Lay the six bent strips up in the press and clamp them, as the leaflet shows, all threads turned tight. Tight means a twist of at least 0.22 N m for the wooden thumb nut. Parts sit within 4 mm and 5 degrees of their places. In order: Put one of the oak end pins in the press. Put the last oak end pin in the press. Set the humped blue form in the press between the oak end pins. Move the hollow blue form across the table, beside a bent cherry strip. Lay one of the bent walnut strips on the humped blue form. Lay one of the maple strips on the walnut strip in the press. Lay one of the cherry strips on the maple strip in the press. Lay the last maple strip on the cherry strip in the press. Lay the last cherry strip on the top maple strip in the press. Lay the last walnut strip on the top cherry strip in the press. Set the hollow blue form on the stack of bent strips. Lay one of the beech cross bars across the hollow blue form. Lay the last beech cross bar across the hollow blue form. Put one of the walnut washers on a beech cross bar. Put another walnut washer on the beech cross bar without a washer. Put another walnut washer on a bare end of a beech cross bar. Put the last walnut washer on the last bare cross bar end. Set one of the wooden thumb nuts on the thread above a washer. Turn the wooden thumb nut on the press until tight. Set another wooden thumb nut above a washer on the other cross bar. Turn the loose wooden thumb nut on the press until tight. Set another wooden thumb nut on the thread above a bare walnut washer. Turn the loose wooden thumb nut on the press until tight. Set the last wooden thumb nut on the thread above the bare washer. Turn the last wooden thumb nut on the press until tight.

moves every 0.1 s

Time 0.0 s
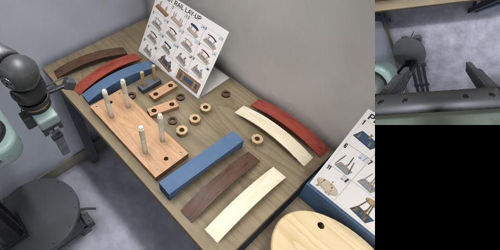C552 R414675373500600500566500425110e333598408

hold
R503502508500499500500
R507505521500497500500
R512509534500496500500
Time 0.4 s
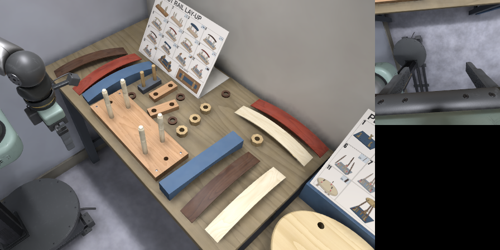C552 R416677379500600500568500427110e333598409

R516512544500495500500
R517513548500494500500
R517512550500493500500
R517512549500494500500
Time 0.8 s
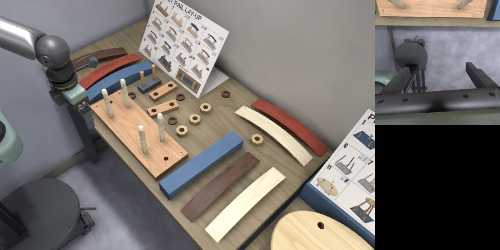C552 R424682401500600500575500434110e337598411

R518513549500494500497
R518513550501494500500
R518513550501494499484
R517514549500493499500
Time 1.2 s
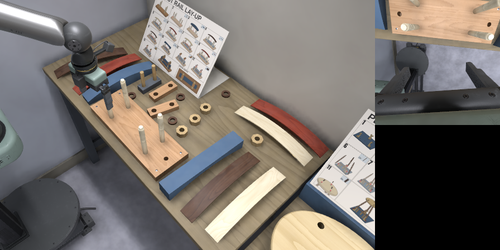C552 R431688423500600500581500441110e345600413

R517514549500493500472
R518514549501494500500
R518514549501494500487
R517515548500494500500
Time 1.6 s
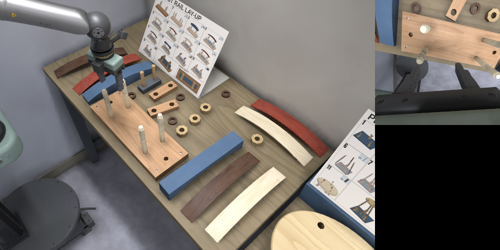C552 R439694445500600500586500449069e356604418

R517516549500494500487
R517516549500494499500e529517513
R517517548500494499487e529518515
R517518547501494500500
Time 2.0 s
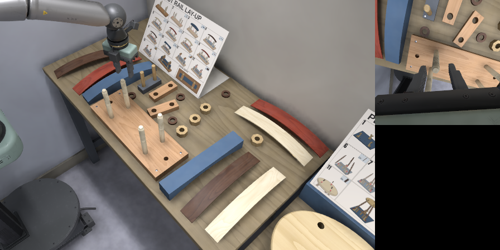C552 R446702466500600500590500457043e369612425

R517519548501494500500
R516522546500494499500
R516524545500494499500
R514526538500495500500
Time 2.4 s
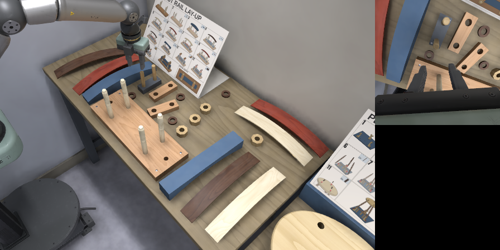C552 R453712487500600500594500466043e382623436

R510527527500497500497
R505519515501498499500
R502508505
hold
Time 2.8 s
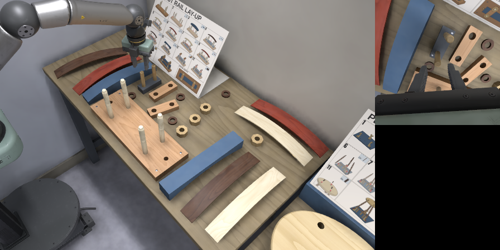C552 R455718492500600500595500468040e386630441

hold
R500500500
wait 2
R500507500
R499515500
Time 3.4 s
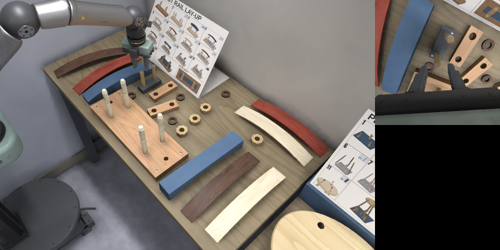C552 R455721492500600500595500468040e387630441

R499519500
R500519500
R500517500
R500514500
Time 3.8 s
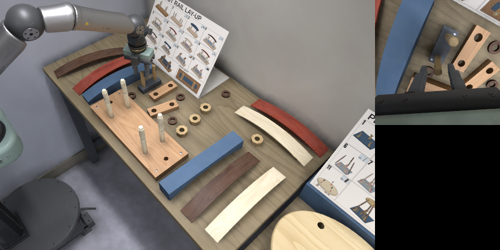C552 R454729492500600500595500468040e389633442

R500507500
hold
hold
R500500499500500500460
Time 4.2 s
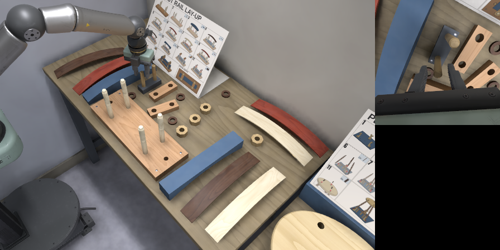C552 R454730492500600500595500468039e389633442

hold
R500500500
hold
R500494500
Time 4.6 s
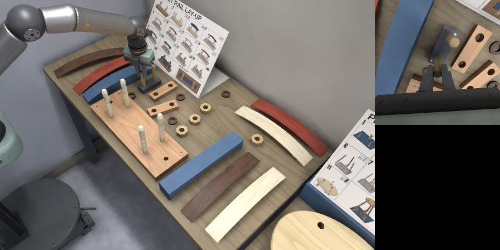C552 R454730492500600500595500468015e389633442

R500485500
R498478498500498500500
R493477495500494500500
R488481491500490500500
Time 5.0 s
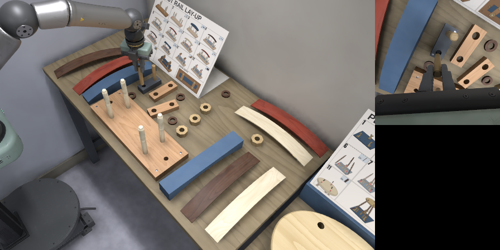C552 R452720491500600500597500474015e386629440

R483487487500486500500
R481494485500484501500
R480497484499483501500
R480499484499483500500
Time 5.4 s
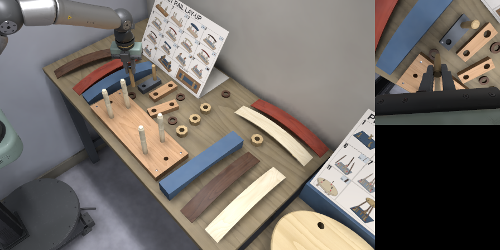C552 R444718484500600500600500499015e381622434

R480500485500484500500
R480501485500484500500
R480501484500483500500
R480501484500483501500
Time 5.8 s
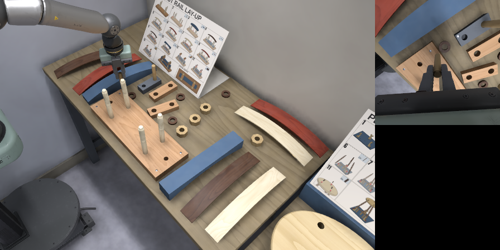C552 R435718477500600500597500524015e375616428

R480501484500483501500
R480501485500483500500
R480501485500484500500
R482501486500485500500
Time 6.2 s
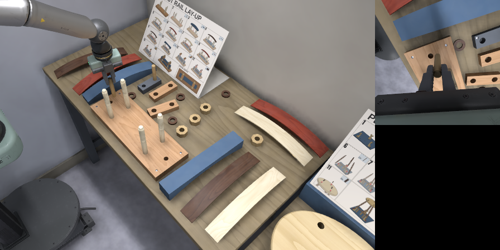C552 R426719470500600500588500548015e369611422

R486501489500488500500
R490500493500492500500
hold
hold
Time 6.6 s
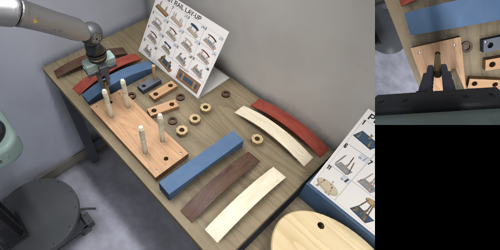C552 R423719467500600500582500557015e365609420

hold
hold
R500508500
R501515499500500501500e511507498
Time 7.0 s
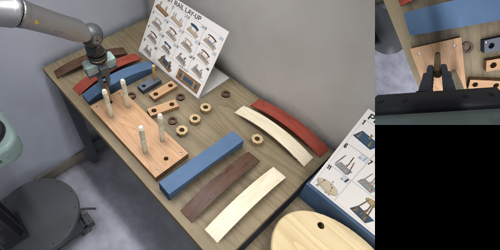C552 R423721467500600500582500557015e366609420

R501518499e512508498
R500517500
R499515501
R500513500
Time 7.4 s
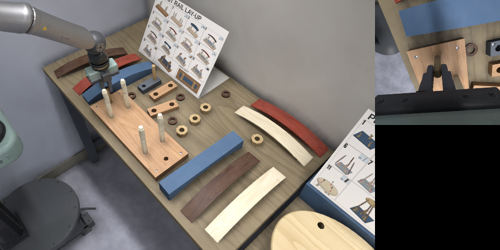C552 R423728467499600500582501557015e371612420

R500508500
hold
hold
R500501500500500500516
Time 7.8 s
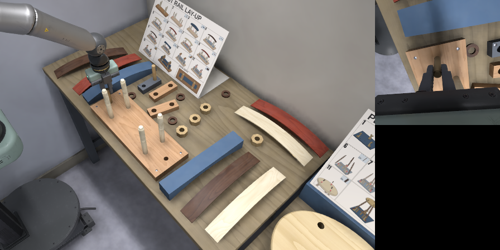C552 R423729467500600500582500557017e372613421

hold
hold
hold
R501492500
R502480501
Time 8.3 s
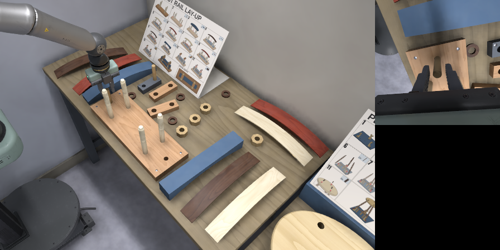C552 R423729467499600500582501557031e371613420

R511475508
R525481521500501500500
R536490530
R541495533500501500500
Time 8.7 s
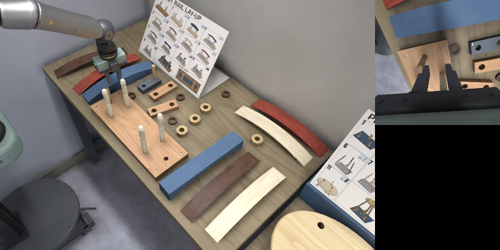C552 R433720475499600500583501556031e375616423

R542498533500502499505
R542499534500502499500
R541498534500501500504
R542498533500501500500
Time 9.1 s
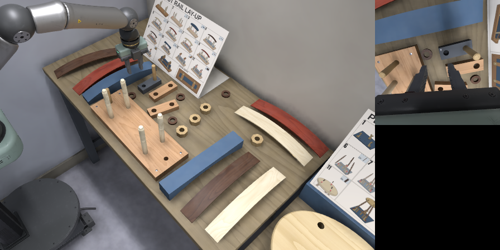C552 R451719490499600500584501554040e388630434

R539499531500501499500
R532499527500501499500
R522499518
R510500507501501499500
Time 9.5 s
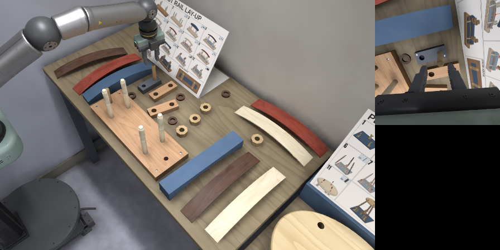C552 R465719502499600499585501553040e396646446

hold
hold
hold
R500507500
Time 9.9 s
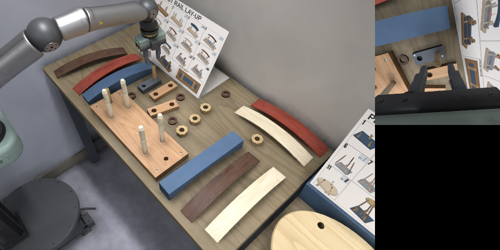C552 R466719502500600500585500552040e396646446

R500515500
R500520500
R500520500
R500517500
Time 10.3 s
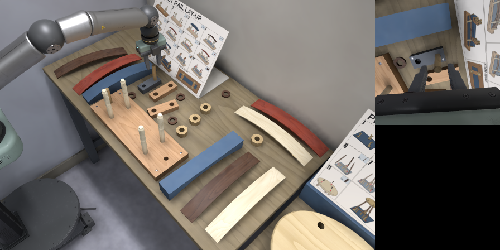C552 R466726502500600500585500552040e397648446

R500513500
R500507500
hold
hold
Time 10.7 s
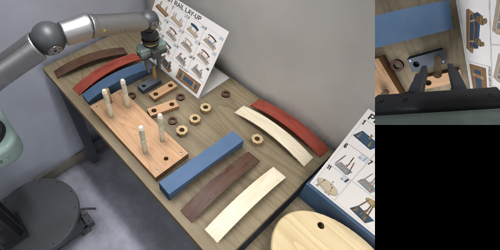C552 R466730502500600500585500552040e398649446

R500500500500500500460
hold
hold
hold
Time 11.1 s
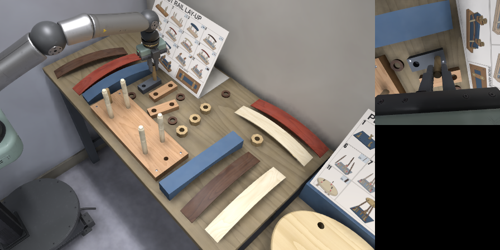C552 R466730502500600500585500552015e398649446

R500498500
R500489500
R500478498
R502470490
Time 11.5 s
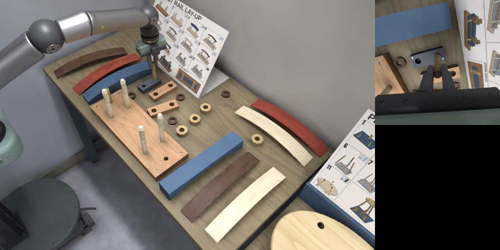C552 R466723501500600500585500552015e397647446

R504467479
R505468468499499500500
R506468460
R506470456e495481470
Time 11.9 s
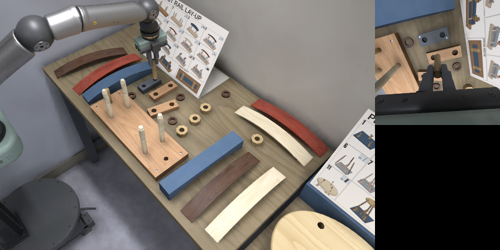C552 R468709486500600500585500553015e394639438

R507471455500499500500
R507472454
R507472455
R507473454500499501500
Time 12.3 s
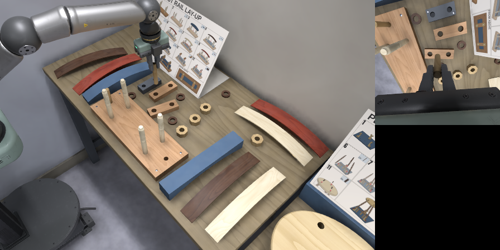C552 R472696466500600500584500554015e392632425

R508473454
R508473454
R507474454
R507475453500499500500
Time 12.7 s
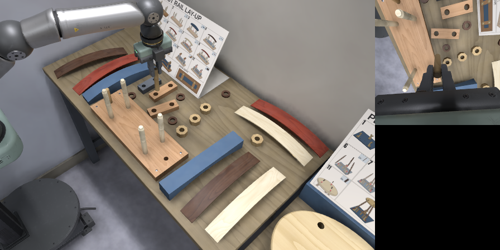C552 R475685446500600500584500554015e390629417

R507477452
R508481451
R508487449
R508498448500499500500
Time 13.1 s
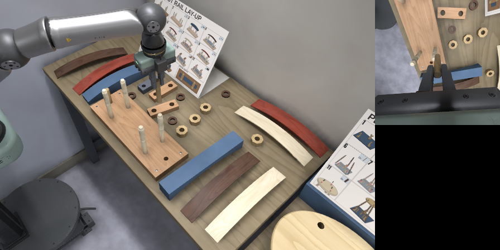C552 R479677424500600500583500555015e391630409

R508509449
R507523456
R506536465499499500500
R505545474
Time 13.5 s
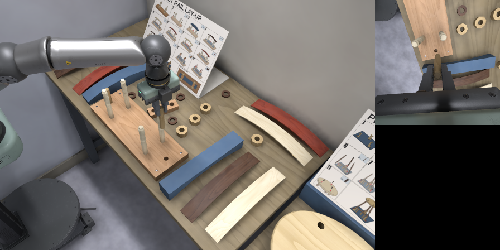C552 R482690406500600500582500557015e392633400

R503549482
R502552488
R501552493
R500545496e505511490
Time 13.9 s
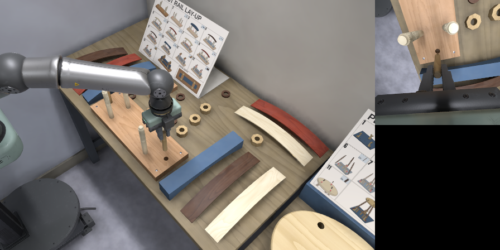C552 R483712401499600500582501557015e394637395

R500534499
R500518500
hold
hold
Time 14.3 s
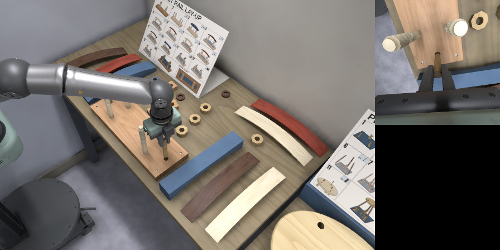C552 R483719401500600500582500557015e395640393

hold
R500507500
R500515500
R501518500
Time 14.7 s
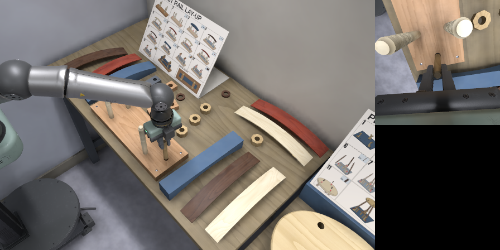C552 R483723401500600500582500557015e396641393

R500516500
R500516500
R500514499
R500507500
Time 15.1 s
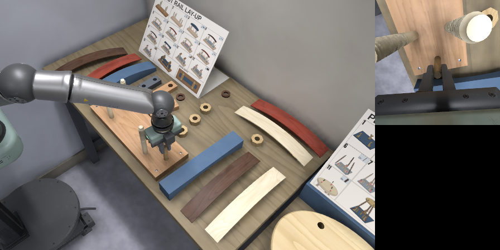C552 R483730401500600500582500557015e397643392

R500501500
hold
hold
R500500500500500500516
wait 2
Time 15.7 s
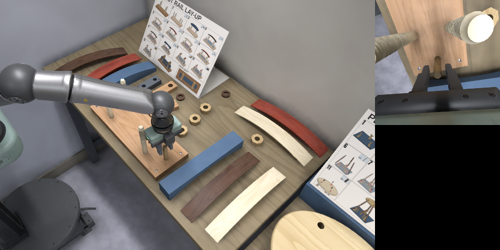C552 R483730401500600500582500557031e397643392

hold
R500493500
R500479500
R499465502500501500500
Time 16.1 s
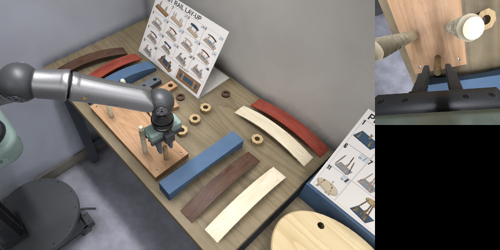C552 R483725401500600500582500557031e396642393

R497455506500502500500
R494450512501505500500
R490451518500508501500
R486457526500511501500
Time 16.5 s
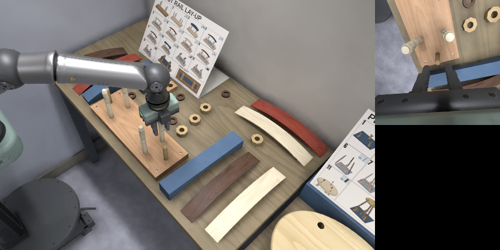C552 R480704405500600500587500550031e391633397

R482465534500514500500
R479474539500516500500
R478483543500518500500
R478491544500519501503
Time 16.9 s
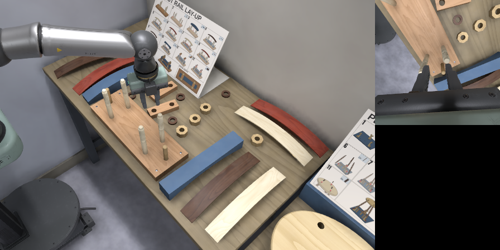C552 R471692422500600500596500528031e383622405

R477497543500518501500
R477503544500518500508
R477506544500519500500
R477508544500519500508
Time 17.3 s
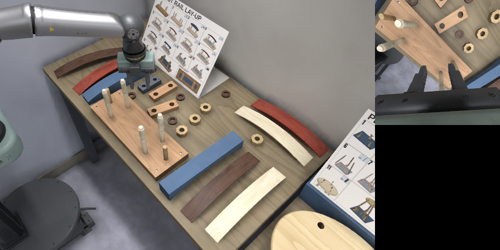C552 R461693442500600500600500499041e377616414

R477510543500518500500e491493515
R477511544501518500508
R477512544501518500500
R477513544500518500508
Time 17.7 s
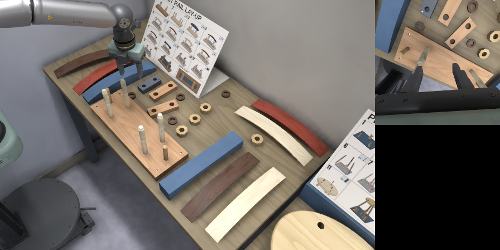C552 R450698461500600500596500472057e373614421

R477515544500519500500
R477517543500519500507
R477519543500518500500
R477522543500518501508
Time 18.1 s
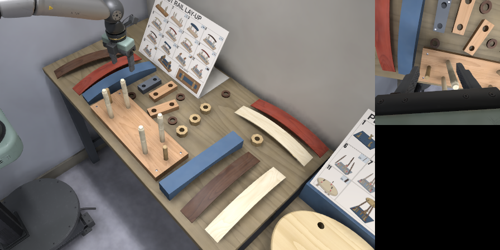C552 R440705480501600500584499446072e371614431

R478525542500518501500
R480530539500516500500
R482536534500514500500
R486538526501511500500
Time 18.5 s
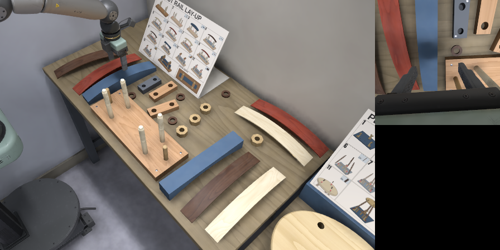C552 R431719497500600499568500426080e373618442

R492536516501507499500
R496526507500503499500
R499511502500501500500
hold
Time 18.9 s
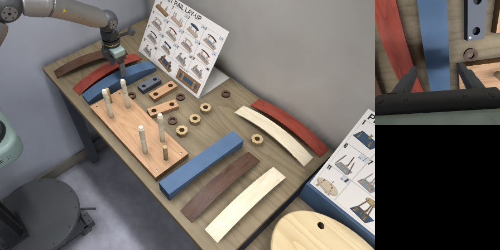C552 R428730501500600500563500422080e375622447

R500499500
hold
R500500500
R500501500
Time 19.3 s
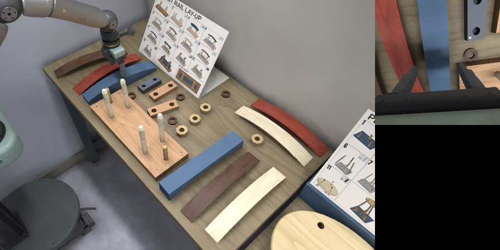C552 R428730501500600500563500422080e375622447

R500509500
R500517500
R500521500
R500521500
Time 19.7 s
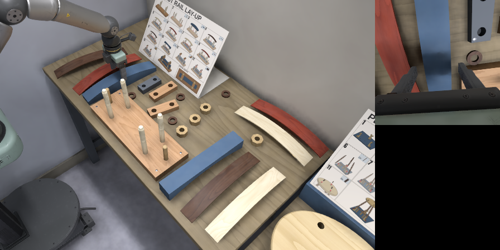C552 R428737501500600500563500422080e377625449

R500519500
R500515500
R500508500
hold
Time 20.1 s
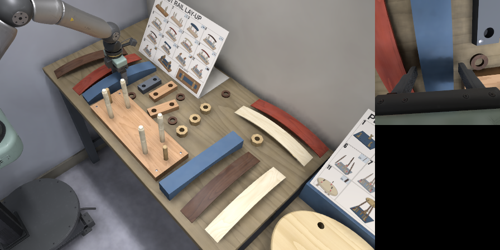C552 R428742502500600500563500422080e379627450

hold
R500500500500500500460
R500500500500500500460
R500500500500500500460
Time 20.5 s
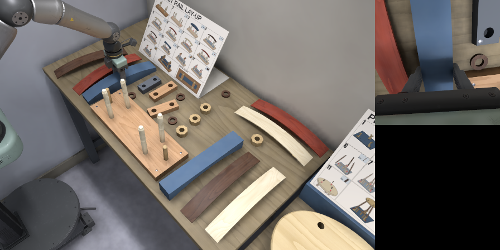C552 R428742502500600500562500422056e379627450

R500500500500500500490
R500499500500500500490
R500492500500500500490
R500483500
R500471500e492488490
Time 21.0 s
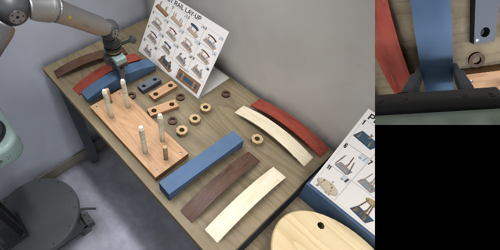C552 R428738501500600500563500422056e378626449

R500463500
R500463500
R500470500
R500483500
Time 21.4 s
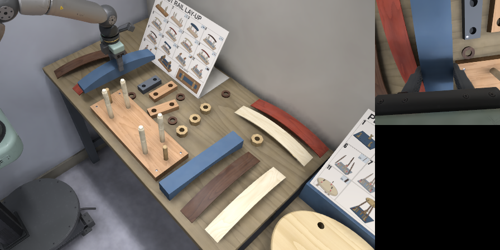C552 R428724501500600500563500422056e374620445

hold
hold
hold
R501486499
R502472496500502500500
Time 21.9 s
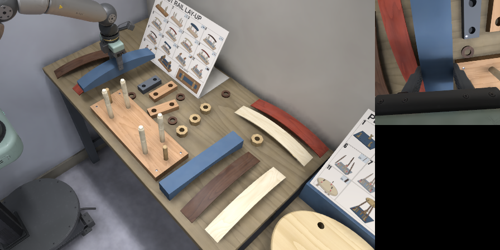C552 R428722501500600500563500422056e373619445

R504461489500507500500
R506457482500512500500
R508462477500515500500
R509471474500516500500
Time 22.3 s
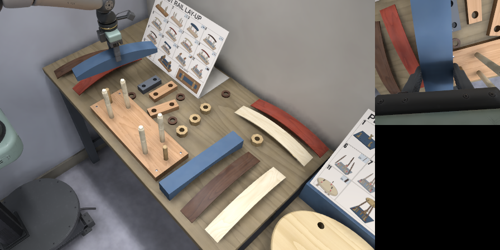C552 R431705494500600500549500413056e367613439

R510479472500517500500
R510483473500517499500
R509487473500517500500
R509489473500518500500
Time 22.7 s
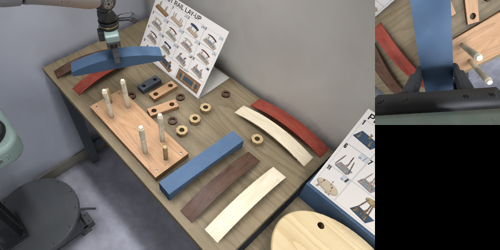C552 R435698482500600500524500403056e364610435

R510490472500518500500
R510490473500517500500
R510490473500517500500
R509490473500517500500
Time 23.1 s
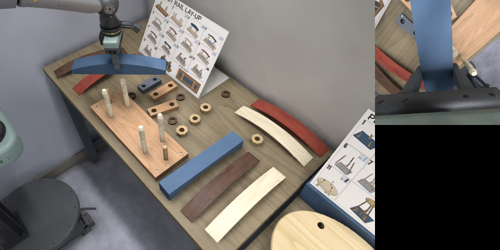C552 R440694470500600500497500400056e362609431

R509489472500517499500
R510490472499517499500
R510490473500517500500
R510491473500517500500
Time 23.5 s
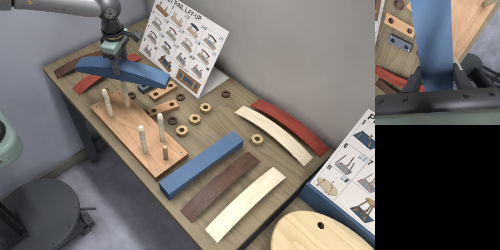C552 R444690458500600500470500405056e362608428

R510491472500517500500
R509491474500517500500
R509494473500517500500
R509497472500517500500
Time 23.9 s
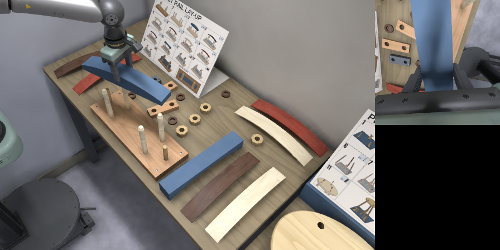C552 R449687446500600500446500416056e362608426

R510501473500517500500
R509507474500516500500
R507516480500512500500
R504521488499508500500e508504495
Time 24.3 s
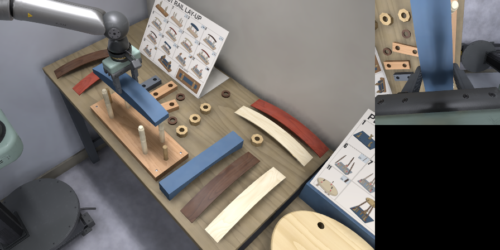C552 R453691435500600500428500431056e366609424

R501514496e505502496
R500503498e501500499
hold
hold
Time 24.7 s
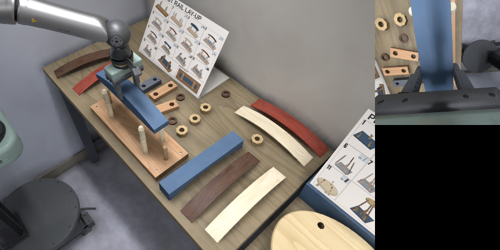C552 R453695434500600499426500433056e367610423

R500506500
R500513500501500500500
R500519500
R500521500
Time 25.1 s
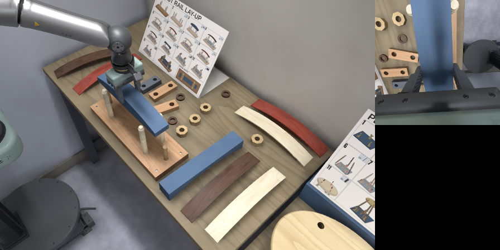C552 R453700434500600500426500433056e369611423

R499525500
R500528500
R500530500
R500530500
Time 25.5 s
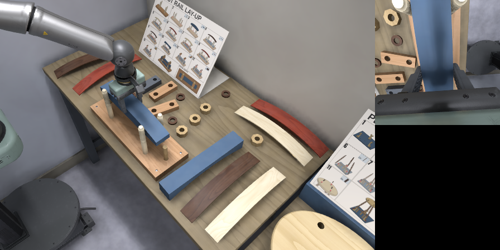C552 R453713434500600500426500433056e373614424

R499530500
R499530500
R500530500
R500528500
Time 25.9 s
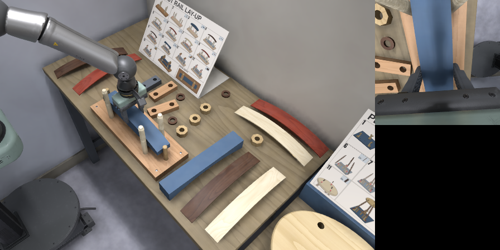C552 R453727434500600500426500433056e378618425

R499523500
R500515500
R500507500
R500501500
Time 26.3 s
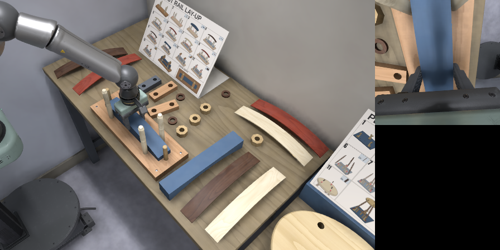C552 R453735434500600500426500433056e382621426

hold
hold
R500501500500500500514
hold
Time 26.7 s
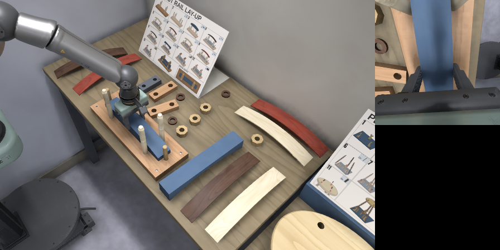C552 R453735434500600500426500433069e382621426

hold
hold
R500493500
R500480500
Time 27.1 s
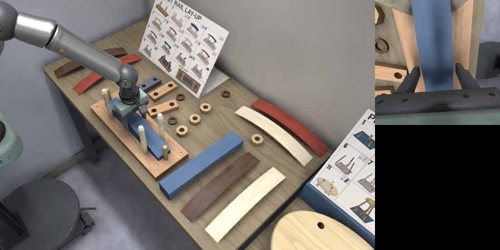C552 R453733434500600500426500433070e381621426

R501465499
R503454497499498499500
R507449495499495499500
R511449492499491499500
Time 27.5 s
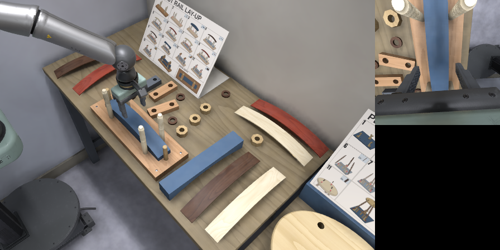C552 R456712432502600499429501429070e374615425

R516455488498488498500
R521464485497485497500
R524475483497483497500
R525484482497482496500
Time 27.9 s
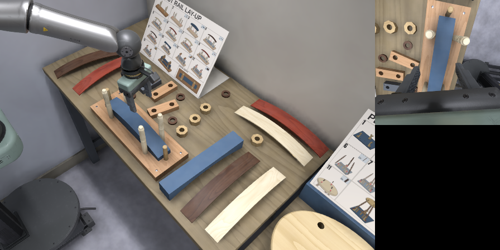C552 R465698425507600496448500414070e374614422

R525491482497482496500
R524497483498483496500
R524500483499483496503e512509486
R525500484499482495500e511509485
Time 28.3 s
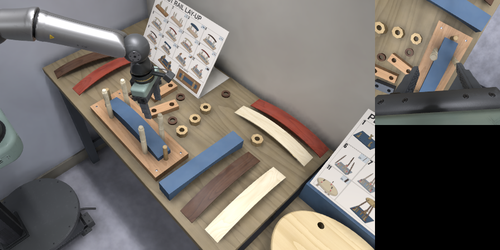C552 R476696418514599496473500404073e379618417

R525501484499482495500e511510486
R525501484499483495500
R524501483499483495500
R524501484500482495500
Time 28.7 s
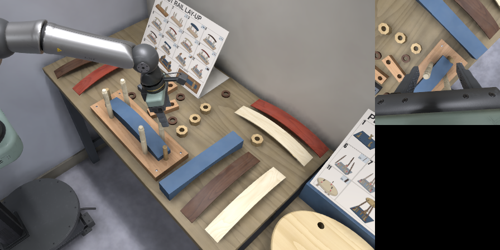C552 R487697411522598500501500400073e385623411

R525500485500482495503
R525500484500483495500
R524501485501483495500
R523503485502482495500
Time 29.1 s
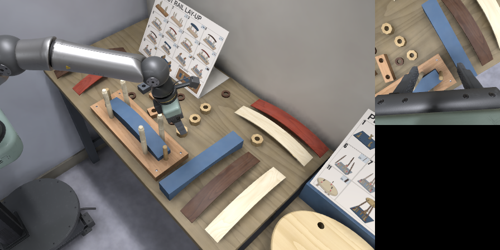C552 R498697404527596508528500404076e391631404

R524508485502482495503
R524513485502483495500
R524521485502483496500
R522531486502484496500
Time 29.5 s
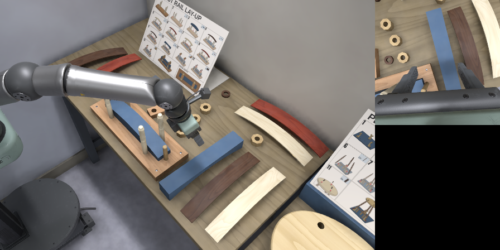C552 R508704398530594519552500415079e400645396

R519542488502486496500
R513548491501490497500
R508547495501494498500
R504540498
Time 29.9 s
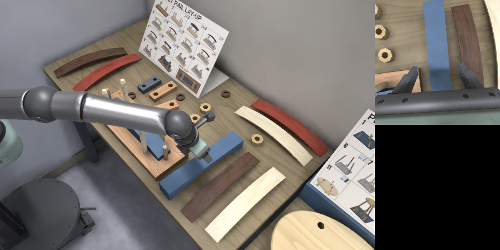C552 R514725395530592525563500423079e406662392

R502528499500499500500
R501513500
R500502500
hold
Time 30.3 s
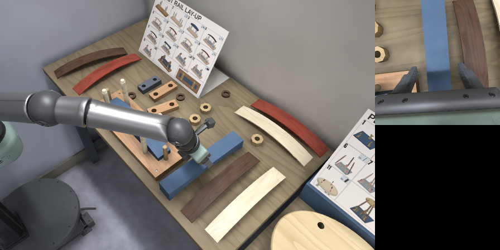C552 R514730394530592525564500423079e407666392

hold
R501508501
R503517502
R504522503
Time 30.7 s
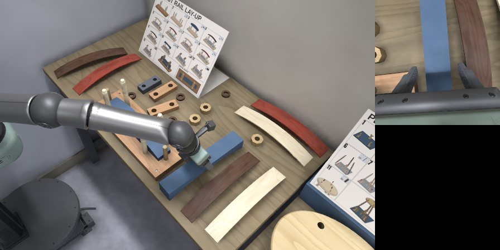C552 R515735395530592525564500423079e408668392

R504521503
R503518503
R502515502
R501508501
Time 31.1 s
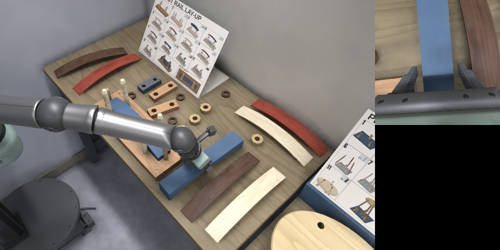C552 R516742396530592525564500423079e409674393

hold
hold
R500500499500500500460
R500500499500500500460
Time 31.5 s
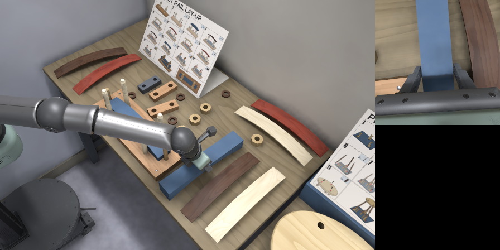C552 R516742396530592525564500423056e410674393

R500500500500500500460
R500500500500500500490
R500499500500500500490
R500492500500500500490
R499482500
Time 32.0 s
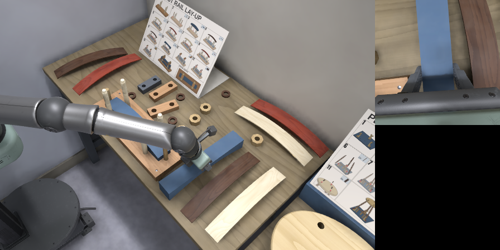C552 R516740396529592525564500423056e409674393

R499470500
R498464500
R498465501
R498470500
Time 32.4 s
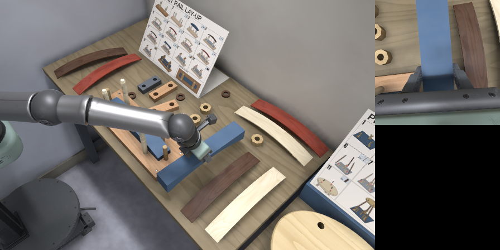C552 R515726396530592525564500423056e408667393

R499483500
hold
hold
R500499500
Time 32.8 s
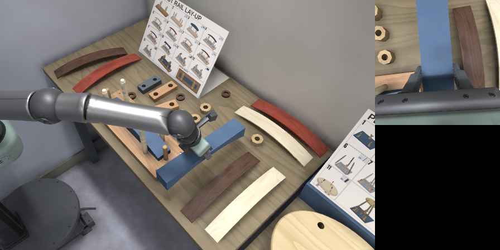C552 R515723396530592525564500423056e408666394

R500496500
R499485501
R498471503
R493459509500500499500
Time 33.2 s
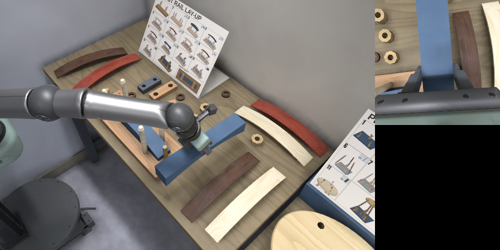C552 R514715397530592525564500423056e407664394

R488455516
R481456523
R477462528
R473468533
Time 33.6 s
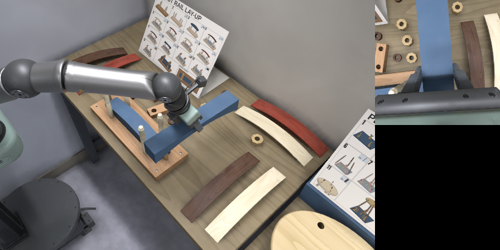C552 R505697408531592525564500423056e398643397

R470474536
R468480538500499501500
R468484539e473467510
R468487540e473471511
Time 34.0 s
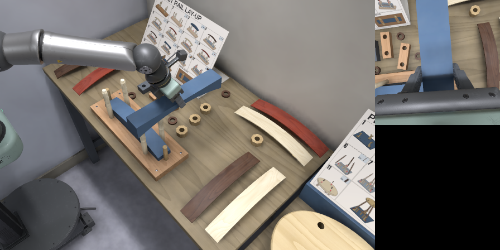C552 R491689425530592525564500423056e386625402

R467490540500499500500
R467492542
R467494541
R467496541
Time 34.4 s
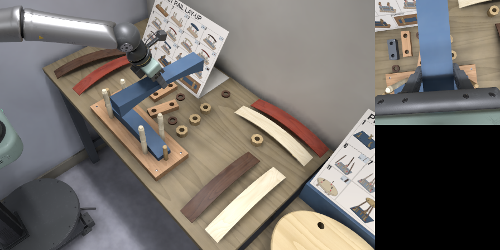C552 R476687443530592525564500424056e374614408

R467497541
R467499541500499500500
R467501541
R466503541
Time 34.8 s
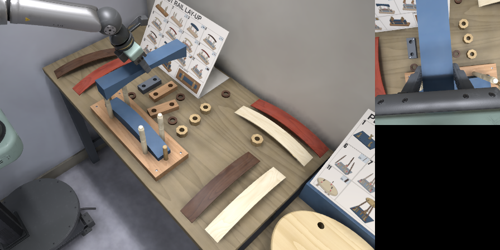C552 R461687461530592525565499424056e364608415

R467505541500499501500
R468507540
R468510540
R468514539
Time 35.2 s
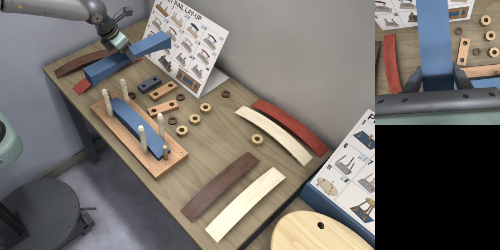C552 R447691479529592525565500424056e357605422

R469519538
R471525535500499500500
R473529533
R477535529
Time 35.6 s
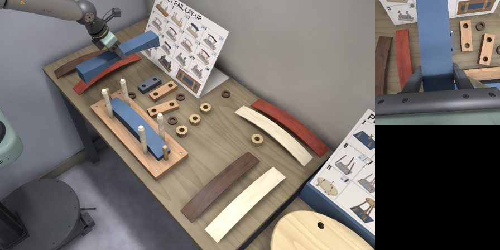C552 R434704494529592525566500425056e356605428

R481541524
R485545518
R489547512
R494541506
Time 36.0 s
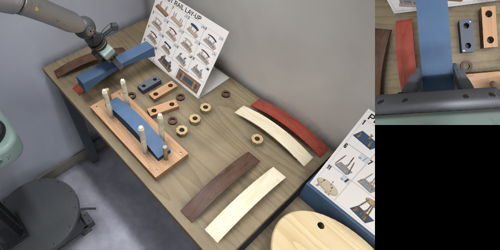C552 R428724501529592525566500425056e362610438

R497532502
R499517500
hold
R500498500
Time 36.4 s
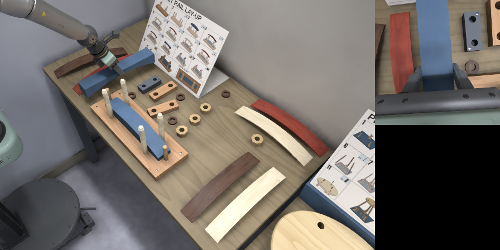C552 R428731502529592525566500425056e365613442

hold
R500500500
R500506499
R500514500
R500518500
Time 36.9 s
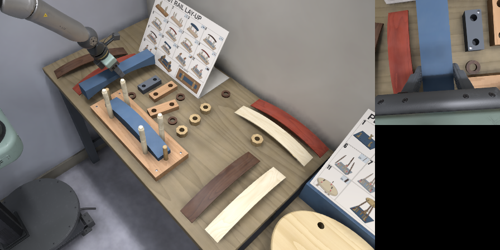C552 R428734502529592525566500425056e366614443

R499519500
R499516499
R499512499
R499505500
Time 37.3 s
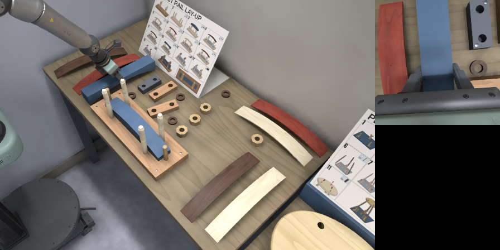C552 R428742502529592525566500425056e369618447

R500501500
R500500499500499500500
hold
R500499500500500500500
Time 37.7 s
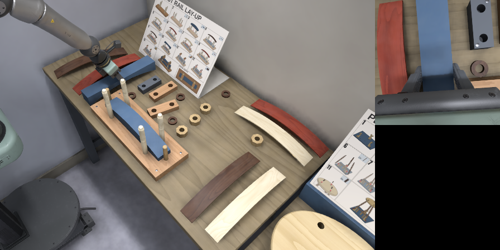C552 R428742501529592526566500425056e370618446

R500500500500500500514
hold
hold
hold
R500498500
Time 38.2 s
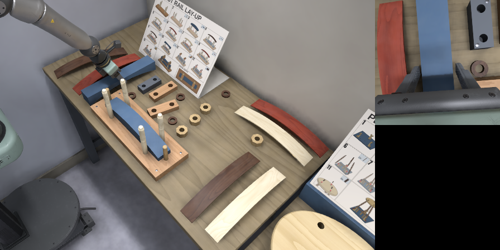C552 R428742502529592526566500425070e370618446

R500487500
R500473499
R503460495
R506452490501500499500
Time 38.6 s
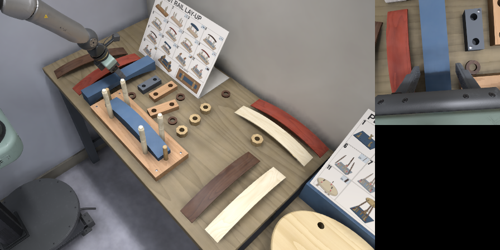C552 R428731501529592526566500425070e366613441

R509452482
R512455475501500499500
R516461469502500498500
R518466464503500497500e488490468
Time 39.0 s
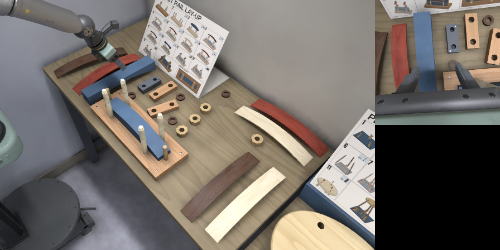C552 R434711490531591528566500425070e358606427

R520472460503500497500
R522477457502499497500
R522481456503499497500
R523484455503500497500
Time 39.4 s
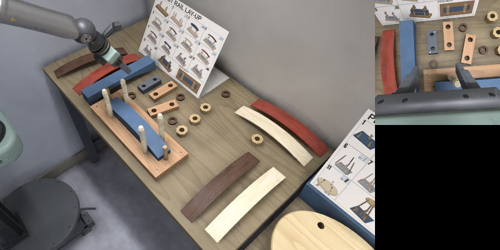C552 R443700472535588532567500426070e354603415

R523488454503500497500
R523491454503500496500
R524493452503500496500
R524494452503500497500
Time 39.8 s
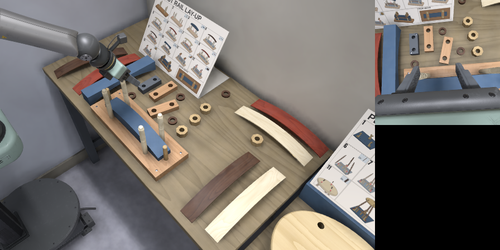C552 R454696451540584536567500426070e354604404

R523496453503500497500
R523497453503500496503
R524498452503500496500
R524500453503499497500
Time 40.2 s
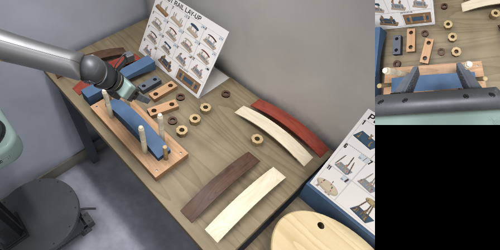C552 R465694430544580540567500426073e358608392

R523501453503500497500e511518466
R523502452503500496500e510519465
R524503452503500496500
R524505453503500496500
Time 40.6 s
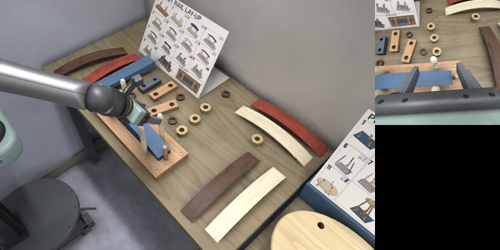C552 R475695409548576544568500426073e364616378

R523507453503500496503
R523508453503500497500
R523510454503500497500
R523513455503500496500
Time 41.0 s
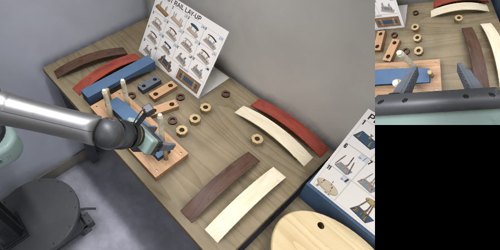C552 R486698389551571548568500427076e370629365

R522516454503500496500
R521519456503500497500
R521524458502500497503
R520529461502500497500
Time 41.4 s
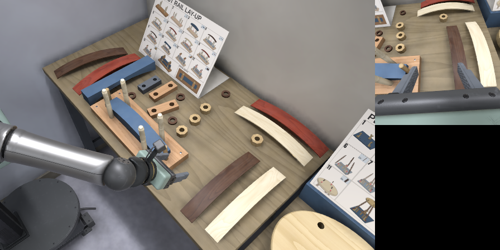C552 R496707369554567551569500427079e378646356

R518534465503500497500
R515539470502500497500
R512544476501501498500
R509547482501501498500
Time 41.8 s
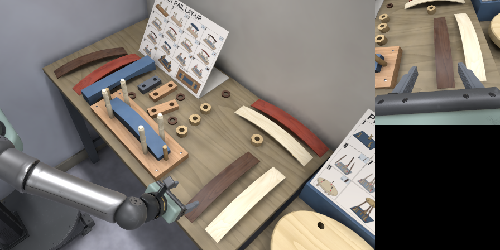C552 R503724355556563553569500427079e386667352

R506543490
R502535495
R500519498
hold
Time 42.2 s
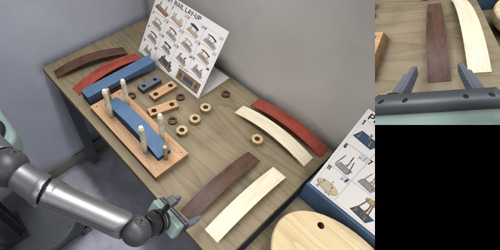C552 R504739352557562554568500427079e389679352

hold
hold
R504510503
R508519507
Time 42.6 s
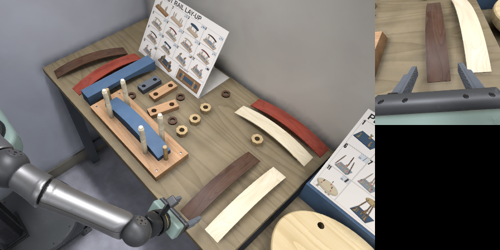C552 R505740353557562553568500427079e389680352

R509522508
R506517506
R503510503
hold
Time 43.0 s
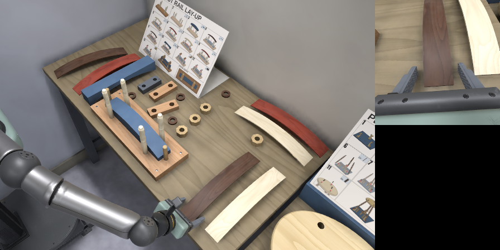C552 R507748356557562553568500427079e393686355

hold
R500500500500500500460
R500500500500500500460
R500500500500500500460
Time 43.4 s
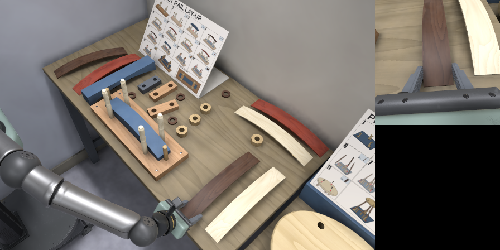C552 R507748356557562553568500427055e393686355

R500500500500500500490
R500498500500500500490
R499490501500500501490
R498480501499500502500
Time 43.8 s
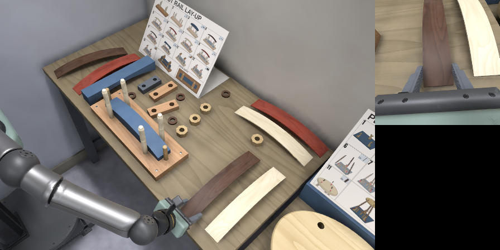C552 R507745356557563553568500427055e392685355

R497470502497501503500
R495464503496502504500
R494465503497502504500
R496473502498501503500
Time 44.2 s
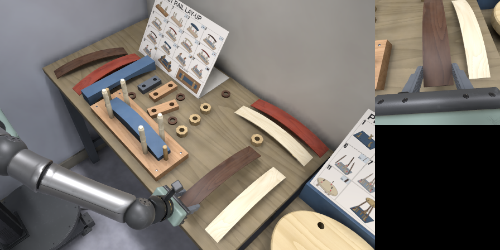C552 R505731357554569548566500425055e390670356

R498486501
R500495501
R500499500500500500500
R500500501
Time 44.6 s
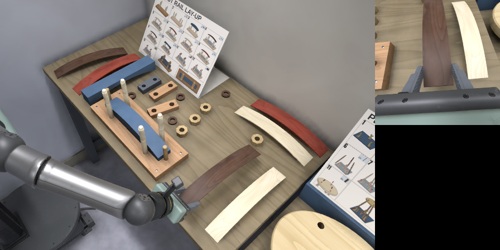C552 R505728357554570548566500425055e390667357

hold
R500499500500501500500
R497495499499504501500
R493491499498508502500
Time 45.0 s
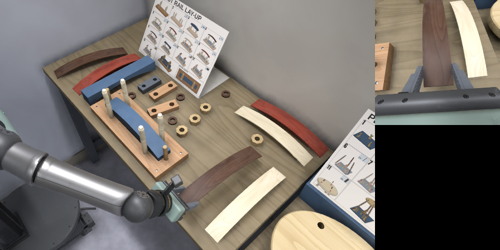C552 R504727357555571544563500422055e389664357

R489488499498512503500
R487486498498514504500
R485484498498515504500
R485484498498516504500
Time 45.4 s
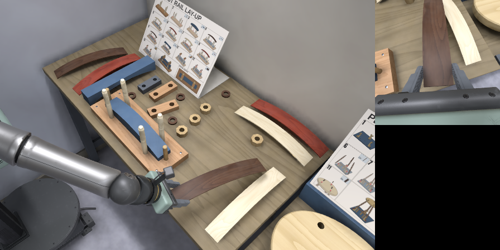C552 R498721356559575529544500410055e382647359

R484483498498516505500
R485484498498515505500
R485484498498515505500
R484484499499516505500
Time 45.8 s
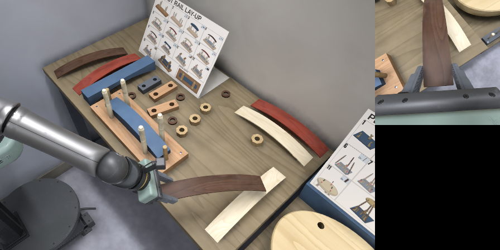C552 R491714355558580512521500402055e377632369

R484484499499516505500
R484484499499516505500
R484485499500516506500
R484486499500515506500
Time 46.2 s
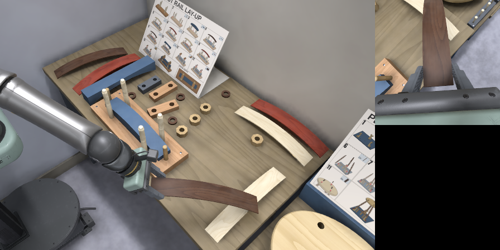C552 R484707354553585498496500400055e375622382

R484489499500515505500
R484492499501515504500
R487499499501513504500
R491505499500509503500
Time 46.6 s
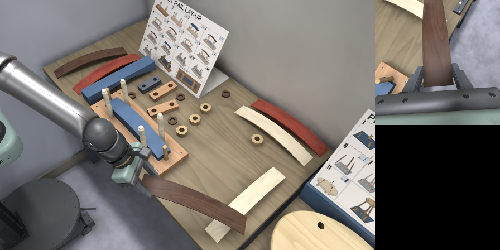C552 R478705354546588488475500403055e374617392

R496505500500505502500
hold
hold
R500508500
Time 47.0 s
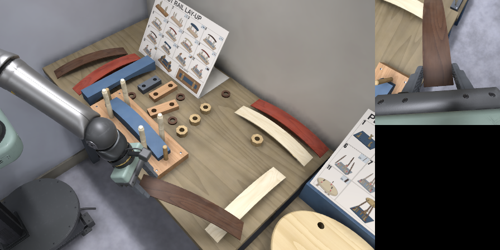C552 R477706354544589487473499404055e374617393

R499516501
R498518502
R496514506
R493507515500502499500
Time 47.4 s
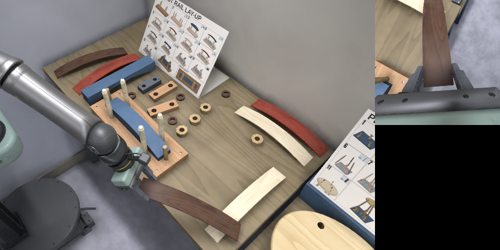C552 R476713356544589487472500404055e376619393

R490502524500505499500
R488500530500506500500
R489500531500506501500
R489500531500506501500
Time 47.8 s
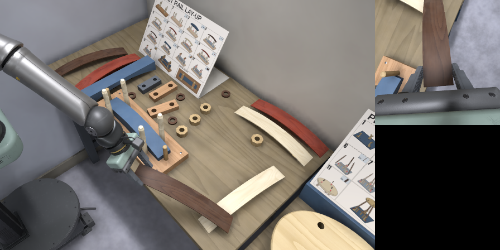C552 R470713369544588482463499407055e373614403

R490500532500506501500
R492500533500505501500
R494498531501505500500
R495490521501504500500
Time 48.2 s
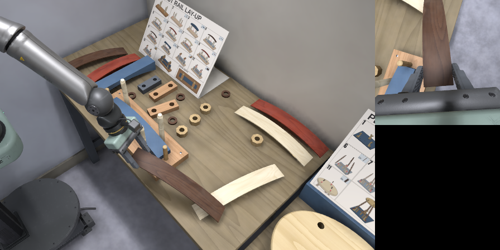C552 R467712382542588479455500411055e370611415

R497482511
R500485504
hold
R500500499
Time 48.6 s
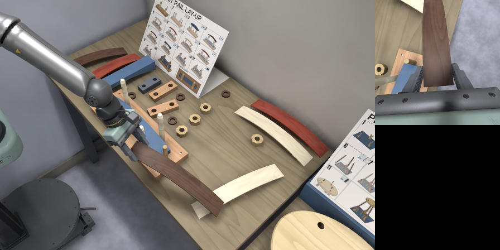C552 R467708384541589479454500411055e367610417

hold
R499498501
R498489505499501500500
R495479510499502499500
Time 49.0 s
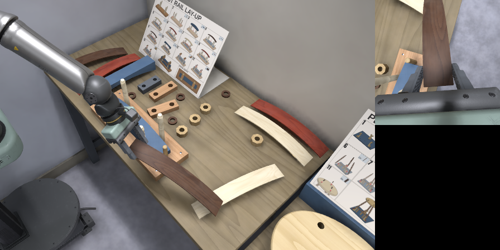C552 R466704385541588478454499411055e366609418

R488480524499503498500
R481486536498504497500e473488517
R479490543498504496500e471489519
R478491543498505497500e472491519
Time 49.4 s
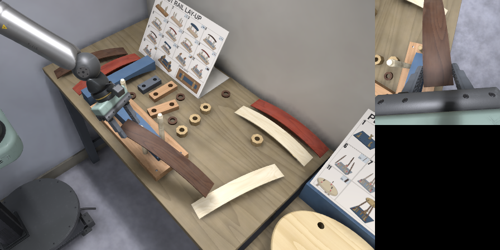C552 R457698401544586473448500414055e355604425

R477492544498505497500
R477492543498505497500
R478492543498505497500
R478493543497505497500
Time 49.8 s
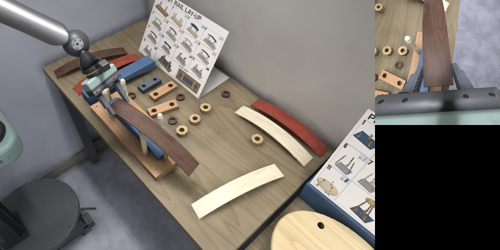C552 R447694420546583467442500419055e343601431

R477493543497505497500
R478492543498505497500
R478492543498505497500
R477492543498505497500
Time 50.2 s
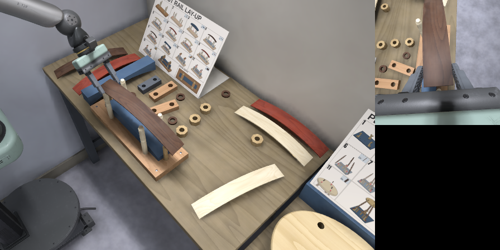C552 R437691439547579460436500424055e336600433

R477492543497505497500
R478492543497505497500
R478492543497504497500
R477493543497504497500
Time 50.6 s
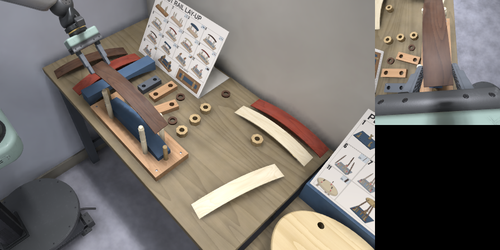C552 R426687458547575454430500428055e333601438

R477494543497505498500
R479496541498505498500
R485507530498503498500
R491517516
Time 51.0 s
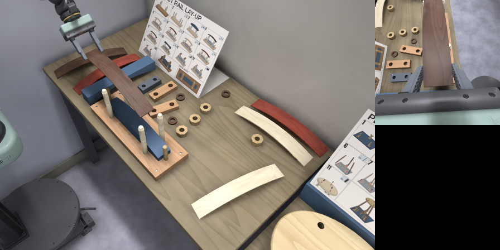C552 R418688473547572448426500433055e332603448

R496513507499501500500
R499504502500501500500
hold
hold
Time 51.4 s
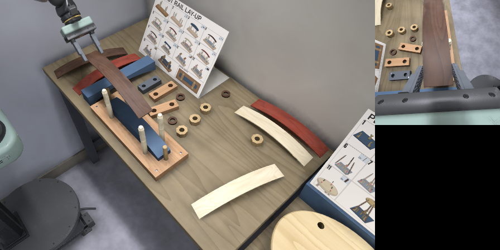C552 R417691474546572448425500433055e333604451

R501510498501500500500
R504520495501500501500
R510520488501500501500
R516515482501499501500
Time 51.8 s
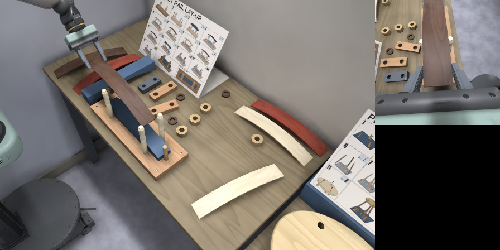C552 R420698470545573449425500433055e335606452

R519511478502499501500
R519511478
R517513480
R514517484500500500500
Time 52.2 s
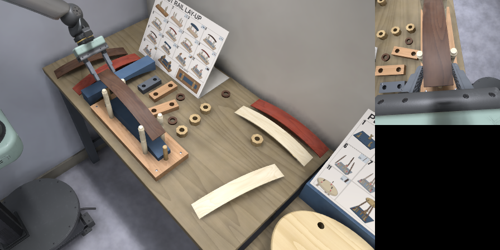C552 R428704461545575450426500433055e339606452

R509522490
R504525495499500499500
R501525499
R501523499500500500500
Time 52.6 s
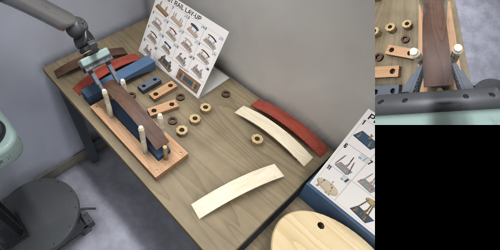C552 R430714459545574450426500433055e343610458

R501522498
R501521499
R500519500499500499500
R500517500497500497500
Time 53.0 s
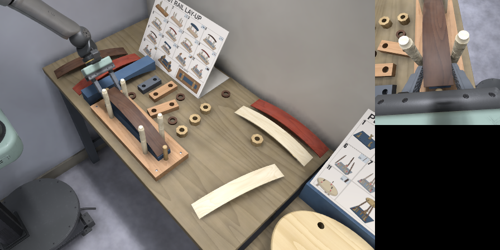C552 R431724459545573449426500433055e346615464

R500518501495500496500
R499520502494500495500
R499520501494500495500
R499517501495500495500
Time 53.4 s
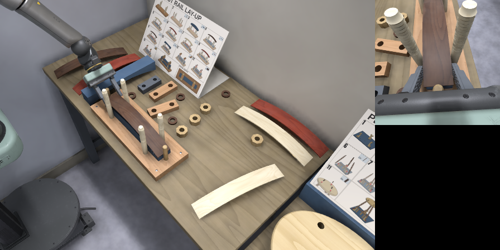C552 R430732459550565443426499433055e345623475

R500510501
R500503500
R500500499
hold
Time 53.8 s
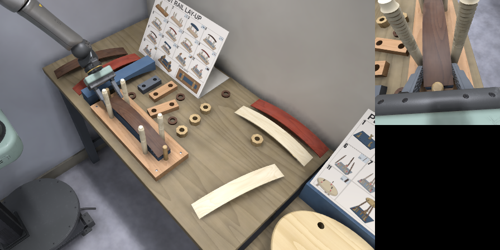C552 R430734459551564443426500433055e345626479

R500500500500500500515
R500500500
hold
hold
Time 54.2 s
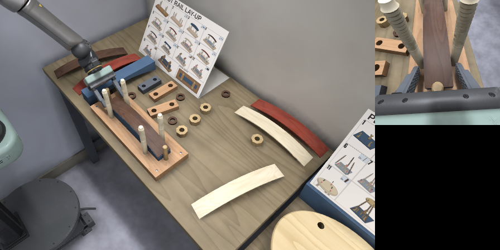C552 R430734459551564443426500433070e345626479

R500498500
R500486500
R500472500
R500459500
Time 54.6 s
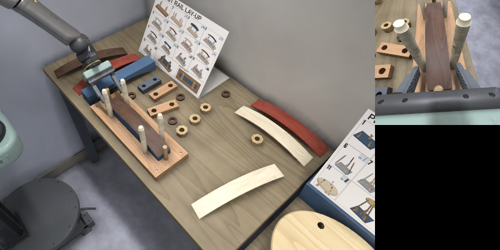C552 R430725459551564443426500433070e343622475

R500451500
R501447498
R502446497
R502446497499499500500
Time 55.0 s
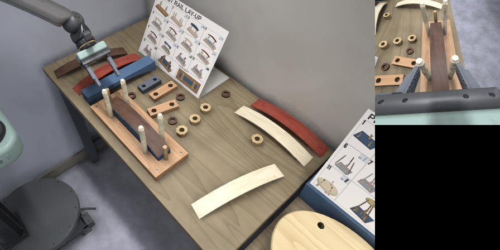C552 R431702459552564443426500433070e338610460

R503447496499498500500
R505448494500498500500
R509451489500497500500
R517464478499493499500
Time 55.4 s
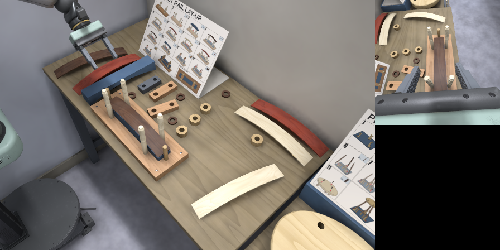C552 R434679455555564446430500429070e333603446

R526480468499488499500
R531493462500486500500
R532499459500485500500
R533501458500485499500
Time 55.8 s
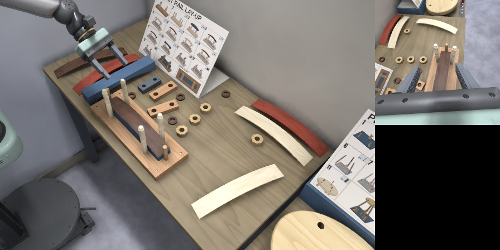C552 R448676438565564458446500416070e333600434

R533502458500485499500
R533502459500485500500
R532502460500485500500
R528502465500486499500
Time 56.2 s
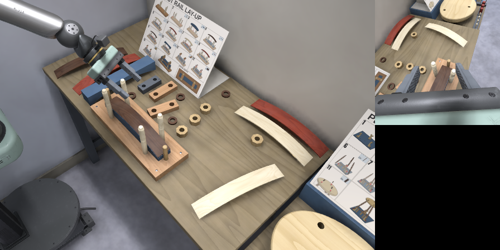C552 R462677420573563474466500406070e338600430

R523501471500488499500
R521500474500490500503
R518501477500492500500
R515501480500493500500
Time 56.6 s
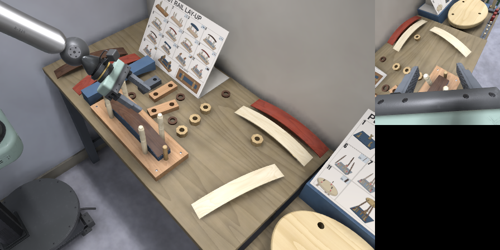C552 R471678409576563484480500402073e344601424

R513501483500493500500
R514501482500493499500e511502479
R513501483500494499500
R514500483500493500500
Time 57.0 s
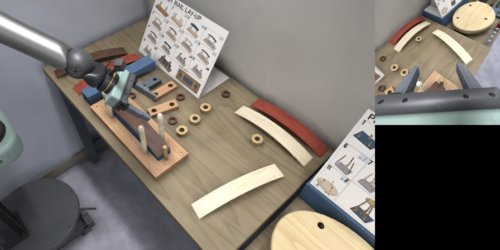C552 R477678402577563492490500401073e350602415

R514501481500493500500
R514500479500493500500e510507469
R514500481500493500500e510508470
R520501475500490500500e514514458
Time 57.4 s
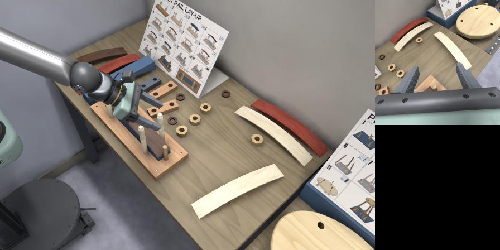C552 R484678393578563500501499400073e354605401

R527502464500486500503e519523444
R531502458501485499500
R531500458501485499500
R531500459500485499500
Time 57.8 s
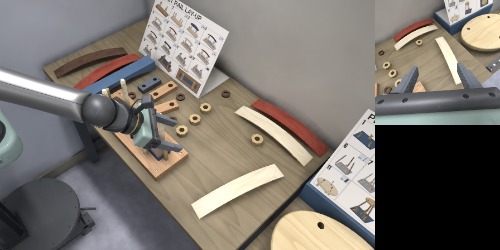C552 R497678376576563518523500403076e364617377

R531502459500484499500
R528510461500486499500
R525519465500488499500
R518532477500491500500
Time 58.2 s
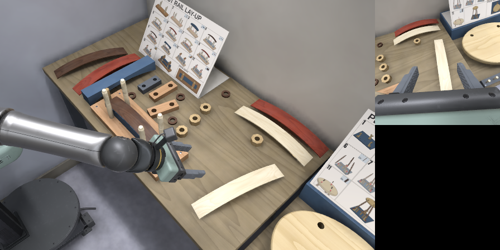C552 R509684360571562533543500410076e378639362

R510546486500495500503
R505552493500498499500
R504553495500499499500
R503553497
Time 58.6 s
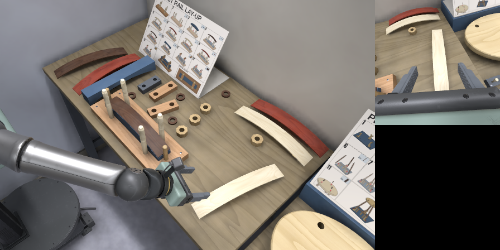C552 R512707357570562536546500411079e384654357

R501554498
R501554498500500500500
R501553499
R501547500
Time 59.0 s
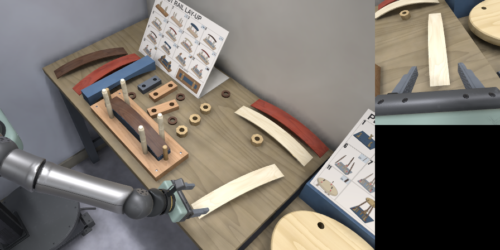C552 R512731356569562537547500412079e386666353

R500538500
R500523500
hold
hold
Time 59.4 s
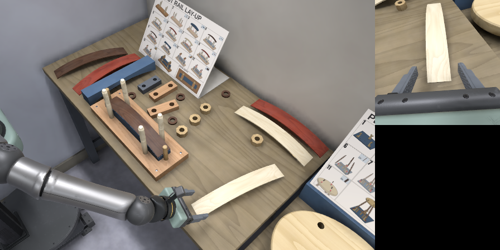C552 R512739356570562536546500411079e388673352

R504510502
R508520504
R509522505
R507516503
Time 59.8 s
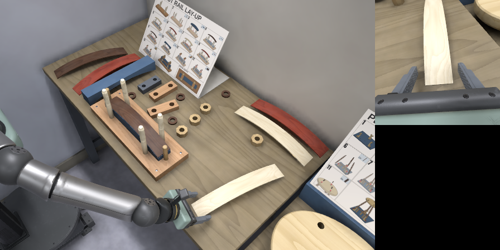C552 R515746358569562537546500411079e391679354

R504510502
hold
hold
R500500500500500500460
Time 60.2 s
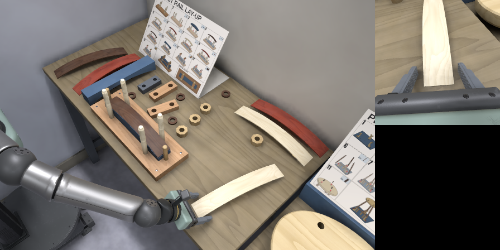C552 R516748358570562536546500411079e392681355

R500500500500500500460
R500500500500500500460
R500500500500500500490
R500498500500500500490
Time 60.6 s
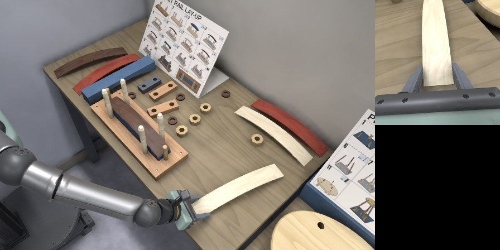C552 R516748358570562536546500411055e392681355

R500488501500500500490
R500476504500500501500
R500466515499500503500
R499462527499500505500
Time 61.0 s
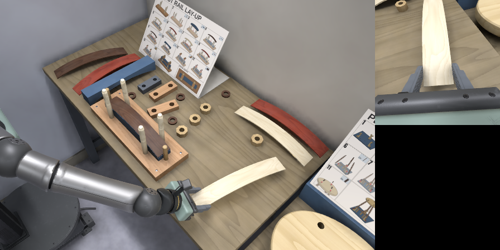C552 R516737363568565536546501411055e391673356

R499463536499500506500
R499467540499501507500
R499471543499501508500
R498473545499501509500
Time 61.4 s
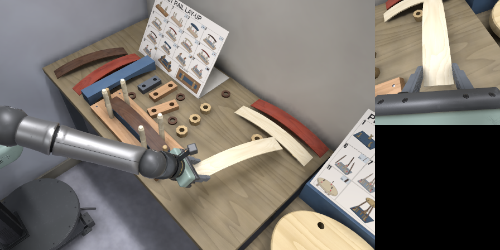C552 R515723381560573534545504411055e393656368

R498475546499501509500
R498476547499501509500
R498476547499501509500
R498476548500501509500
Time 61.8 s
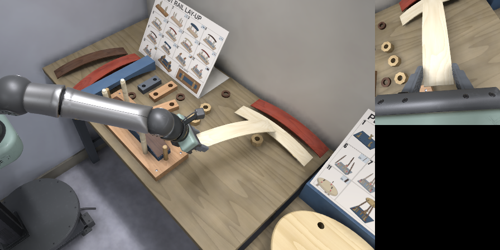C552 R514712402550581531542509410055e396645384

R498477549500502509500
R498479549500502509500
R498480550500501509500
R499483548501501509500
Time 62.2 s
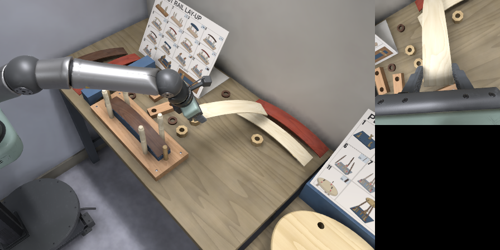C552 R512703423538587530538515409055e399643400

R499492541501502507500
R499501530500502505500
R499503516500500503500
R500501505501500501500
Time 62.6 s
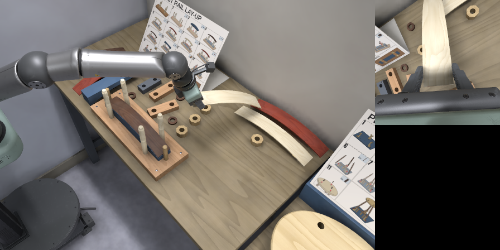C552 R512702434532590529535517408055e402647409

hold
hold
R500507500
R500514500
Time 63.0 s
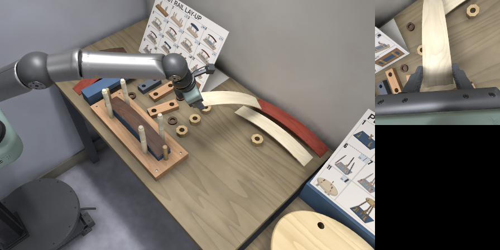C552 R512704434533590530535518408055e402647408

R500515500
R499513499500500499500
R493508493500499499500
R487502485499498499500e489484484
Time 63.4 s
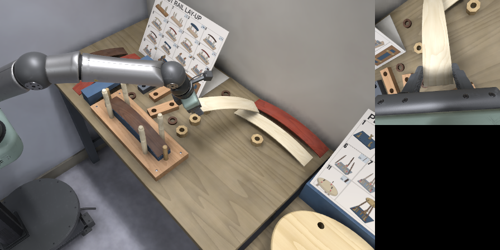C552 R510709432533589530536517408055e402646407

R482499478499497499500
R479501474499496499500
R479501471499495499500
R480501470499495500500
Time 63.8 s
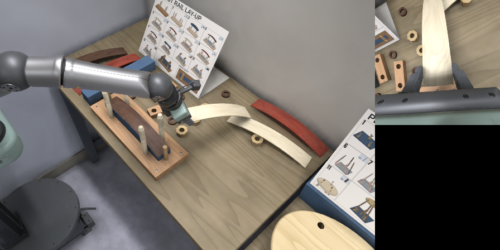C552 R501709420533589531542515411055e394637397

R481501469498495500500
R483502469498496499500
R485501468499496499500
R486502467499495499500
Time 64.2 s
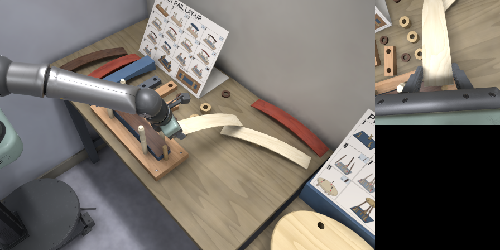C552 R494710406532589532549513414055e389633388

R487502466499495499500
R488501466499496499500
R490502466499496499500
R492502466498496499500
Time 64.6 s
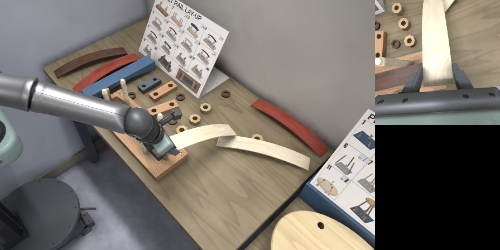C552 R489711391532589533555511417055e384633379

R494502465498496499500
R495502464499496499500
R496502464499497499500
R498502464499497498500
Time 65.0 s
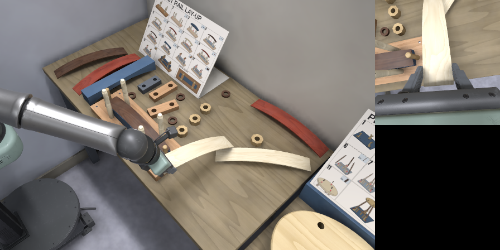C552 R487712375531589533560508421055e383636372

R499501465499496498500
R501502464499496499500
R503502464499496499500
R504502466499497498500
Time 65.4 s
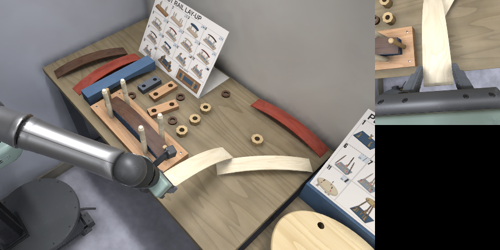C552 R488712360531589535566506425055e384644366

R503502469499497498500
R503501475499498499500
R502501486499499499500
R501500496
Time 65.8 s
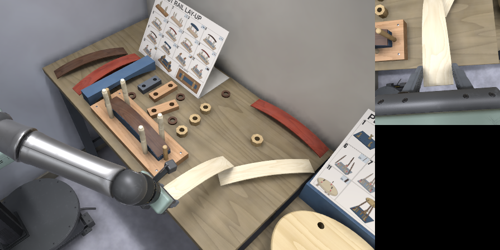C552 R489713351531588535568504427055e387651362

hold
hold
R500489501
R498478504500501500500
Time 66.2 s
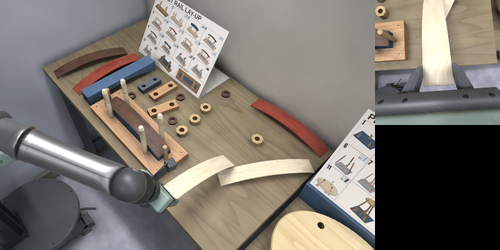C552 R489710351532589534568504427055e387650363

R492475517501506499500
R486478531502511498500e470453508
R482479539501513498500e467449515
R481484543500514499500e470452524
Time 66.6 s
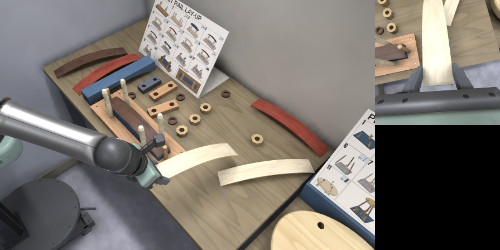C552 R483700365539587529555503416055e376632367

R482486545500514500500
R483486545500514500500
R484486545500514500500
R484486545500514500500
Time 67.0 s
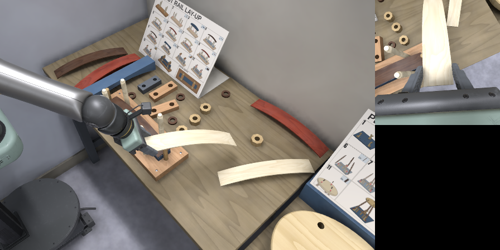C552 R475694385545587519535503406055e365615382

R484486545500514500500
R484486545500514500500
R483486546500514500500
R483488545500515500500
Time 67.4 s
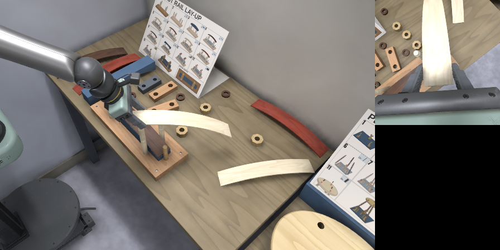C552 R467688405548587508513502401055e356605400

R481490544500515499500
R479491544500515498500
R476493543500515497500
R474496542500516497500
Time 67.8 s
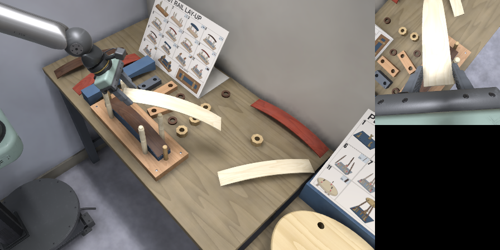C552 R457685424552585496489502401055e345600413

R473498540499516496500
R472499539498516495500
R469501539498517495500
R468502538498517495500
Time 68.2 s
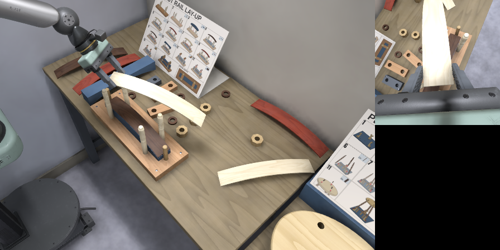C552 R444685441555581480465501406055e337598420

R468503537498516494500
R468503537497516494500
R468503537497517495500
R469503538497517496500e515505516
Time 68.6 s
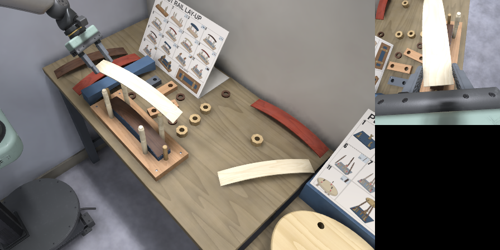C552 R429686457554575462442501418055e337599426

R470504540497516497500
R473506539497515497500
R479510532498512498500
R486513522499508499500
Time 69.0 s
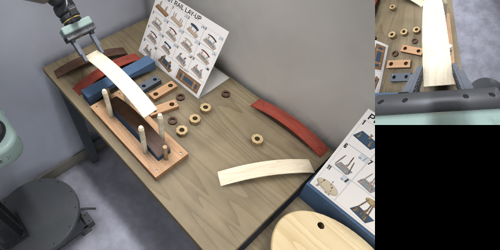C552 R418689472548571449427500432055e345603436

R493509510500504500500
hold
R500500500
hold
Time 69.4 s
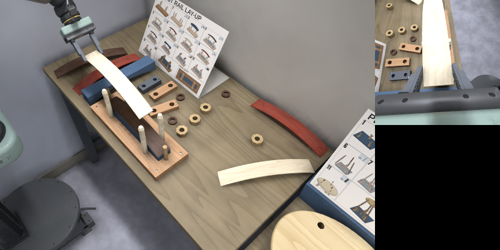C552 R417691474547572448425500433055e347604438

R500500500
hold
R501505499
R502515498500500501500
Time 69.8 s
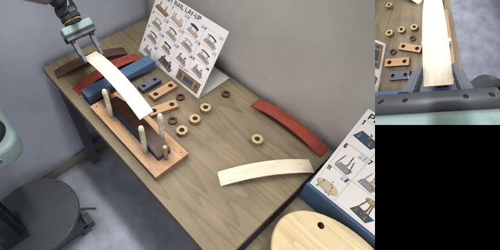C552 R417693474546572448425500433055e348604438

R506520493501500501500
R513517486501500501500
R517513480502500501500
R519510478
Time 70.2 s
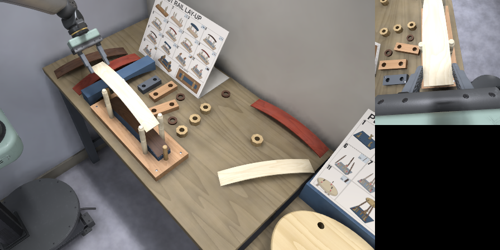C552 R423700467545574450425500433055e351605438

R519511478
R516515482500500501500
R512519487
R506523493499500499500e515507503
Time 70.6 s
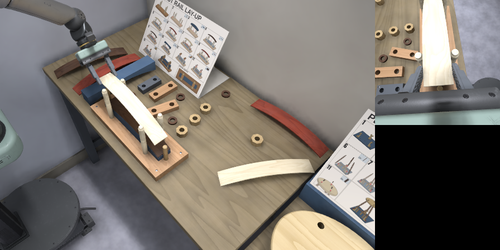C552 R430707460544574450425500434055e355607437

R502525497
R501524499
R501522500
R501521499
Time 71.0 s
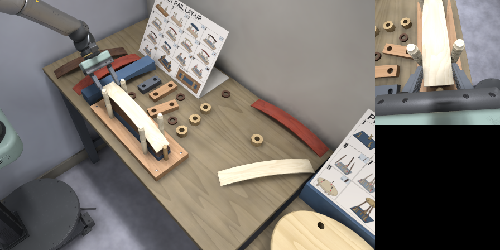C552 R430718460545574449425500433055e361610440

R500519499499500499500
R500517499498500498500
R500518500497500497500
R500519501495500495500
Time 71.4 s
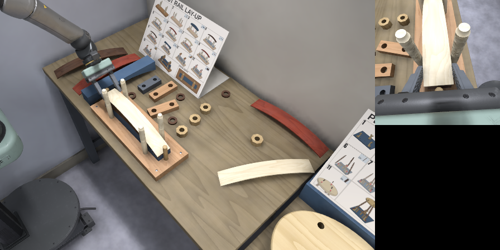C552 R430726459548570447425500434055e366614445

R499519501494500495500
R499519502495500496500
R499514501496500497500
hold
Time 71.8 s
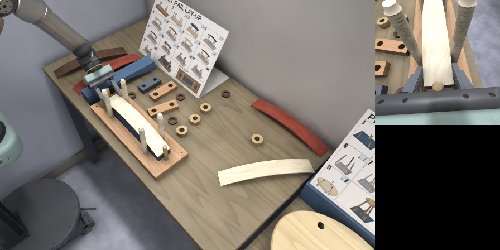C552 R430733460551563442425500434055e370621453

hold
hold
hold
R500500500500500500515
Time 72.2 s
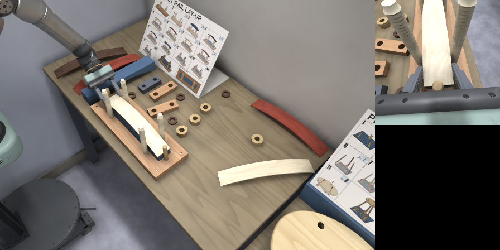C552 R430733460551563442425500434056e370621453

hold
hold
hold
R500494500
R500481501500499500500e493490489
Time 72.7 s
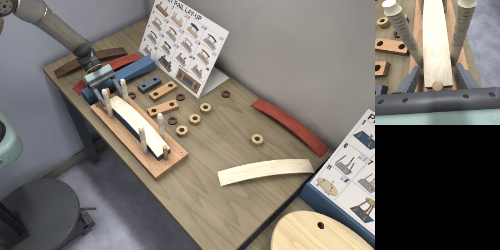C552 R430732460551563442425500434070e369620452

R499472505502496501500
R498468512504491503500
R497473518505487505500
R496484520505485506500
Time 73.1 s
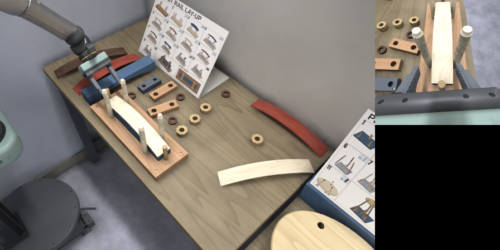C552 R429719465555568452434500425070e361612444

R497493520505485507500
R496497521505485507500
R495500521505485507500
R495503521504485508500
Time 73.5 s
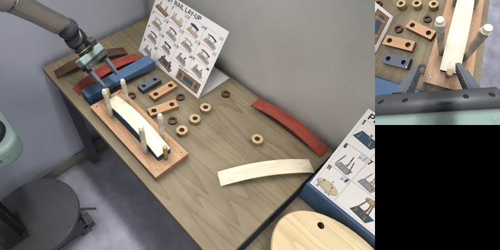C552 R427718474556577470453500412070e357608440

R496504521503484508500
R495505521503484508500
R494505520503485508500
R494506520503485508500
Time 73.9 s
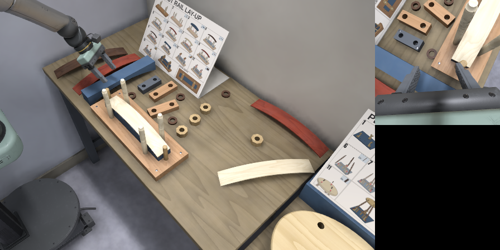C552 R425719483551585487476500403070e357607437

R494508520502485508503
R494508520501485509500
R494508519501484509500
R494508519501484508500
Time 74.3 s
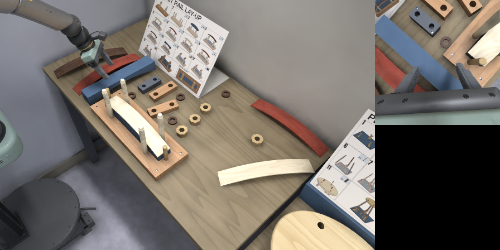C552 R422723492541591500499500400073e361609435

R493508519500485508503e520509494
R494507519499485509500
R494508518499485509500
R493508519498485508500
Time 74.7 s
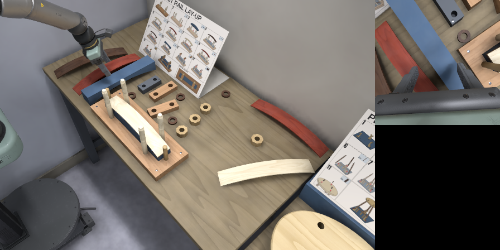C552 R419726500528596507523500403076e370613433

R493508518498485508503
R493508517498485508500
R493508517497484508500
R493507518496484508500
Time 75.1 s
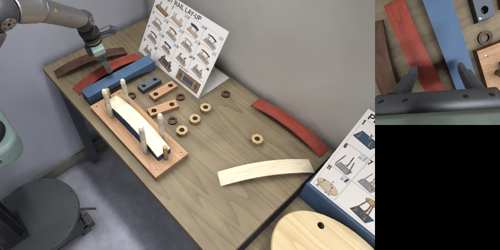C552 R415730508515599508545500411079e379621434

R494507517496485507500
R493508517495485507500
R494507515495486506500
R495506513496488505500
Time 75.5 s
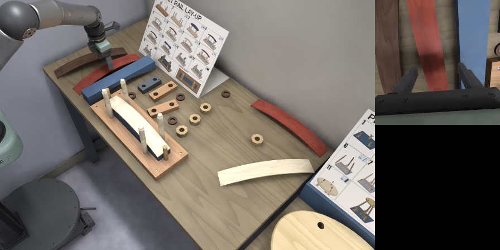C552 R413733515503600502564500424079e387630439

R497503508497492503500
R499502504
hold
hold
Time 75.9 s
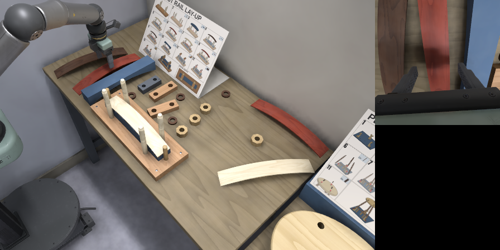C552 R412734518500600500570500428079e388632441

R500511499e506507499
R500521500e509512502
R501523500e507511505
R500519500
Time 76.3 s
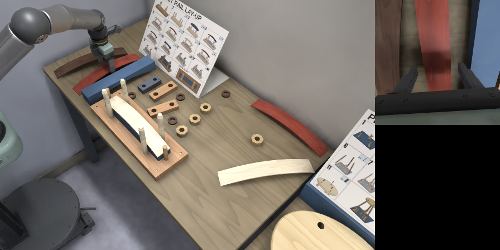C552 R412741518500600500570500428079e391636442

R500511500
R499504501
hold
hold
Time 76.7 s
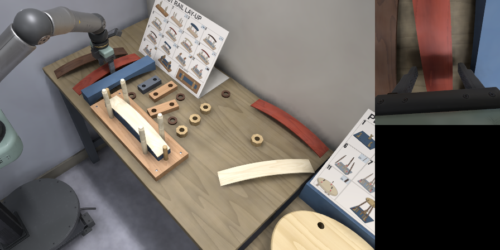C552 R412744518501600500570500428079e392637443

R500500500500500501460
R500500500500500501460
R500500500500500500460
R500500500500500500490
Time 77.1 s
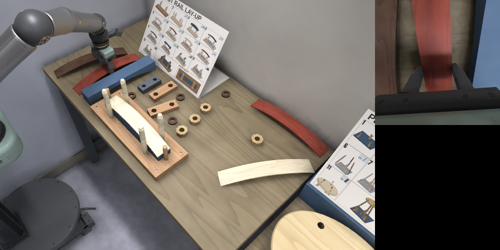C552 R412744518500600500570500428055e392638443

R500498500500500500490
R501487500500500500490
R500474499
R501460497500499500500
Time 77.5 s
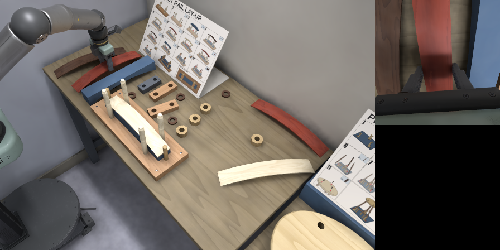C552 R412738517500600500570500428055e390635442

R503451495500497500500
R505449491500495500500e488481481
R506450486500493500500e489483478
R509452480500490500500e489483476
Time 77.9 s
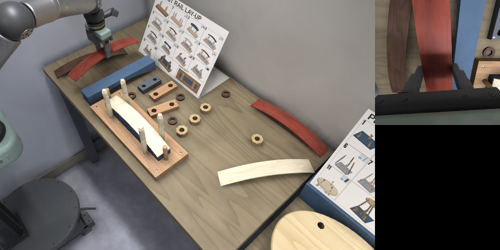C552 R414716513500600500575500434055e385626434

R512456475500487500500
R515465470500485500500
R516473467499483501500
R516480465499482500500
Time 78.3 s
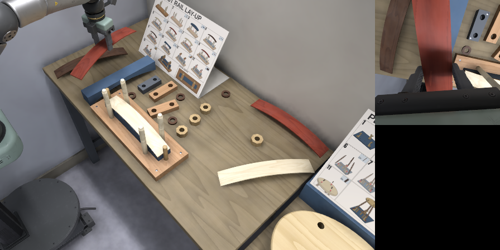C552 R420700501500600500588500453055e381620422

R517487465500482500500e499498472
R517492465500482500500e502501473
R517496465500482500500e501502475
R516498466500482500500e500503476
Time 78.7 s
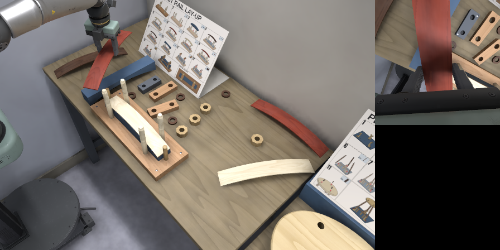C552 R428696485500600500598500479055e380619410

R517499465499482500500e501504476
R517499465499482500500e502505476
R516498466500482500500
R516498465500482500500
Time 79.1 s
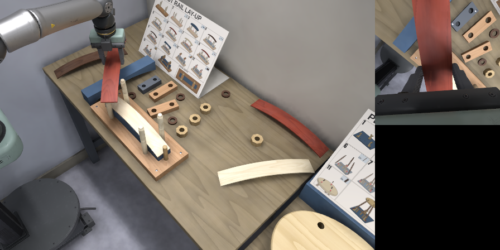C552 R435695470500600500600500507055e381622399

R517499465500482500500
R517499465500482500500
R517500466500482500500e502510477
R517501466500482500500e503512477
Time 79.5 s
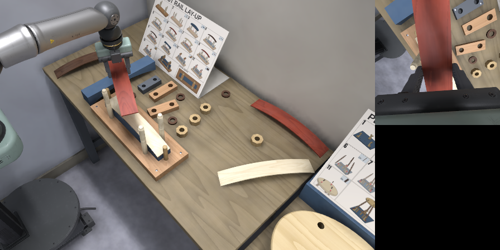C552 R443694455500600500594500535055e381625389

R517502465500482500500e502512479
R516503465500482500500e501512480
R516505466499482500500e502512481
R513510473499485499500e503512484
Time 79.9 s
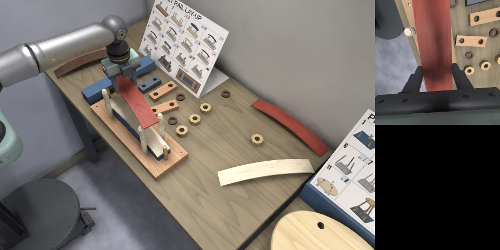C552 R450696439500600500581500559055e383631380

R510513480500490499500
R505509490500495500500
R502503497
hold
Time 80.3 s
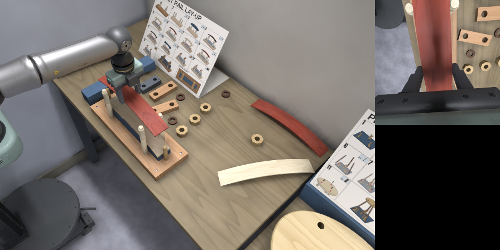C552 R453700434500600500574500567055e384634377

hold
R500508500
R500516500
R500521500
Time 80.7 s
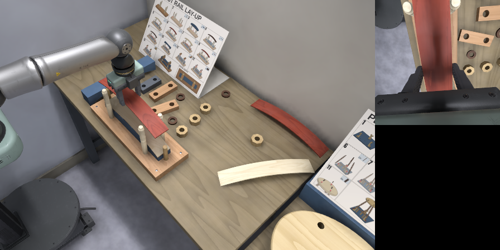C552 R453703434500600500575500567055e384635376

R500524500
R500529500
R500532500e508513496
R500534500e509515495
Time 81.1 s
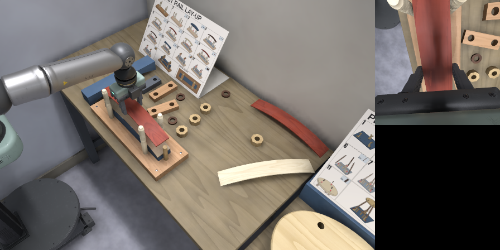C552 R453716434500600500575500567055e387639375

R500532500e508513497
R500527500e506510498
R500519500e505508499
R499510500
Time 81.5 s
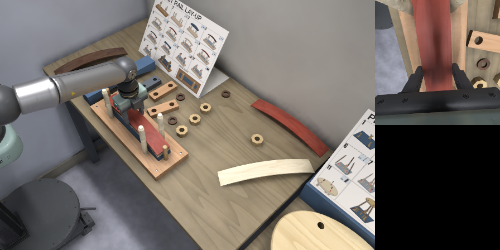C552 R453728434500600500575500567055e390644374

hold
hold
hold
R500501500500500500515
hold
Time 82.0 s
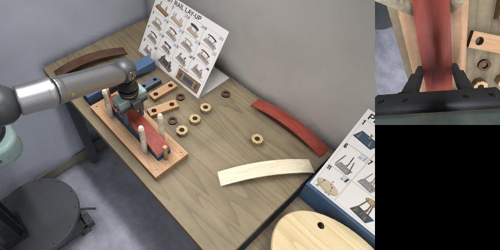C552 R453728434500600500575500567067e390644374

hold
hold
R500492500
R501478500
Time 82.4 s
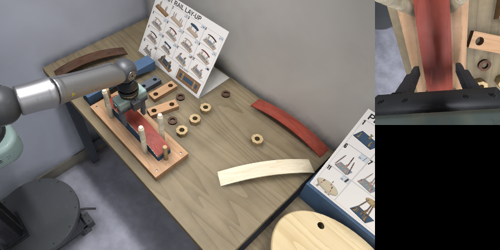C552 R453727434500600500575500567070e390644374

R501464499
R501453499500501501500e490484503
R504447498501503501500e490485504
R506447496502505502500e492486506
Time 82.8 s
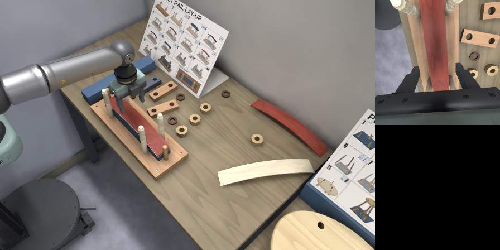C552 R454708433500600501576500565070e386637376

R510449493503509502500e495490507
R514454491504513503500e500495508
R517464489505515504500
R520478488506517504500
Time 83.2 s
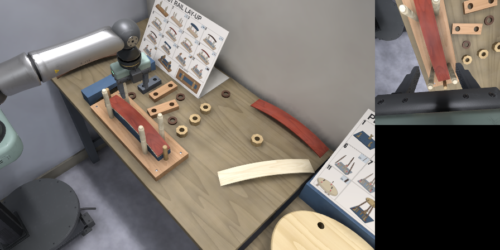C552 R460688430496600507586500551070e385634379

R521491488507518503500
R521499487507517503500
R521505487507517502500
R522510488507517502500
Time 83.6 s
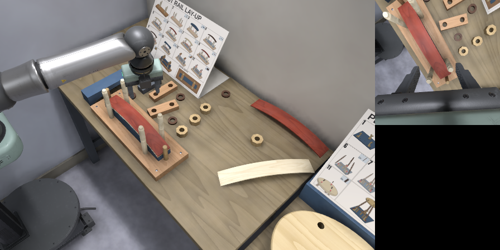C552 R469686424495598519597500526070e389639379

R522513487507517501500
R521516488507518500500
R521517487507518500500
R522518487507517500500e506518490
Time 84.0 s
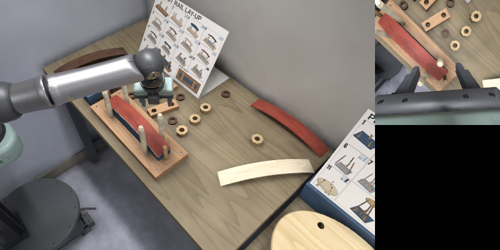C552 R479692419500595530600500499070e392645377

R523518488507517499503
R523517487507517498500
R523517487507517498500
R523518487507517497500
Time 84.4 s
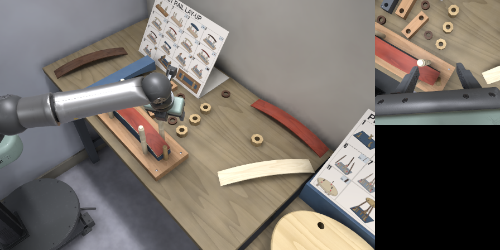C552 R489700413511591539596501473073e394652373

R523518487507517497500
R522517486507517497500
R524517486506518496503
R524517486506518495500
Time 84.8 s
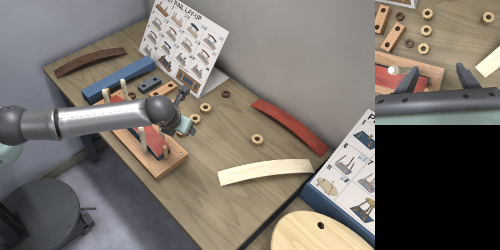C552 R499708407526586544586500448076e395657369

R524517486506517495500
R523517485506517495500e500513491
R523517485505517495500e500514492
R523518484505517494500e500510495
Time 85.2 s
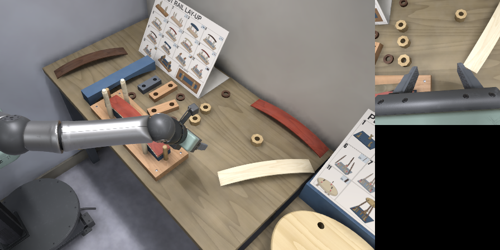C552 R510716401543580542569500428076e395663366

R524518485504517494500e501509498
R523518485504518494500
R523519484504518493500
R523519484503517493500
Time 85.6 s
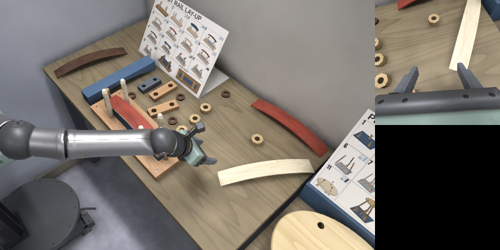C552 R521724394560572533548501412076e396667366

R523520484502517493500
R523523483502518493500
R521524485502516493500
R517525488501513494500
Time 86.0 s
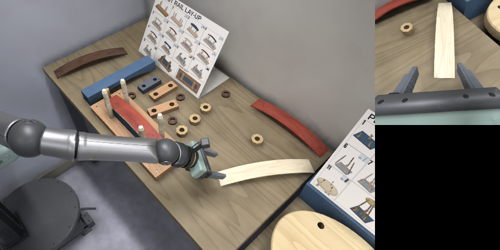C552 R531734387574565519524501403076e400671370

R511519492500508496500
R505509496
R501502498499501500500
hold
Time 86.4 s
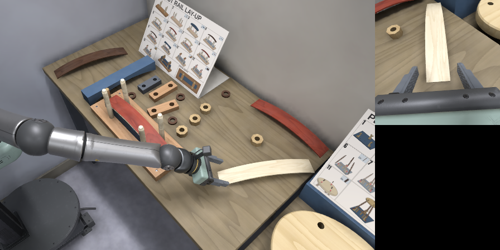C552 R534739385577562513517500401076e402674373

hold
R504511501
R509520502
R510522502
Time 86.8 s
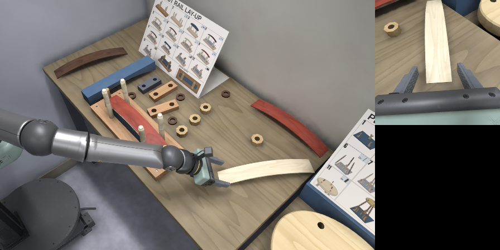C552 R535744385577562513517500401076e404679375

R508516501
R504509500
R501503500
hold
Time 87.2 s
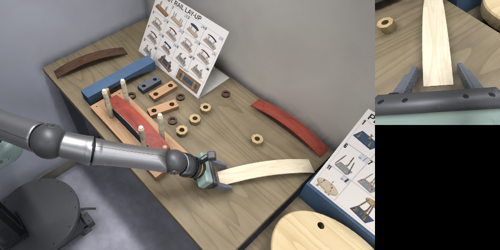C552 R538748386577562513517500401076e406684377

hold
hold
R500500500500500500460
R500500500500500500460
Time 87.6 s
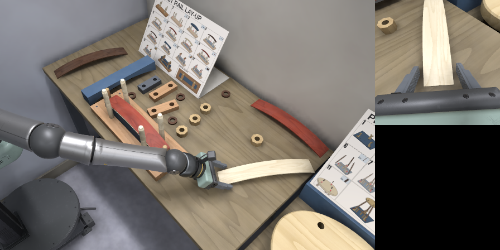C552 R538748386577562513517500401057e406684377

R500500500500500500460
R500500500500500500490
R500495500500500500490
R500485501500500500490
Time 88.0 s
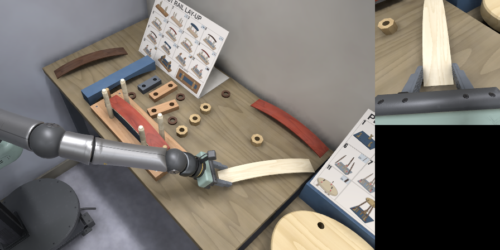C552 R538747386577562513517500401055e406684377

R501473505499501500500
R502464511498501501500
R502464522496501502500
R502469531494502502500
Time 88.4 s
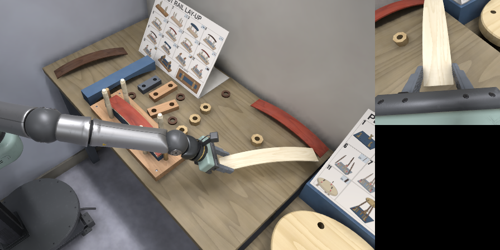C552 R538732393576564509515496401055e406672382

R503477538493503503500
R504484540492503503500
R504489540491503503500e507492541
R503493541491502502500
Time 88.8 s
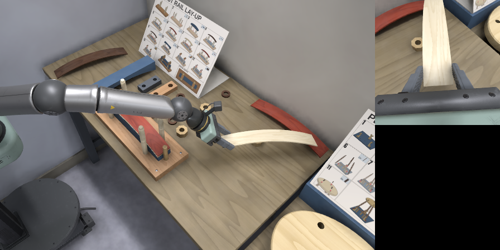C552 R539726411573568497511484402055e409664400

R504495540490502502500
R504497541490502502500
R503498537491502501500
R502499530493502501500
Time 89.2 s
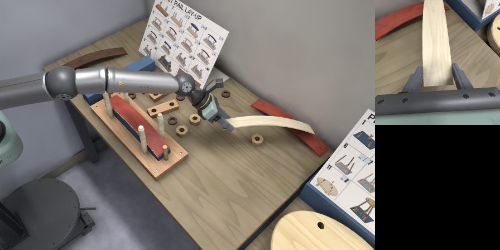C552 R540724427571569485509471405055e411668418

R502499520496501501500
R501500509498500500500
hold
R500500500
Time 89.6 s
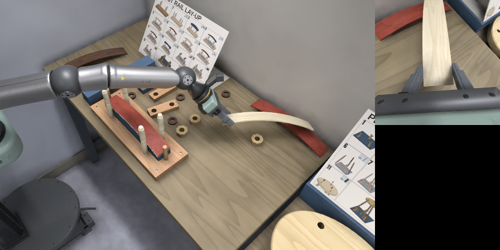C552 R541724431571569483508468406055e411671423

hold
hold
R501505500
R501510501
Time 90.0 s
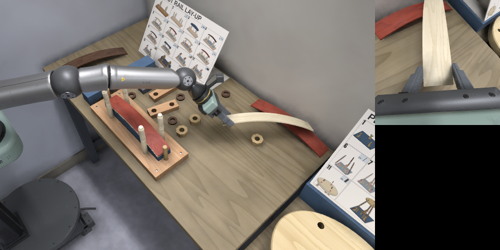C552 R541726431570569483509468406055e411672423

R501512502
R501509501
R499503498
R495496495500500501500
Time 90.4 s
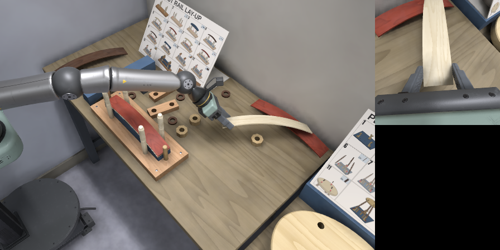C552 R540729431570569483509468406055e412674424

R492492493500500503500
R492491493500501504500
R489488490499501506500
R486485488499501507500
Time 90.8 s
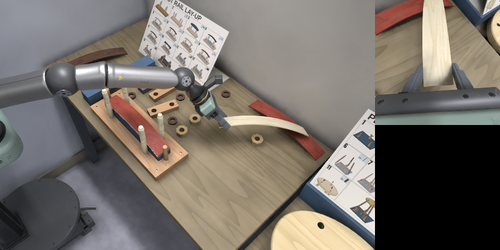C552 R536724427565573482510468406055e410667421

R484483488500502508500
R484483489500502508500
R485484490500502507500
R487484492500501505500
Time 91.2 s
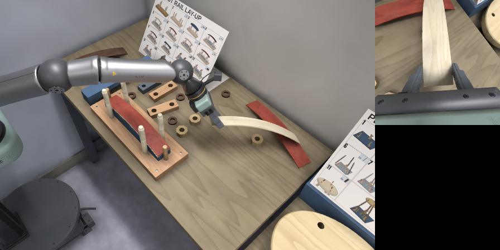C552 R529716422556580480511469406055e408660417

R492483496500500503500
R497480500501500501500
R497482510504499502500
R494486519508498503500
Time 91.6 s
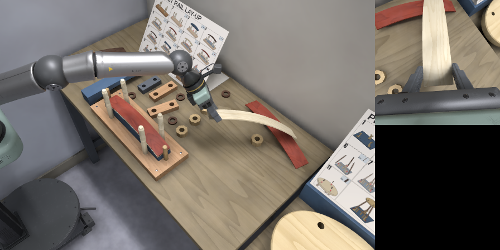C552 R527709424553583484514473405055e407656417

R492491525510498503500
R491494527511498503500
R490496529512497504500
R489497528512497504500
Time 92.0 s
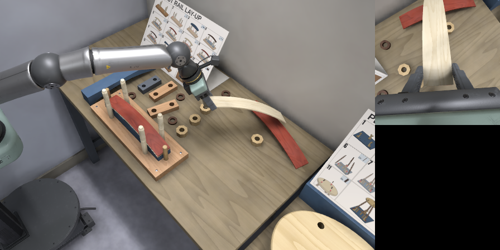C552 R522706436548588501518491402055e406654416

R490496528512497503500
R491495527512497503500e499499492
R492496523511498503500
R494498517508498502500
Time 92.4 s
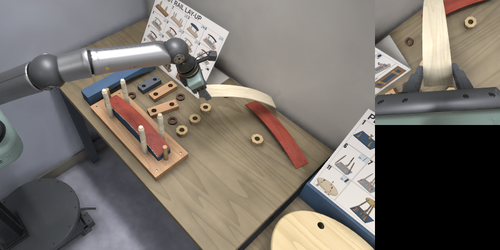C552 R518705447543588517522508403055e406653413

R496499510504499501500
hold
hold
hold
R500508501
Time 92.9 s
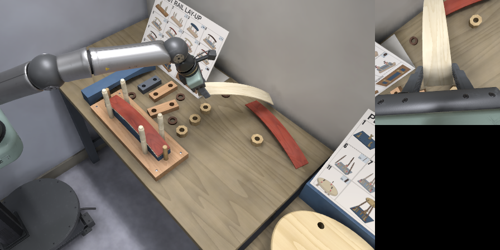C552 R518705449543588519522510403055e405653413

R500516502
R500519502
R498516501500499501500
R493508496500498501500
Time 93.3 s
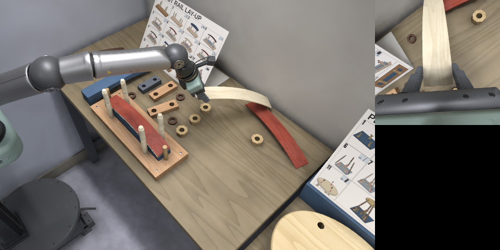C552 R517712450542589519523510403055e406654412

R487501488500497501500
R481495480499495501500
R478494475499493502500
R478494471499492503500
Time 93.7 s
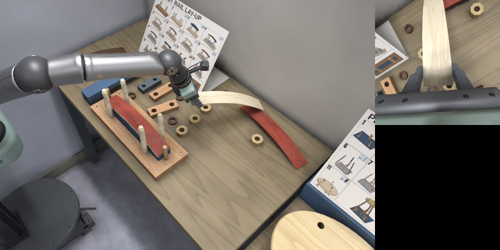C552 R510711442539590522530510405055e401646403

R479494470498492502500
R480495470498493502500
R481495469499493502500e488492474
R484497467499492502500e489497473
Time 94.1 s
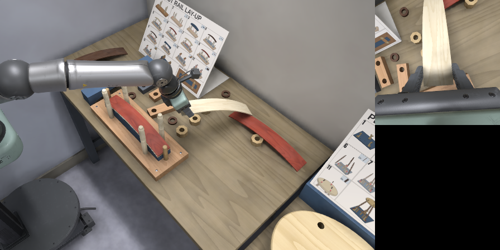C552 R501709428534591524541509409055e395640391

R486498466499492501500
R487499467499492501500
R489499466499492501500
R491499465499492500500
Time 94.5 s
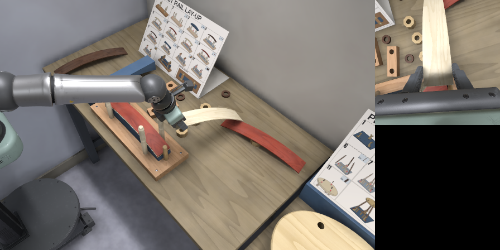C552 R496708413529592527552508415055e391640380

R491499464499492500500
R492499464499493501500
R494499465499493501500
R491500466499494500500
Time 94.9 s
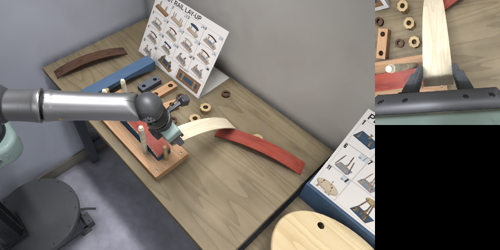C552 R492707397525592529562508422055e388642372

R488501466499496499500
R488501465499498499500e487502480
R489502466500498499500
R490503465500498499500
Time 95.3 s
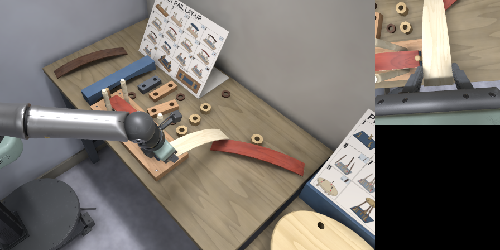C552 R487708382525592530566506426055e383643364

R492502465500498499500
R494502465500498499500
R494503464500499499500
R495503464500499499500
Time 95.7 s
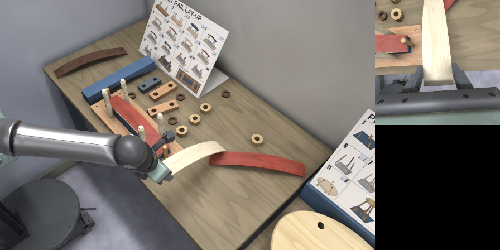C552 R484709366526591531569505428055e380647357

R496504464500499499500
R498504464500499498500
R499504465500500498500
R501504469500500499500
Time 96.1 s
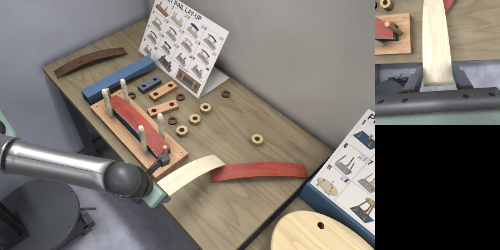C552 R483711351527591533570504429055e380653353

R502501475500499499500
R502491487
R503483500500500499500
R508483521500498499500
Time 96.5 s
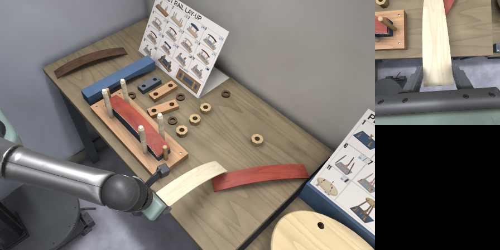C552 R484707344528590533571504430055e382656354

R515489538499496498500
R518496548499494498500e509495513
R519499551500494498500
R520502551500494497500
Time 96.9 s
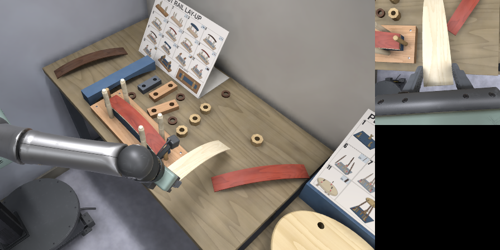C552 R491705364528590534576501435055e386653360

R519503552499494497500
R519504551499494498500
R519504551500494498500
R519505551500494497500
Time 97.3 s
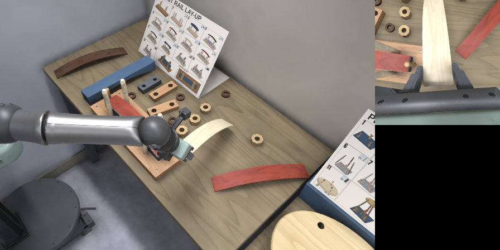C552 R500707387527589536582498443055e393654370

R519505551500494497500
R519505551500494498500
R519506551499494498500
R519505551499494497500
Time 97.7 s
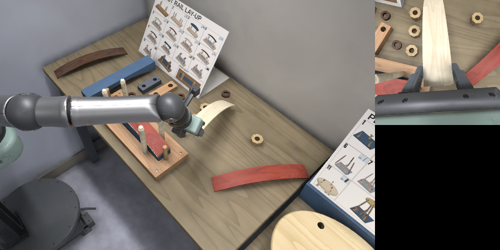C552 R508709410527589537587494451055e402658383

R519506550500494497500
R516505542500495498500
R512504532500497498500
R507501518
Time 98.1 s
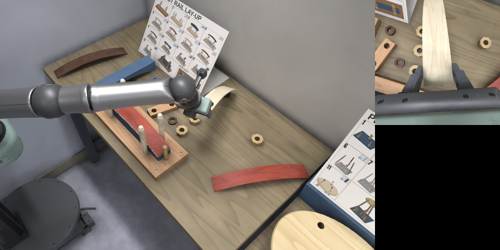C552 R514711428527588539590491457055e409665398

hold
R500500500
hold
hold
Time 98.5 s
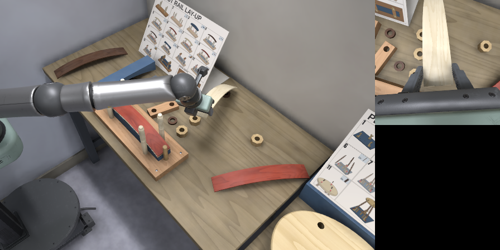C552 R515711430527588539590491457055e409666400

R501506500
R501512500
R500514500
R499512499
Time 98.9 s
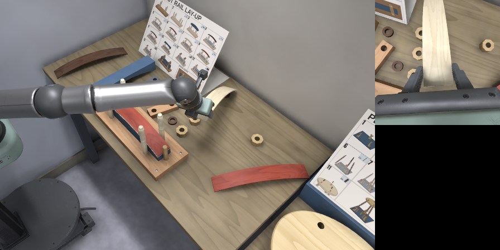C552 R515715430527588539590491457055e409667398

R498507492501499500500
R497502483501499501500e499506489
R495499472500499501500
R494499467500498501500
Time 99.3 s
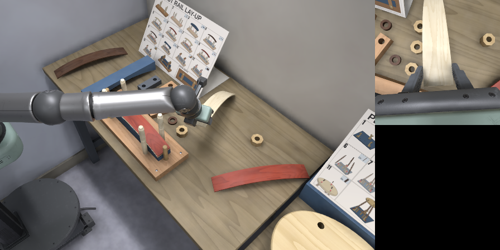C552 R514717423526588540591492459055e408668394

R493499464501497502500
R493500464501498502500
R492500464500499501500
R490498464500499501500
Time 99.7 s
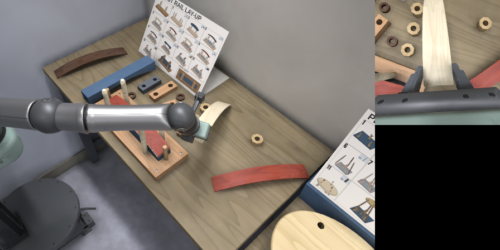C552 R511717407523588541592494461055e407670388

R489499464
R489500464
R488499464
R488499465500499501500
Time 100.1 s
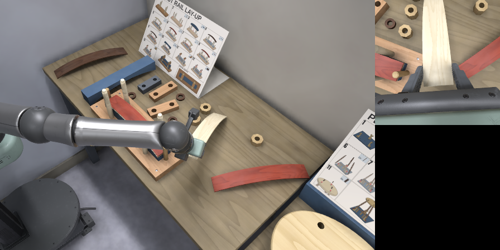C552 R506717391522589541592495462055e404669379

R488499465
R488500466
R487499465
R487499466499501500500
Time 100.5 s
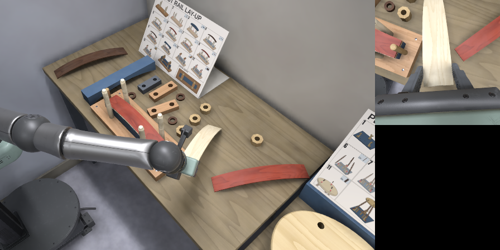C552 R501716375521589541593496463055e401670372

R488499469
R490499475
R495501486
hold
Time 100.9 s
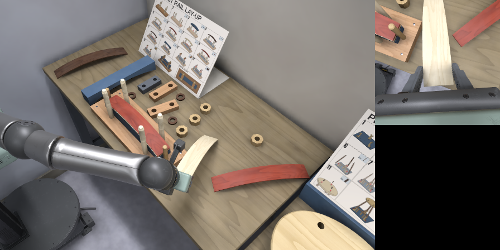C552 R497716364521589541592496462055e398670368

R500500500
hold
R500498500
R499489502
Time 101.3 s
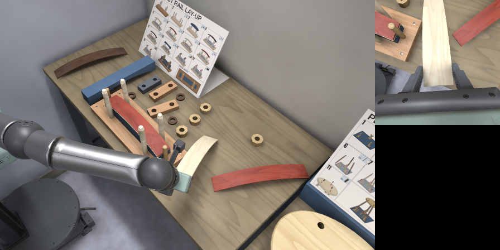C552 R497716364521589540592496462055e398670368

R498479504500502500500
R493479510501505500500e481474485
R489485517502508499500e470466475
R487486521502510499500e468465479
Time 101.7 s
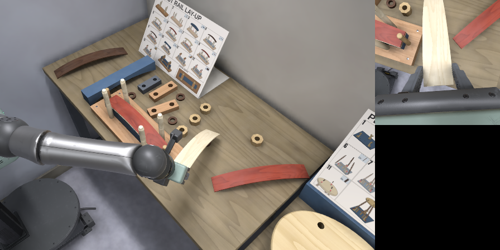C552 R494708369524589539589495455055e391659362

R485485527502512500500
R482483534502515500500
R480482538502518499500
R480482540501518500500
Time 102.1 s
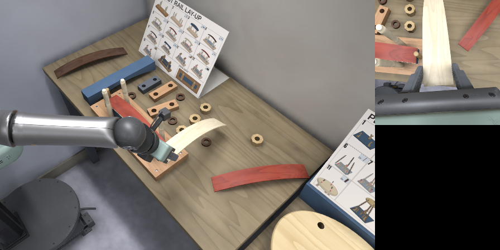C552 R486701383534588534576496435055e377640360

R481482540501517501500
R482481541501518501500
R482481541500518501500
R482482542500518501500
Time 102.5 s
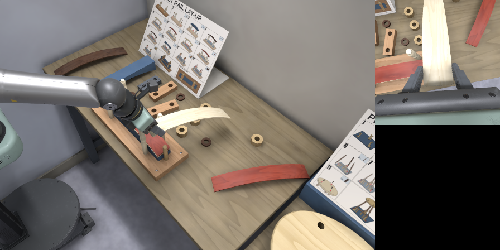C552 R478693401541588524555497417055e367621373

R482483541501518500500e482469538
R481484540501517500500
R480486538501517500500
R479487538501518499500
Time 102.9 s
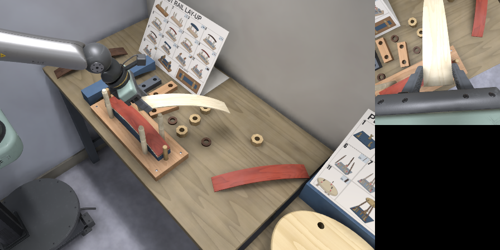C552 R469686418546588513531498405055e358608391

R478489536501518498500
R476491535501518497500
R474493533501518497500
R473495531500517496500
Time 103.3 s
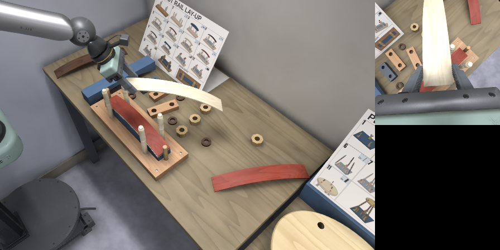C552 R458682433552586500503498400055e347601408

R473497530500517496500
R472498529500518496500
R471500528500518495500
R470502527499517494500
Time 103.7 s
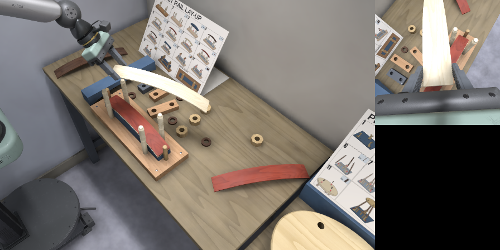C552 R446681446555582485476498403055e339599417

R469502527499517495500
R470503528499518495500
R470504529498518495500e512503508
R470504529498517496500
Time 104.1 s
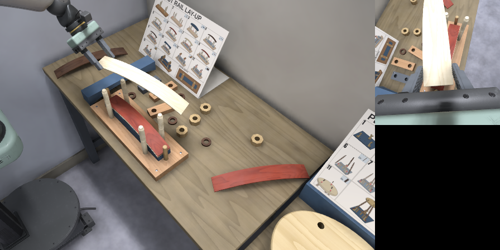C552 R432683458555577468451499413055e339599422

R471505529498517497500
R472508531498518497500
R477514527498515497500
R483519521499511498500
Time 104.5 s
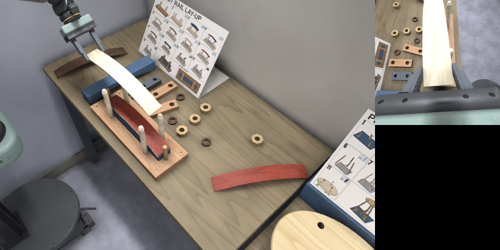C552 R420686471549573452430500428055e350603429

R490516512500506499500
R497508504500502500500
hold
R500499500
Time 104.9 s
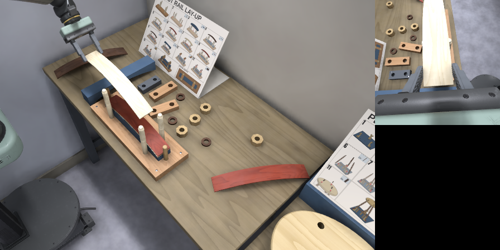C552 R417691474546573449426500433055e354605433

hold
hold
R501510499500500501500
R503519497
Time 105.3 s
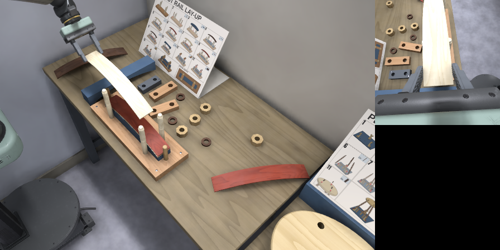C552 R417692474546573449426500433055e355605433

R509519490501500501500
R515515484502500501500e509503492
R518511479
R519510478501500501500
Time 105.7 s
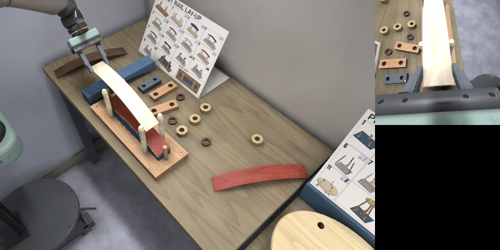C552 R423699467544575451426500433055e359607431

R517511480
R516515482
R510520489
R504523495499500499500
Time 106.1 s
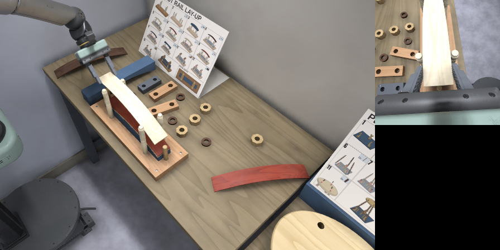C552 R430706460544575451426500433055e362608429

R501524499
R501523499499500499500e516510504
R501521499499500499500
R501520499499500499500
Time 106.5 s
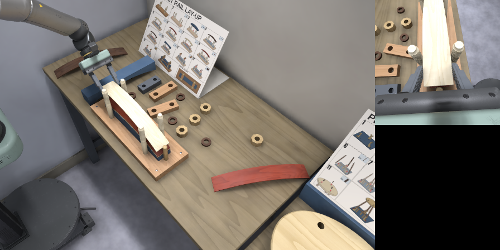C552 R430716459545574450426499433055e369613431

R500518500498500498500
R500517500497500497500
R500517500496500496500
R499517501496500496500
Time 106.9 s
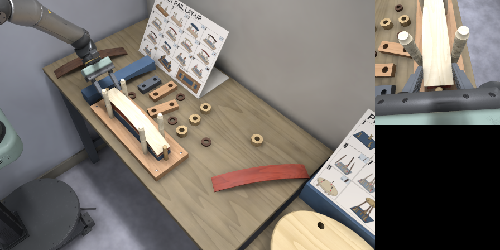C552 R430725459548570447426500433055e374617436

R499517501495500496500
R499516501495500496500
R500510501
R500503500
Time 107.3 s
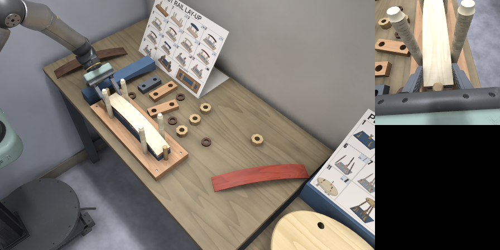C552 R430731460551564443426500433055e378622442

hold
hold
R500500500500500500515
hold
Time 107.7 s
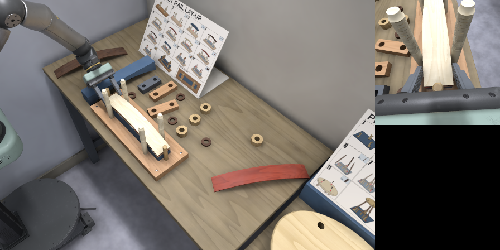C552 R430731460551564443426500433070e378622442

hold
hold
R500498500
R500487500e495493493
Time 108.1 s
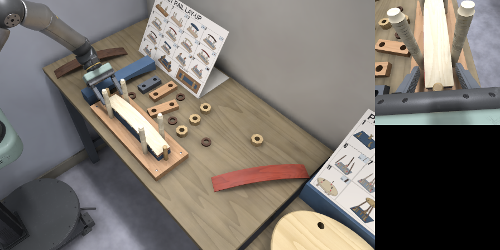C552 R430730460551564443426500433070e378622441

R500474500e488486489
R500461499e479479487
R501452499e472476485
R502448499e470477484
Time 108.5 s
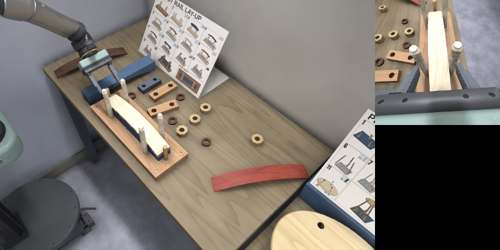C552 R430712459551564443426500433070e369614436

R503448498500499501500e470479484
R504449497501498502500
R508451495502498502500
R516460488503496502500
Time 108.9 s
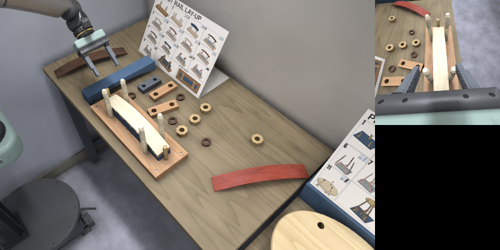C552 R433690458551567447428500430070e356605429

R525473481504493503500
R534488474504491504500
R539500471504489505500
R540506469504488505500
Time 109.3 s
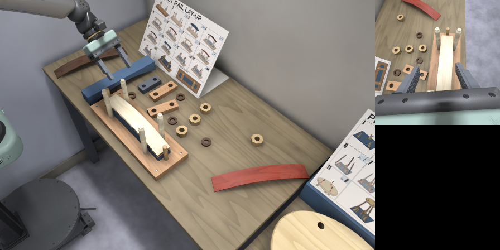C552 R449686446553574459439499421070e352603422

R539506468504488505500e512504480
R539506468504489505500
R540506468504489505500
R540506469503488505500
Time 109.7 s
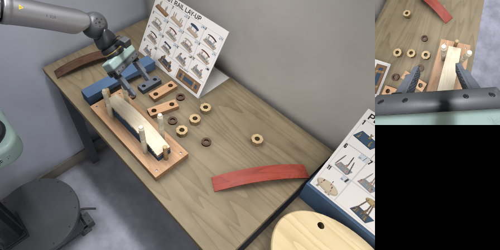C552 R466688432553580472454500411070e359605413

R539505468502488504503
R539505467502488503500e524516472
R539505468501488502500e525519470
R539505466500488501500e524521471
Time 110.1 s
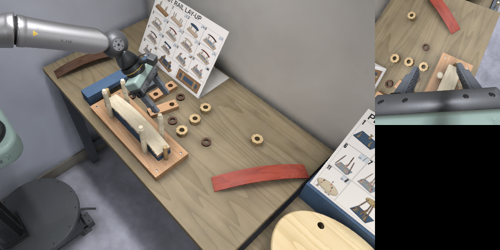C552 R484691418553583484471500404073e370613402

R538504467500488499500e522522472
R538504467500488498500e521524472
R539505466500488497503e521527472
R539504466500489495500e520529472
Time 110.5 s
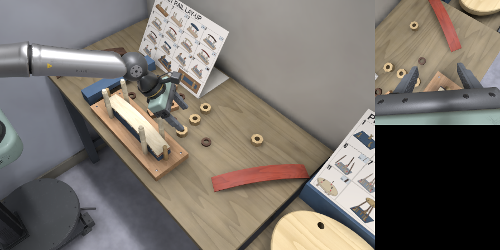C552 R501692403557582494489500401076e380624389

R538503466499489494500e519532472
R538503466499488493500
R538505466500488492500
R536510468500489492500
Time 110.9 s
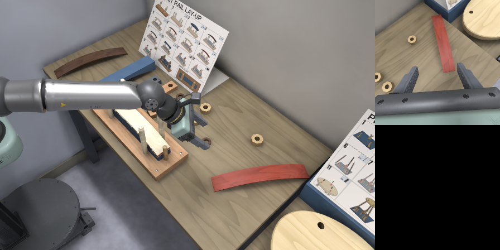C552 R518694388566575504506500400076e389640378

R532518472501490492503
R522532480501493492500
R512544488501497492500
R506549496501498493500
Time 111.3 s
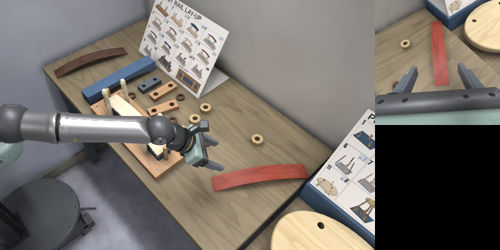C552 R527710381573568512515500401079e395656370

R503551497501499494500e502523487
R502551497500499495500e503524490
R501550499500499496500e505524494
R501544499e505523497
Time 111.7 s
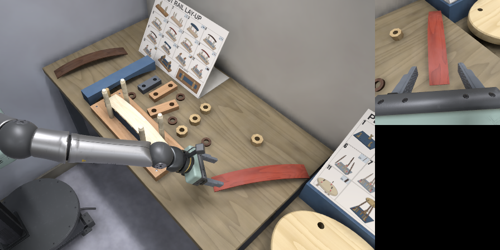C552 R528732379577563513517500401079e396666366

R500534500
R500518501
hold
R500500500
hold
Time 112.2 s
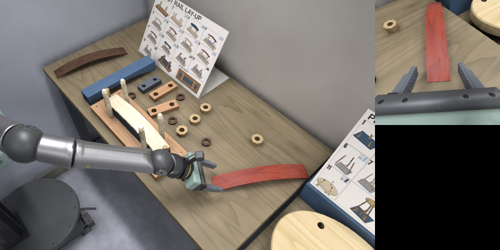C552 R528739380577562513517500401079e398672366

R501502500
R505509501
R509518502
R510521502
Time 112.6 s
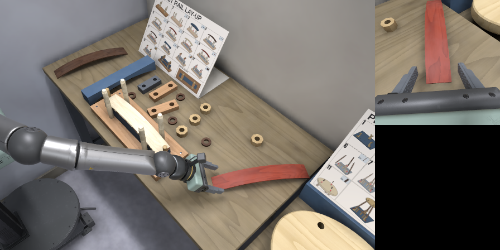C552 R530743380577563513517500401079e399676367

R508518501
R504510501
hold
hold
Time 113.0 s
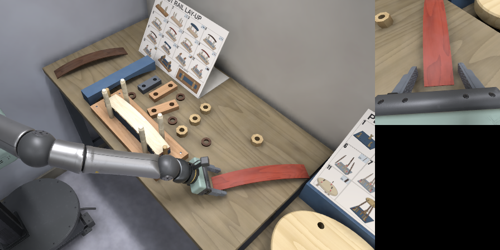C552 R532748381577563513517500401079e401682369

R500500499
R500500499500500500460
R500500500500500500460
R500500500500501500460
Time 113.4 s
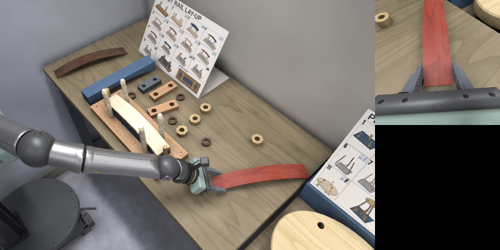C552 R532748380577562513517500401055e401682369

R500500500500500500490
R500498500500500500490
R499489500500500500490
R498476503500498501500
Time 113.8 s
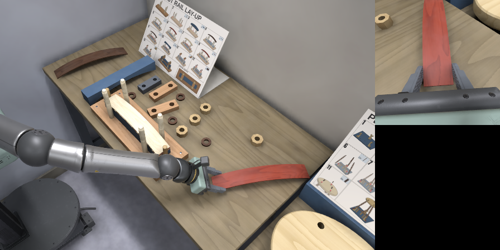C552 R532746380577563513516500401055e401680369

R492464507499493505500
R485458513498489509500
R482458516497487511500
R481463516497486512500
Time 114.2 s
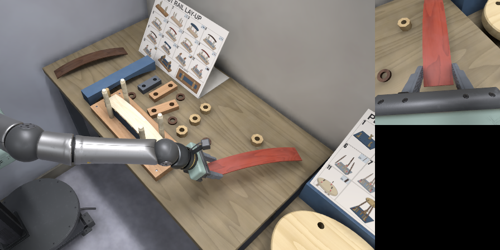C552 R526729385567572521530499405055e398671367

R481465516496486512500
R481465516496486511500e502488510
R483471514496488509500
R487478509496491507500
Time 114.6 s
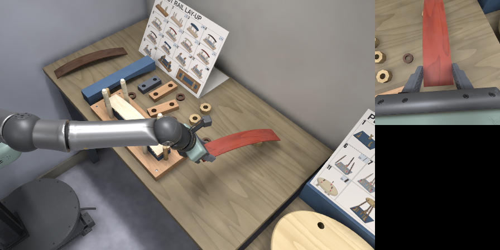C552 R518715391549583527549500413055e399665371

R493487507498495504500
R498496502
R500500500500499500500
hold
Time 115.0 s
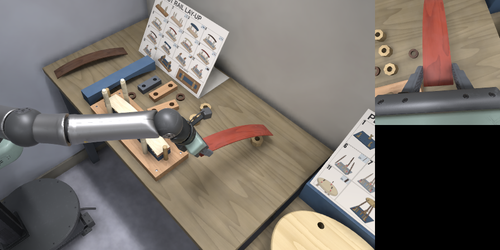C552 R516712393545585528553500415055e399664373

hold
R501506500499500501500
R502511501499500502500
R503512502499500502500
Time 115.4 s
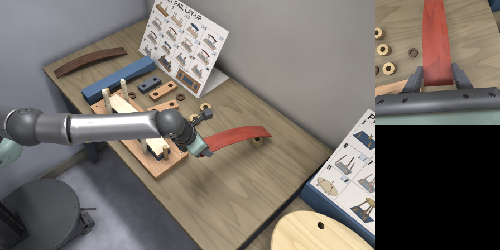C552 R516714393543586527553500415055e401665375

R501510500498500502500
R495506497
R487501492
R477497485500500501500
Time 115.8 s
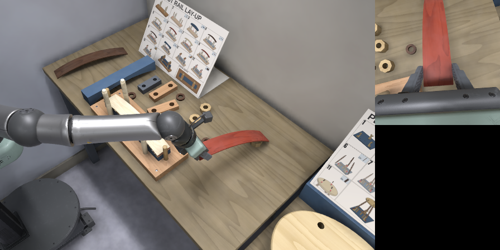C552 R514717392542587525553499415055e399664373

R470497482
R467497481500500501500e473482469
R467497480499500502500e472484473
R468498480
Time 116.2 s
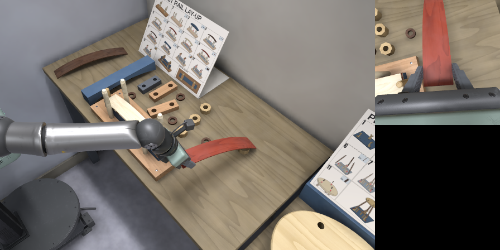C552 R501716383540588524553499415055e387656360

R467498481
R467498480
R468499480500500501500
R468499480
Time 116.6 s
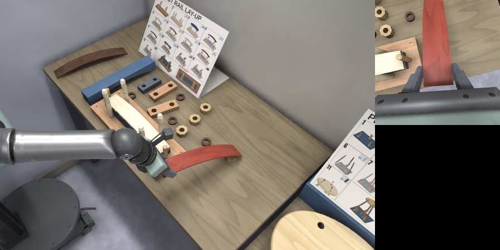C552 R486715374540588524553499415055e374649351

R467499481e470492483
R467500481
R468500480
R468500480
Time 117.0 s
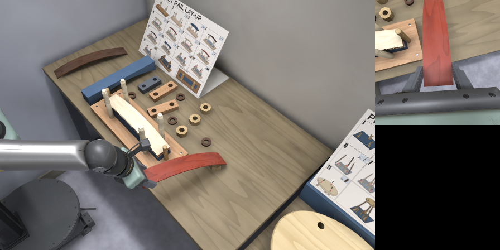C552 R472715365540588524553499415055e360645344

R468501480
R467500480e470496489
R467499481e469497489
R467500480e470497491
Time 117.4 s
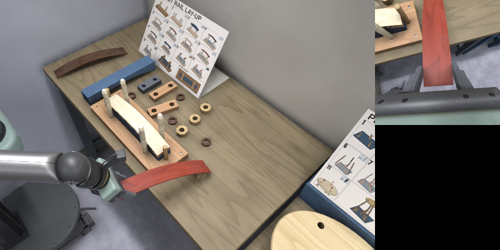C552 R457715356540589524553500415055e346642338

R469500481e471497493
R472501483e474499494
R477500485
R487500492
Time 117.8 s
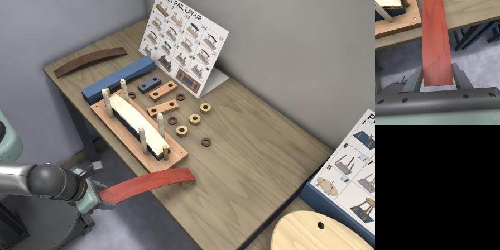C552 R445715349540589524553500415055e334641336

R496500498
R500501500
R500500500500500501500
hold
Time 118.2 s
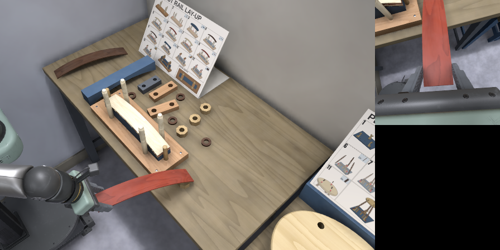C552 R444715348539589525553500415055e333641335

hold
R496501497
R492501495
R490500494
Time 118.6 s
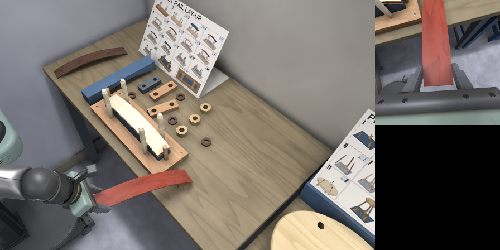C552 R443715347539589525553500415055e332641335

R492498495
R495489497
R499480502
R499476514500504499500
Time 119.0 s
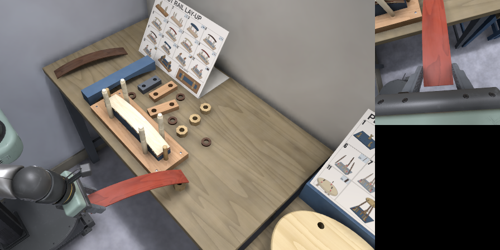C552 R440710346539589524553500415055e329639336

R498477526501508499500
R498478539501511499500
R499482547500513500500e498463533
R501484551500513500500
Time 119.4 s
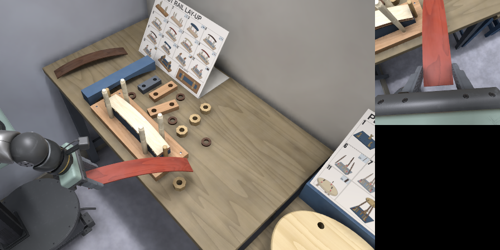C552 R439701362543589518539500408055e327624348

R503485551500512501500
R504485551500512502500
R504485551500512502500
R504486551500512501500
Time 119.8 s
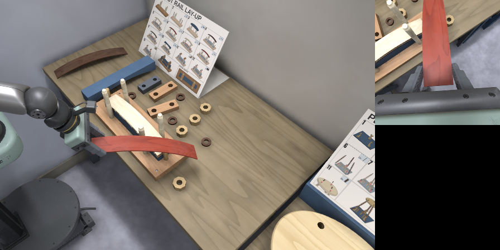C552 R440694384544590509520500402055e331609369

R504487551500513501500
R503487551500513501500
R501488551500513501500
R498488551500514499500
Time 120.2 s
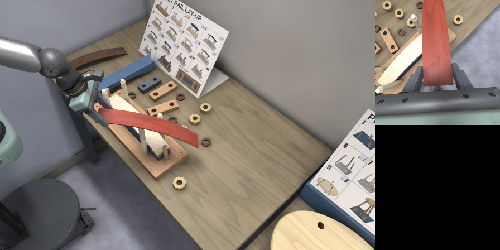C552 R441689407543590499500500400055e334600393

R495489551500514498500
R491491551500515497500
R488492549500516495500
R484493547498517494500
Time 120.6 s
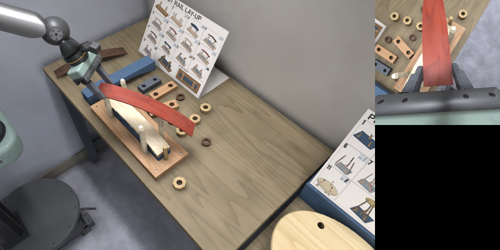C552 R437685429546588488476500403055e330597413

R481496544498517493500
R480499542497516493500
R478499540496516493500
R480500538497516493500e537507486
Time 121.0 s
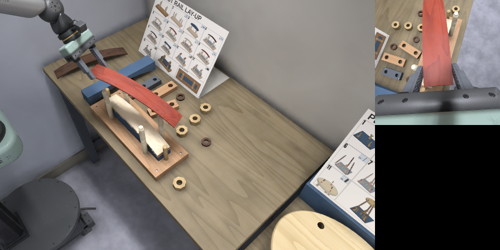C552 R428683448550582471452499412055e333597415

R481502538497515493500e547511492
R483504538497515494500e552515505
R484506541497515496500
R488511537497513497500
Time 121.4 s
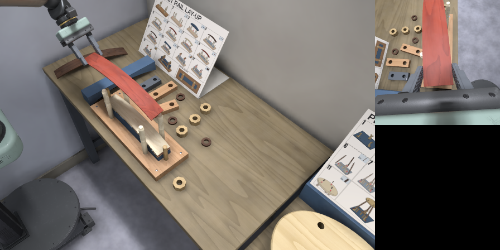C552 R420685465548576456433500426055e355604417

R492517529498509498500
R495517519499505499500
R497509508
hold
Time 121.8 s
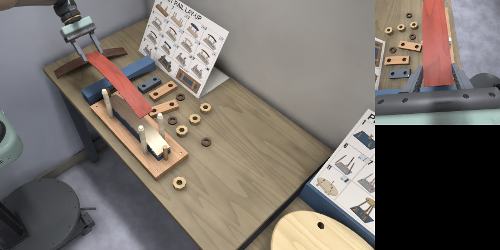C552 R417691474545574450426499433055e366609425

R500499500500500500500
hold
hold
R501510498501500500500
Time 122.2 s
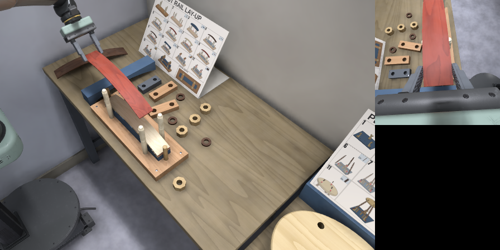C552 R417691474545574450426499433055e366610425

R504521496501500501500e512507498
R511521488501500502500e513507493
R517515481e507504488
R520511477502500501500e504502486
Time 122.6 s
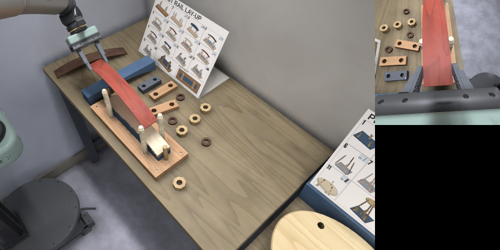C552 R422699469544576451426499433055e370612422

R520511477e504501486
R517515480
R513520485
R508524492
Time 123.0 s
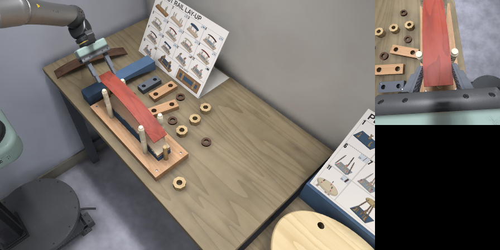C552 R429705461543577452426499433055e373614418

R503526496499500499500
R501525499498500498500e516513506
R501523499498500498500
R500521499498500498500
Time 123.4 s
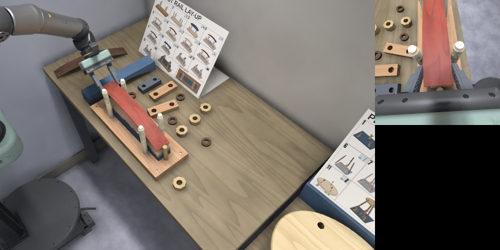C552 R430717459544575450426499433055e380619420

R500520500498500498500
R500519500497500497500
R499517501496500496500
R499517502495500496500e513515513
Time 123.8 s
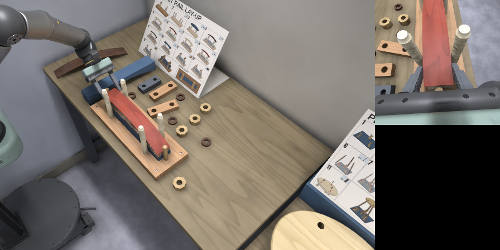C552 R430725460547570447426500433055e384624425

R499518501495500496500e514517513
R500511500
R500503500
R500500500500500500500
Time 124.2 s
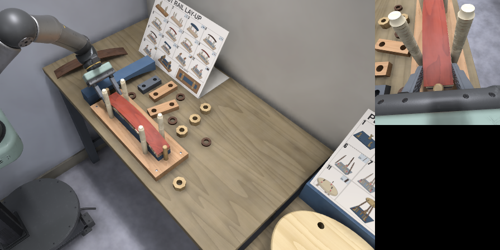C552 R430730460550566444426500433055e388628429

hold
R500500500500500500515
hold
hold
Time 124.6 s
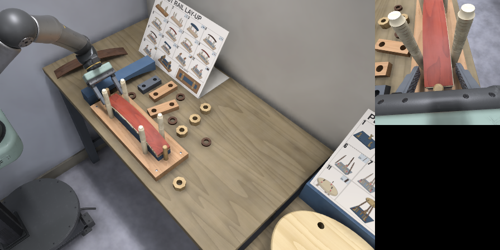C552 R430730460550566444426500433070e388628429

hold
R499498501
R499488502500499500500
R498477505501497501500
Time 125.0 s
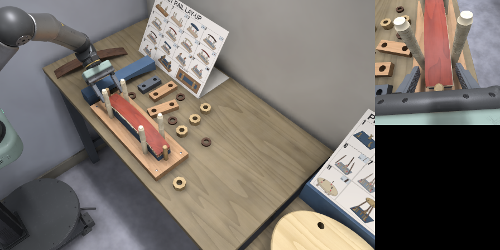C552 R430726460551566445427500432070e387627428

R493477515504493504500
R489483525505488506500e486486492
R487491530506485507500e491491493
R487497531506485507500e495494495
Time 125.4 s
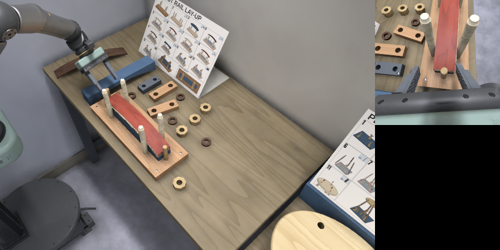C552 R425720471553575460441499420070e381620425

R487501530505485507500e498497497
R486503531505485508500e500500497
R485504530505485509500e502502498
R485505530504485509500e505504498
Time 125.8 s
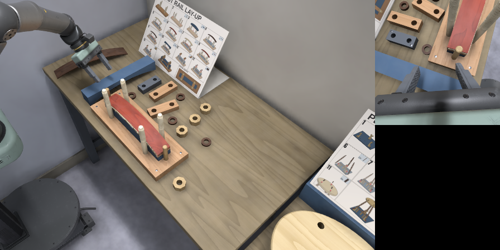C552 R418721485550583478461499408070e381620424

R486507530504485509500e508507500
R486508530504485509503e509509501
R485507530503485509500e511511502
R484507530502485509500e513513503
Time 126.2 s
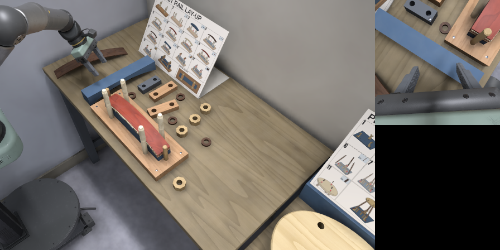C552 R411724498542591492483499401073e385624425

R484507529502485509500e513514505
R484507529501485509504e513516507
R484507529500485510500e514518509
R485508529500485510500e515519511
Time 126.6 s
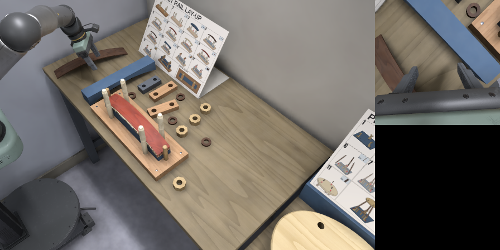C552 R404728511529596501506499400077e390631428

R484507528500485509500e514520513
R483507528499485509503e513522515
R483507528498485509500e512523518
R484507528498485509500
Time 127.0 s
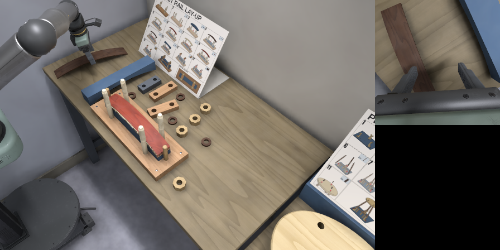C552 R397731523514599504529499404080e396640435

R484507527498485509500
R484507526497486509500
R486506522497488507500e504522522
R489505517498490506500
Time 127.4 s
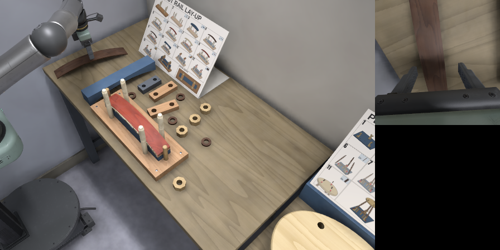C552 R390733534502600501548500412080e399650445

R494502510
R499500504499498501500
R500500500
hold
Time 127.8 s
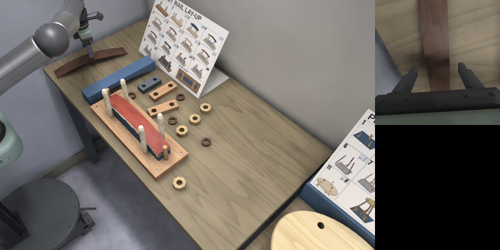C552 R389734535500600500551500414080e399653448

R500502499
R500511500
R500520500
R500523500
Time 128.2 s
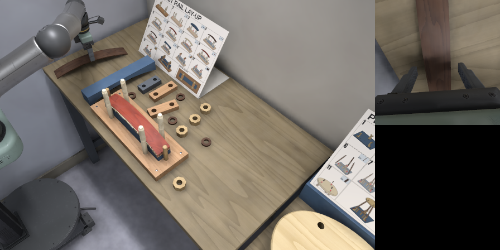C552 R389740535500600499551500414080e399654449

R501520500e504511502
R500512500e503508501
Re501502500
hold
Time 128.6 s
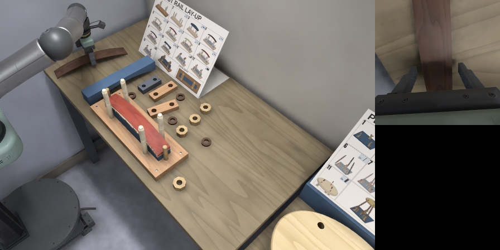C552 R389744535500600500551500414080e400658450

R500500500500500499460
R500500500500500500460
R500499500500500500460
R500500500500500500460
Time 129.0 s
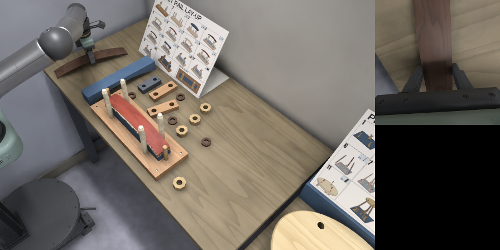C552 R389744535500600500551500414055e400657450

R500498500500500500490
R501487499500500500490
R502474498500501500490
R505463491500504500500e497482485
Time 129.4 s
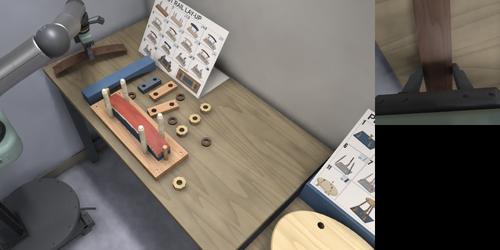C552 R390736534500600500550500413055e399654449

R510457483500507500500e498478476
R515457475500509500500e497475470
R518462470500511500500e496476466
R521468465500514501500e495478463
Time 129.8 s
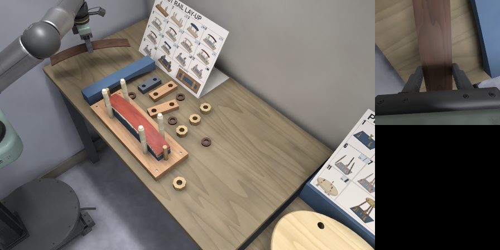C552 R397718523500600500536500407055e398643436

R523472462500515501500e494480462
R525476460500515500500e493482462
R525479459499516500500e492484463
R526481458499516500500e491486464
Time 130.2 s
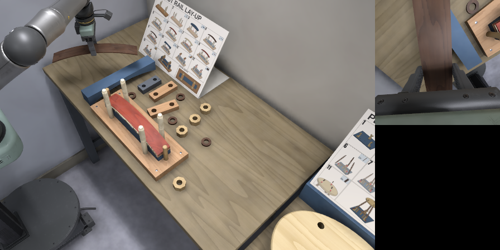C552 R408708505500600500512500401055e395635419

R526483457500516500500e489487465
R526485456500517500500e488489466
R527486457500517500500e488491469
R527487457499517500500e488492471
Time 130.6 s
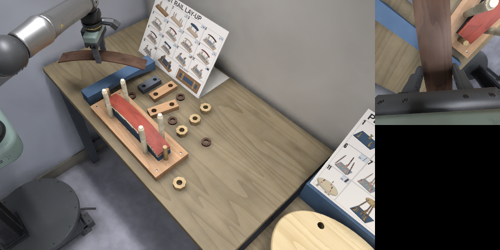C552 R420701486500600501486501401055e390630403

R527488456499517500500e488493473
R527489456500517500500e488494474
R527490455500517500500e488495477
R527491455500517500500e489497479
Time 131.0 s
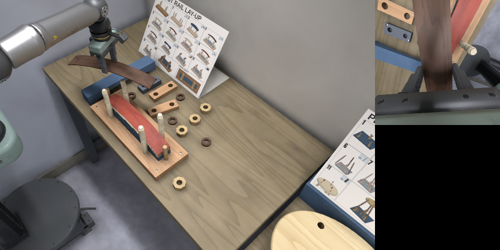C552 R433696466500600500461500408055e385627391

R527492456500517500500e490498482
R528493455499517500500e492499484
R528495455499517500500e494501485
R528500455500517500500e496503486
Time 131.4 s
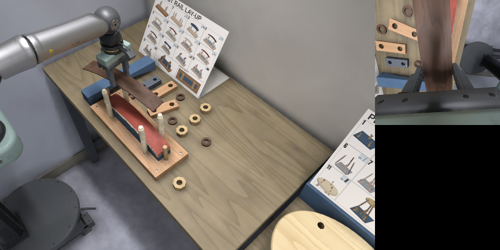C552 R445694446500600500438500421055e382627384

R526504457500516500500e498505487
R520512467500513499500e501507490
R513517479499508499500e503508492
R506512491499504500500e503505496
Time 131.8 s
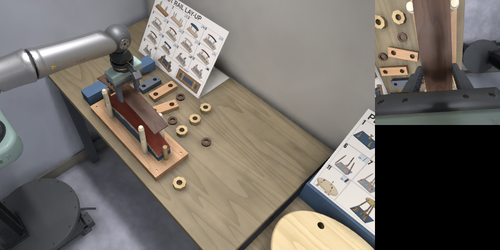C552 R453699434500600500426500433055e382630379

Re501501499
R500500500
hold
R500501500
R500508500
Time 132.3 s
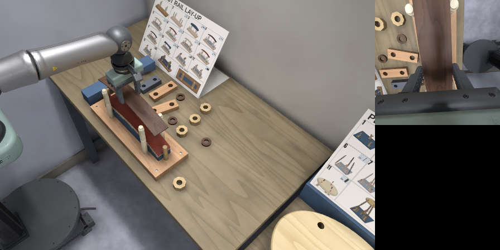C552 R453700434500600500425500433055e382631379

R500515500501499500500
R500519500
R499521500
R499525500e506509497
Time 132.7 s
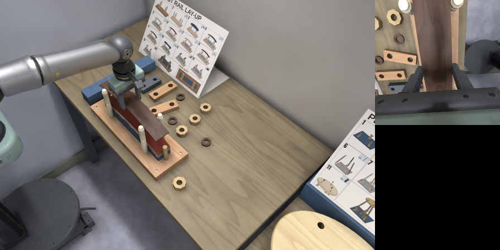C552 R453708434500600500426500433055e384633378

R500529500e507512496
R500531500e508512497
R500529501e508511498
R500523501e507509499
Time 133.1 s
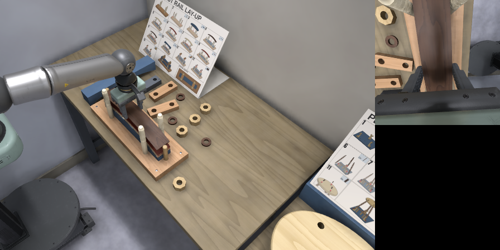C552 R453721434500600501426500433055e387638376

R500517500e504506499
R500508499e502503499
R500503500
hold
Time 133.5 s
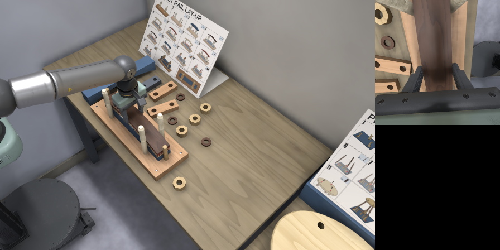C552 R453725434500600501426501433055e388640376

hold
R500501500500500500515
hold
hold
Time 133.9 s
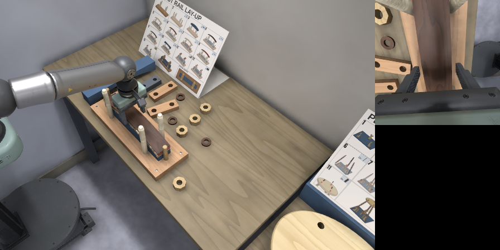C552 R453726434500600501426501433070e388640376

hold
R500492500
R500479501
R498467505500497500500e492488504
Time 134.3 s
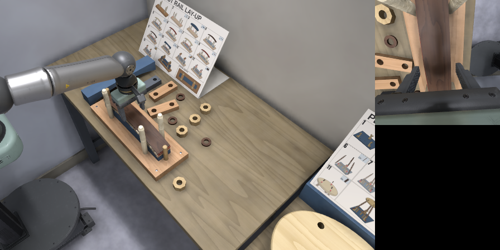C552 R453719434500600501426501432070e387638377

R495458512499492500500e492487506
R493460519499487500500e495488509
R491470525500484500500e499492511
R491480527500482500500e503496511
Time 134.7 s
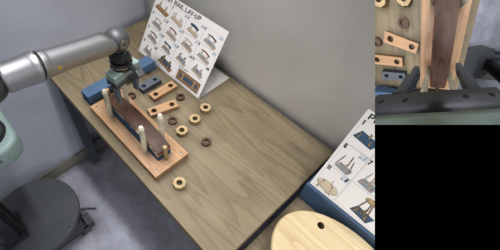C552 R450704443500600500442500419070e385633380

R490487527500482500500e505499511
R490492528500482500500e507501512
R490496528500482501500e508503512
R491497528500482501500e509503512
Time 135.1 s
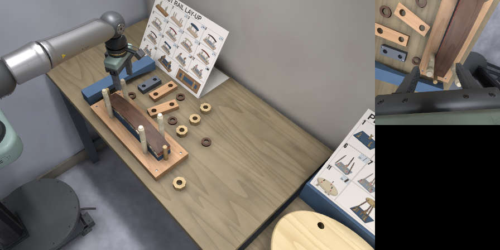C552 R445701455500600500467500406070e387633385

R491498528500482500500e509504512
R490498528500482500503e508504513
R490498528500482500500e508504514
R490498527500482500500e508504514
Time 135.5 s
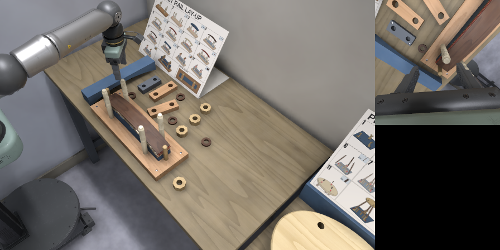C552 R441700468500600500494500400073e391635391

R490498527500482500500e508505515
R490498528500482500500e508505516
R491498528500482500500e508505517
R491499528500482500504e508506517
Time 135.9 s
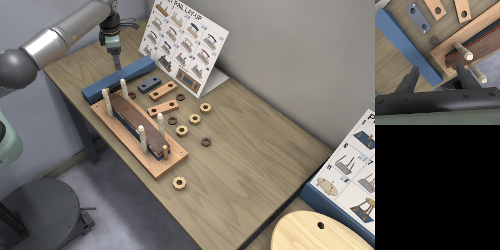C552 R436699480500600500522500403073e395637398

R490500528500482500500e508507518
R490504528500482500505
R491509527500482500500
R491518527500482500507
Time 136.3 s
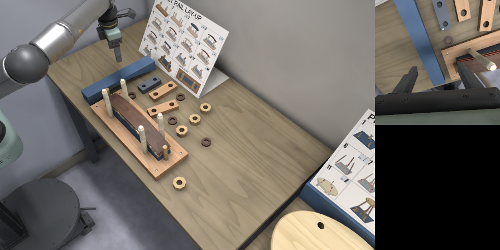C552 R432702492500600500549500413080e398640407

R490529526501483500500e513518517
R492540522501485500500e514523514
R495548516500489500500e513524511
R497547510500494500500e511522508
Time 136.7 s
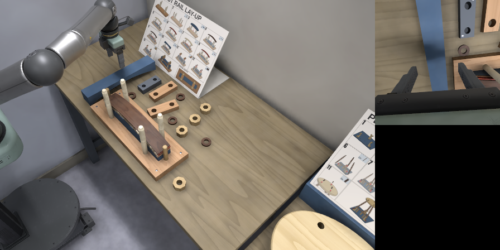C552 R428720501500600500565500424080e404649414

R498540505500497500500e509518504
R499527501e506513501
R499512500
hold
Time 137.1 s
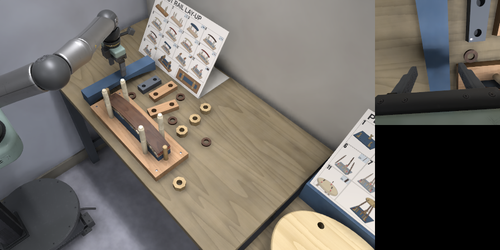C552 R428730502500600500566500425080e407655415

hold
hold
R500508500
R500517501
R500522501
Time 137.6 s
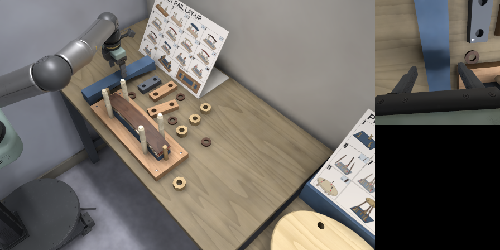C552 R428734502500600500566500425080e407657416

R500521500
R500519499e504511499
R500515500
R500508500
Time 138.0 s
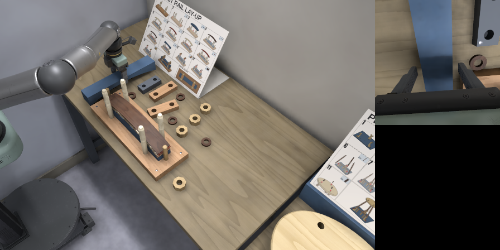C552 R428742502500600500566500425080e409661416

hold
hold
R500500500500500500460
R500500500500500500460
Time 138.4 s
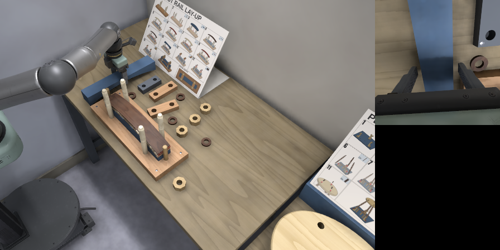C552 R428742502500600500566500425066e409661416

R500500500500500500460
R500500500500500500490
R500499500500500500490
R500492500500500500490
R500482500
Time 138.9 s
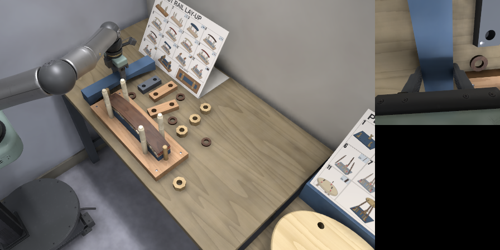C552 R428741502500600500566500425056e408660416

R500471500e495487497
R500464500e494485497
R500465500e494485498
R500471501e495488499
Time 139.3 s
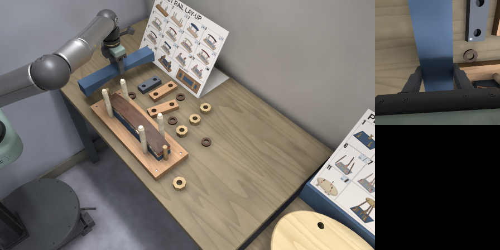C552 R428728502500600500566500425056e406654415

R500484500e497493499
R500494500
hold
hold
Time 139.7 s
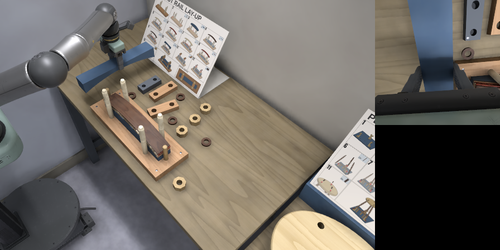C552 R428724502500600500566500425056e405652415

R501487497500502500500
R503474492500505500500
R505468484500510499500
R508470477500515500500e490484481
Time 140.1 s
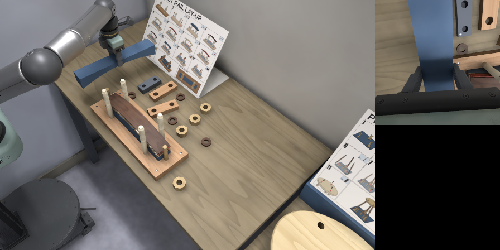C552 R429715498500600500560500420056e403647412

R509475474500517500500e491487479
R510481474500517500500
R509484474500517500500
R509486473500517500500
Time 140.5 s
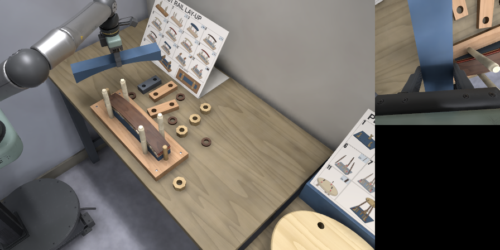C552 R434706487500600500536500407056e398641403

R509488473500517500500e490491482
R509489474500517500500e491493483
R510489474500517500500e490492484
R509489474500517500500e490491485
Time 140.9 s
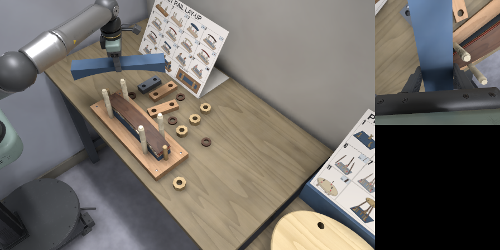C552 R438701475500600500510500400056e394637396

R509489473500517500500e489491486
R510489473500517500500e489492487
R510490474500517500500e489492488
R509489474500517500500e489492489
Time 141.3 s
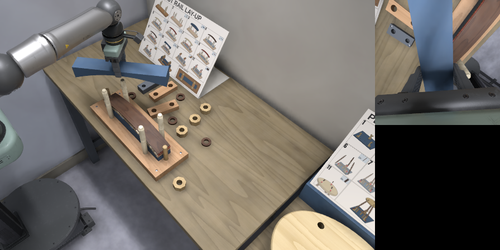C552 R442697463500600500483500401056e389633390

R509489473500517500500e489492489
R509489473500517500500e490493490
R509490474500517500500e491494491
R509491474500517500500e491494492
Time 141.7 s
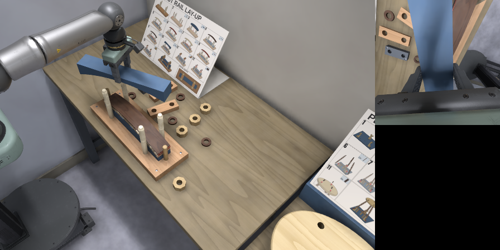C552 R447692451500600501457500410056e385630385

R510493474499517500500e491495493
R509496474499516500500e492496493
R509501474500517500500e493498491
R509506474500516499500e495500491
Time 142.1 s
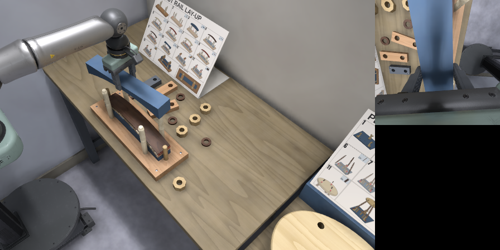C552 R451691440500600500435500424056e382629381

R507515481500512499500
R504520489500507500500
R502514495500503500500
R500504498500501500500
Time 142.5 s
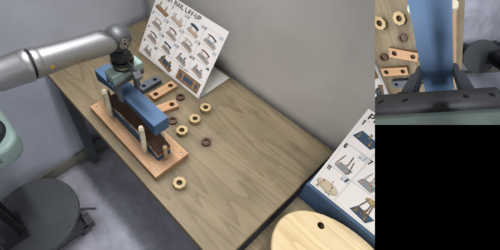C552 R453698434500600500426500433056e381630379

hold
hold
R500506500
R500514500
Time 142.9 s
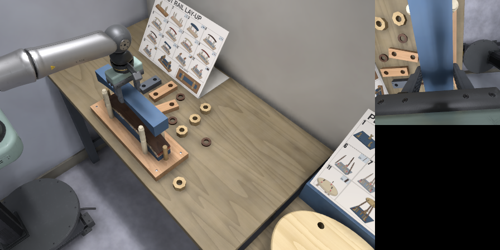C552 R453699434501600500426500433056e382630379

R500519500e506508496
R500520501
R500525500
R500529500
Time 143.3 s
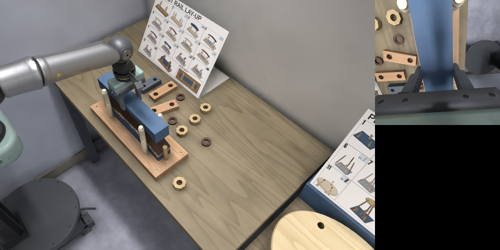C552 R453709434500600500426500433056e384634377

R500530500e508512496
R499528500
R500523500
R500516500
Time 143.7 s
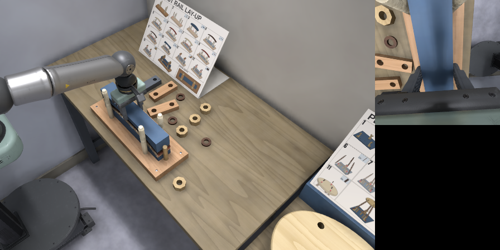C552 R453722434500600500426500433056e387638376

R500507500
hold
hold
R499502500500500500514
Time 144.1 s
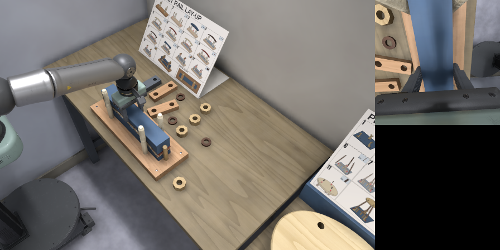C552 R453724434500600500426501433058e388639377

hold
hold
hold
R500492500
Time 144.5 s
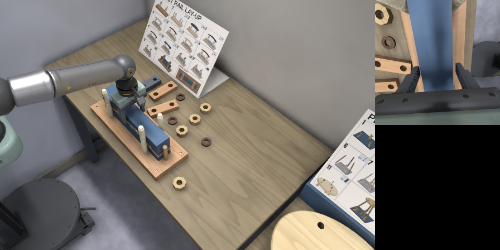C552 R453724434500600500426500433070e388639376

R501480500e496495500
R503468502500497500500e495493502
R506463506500491501500e498493506
R508469511500487501500e503497509
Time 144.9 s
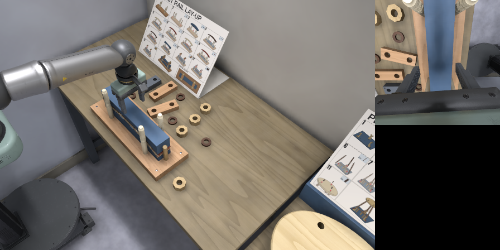C552 R455710436500600500432500427070e386636378

R510484513500484500500e509505510
R511498514500482500500e513511509
R512506514500482500500e515514509
R512511514500482500500e515515510
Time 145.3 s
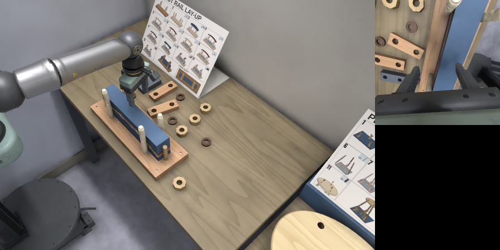C552 R460709442500600501454500411070e391640382

R512514514500482499500e515516510
R512514514500482499500e515516510
R511514514500482500500e514516511
R511514513500482500497e513515511
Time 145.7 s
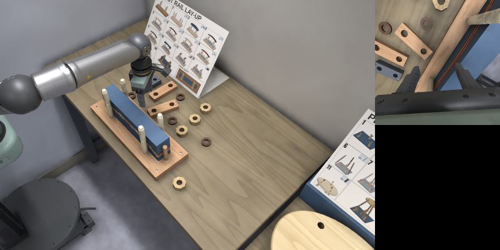C552 R465716448500600500481500402069e398647387

R512514513500482500500e513516512
R512514514500482500500e512516513
R512515514500482499500e511516512
R511515514500482499500e511516513
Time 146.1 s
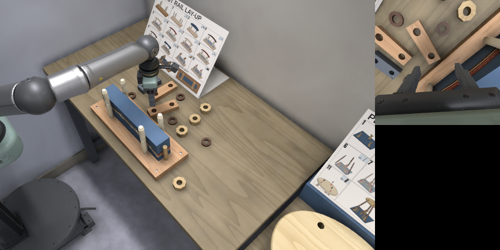C552 R470722454500600500509500400067e403654392

R511515514500482500500e510516514
R512517514500482500500e510517515
R512519513500483499500e510518515
R510522512500485499500e508517513
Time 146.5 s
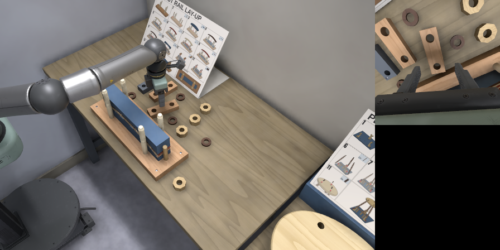C552 R475730460500600500535500406067e408662399

R508525510500487500500e507518511
R505520506500492500500e505514507
R502509503
hold
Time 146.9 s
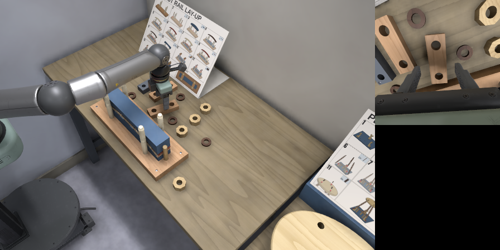C552 R477737463500600500544500410067e410668403

hold
hold
R500509500
R500517500
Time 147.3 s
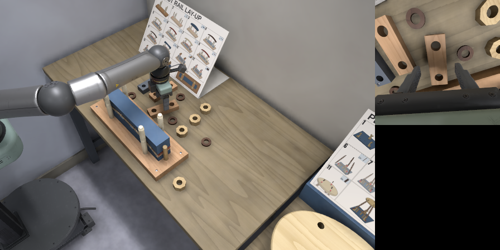C552 R477739463500600500544500410067e410668403

R500521500
R500521500
R500519500
R501515500e502510499
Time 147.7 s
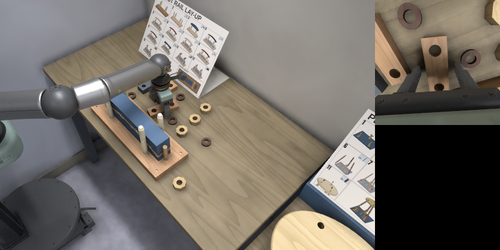C552 R477748463500600500544500410067e411672403

R500508500
hold
hold
R500499500500499500460
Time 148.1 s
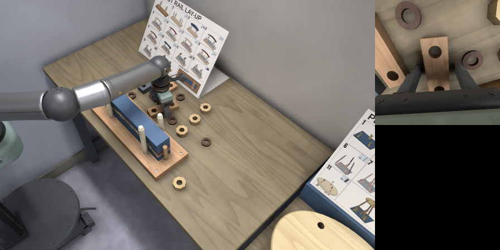C552 R477749463500600500544500410067e411674402

R500500500500499500460
R500500500500500500460
R500500500500500500490
R500498500500500500490
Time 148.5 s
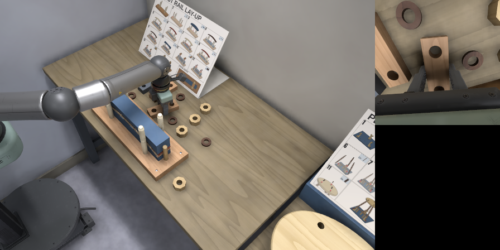C552 R477749463500600500545500411041e411674402

R500488500500500500490
R500475500
R499461500e495481499
R497452499e494477499
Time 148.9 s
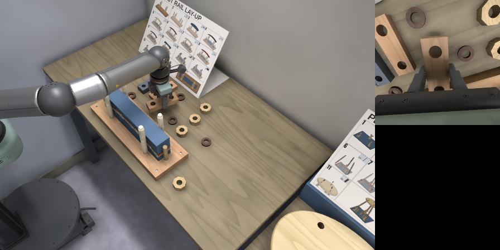C552 R476736463500600500545500411041e410668402

R494448499500499500500e492475498
R491449498500498500500e491474497
R487450497500498500500e490473495
R482452497500497500500e488473492
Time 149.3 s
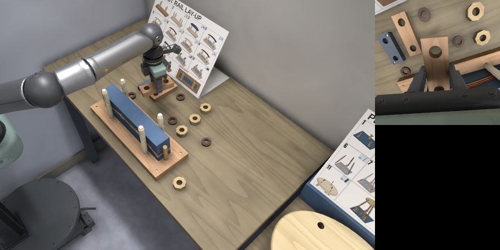C552 R471714462500600500547500412041e406657400

R474457496499495500500e485473486
R467463494500493501500
R459473492500492501500
R453483491500492501500e477478470
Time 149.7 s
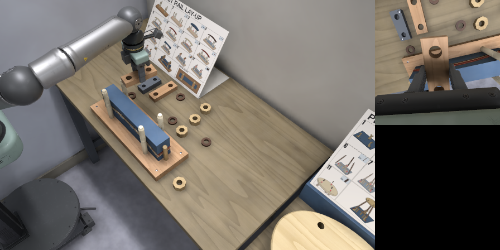C552 R456699458501600500556500417041e398644391

R450491491500491501500e477483469
R451498491500491501500e478487471
R461506493500493501500e483493477
R473512495500495501500e490498484
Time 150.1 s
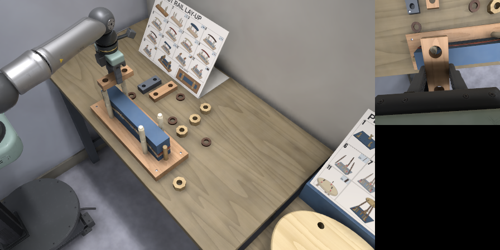C552 R437699455500600500566500425041e389638379

R487510498
R496504500
hold
hold
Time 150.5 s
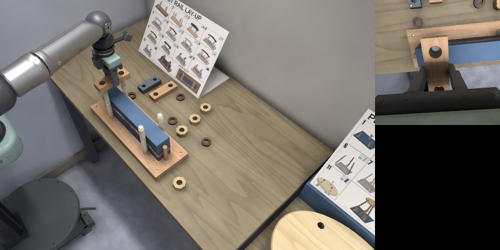C552 R435701454500600500566500425041e388638377

R500507499500499500500
R500514499
R500518499
R500519500e505509498
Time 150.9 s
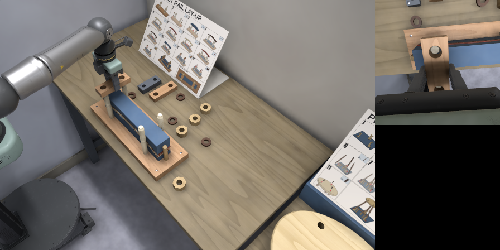C552 R435707454500600500567500426041e389640377

R500523500e507511497
R500526500e507511498
R500522501
R500515500
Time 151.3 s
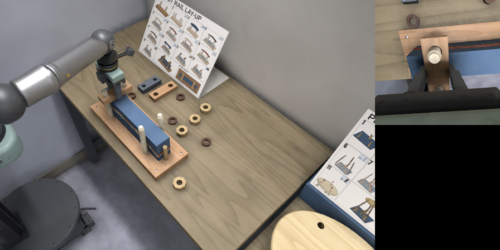C552 R435718454500600500567500426041e392644376

R499507500
hold
hold
R500502500500500500515
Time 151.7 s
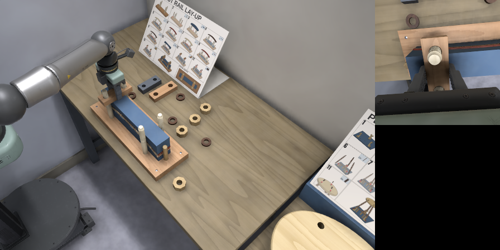C552 R435718454500600500567500426046e392645376

hold
R500500500
hold
R500497500
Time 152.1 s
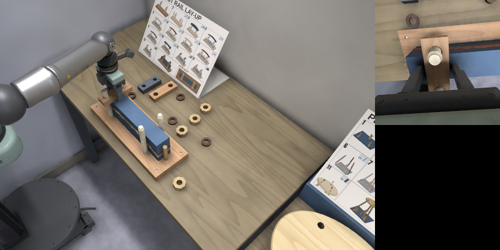C552 R435719454500600500567500426056e392645376

R501487501
R505477503
R517477513e508498517
R530485524500501500500e518507529
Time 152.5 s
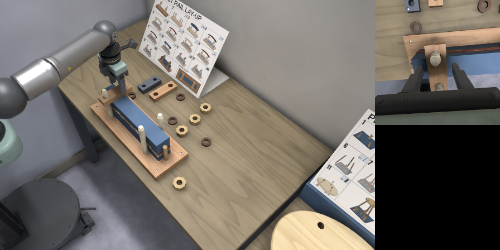C552 R440710458500600500567500426056e392643379

R537499530e524514537
R538509531500501500503e525519539
R538516530e524522540
R538520529500500499504e521524541
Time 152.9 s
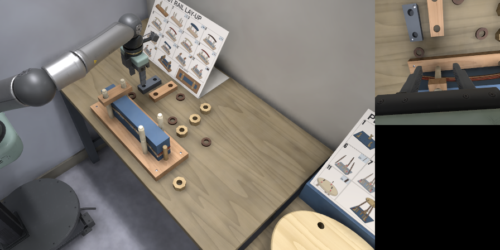C552 R456714472499600500566501425063e403651396

R537523529e518525542
R536526529500501499503e516528544
R533530526e513530542
R529535522e510531539
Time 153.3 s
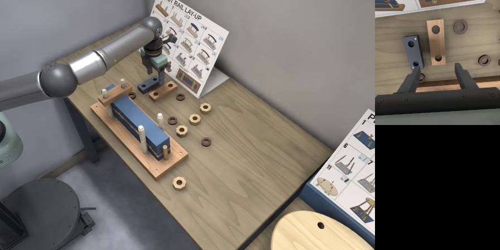C552 R471726484499600500565501424066e409663416

R520535515e507527527
R511531508
R505518503
R502506501
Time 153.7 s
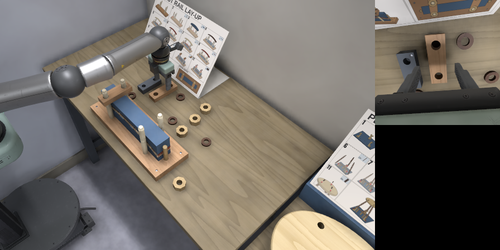C552 R475737488500600500565500424066e411672424

hold
hold
R500509500
R500517500
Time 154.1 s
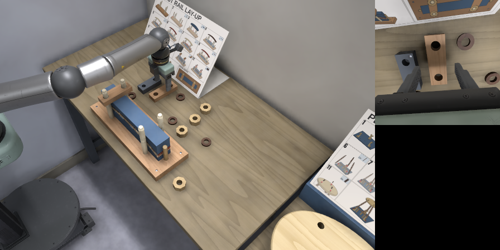C552 R476739487500600500565500424066e411673424

R500522501
R499521501
R500518500
R500515499
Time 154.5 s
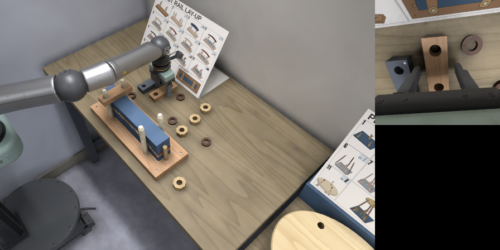C552 R476748487500600500565500424066e412677424

R500509500
hold
hold
R500499500500501500460
R500499500500501500460e501503499
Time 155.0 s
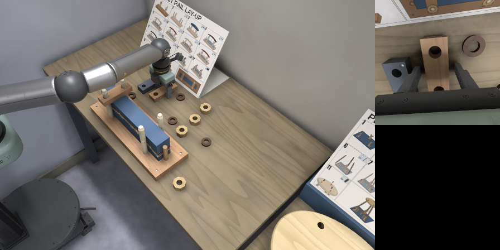C552 R476749487500600500565500424055e412678424

R500500500500500500460
R500501500500500500490
R500498500500500500490
R500489500500500500490
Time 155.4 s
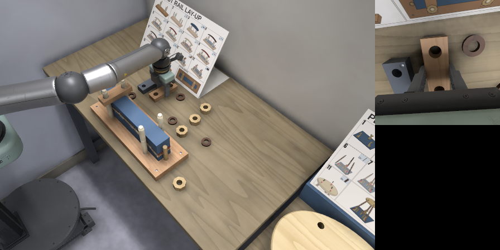C552 R476749487500600500565500424041e412678424

R500477499
R499464494
R499456488
R499455481e495478483
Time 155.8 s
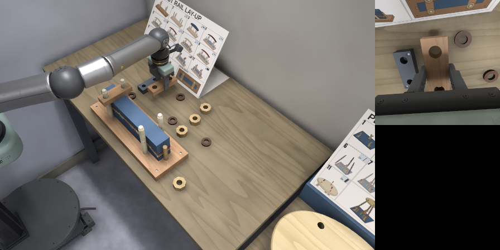C552 R475735485500600500565500424041e411670421

R498459475e495480478
R498463469500499500500e494479474
R497466464
R498471460
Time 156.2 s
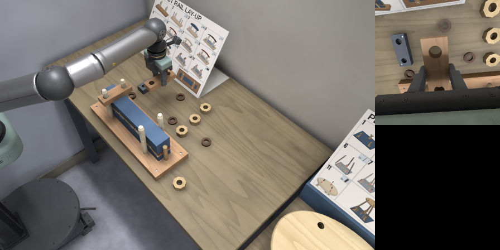C552 R475718472501600500566500424041e408660409

R497475457
R497479456
R497482454e489490467
R497484454500499501500e488493468
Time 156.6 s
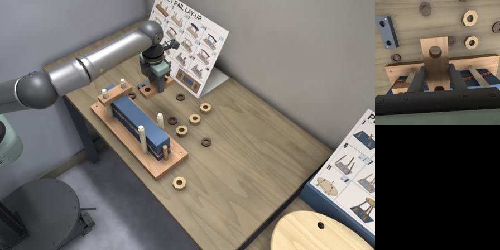C552 R474708452501600500566500424041e403653394

R497484453e487491470
R497485453e485491471
R497487453e485493472
R497489452e485494473
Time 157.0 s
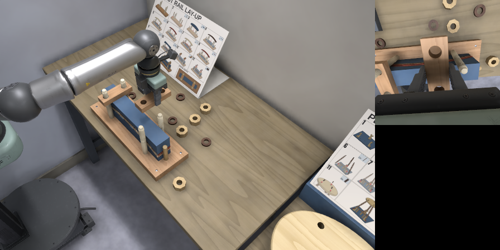C552 R473702431500600501566500425041e397650381

R497491454e484495475
R497499462499499500500e488499479
R498505473
R499505486500500500500
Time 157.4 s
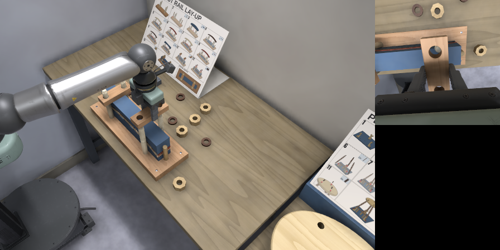C552 R472701414500600500567500426041e392649372

hold
hold
hold
R500507500
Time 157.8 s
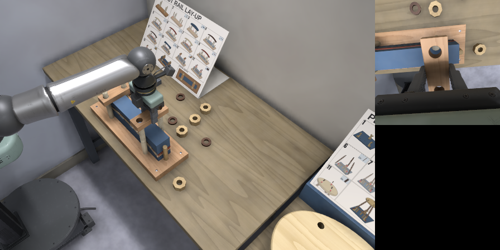C552 R471701413500600500567500426041e392649371

R500514500499500501500
R501518500
R501519500
R500524499e502512494
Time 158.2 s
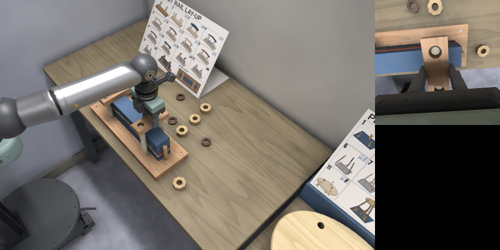C552 R472709413499600499567500426041e393652370

R500526500e502514493
R500522501
R499515500
R499507500
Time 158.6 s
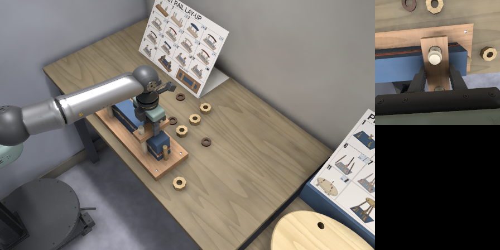C552 R471718413499600499567500426041e394656368

R500502500
R500502500500500500500
hold
R500502500500500500515
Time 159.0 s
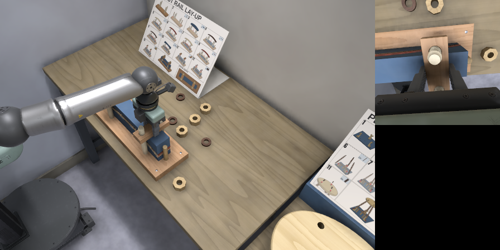C552 R471718413500600500567500426041e393656368

hold
hold
hold
R500497500
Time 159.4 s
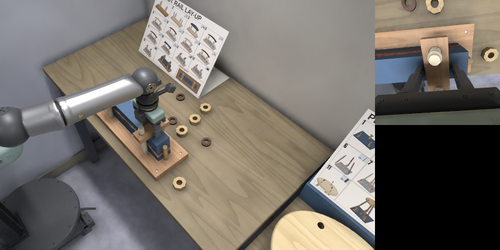C552 R471719413500600500567500426056e393656368

R500487500
R500475501500501500500
R501463502500502500500e498486509
R502456505500503500500e500485513
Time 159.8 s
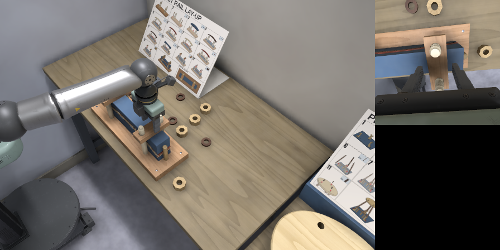C552 R472709414500600500566500425056e392652370

R505457511500508500500e503485519
R508464517500512500500e507487525
R510481522500515500500e510494526
R510497524499517500500e512501523
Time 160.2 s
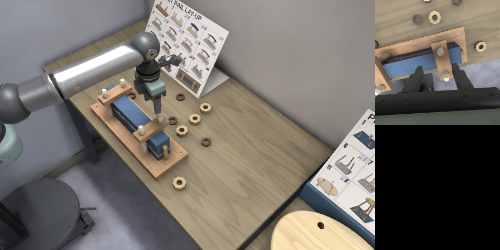C552 R475694421500600500552500415056e395647380

R511508524500517500500
R511512524500517500500
R511513523500517500500
R511514524500517500503
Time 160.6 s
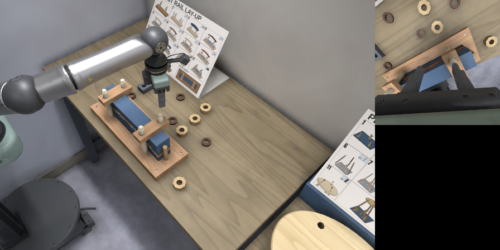C552 R479698431499600500528500404056e400649389

R510515524500517499500
R510516524500517499500
R510523523500517500500
R510534522500515500500e512520516
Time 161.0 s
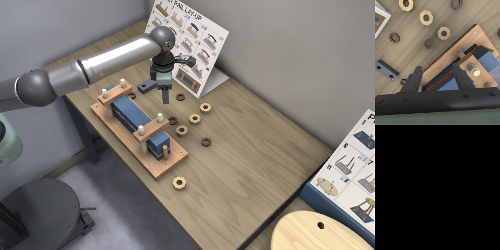C552 R484706442500600500502500400059e405654399

R508542518500512499500e510522508
R506546512500509499503e508521504
R504548508500506500500e508522503
R503548505500503500500e506522499
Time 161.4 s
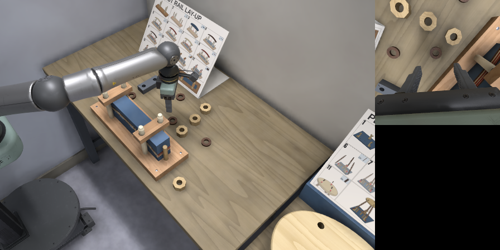C552 R486726448500600500487500401062e409664402

R501541503e505520497
R500532501501501500500e503514497
R500518500e501507498
hold
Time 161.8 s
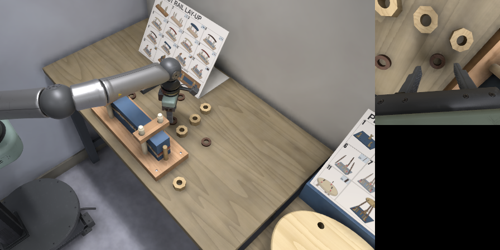C552 R487740449500600500485500401062e410670402

R500500500
hold
hold
Re498490505
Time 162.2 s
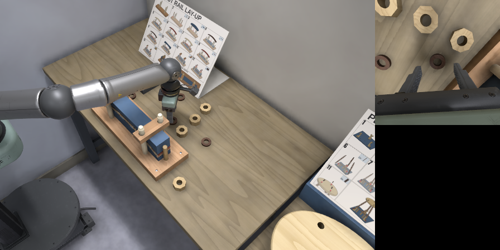C552 R487740449500600500485500401062e410670402

Re497483510
Re496481513
Re496481515
Re496482516
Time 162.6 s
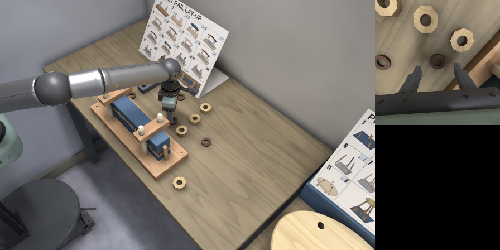C552 R487740449500600500485500401062e409663407

Re496485515
Re496487516
Re496488517
Re496489518
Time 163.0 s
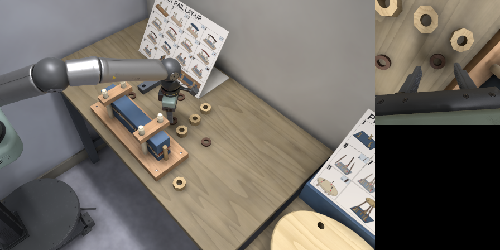C552 R487740449500600500485500401062e407657414

Re496490519
Re495491519
Re496493518
hold
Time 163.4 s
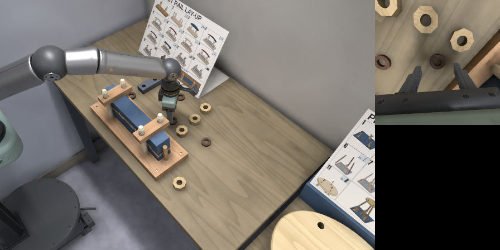C552 R487740449500600500485500401062e405653422

hold
hold
hold
R500511500499500500500
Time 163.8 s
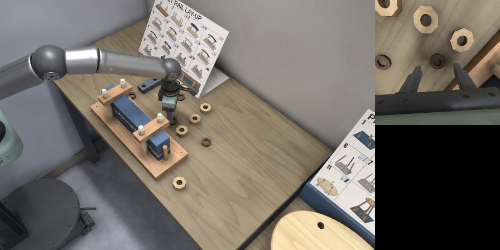C552 R487741449500600500485500401062e405653423

R500521500
R500524501
R500519500
R500511500
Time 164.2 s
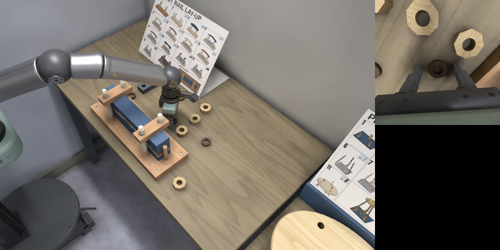C552 R487750449500600500485500401062e407657424

R500503500
hold
R500500500500500499460
R500500500500500499460
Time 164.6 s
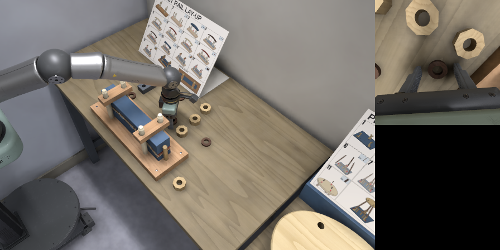C552 R487750449501600500485500401048e407657424

R500500500500500500460
R500500500500500500463
R500498500
R500488500
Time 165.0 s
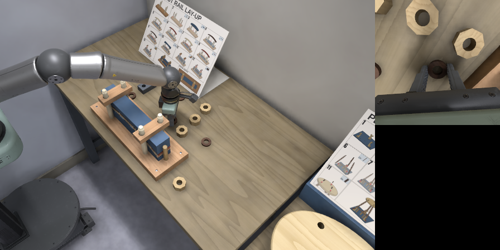C552 R487749449501600500485500401037e407657424

R500476500
R500463499
R499454497
R498450495
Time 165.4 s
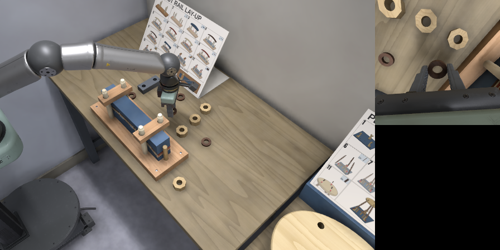C552 R486732448501600500485500401037e403649423

R497450493
R496452488500501501500
R495453483
R493459474
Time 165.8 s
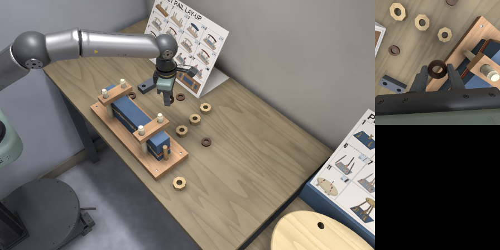C552 R485711442501600500484500401037e398640420

R490465467500501500500
R488472461500502500500
R488480459
R490494466500501501500
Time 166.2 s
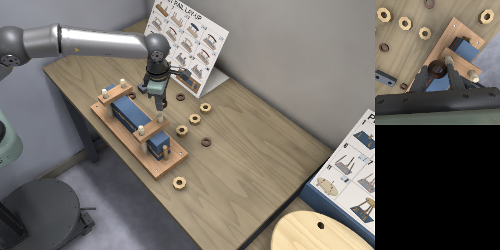C552 R480700425501600500482500402037e391630412

R493505476
R497507488
hold
hold
hold
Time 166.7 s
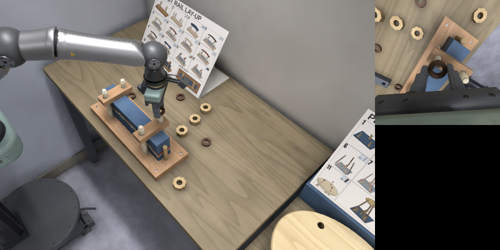C552 R479702420500600500482500402037e390629409

R500508499
R500516499e502504496
R500519499e503505495
R500519500
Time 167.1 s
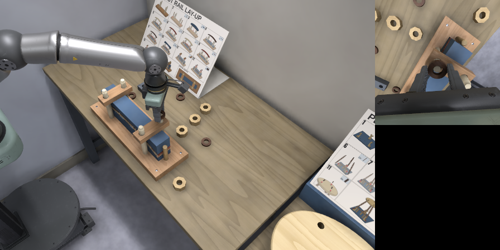C552 R479707420500600500482500402037e391630408

R500519500
R500516500
R500509500
hold
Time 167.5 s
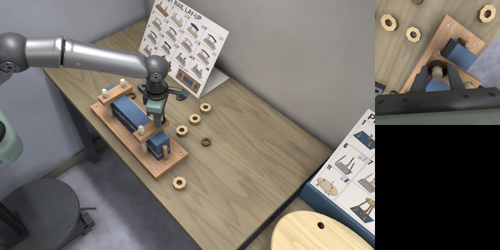C552 R479714420500600500482500402037e392632408

hold
R500501500500500500515
hold
hold
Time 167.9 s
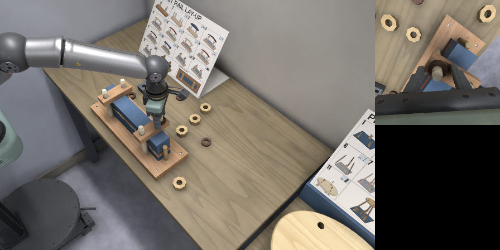C552 R479714420500600500482500402052e392632408

hold
R500494500
R500482501
R498468504500499500500
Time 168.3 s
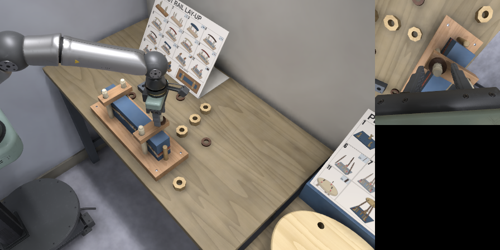C552 R478709420500600500482500402052e391631408

R494458510500496500500
R489460519500492500500
R483468530500488500500
R479481537500485500500
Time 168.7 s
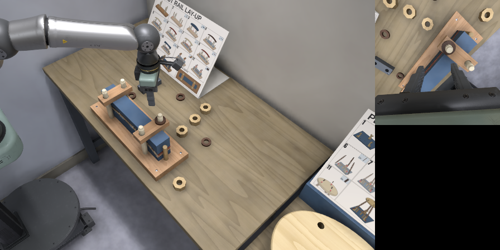C552 R472693430500600500497500400052e385624411

R477493541500483500500
R477503542500483501500
R476510542500483501500e491492508
R476514541500483500504
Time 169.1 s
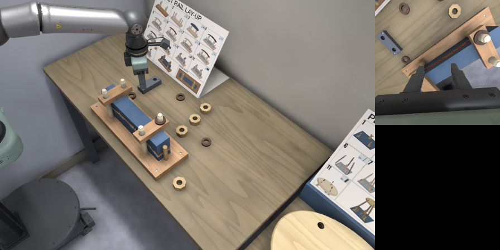C552 R462695449500600500523500403052e380619416

R476516541500483500500
R477519541500483500500
R478523539500484500500
R479527537500485500504
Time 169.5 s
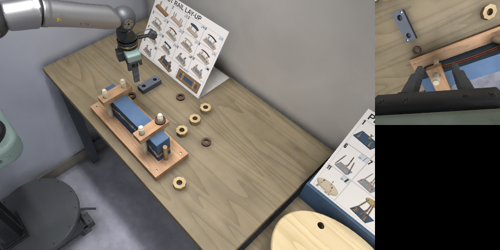C552 R451704466500600499546499411060e377617421

R481532535500485500500
R483536530500487500500
R486540525500490500500e513512509
R489544520500492500500
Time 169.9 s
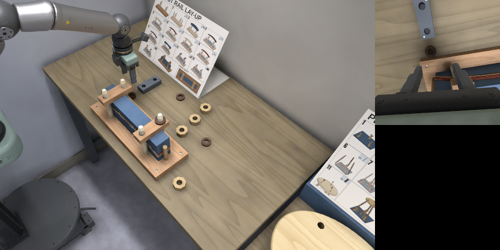C552 R444721479500600499562499422060e381621427

R492547514501494500500
R494545509501496500503
R497538505500498500500
R499525502500499500500
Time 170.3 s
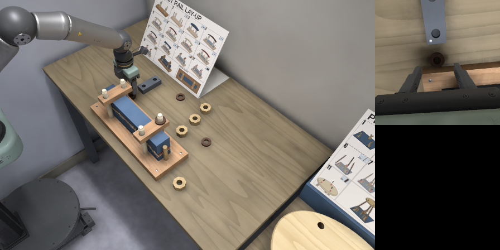C552 R442739482500600499566499425063e388628431

R500510501
R500502499
hold
hold
hold
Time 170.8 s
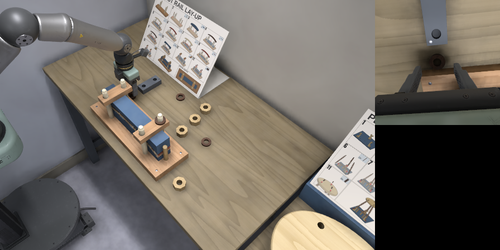C552 R442741482500600500566500425063e389629431

hold
R500510501
R500520501
R500523500
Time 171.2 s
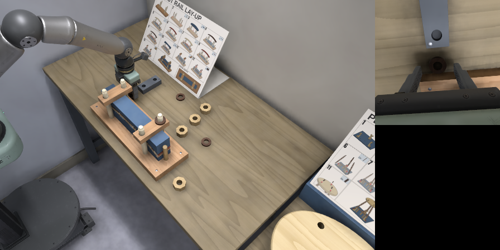C552 R442746482500600500566500425063e390631432

R500518500
R500510500
R500503500
hold
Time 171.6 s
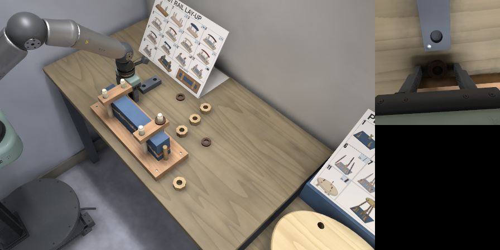C552 R442750482500600500566500425063e392634434

hold
R500500500500500500460
R500500500500500500460
R500500500500500500460
R500500500500500500490
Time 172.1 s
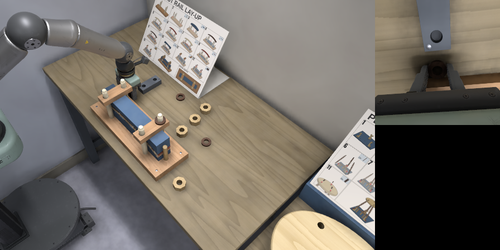C552 R442750482500600500566500425036e392634434

R500498500500500500490
R500489500500500500490
R500477500
R500464500
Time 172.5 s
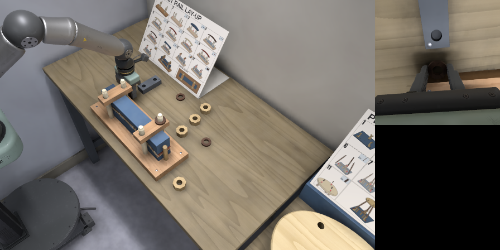C552 R442745482500600500566500425036e390631433

R500455499e485481489
R500451497500501501500
R500451496
R500451495500501500500
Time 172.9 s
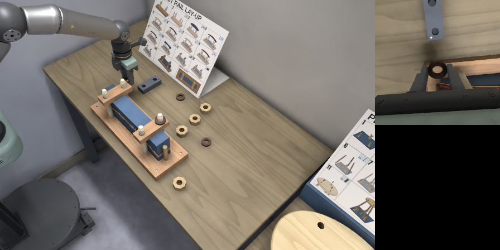C552 R442724481500600500566500425036e383622428

R500452492500501500500
R500453487500502500500
R500457480500503500500
R500468469500505501500
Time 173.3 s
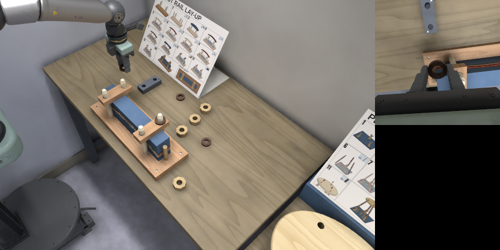C552 R442703475501600500563500423036e374614424

R500482461500507501500
R500499467500506500500
R499510478499503500500
R500510490
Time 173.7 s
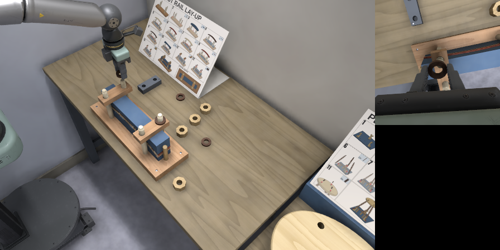C552 R442701462500600500557500418036e369611418

R501504497500501500500
hold
R500500500
R500501500
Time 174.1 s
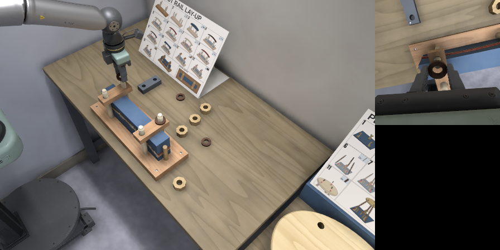C552 R442702461500600500556500417036e369611418

R500507500
R500515500e506504497
R499519500
R500520500
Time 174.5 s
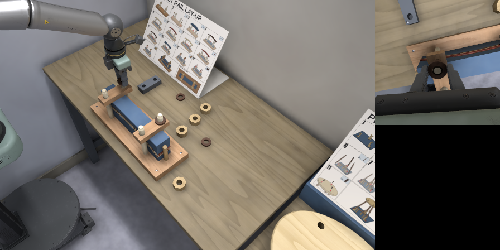C552 R442709461500600500556500417036e371613418

R500518500
R500515500
R500509500
hold
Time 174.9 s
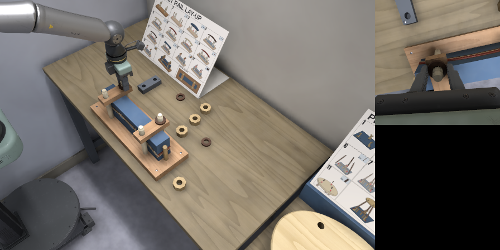C552 R442714461500600500556500417036e374614418

hold
R500501500500500500516
hold
hold
hold
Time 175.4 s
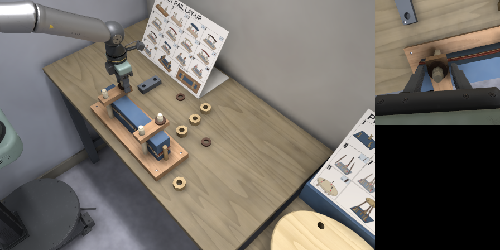C552 R442714461500600500556500417052e374614418

R502494500
R506484502501501499500
R518485507501502498500
R534498513502504497500
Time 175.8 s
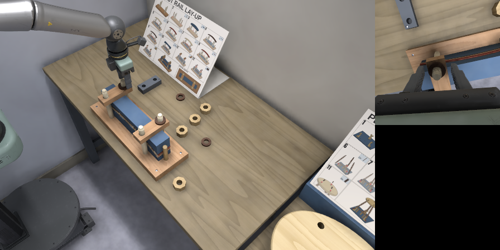C552 R446709462502600501555500416052e374614419

R545511517503505496500
R547515518503506495500
R546518518502506495504
R546520517502506495500
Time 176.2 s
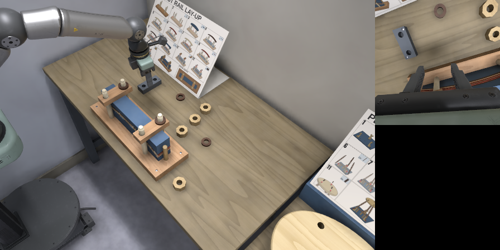C552 R466715470508600504548500412056e387627425

R545522517502506495503e529537513
R544524517502505495500
R542529515502505495503
R537534514502505495500
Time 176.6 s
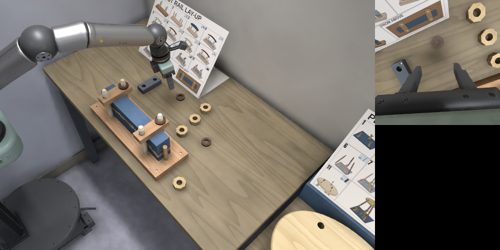C552 R485726478514599506540500408062e400644432

R529535511502504496500
R519534507501502497500
R509525503
R503511501
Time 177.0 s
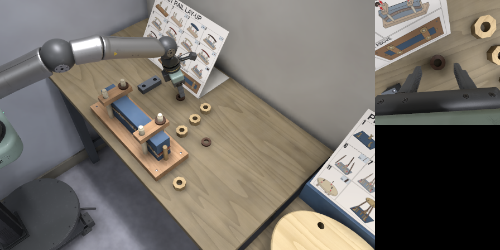C552 R493740481518598507537500407062e405658437

hold
hold
hold
R501511500
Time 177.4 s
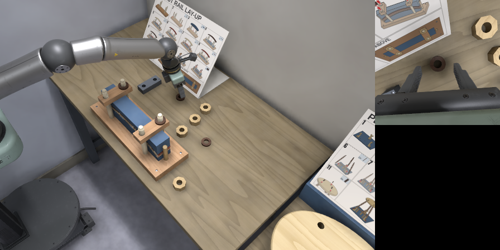C552 R494740481519598507537500407062e405658437

R502521501
R502524501
R502519501
R501511500
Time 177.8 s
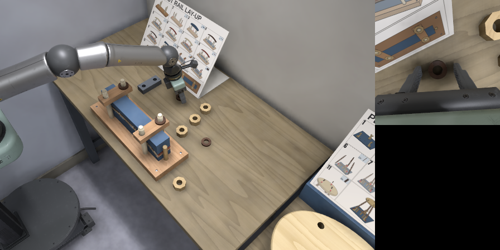C552 R495750482518598507537500407062e407664438

R500504500
hold
R500500500500501500460
R500500500500500500460
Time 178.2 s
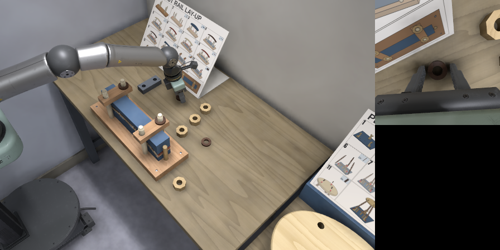C552 R494750481519598507536500407036e407664438

R500500500500500500460
R500500500500500500490
R500498500500500500490
R500488500500500500490
R499475500
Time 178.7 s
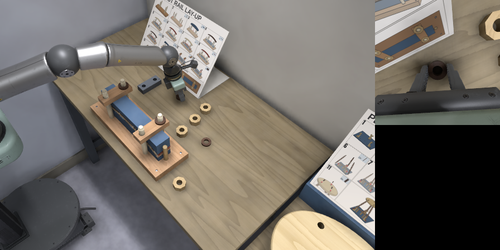C552 R495748481519598507537500407036e407663438

R496462498
R493454496
R487452494
R482454492
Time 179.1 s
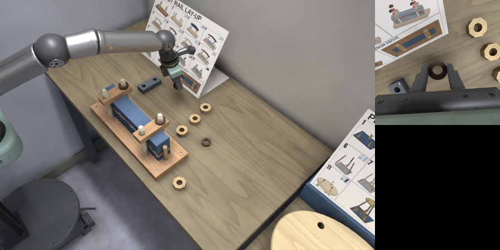C552 R491729480519598507537500407036e402650435

R476457488e480459482
R471461485500501501500
R465467483
R461472482
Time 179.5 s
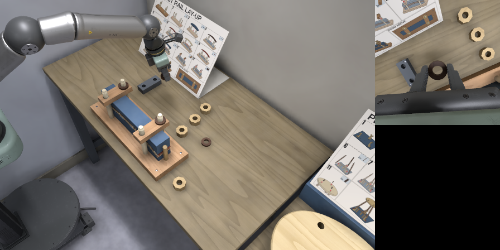C552 R479712474519598507536500407036e391631427

R459477480
R457482479500501500500
R455487478
R454489478500501501500
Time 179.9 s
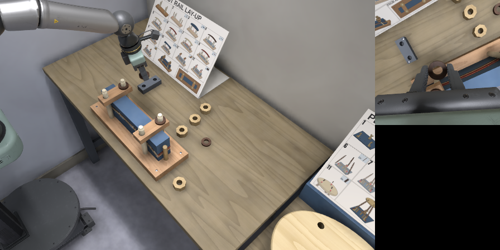C552 R460703464520598507535500406036e374614420

R455490478
R455491478
R454494478
R455497479500501501500
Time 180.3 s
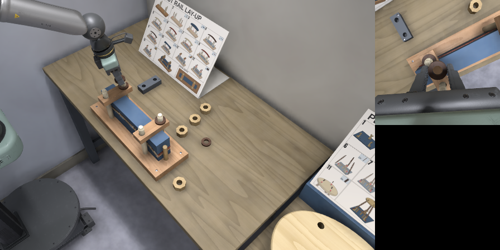C552 R440699454519598507534500406036e354603416

R464503483
R475509487
R488507493
R496502498
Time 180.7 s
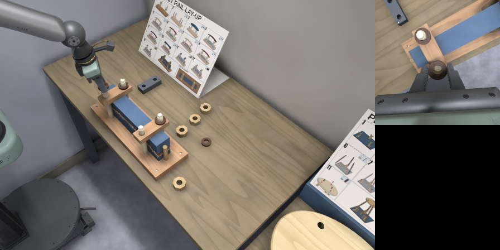C552 R428702448519598507533500406036e343600416

hold
hold
R501508500
R501516500500500499500
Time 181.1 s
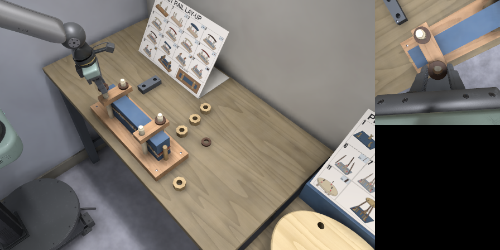C552 R428704448519598507533500406036e344600415

R501519500
R499519500
R500519500
R500516500e511504496
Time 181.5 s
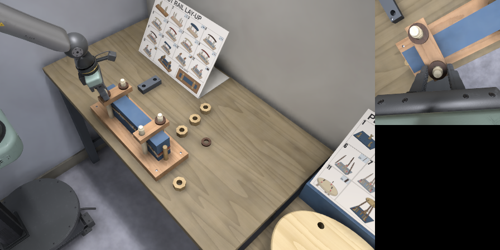C552 R428712448519598507533500406036e349601415

R500508500
R500502500
hold
hold
R500501500500500500516
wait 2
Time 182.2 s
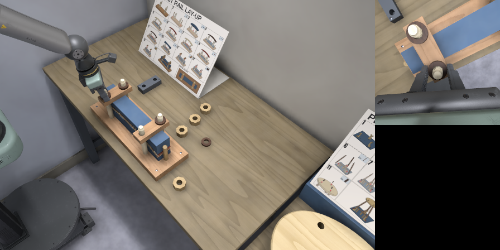C552 R428713448519598507533500406036e350602414

hold
hold
hold
R501493500
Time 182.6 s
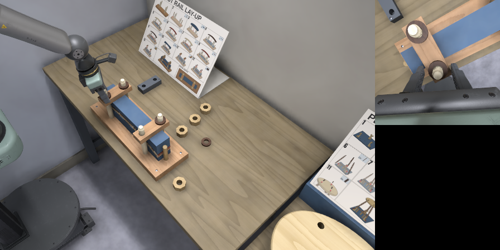C552 R428713448519598507533500406052e350602414

R502480499
R511469497500504499500
R525465494501508497500
R539471491501512495500
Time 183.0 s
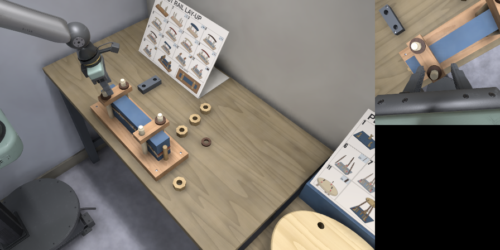C552 R436700446523597506525500403052e347601415

R548482487501516494500
R553493487501517494500
R555499486501517493500
R555503486500517492500
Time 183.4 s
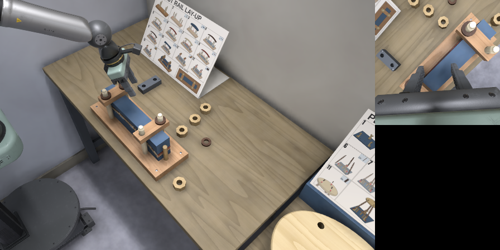C552 R459697440533595500499500400052e359605415

R554506486499517492500
R554509486499517493503
R553511485499517493500
R552513485498517493500e537528511
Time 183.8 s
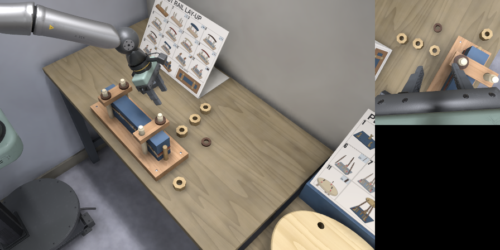C552 R483701434540591489473500404055e375615419

R551516486497516493500
R550521486497516493504
R547525487497515493500
R543531488497514494500
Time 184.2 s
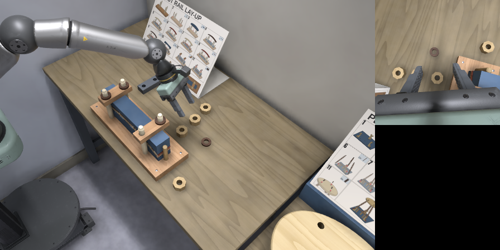C552 R504710428544586475451500413059e391631425

R539537488497513495500
R533542490498510496503
R525547493498508497500
R516547495498505497500
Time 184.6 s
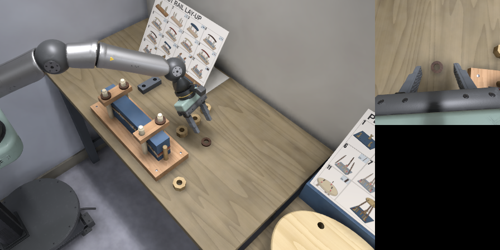C552 R517729425543583466439499421062e405654431

R509543499499502498500
R503529499500501499500
R501513500
hold
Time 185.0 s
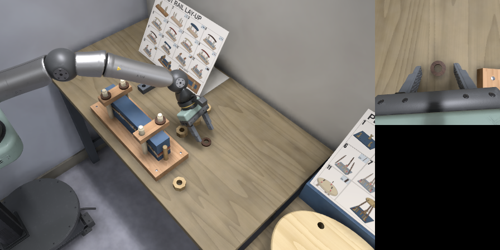C552 R519739424544582465438500422062e408663432

hold
hold
R503510497
R505521496
R505524495
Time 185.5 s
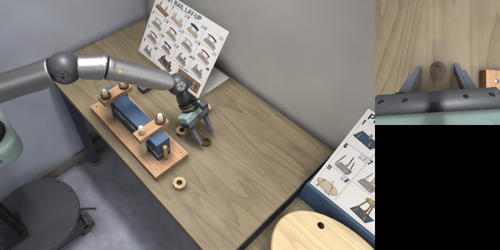C552 R520744423544583465438500422062e409667432

R505518497
R503510498
hold
hold
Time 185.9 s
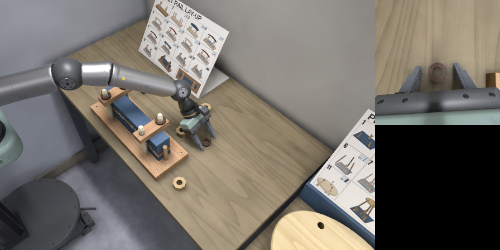C552 R521749422544583465438500422062e410671431

R500500500500500500460
R500500500500500500460
R500500500500500500460
R500500500500500500490
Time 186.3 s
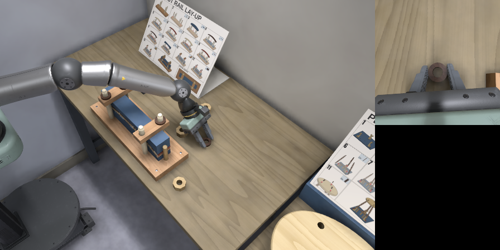C552 R521749422544583465438500422037e410671431

R500499500500500500490
R500489500500500500490
R499476500
R497463500
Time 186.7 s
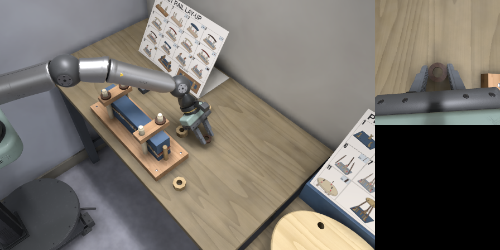C552 R521742422544582465438500422037e409668431

R494455498e491468494
R490451497500499500500e487461492
R485453496500498500500
R479456494500497501500
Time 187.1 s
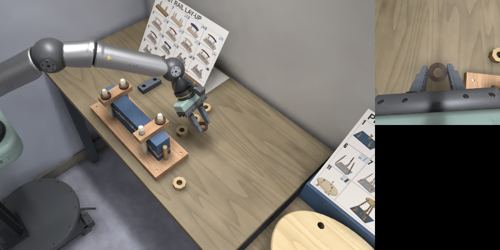C552 R515721421545582466440500420037e403651429

R474459492500497501500
R468464491500497500500
R462469490500496500500
R458476489500495501500
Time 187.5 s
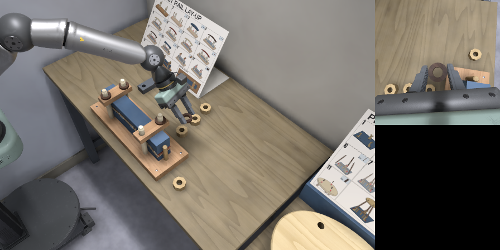C552 R500705416548582469445500417037e390629425

R456482487500495501500
R455486487500495501500
R453487487500495501500
R453490487500495501500
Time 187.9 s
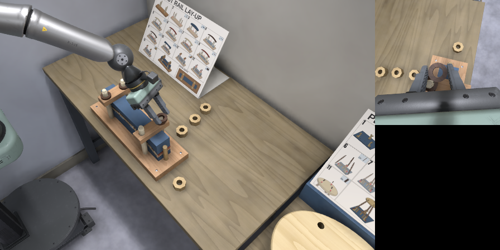C552 R480699411550582473452500412037e372613421

R455494487500495501500
R464503489500496500500
R475509493500497500500
R487508497
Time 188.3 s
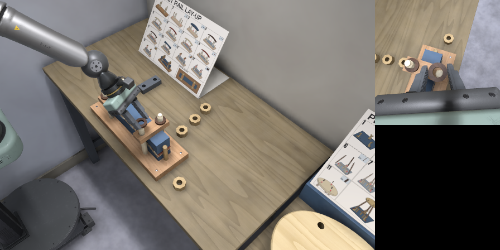C552 R466701406551582475457500410037e359606418

hold
hold
hold
hold
R500507500
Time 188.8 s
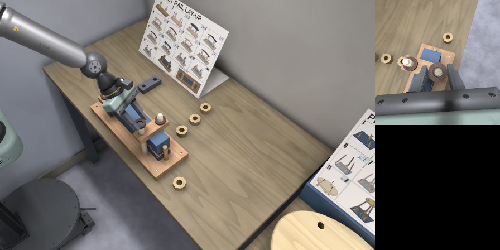C552 R466701406551582475457500410037e358605418

R500515500e508503498
R500519500e510505499
R500519500e510505503
R500519500e510505505
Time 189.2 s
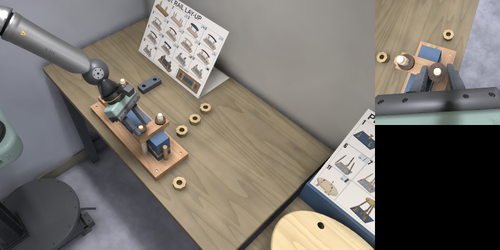C552 R466708406551582475457500410037e362607419

R500515500e508505504
R499509500e504503502
Re501501501
hold
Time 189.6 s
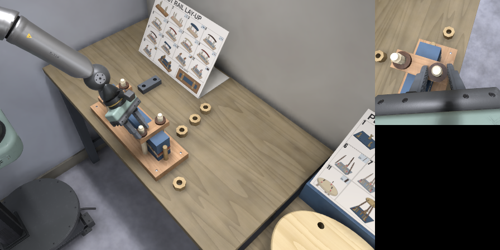C552 R466712406551582475457500410037e364608420

hold
R500501500500500501515
hold
hold
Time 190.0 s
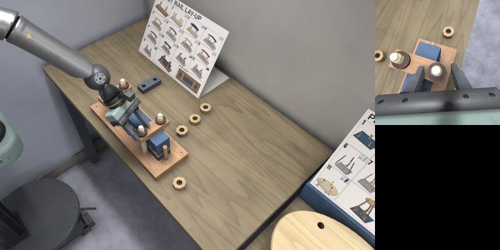C552 R465712406551583475457500410052e364608420

hold
R500494501
R501482501
R503469503501499501500
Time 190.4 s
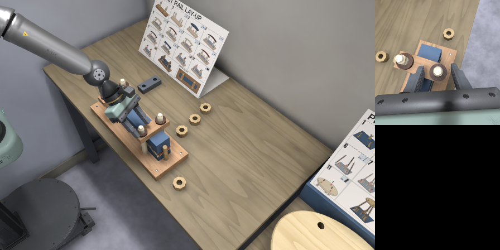C552 R466707406551583476457500410052e362607419

R507460506502496504500
R514463512503493507500
R519477517504490509500
R523493520504489511500
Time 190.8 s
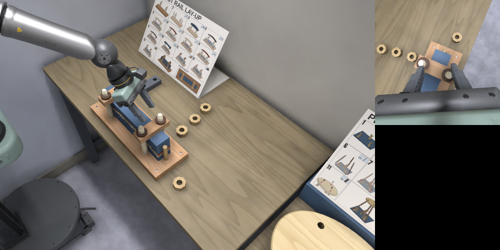C552 R472694413543589485468500405052e362607413

R524503521504488512500
R524509521504488512503
R523511520503488512500
R523511520502488512504
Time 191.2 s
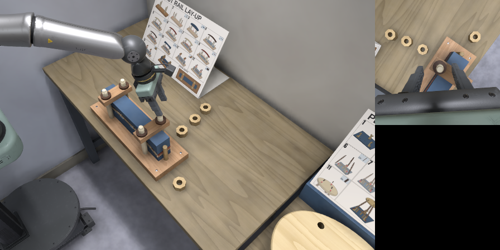C552 R482698422527596496486500401059e378617410

R523512520501488512500
R522517520501488512503
R522525519501488512500
R520534516500490511503
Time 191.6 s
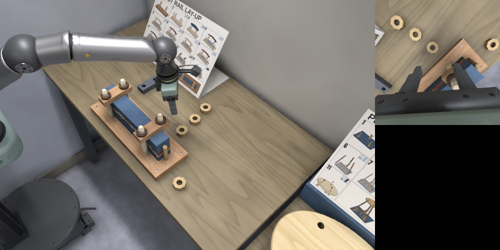C552 R492707430508600501504500400065e396637413

R515543512499492508500
R510548509499495505500
R507549506500497503500
R505546503500498502500
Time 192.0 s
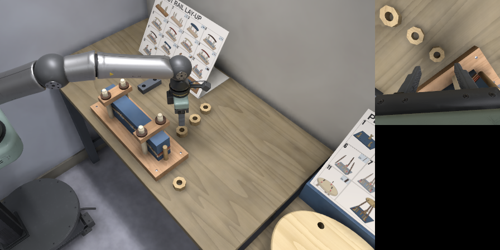C552 R496728434500600500512500401065e407656418

R502539501
R501525500
R500510500
R500502500
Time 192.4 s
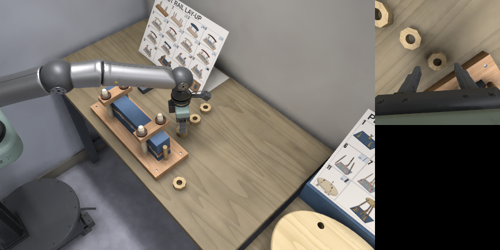C552 R496737434500600500512500401065e409662418

hold
hold
R500508500
R500517500
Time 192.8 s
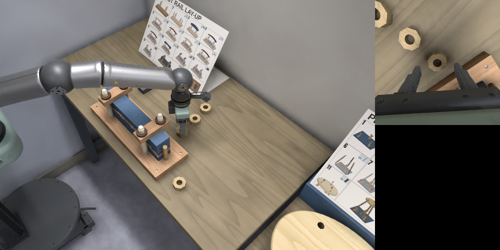C552 R496739434500600500512500401065e409662418

R500522500
R500521500
R500519500
R501515500
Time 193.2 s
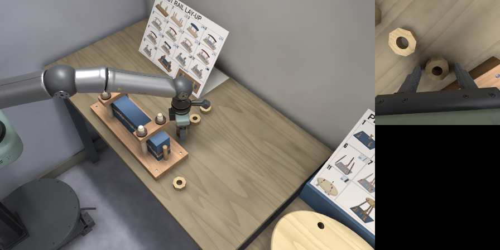C552 R496748434500600500512500401065e410666418

R500508501
R500503500
hold
R500500500500500500460
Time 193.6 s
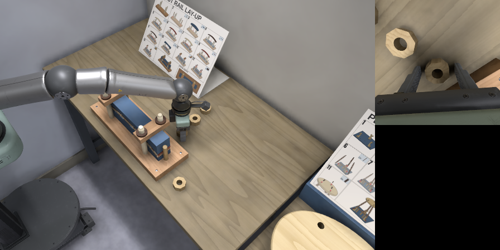C552 R496749434500600500512500401065e411667418

R500500500500500500460
R500500500500500500460
R500500500500500500490
R500498500500500500490
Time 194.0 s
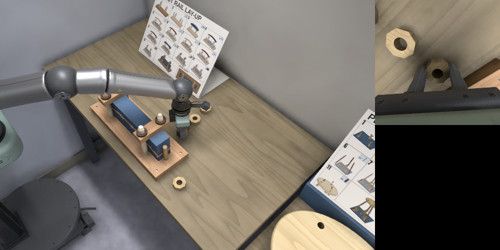C552 R496749434500600500512500401042e411667418

R500488500500499500490e499495497
R500474500e497489496
R499461499500499500500
R498452499500498500500
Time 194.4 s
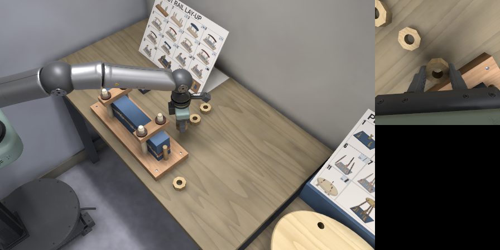C552 R496736434500600500514500401042e409662417

R496448496500495500500
R493449495500493500500
R490450493500489501500
R488453491500486501500
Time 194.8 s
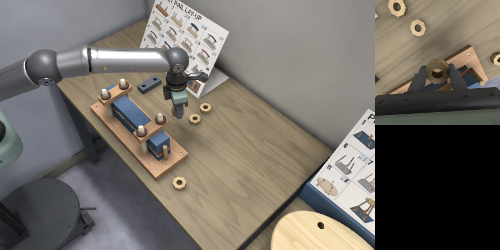C552 R493714431500600500528500404042e405651416

R487458489500484500500
R485463488500482500500
R485466488500482500500
R485467488500482501500
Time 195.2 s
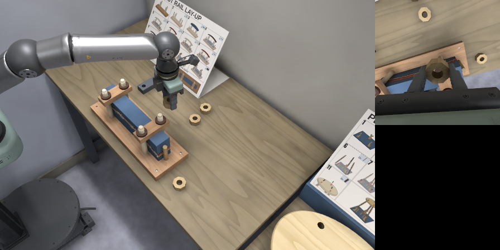C552 R486697426500600500552500415042e398639411

R485469488500482501500
R485476488500483500500
R486497489500484500500
R488519491500486500500e490491484
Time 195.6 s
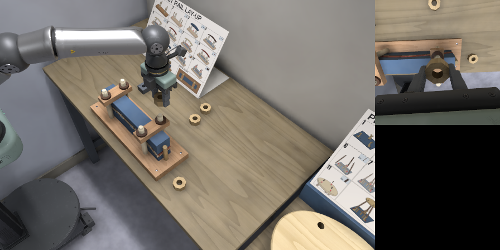C552 R480692421500600500572500431042e391631407

R493530495500492501500
R497528498500497500500
R499518500
hold
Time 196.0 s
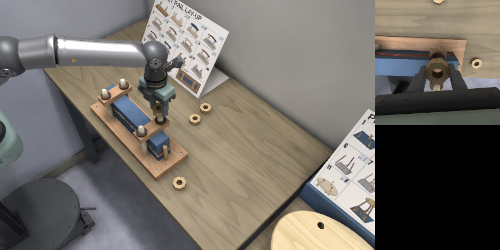C552 R479702420500600500576500435042e391631403

hold
hold
R501507500
R501513500
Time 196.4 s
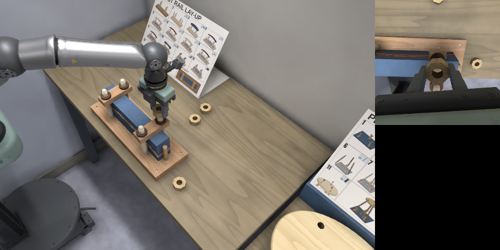C552 R479704420500600500576500435042e391631403

R500514500
R499511500
R500506499
hold
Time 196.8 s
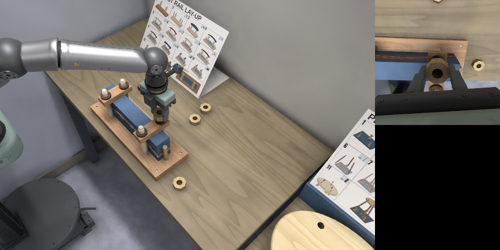C552 R479707420500600500576500435042e392632403

hold
R500502500500509500500
R500502500500520500500
R500502500500534500500
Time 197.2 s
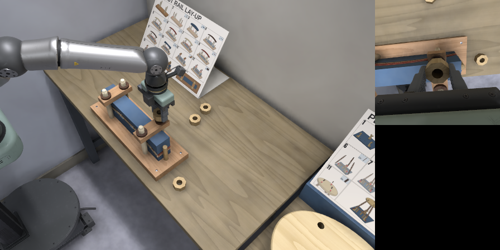C552 R479707420500600500560500420042e391632404

R500502500500546500500
R500502500500552500500
R500502500500554500500
R500502500500554500500
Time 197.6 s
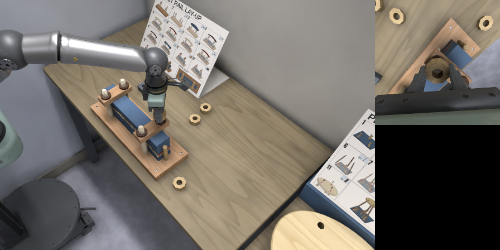C552 R479707420500600500487500401042e391630409

R500502500500553500500e500498507
R500502500500553500500
R500501500500553500500
R500501500500553500500
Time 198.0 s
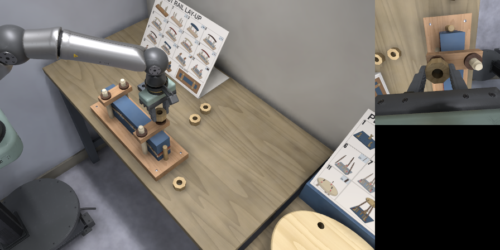C552 R479707420500600500419500441042e391630413

R500501500500554500500
R500501500500553500500
R500501500500553500500
R500501500500553500500
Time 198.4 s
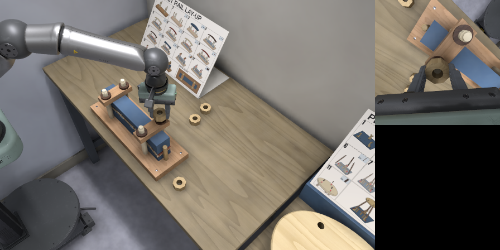C552 R479707420500600500402500519042e391629418

R500501500500552500500
R499501500500552500500e499500508
R499501500500551500500
R499501500500539500500
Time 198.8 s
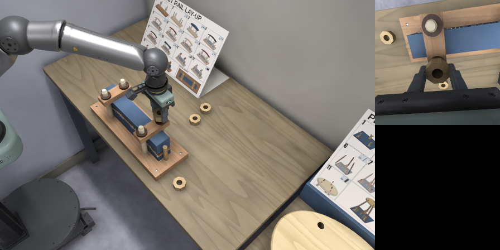C552 R479707420500600500442500581042e390630423

R499501500500525500500
R499501500500513500500
R499501500500504500511
hold
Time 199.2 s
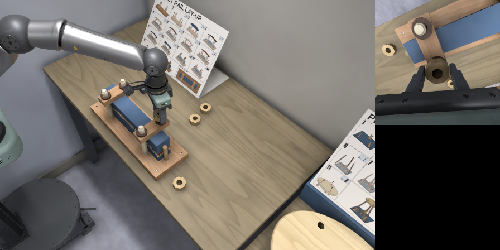C552 R479708420500600500457500590053e390630424

hold
hold
R501500500500496500500
R501500500500477500500
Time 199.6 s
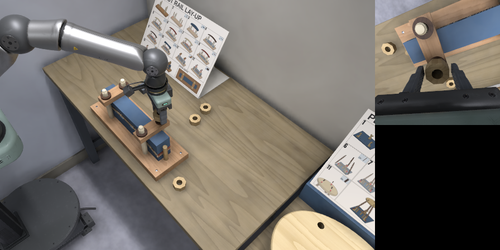C552 R479708420500600500450500587053e390630424

R500500500500456500500
R500499500500447500500
R500500500500446500500
R500500500500446500500
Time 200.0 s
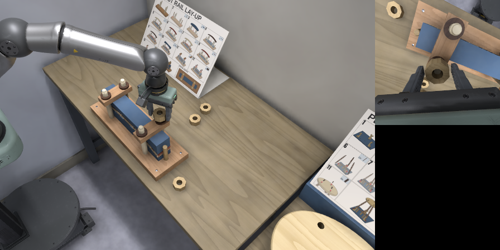C552 R479708420500600500403500525053e390630420

R500500500500445500500
R500500499500445500500e500500485
R500500500500446500500
R500500500500446500500
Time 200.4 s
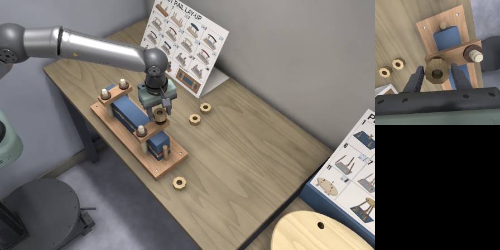C552 R479708420500600500417500445053e391629414

R500500501500445500500
R500500500500445501500
R499500499500446501500
R500500500500446500500e501503486
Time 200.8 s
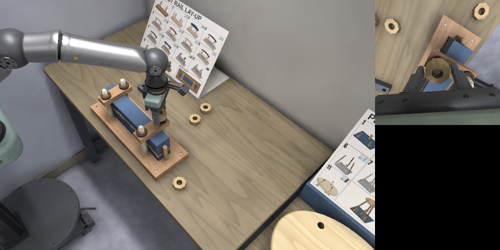C552 R479708420500600500486500401053e391630410

R500500500500446500500
R500500500500446500500
R500500500500445500500
R500500500500445500500
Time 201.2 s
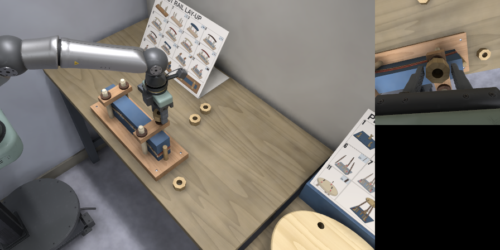C552 R479708420500600500564500423053e391631404

R500500500500446501500
R500500500500446501500
R500500500500446500500e502505486
R500500500500446500500
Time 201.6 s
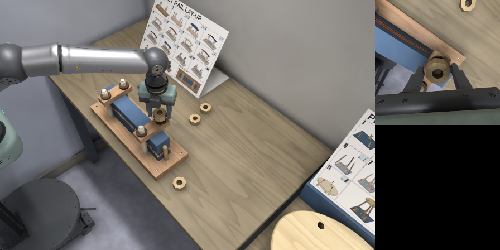C552 R479707420500600499600500496053e392634399

R500500500500445500500
R501501500501445500500
R500500499501446500500
R500500500500446500500
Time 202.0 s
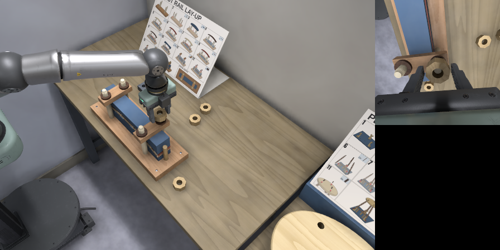C552 R479708420500600500570500571053e393636394

R500500501500449500500
R500500500500469500500
R500500499500490500500
hold
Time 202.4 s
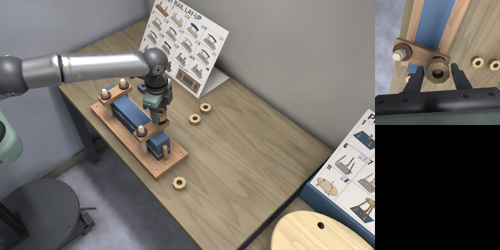C552 R479707420500600500538500592053e393637392

R500500500500500500500
hold
R500500500500500500460
R500501500500500500460
R500501500500500500460
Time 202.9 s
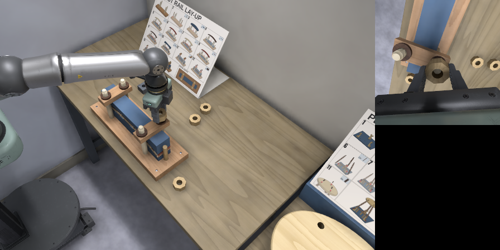C552 R479707420500600500538500593042e393637392

R500501500500500500490
R500501500500502500490
R500501500500512500490e500500499
R500501500500524500500
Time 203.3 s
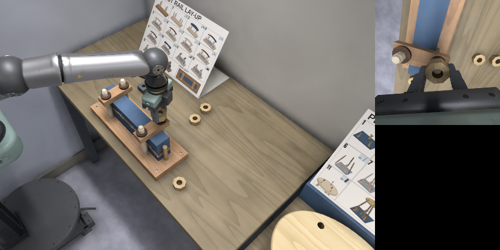C552 R479707420500600500549500587042e394637392

R500501500500538500500
R500501500500549500500
R500501500500553500500
R500501500500555500500
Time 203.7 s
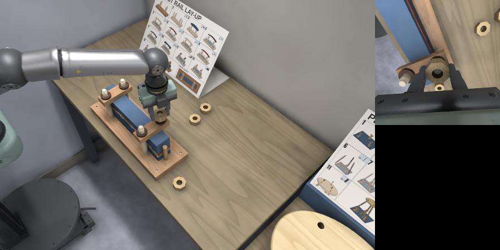C552 R479708420500600500595500531042e393635396

R500501500500555500500e498496509
R500501500500554500500
R500501500500554500500
R500501500500555500500
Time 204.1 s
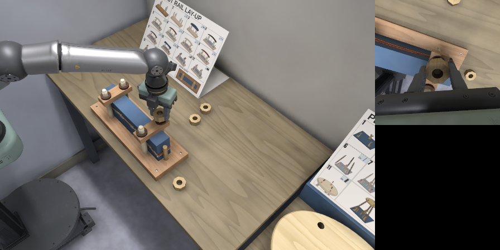C552 R479708420500600500587500450042e392633401

R500501500500555500500
R499501500500555500500
R499501500500554500500e499497509
R499501500500554500500
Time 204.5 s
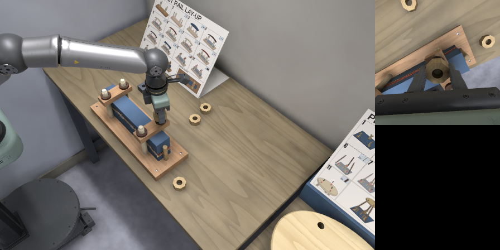C552 R479708420500600500521500402042e391631406

R500501500500555500500
R500501500500555500500
R500501500500554500500
R499501500500554500500
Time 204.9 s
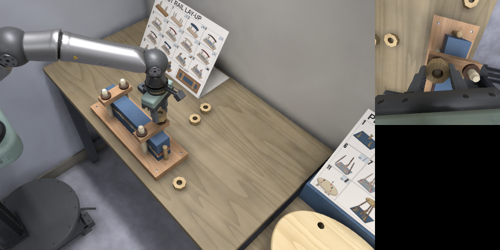C552 R479708420500600500441500419042e391630411

R500501500500555500500e500499509
R500501500500555500500
R500501500500554500500
R500501500500554500500
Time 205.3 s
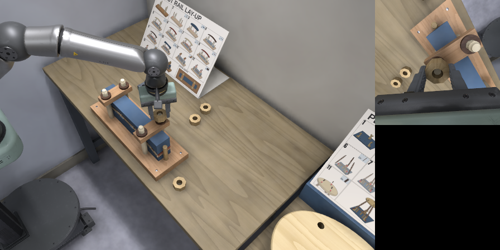C552 R479708420500600500401500490042e391630416

R500501500500555500500
R500501500500554500500
R500501500500554500500
R500501500500553500500e500500509
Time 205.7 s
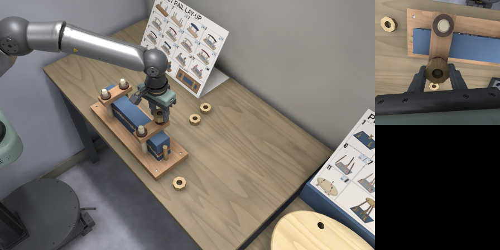C552 R479708420500600500425500567042e390630422

R500501500500543500500
R500501500500530500500
R500501500500516500500
R500501500500506500511
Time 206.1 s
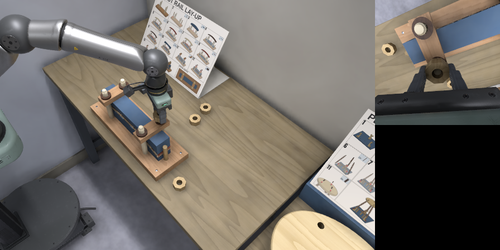C552 R479708420500600500456500590042e390630424

hold
hold
hold
R500499500500496500500
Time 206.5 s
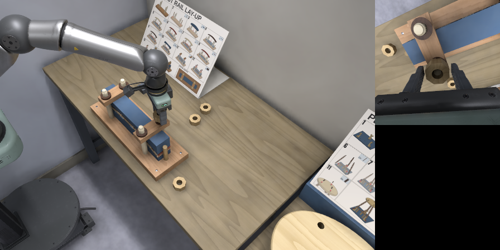C552 R479709420500600500456500590053e391630425

R500499500500476500500
R500500500500456500500
R500500500500447500500
R500500500500446500500
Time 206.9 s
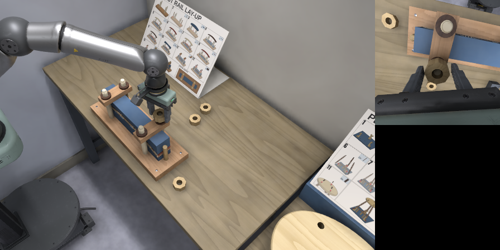C552 R479709420500600500410500544053e390630421

R500500500500446500500
R500500500500445500500e501500485
R500500500500445500500
R500499499500446500500
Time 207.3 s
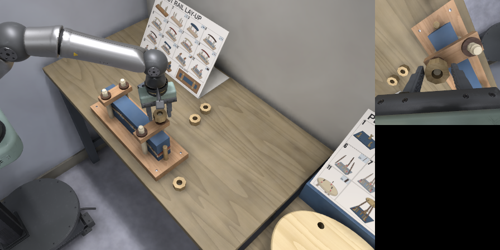C552 R479709420500600500407500462053e391629416

R500500500500446501500
R500500500500446501500
R500501500501446500500
R500500500501446500500
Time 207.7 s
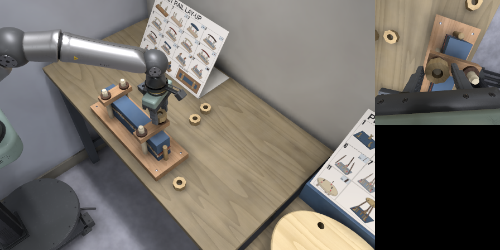C552 R479708420500600501465500406053e391630411

R500500500500445500500e502504486
R500500500499445500500
R500500499500446500500
R500500501500446500500
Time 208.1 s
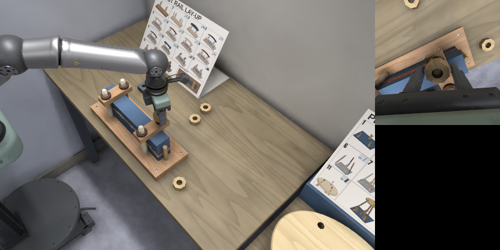C552 R479708420500600500546500411053e392632405

R500500500500445500500
R500500500500445500500
R500501500500446500500
R499501500500446500500e502505486
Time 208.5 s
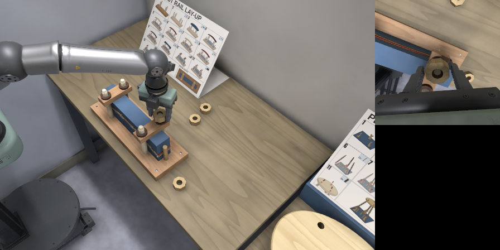C552 R479709420500600500597500475053e392633401

R500500500500446500500
R500500499500446500500
R500500501500445500500
R500500500500445500500
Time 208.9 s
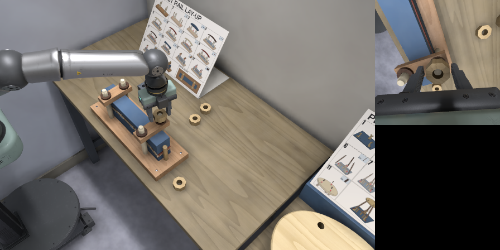C552 R479708420500600500583500556053e393635396

R500500500500446500500
R500500500500450500500e502508488
R500500500500469500500
R500500500500489500500
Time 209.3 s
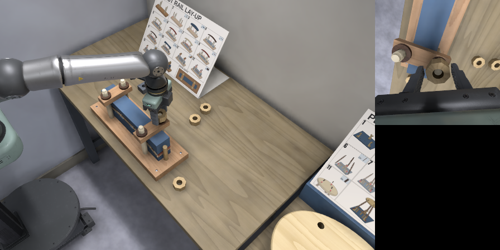C552 R479709420500600500538500592053e394638391

R500500501
hold
hold
hold
R500499500500501500460
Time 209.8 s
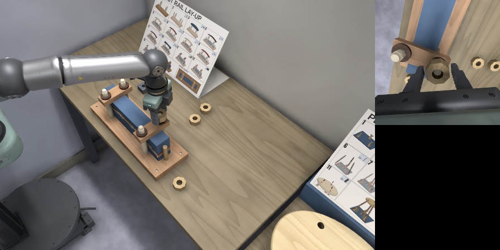C552 R479709420500600500538500593053e394638391

R500499500500501500460
R500500500500500500460
R500500500500500500490
R500500500500506500490
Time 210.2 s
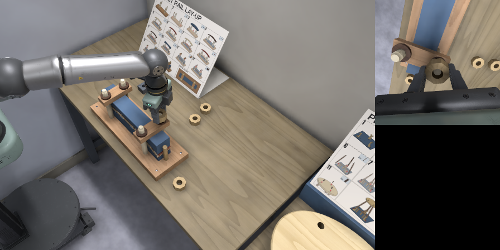C552 R479708420500600500539500592042e394638392

R500500500500517500490
R500500500500531500500
R500501500500544500500
R500501500500552500500
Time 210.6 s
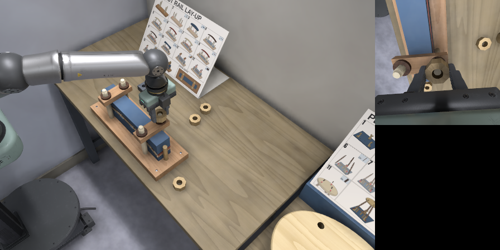C552 R479709420500600500581500559042e393636394

R500501499500554500500
R500501499500554500500e499495509
R500501499500555500500
R500501499500555500500
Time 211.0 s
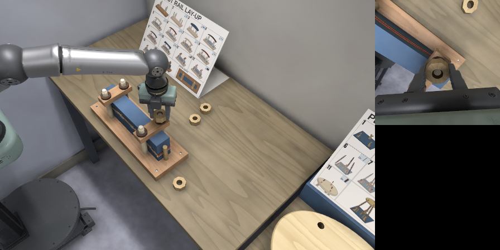C552 R479709420500600500598500479042e393634399

R500501499500555500500
R499501499500555500500
R499501500499554500500e499497509
R499501500500554500500
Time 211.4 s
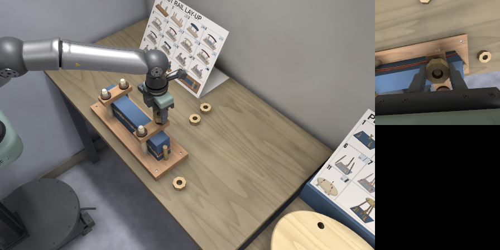C552 R479709420500600500550500413042e392632404

R499501500500554500500
R499501500500555500500
R499501500500555500500
R499501500500554501500
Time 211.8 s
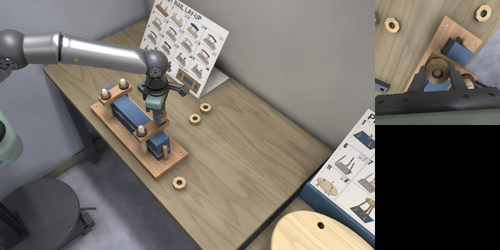C552 R479709420500600500469500405042e391630409

R499501500500554501500
R499501500500555500500
R499501500500554500500e499499509
R499501500500554500500
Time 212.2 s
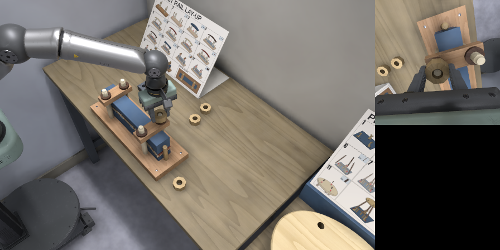C552 R479709420500600500409500459042e391630414

R499501500500555500500
R500501500500555500500
R500501500500554500500
R500501500500554500500
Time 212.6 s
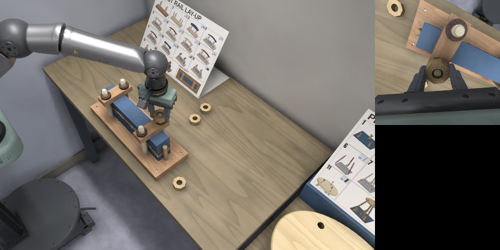C552 R479709420500600500409500541042e391630420

R500501500500554500500
R500501500500548500500e500500508
R500500500500537500500
R500500500500524500500
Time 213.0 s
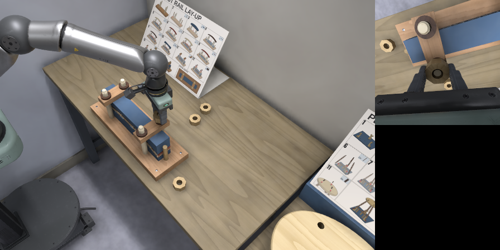C552 R479709420500600500452500588042e391630424

hold
R500500500500502500511
hold
hold
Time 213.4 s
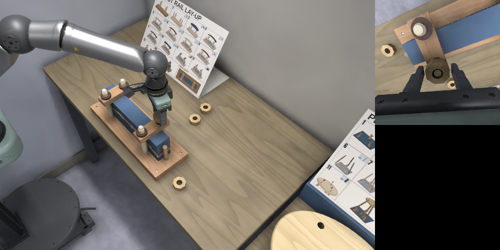C552 R479709420500600500456500590053e391630424

hold
R500500500500487500500
R500500500500465500500
R500500500500451500500
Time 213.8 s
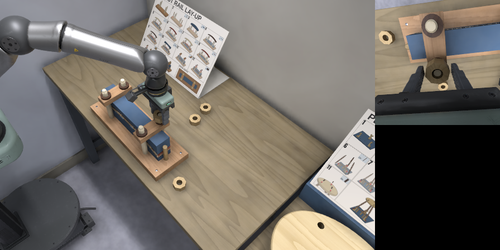C552 R479709420500600500428500569053e391630423

R500500500500446500500
R500500500500445500500
R500500500500446500500
R500500500500446500500e501501485
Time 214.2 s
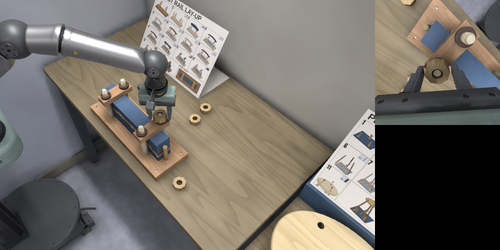C552 R479709420500600500400500493053e391629418

R500500500500445501500
R500500499500446501500
R500500501501446500500
R500500500501445500500
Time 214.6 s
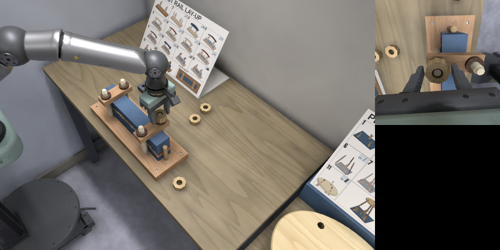C552 R479709420500600501438500421053e391630412

R500500500500446500500
R500501500500446500500
R499500500500445500500e501502486
R500500500500446500500
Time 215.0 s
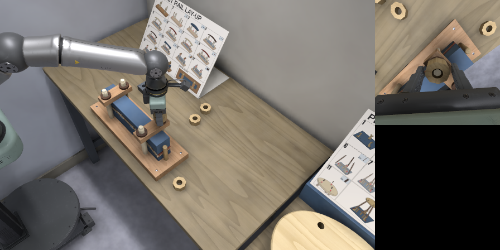C552 R479709420500600500517500402053e391631407

R500500500500446500500
R500500500500446500500
R500500499500445500500
R500500500500445500500
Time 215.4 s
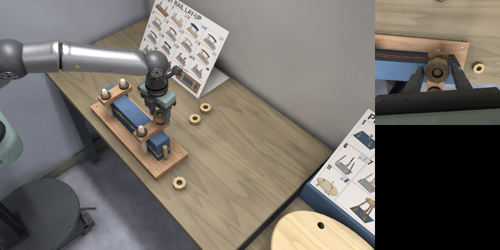C552 R479709420500600500585500447053e392633402

R500500501500446500500e502506487
R500500500500446500500
R500501499500446500500
R500500500500445500500
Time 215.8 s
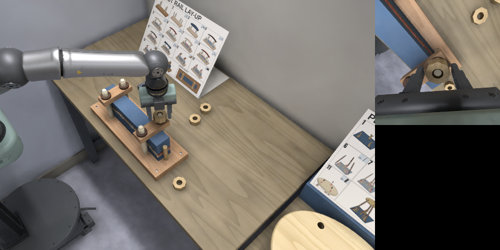C552 R479709420500600500596500527053e393635397

R500500500500445500500
R500500500500446500500
R500500500500446500500e502508487
R500500500500458500500
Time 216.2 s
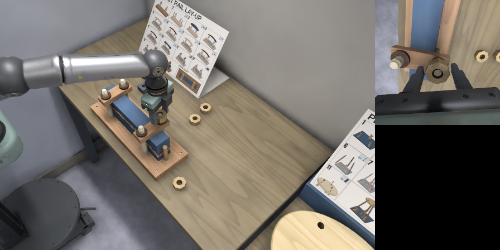C552 R479709420500600499547501588053e394638392

R500501500500480500500
hold
hold
hold
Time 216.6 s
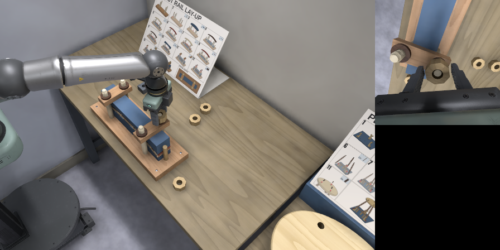C552 R479710420500600499538501593053e394639391

R500499500500501500460
R500500500500500500460
R500500500500500500460
R500500500500500500490
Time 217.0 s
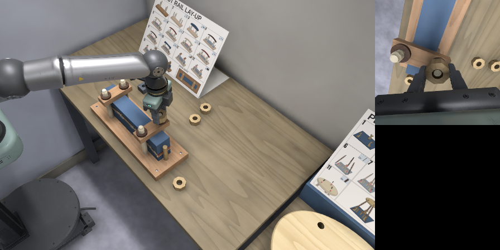C552 R479709420500600499538501593042e394639391

R500500500500506500490
R500500500500518500490
R500500500500532500500
R500500500500544500500
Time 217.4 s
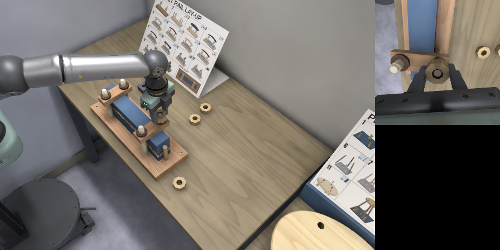C552 R479709420500600499568500573042e394637393

R500500500500552500500
R500500499500554500500
R500500499500554500500e499495508
R500500499500555500500
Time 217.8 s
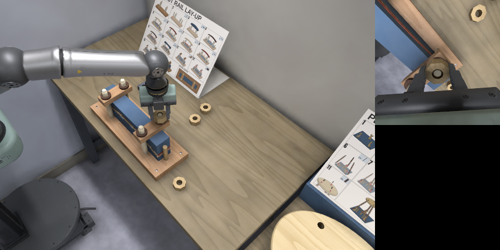C552 R479710420500600500600500500042e393635398

R500500499500555500500
R500500499500555500500
R499500499500554500500
R499500499499554500500
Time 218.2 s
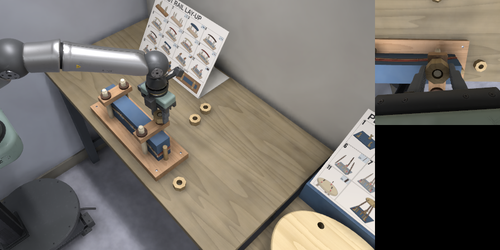C552 R479710420500600500567500426042e392632403

R499500499499555500500e499497509
R499500499500555500500
R499500499500554500500
R499500500499554500500
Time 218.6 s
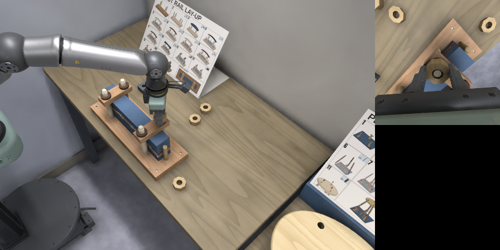C552 R479710420500600500490500401042e392631407

R499500500500555500500
R499500500500555500500
R499500500500554500500
R499500500500554500500
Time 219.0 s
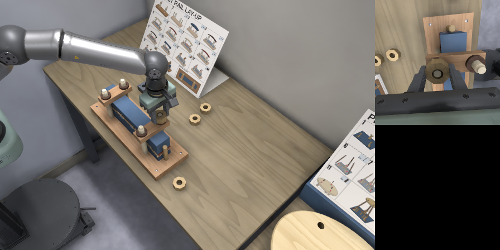C552 R479710420500600501419501441042e391630413

R499500500500554501500
R499500500500555501500e500500509
R499500500500555500500
R500500500500554500500
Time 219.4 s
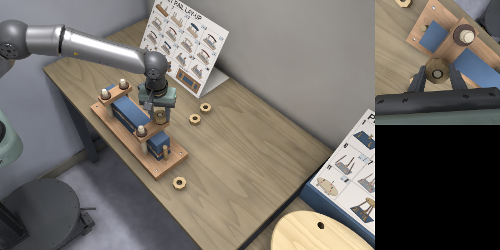C552 R479710420501600500402500521042e391629418

R500500500500554500500
R500500500500554500500
R500500500500548500500
R500500500500537500500
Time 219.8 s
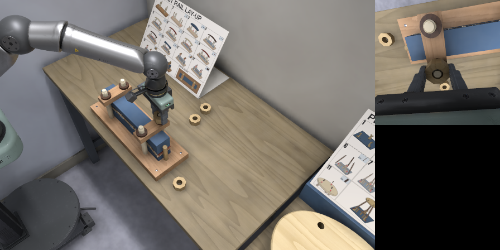C552 R479710420500600500443500582042e391630424

R500500500500524500500
R500500500500510500500
R500500500500502500511
hold
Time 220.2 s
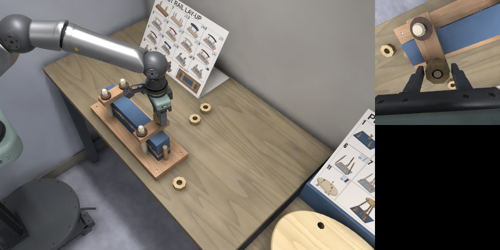C552 R479710420500600500456500590053e391630425

hold
hold
R500500500500487500500
R500500500500465500500e500499488
R500500500500451500500
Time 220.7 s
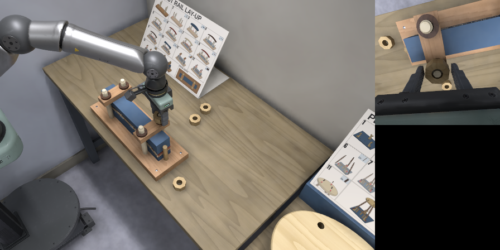C552 R479710420500600500435500576053e391630423

R500500500500446500500
R500500501500445500500
R500500500500446501500
R500500499500446501500
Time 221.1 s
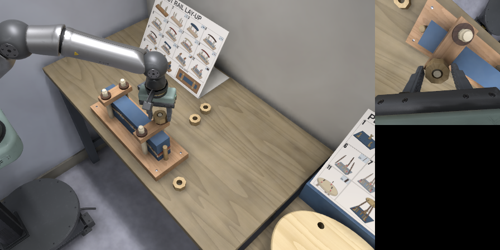C552 R479710420500600500400500504053e391630418

R500500500500446500500
R500500500500445500500
R500500500500445500500e501502485
R500500500500446500500
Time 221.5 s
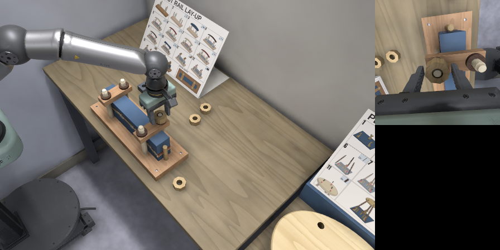C552 R479710420500600500430500428053e391630412

R500500499500446500500
R500500501500446501500
R500500500500445501500
R500500500500445500500
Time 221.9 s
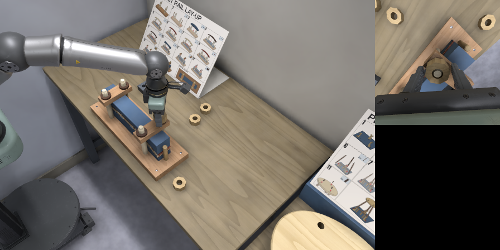C552 R479710420499600500507500400053e392631407

R500500500500446500500
R500500500500446500500e502504485
R500500499500446500500
R500500499500446500500
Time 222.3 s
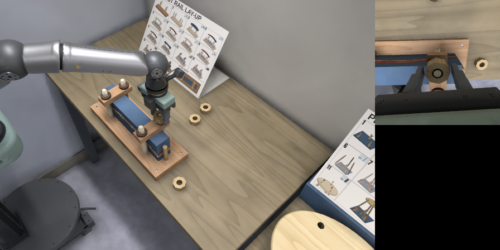C552 R479710420500600500578500438053e392633402

R500500501500445500500
R500500501500445500500
R500501500500446501500
R500500500500446501500
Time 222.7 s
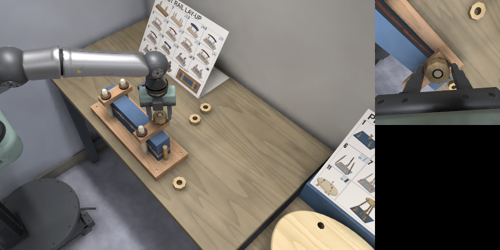C552 R479710420500600499599501517053e393635397

R500500499500446500500
R500500500500445500500e501507486
R500500500500445500500
R500500500501458500500
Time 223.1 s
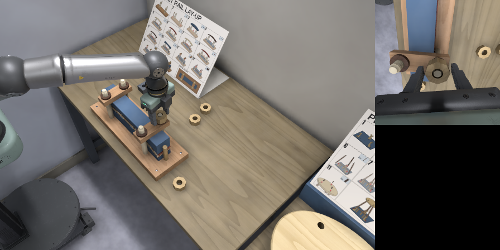C552 R479710420500600499553501585053e394638392

R500500501501481500500
R500500500500496500500
hold
R500500500
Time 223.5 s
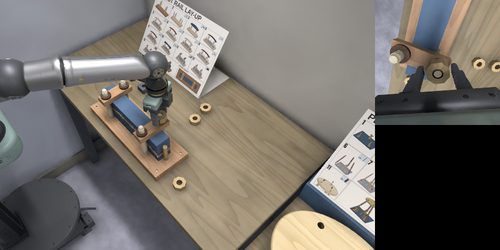C552 R479710420500600500538500593053e394639391

R500500500500500500460
R500500500500500500460
R500500500500500500460
R500500500500500500490
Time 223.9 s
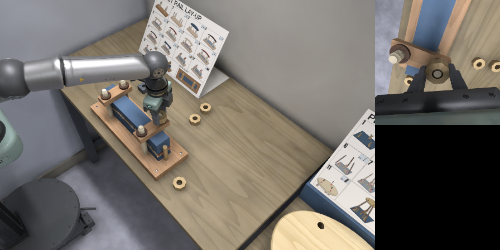C552 R479710420500600500538500593042e394639391

R500500500500505500490
R500500500500514500490
R500500500500526500500
R500500499500541500500
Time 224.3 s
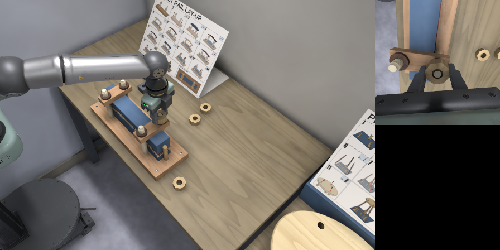C552 R479710420500600500564500577042e394638393

R500500499500550500500
R500500499500552500500e498496508
R500500499500552500500
R500500499500552500500
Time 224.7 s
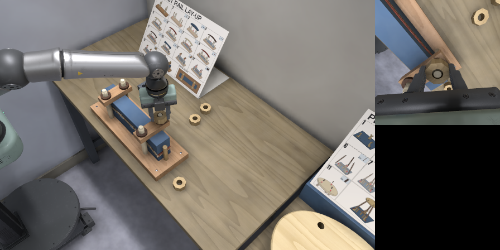C552 R479711420500600500600500508042e393635397

R500500499500553500500
R500500499500553500500
R499500499500552500500
R499500499500552500500
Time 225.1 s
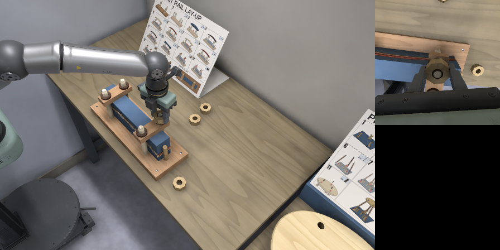C552 R479711420500600500575500434042e392633402

R499500499500553500500e499496508
R499500499500553500500
R499500499500552500500
R499500500500552500500
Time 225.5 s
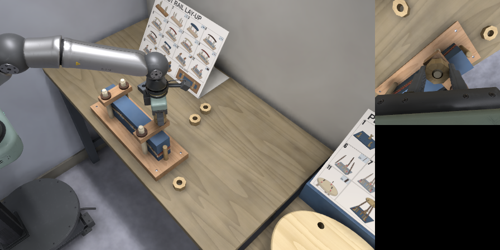C552 R479711420500600500505500400042e392631407

R499500500500553500500
R499500500500553500500
R499500500500552500500
R499500500500552500500e500499509
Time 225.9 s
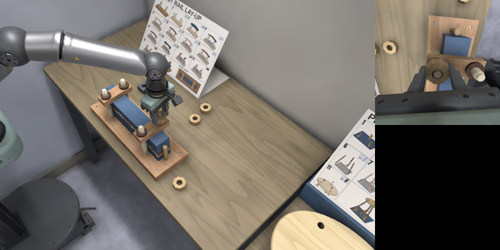C552 R479711420500600500431500428042e391630412

R499500500500553500500
R499500500500553500500
R499500500500552500500
R500500500500552500500
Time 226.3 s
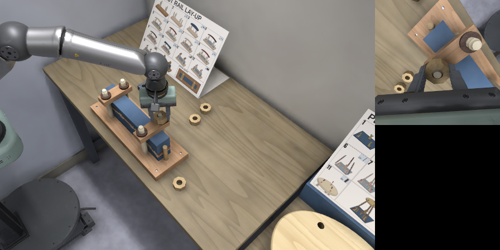C552 R479711420500600500400500500042e391630417

R500500500500550500500
R500500500500544500500
R500500500500537500500
R500500500500532500500e500500504
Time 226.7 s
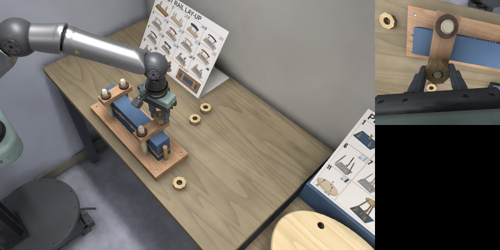C552 R479711420500600500419500558042e391630422

R500500500500527500500
R500500500500521500500
R500500500500517500500
R500500500500516500500
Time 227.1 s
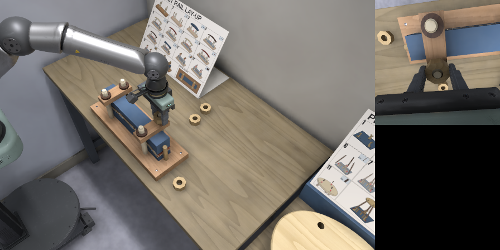C552 R479711420500600500437500578043e391631423

R500500500500512500500
R500500500500507500500
hold
hold
R500500500500503500514
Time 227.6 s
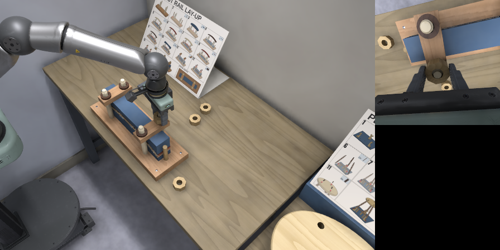C552 R479711420500600500442500582044e391631424

hold
hold
hold
R500493500
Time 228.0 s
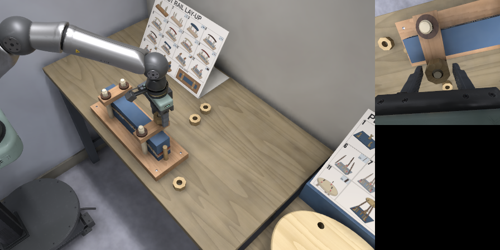C552 R479711420500600500444500583058e391631424

R500481500
R501471497500496499500
R503467491500491500500
R505472486500487500500
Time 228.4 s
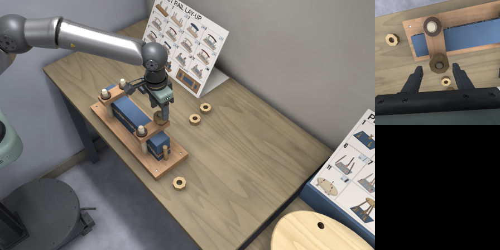C552 R480700418500600500439500579058e390629422

R506487484500484500500
R506500484500483501500
R507507483500483501500
R506512483500482500500
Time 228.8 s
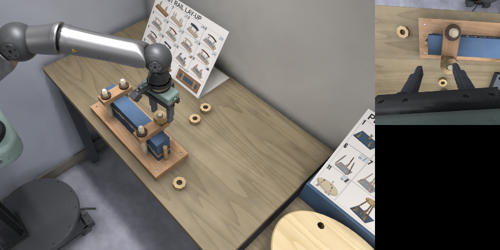C552 R482698411500600500421500561058e393632418

R506514484500482499500
R506516483500483500500
R507517483500483500500
R507517483500483500503
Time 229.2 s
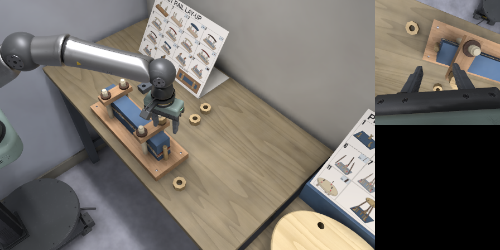C552 R485705404500600500407500538058e396636413

R506517484500483500500
R506517484500483500503
R506517483500482500500
R506517483500482500500
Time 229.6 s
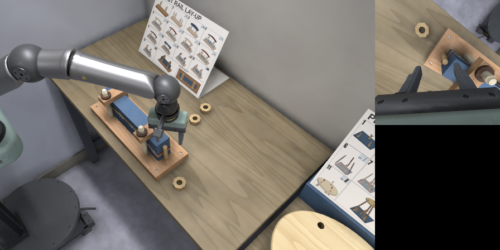C552 R488712396500600500401500511062e399642408

R506516483500483500500
R507517483500483500503
R507517484500483500500
R506518483500483500500
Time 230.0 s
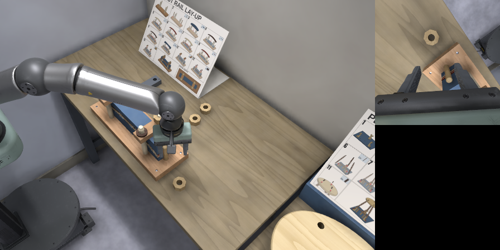C552 R491720389499600500401499485065e403649403

R506519483500483499500
R506521483500483499500
R507522484500482500500
R506524485500484500500
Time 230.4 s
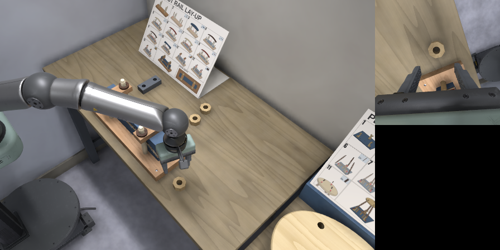C552 R494729382500600500409500459065e406658398

R505526488500488500500
R503519493500493500500
R501510497
hold
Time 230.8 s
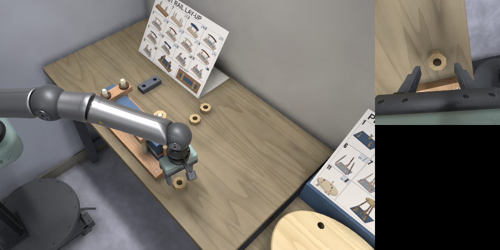C552 R495737378500600500415500448065e408665396

hold
hold
R500508500
R501517500
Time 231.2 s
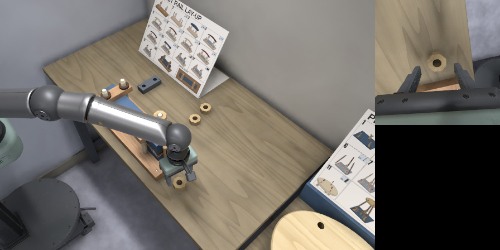C552 R495739378500600500415500448065e408665396

R501522500
R501521501
R500519500
R500515500
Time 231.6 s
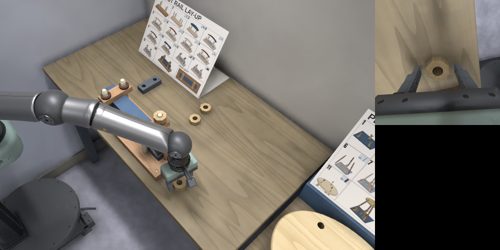C552 R496748378500600500415500448065e409670396

R500508500
R500503500
hold
R500500500500500500460
R500500500500500500460
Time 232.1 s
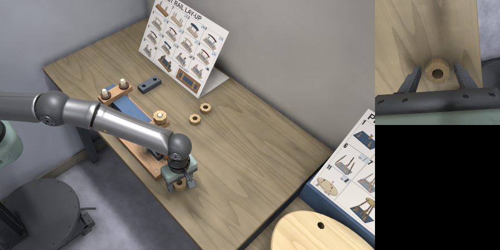C552 R496749378500600500415500448054e409671396

R500500500500500500460
R500500500500500500490
R500497500500500500490
R499486500500499500490
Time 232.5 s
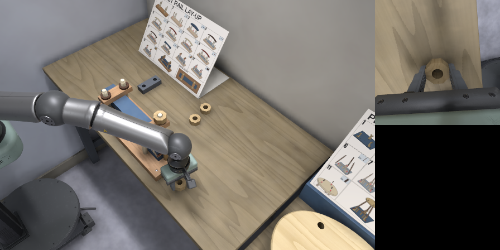C552 R496748378500600500415500448042e409670396

R499473500
R498460502500499500500
R497451504500497500500
R493446507500495500500e489468501
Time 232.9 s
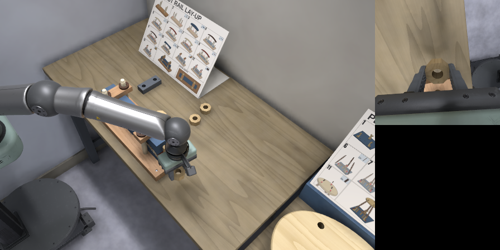C552 R494730379500600500417500445042e407661396

R490447510500492500500e486465502
R485451515500488500500
R482456521500485501500
R479463523500483501500
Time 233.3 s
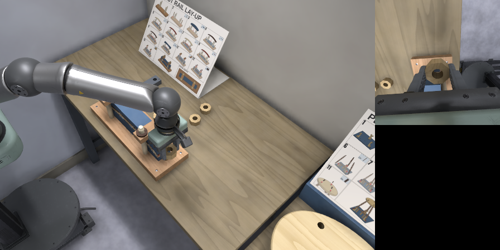C552 R487709387500600500429500429042e399644399

R477472523500482500500
R476481524500482500500
R477487525500482501500
R478492525500481501500
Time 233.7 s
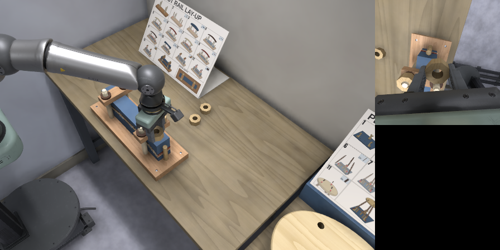C552 R477701397500600500452500412042e389629402

R477494524500481500500
R477496524500482500500
R477497525500482500500
R477498525500481501500
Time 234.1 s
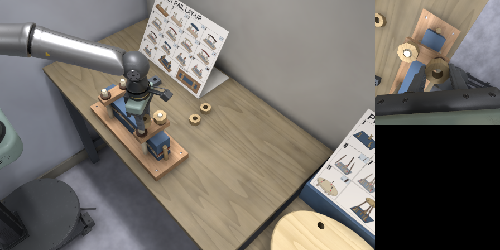C552 R466699408500600500479500402042e380619405

R477497524500481501500e482485502
R477497524501482500500e482486501
R477497524501482500500
R477497524500482500500
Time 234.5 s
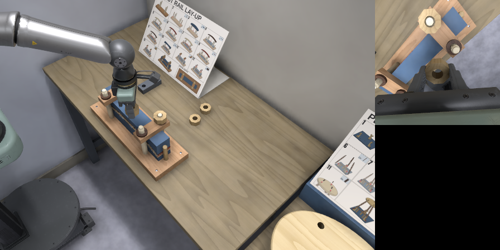C552 R456698419500600500507500400042e371613407

R477497524500482501500
R476497524500481501500
R477498524500481500500
R477498525500481500500
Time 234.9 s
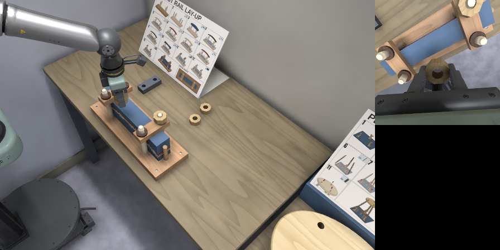C552 R445697429500600500536500407042e364608410

R477498525500482500500
R477499524500482500500
R477500524500481501500
R477502524500481501500
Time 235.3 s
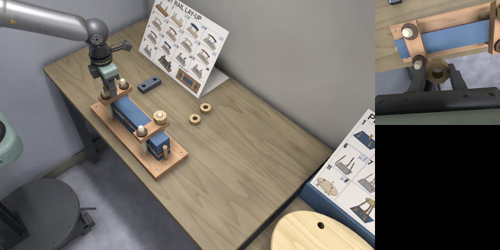C552 R435697440500600500561500421042e357604412

R478505524500482500500
R481509520500485500500
R486512514500489500500
R493509508
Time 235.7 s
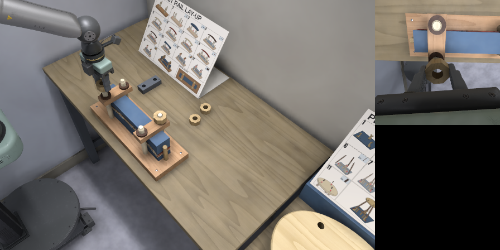C552 R428701448500600499576499435042e353603414

hold
hold
hold
hold
R500506500
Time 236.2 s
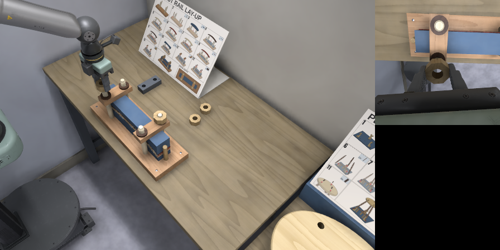C552 R428702448500600500576499434042e353603415

R501513500
R501514500
R500511500
R499506500
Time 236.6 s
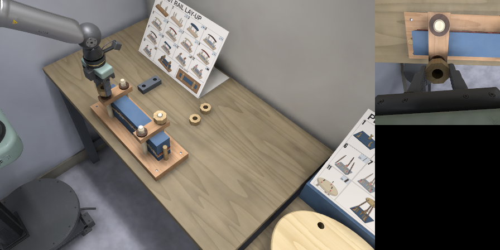C552 R428707448500600500576500434042e356604415

R500502500
R500501500500499500500
hold
hold
R500501500500510500500e502501498
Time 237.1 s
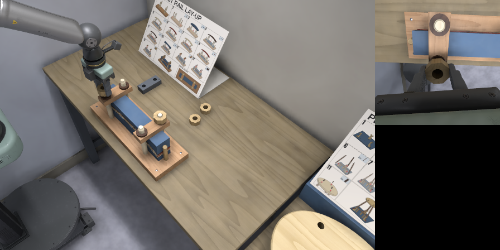C552 R428707448500600500576500435042e356604415

R500502500500522500500
R500502500500537500500
R500502500500549500500
R500502500500554500500
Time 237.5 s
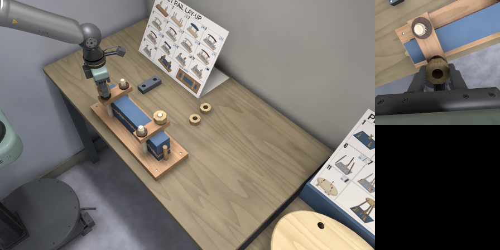C552 R428707448500600500533500406042e355604416

R500502500500555500500
R500502500500556500500
R500501500500556500500
R500501500500555500500
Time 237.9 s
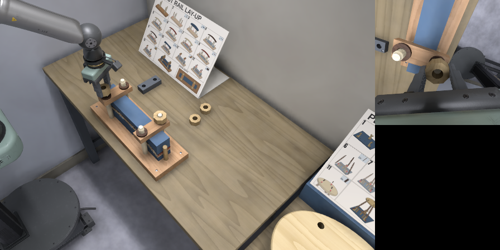C552 R428707448500600500452500412042e354604420

R500501500500555500500
R500501500500555500500e499500503
R500501500500555500500
R500501500500555500500
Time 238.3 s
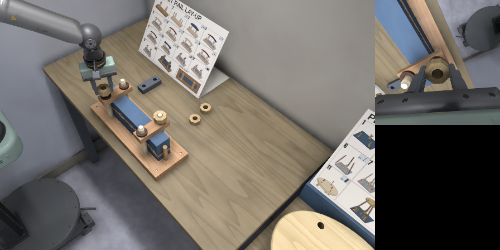C552 R428707448500600500403500477042e354604422

R500501500500554500500
R500501500500554500500
R500501500500553500500
R500501500500542500500
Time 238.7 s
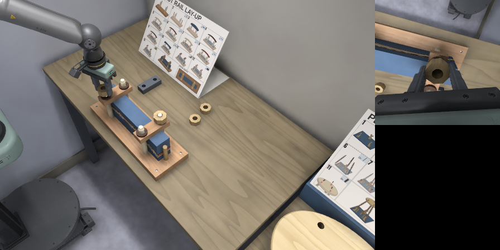C552 R427708448500600500417500556042e353603425

R500501500499528500500
R500501500500514500500
R500501500500504500511
hold
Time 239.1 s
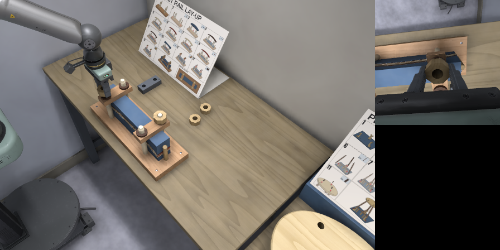C552 R427708448500600500435500576046e352603426

hold
hold
R500500500500496500500
R500500500500477500500
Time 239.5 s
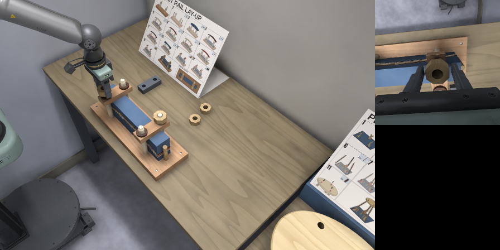C552 R427708448500600500433500574053e353603426

R500500500500456500500
R500499500500447500500
R500499500500446500500e502500490
R500500500500446500500
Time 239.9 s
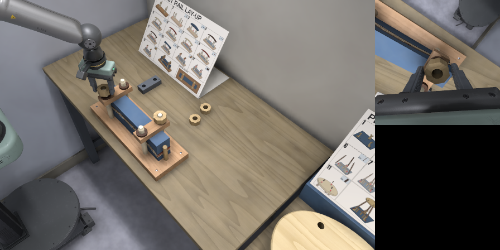C552 R427708448500600500400500509053e353603423

R500500499500446500500
R500500501500445500500
R500500500500445500500
R500500500500445500500
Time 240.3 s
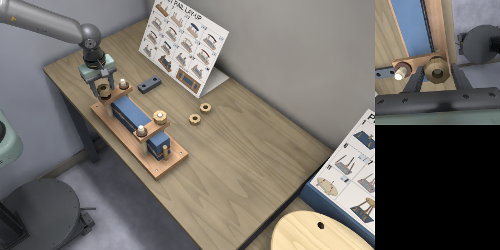C552 R428708448500600500427500432053e354604421

R500500500500446501500
R500500500500446501500
R500500500500445500500e503501490
R500500500500445500500
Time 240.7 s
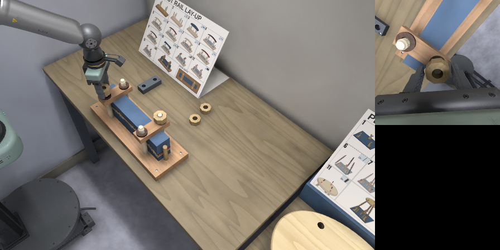C552 R427707448500600500502500400053e355604417

R500501500500446500500
R500500501500446500500
R500499500500446500500
R500500499500446500500
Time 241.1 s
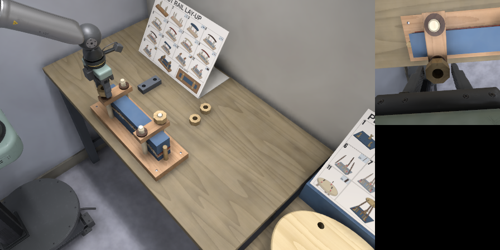C552 R427707448500600500575500434053e356604414

R500500500500445500500
R500500500500445500500e505502488
R500500500500446500500
R500500500500446500500
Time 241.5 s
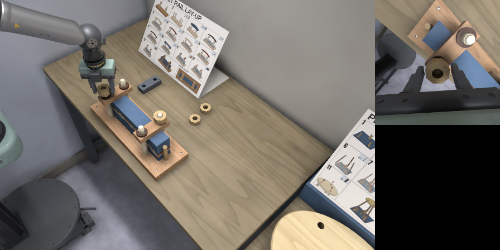C552 R428707448500600500599500511053e358605409

R500500501500445500500
R500500500500445500500
R500500499500446500500e507505484
R500500500500446500500
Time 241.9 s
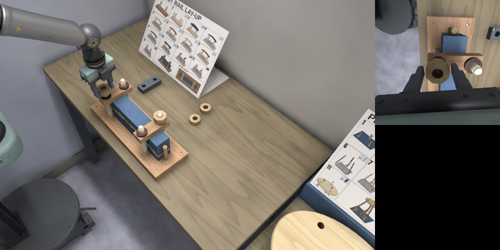C552 R427707448500600500558500582053e360607404

R501500500500450500500
R500500500500469500500
R500500500500489500500
hold
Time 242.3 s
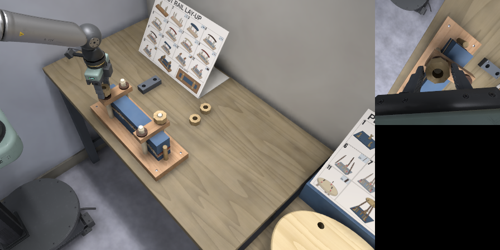C552 R428707448500600500513500599053e362608400

hold
R500500500500501500460
R500500500500500500460
R500500500500500500460
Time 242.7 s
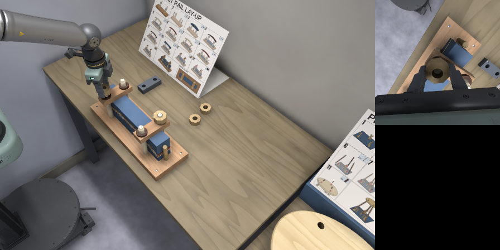C552 R428707448500600500513500599042e362608400

R500500500500500500490
R500500500500502500490
R500500500500512500490
R500500500500524500500
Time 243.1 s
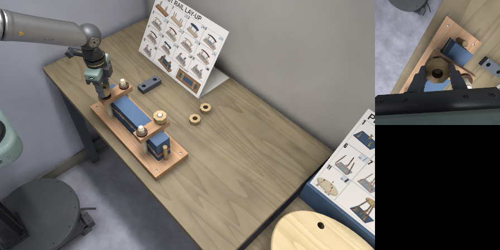C552 R428707448500600500521500598042e362608401

R500501500500538500500
R500501500500549500500
R500501500500553500500
R500501500500554500500
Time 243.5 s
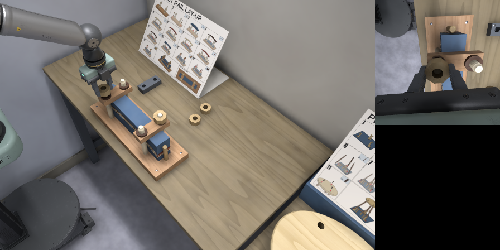C552 R428708448500600500578500563042e359606406

R500501500500555500500
R500501500500555500500e496498509
R500501500500554500500
R500501500500554500500
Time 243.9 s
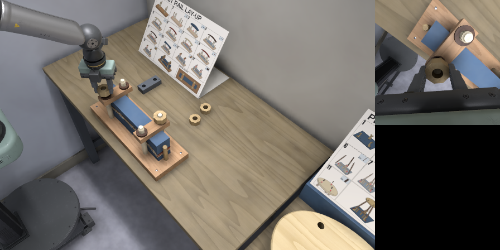C552 R428708448500600500599500484042e357605411

R500501500500555500500
R500501500500555500500
R500501500500554500500
R500501500500554500500
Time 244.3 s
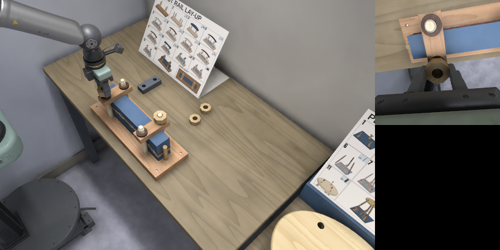C552 R428708448500600500554500416042e356604416

R500501500500554500500
R500501500500555500500e499500504
R500501500500555500500
R500501500500554500500
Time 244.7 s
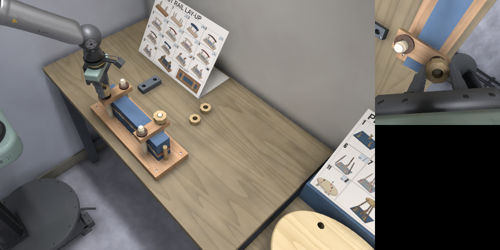C552 R428708448500600500474500403042e355604418

R500501500500555500500
R500501500500555500500
R500501500500554500500
R500501500500554500500
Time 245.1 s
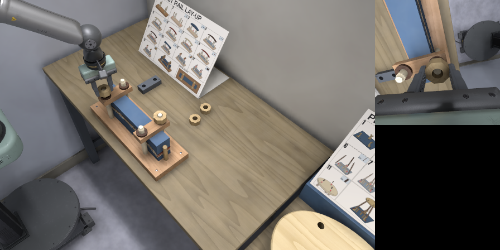C552 R428708448500600500411500455042e354604422

R500501500500555500500
R500501500500555500500
R500501500500554500500
R500501500500552500500e500500503
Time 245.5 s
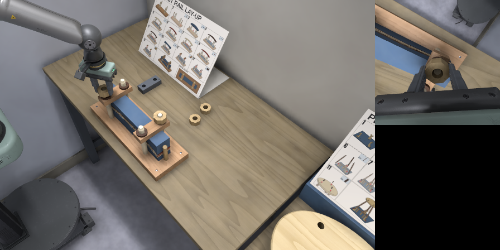C552 R428708448500600500407500536042e353603425

R500501500500543500500
R500501500500531500500
R500500500500517500500
R500500500500505500511
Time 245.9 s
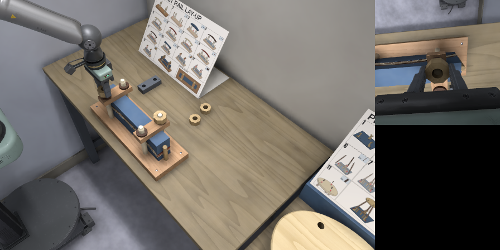C552 R428708448500600500434500575042e353603426

hold
hold
hold
R500500500500496500500
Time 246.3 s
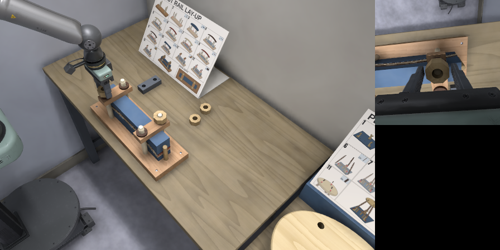C552 R428708448500600500434500576053e353603426

R500500500500477500500
R500500500500457500500
R500500500500447500500
R500500500500445500500
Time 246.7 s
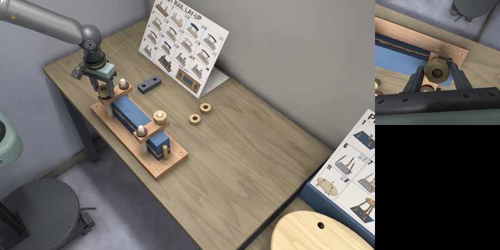C552 R428708448500600500405500530053e353603424

R500500500500446500500
R500500500500446500500
R500501500500445500500e503501491
R500501500500445500500
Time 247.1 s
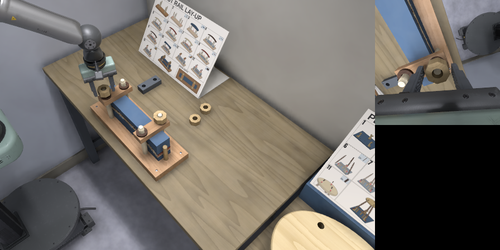C552 R427708448500600500414500449053e354604422

R500500500500446500500
R500500500500446500500
R500500500500446501500
R500500500500445500500
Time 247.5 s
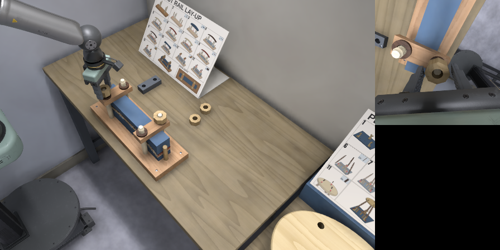C552 R428708448500600500480500402053e355604419

R500500500500445500500
R500500500500446500500e504501490
R500500500500446500500
R500500499500445500500
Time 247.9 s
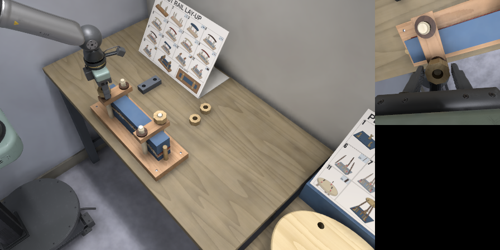C552 R428708448500600500559500420053e356604415

R500500500500445500500
R500500500500446500500
R500500500500446500500e504503488
R500500500500446500500
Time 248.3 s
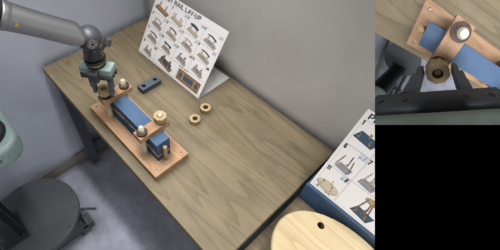C552 R427708448500600500600500491053e358605411

R500500500500446500500
R500500501500445500500
R500500500500445500500
R500500499500446500500e506504484
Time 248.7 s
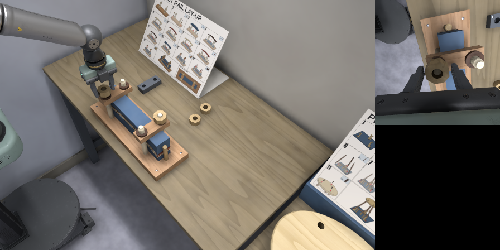C552 R428708448500600500573500568053e360607406

R500501500500446500500
R500501500500450500500
R500500501501469500500
R500499500501489500500
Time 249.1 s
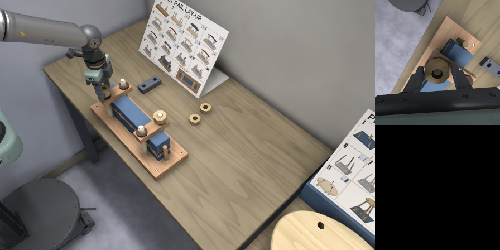C552 R427708448500600500514500599053e363609400

hold
hold
R500501500500501500460
R500501500500501500460
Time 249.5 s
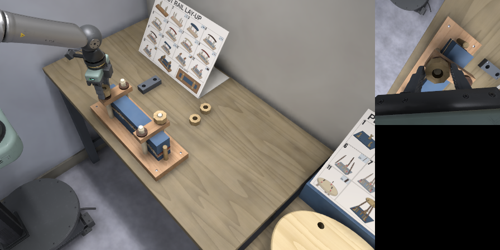C552 R428708448500600500513500599043e363609400

R500500500500500500460
R500500500500500500490
R500500500500502500490
R500500500500512500490
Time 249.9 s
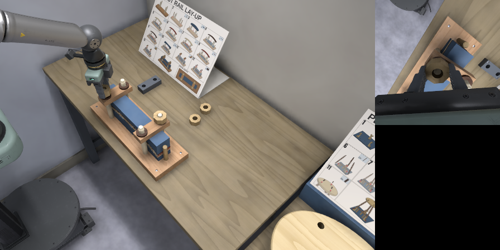C552 R428708448500600500514500599042e363609400

R500500500500524500500
R500500500500538500500
R499500500500549500500
R499501500500553500500
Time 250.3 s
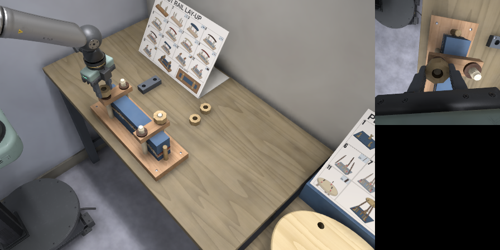C552 R428708448500600500564500577042e360607405

R500501500500554500500
R500501500500555500500e497498510
R500501500500555500500
R500501500500554500500
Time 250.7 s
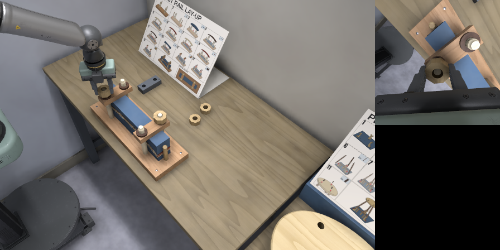C552 R428709448500600500600500504042e358605410

R500501500500554500500
R500501500500555500500
R500500500500555500500
R500500500500554500500
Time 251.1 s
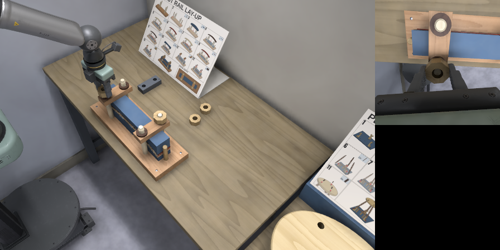C552 R427709448500600500570500429042e357604415

R500500500500554500500
R500500500500554500500
R500501500500555500500e499500505
R500501500500555500500
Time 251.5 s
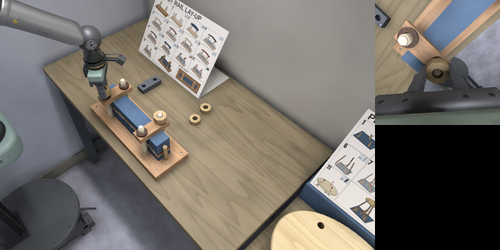C552 R427709448500600500494500400042e355604418

R500501500500555500500
R500501500500554500500
R500501500500554500500
R500501500500555500500
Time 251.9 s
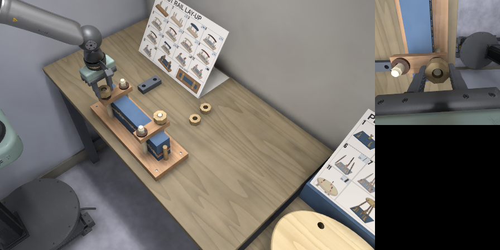C552 R427709448500600500422500437042e355604422

R500500500500555500500
R500500500500554500500
R500500500500554500500
R500500500500555500500e499500503
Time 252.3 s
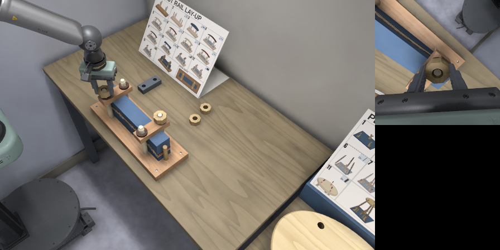C552 R428709448500600500401500516042e354604425

R500500500500553500500
R500500500500543500500
R500500500500531500500
R500500500500516500500
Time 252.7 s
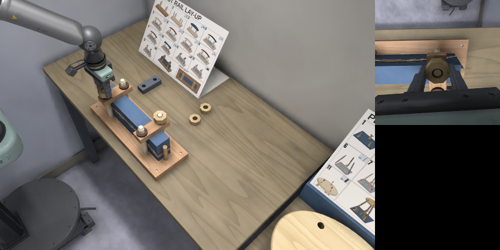C552 R428709448500600500431500573042e353604426

R500500500500505500511
hold
hold
hold
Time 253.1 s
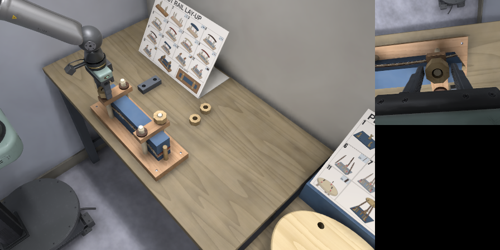C552 R428709448500600500435500576053e353604427

R500500500500496500500
R500500500500476500500
R500500500500456500500
R500500500500447500500
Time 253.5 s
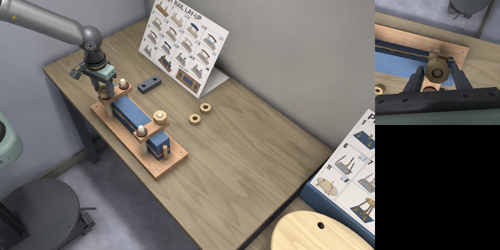C552 R428709448500600500408500540053e354604426

R500500500500446500500
R500500500500446500500
R500500500500446500500
R500500500500445500500e503500490
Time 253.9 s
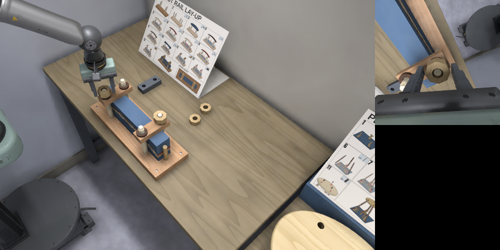C552 R428709448500600500409500458053e354604423

R500501500500445500500
R500501499500446500500
R500500500500446500500
R500499500500445500500
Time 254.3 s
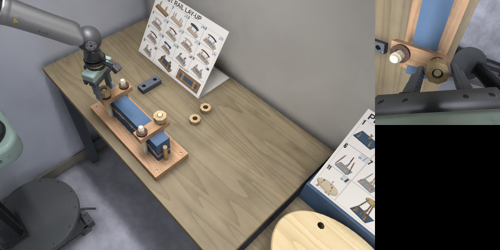C552 R428709448500600500470500405053e355604419

R500500500500445500500
R500500500500446501500
R500500500500446500500
R500500500500446500500e503501489
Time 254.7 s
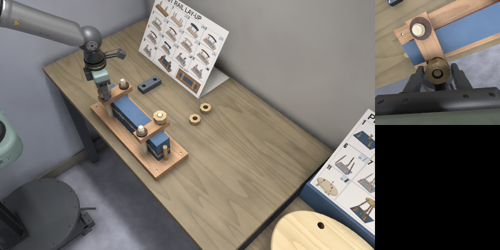C552 R427709448500600500551500414053e356604417

R499500500500446500500
R501500499500445500500
R500500500500445500500
R500500500500446500500
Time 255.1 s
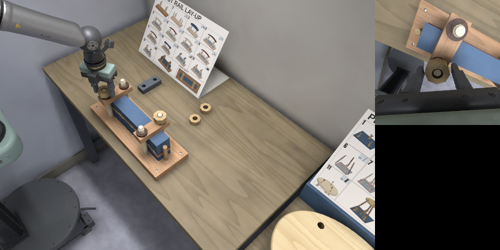C552 R428709448500600500598500480053e358605412

R500500500500446500500
R500500500500445500500e505504486
R500500500500445500500
R500500500500446500500
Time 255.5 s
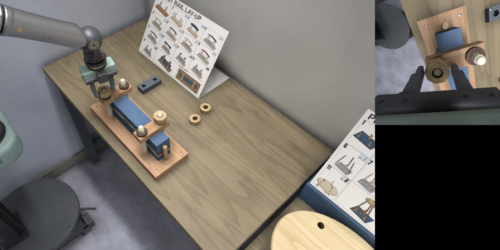C552 R428709448500600500580500560053e360607407

R500500501500446500500
R500501500500446500500
R500500500500449500500e507506483
R500500500500469500500
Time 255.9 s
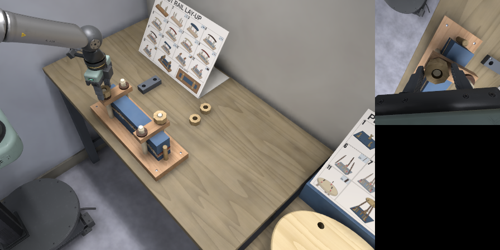C552 R428709448500600500516500599053e363609400

R500500499500490500500
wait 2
R500500500500500500460
R500500500500500500460
R500500500500500500460
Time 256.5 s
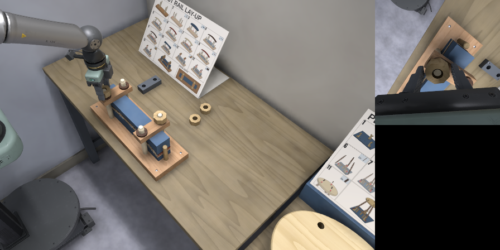C552 R427709448500600500513500599053e363609399

hold
hold
R500500500500500500460
R500500500500502500490
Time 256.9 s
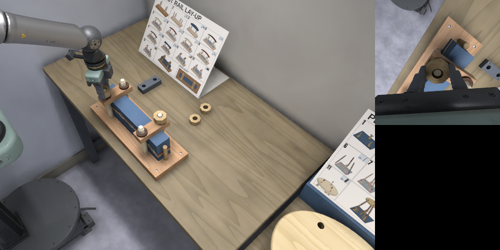C552 R427709448500600500513500599042e363609399

R500500500500512500490
R500500500500524500490
R500501500500538500500
R500501500500549500500
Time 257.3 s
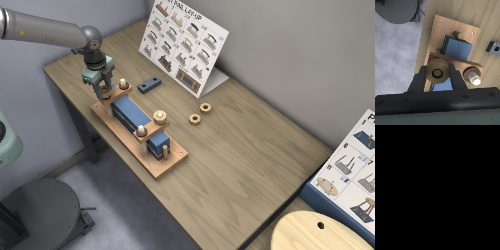C552 R427709448500600500555500583042e362608403

R500501500500554500500
R500501500500555500500
R500501500500554500500
R500501500500554500500
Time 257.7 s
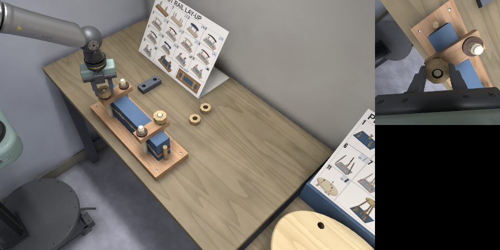C552 R428710448500600500599500515042e359606409

R500501500500555500500e496498508
R500501500500555500500
R500501500500554500500
R500501500500554500500
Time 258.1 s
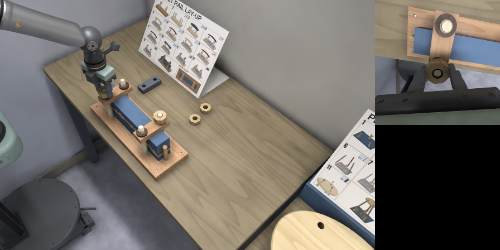C552 R428710448500600500578500437042e358605413

R500501500500555500500
R500501500500555500500
R500501500500554500500
R500501500500554500500
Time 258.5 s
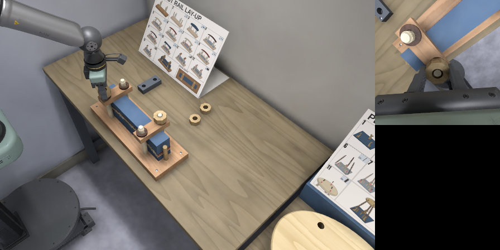C552 R428710448500600500505500400042e356604418

R500501500500554500500e499499505
R500501500500555500500
R500501500500555500500
R500501500500554500500
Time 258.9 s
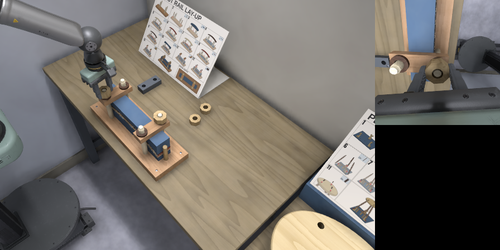C552 R428710448500600500429500430042e355604421

R500501500500554500500
R500501500500555500500
R500501500500555500500
R500501500500554500500
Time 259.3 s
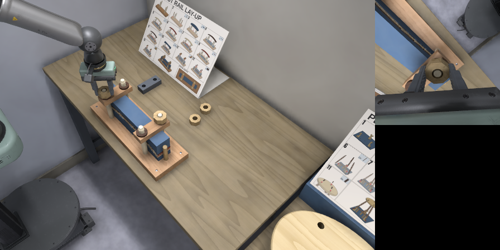C552 R428710448500600500400500506042e354604424

R500501500500554500500e500500504
R500501500500553500500
R500501500500543500500
R500500500500531500500
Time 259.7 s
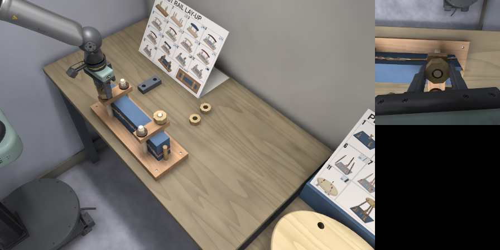C552 R428710448500600500428500569042e354604426

R500500500500517500500
R500500500500505500511
hold
hold
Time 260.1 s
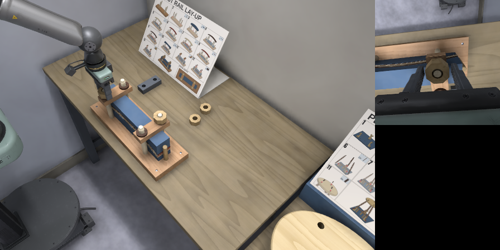C552 R427710448500600500435500576053e353604427

hold
R500500500500496500500
R500500500500477500500
R500500500500456500500
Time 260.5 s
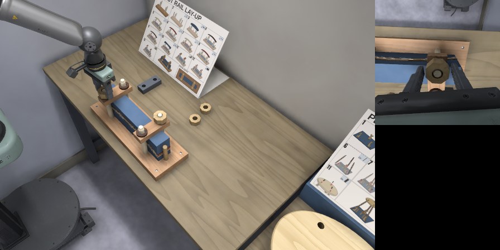C552 R427710448500600500418500557053e354604427

R500500500500447500500
R500500500500446500500
R500500500500446500500
R500500500500445501500
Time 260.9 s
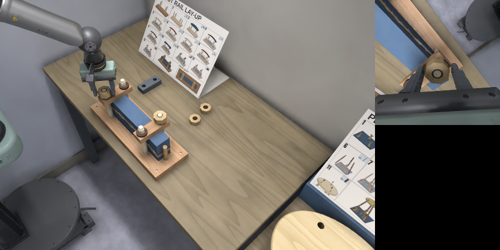C552 R427710448500600500402500478053e354604424

R500500500500445501500e504501490
R500501500500446500500
R500500500500446500500
R500500501500445500500
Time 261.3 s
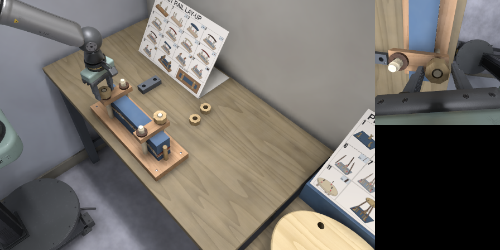C552 R427710448500600500451500413053e355604420

R500500500500446500500
R500500500500446500500
R500500500500445500500
R500500500500446500500e504502489
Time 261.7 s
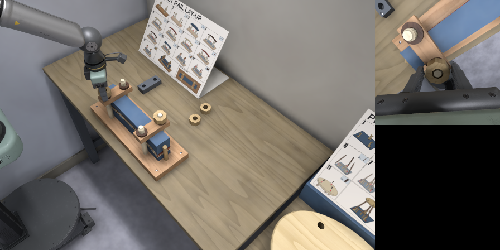C552 R427710448500600500532500405053e356604418

R500500500500446500500
R500500500500446500500
R500500500500445500500
R500500500500445500500
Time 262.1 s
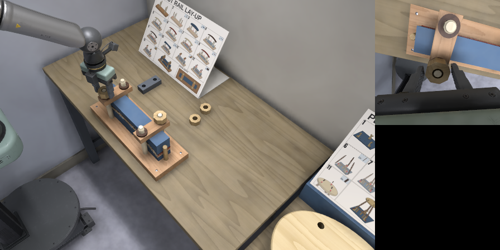C552 R427710448500600500592500460053e358605413

R500500500500446500500
R500500500500446500500
R500500500500445500500e506504486
R500500500500445500500
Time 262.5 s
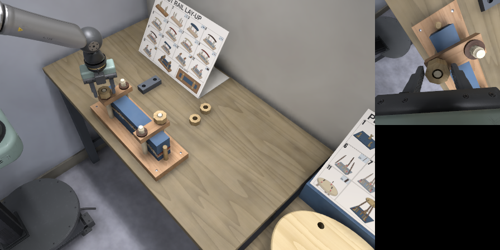C552 R427710448500600500591500542053e360606408

R500500500500446500500
R500500500500446500500
R500500500500446500500
R500500500500449500500e507507483
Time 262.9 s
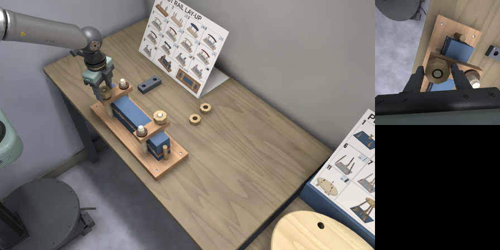C552 R427710448500600500531500595053e362608402

R500501500500469500500
R500501500500490500500
hold
R500500500
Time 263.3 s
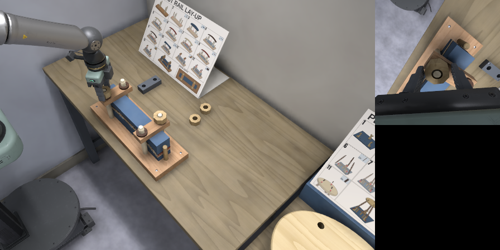C552 R427710448500600500513500599053e364610399

R500500499500500500460
R500499500500500500460
R500500500500500500460
R500500500500500500490
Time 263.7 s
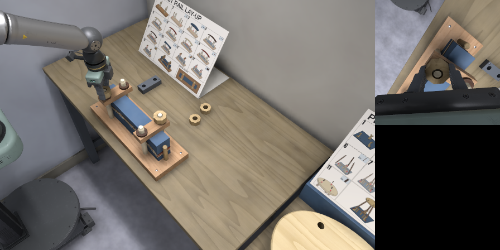C552 R427710448500600500513500599042e364610399

R500500500500502500490
R500500500500509500490
R500500500500519500500
R500500500500534500500
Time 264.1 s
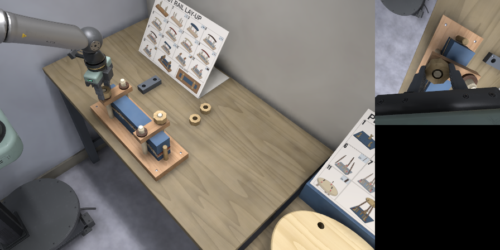C552 R427710448500600500534500594042e363609401

R500500500500546500500
R500500500500551500500
R500500500500552500500
R500500500500552500500
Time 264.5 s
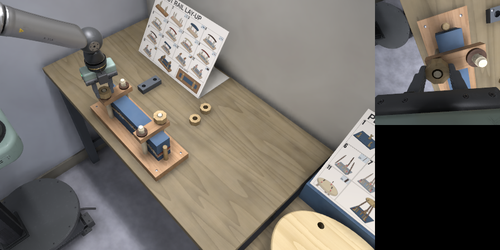C552 R427711448500600500590500543042e361607407

R500500500500552500500
R500500500500552500500e496497508
R500500500500552500500
R500500500500552500500
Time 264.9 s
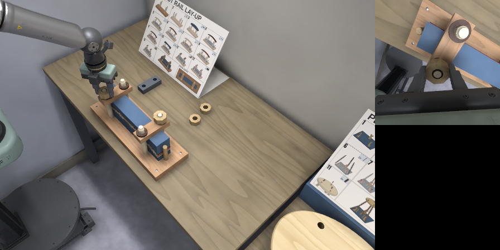C552 R428711448500600500594500465042e359605412

R500500500500552500500
R500500500500551500500
R500500500500551500500
R500500500500552500500
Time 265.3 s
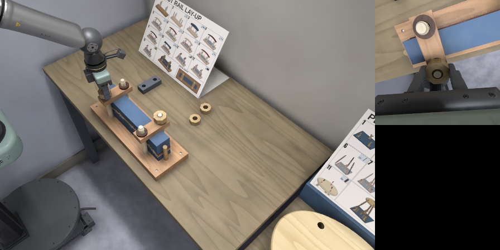C552 R428711448500600500541500409042e357605416

R500500500500552500500
R500500500500552500500
R499500500500552500500e498499505
R499500500500552500500
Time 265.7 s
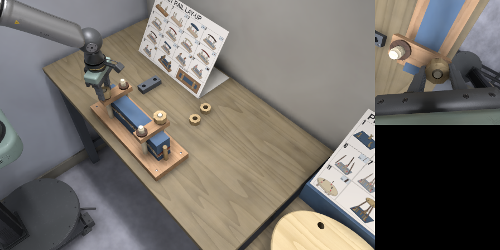C552 R428711448500600500463500407042e356604419

R500500500500552500500
R500500500500552500500
R500500500500553500500
R500500500500553500500
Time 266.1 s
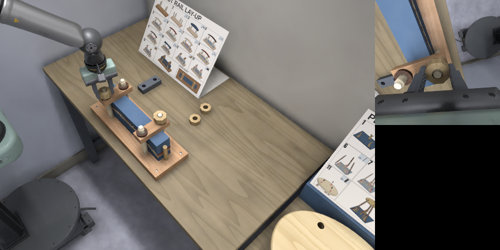C552 R428711448500600500408500461042e355604423

R500500500500551500500
R500500500500547500500
R500500500500542500500
R500500500500535500500e500500501
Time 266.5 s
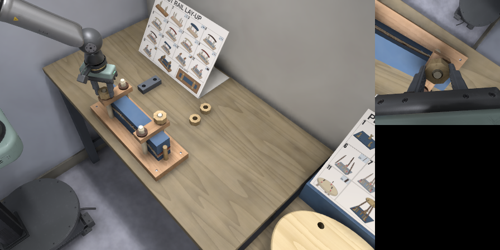C552 R428711448500600500403500526042e354604426

R500500500500529500500
R500500500500524500500
R500500501500520500500
R500500500500517500500
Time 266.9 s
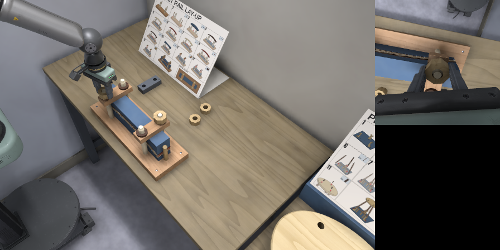C552 R427711448500600500417500555042e354604426

R500500500500513500500
R500500500500508500500
hold
hold
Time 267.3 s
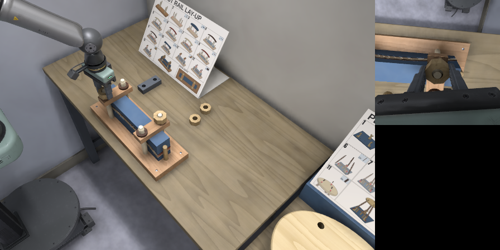C552 R427711448500600500421500561042e354604427

R500500500500502500516
hold
hold
hold
R500497500
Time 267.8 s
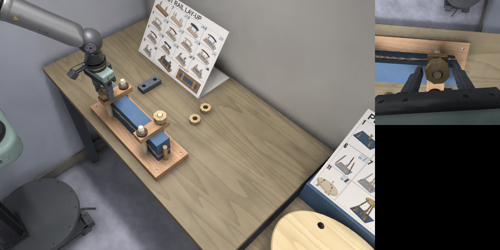C552 R427711448500600500422500563058e354604427

R503486500
R508476500501501499500
R526477500503504498500
R544484500504506497500
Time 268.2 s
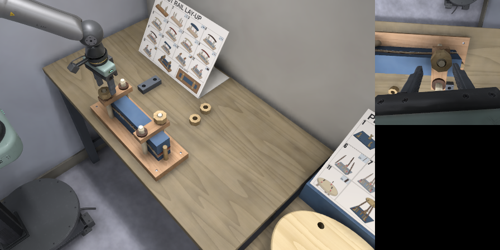C552 R433703448502600502424500565058e354604426

R554496500505507496500
R555503500505508495500
R555508499505508494500
R555511500505507494503
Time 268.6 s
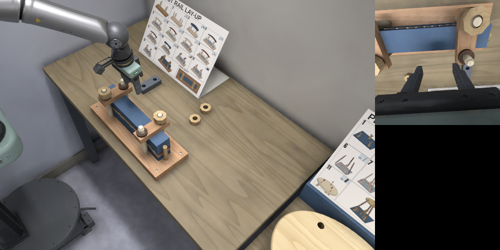C552 R457703448509599509432500573058e369612428

R555513500504507494500e537527499
R555515499504508494500
R554517499504508494500
R553520500504507494504
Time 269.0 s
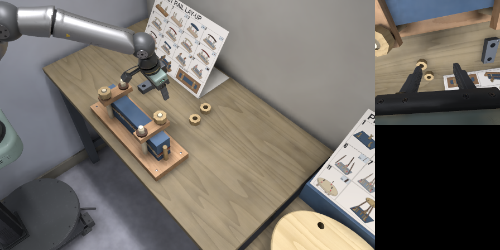C552 R481709448518598513441500580061e385625428

R551525500504507494500
R547530499504507494500
R541536499503506494500
R534541499502505495500
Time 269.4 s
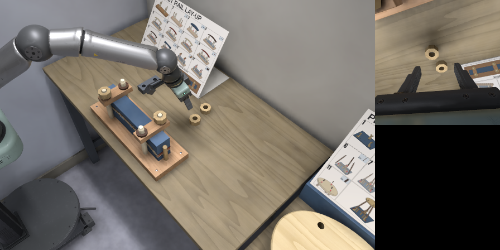C552 R501722448526595516449500586065e399643429

R523540500
R512535500501501498503
R504521500
hold
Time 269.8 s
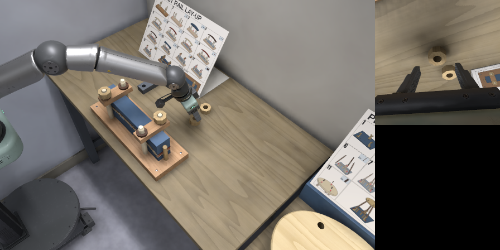C552 R508736448529594517451500587068e405654429

hold
hold
hold
hold
R502509501
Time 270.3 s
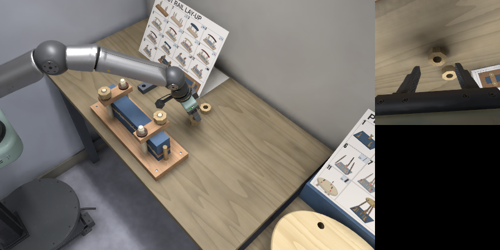C552 R508737448530594517451500587068e405653429

R504517502
R504522502
R503521502
R503518502
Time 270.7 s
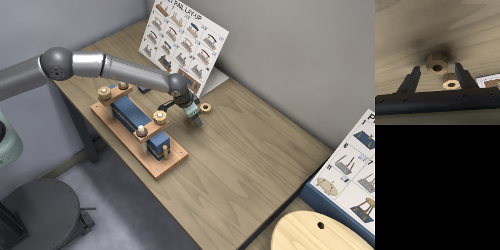C552 R510746449530594517451500587068e407660430

R502515501
R501508500
R501503500
hold
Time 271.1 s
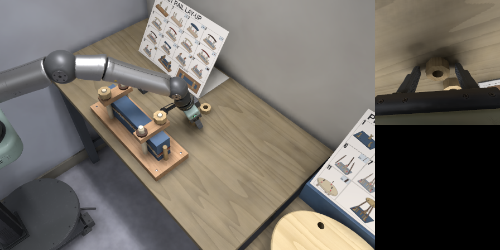C552 R510749449530594517451500587068e408663430

hold
R500500500500500500460
R500500500500500500460
R500500500500500500460
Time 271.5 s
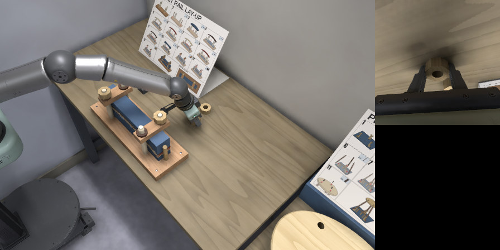C552 R510749449530594517451500587042e408663430

R500500500500500500490
R500497500500500500490
R500486500500500500490
R499473499
R496460498500499500500
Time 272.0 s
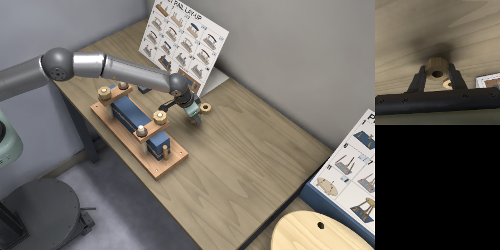C552 R510743449530594517451500587042e407659430

R494451495500498500500e489471492
R490448491500496500500
R487450487500495501500
R481453485500493501500
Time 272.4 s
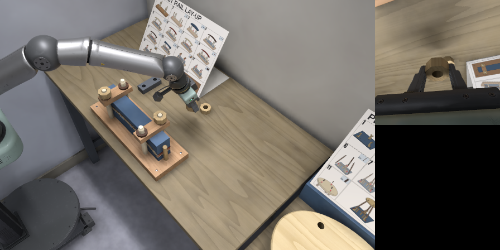C552 R506721445529594518446500584042e401645426

R477457480500491500500
R472462475500489500500
R468468471500488501500
R465474469500486501500
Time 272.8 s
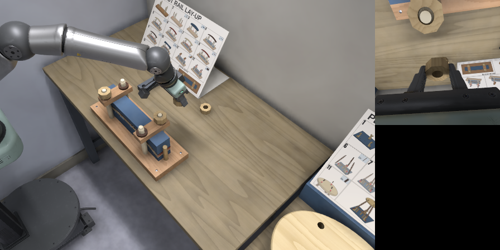C552 R494704435526594522434500575042e390629418

R464479467500485501500
R462483466500485501500
R461486465500485500500
R460492465500485500500e474481477
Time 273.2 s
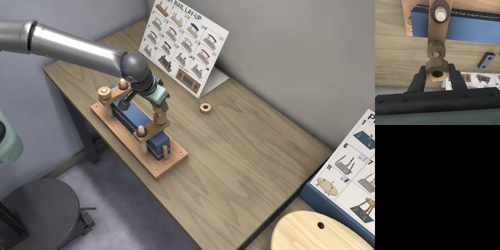C552 R477696419521594528419501558042e378618408

R462499466500486501500
R472512474500489501500
R484521486500493501500
R493516494
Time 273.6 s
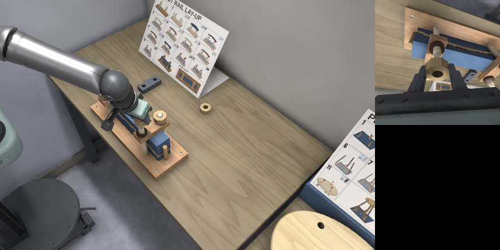C552 R465700408515594531410500544042e372614401

hold
R500500500500500500500
hold
hold
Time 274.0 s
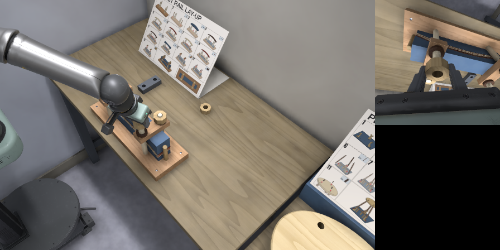C552 R465701408515594531410500543042e372614401

hold
R500507500
R499514500
R500514500
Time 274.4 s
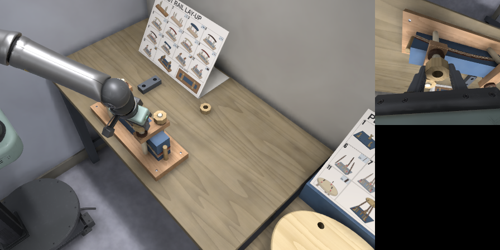C552 R464705408515594531410500543042e373615401

R500510500
R500507500
hold
hold
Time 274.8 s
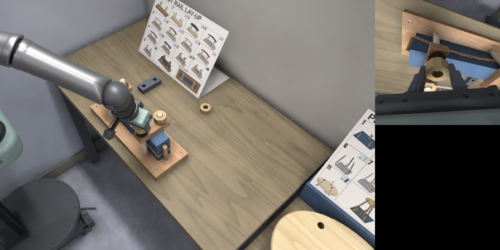C552 R465707408515594531410500543042e374615400

R499502500500500500514
hold
hold
hold
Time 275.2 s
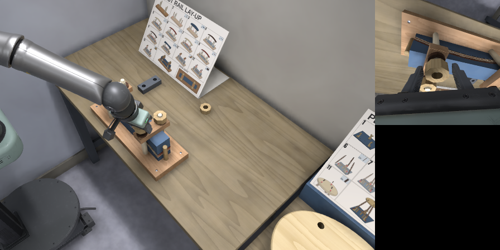C552 R464707408515594531410500543056e374616400

R500499500497500501500
R500499499492500504500
R500500499488500506500
R499501498485500507500
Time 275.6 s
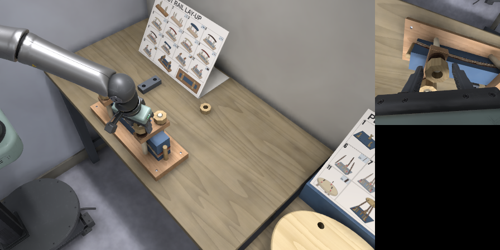C552 R464707407509598518410500543056e375616404

R499500498485500507500
R500499499486500507500
R500500499490495505500
R500500500495487502500
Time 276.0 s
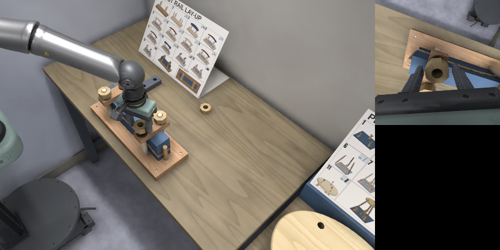C552 R464707407500600500407500538056e379618411

R500500499499474500500
R499500500500459500500e500500487
R499500500500450500500
R500500500500448500500
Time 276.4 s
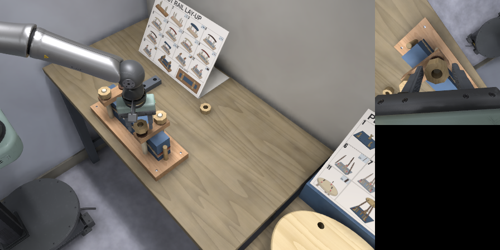C552 R464707407500600500403500475056e379618407

R500500500500448500500
R500500500500448500500
R500500500500448500500
R500500500500447500500e501503485
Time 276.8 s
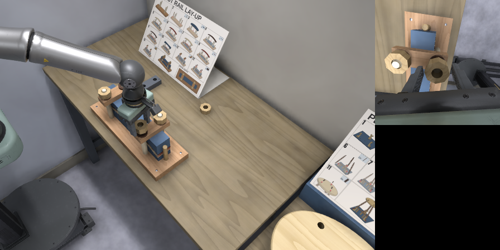C552 R464707407500600500451500413056e378619403

R500500500500447500500
R500500500500448500500
R500501501500448500500
R501500500500448500500e501505485
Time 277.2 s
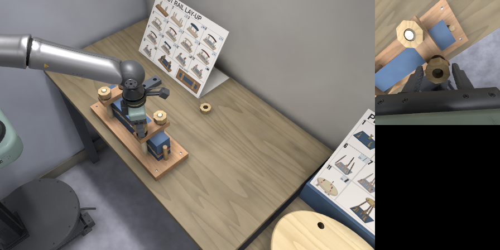C552 R464707407500600500529500404056e379620397

R500500500500448500500
R500500500500447500500
R500500500500455500500
R500500499500468500500
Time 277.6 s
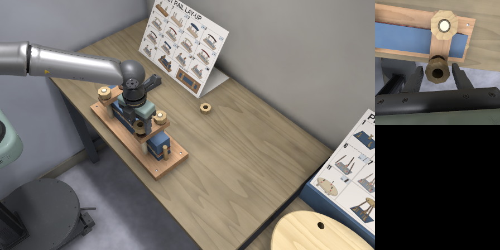C552 R464707407500600500585500447056e379622391

R500500500500481500500
hold
hold
R500500500500500500500
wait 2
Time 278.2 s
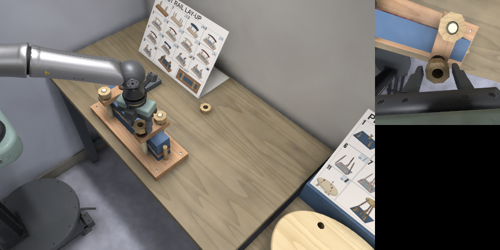C552 R464707407500600500590500457056e379623390

R499500500500500500460
R499500500500500500460
R499500500500500500460
R500500500500500500490
R499500500500505500490
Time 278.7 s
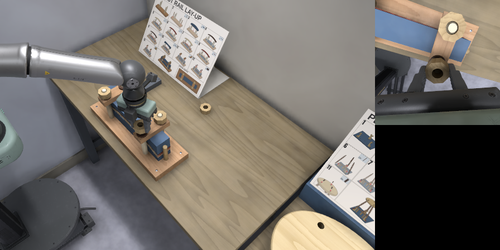C552 R464707407500600500590500457042e379623390

R499500500500514500490
R499501500500526500500e500499505
R499501500500540500500
R499501500500549500500
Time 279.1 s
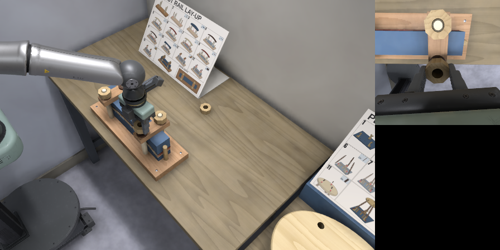C552 R464707407500600500567500426042e379622393

R499501500500552500500
R500501500500553500500
R500501500500553500500e501497511
R499501500500553500500
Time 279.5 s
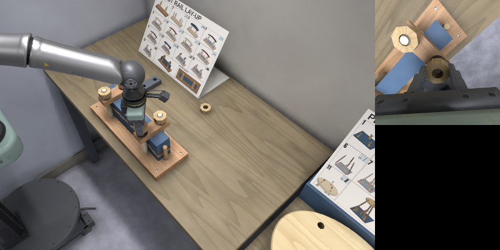C552 R464707407500600500494500400042e379620398

R499501500500552500500
R499501500500552500500
R499501500500552500500
R499501500500552500500e501499510
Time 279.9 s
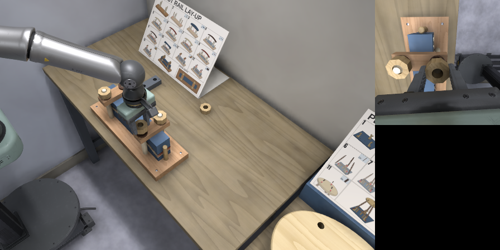C552 R464707407500600500424500435042e379619405

R499501500500552500500
R499501500500552500500
R499501500500552500500
R499501500500552500500
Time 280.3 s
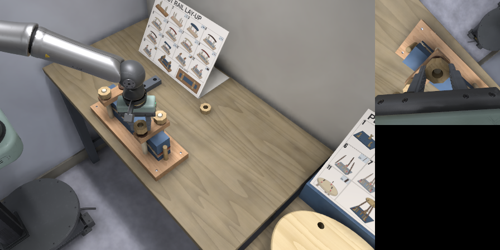C552 R464707407500600500400500509042e379618410

R499501500500552500500
R499501500500551500500e501500509
R499501500500551500500
R499501500500545500500
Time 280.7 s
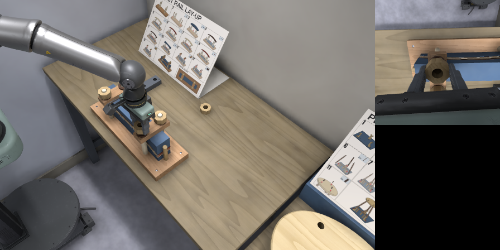C552 R464707407500600500436500577042e379618414

R499501500500532500500
R499501500500519500500
R499501500500508500500
R499501500500502500511
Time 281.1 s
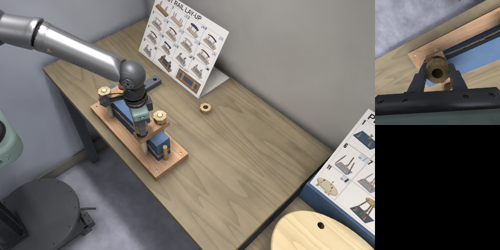C552 R464708407500600500465500594042e380619417

hold
hold
hold
R500499500500487500500
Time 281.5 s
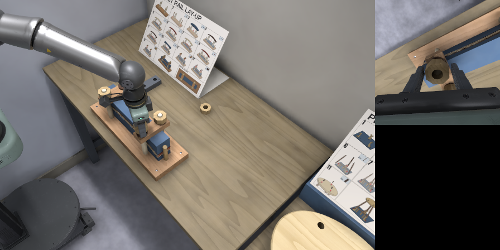C552 R464708407500600500462500593053e379619417

R500500500500465500500
R500500500500450500500
R500500500500446500500e499500485
R500500500500446500500
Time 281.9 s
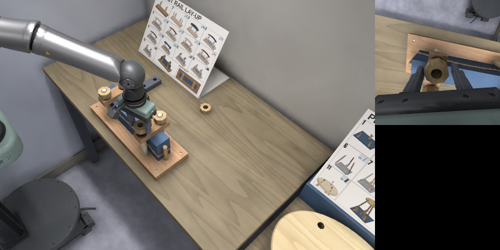C552 R464708407500600500410500543053e379618413

R500500499500446500500
R500500500500445500500
R500500500500445500500
R500500500500446501500e500502484
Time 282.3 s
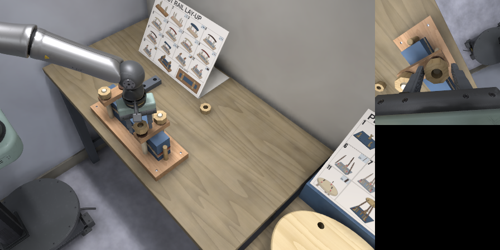C552 R464708407500600500408500461053e379618407

R500500500500446501500
R501500499501446500500
R500500500501446500500
R500500500500445500500
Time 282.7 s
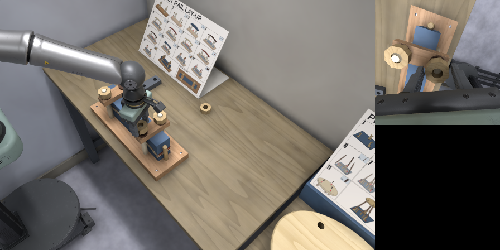C552 R464708407500600500467500406053e379619401

R500500500500445500500
R500500500500446500500e500504485
R500500500500446500500
R500500500500445500500
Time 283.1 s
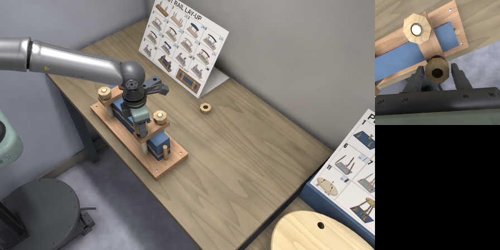C552 R464708407500600500548500412053e379621395

R500500500500446500500
R500500500500446500500e501506484
R500500500500445500500
R500501500500445500500
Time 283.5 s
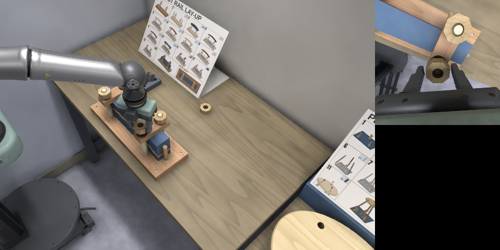C552 R464708407500600500597500477053e379623388

R500500500500446500500
R500500500500446500500
R500500500500446500500e501509483
R500501500500446500500
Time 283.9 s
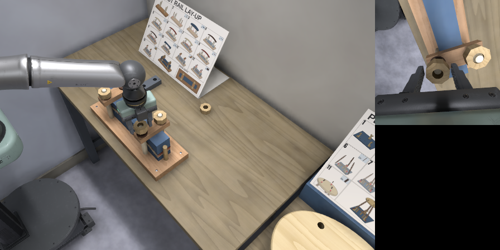C552 R464707407500600500582500557053e380627382

R500501499500446500500
R500500500500458500500
R500500500500480500500
hold
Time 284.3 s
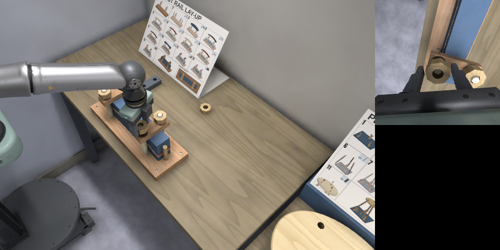C552 R464708407500600500546501589053e381630378

hold
hold
R500500500500500500460
R500500500500500500460
R500500500500500500460
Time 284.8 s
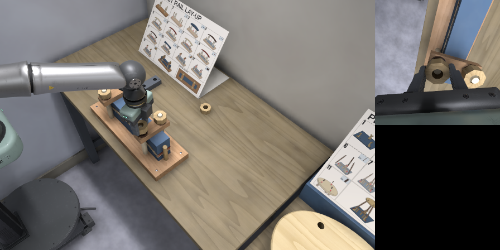C552 R464708407500600500546501589042e381630378

R500500500501500500490
R500500500500506500490
R500500500500518500490
R500500500500532500500
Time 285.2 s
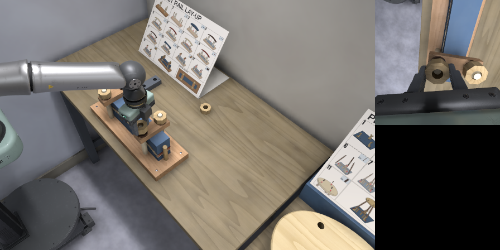C552 R464708407500600500562500579042e381629379

R500500500500544500500e498494509
R500500500500552500500
R500500500500554500500
R499500500500554500500
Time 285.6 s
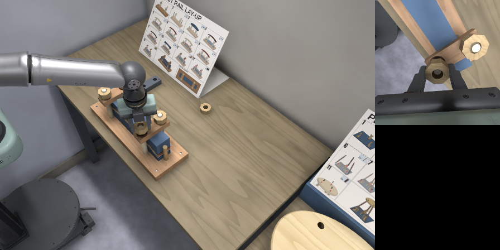C552 R464708407500600500599500512042e380626384

R499500500500555500500
R499500500500555500500e499493513
R499500500500554500500
R499500500500554500500
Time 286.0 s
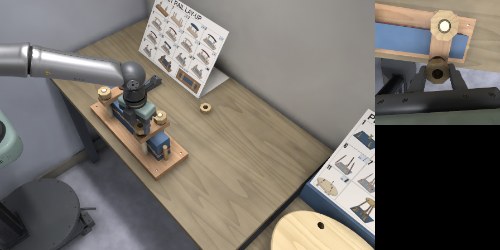C552 R464708407500600500575500434042e379622391

R499500500500555500500
R499500500500555500500e499496513
R499500500500554500500
R499500500500554500500
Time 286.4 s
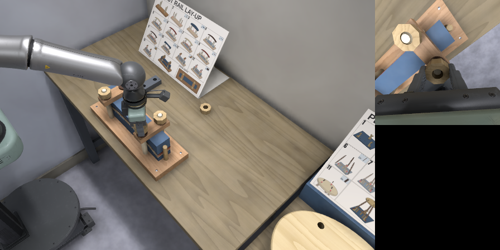C552 R464708407500600500501500400042e379621397

R499500500500555500500
R499500500500554500500
R499500500500554501500e501498511
R499500500500555501500
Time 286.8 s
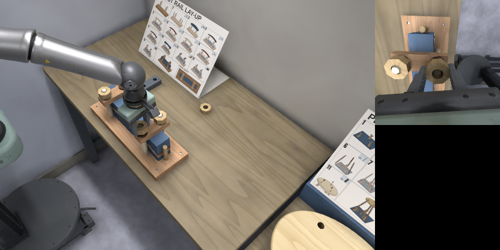C552 R464708407500600500427500432042e379619403

R499500500500554500500
R499500500500554500500
R499500500500555500500
R499500500500555500500e501500510
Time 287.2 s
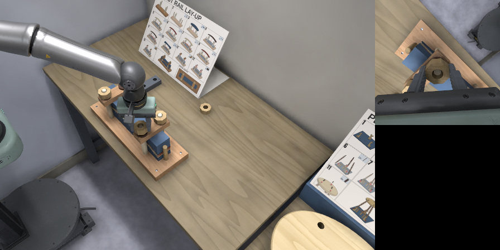C552 R464708407500600500400500509042e379618409

R499500500500554500500
R499500500500554500500
R499500500500554500500
R500500500500548500500
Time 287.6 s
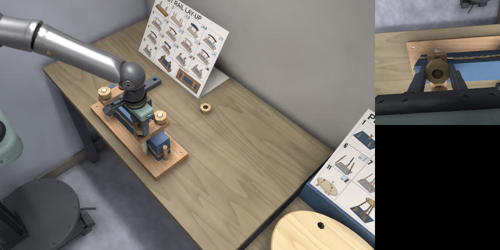C552 R464709407500600500439500579042e379619415

R500500500500537500500
R500500500500524500500
hold
R500500500500502500511
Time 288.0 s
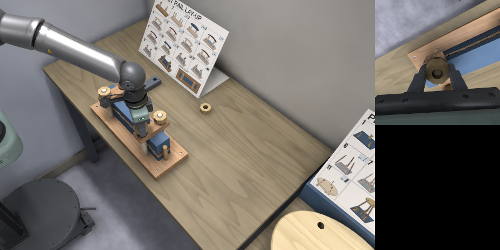C552 R464709407500600500464500593042e380619418

hold
hold
hold
hold
hold
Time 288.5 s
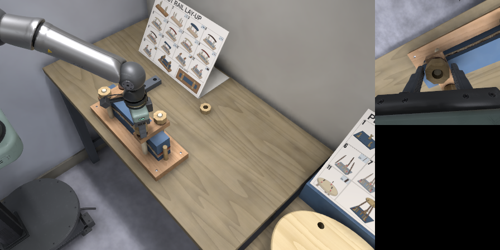C552 R464709407500600500464500593053e380619418

R500500500500488500500
R500500500500465500500e498498488
R500500500500450500500
R500499499500446500500
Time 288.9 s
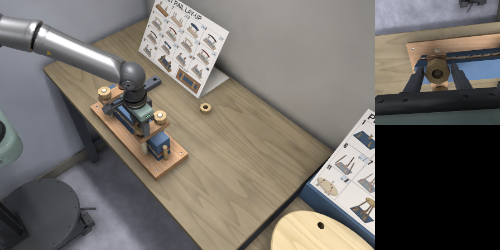C552 R464709407500600500427500568053e380619414

R500500501500446500500
R500500500500446500500
R500500500500445500500
R500500500500445500500e499501484
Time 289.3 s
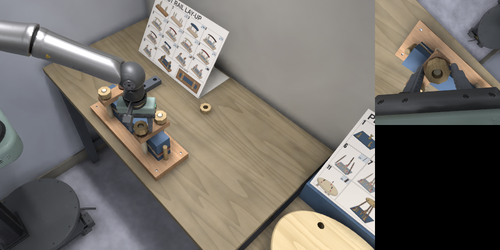C552 R464709407500600500400500492053e379618409

R500500500500446501500
R500500500500446501500
R500500501501446500500
R499500500501446500500
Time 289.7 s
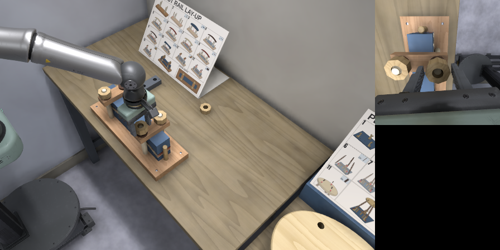C552 R464708407500600500439500420053e379619403

R500500499500445500500
R500500500500446500500e500504484
R500500500500446500500
R500500499500445500500
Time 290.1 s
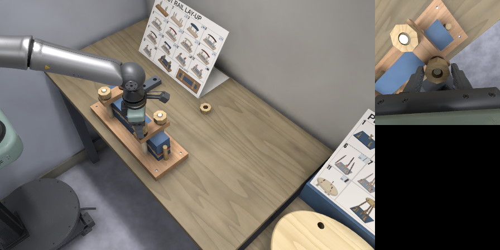C552 R464708407500600500518500402053e379621396

R500500501500445500500
R500501500500446500500e501506485
R500500500500446500500
R500500500500446500500
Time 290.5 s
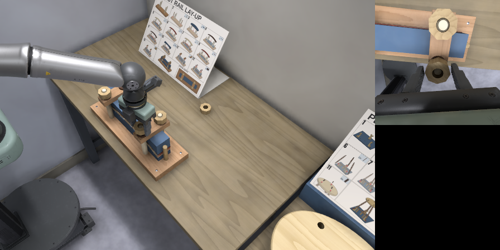C552 R464708407500600500585500448053e379623390

R500500500500446500500
R500500500500446500500e501508483
R500500500500445500500
R500501500500445500500
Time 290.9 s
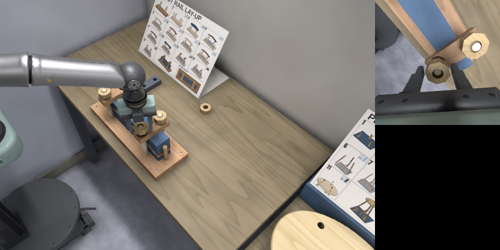C552 R464708407500600500596500529053e380626383

R500501501500446500500
R500500500500446500500
R500500499500458500500e501509486
R500500499500480500500
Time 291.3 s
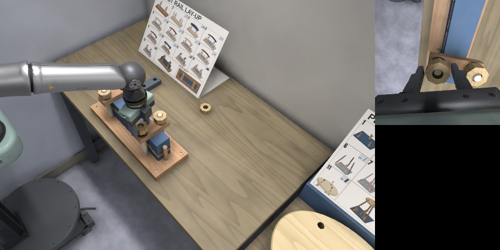C552 R464708407500600500550501587053e381630378

hold
hold
hold
R500500500500500500460
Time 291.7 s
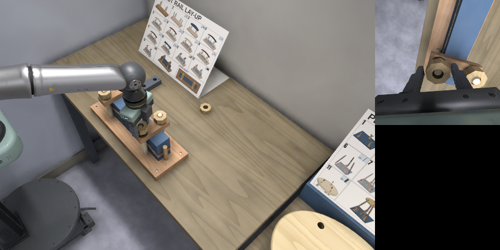C552 R464709407500600500546500589053e381630377

R500500501500500500460
R500500500500501500490
R500500500500500500490
R500500500500506500490
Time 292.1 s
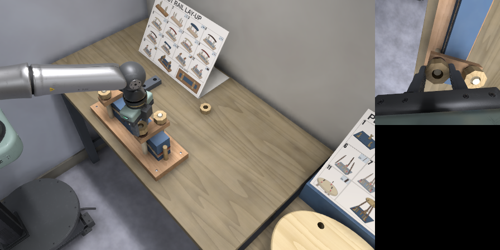C552 R464709407500600500546500589042e381630377

R500500500500518500500
R500500500500531500500
R500500500500544500500
R500500500500552500500
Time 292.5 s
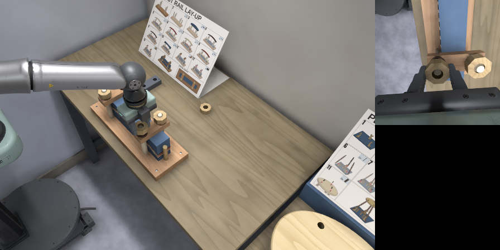C552 R464709407500600500580500560042e381628381

R500500500500554499500e497492513
R500500500500555500500
R499500499500555500500
R499500499500554500500
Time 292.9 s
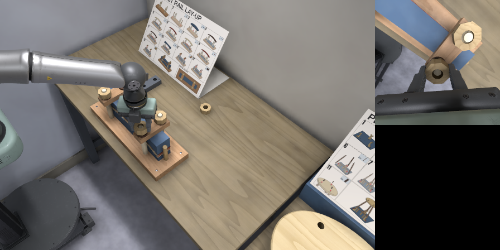C552 R464709407500600500598500480042e380624387

R499500499500554500500
R499500500500555500500e499494513
R499500500500555500500
R499500500500554500500
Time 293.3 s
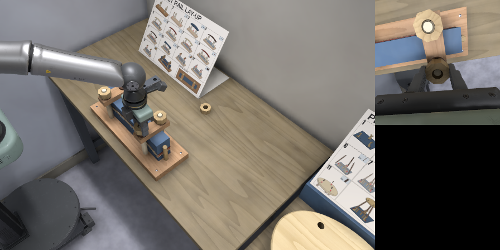C552 R464709407500600500551500414042e379622394

R499500500499554500500
R499500500500554500500e500496512
R499500500500555500500
R499500500500555500500
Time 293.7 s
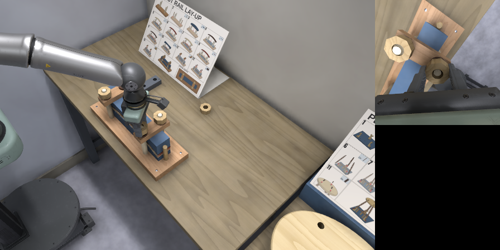C552 R464709407500600500470500404042e379620400

R499500500500554500500
R499500500500554501500
R499500500500555501500e501499511
R499500500500555500500
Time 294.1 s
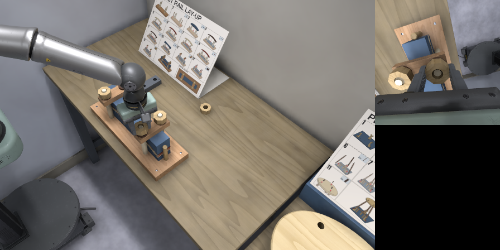C552 R464709407500600500409500458042e379619406

R499500500500554500500
R499500501500554500500
R499500501500555500500
R499500500500555500500e501501510
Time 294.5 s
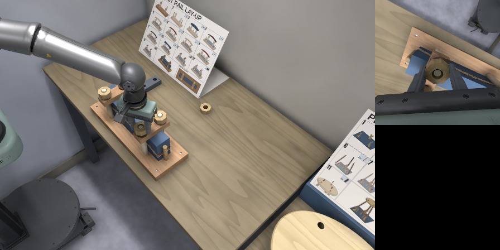C552 R464709407500600500408500540042e380619412

R500500500500554500500
R500500500500548500500
R500500500500537500500
R500500500500523500500
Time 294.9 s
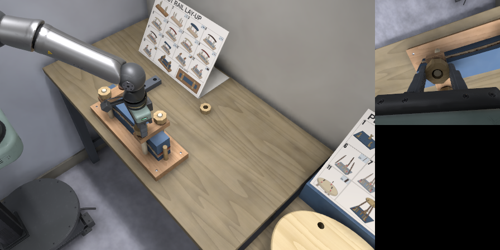C552 R464709407500600500456500590042e380619417

R500500500500510500500
R500500500500502500511
hold
hold
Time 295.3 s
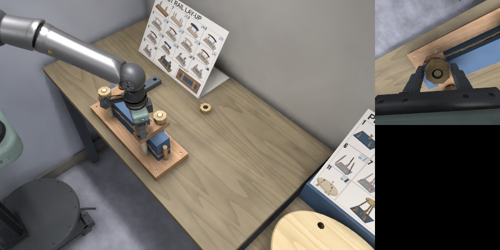C552 R464709407500600500464500593053e380619417

hold
R500500500500488500500
R500500500500465500500
R500500500500450500500
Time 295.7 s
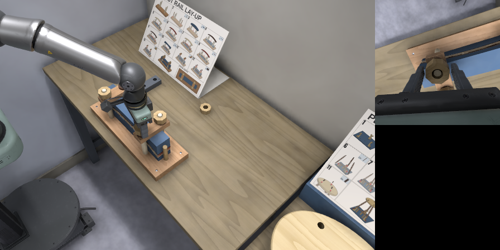C552 R464710407500600500442500582053e380619416

R500500500500446500500e499499484
R500500500500446500500
R500500499500446500500
R500500501500445500500
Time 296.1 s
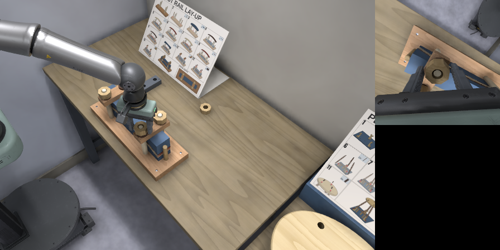C552 R464710407500600500401501513053e379619410

R500500500500446501500
R499500500500446501500
R500500500500446500500e499501484
R500500500500446500500
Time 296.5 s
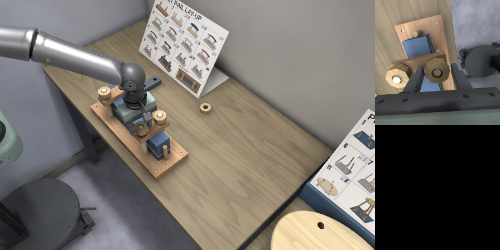C552 R464709407500600500424500435053e379619404

R500500499500445500500
R500500501500445500500
R500500500500446501500
R500500500500446501500e501505484
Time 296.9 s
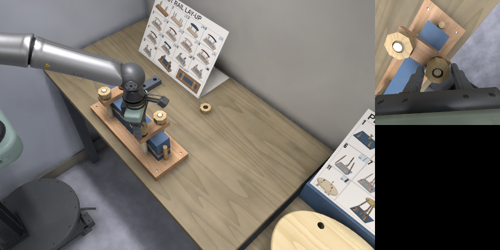C552 R464709407500600500498500400053e379620398

R500500500500446500500
R500500499500446500500
R500501500500445500500
R500500500500445500500
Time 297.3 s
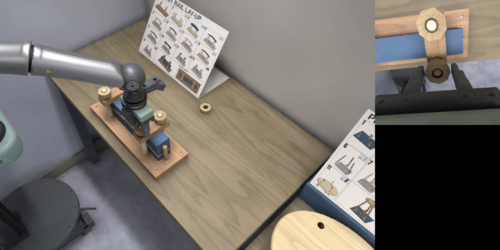C552 R464709407500600500573500432053e379622392

R500500500500446500500e501508483
R500500500500446500500
R500500499500446500500
R500500501500446500500
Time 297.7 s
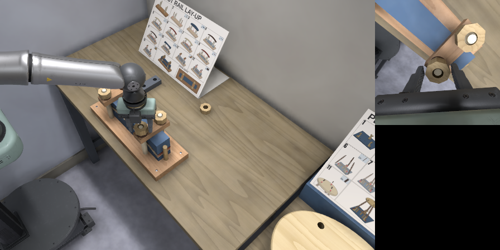C552 R464709407500600500600500508053e380625385

R500500500500446500500
R500500500500445500500e502511483
R500500500500445500500
R500501500500458500500
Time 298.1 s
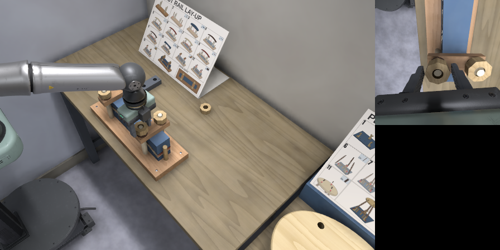C552 R464709407500600500560500580053e381630378

R500500500500481500500
R500500500
R500500500500500500500
hold
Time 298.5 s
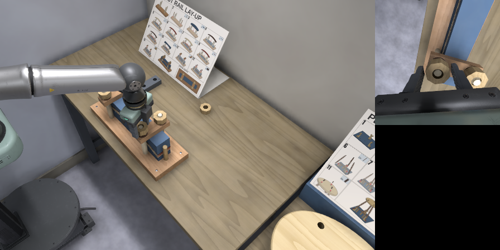C552 R464709407500600500546500589053e381631377

R500500500500500500460
R500500500500500500460
R500500500500500500460
R500500500500500500490
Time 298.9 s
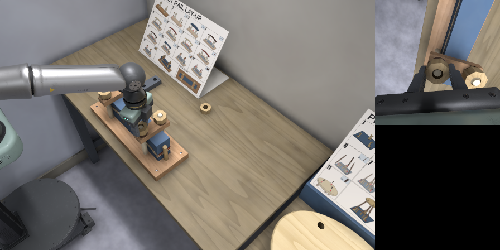C552 R464709407500600500546500589042e381631377

R500500500500507500490
R500500500500518500490
R500500500500531500500
R500500500500544500500
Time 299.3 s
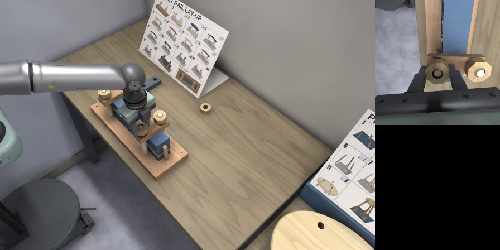C552 R464709407500600500574500567042e381629380

R500501499500552500500e499492512
R500501499500554500500
R500501499500555500500
R499501499500555500500
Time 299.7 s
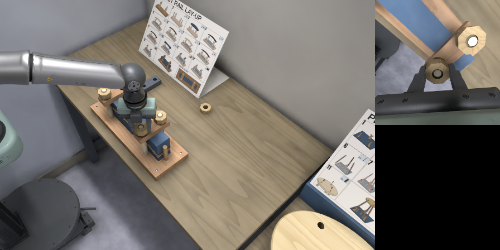C552 R464710407500600500600500491042e380625386

R499501499500554500500e499494513
R499501499500554500500
R499501499500555500500
R499501499500555500500
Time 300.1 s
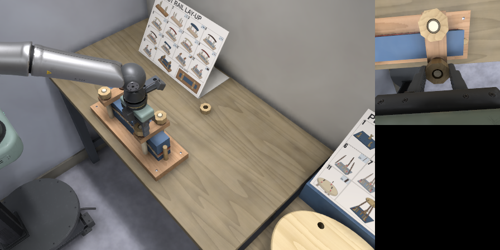C552 R464710407500600500560500420042e380622392

R499501500500554500500
R499501500500554500500e500496511
R499501500500554500500
R498501500500555500500
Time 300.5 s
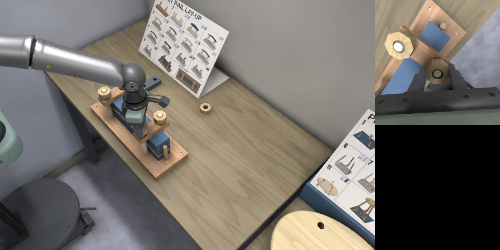C552 R465710407500600500481500402042e380621398

R498501500500555500500
R499501500500554500500
R499501500500554500500
R499501501500555500500e500498511
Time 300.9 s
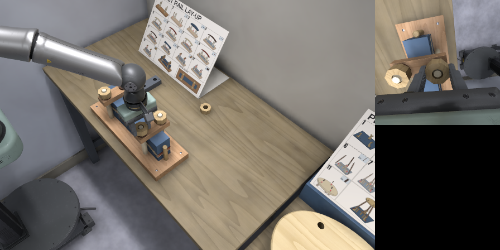C552 R464710407500600500414500449042e380619405

R499501501500555500500
R499501501500554500500
R499501501500554500500
R499501501500554500500
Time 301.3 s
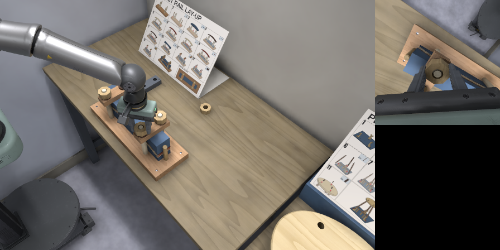C552 R464710407500600500404500529042e380619410

R499501501500555500500
R500501501500555500500e500501510
R500501501500548500500
R500500500500537500500
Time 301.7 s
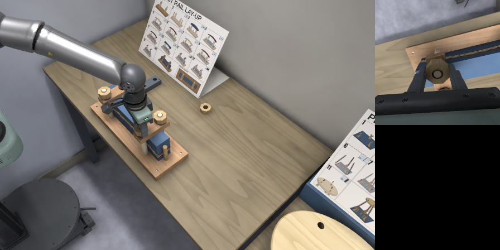C552 R464710407500600500451500587042e380619415

R500500500500523500500
R500500500500510500500
R500500500500502500511
hold
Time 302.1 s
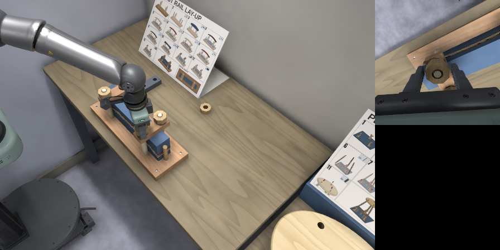C552 R464710407500600500465500593053e380619417

hold
hold
R500500500500487500500
R500500500500465500500
R500500500500451500500
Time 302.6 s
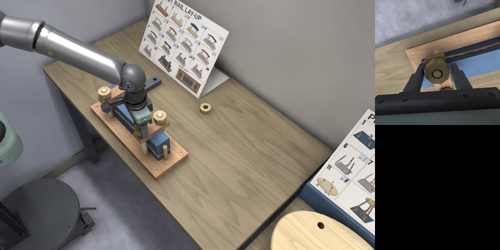C552 R464710407500600500442500582053e380619416

R500500500500447500500
R500500500500446500500e499499484
R500500500500445500500
R500500499500445500500
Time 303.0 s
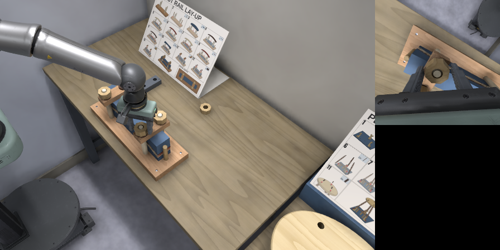C552 R464710407500600500401500512053e380619409

R500500500500446500500
R500500500500446500500
R500501500500446501500
R500501500500445501500e500503484
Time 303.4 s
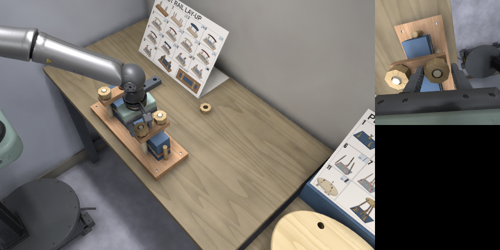C552 R464710407500600500424500435053e380619405

R500500500501445500500
R500499500501446500500
R500500501500446500500
R500500500500446500500
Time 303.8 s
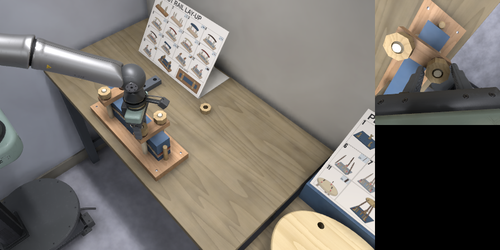C552 R464710407500600500498500400053e380621398

R500500499500446500500e500505484
R500500500500445500500
R500500500500445500500
R500500500500446500500
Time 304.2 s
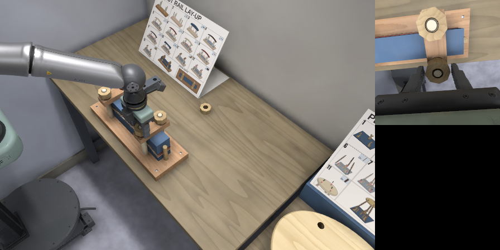C552 R464710407500600500573500432053e380623392

R500501500500446500500e501507484
R500500500500446500500
R500500500500445500500
R500500500500445500500
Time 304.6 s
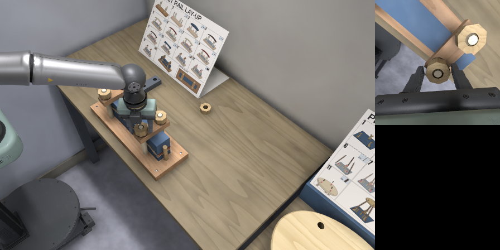C552 R464710407500600500600500508053e380626385

R500500500500446500500e501510483
R500500500500446500500
R500501500500446500500
R500500500500458500500
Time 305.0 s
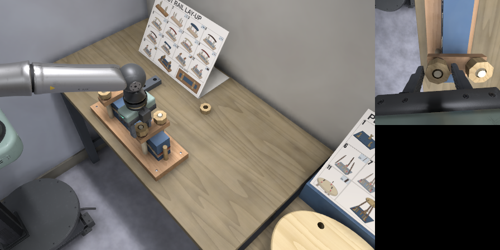C552 R464710407500600500561500579053e381630378

R500500500500480500500
hold
R500500500
hold
R500500500500500500460
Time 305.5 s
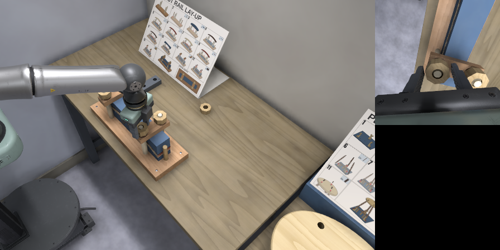C552 R464710407500600500546500589053e381631377

R500500500500500500460
R500500500500500500460
hold
hold
R500500500500500500460
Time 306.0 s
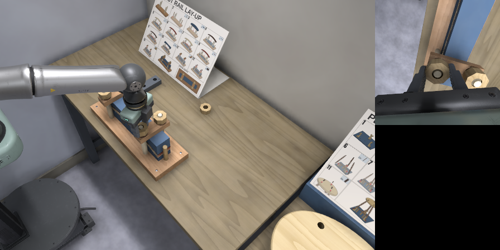C552 R464710407500600500546500589042e381631377

R500500500500500500490
R500500500500500500490
R500500500500505500490
R500500500500514500500
R500500500500527500500
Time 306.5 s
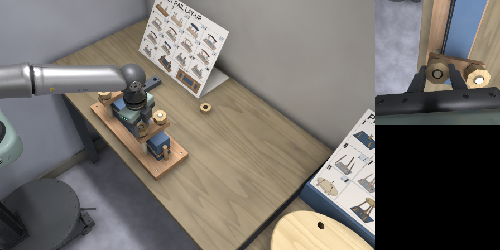C552 R464710407500600500559500581042e381630378

R500501500500541500500e499494508
R500501500500550500500
R500501499500553500500
R500501499500553500500
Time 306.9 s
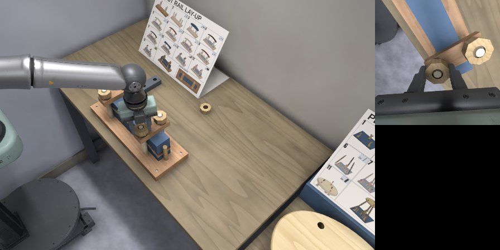C552 R464710407500600500598500519042e381627383

R500501499500553500500
R500501499500553500500e498493512
R499501499500553500500
R499501499500553500500
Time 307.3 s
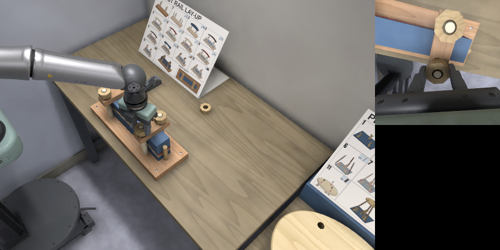C552 R464711407500600500581500441042e380624390

R499501499500553500500
R499501499500553500500e499496513
R499501499500553500500
R499501500500554500500
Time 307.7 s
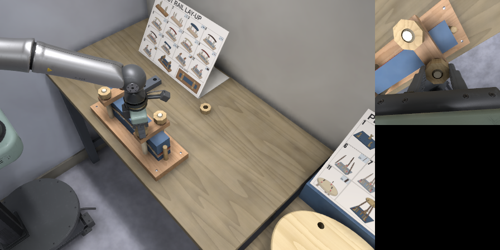C552 R464711407500600500512500401042e380622396

R499501500500554500500
R499501500500553500500e500497511
R499501500500553500500
R499501500500553500500
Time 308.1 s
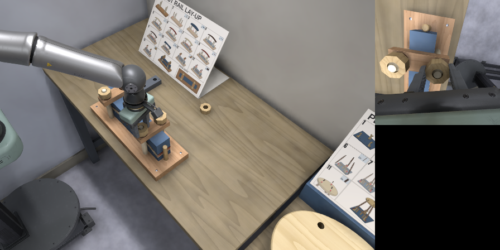C552 R464711407500600500436500423042e380620402

R499501500500553500500
R499501500500553500500
R499501500500553500500e500499511
R499501501500550500500
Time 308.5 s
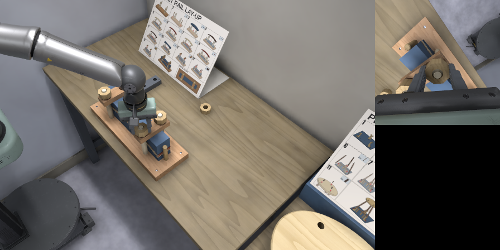C552 R464711407500600500400500493042e380619408

R499500501500544500500
R499500501500537500500
R499500501500531500500
R500500501500525500500
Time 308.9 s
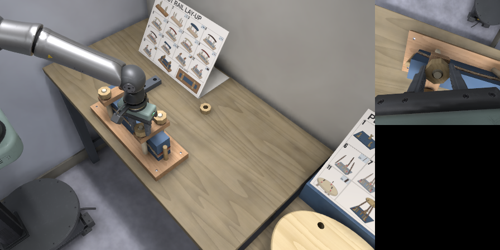C552 R464711407500600500411500546042e380619412

R500500500500520500500
R500500500500516500500
R500500500500513500500
R500500501500509500500
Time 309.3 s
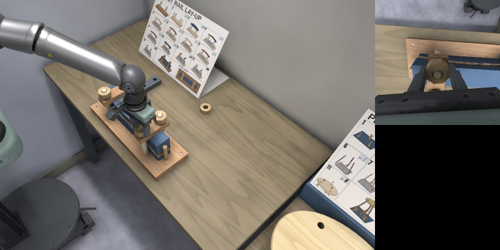C552 R464711407500600500423500564042e380619414

hold
hold
R500500500500514500500
R500500500500527500500e501500503
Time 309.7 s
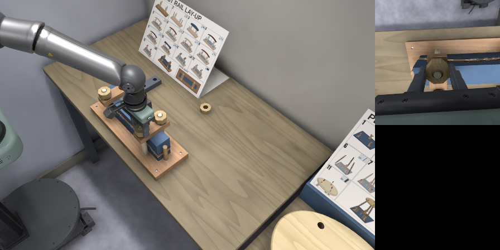C552 R464711407500600500434500575042e380619415

R500500500500531500500
R500500500500529500500
R500500500500519500500
hold
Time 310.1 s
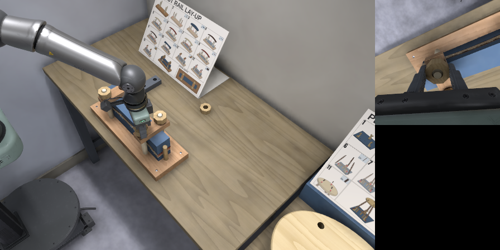C552 R464711407500600500461500592042e380619417

hold
hold
R500500500500502500516
hold
hold
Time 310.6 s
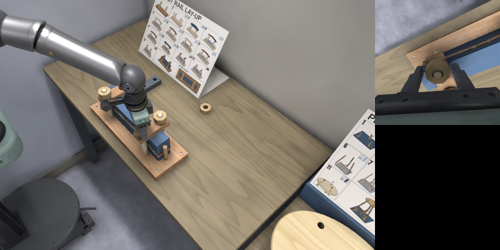C552 R464711407500600500462500592058e380619417

hold
R500497501500501500500
R501487501
R505477505501500498500
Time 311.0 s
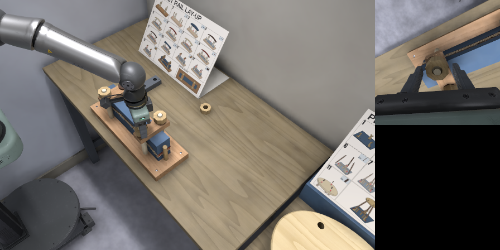C552 R465707407501600500463500593058e380619417

R516474516502499494500
R527478528504498491500
R534487534505498489500
R537495535505498487500
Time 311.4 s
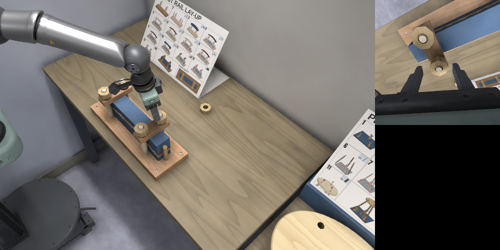C552 R477699420515599507460500592058e380619419

R538499538505498487500
R538503538506498487503
R538505537506498487500e512512503
R537507537506498487500
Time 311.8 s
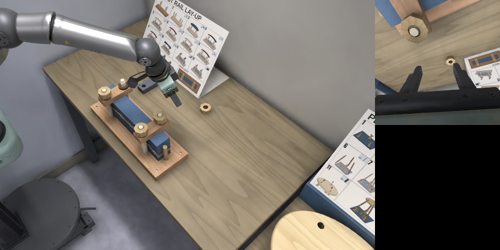C552 R493701436532593516457500590061e385624422

R536511537506498487500
R535515536506498487503
R533520534505498488500
R531527530505498489500
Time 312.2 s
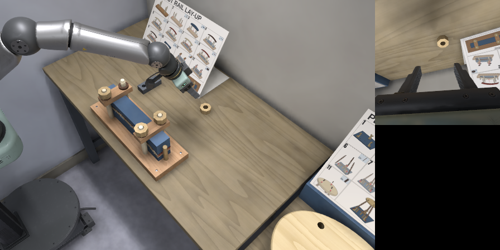C552 R508708452548585524454500589064e392633426

R527533527505498490500
R522539521504499492503
R516544516503499494500
R511545511502499495500
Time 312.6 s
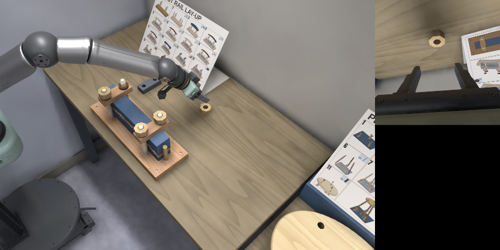C552 R516726461555578530453500588067e401645428

R506540505
R502532501
R500517500
R500505500
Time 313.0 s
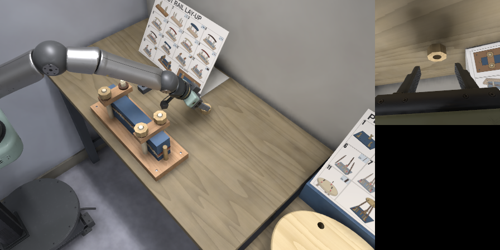C552 R517736462557577530453500588067e404652427

R500500500
hold
hold
R500501500
R503508501
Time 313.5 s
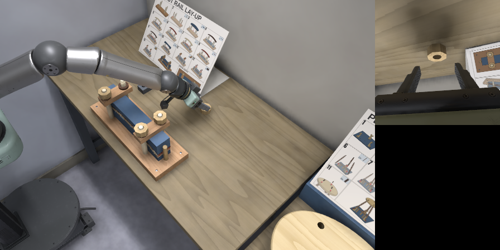C552 R517737462557577530453500588067e404652427

R506516503
R507520504
R506519503
R506517502
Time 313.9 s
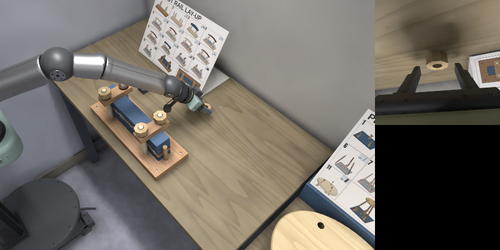C552 R520744464556577530452500588067e407660429

R505515502
R502508502
R501502501
hold
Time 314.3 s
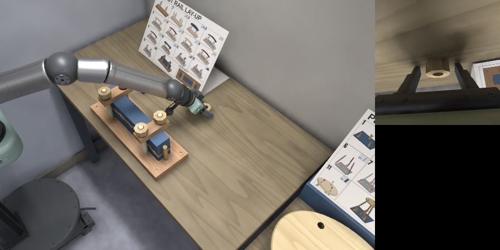C552 R522748464557577530453500588067e409664429

hold
R499500500500500500460
R499500500500500500460
R500500500500500500460
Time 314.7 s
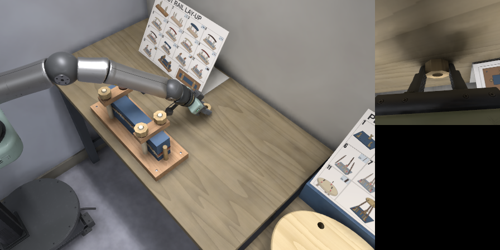C552 R521748464557577530453500588041e409664429

R501500500500500500490
R500498500500500500490
R497487500500500500490e497489495
R494475500
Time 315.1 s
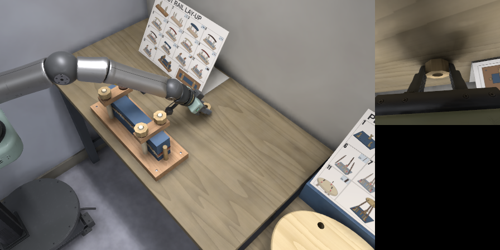C552 R521746464557577530452500588042e408662428

R483465499500498500500
R471462500500495500500
R463462499500494500500
R458467499500494501500
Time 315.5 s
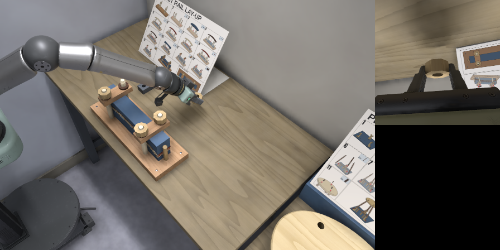C552 R510730464556576533448501585042e400643423

R455470500501494501500
R454472500501494501500
R453474500500493501500
R452475500500493500500
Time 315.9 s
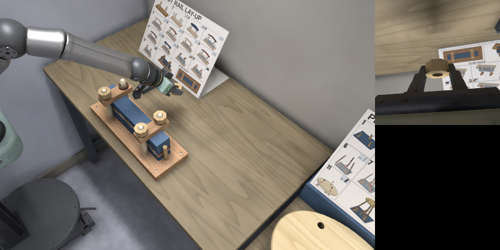C552 R490718463552576539440500580042e387625415

R451475499500493500500
R451476499500493501500
R451477500500493501500
R451477500500493501500e461477485
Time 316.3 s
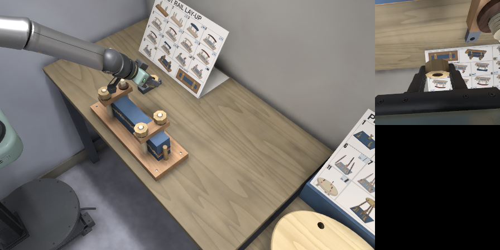C552 R468707463548576544432500574042e370612408

R450479499500493501500
R451482499500493501500
R459491500500494500500
R469500500500495500500
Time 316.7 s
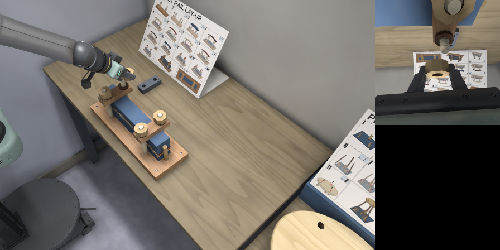C552 R447700462544576547426501567042e354604403

R483503500
hold
hold
hold
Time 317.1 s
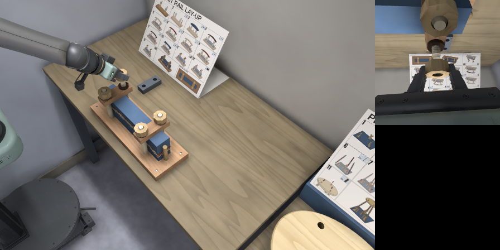C552 R443700462542577549424500565042e351603403

R500507500
R500513500
R500514500
R500511500
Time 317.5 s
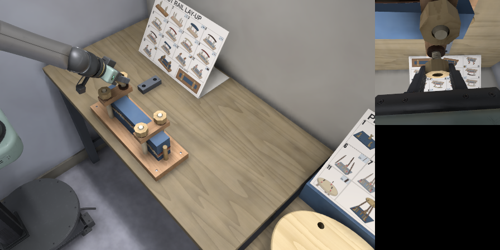C552 R443705462542577549424500565042e355605401

R500506500
hold
hold
R499502500500500500514
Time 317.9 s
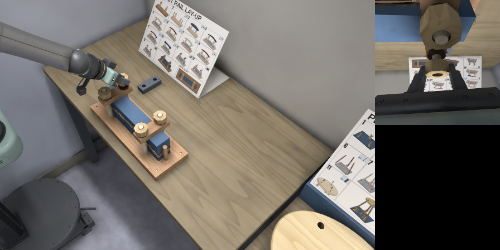C552 R443706462542576549424500565042e355605400

hold
hold
hold
R501501500498500502500
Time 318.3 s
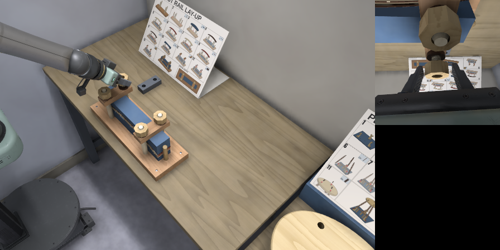C552 R443706462542576549424500565056e356605400

R500501500494500505500
R499500501491500508500
R499500499489500510500
R500501498488500511500
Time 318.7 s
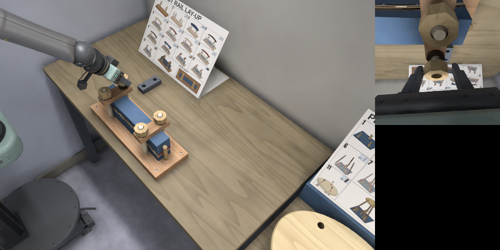C552 R443707462533586539424500565056e355604411

R499500499487500511500
R499500499487500511500
R500501498487500511500
R500501498487500511500
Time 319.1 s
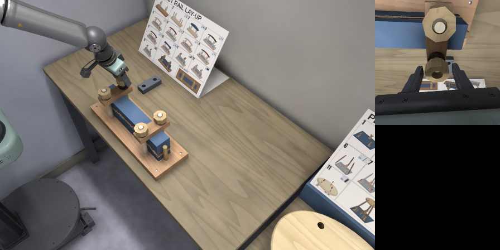C552 R442707461518596521424500565056e359606420

R499500499487500511500
R499500499488500510500
R499500499490500509500
R499500499493495507500e513508504
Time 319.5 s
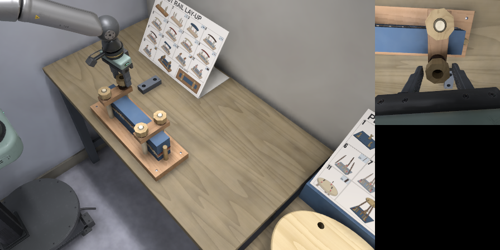C552 R442707461503600503424500565056e366610425

R500500500496487503500
R500500500499474500500
R500500501500459500500
R500500500500451500500
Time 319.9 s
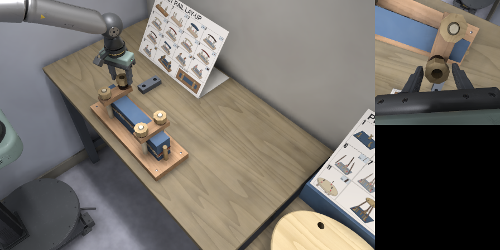C552 R442707461500600500405500530056e368611424

R500500500500449500500e505502487
R500500500500448500500
R501500500500448500500
R500500501500448500500
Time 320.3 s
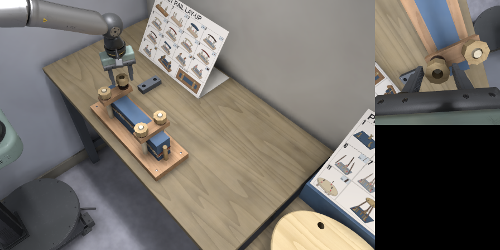C552 R442707461500600500412500453056e370612419

R499500500500448500500e506504486
R500501499500448501500
R500500499500448501500
R500500501500448500500
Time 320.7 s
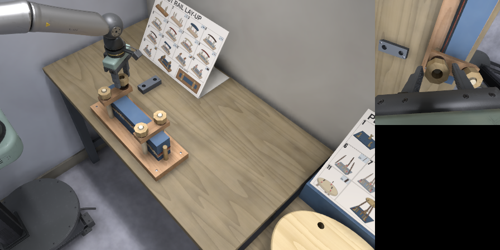C552 R442707461500600500472500404056e373614414

R500500500500448500500e507505486
R500500500500448500500
R500500500500448500500
R500500500500448500500e509508485
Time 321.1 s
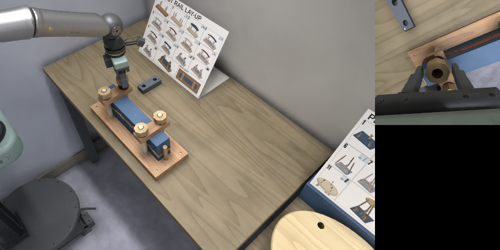C552 R442707461500600500549500413056e376616408

R500501500500448500500
R500501499500448500500
R500500501500448500500e510512485
R500500500500455500500
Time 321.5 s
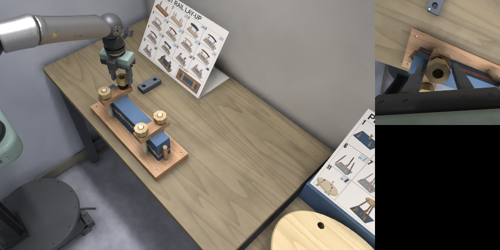C552 R442707461500600500597500475056e380620401

R500500499500468500500
R500500500500481500500
hold
R500500500
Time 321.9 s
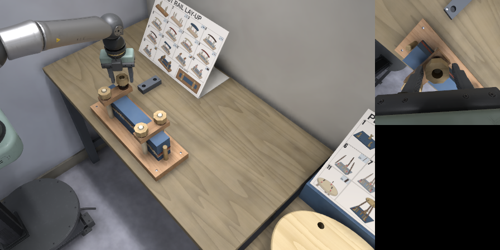C552 R442707461500600500600500508056e382623398

R499500500500500500500
R500500500
hold
R500500500500500500460
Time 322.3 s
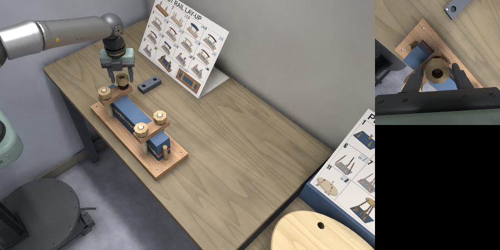C552 R442707461500600500600500508055e382622398

R500500500500500500460
R500500500500500500460
R500500500500500500490
R500500500500505500490
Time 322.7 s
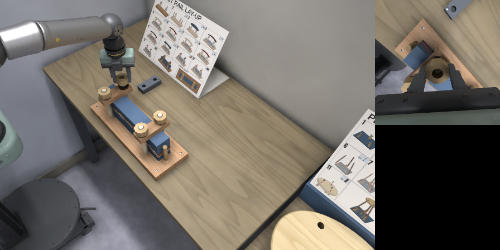C552 R442707461500600500600500507042e382622398

R500500500500514500490
R500500500500527500500e497495507
R500500500500541500500
R500500500500550500500
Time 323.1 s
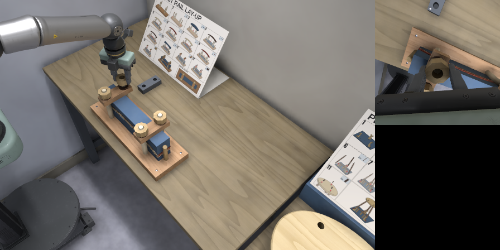C552 R442707461500600500591500459042e380620402

R500500500500553500500e492491515
R500501500500553500500
R500501500500553500500
R500501500500554500500
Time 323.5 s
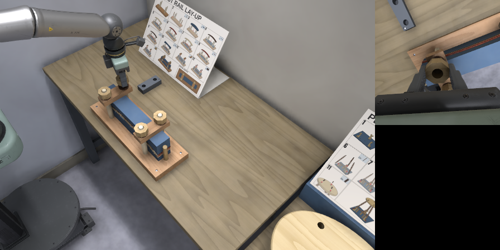C552 R442707461500600500532500405042e376616408

R500501500500554500500e494495513
R500501500500553500500
R500501500500553500500
R500501500500553500500
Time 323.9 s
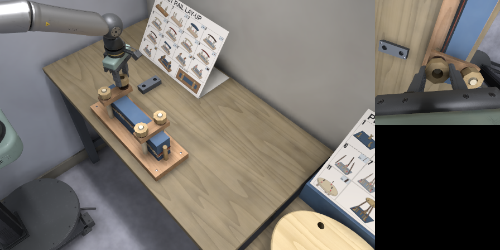C552 R442707461500600500453500412042e373613415

R500501500500554500500e496497510
R500501500500554500500
R500501500500553500500
R500501500500553500500
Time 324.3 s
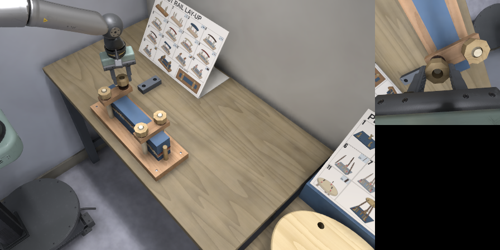C552 R442707461500600500403500475042e370612420

R500501500500553500500
R500501500500554500500e496498509
R500501500500554500500
R500501500500546500500
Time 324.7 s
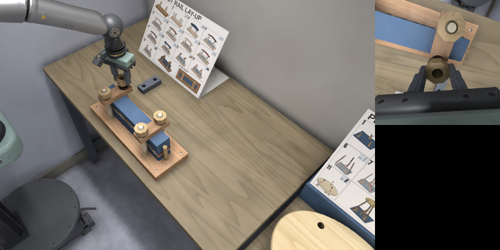C552 R442708461500600500415500553042e368611425

R500501500500532500500
R500501500500519500500
hold
R500500500500501500511
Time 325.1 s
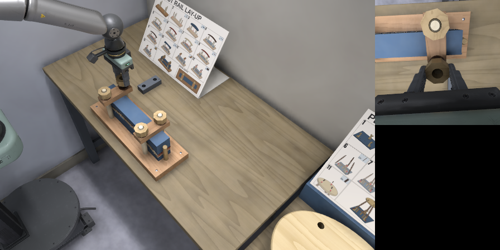C552 R442708461500600500430500571042e368611427

hold
hold
hold
R500500500500488500500
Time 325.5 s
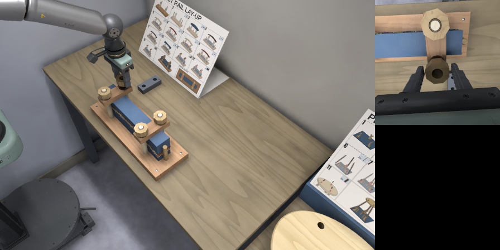C552 R442708461500600500428500569053e368611427

R500500500500466500500e503501491
R500500500500450500500
R500500500500446500500
R500500500500446500500
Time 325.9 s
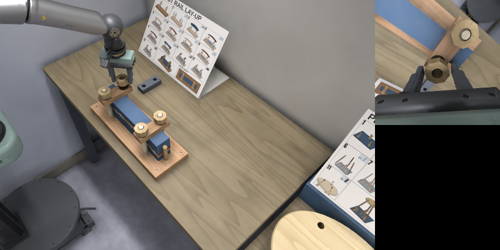C552 R442708461500600500400500503053e369611423

R500500499500445500500e506503486
R500500500500445500500
R500500500500446500500
R500501501500446501500
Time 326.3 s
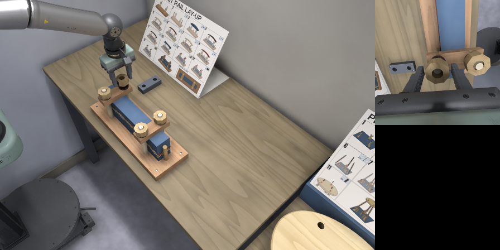C552 R442708461500600500431500428053e371612418

R500501500500446501500e508505486
R500500500500446500500
R500500499500446500500
R500500500500445500500e507507485
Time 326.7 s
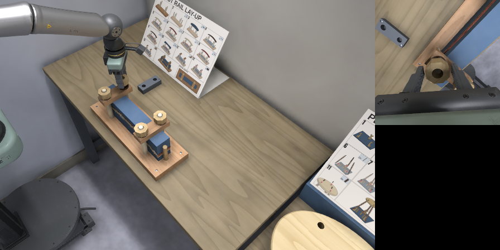C552 R442708461500600500507500400053e374614412

R500500500500445500500
R500500500500446500500
R500500500500446500500e510509484
R500500499500446500500
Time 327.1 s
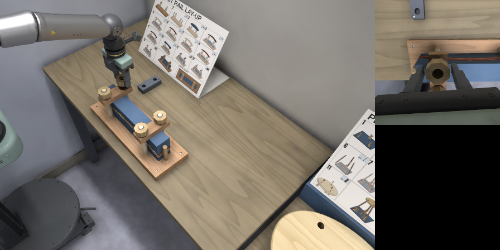C552 R442708461500600500579500439053e378618405

R500500499500446500500
R500500501500446500500e511512485
R500501500500446500500
R500501500500445500500
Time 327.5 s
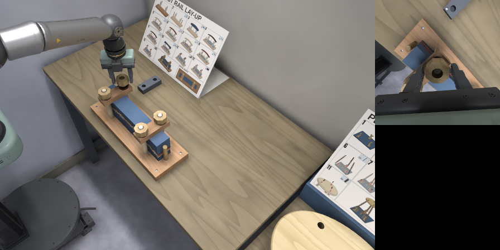C552 R442708461500600500598500518053e382623398

R499500501499445500500e512516485
R501500500500446500500
R501500500500446500500
R500500500500446500500
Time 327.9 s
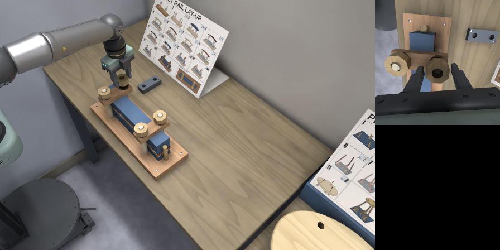C552 R442708461500600500553500585053e387629392

R499500500500446500500e511519487
R500500499500458500500
R500500500500480500500
hold
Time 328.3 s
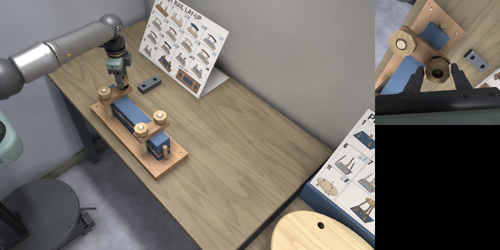C552 R442707461500600500506500600053e390635388

hold
hold
R500500500500500500460
R500500500500500500460
R500500500500500500460
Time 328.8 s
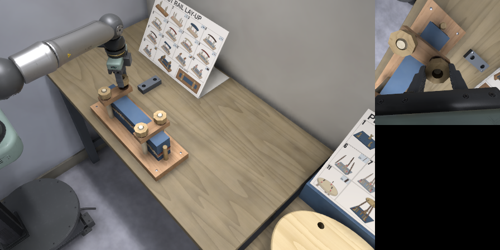C552 R442708461500600500507500600042e390635388

R500500500500500500490
R500500500500507500490
R500501500500518500490
R500501500500531500500
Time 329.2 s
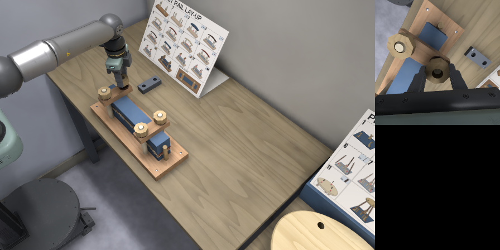C552 R442708461500600500519500598042e389634389

R500501500500544500500e493487509
R500501500500552500500
R500501500500554500500
R500501500500554500500e490485514
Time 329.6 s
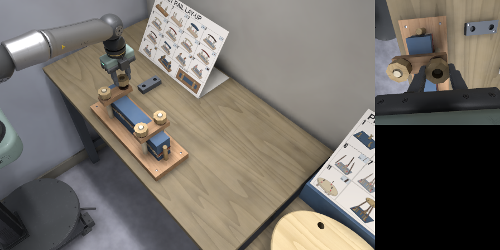C552 R442708461500600500581500559042e385627394

R500501500500554500500
R500501500500555500500
R500501500500555500500e491488515
R500501500500554500500
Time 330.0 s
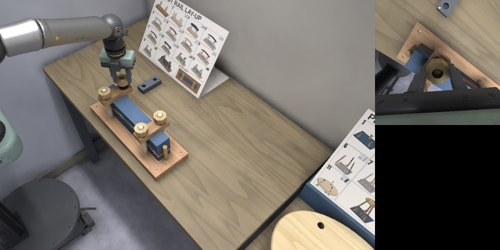C552 R442708461500600500598500479042e381621401

R500501500500554500500
R500501500500555500500e491491514
R500501500500555500500
R500501500500554500500
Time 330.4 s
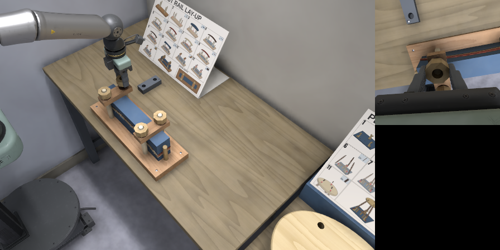C552 R442708461500600500550500414042e377617408

R500501500500554500500
R500501500500555500500e494495512
R500501500500554500500
R500501500500554500500
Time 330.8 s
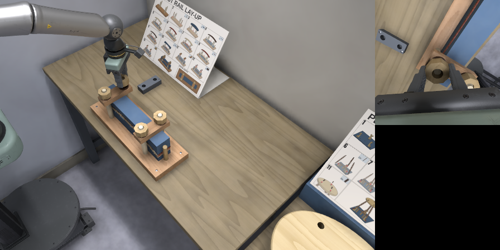C552 R442708461500600500470500405042e374614414

R500501500500555500500
R500501500500555500500e495497511
R500501500500554500500
R500501500500554500500
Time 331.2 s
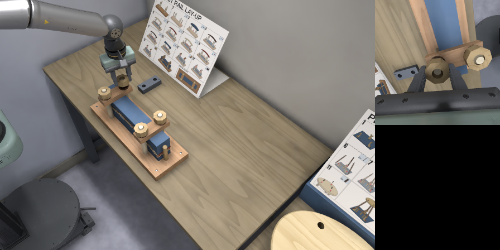C552 R442708461500600500409500459042e371612419

R500501500500555500500
R500501500500555500500e496498510
R500501500500554500500
R500501500500548500500
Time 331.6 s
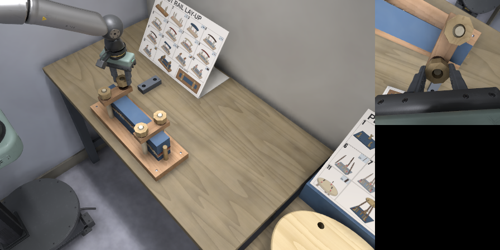C552 R442708461500600500408500540042e369611425

R500501500500537500500
R500501500500523500500
R500500500500510500500
R500500500500502500511
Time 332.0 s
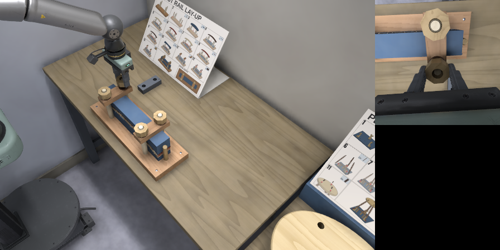C552 R442708461500600500430500571042e368611427

hold
hold
hold
R500500500500488500500
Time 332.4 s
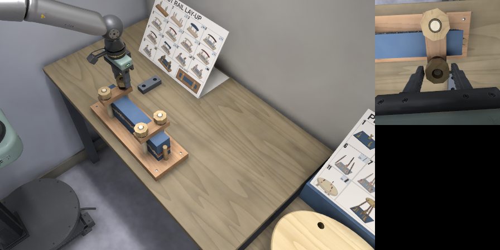C552 R442708461500600500430500571053e368611427

R500500500500465500500e504501491
R500501500500450500500
R500501500500446500500
R500500501500446500500
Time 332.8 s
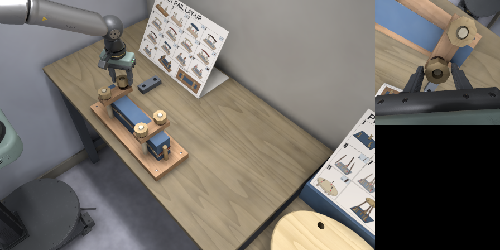C552 R442709461500600500401500513053e369611423

R500500499500446500500e506503486
R500500499500446500500
R500500500500446500500
R500500501500445500500
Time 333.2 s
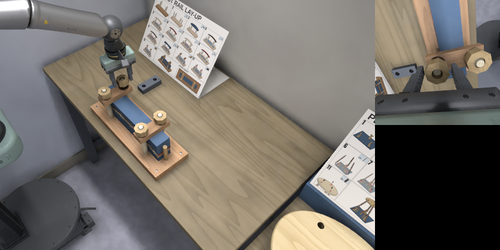C552 R442709461500600500424500435053e371613418

R500500500500445500500e507505485
R500500500500446500500
R500500500500446501500
R500500500500445500500
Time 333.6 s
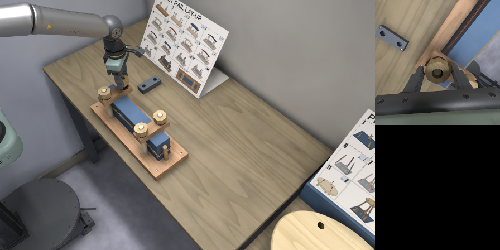C552 R442708461500600500497500400053e374615412

R500501500500446500500e508507484
R500500500500446500500
R501500500500445500500
R500500500500445500500e509510484
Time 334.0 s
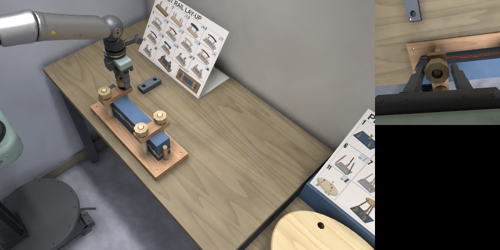C552 R442708461500600500572500431053e378618405

R500500500500446500500
R500500499500446500500e510512484
R500500500500446500500
R500501500500446500500e511514484
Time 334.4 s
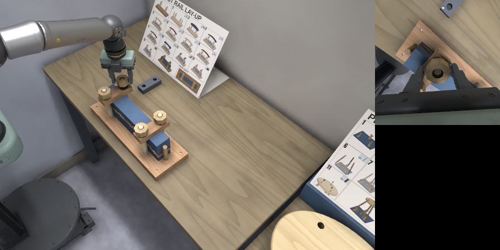C552 R442708461500600500600500507053e382623398

R500501501500445500500
R500500500500445500500
R500500500500446500500e510516485
R500500500500446500500
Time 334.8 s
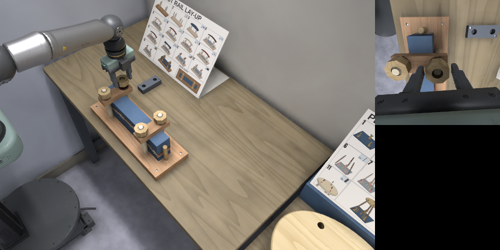C552 R442708461500600500561500579053e387630392

R500501500500446500500
R500500500500458500500e508515490
R500500500500480500500
hold
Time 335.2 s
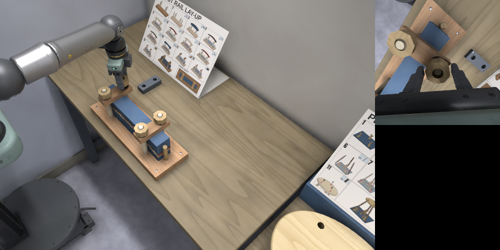C552 R442709461500600500507500600053e391636388

hold
hold
R500500500500500500460
R500500500500500500460
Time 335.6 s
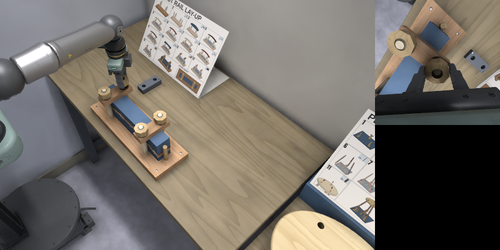C552 R442709461500600500506500600043e391636388

R500500500500500500460
R500500500500500500490
R500500500500507500490
R500500500500518500490
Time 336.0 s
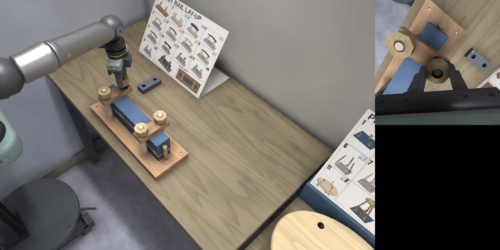C552 R442709461500600500514500599042e390635388

R500500500500531500500
R500500500500544500500e492486509
R500500500500552500500
R500500500500554500500
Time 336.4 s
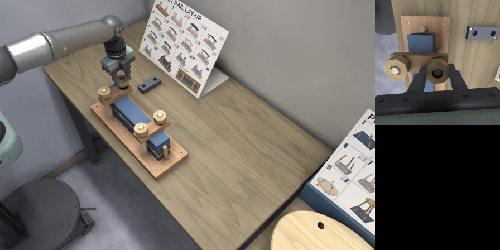C552 R442709461500600500574500567042e387629392

R500500500500555500500e490485513
R500501500500554500500
R500501500500554500500
R500501500500555500500e490488515
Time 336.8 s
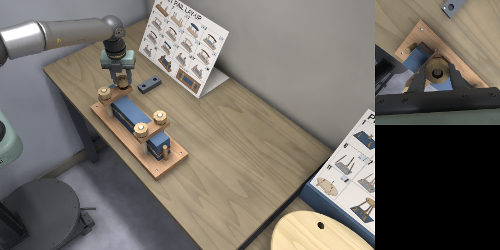C552 R442709461500600500599500490042e382622399

R500501500500555500500
R500500500500554500500
R500500500500554500500e492491515
R500500500500555500500
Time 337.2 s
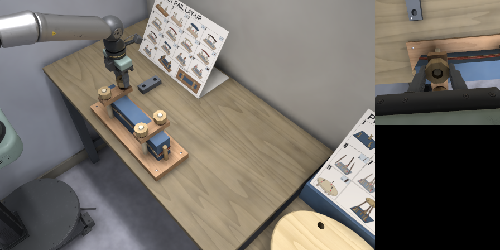C552 R442709461500600500559500419042e378618406

R500500500500554500500
R500500500500554500500e493493514
R500500500500555500500
R500501500500555500500
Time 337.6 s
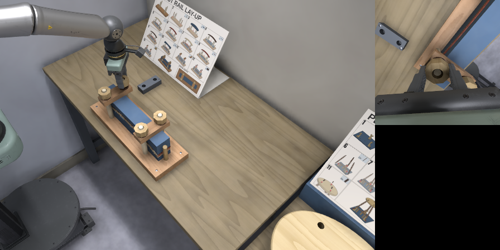C552 R442709461500600500480500402042e374615412

R500501500500554500500e494496513
R500501500500554500500
R500500500500554500500
R500500500500555500500e496497511
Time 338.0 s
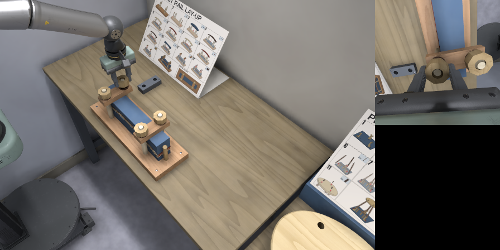C552 R442709461500600500414500449042e371613419

R500500500500555500500
R500500500500554500500
R500500500500554500500
R500500500500555500500
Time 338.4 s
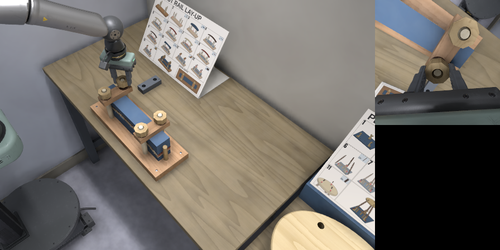C552 R442709461500600500405500530042e369612424

R500500500500548500500e497499508
R500500500500537500500
R500500500500524500500
R500500500500510500500
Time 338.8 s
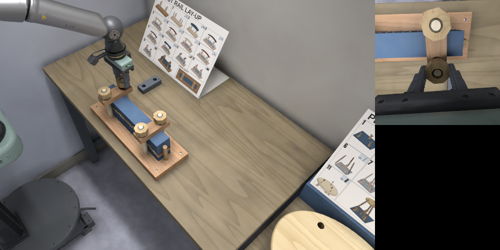C552 R442709461500600500430500571042e368611427

R500500500500502500511
hold
hold
hold
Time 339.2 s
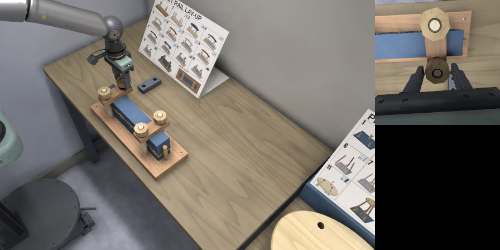C552 R442709461500600500430500572053e368611427

R500500500500487500500
R500500500500465500500
R500500500500451500500
R500500500500446500500e506502486
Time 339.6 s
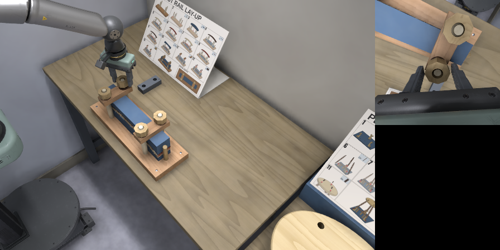C552 R442709461500600500403500524053e369611425

R500500500500445500500
R500501499500446501500
R499501501500446501500
R500500500500446500500e506504486
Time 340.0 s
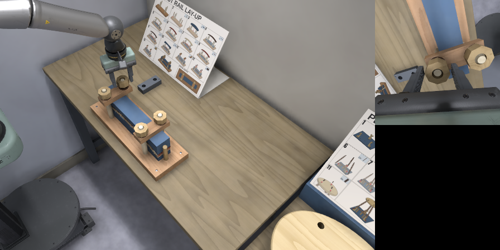C552 R442710461500600500417500444053e371613420

R500500500500445500500
R500500500500445500500
R500500500500446500500
R500500500500446500500e508506485
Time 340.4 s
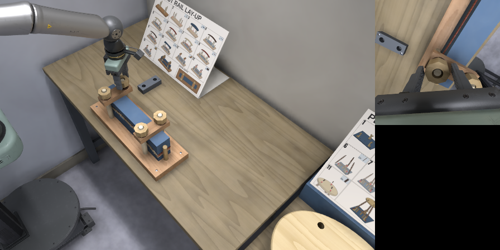C552 R442709461501600500486500401053e374614414

R500500500500446501500
R500500500500446501500
R500500500500445500500e508508484
R500501499500445500500
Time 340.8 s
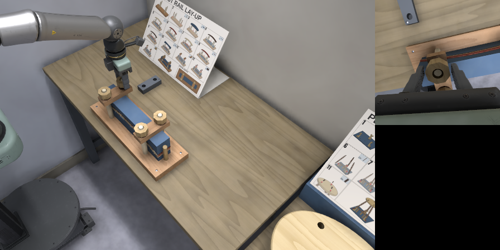C552 R442709461500600500565500424053e378617407

R500500499500446500500
R500500501500446500500e509511484
R500500500500446500500
R501500500500446500500
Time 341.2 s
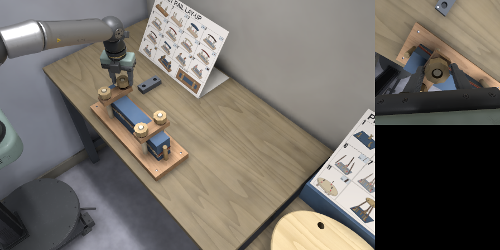C552 R442709461500600500600500497053e382622400

R499500501500445500500e511514484
R500501500500445500500
R500501499500446500500
R499500501500446500500e511517486
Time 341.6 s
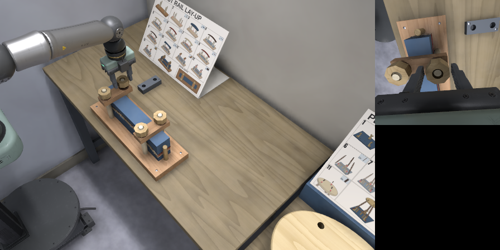C552 R442709461500600500569500572053e386628393

R500500500500446500500
R501500500500446500500
R500500500500458500500
R500501500500480500500
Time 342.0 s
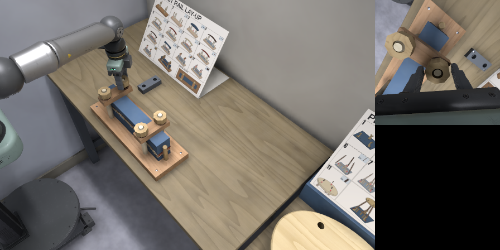C552 R442709461500600500508500600053e390635388

hold
hold
hold
R500500500500500500460
R500500500500500500460
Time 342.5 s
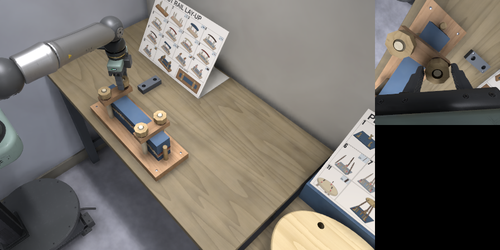C552 R442710461500600500507500600045e390635388

R500500500500500500460
R500500500500500500490
R500500500500506500490e500501499
R500500500500518500490
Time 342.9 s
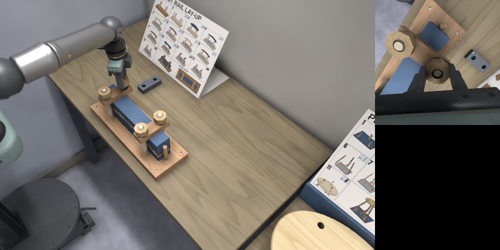C552 R442710461500600500510500599042e390635388

R500500500500532500500
R500500500500544500500
R500500500500551500500e491485511
R500500500500554500500
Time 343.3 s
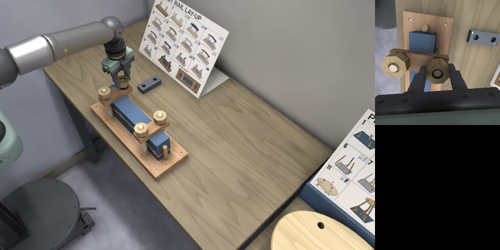C552 R442710461500600500566500575042e387630392

R500500500500555500500
R500500500500555500500e490486514
R500500500500555500500
R500500500500555500500
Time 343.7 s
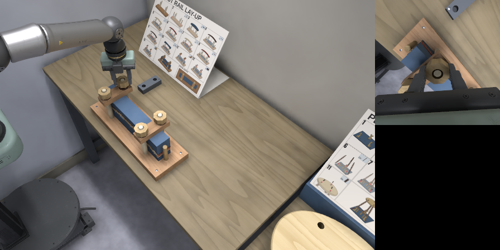C552 R442710461500600500600500500042e383623399

R500500500500554500500e491488515
R500500500500554500500
R500500500500554500500
R500500500500554500500e492492514
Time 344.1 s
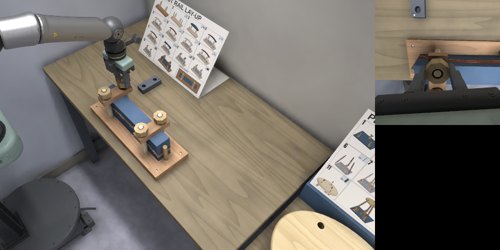C552 R442710461500600500568500426042e378618406

R500500500500555500500
R500500500500555500500
R500500500500554500500
R500500500500554500500e494495512
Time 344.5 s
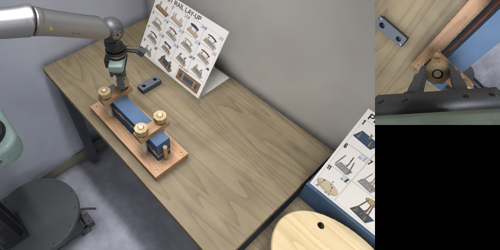C552 R442710461500600500490500400042e375615413

R500500500500555500500
R500500500500555500500
R500500500500554500500
R500500500500554500500e495497511
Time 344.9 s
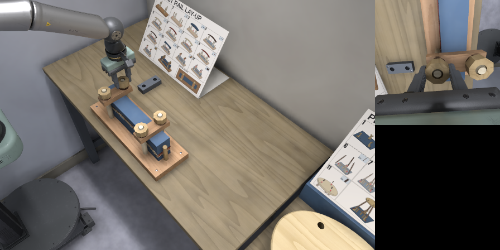C552 R442710461500600500420500441042e372613419

R500500500500555500500
R500500500500555500500
R500500500500554500500
R500500500500554500500e496498509
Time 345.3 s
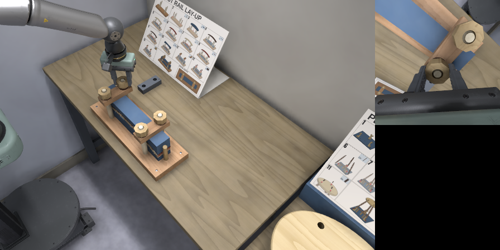C552 R442710461500600500402500520042e370612424

R500500500500548500500
R500500500500537500500
R500500500500524500500
hold
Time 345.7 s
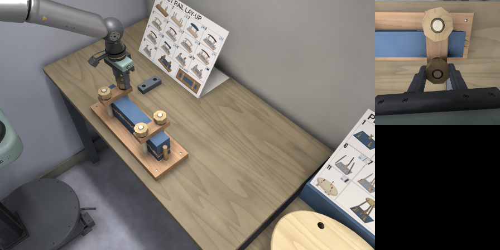C552 R442711461500600500429500570042e368611427

R500500500500502500511
hold
hold
hold
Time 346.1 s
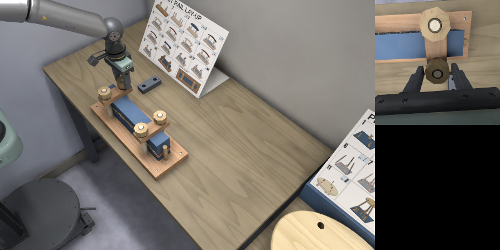C552 R442711461500600500430500572053e368611427

R500500500500487500500
R500500500500465500500
R500500500500451500500e505502488
R500500500500446500500
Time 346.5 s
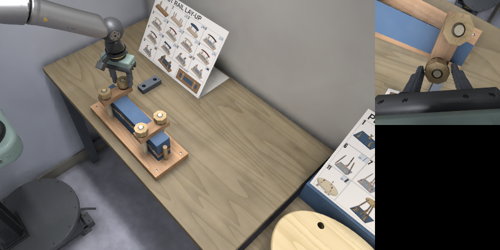C552 R442710461500600500403500524053e369612425

R500500500500445500500
R500500500500446500500
R500500500500446500500e506503486
R500500500500446500500
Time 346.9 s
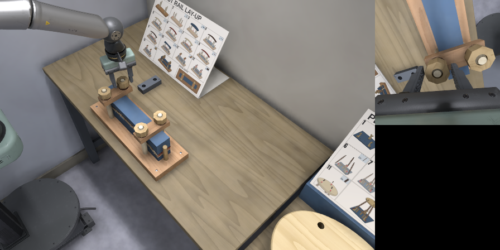C552 R442710461500600500417500444053e372613419

R500500500500446500500
R500500500500445500500e507505486
R500500500500445501500
R500500500500446500500
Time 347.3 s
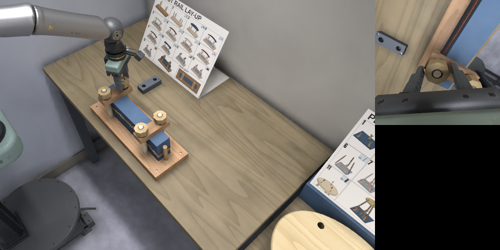C552 R442710461500600500487500401053e374615413

R500500501500446500500e507506485
R500500499500446500500
R501501499500446500500
R499501501500445500500e509509484
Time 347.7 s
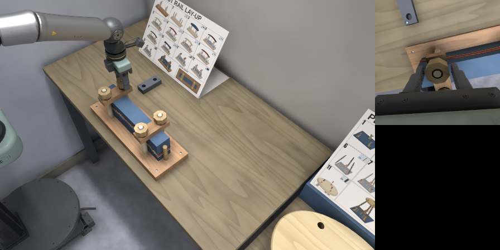C552 R442710461500600500565500424053e378617407

R500500500500445500500
R500500499500446500500
R500500500500446500500e510513484
R500500500500446500500
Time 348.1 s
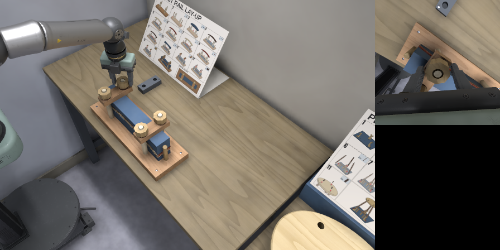C552 R442710461500600500600500497053e382622400

R500500500500446500500
R500500501500446500500e511515485
R500501500500446500500
R500501499500446500500e511517485
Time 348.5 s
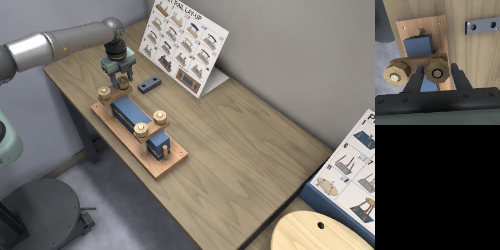C552 R442710461500600500569500572053e387629393

R499500500500445500500
R500500500500445500500
R500500500500458500500e508515490
R500500500500481500500
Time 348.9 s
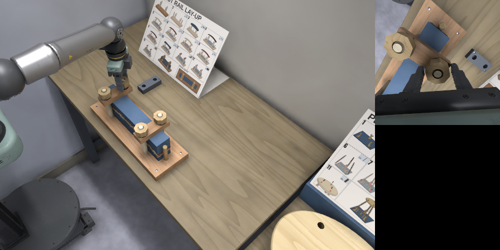C552 R442710461500600500508500600053e391636388

hold
R500500501500500500500
hold
R500500500500500500460
R500500500500500500460
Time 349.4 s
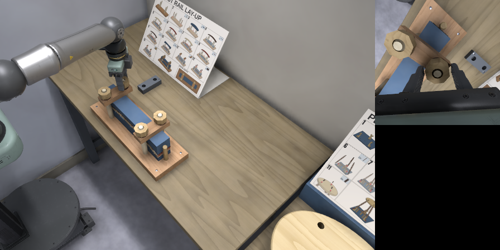C552 R442710461500600500507500600043e391636388

R500500500500500500460
R500500500500500500490
R500500500500505500490
R500500500500513500490
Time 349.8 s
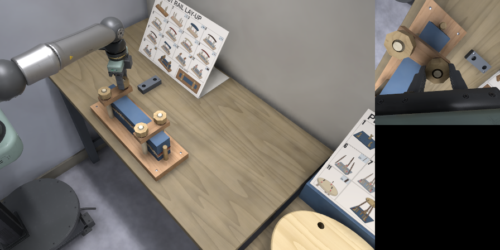C552 R442710461500600500510500600042e391636388

R500500500500526500500
R500501500500541500500
R500501500500550500500e491485511
R500501500500553500500
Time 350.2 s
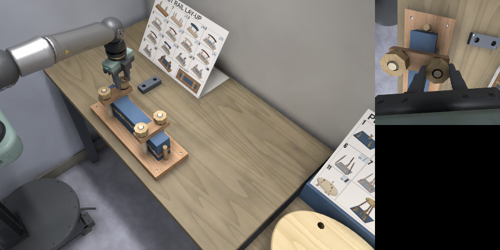C552 R442710461500600500562500579042e388631392

R500501500500553500500e490485513
R500501500500553500500
R500501500500553500500e491486514
R500501500500553500500
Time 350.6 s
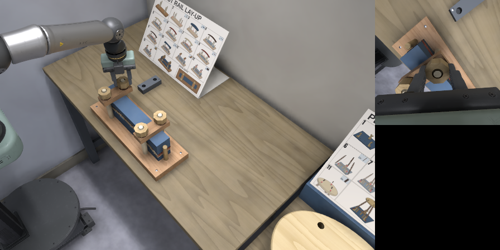C552 R442711461500600500600500509042e383624398

R500501500500553500500
R500501500500553500500e491490515
R500501500500553500500
R500501500499553500500
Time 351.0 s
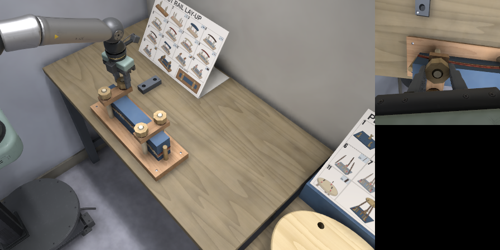C552 R442711461500600500575500434042e379619405

R500501500500553500500e493493514
R500501500500553500500
R500501500500553500500
R500501500500553500500
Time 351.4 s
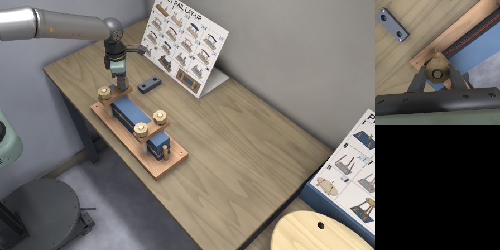C552 R442711461500600500503500400042e375616412

R500501500500553500500e495495512
R500501500500553500500
R500501500500550500500
R500501500500544500500
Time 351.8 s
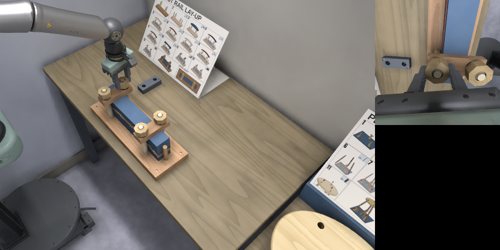C552 R442711461500600500431500428042e373613418

R500501500500537500500
R500501500500532500500e499499505
R500500500500527500500
R500500500500522500500
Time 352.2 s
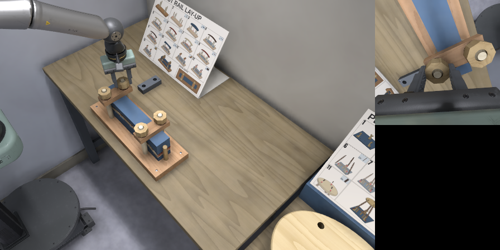C552 R442711461500600500405500468042e372613420

R500500500500518500500
R500500500500515500500
R500500500500510500500
R500500500500506500500
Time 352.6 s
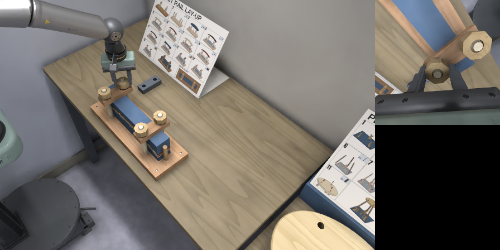C552 R442711461500600500401500486042e371612422

hold
hold
R500500500500502500516
hold
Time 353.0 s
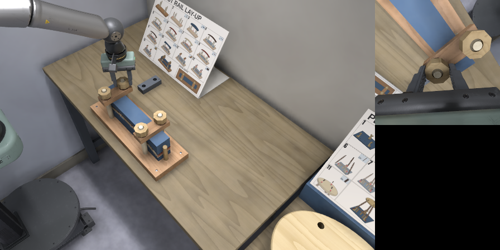C552 R442711461500600500401500488058e371612422

hold
hold
R500498500
R500489500
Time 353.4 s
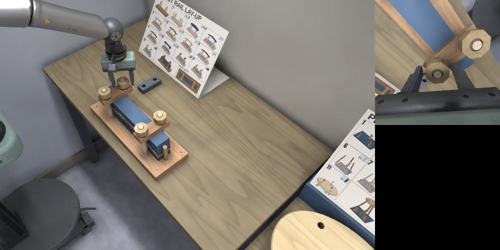C552 R442711461500600500401500489058e371612422

R500478500
R499467500
R500459500
R500454500
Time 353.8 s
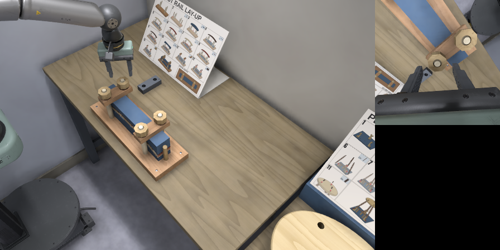C552 R442697461500600500401500489058e366609422

R500454500e490495496
R500461500
R500471499
R500485500
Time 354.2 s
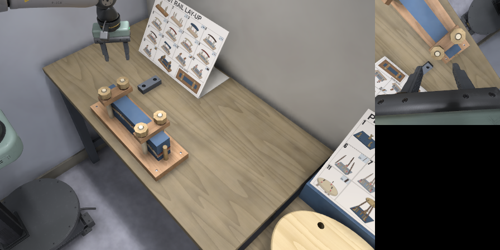C552 R442680461500600500401500489058e362607421

R500496500
hold
hold
hold
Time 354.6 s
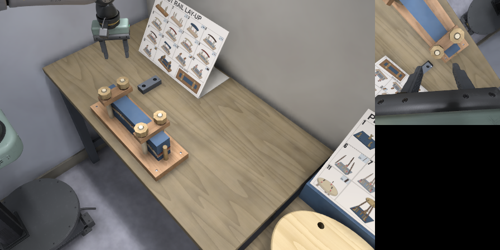C552 R442679461500600500401500489058e362607421

hold
hold
hold
hold
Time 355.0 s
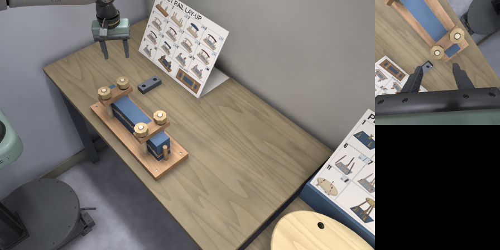C552 R442679461500600500401500489058e362607421

done
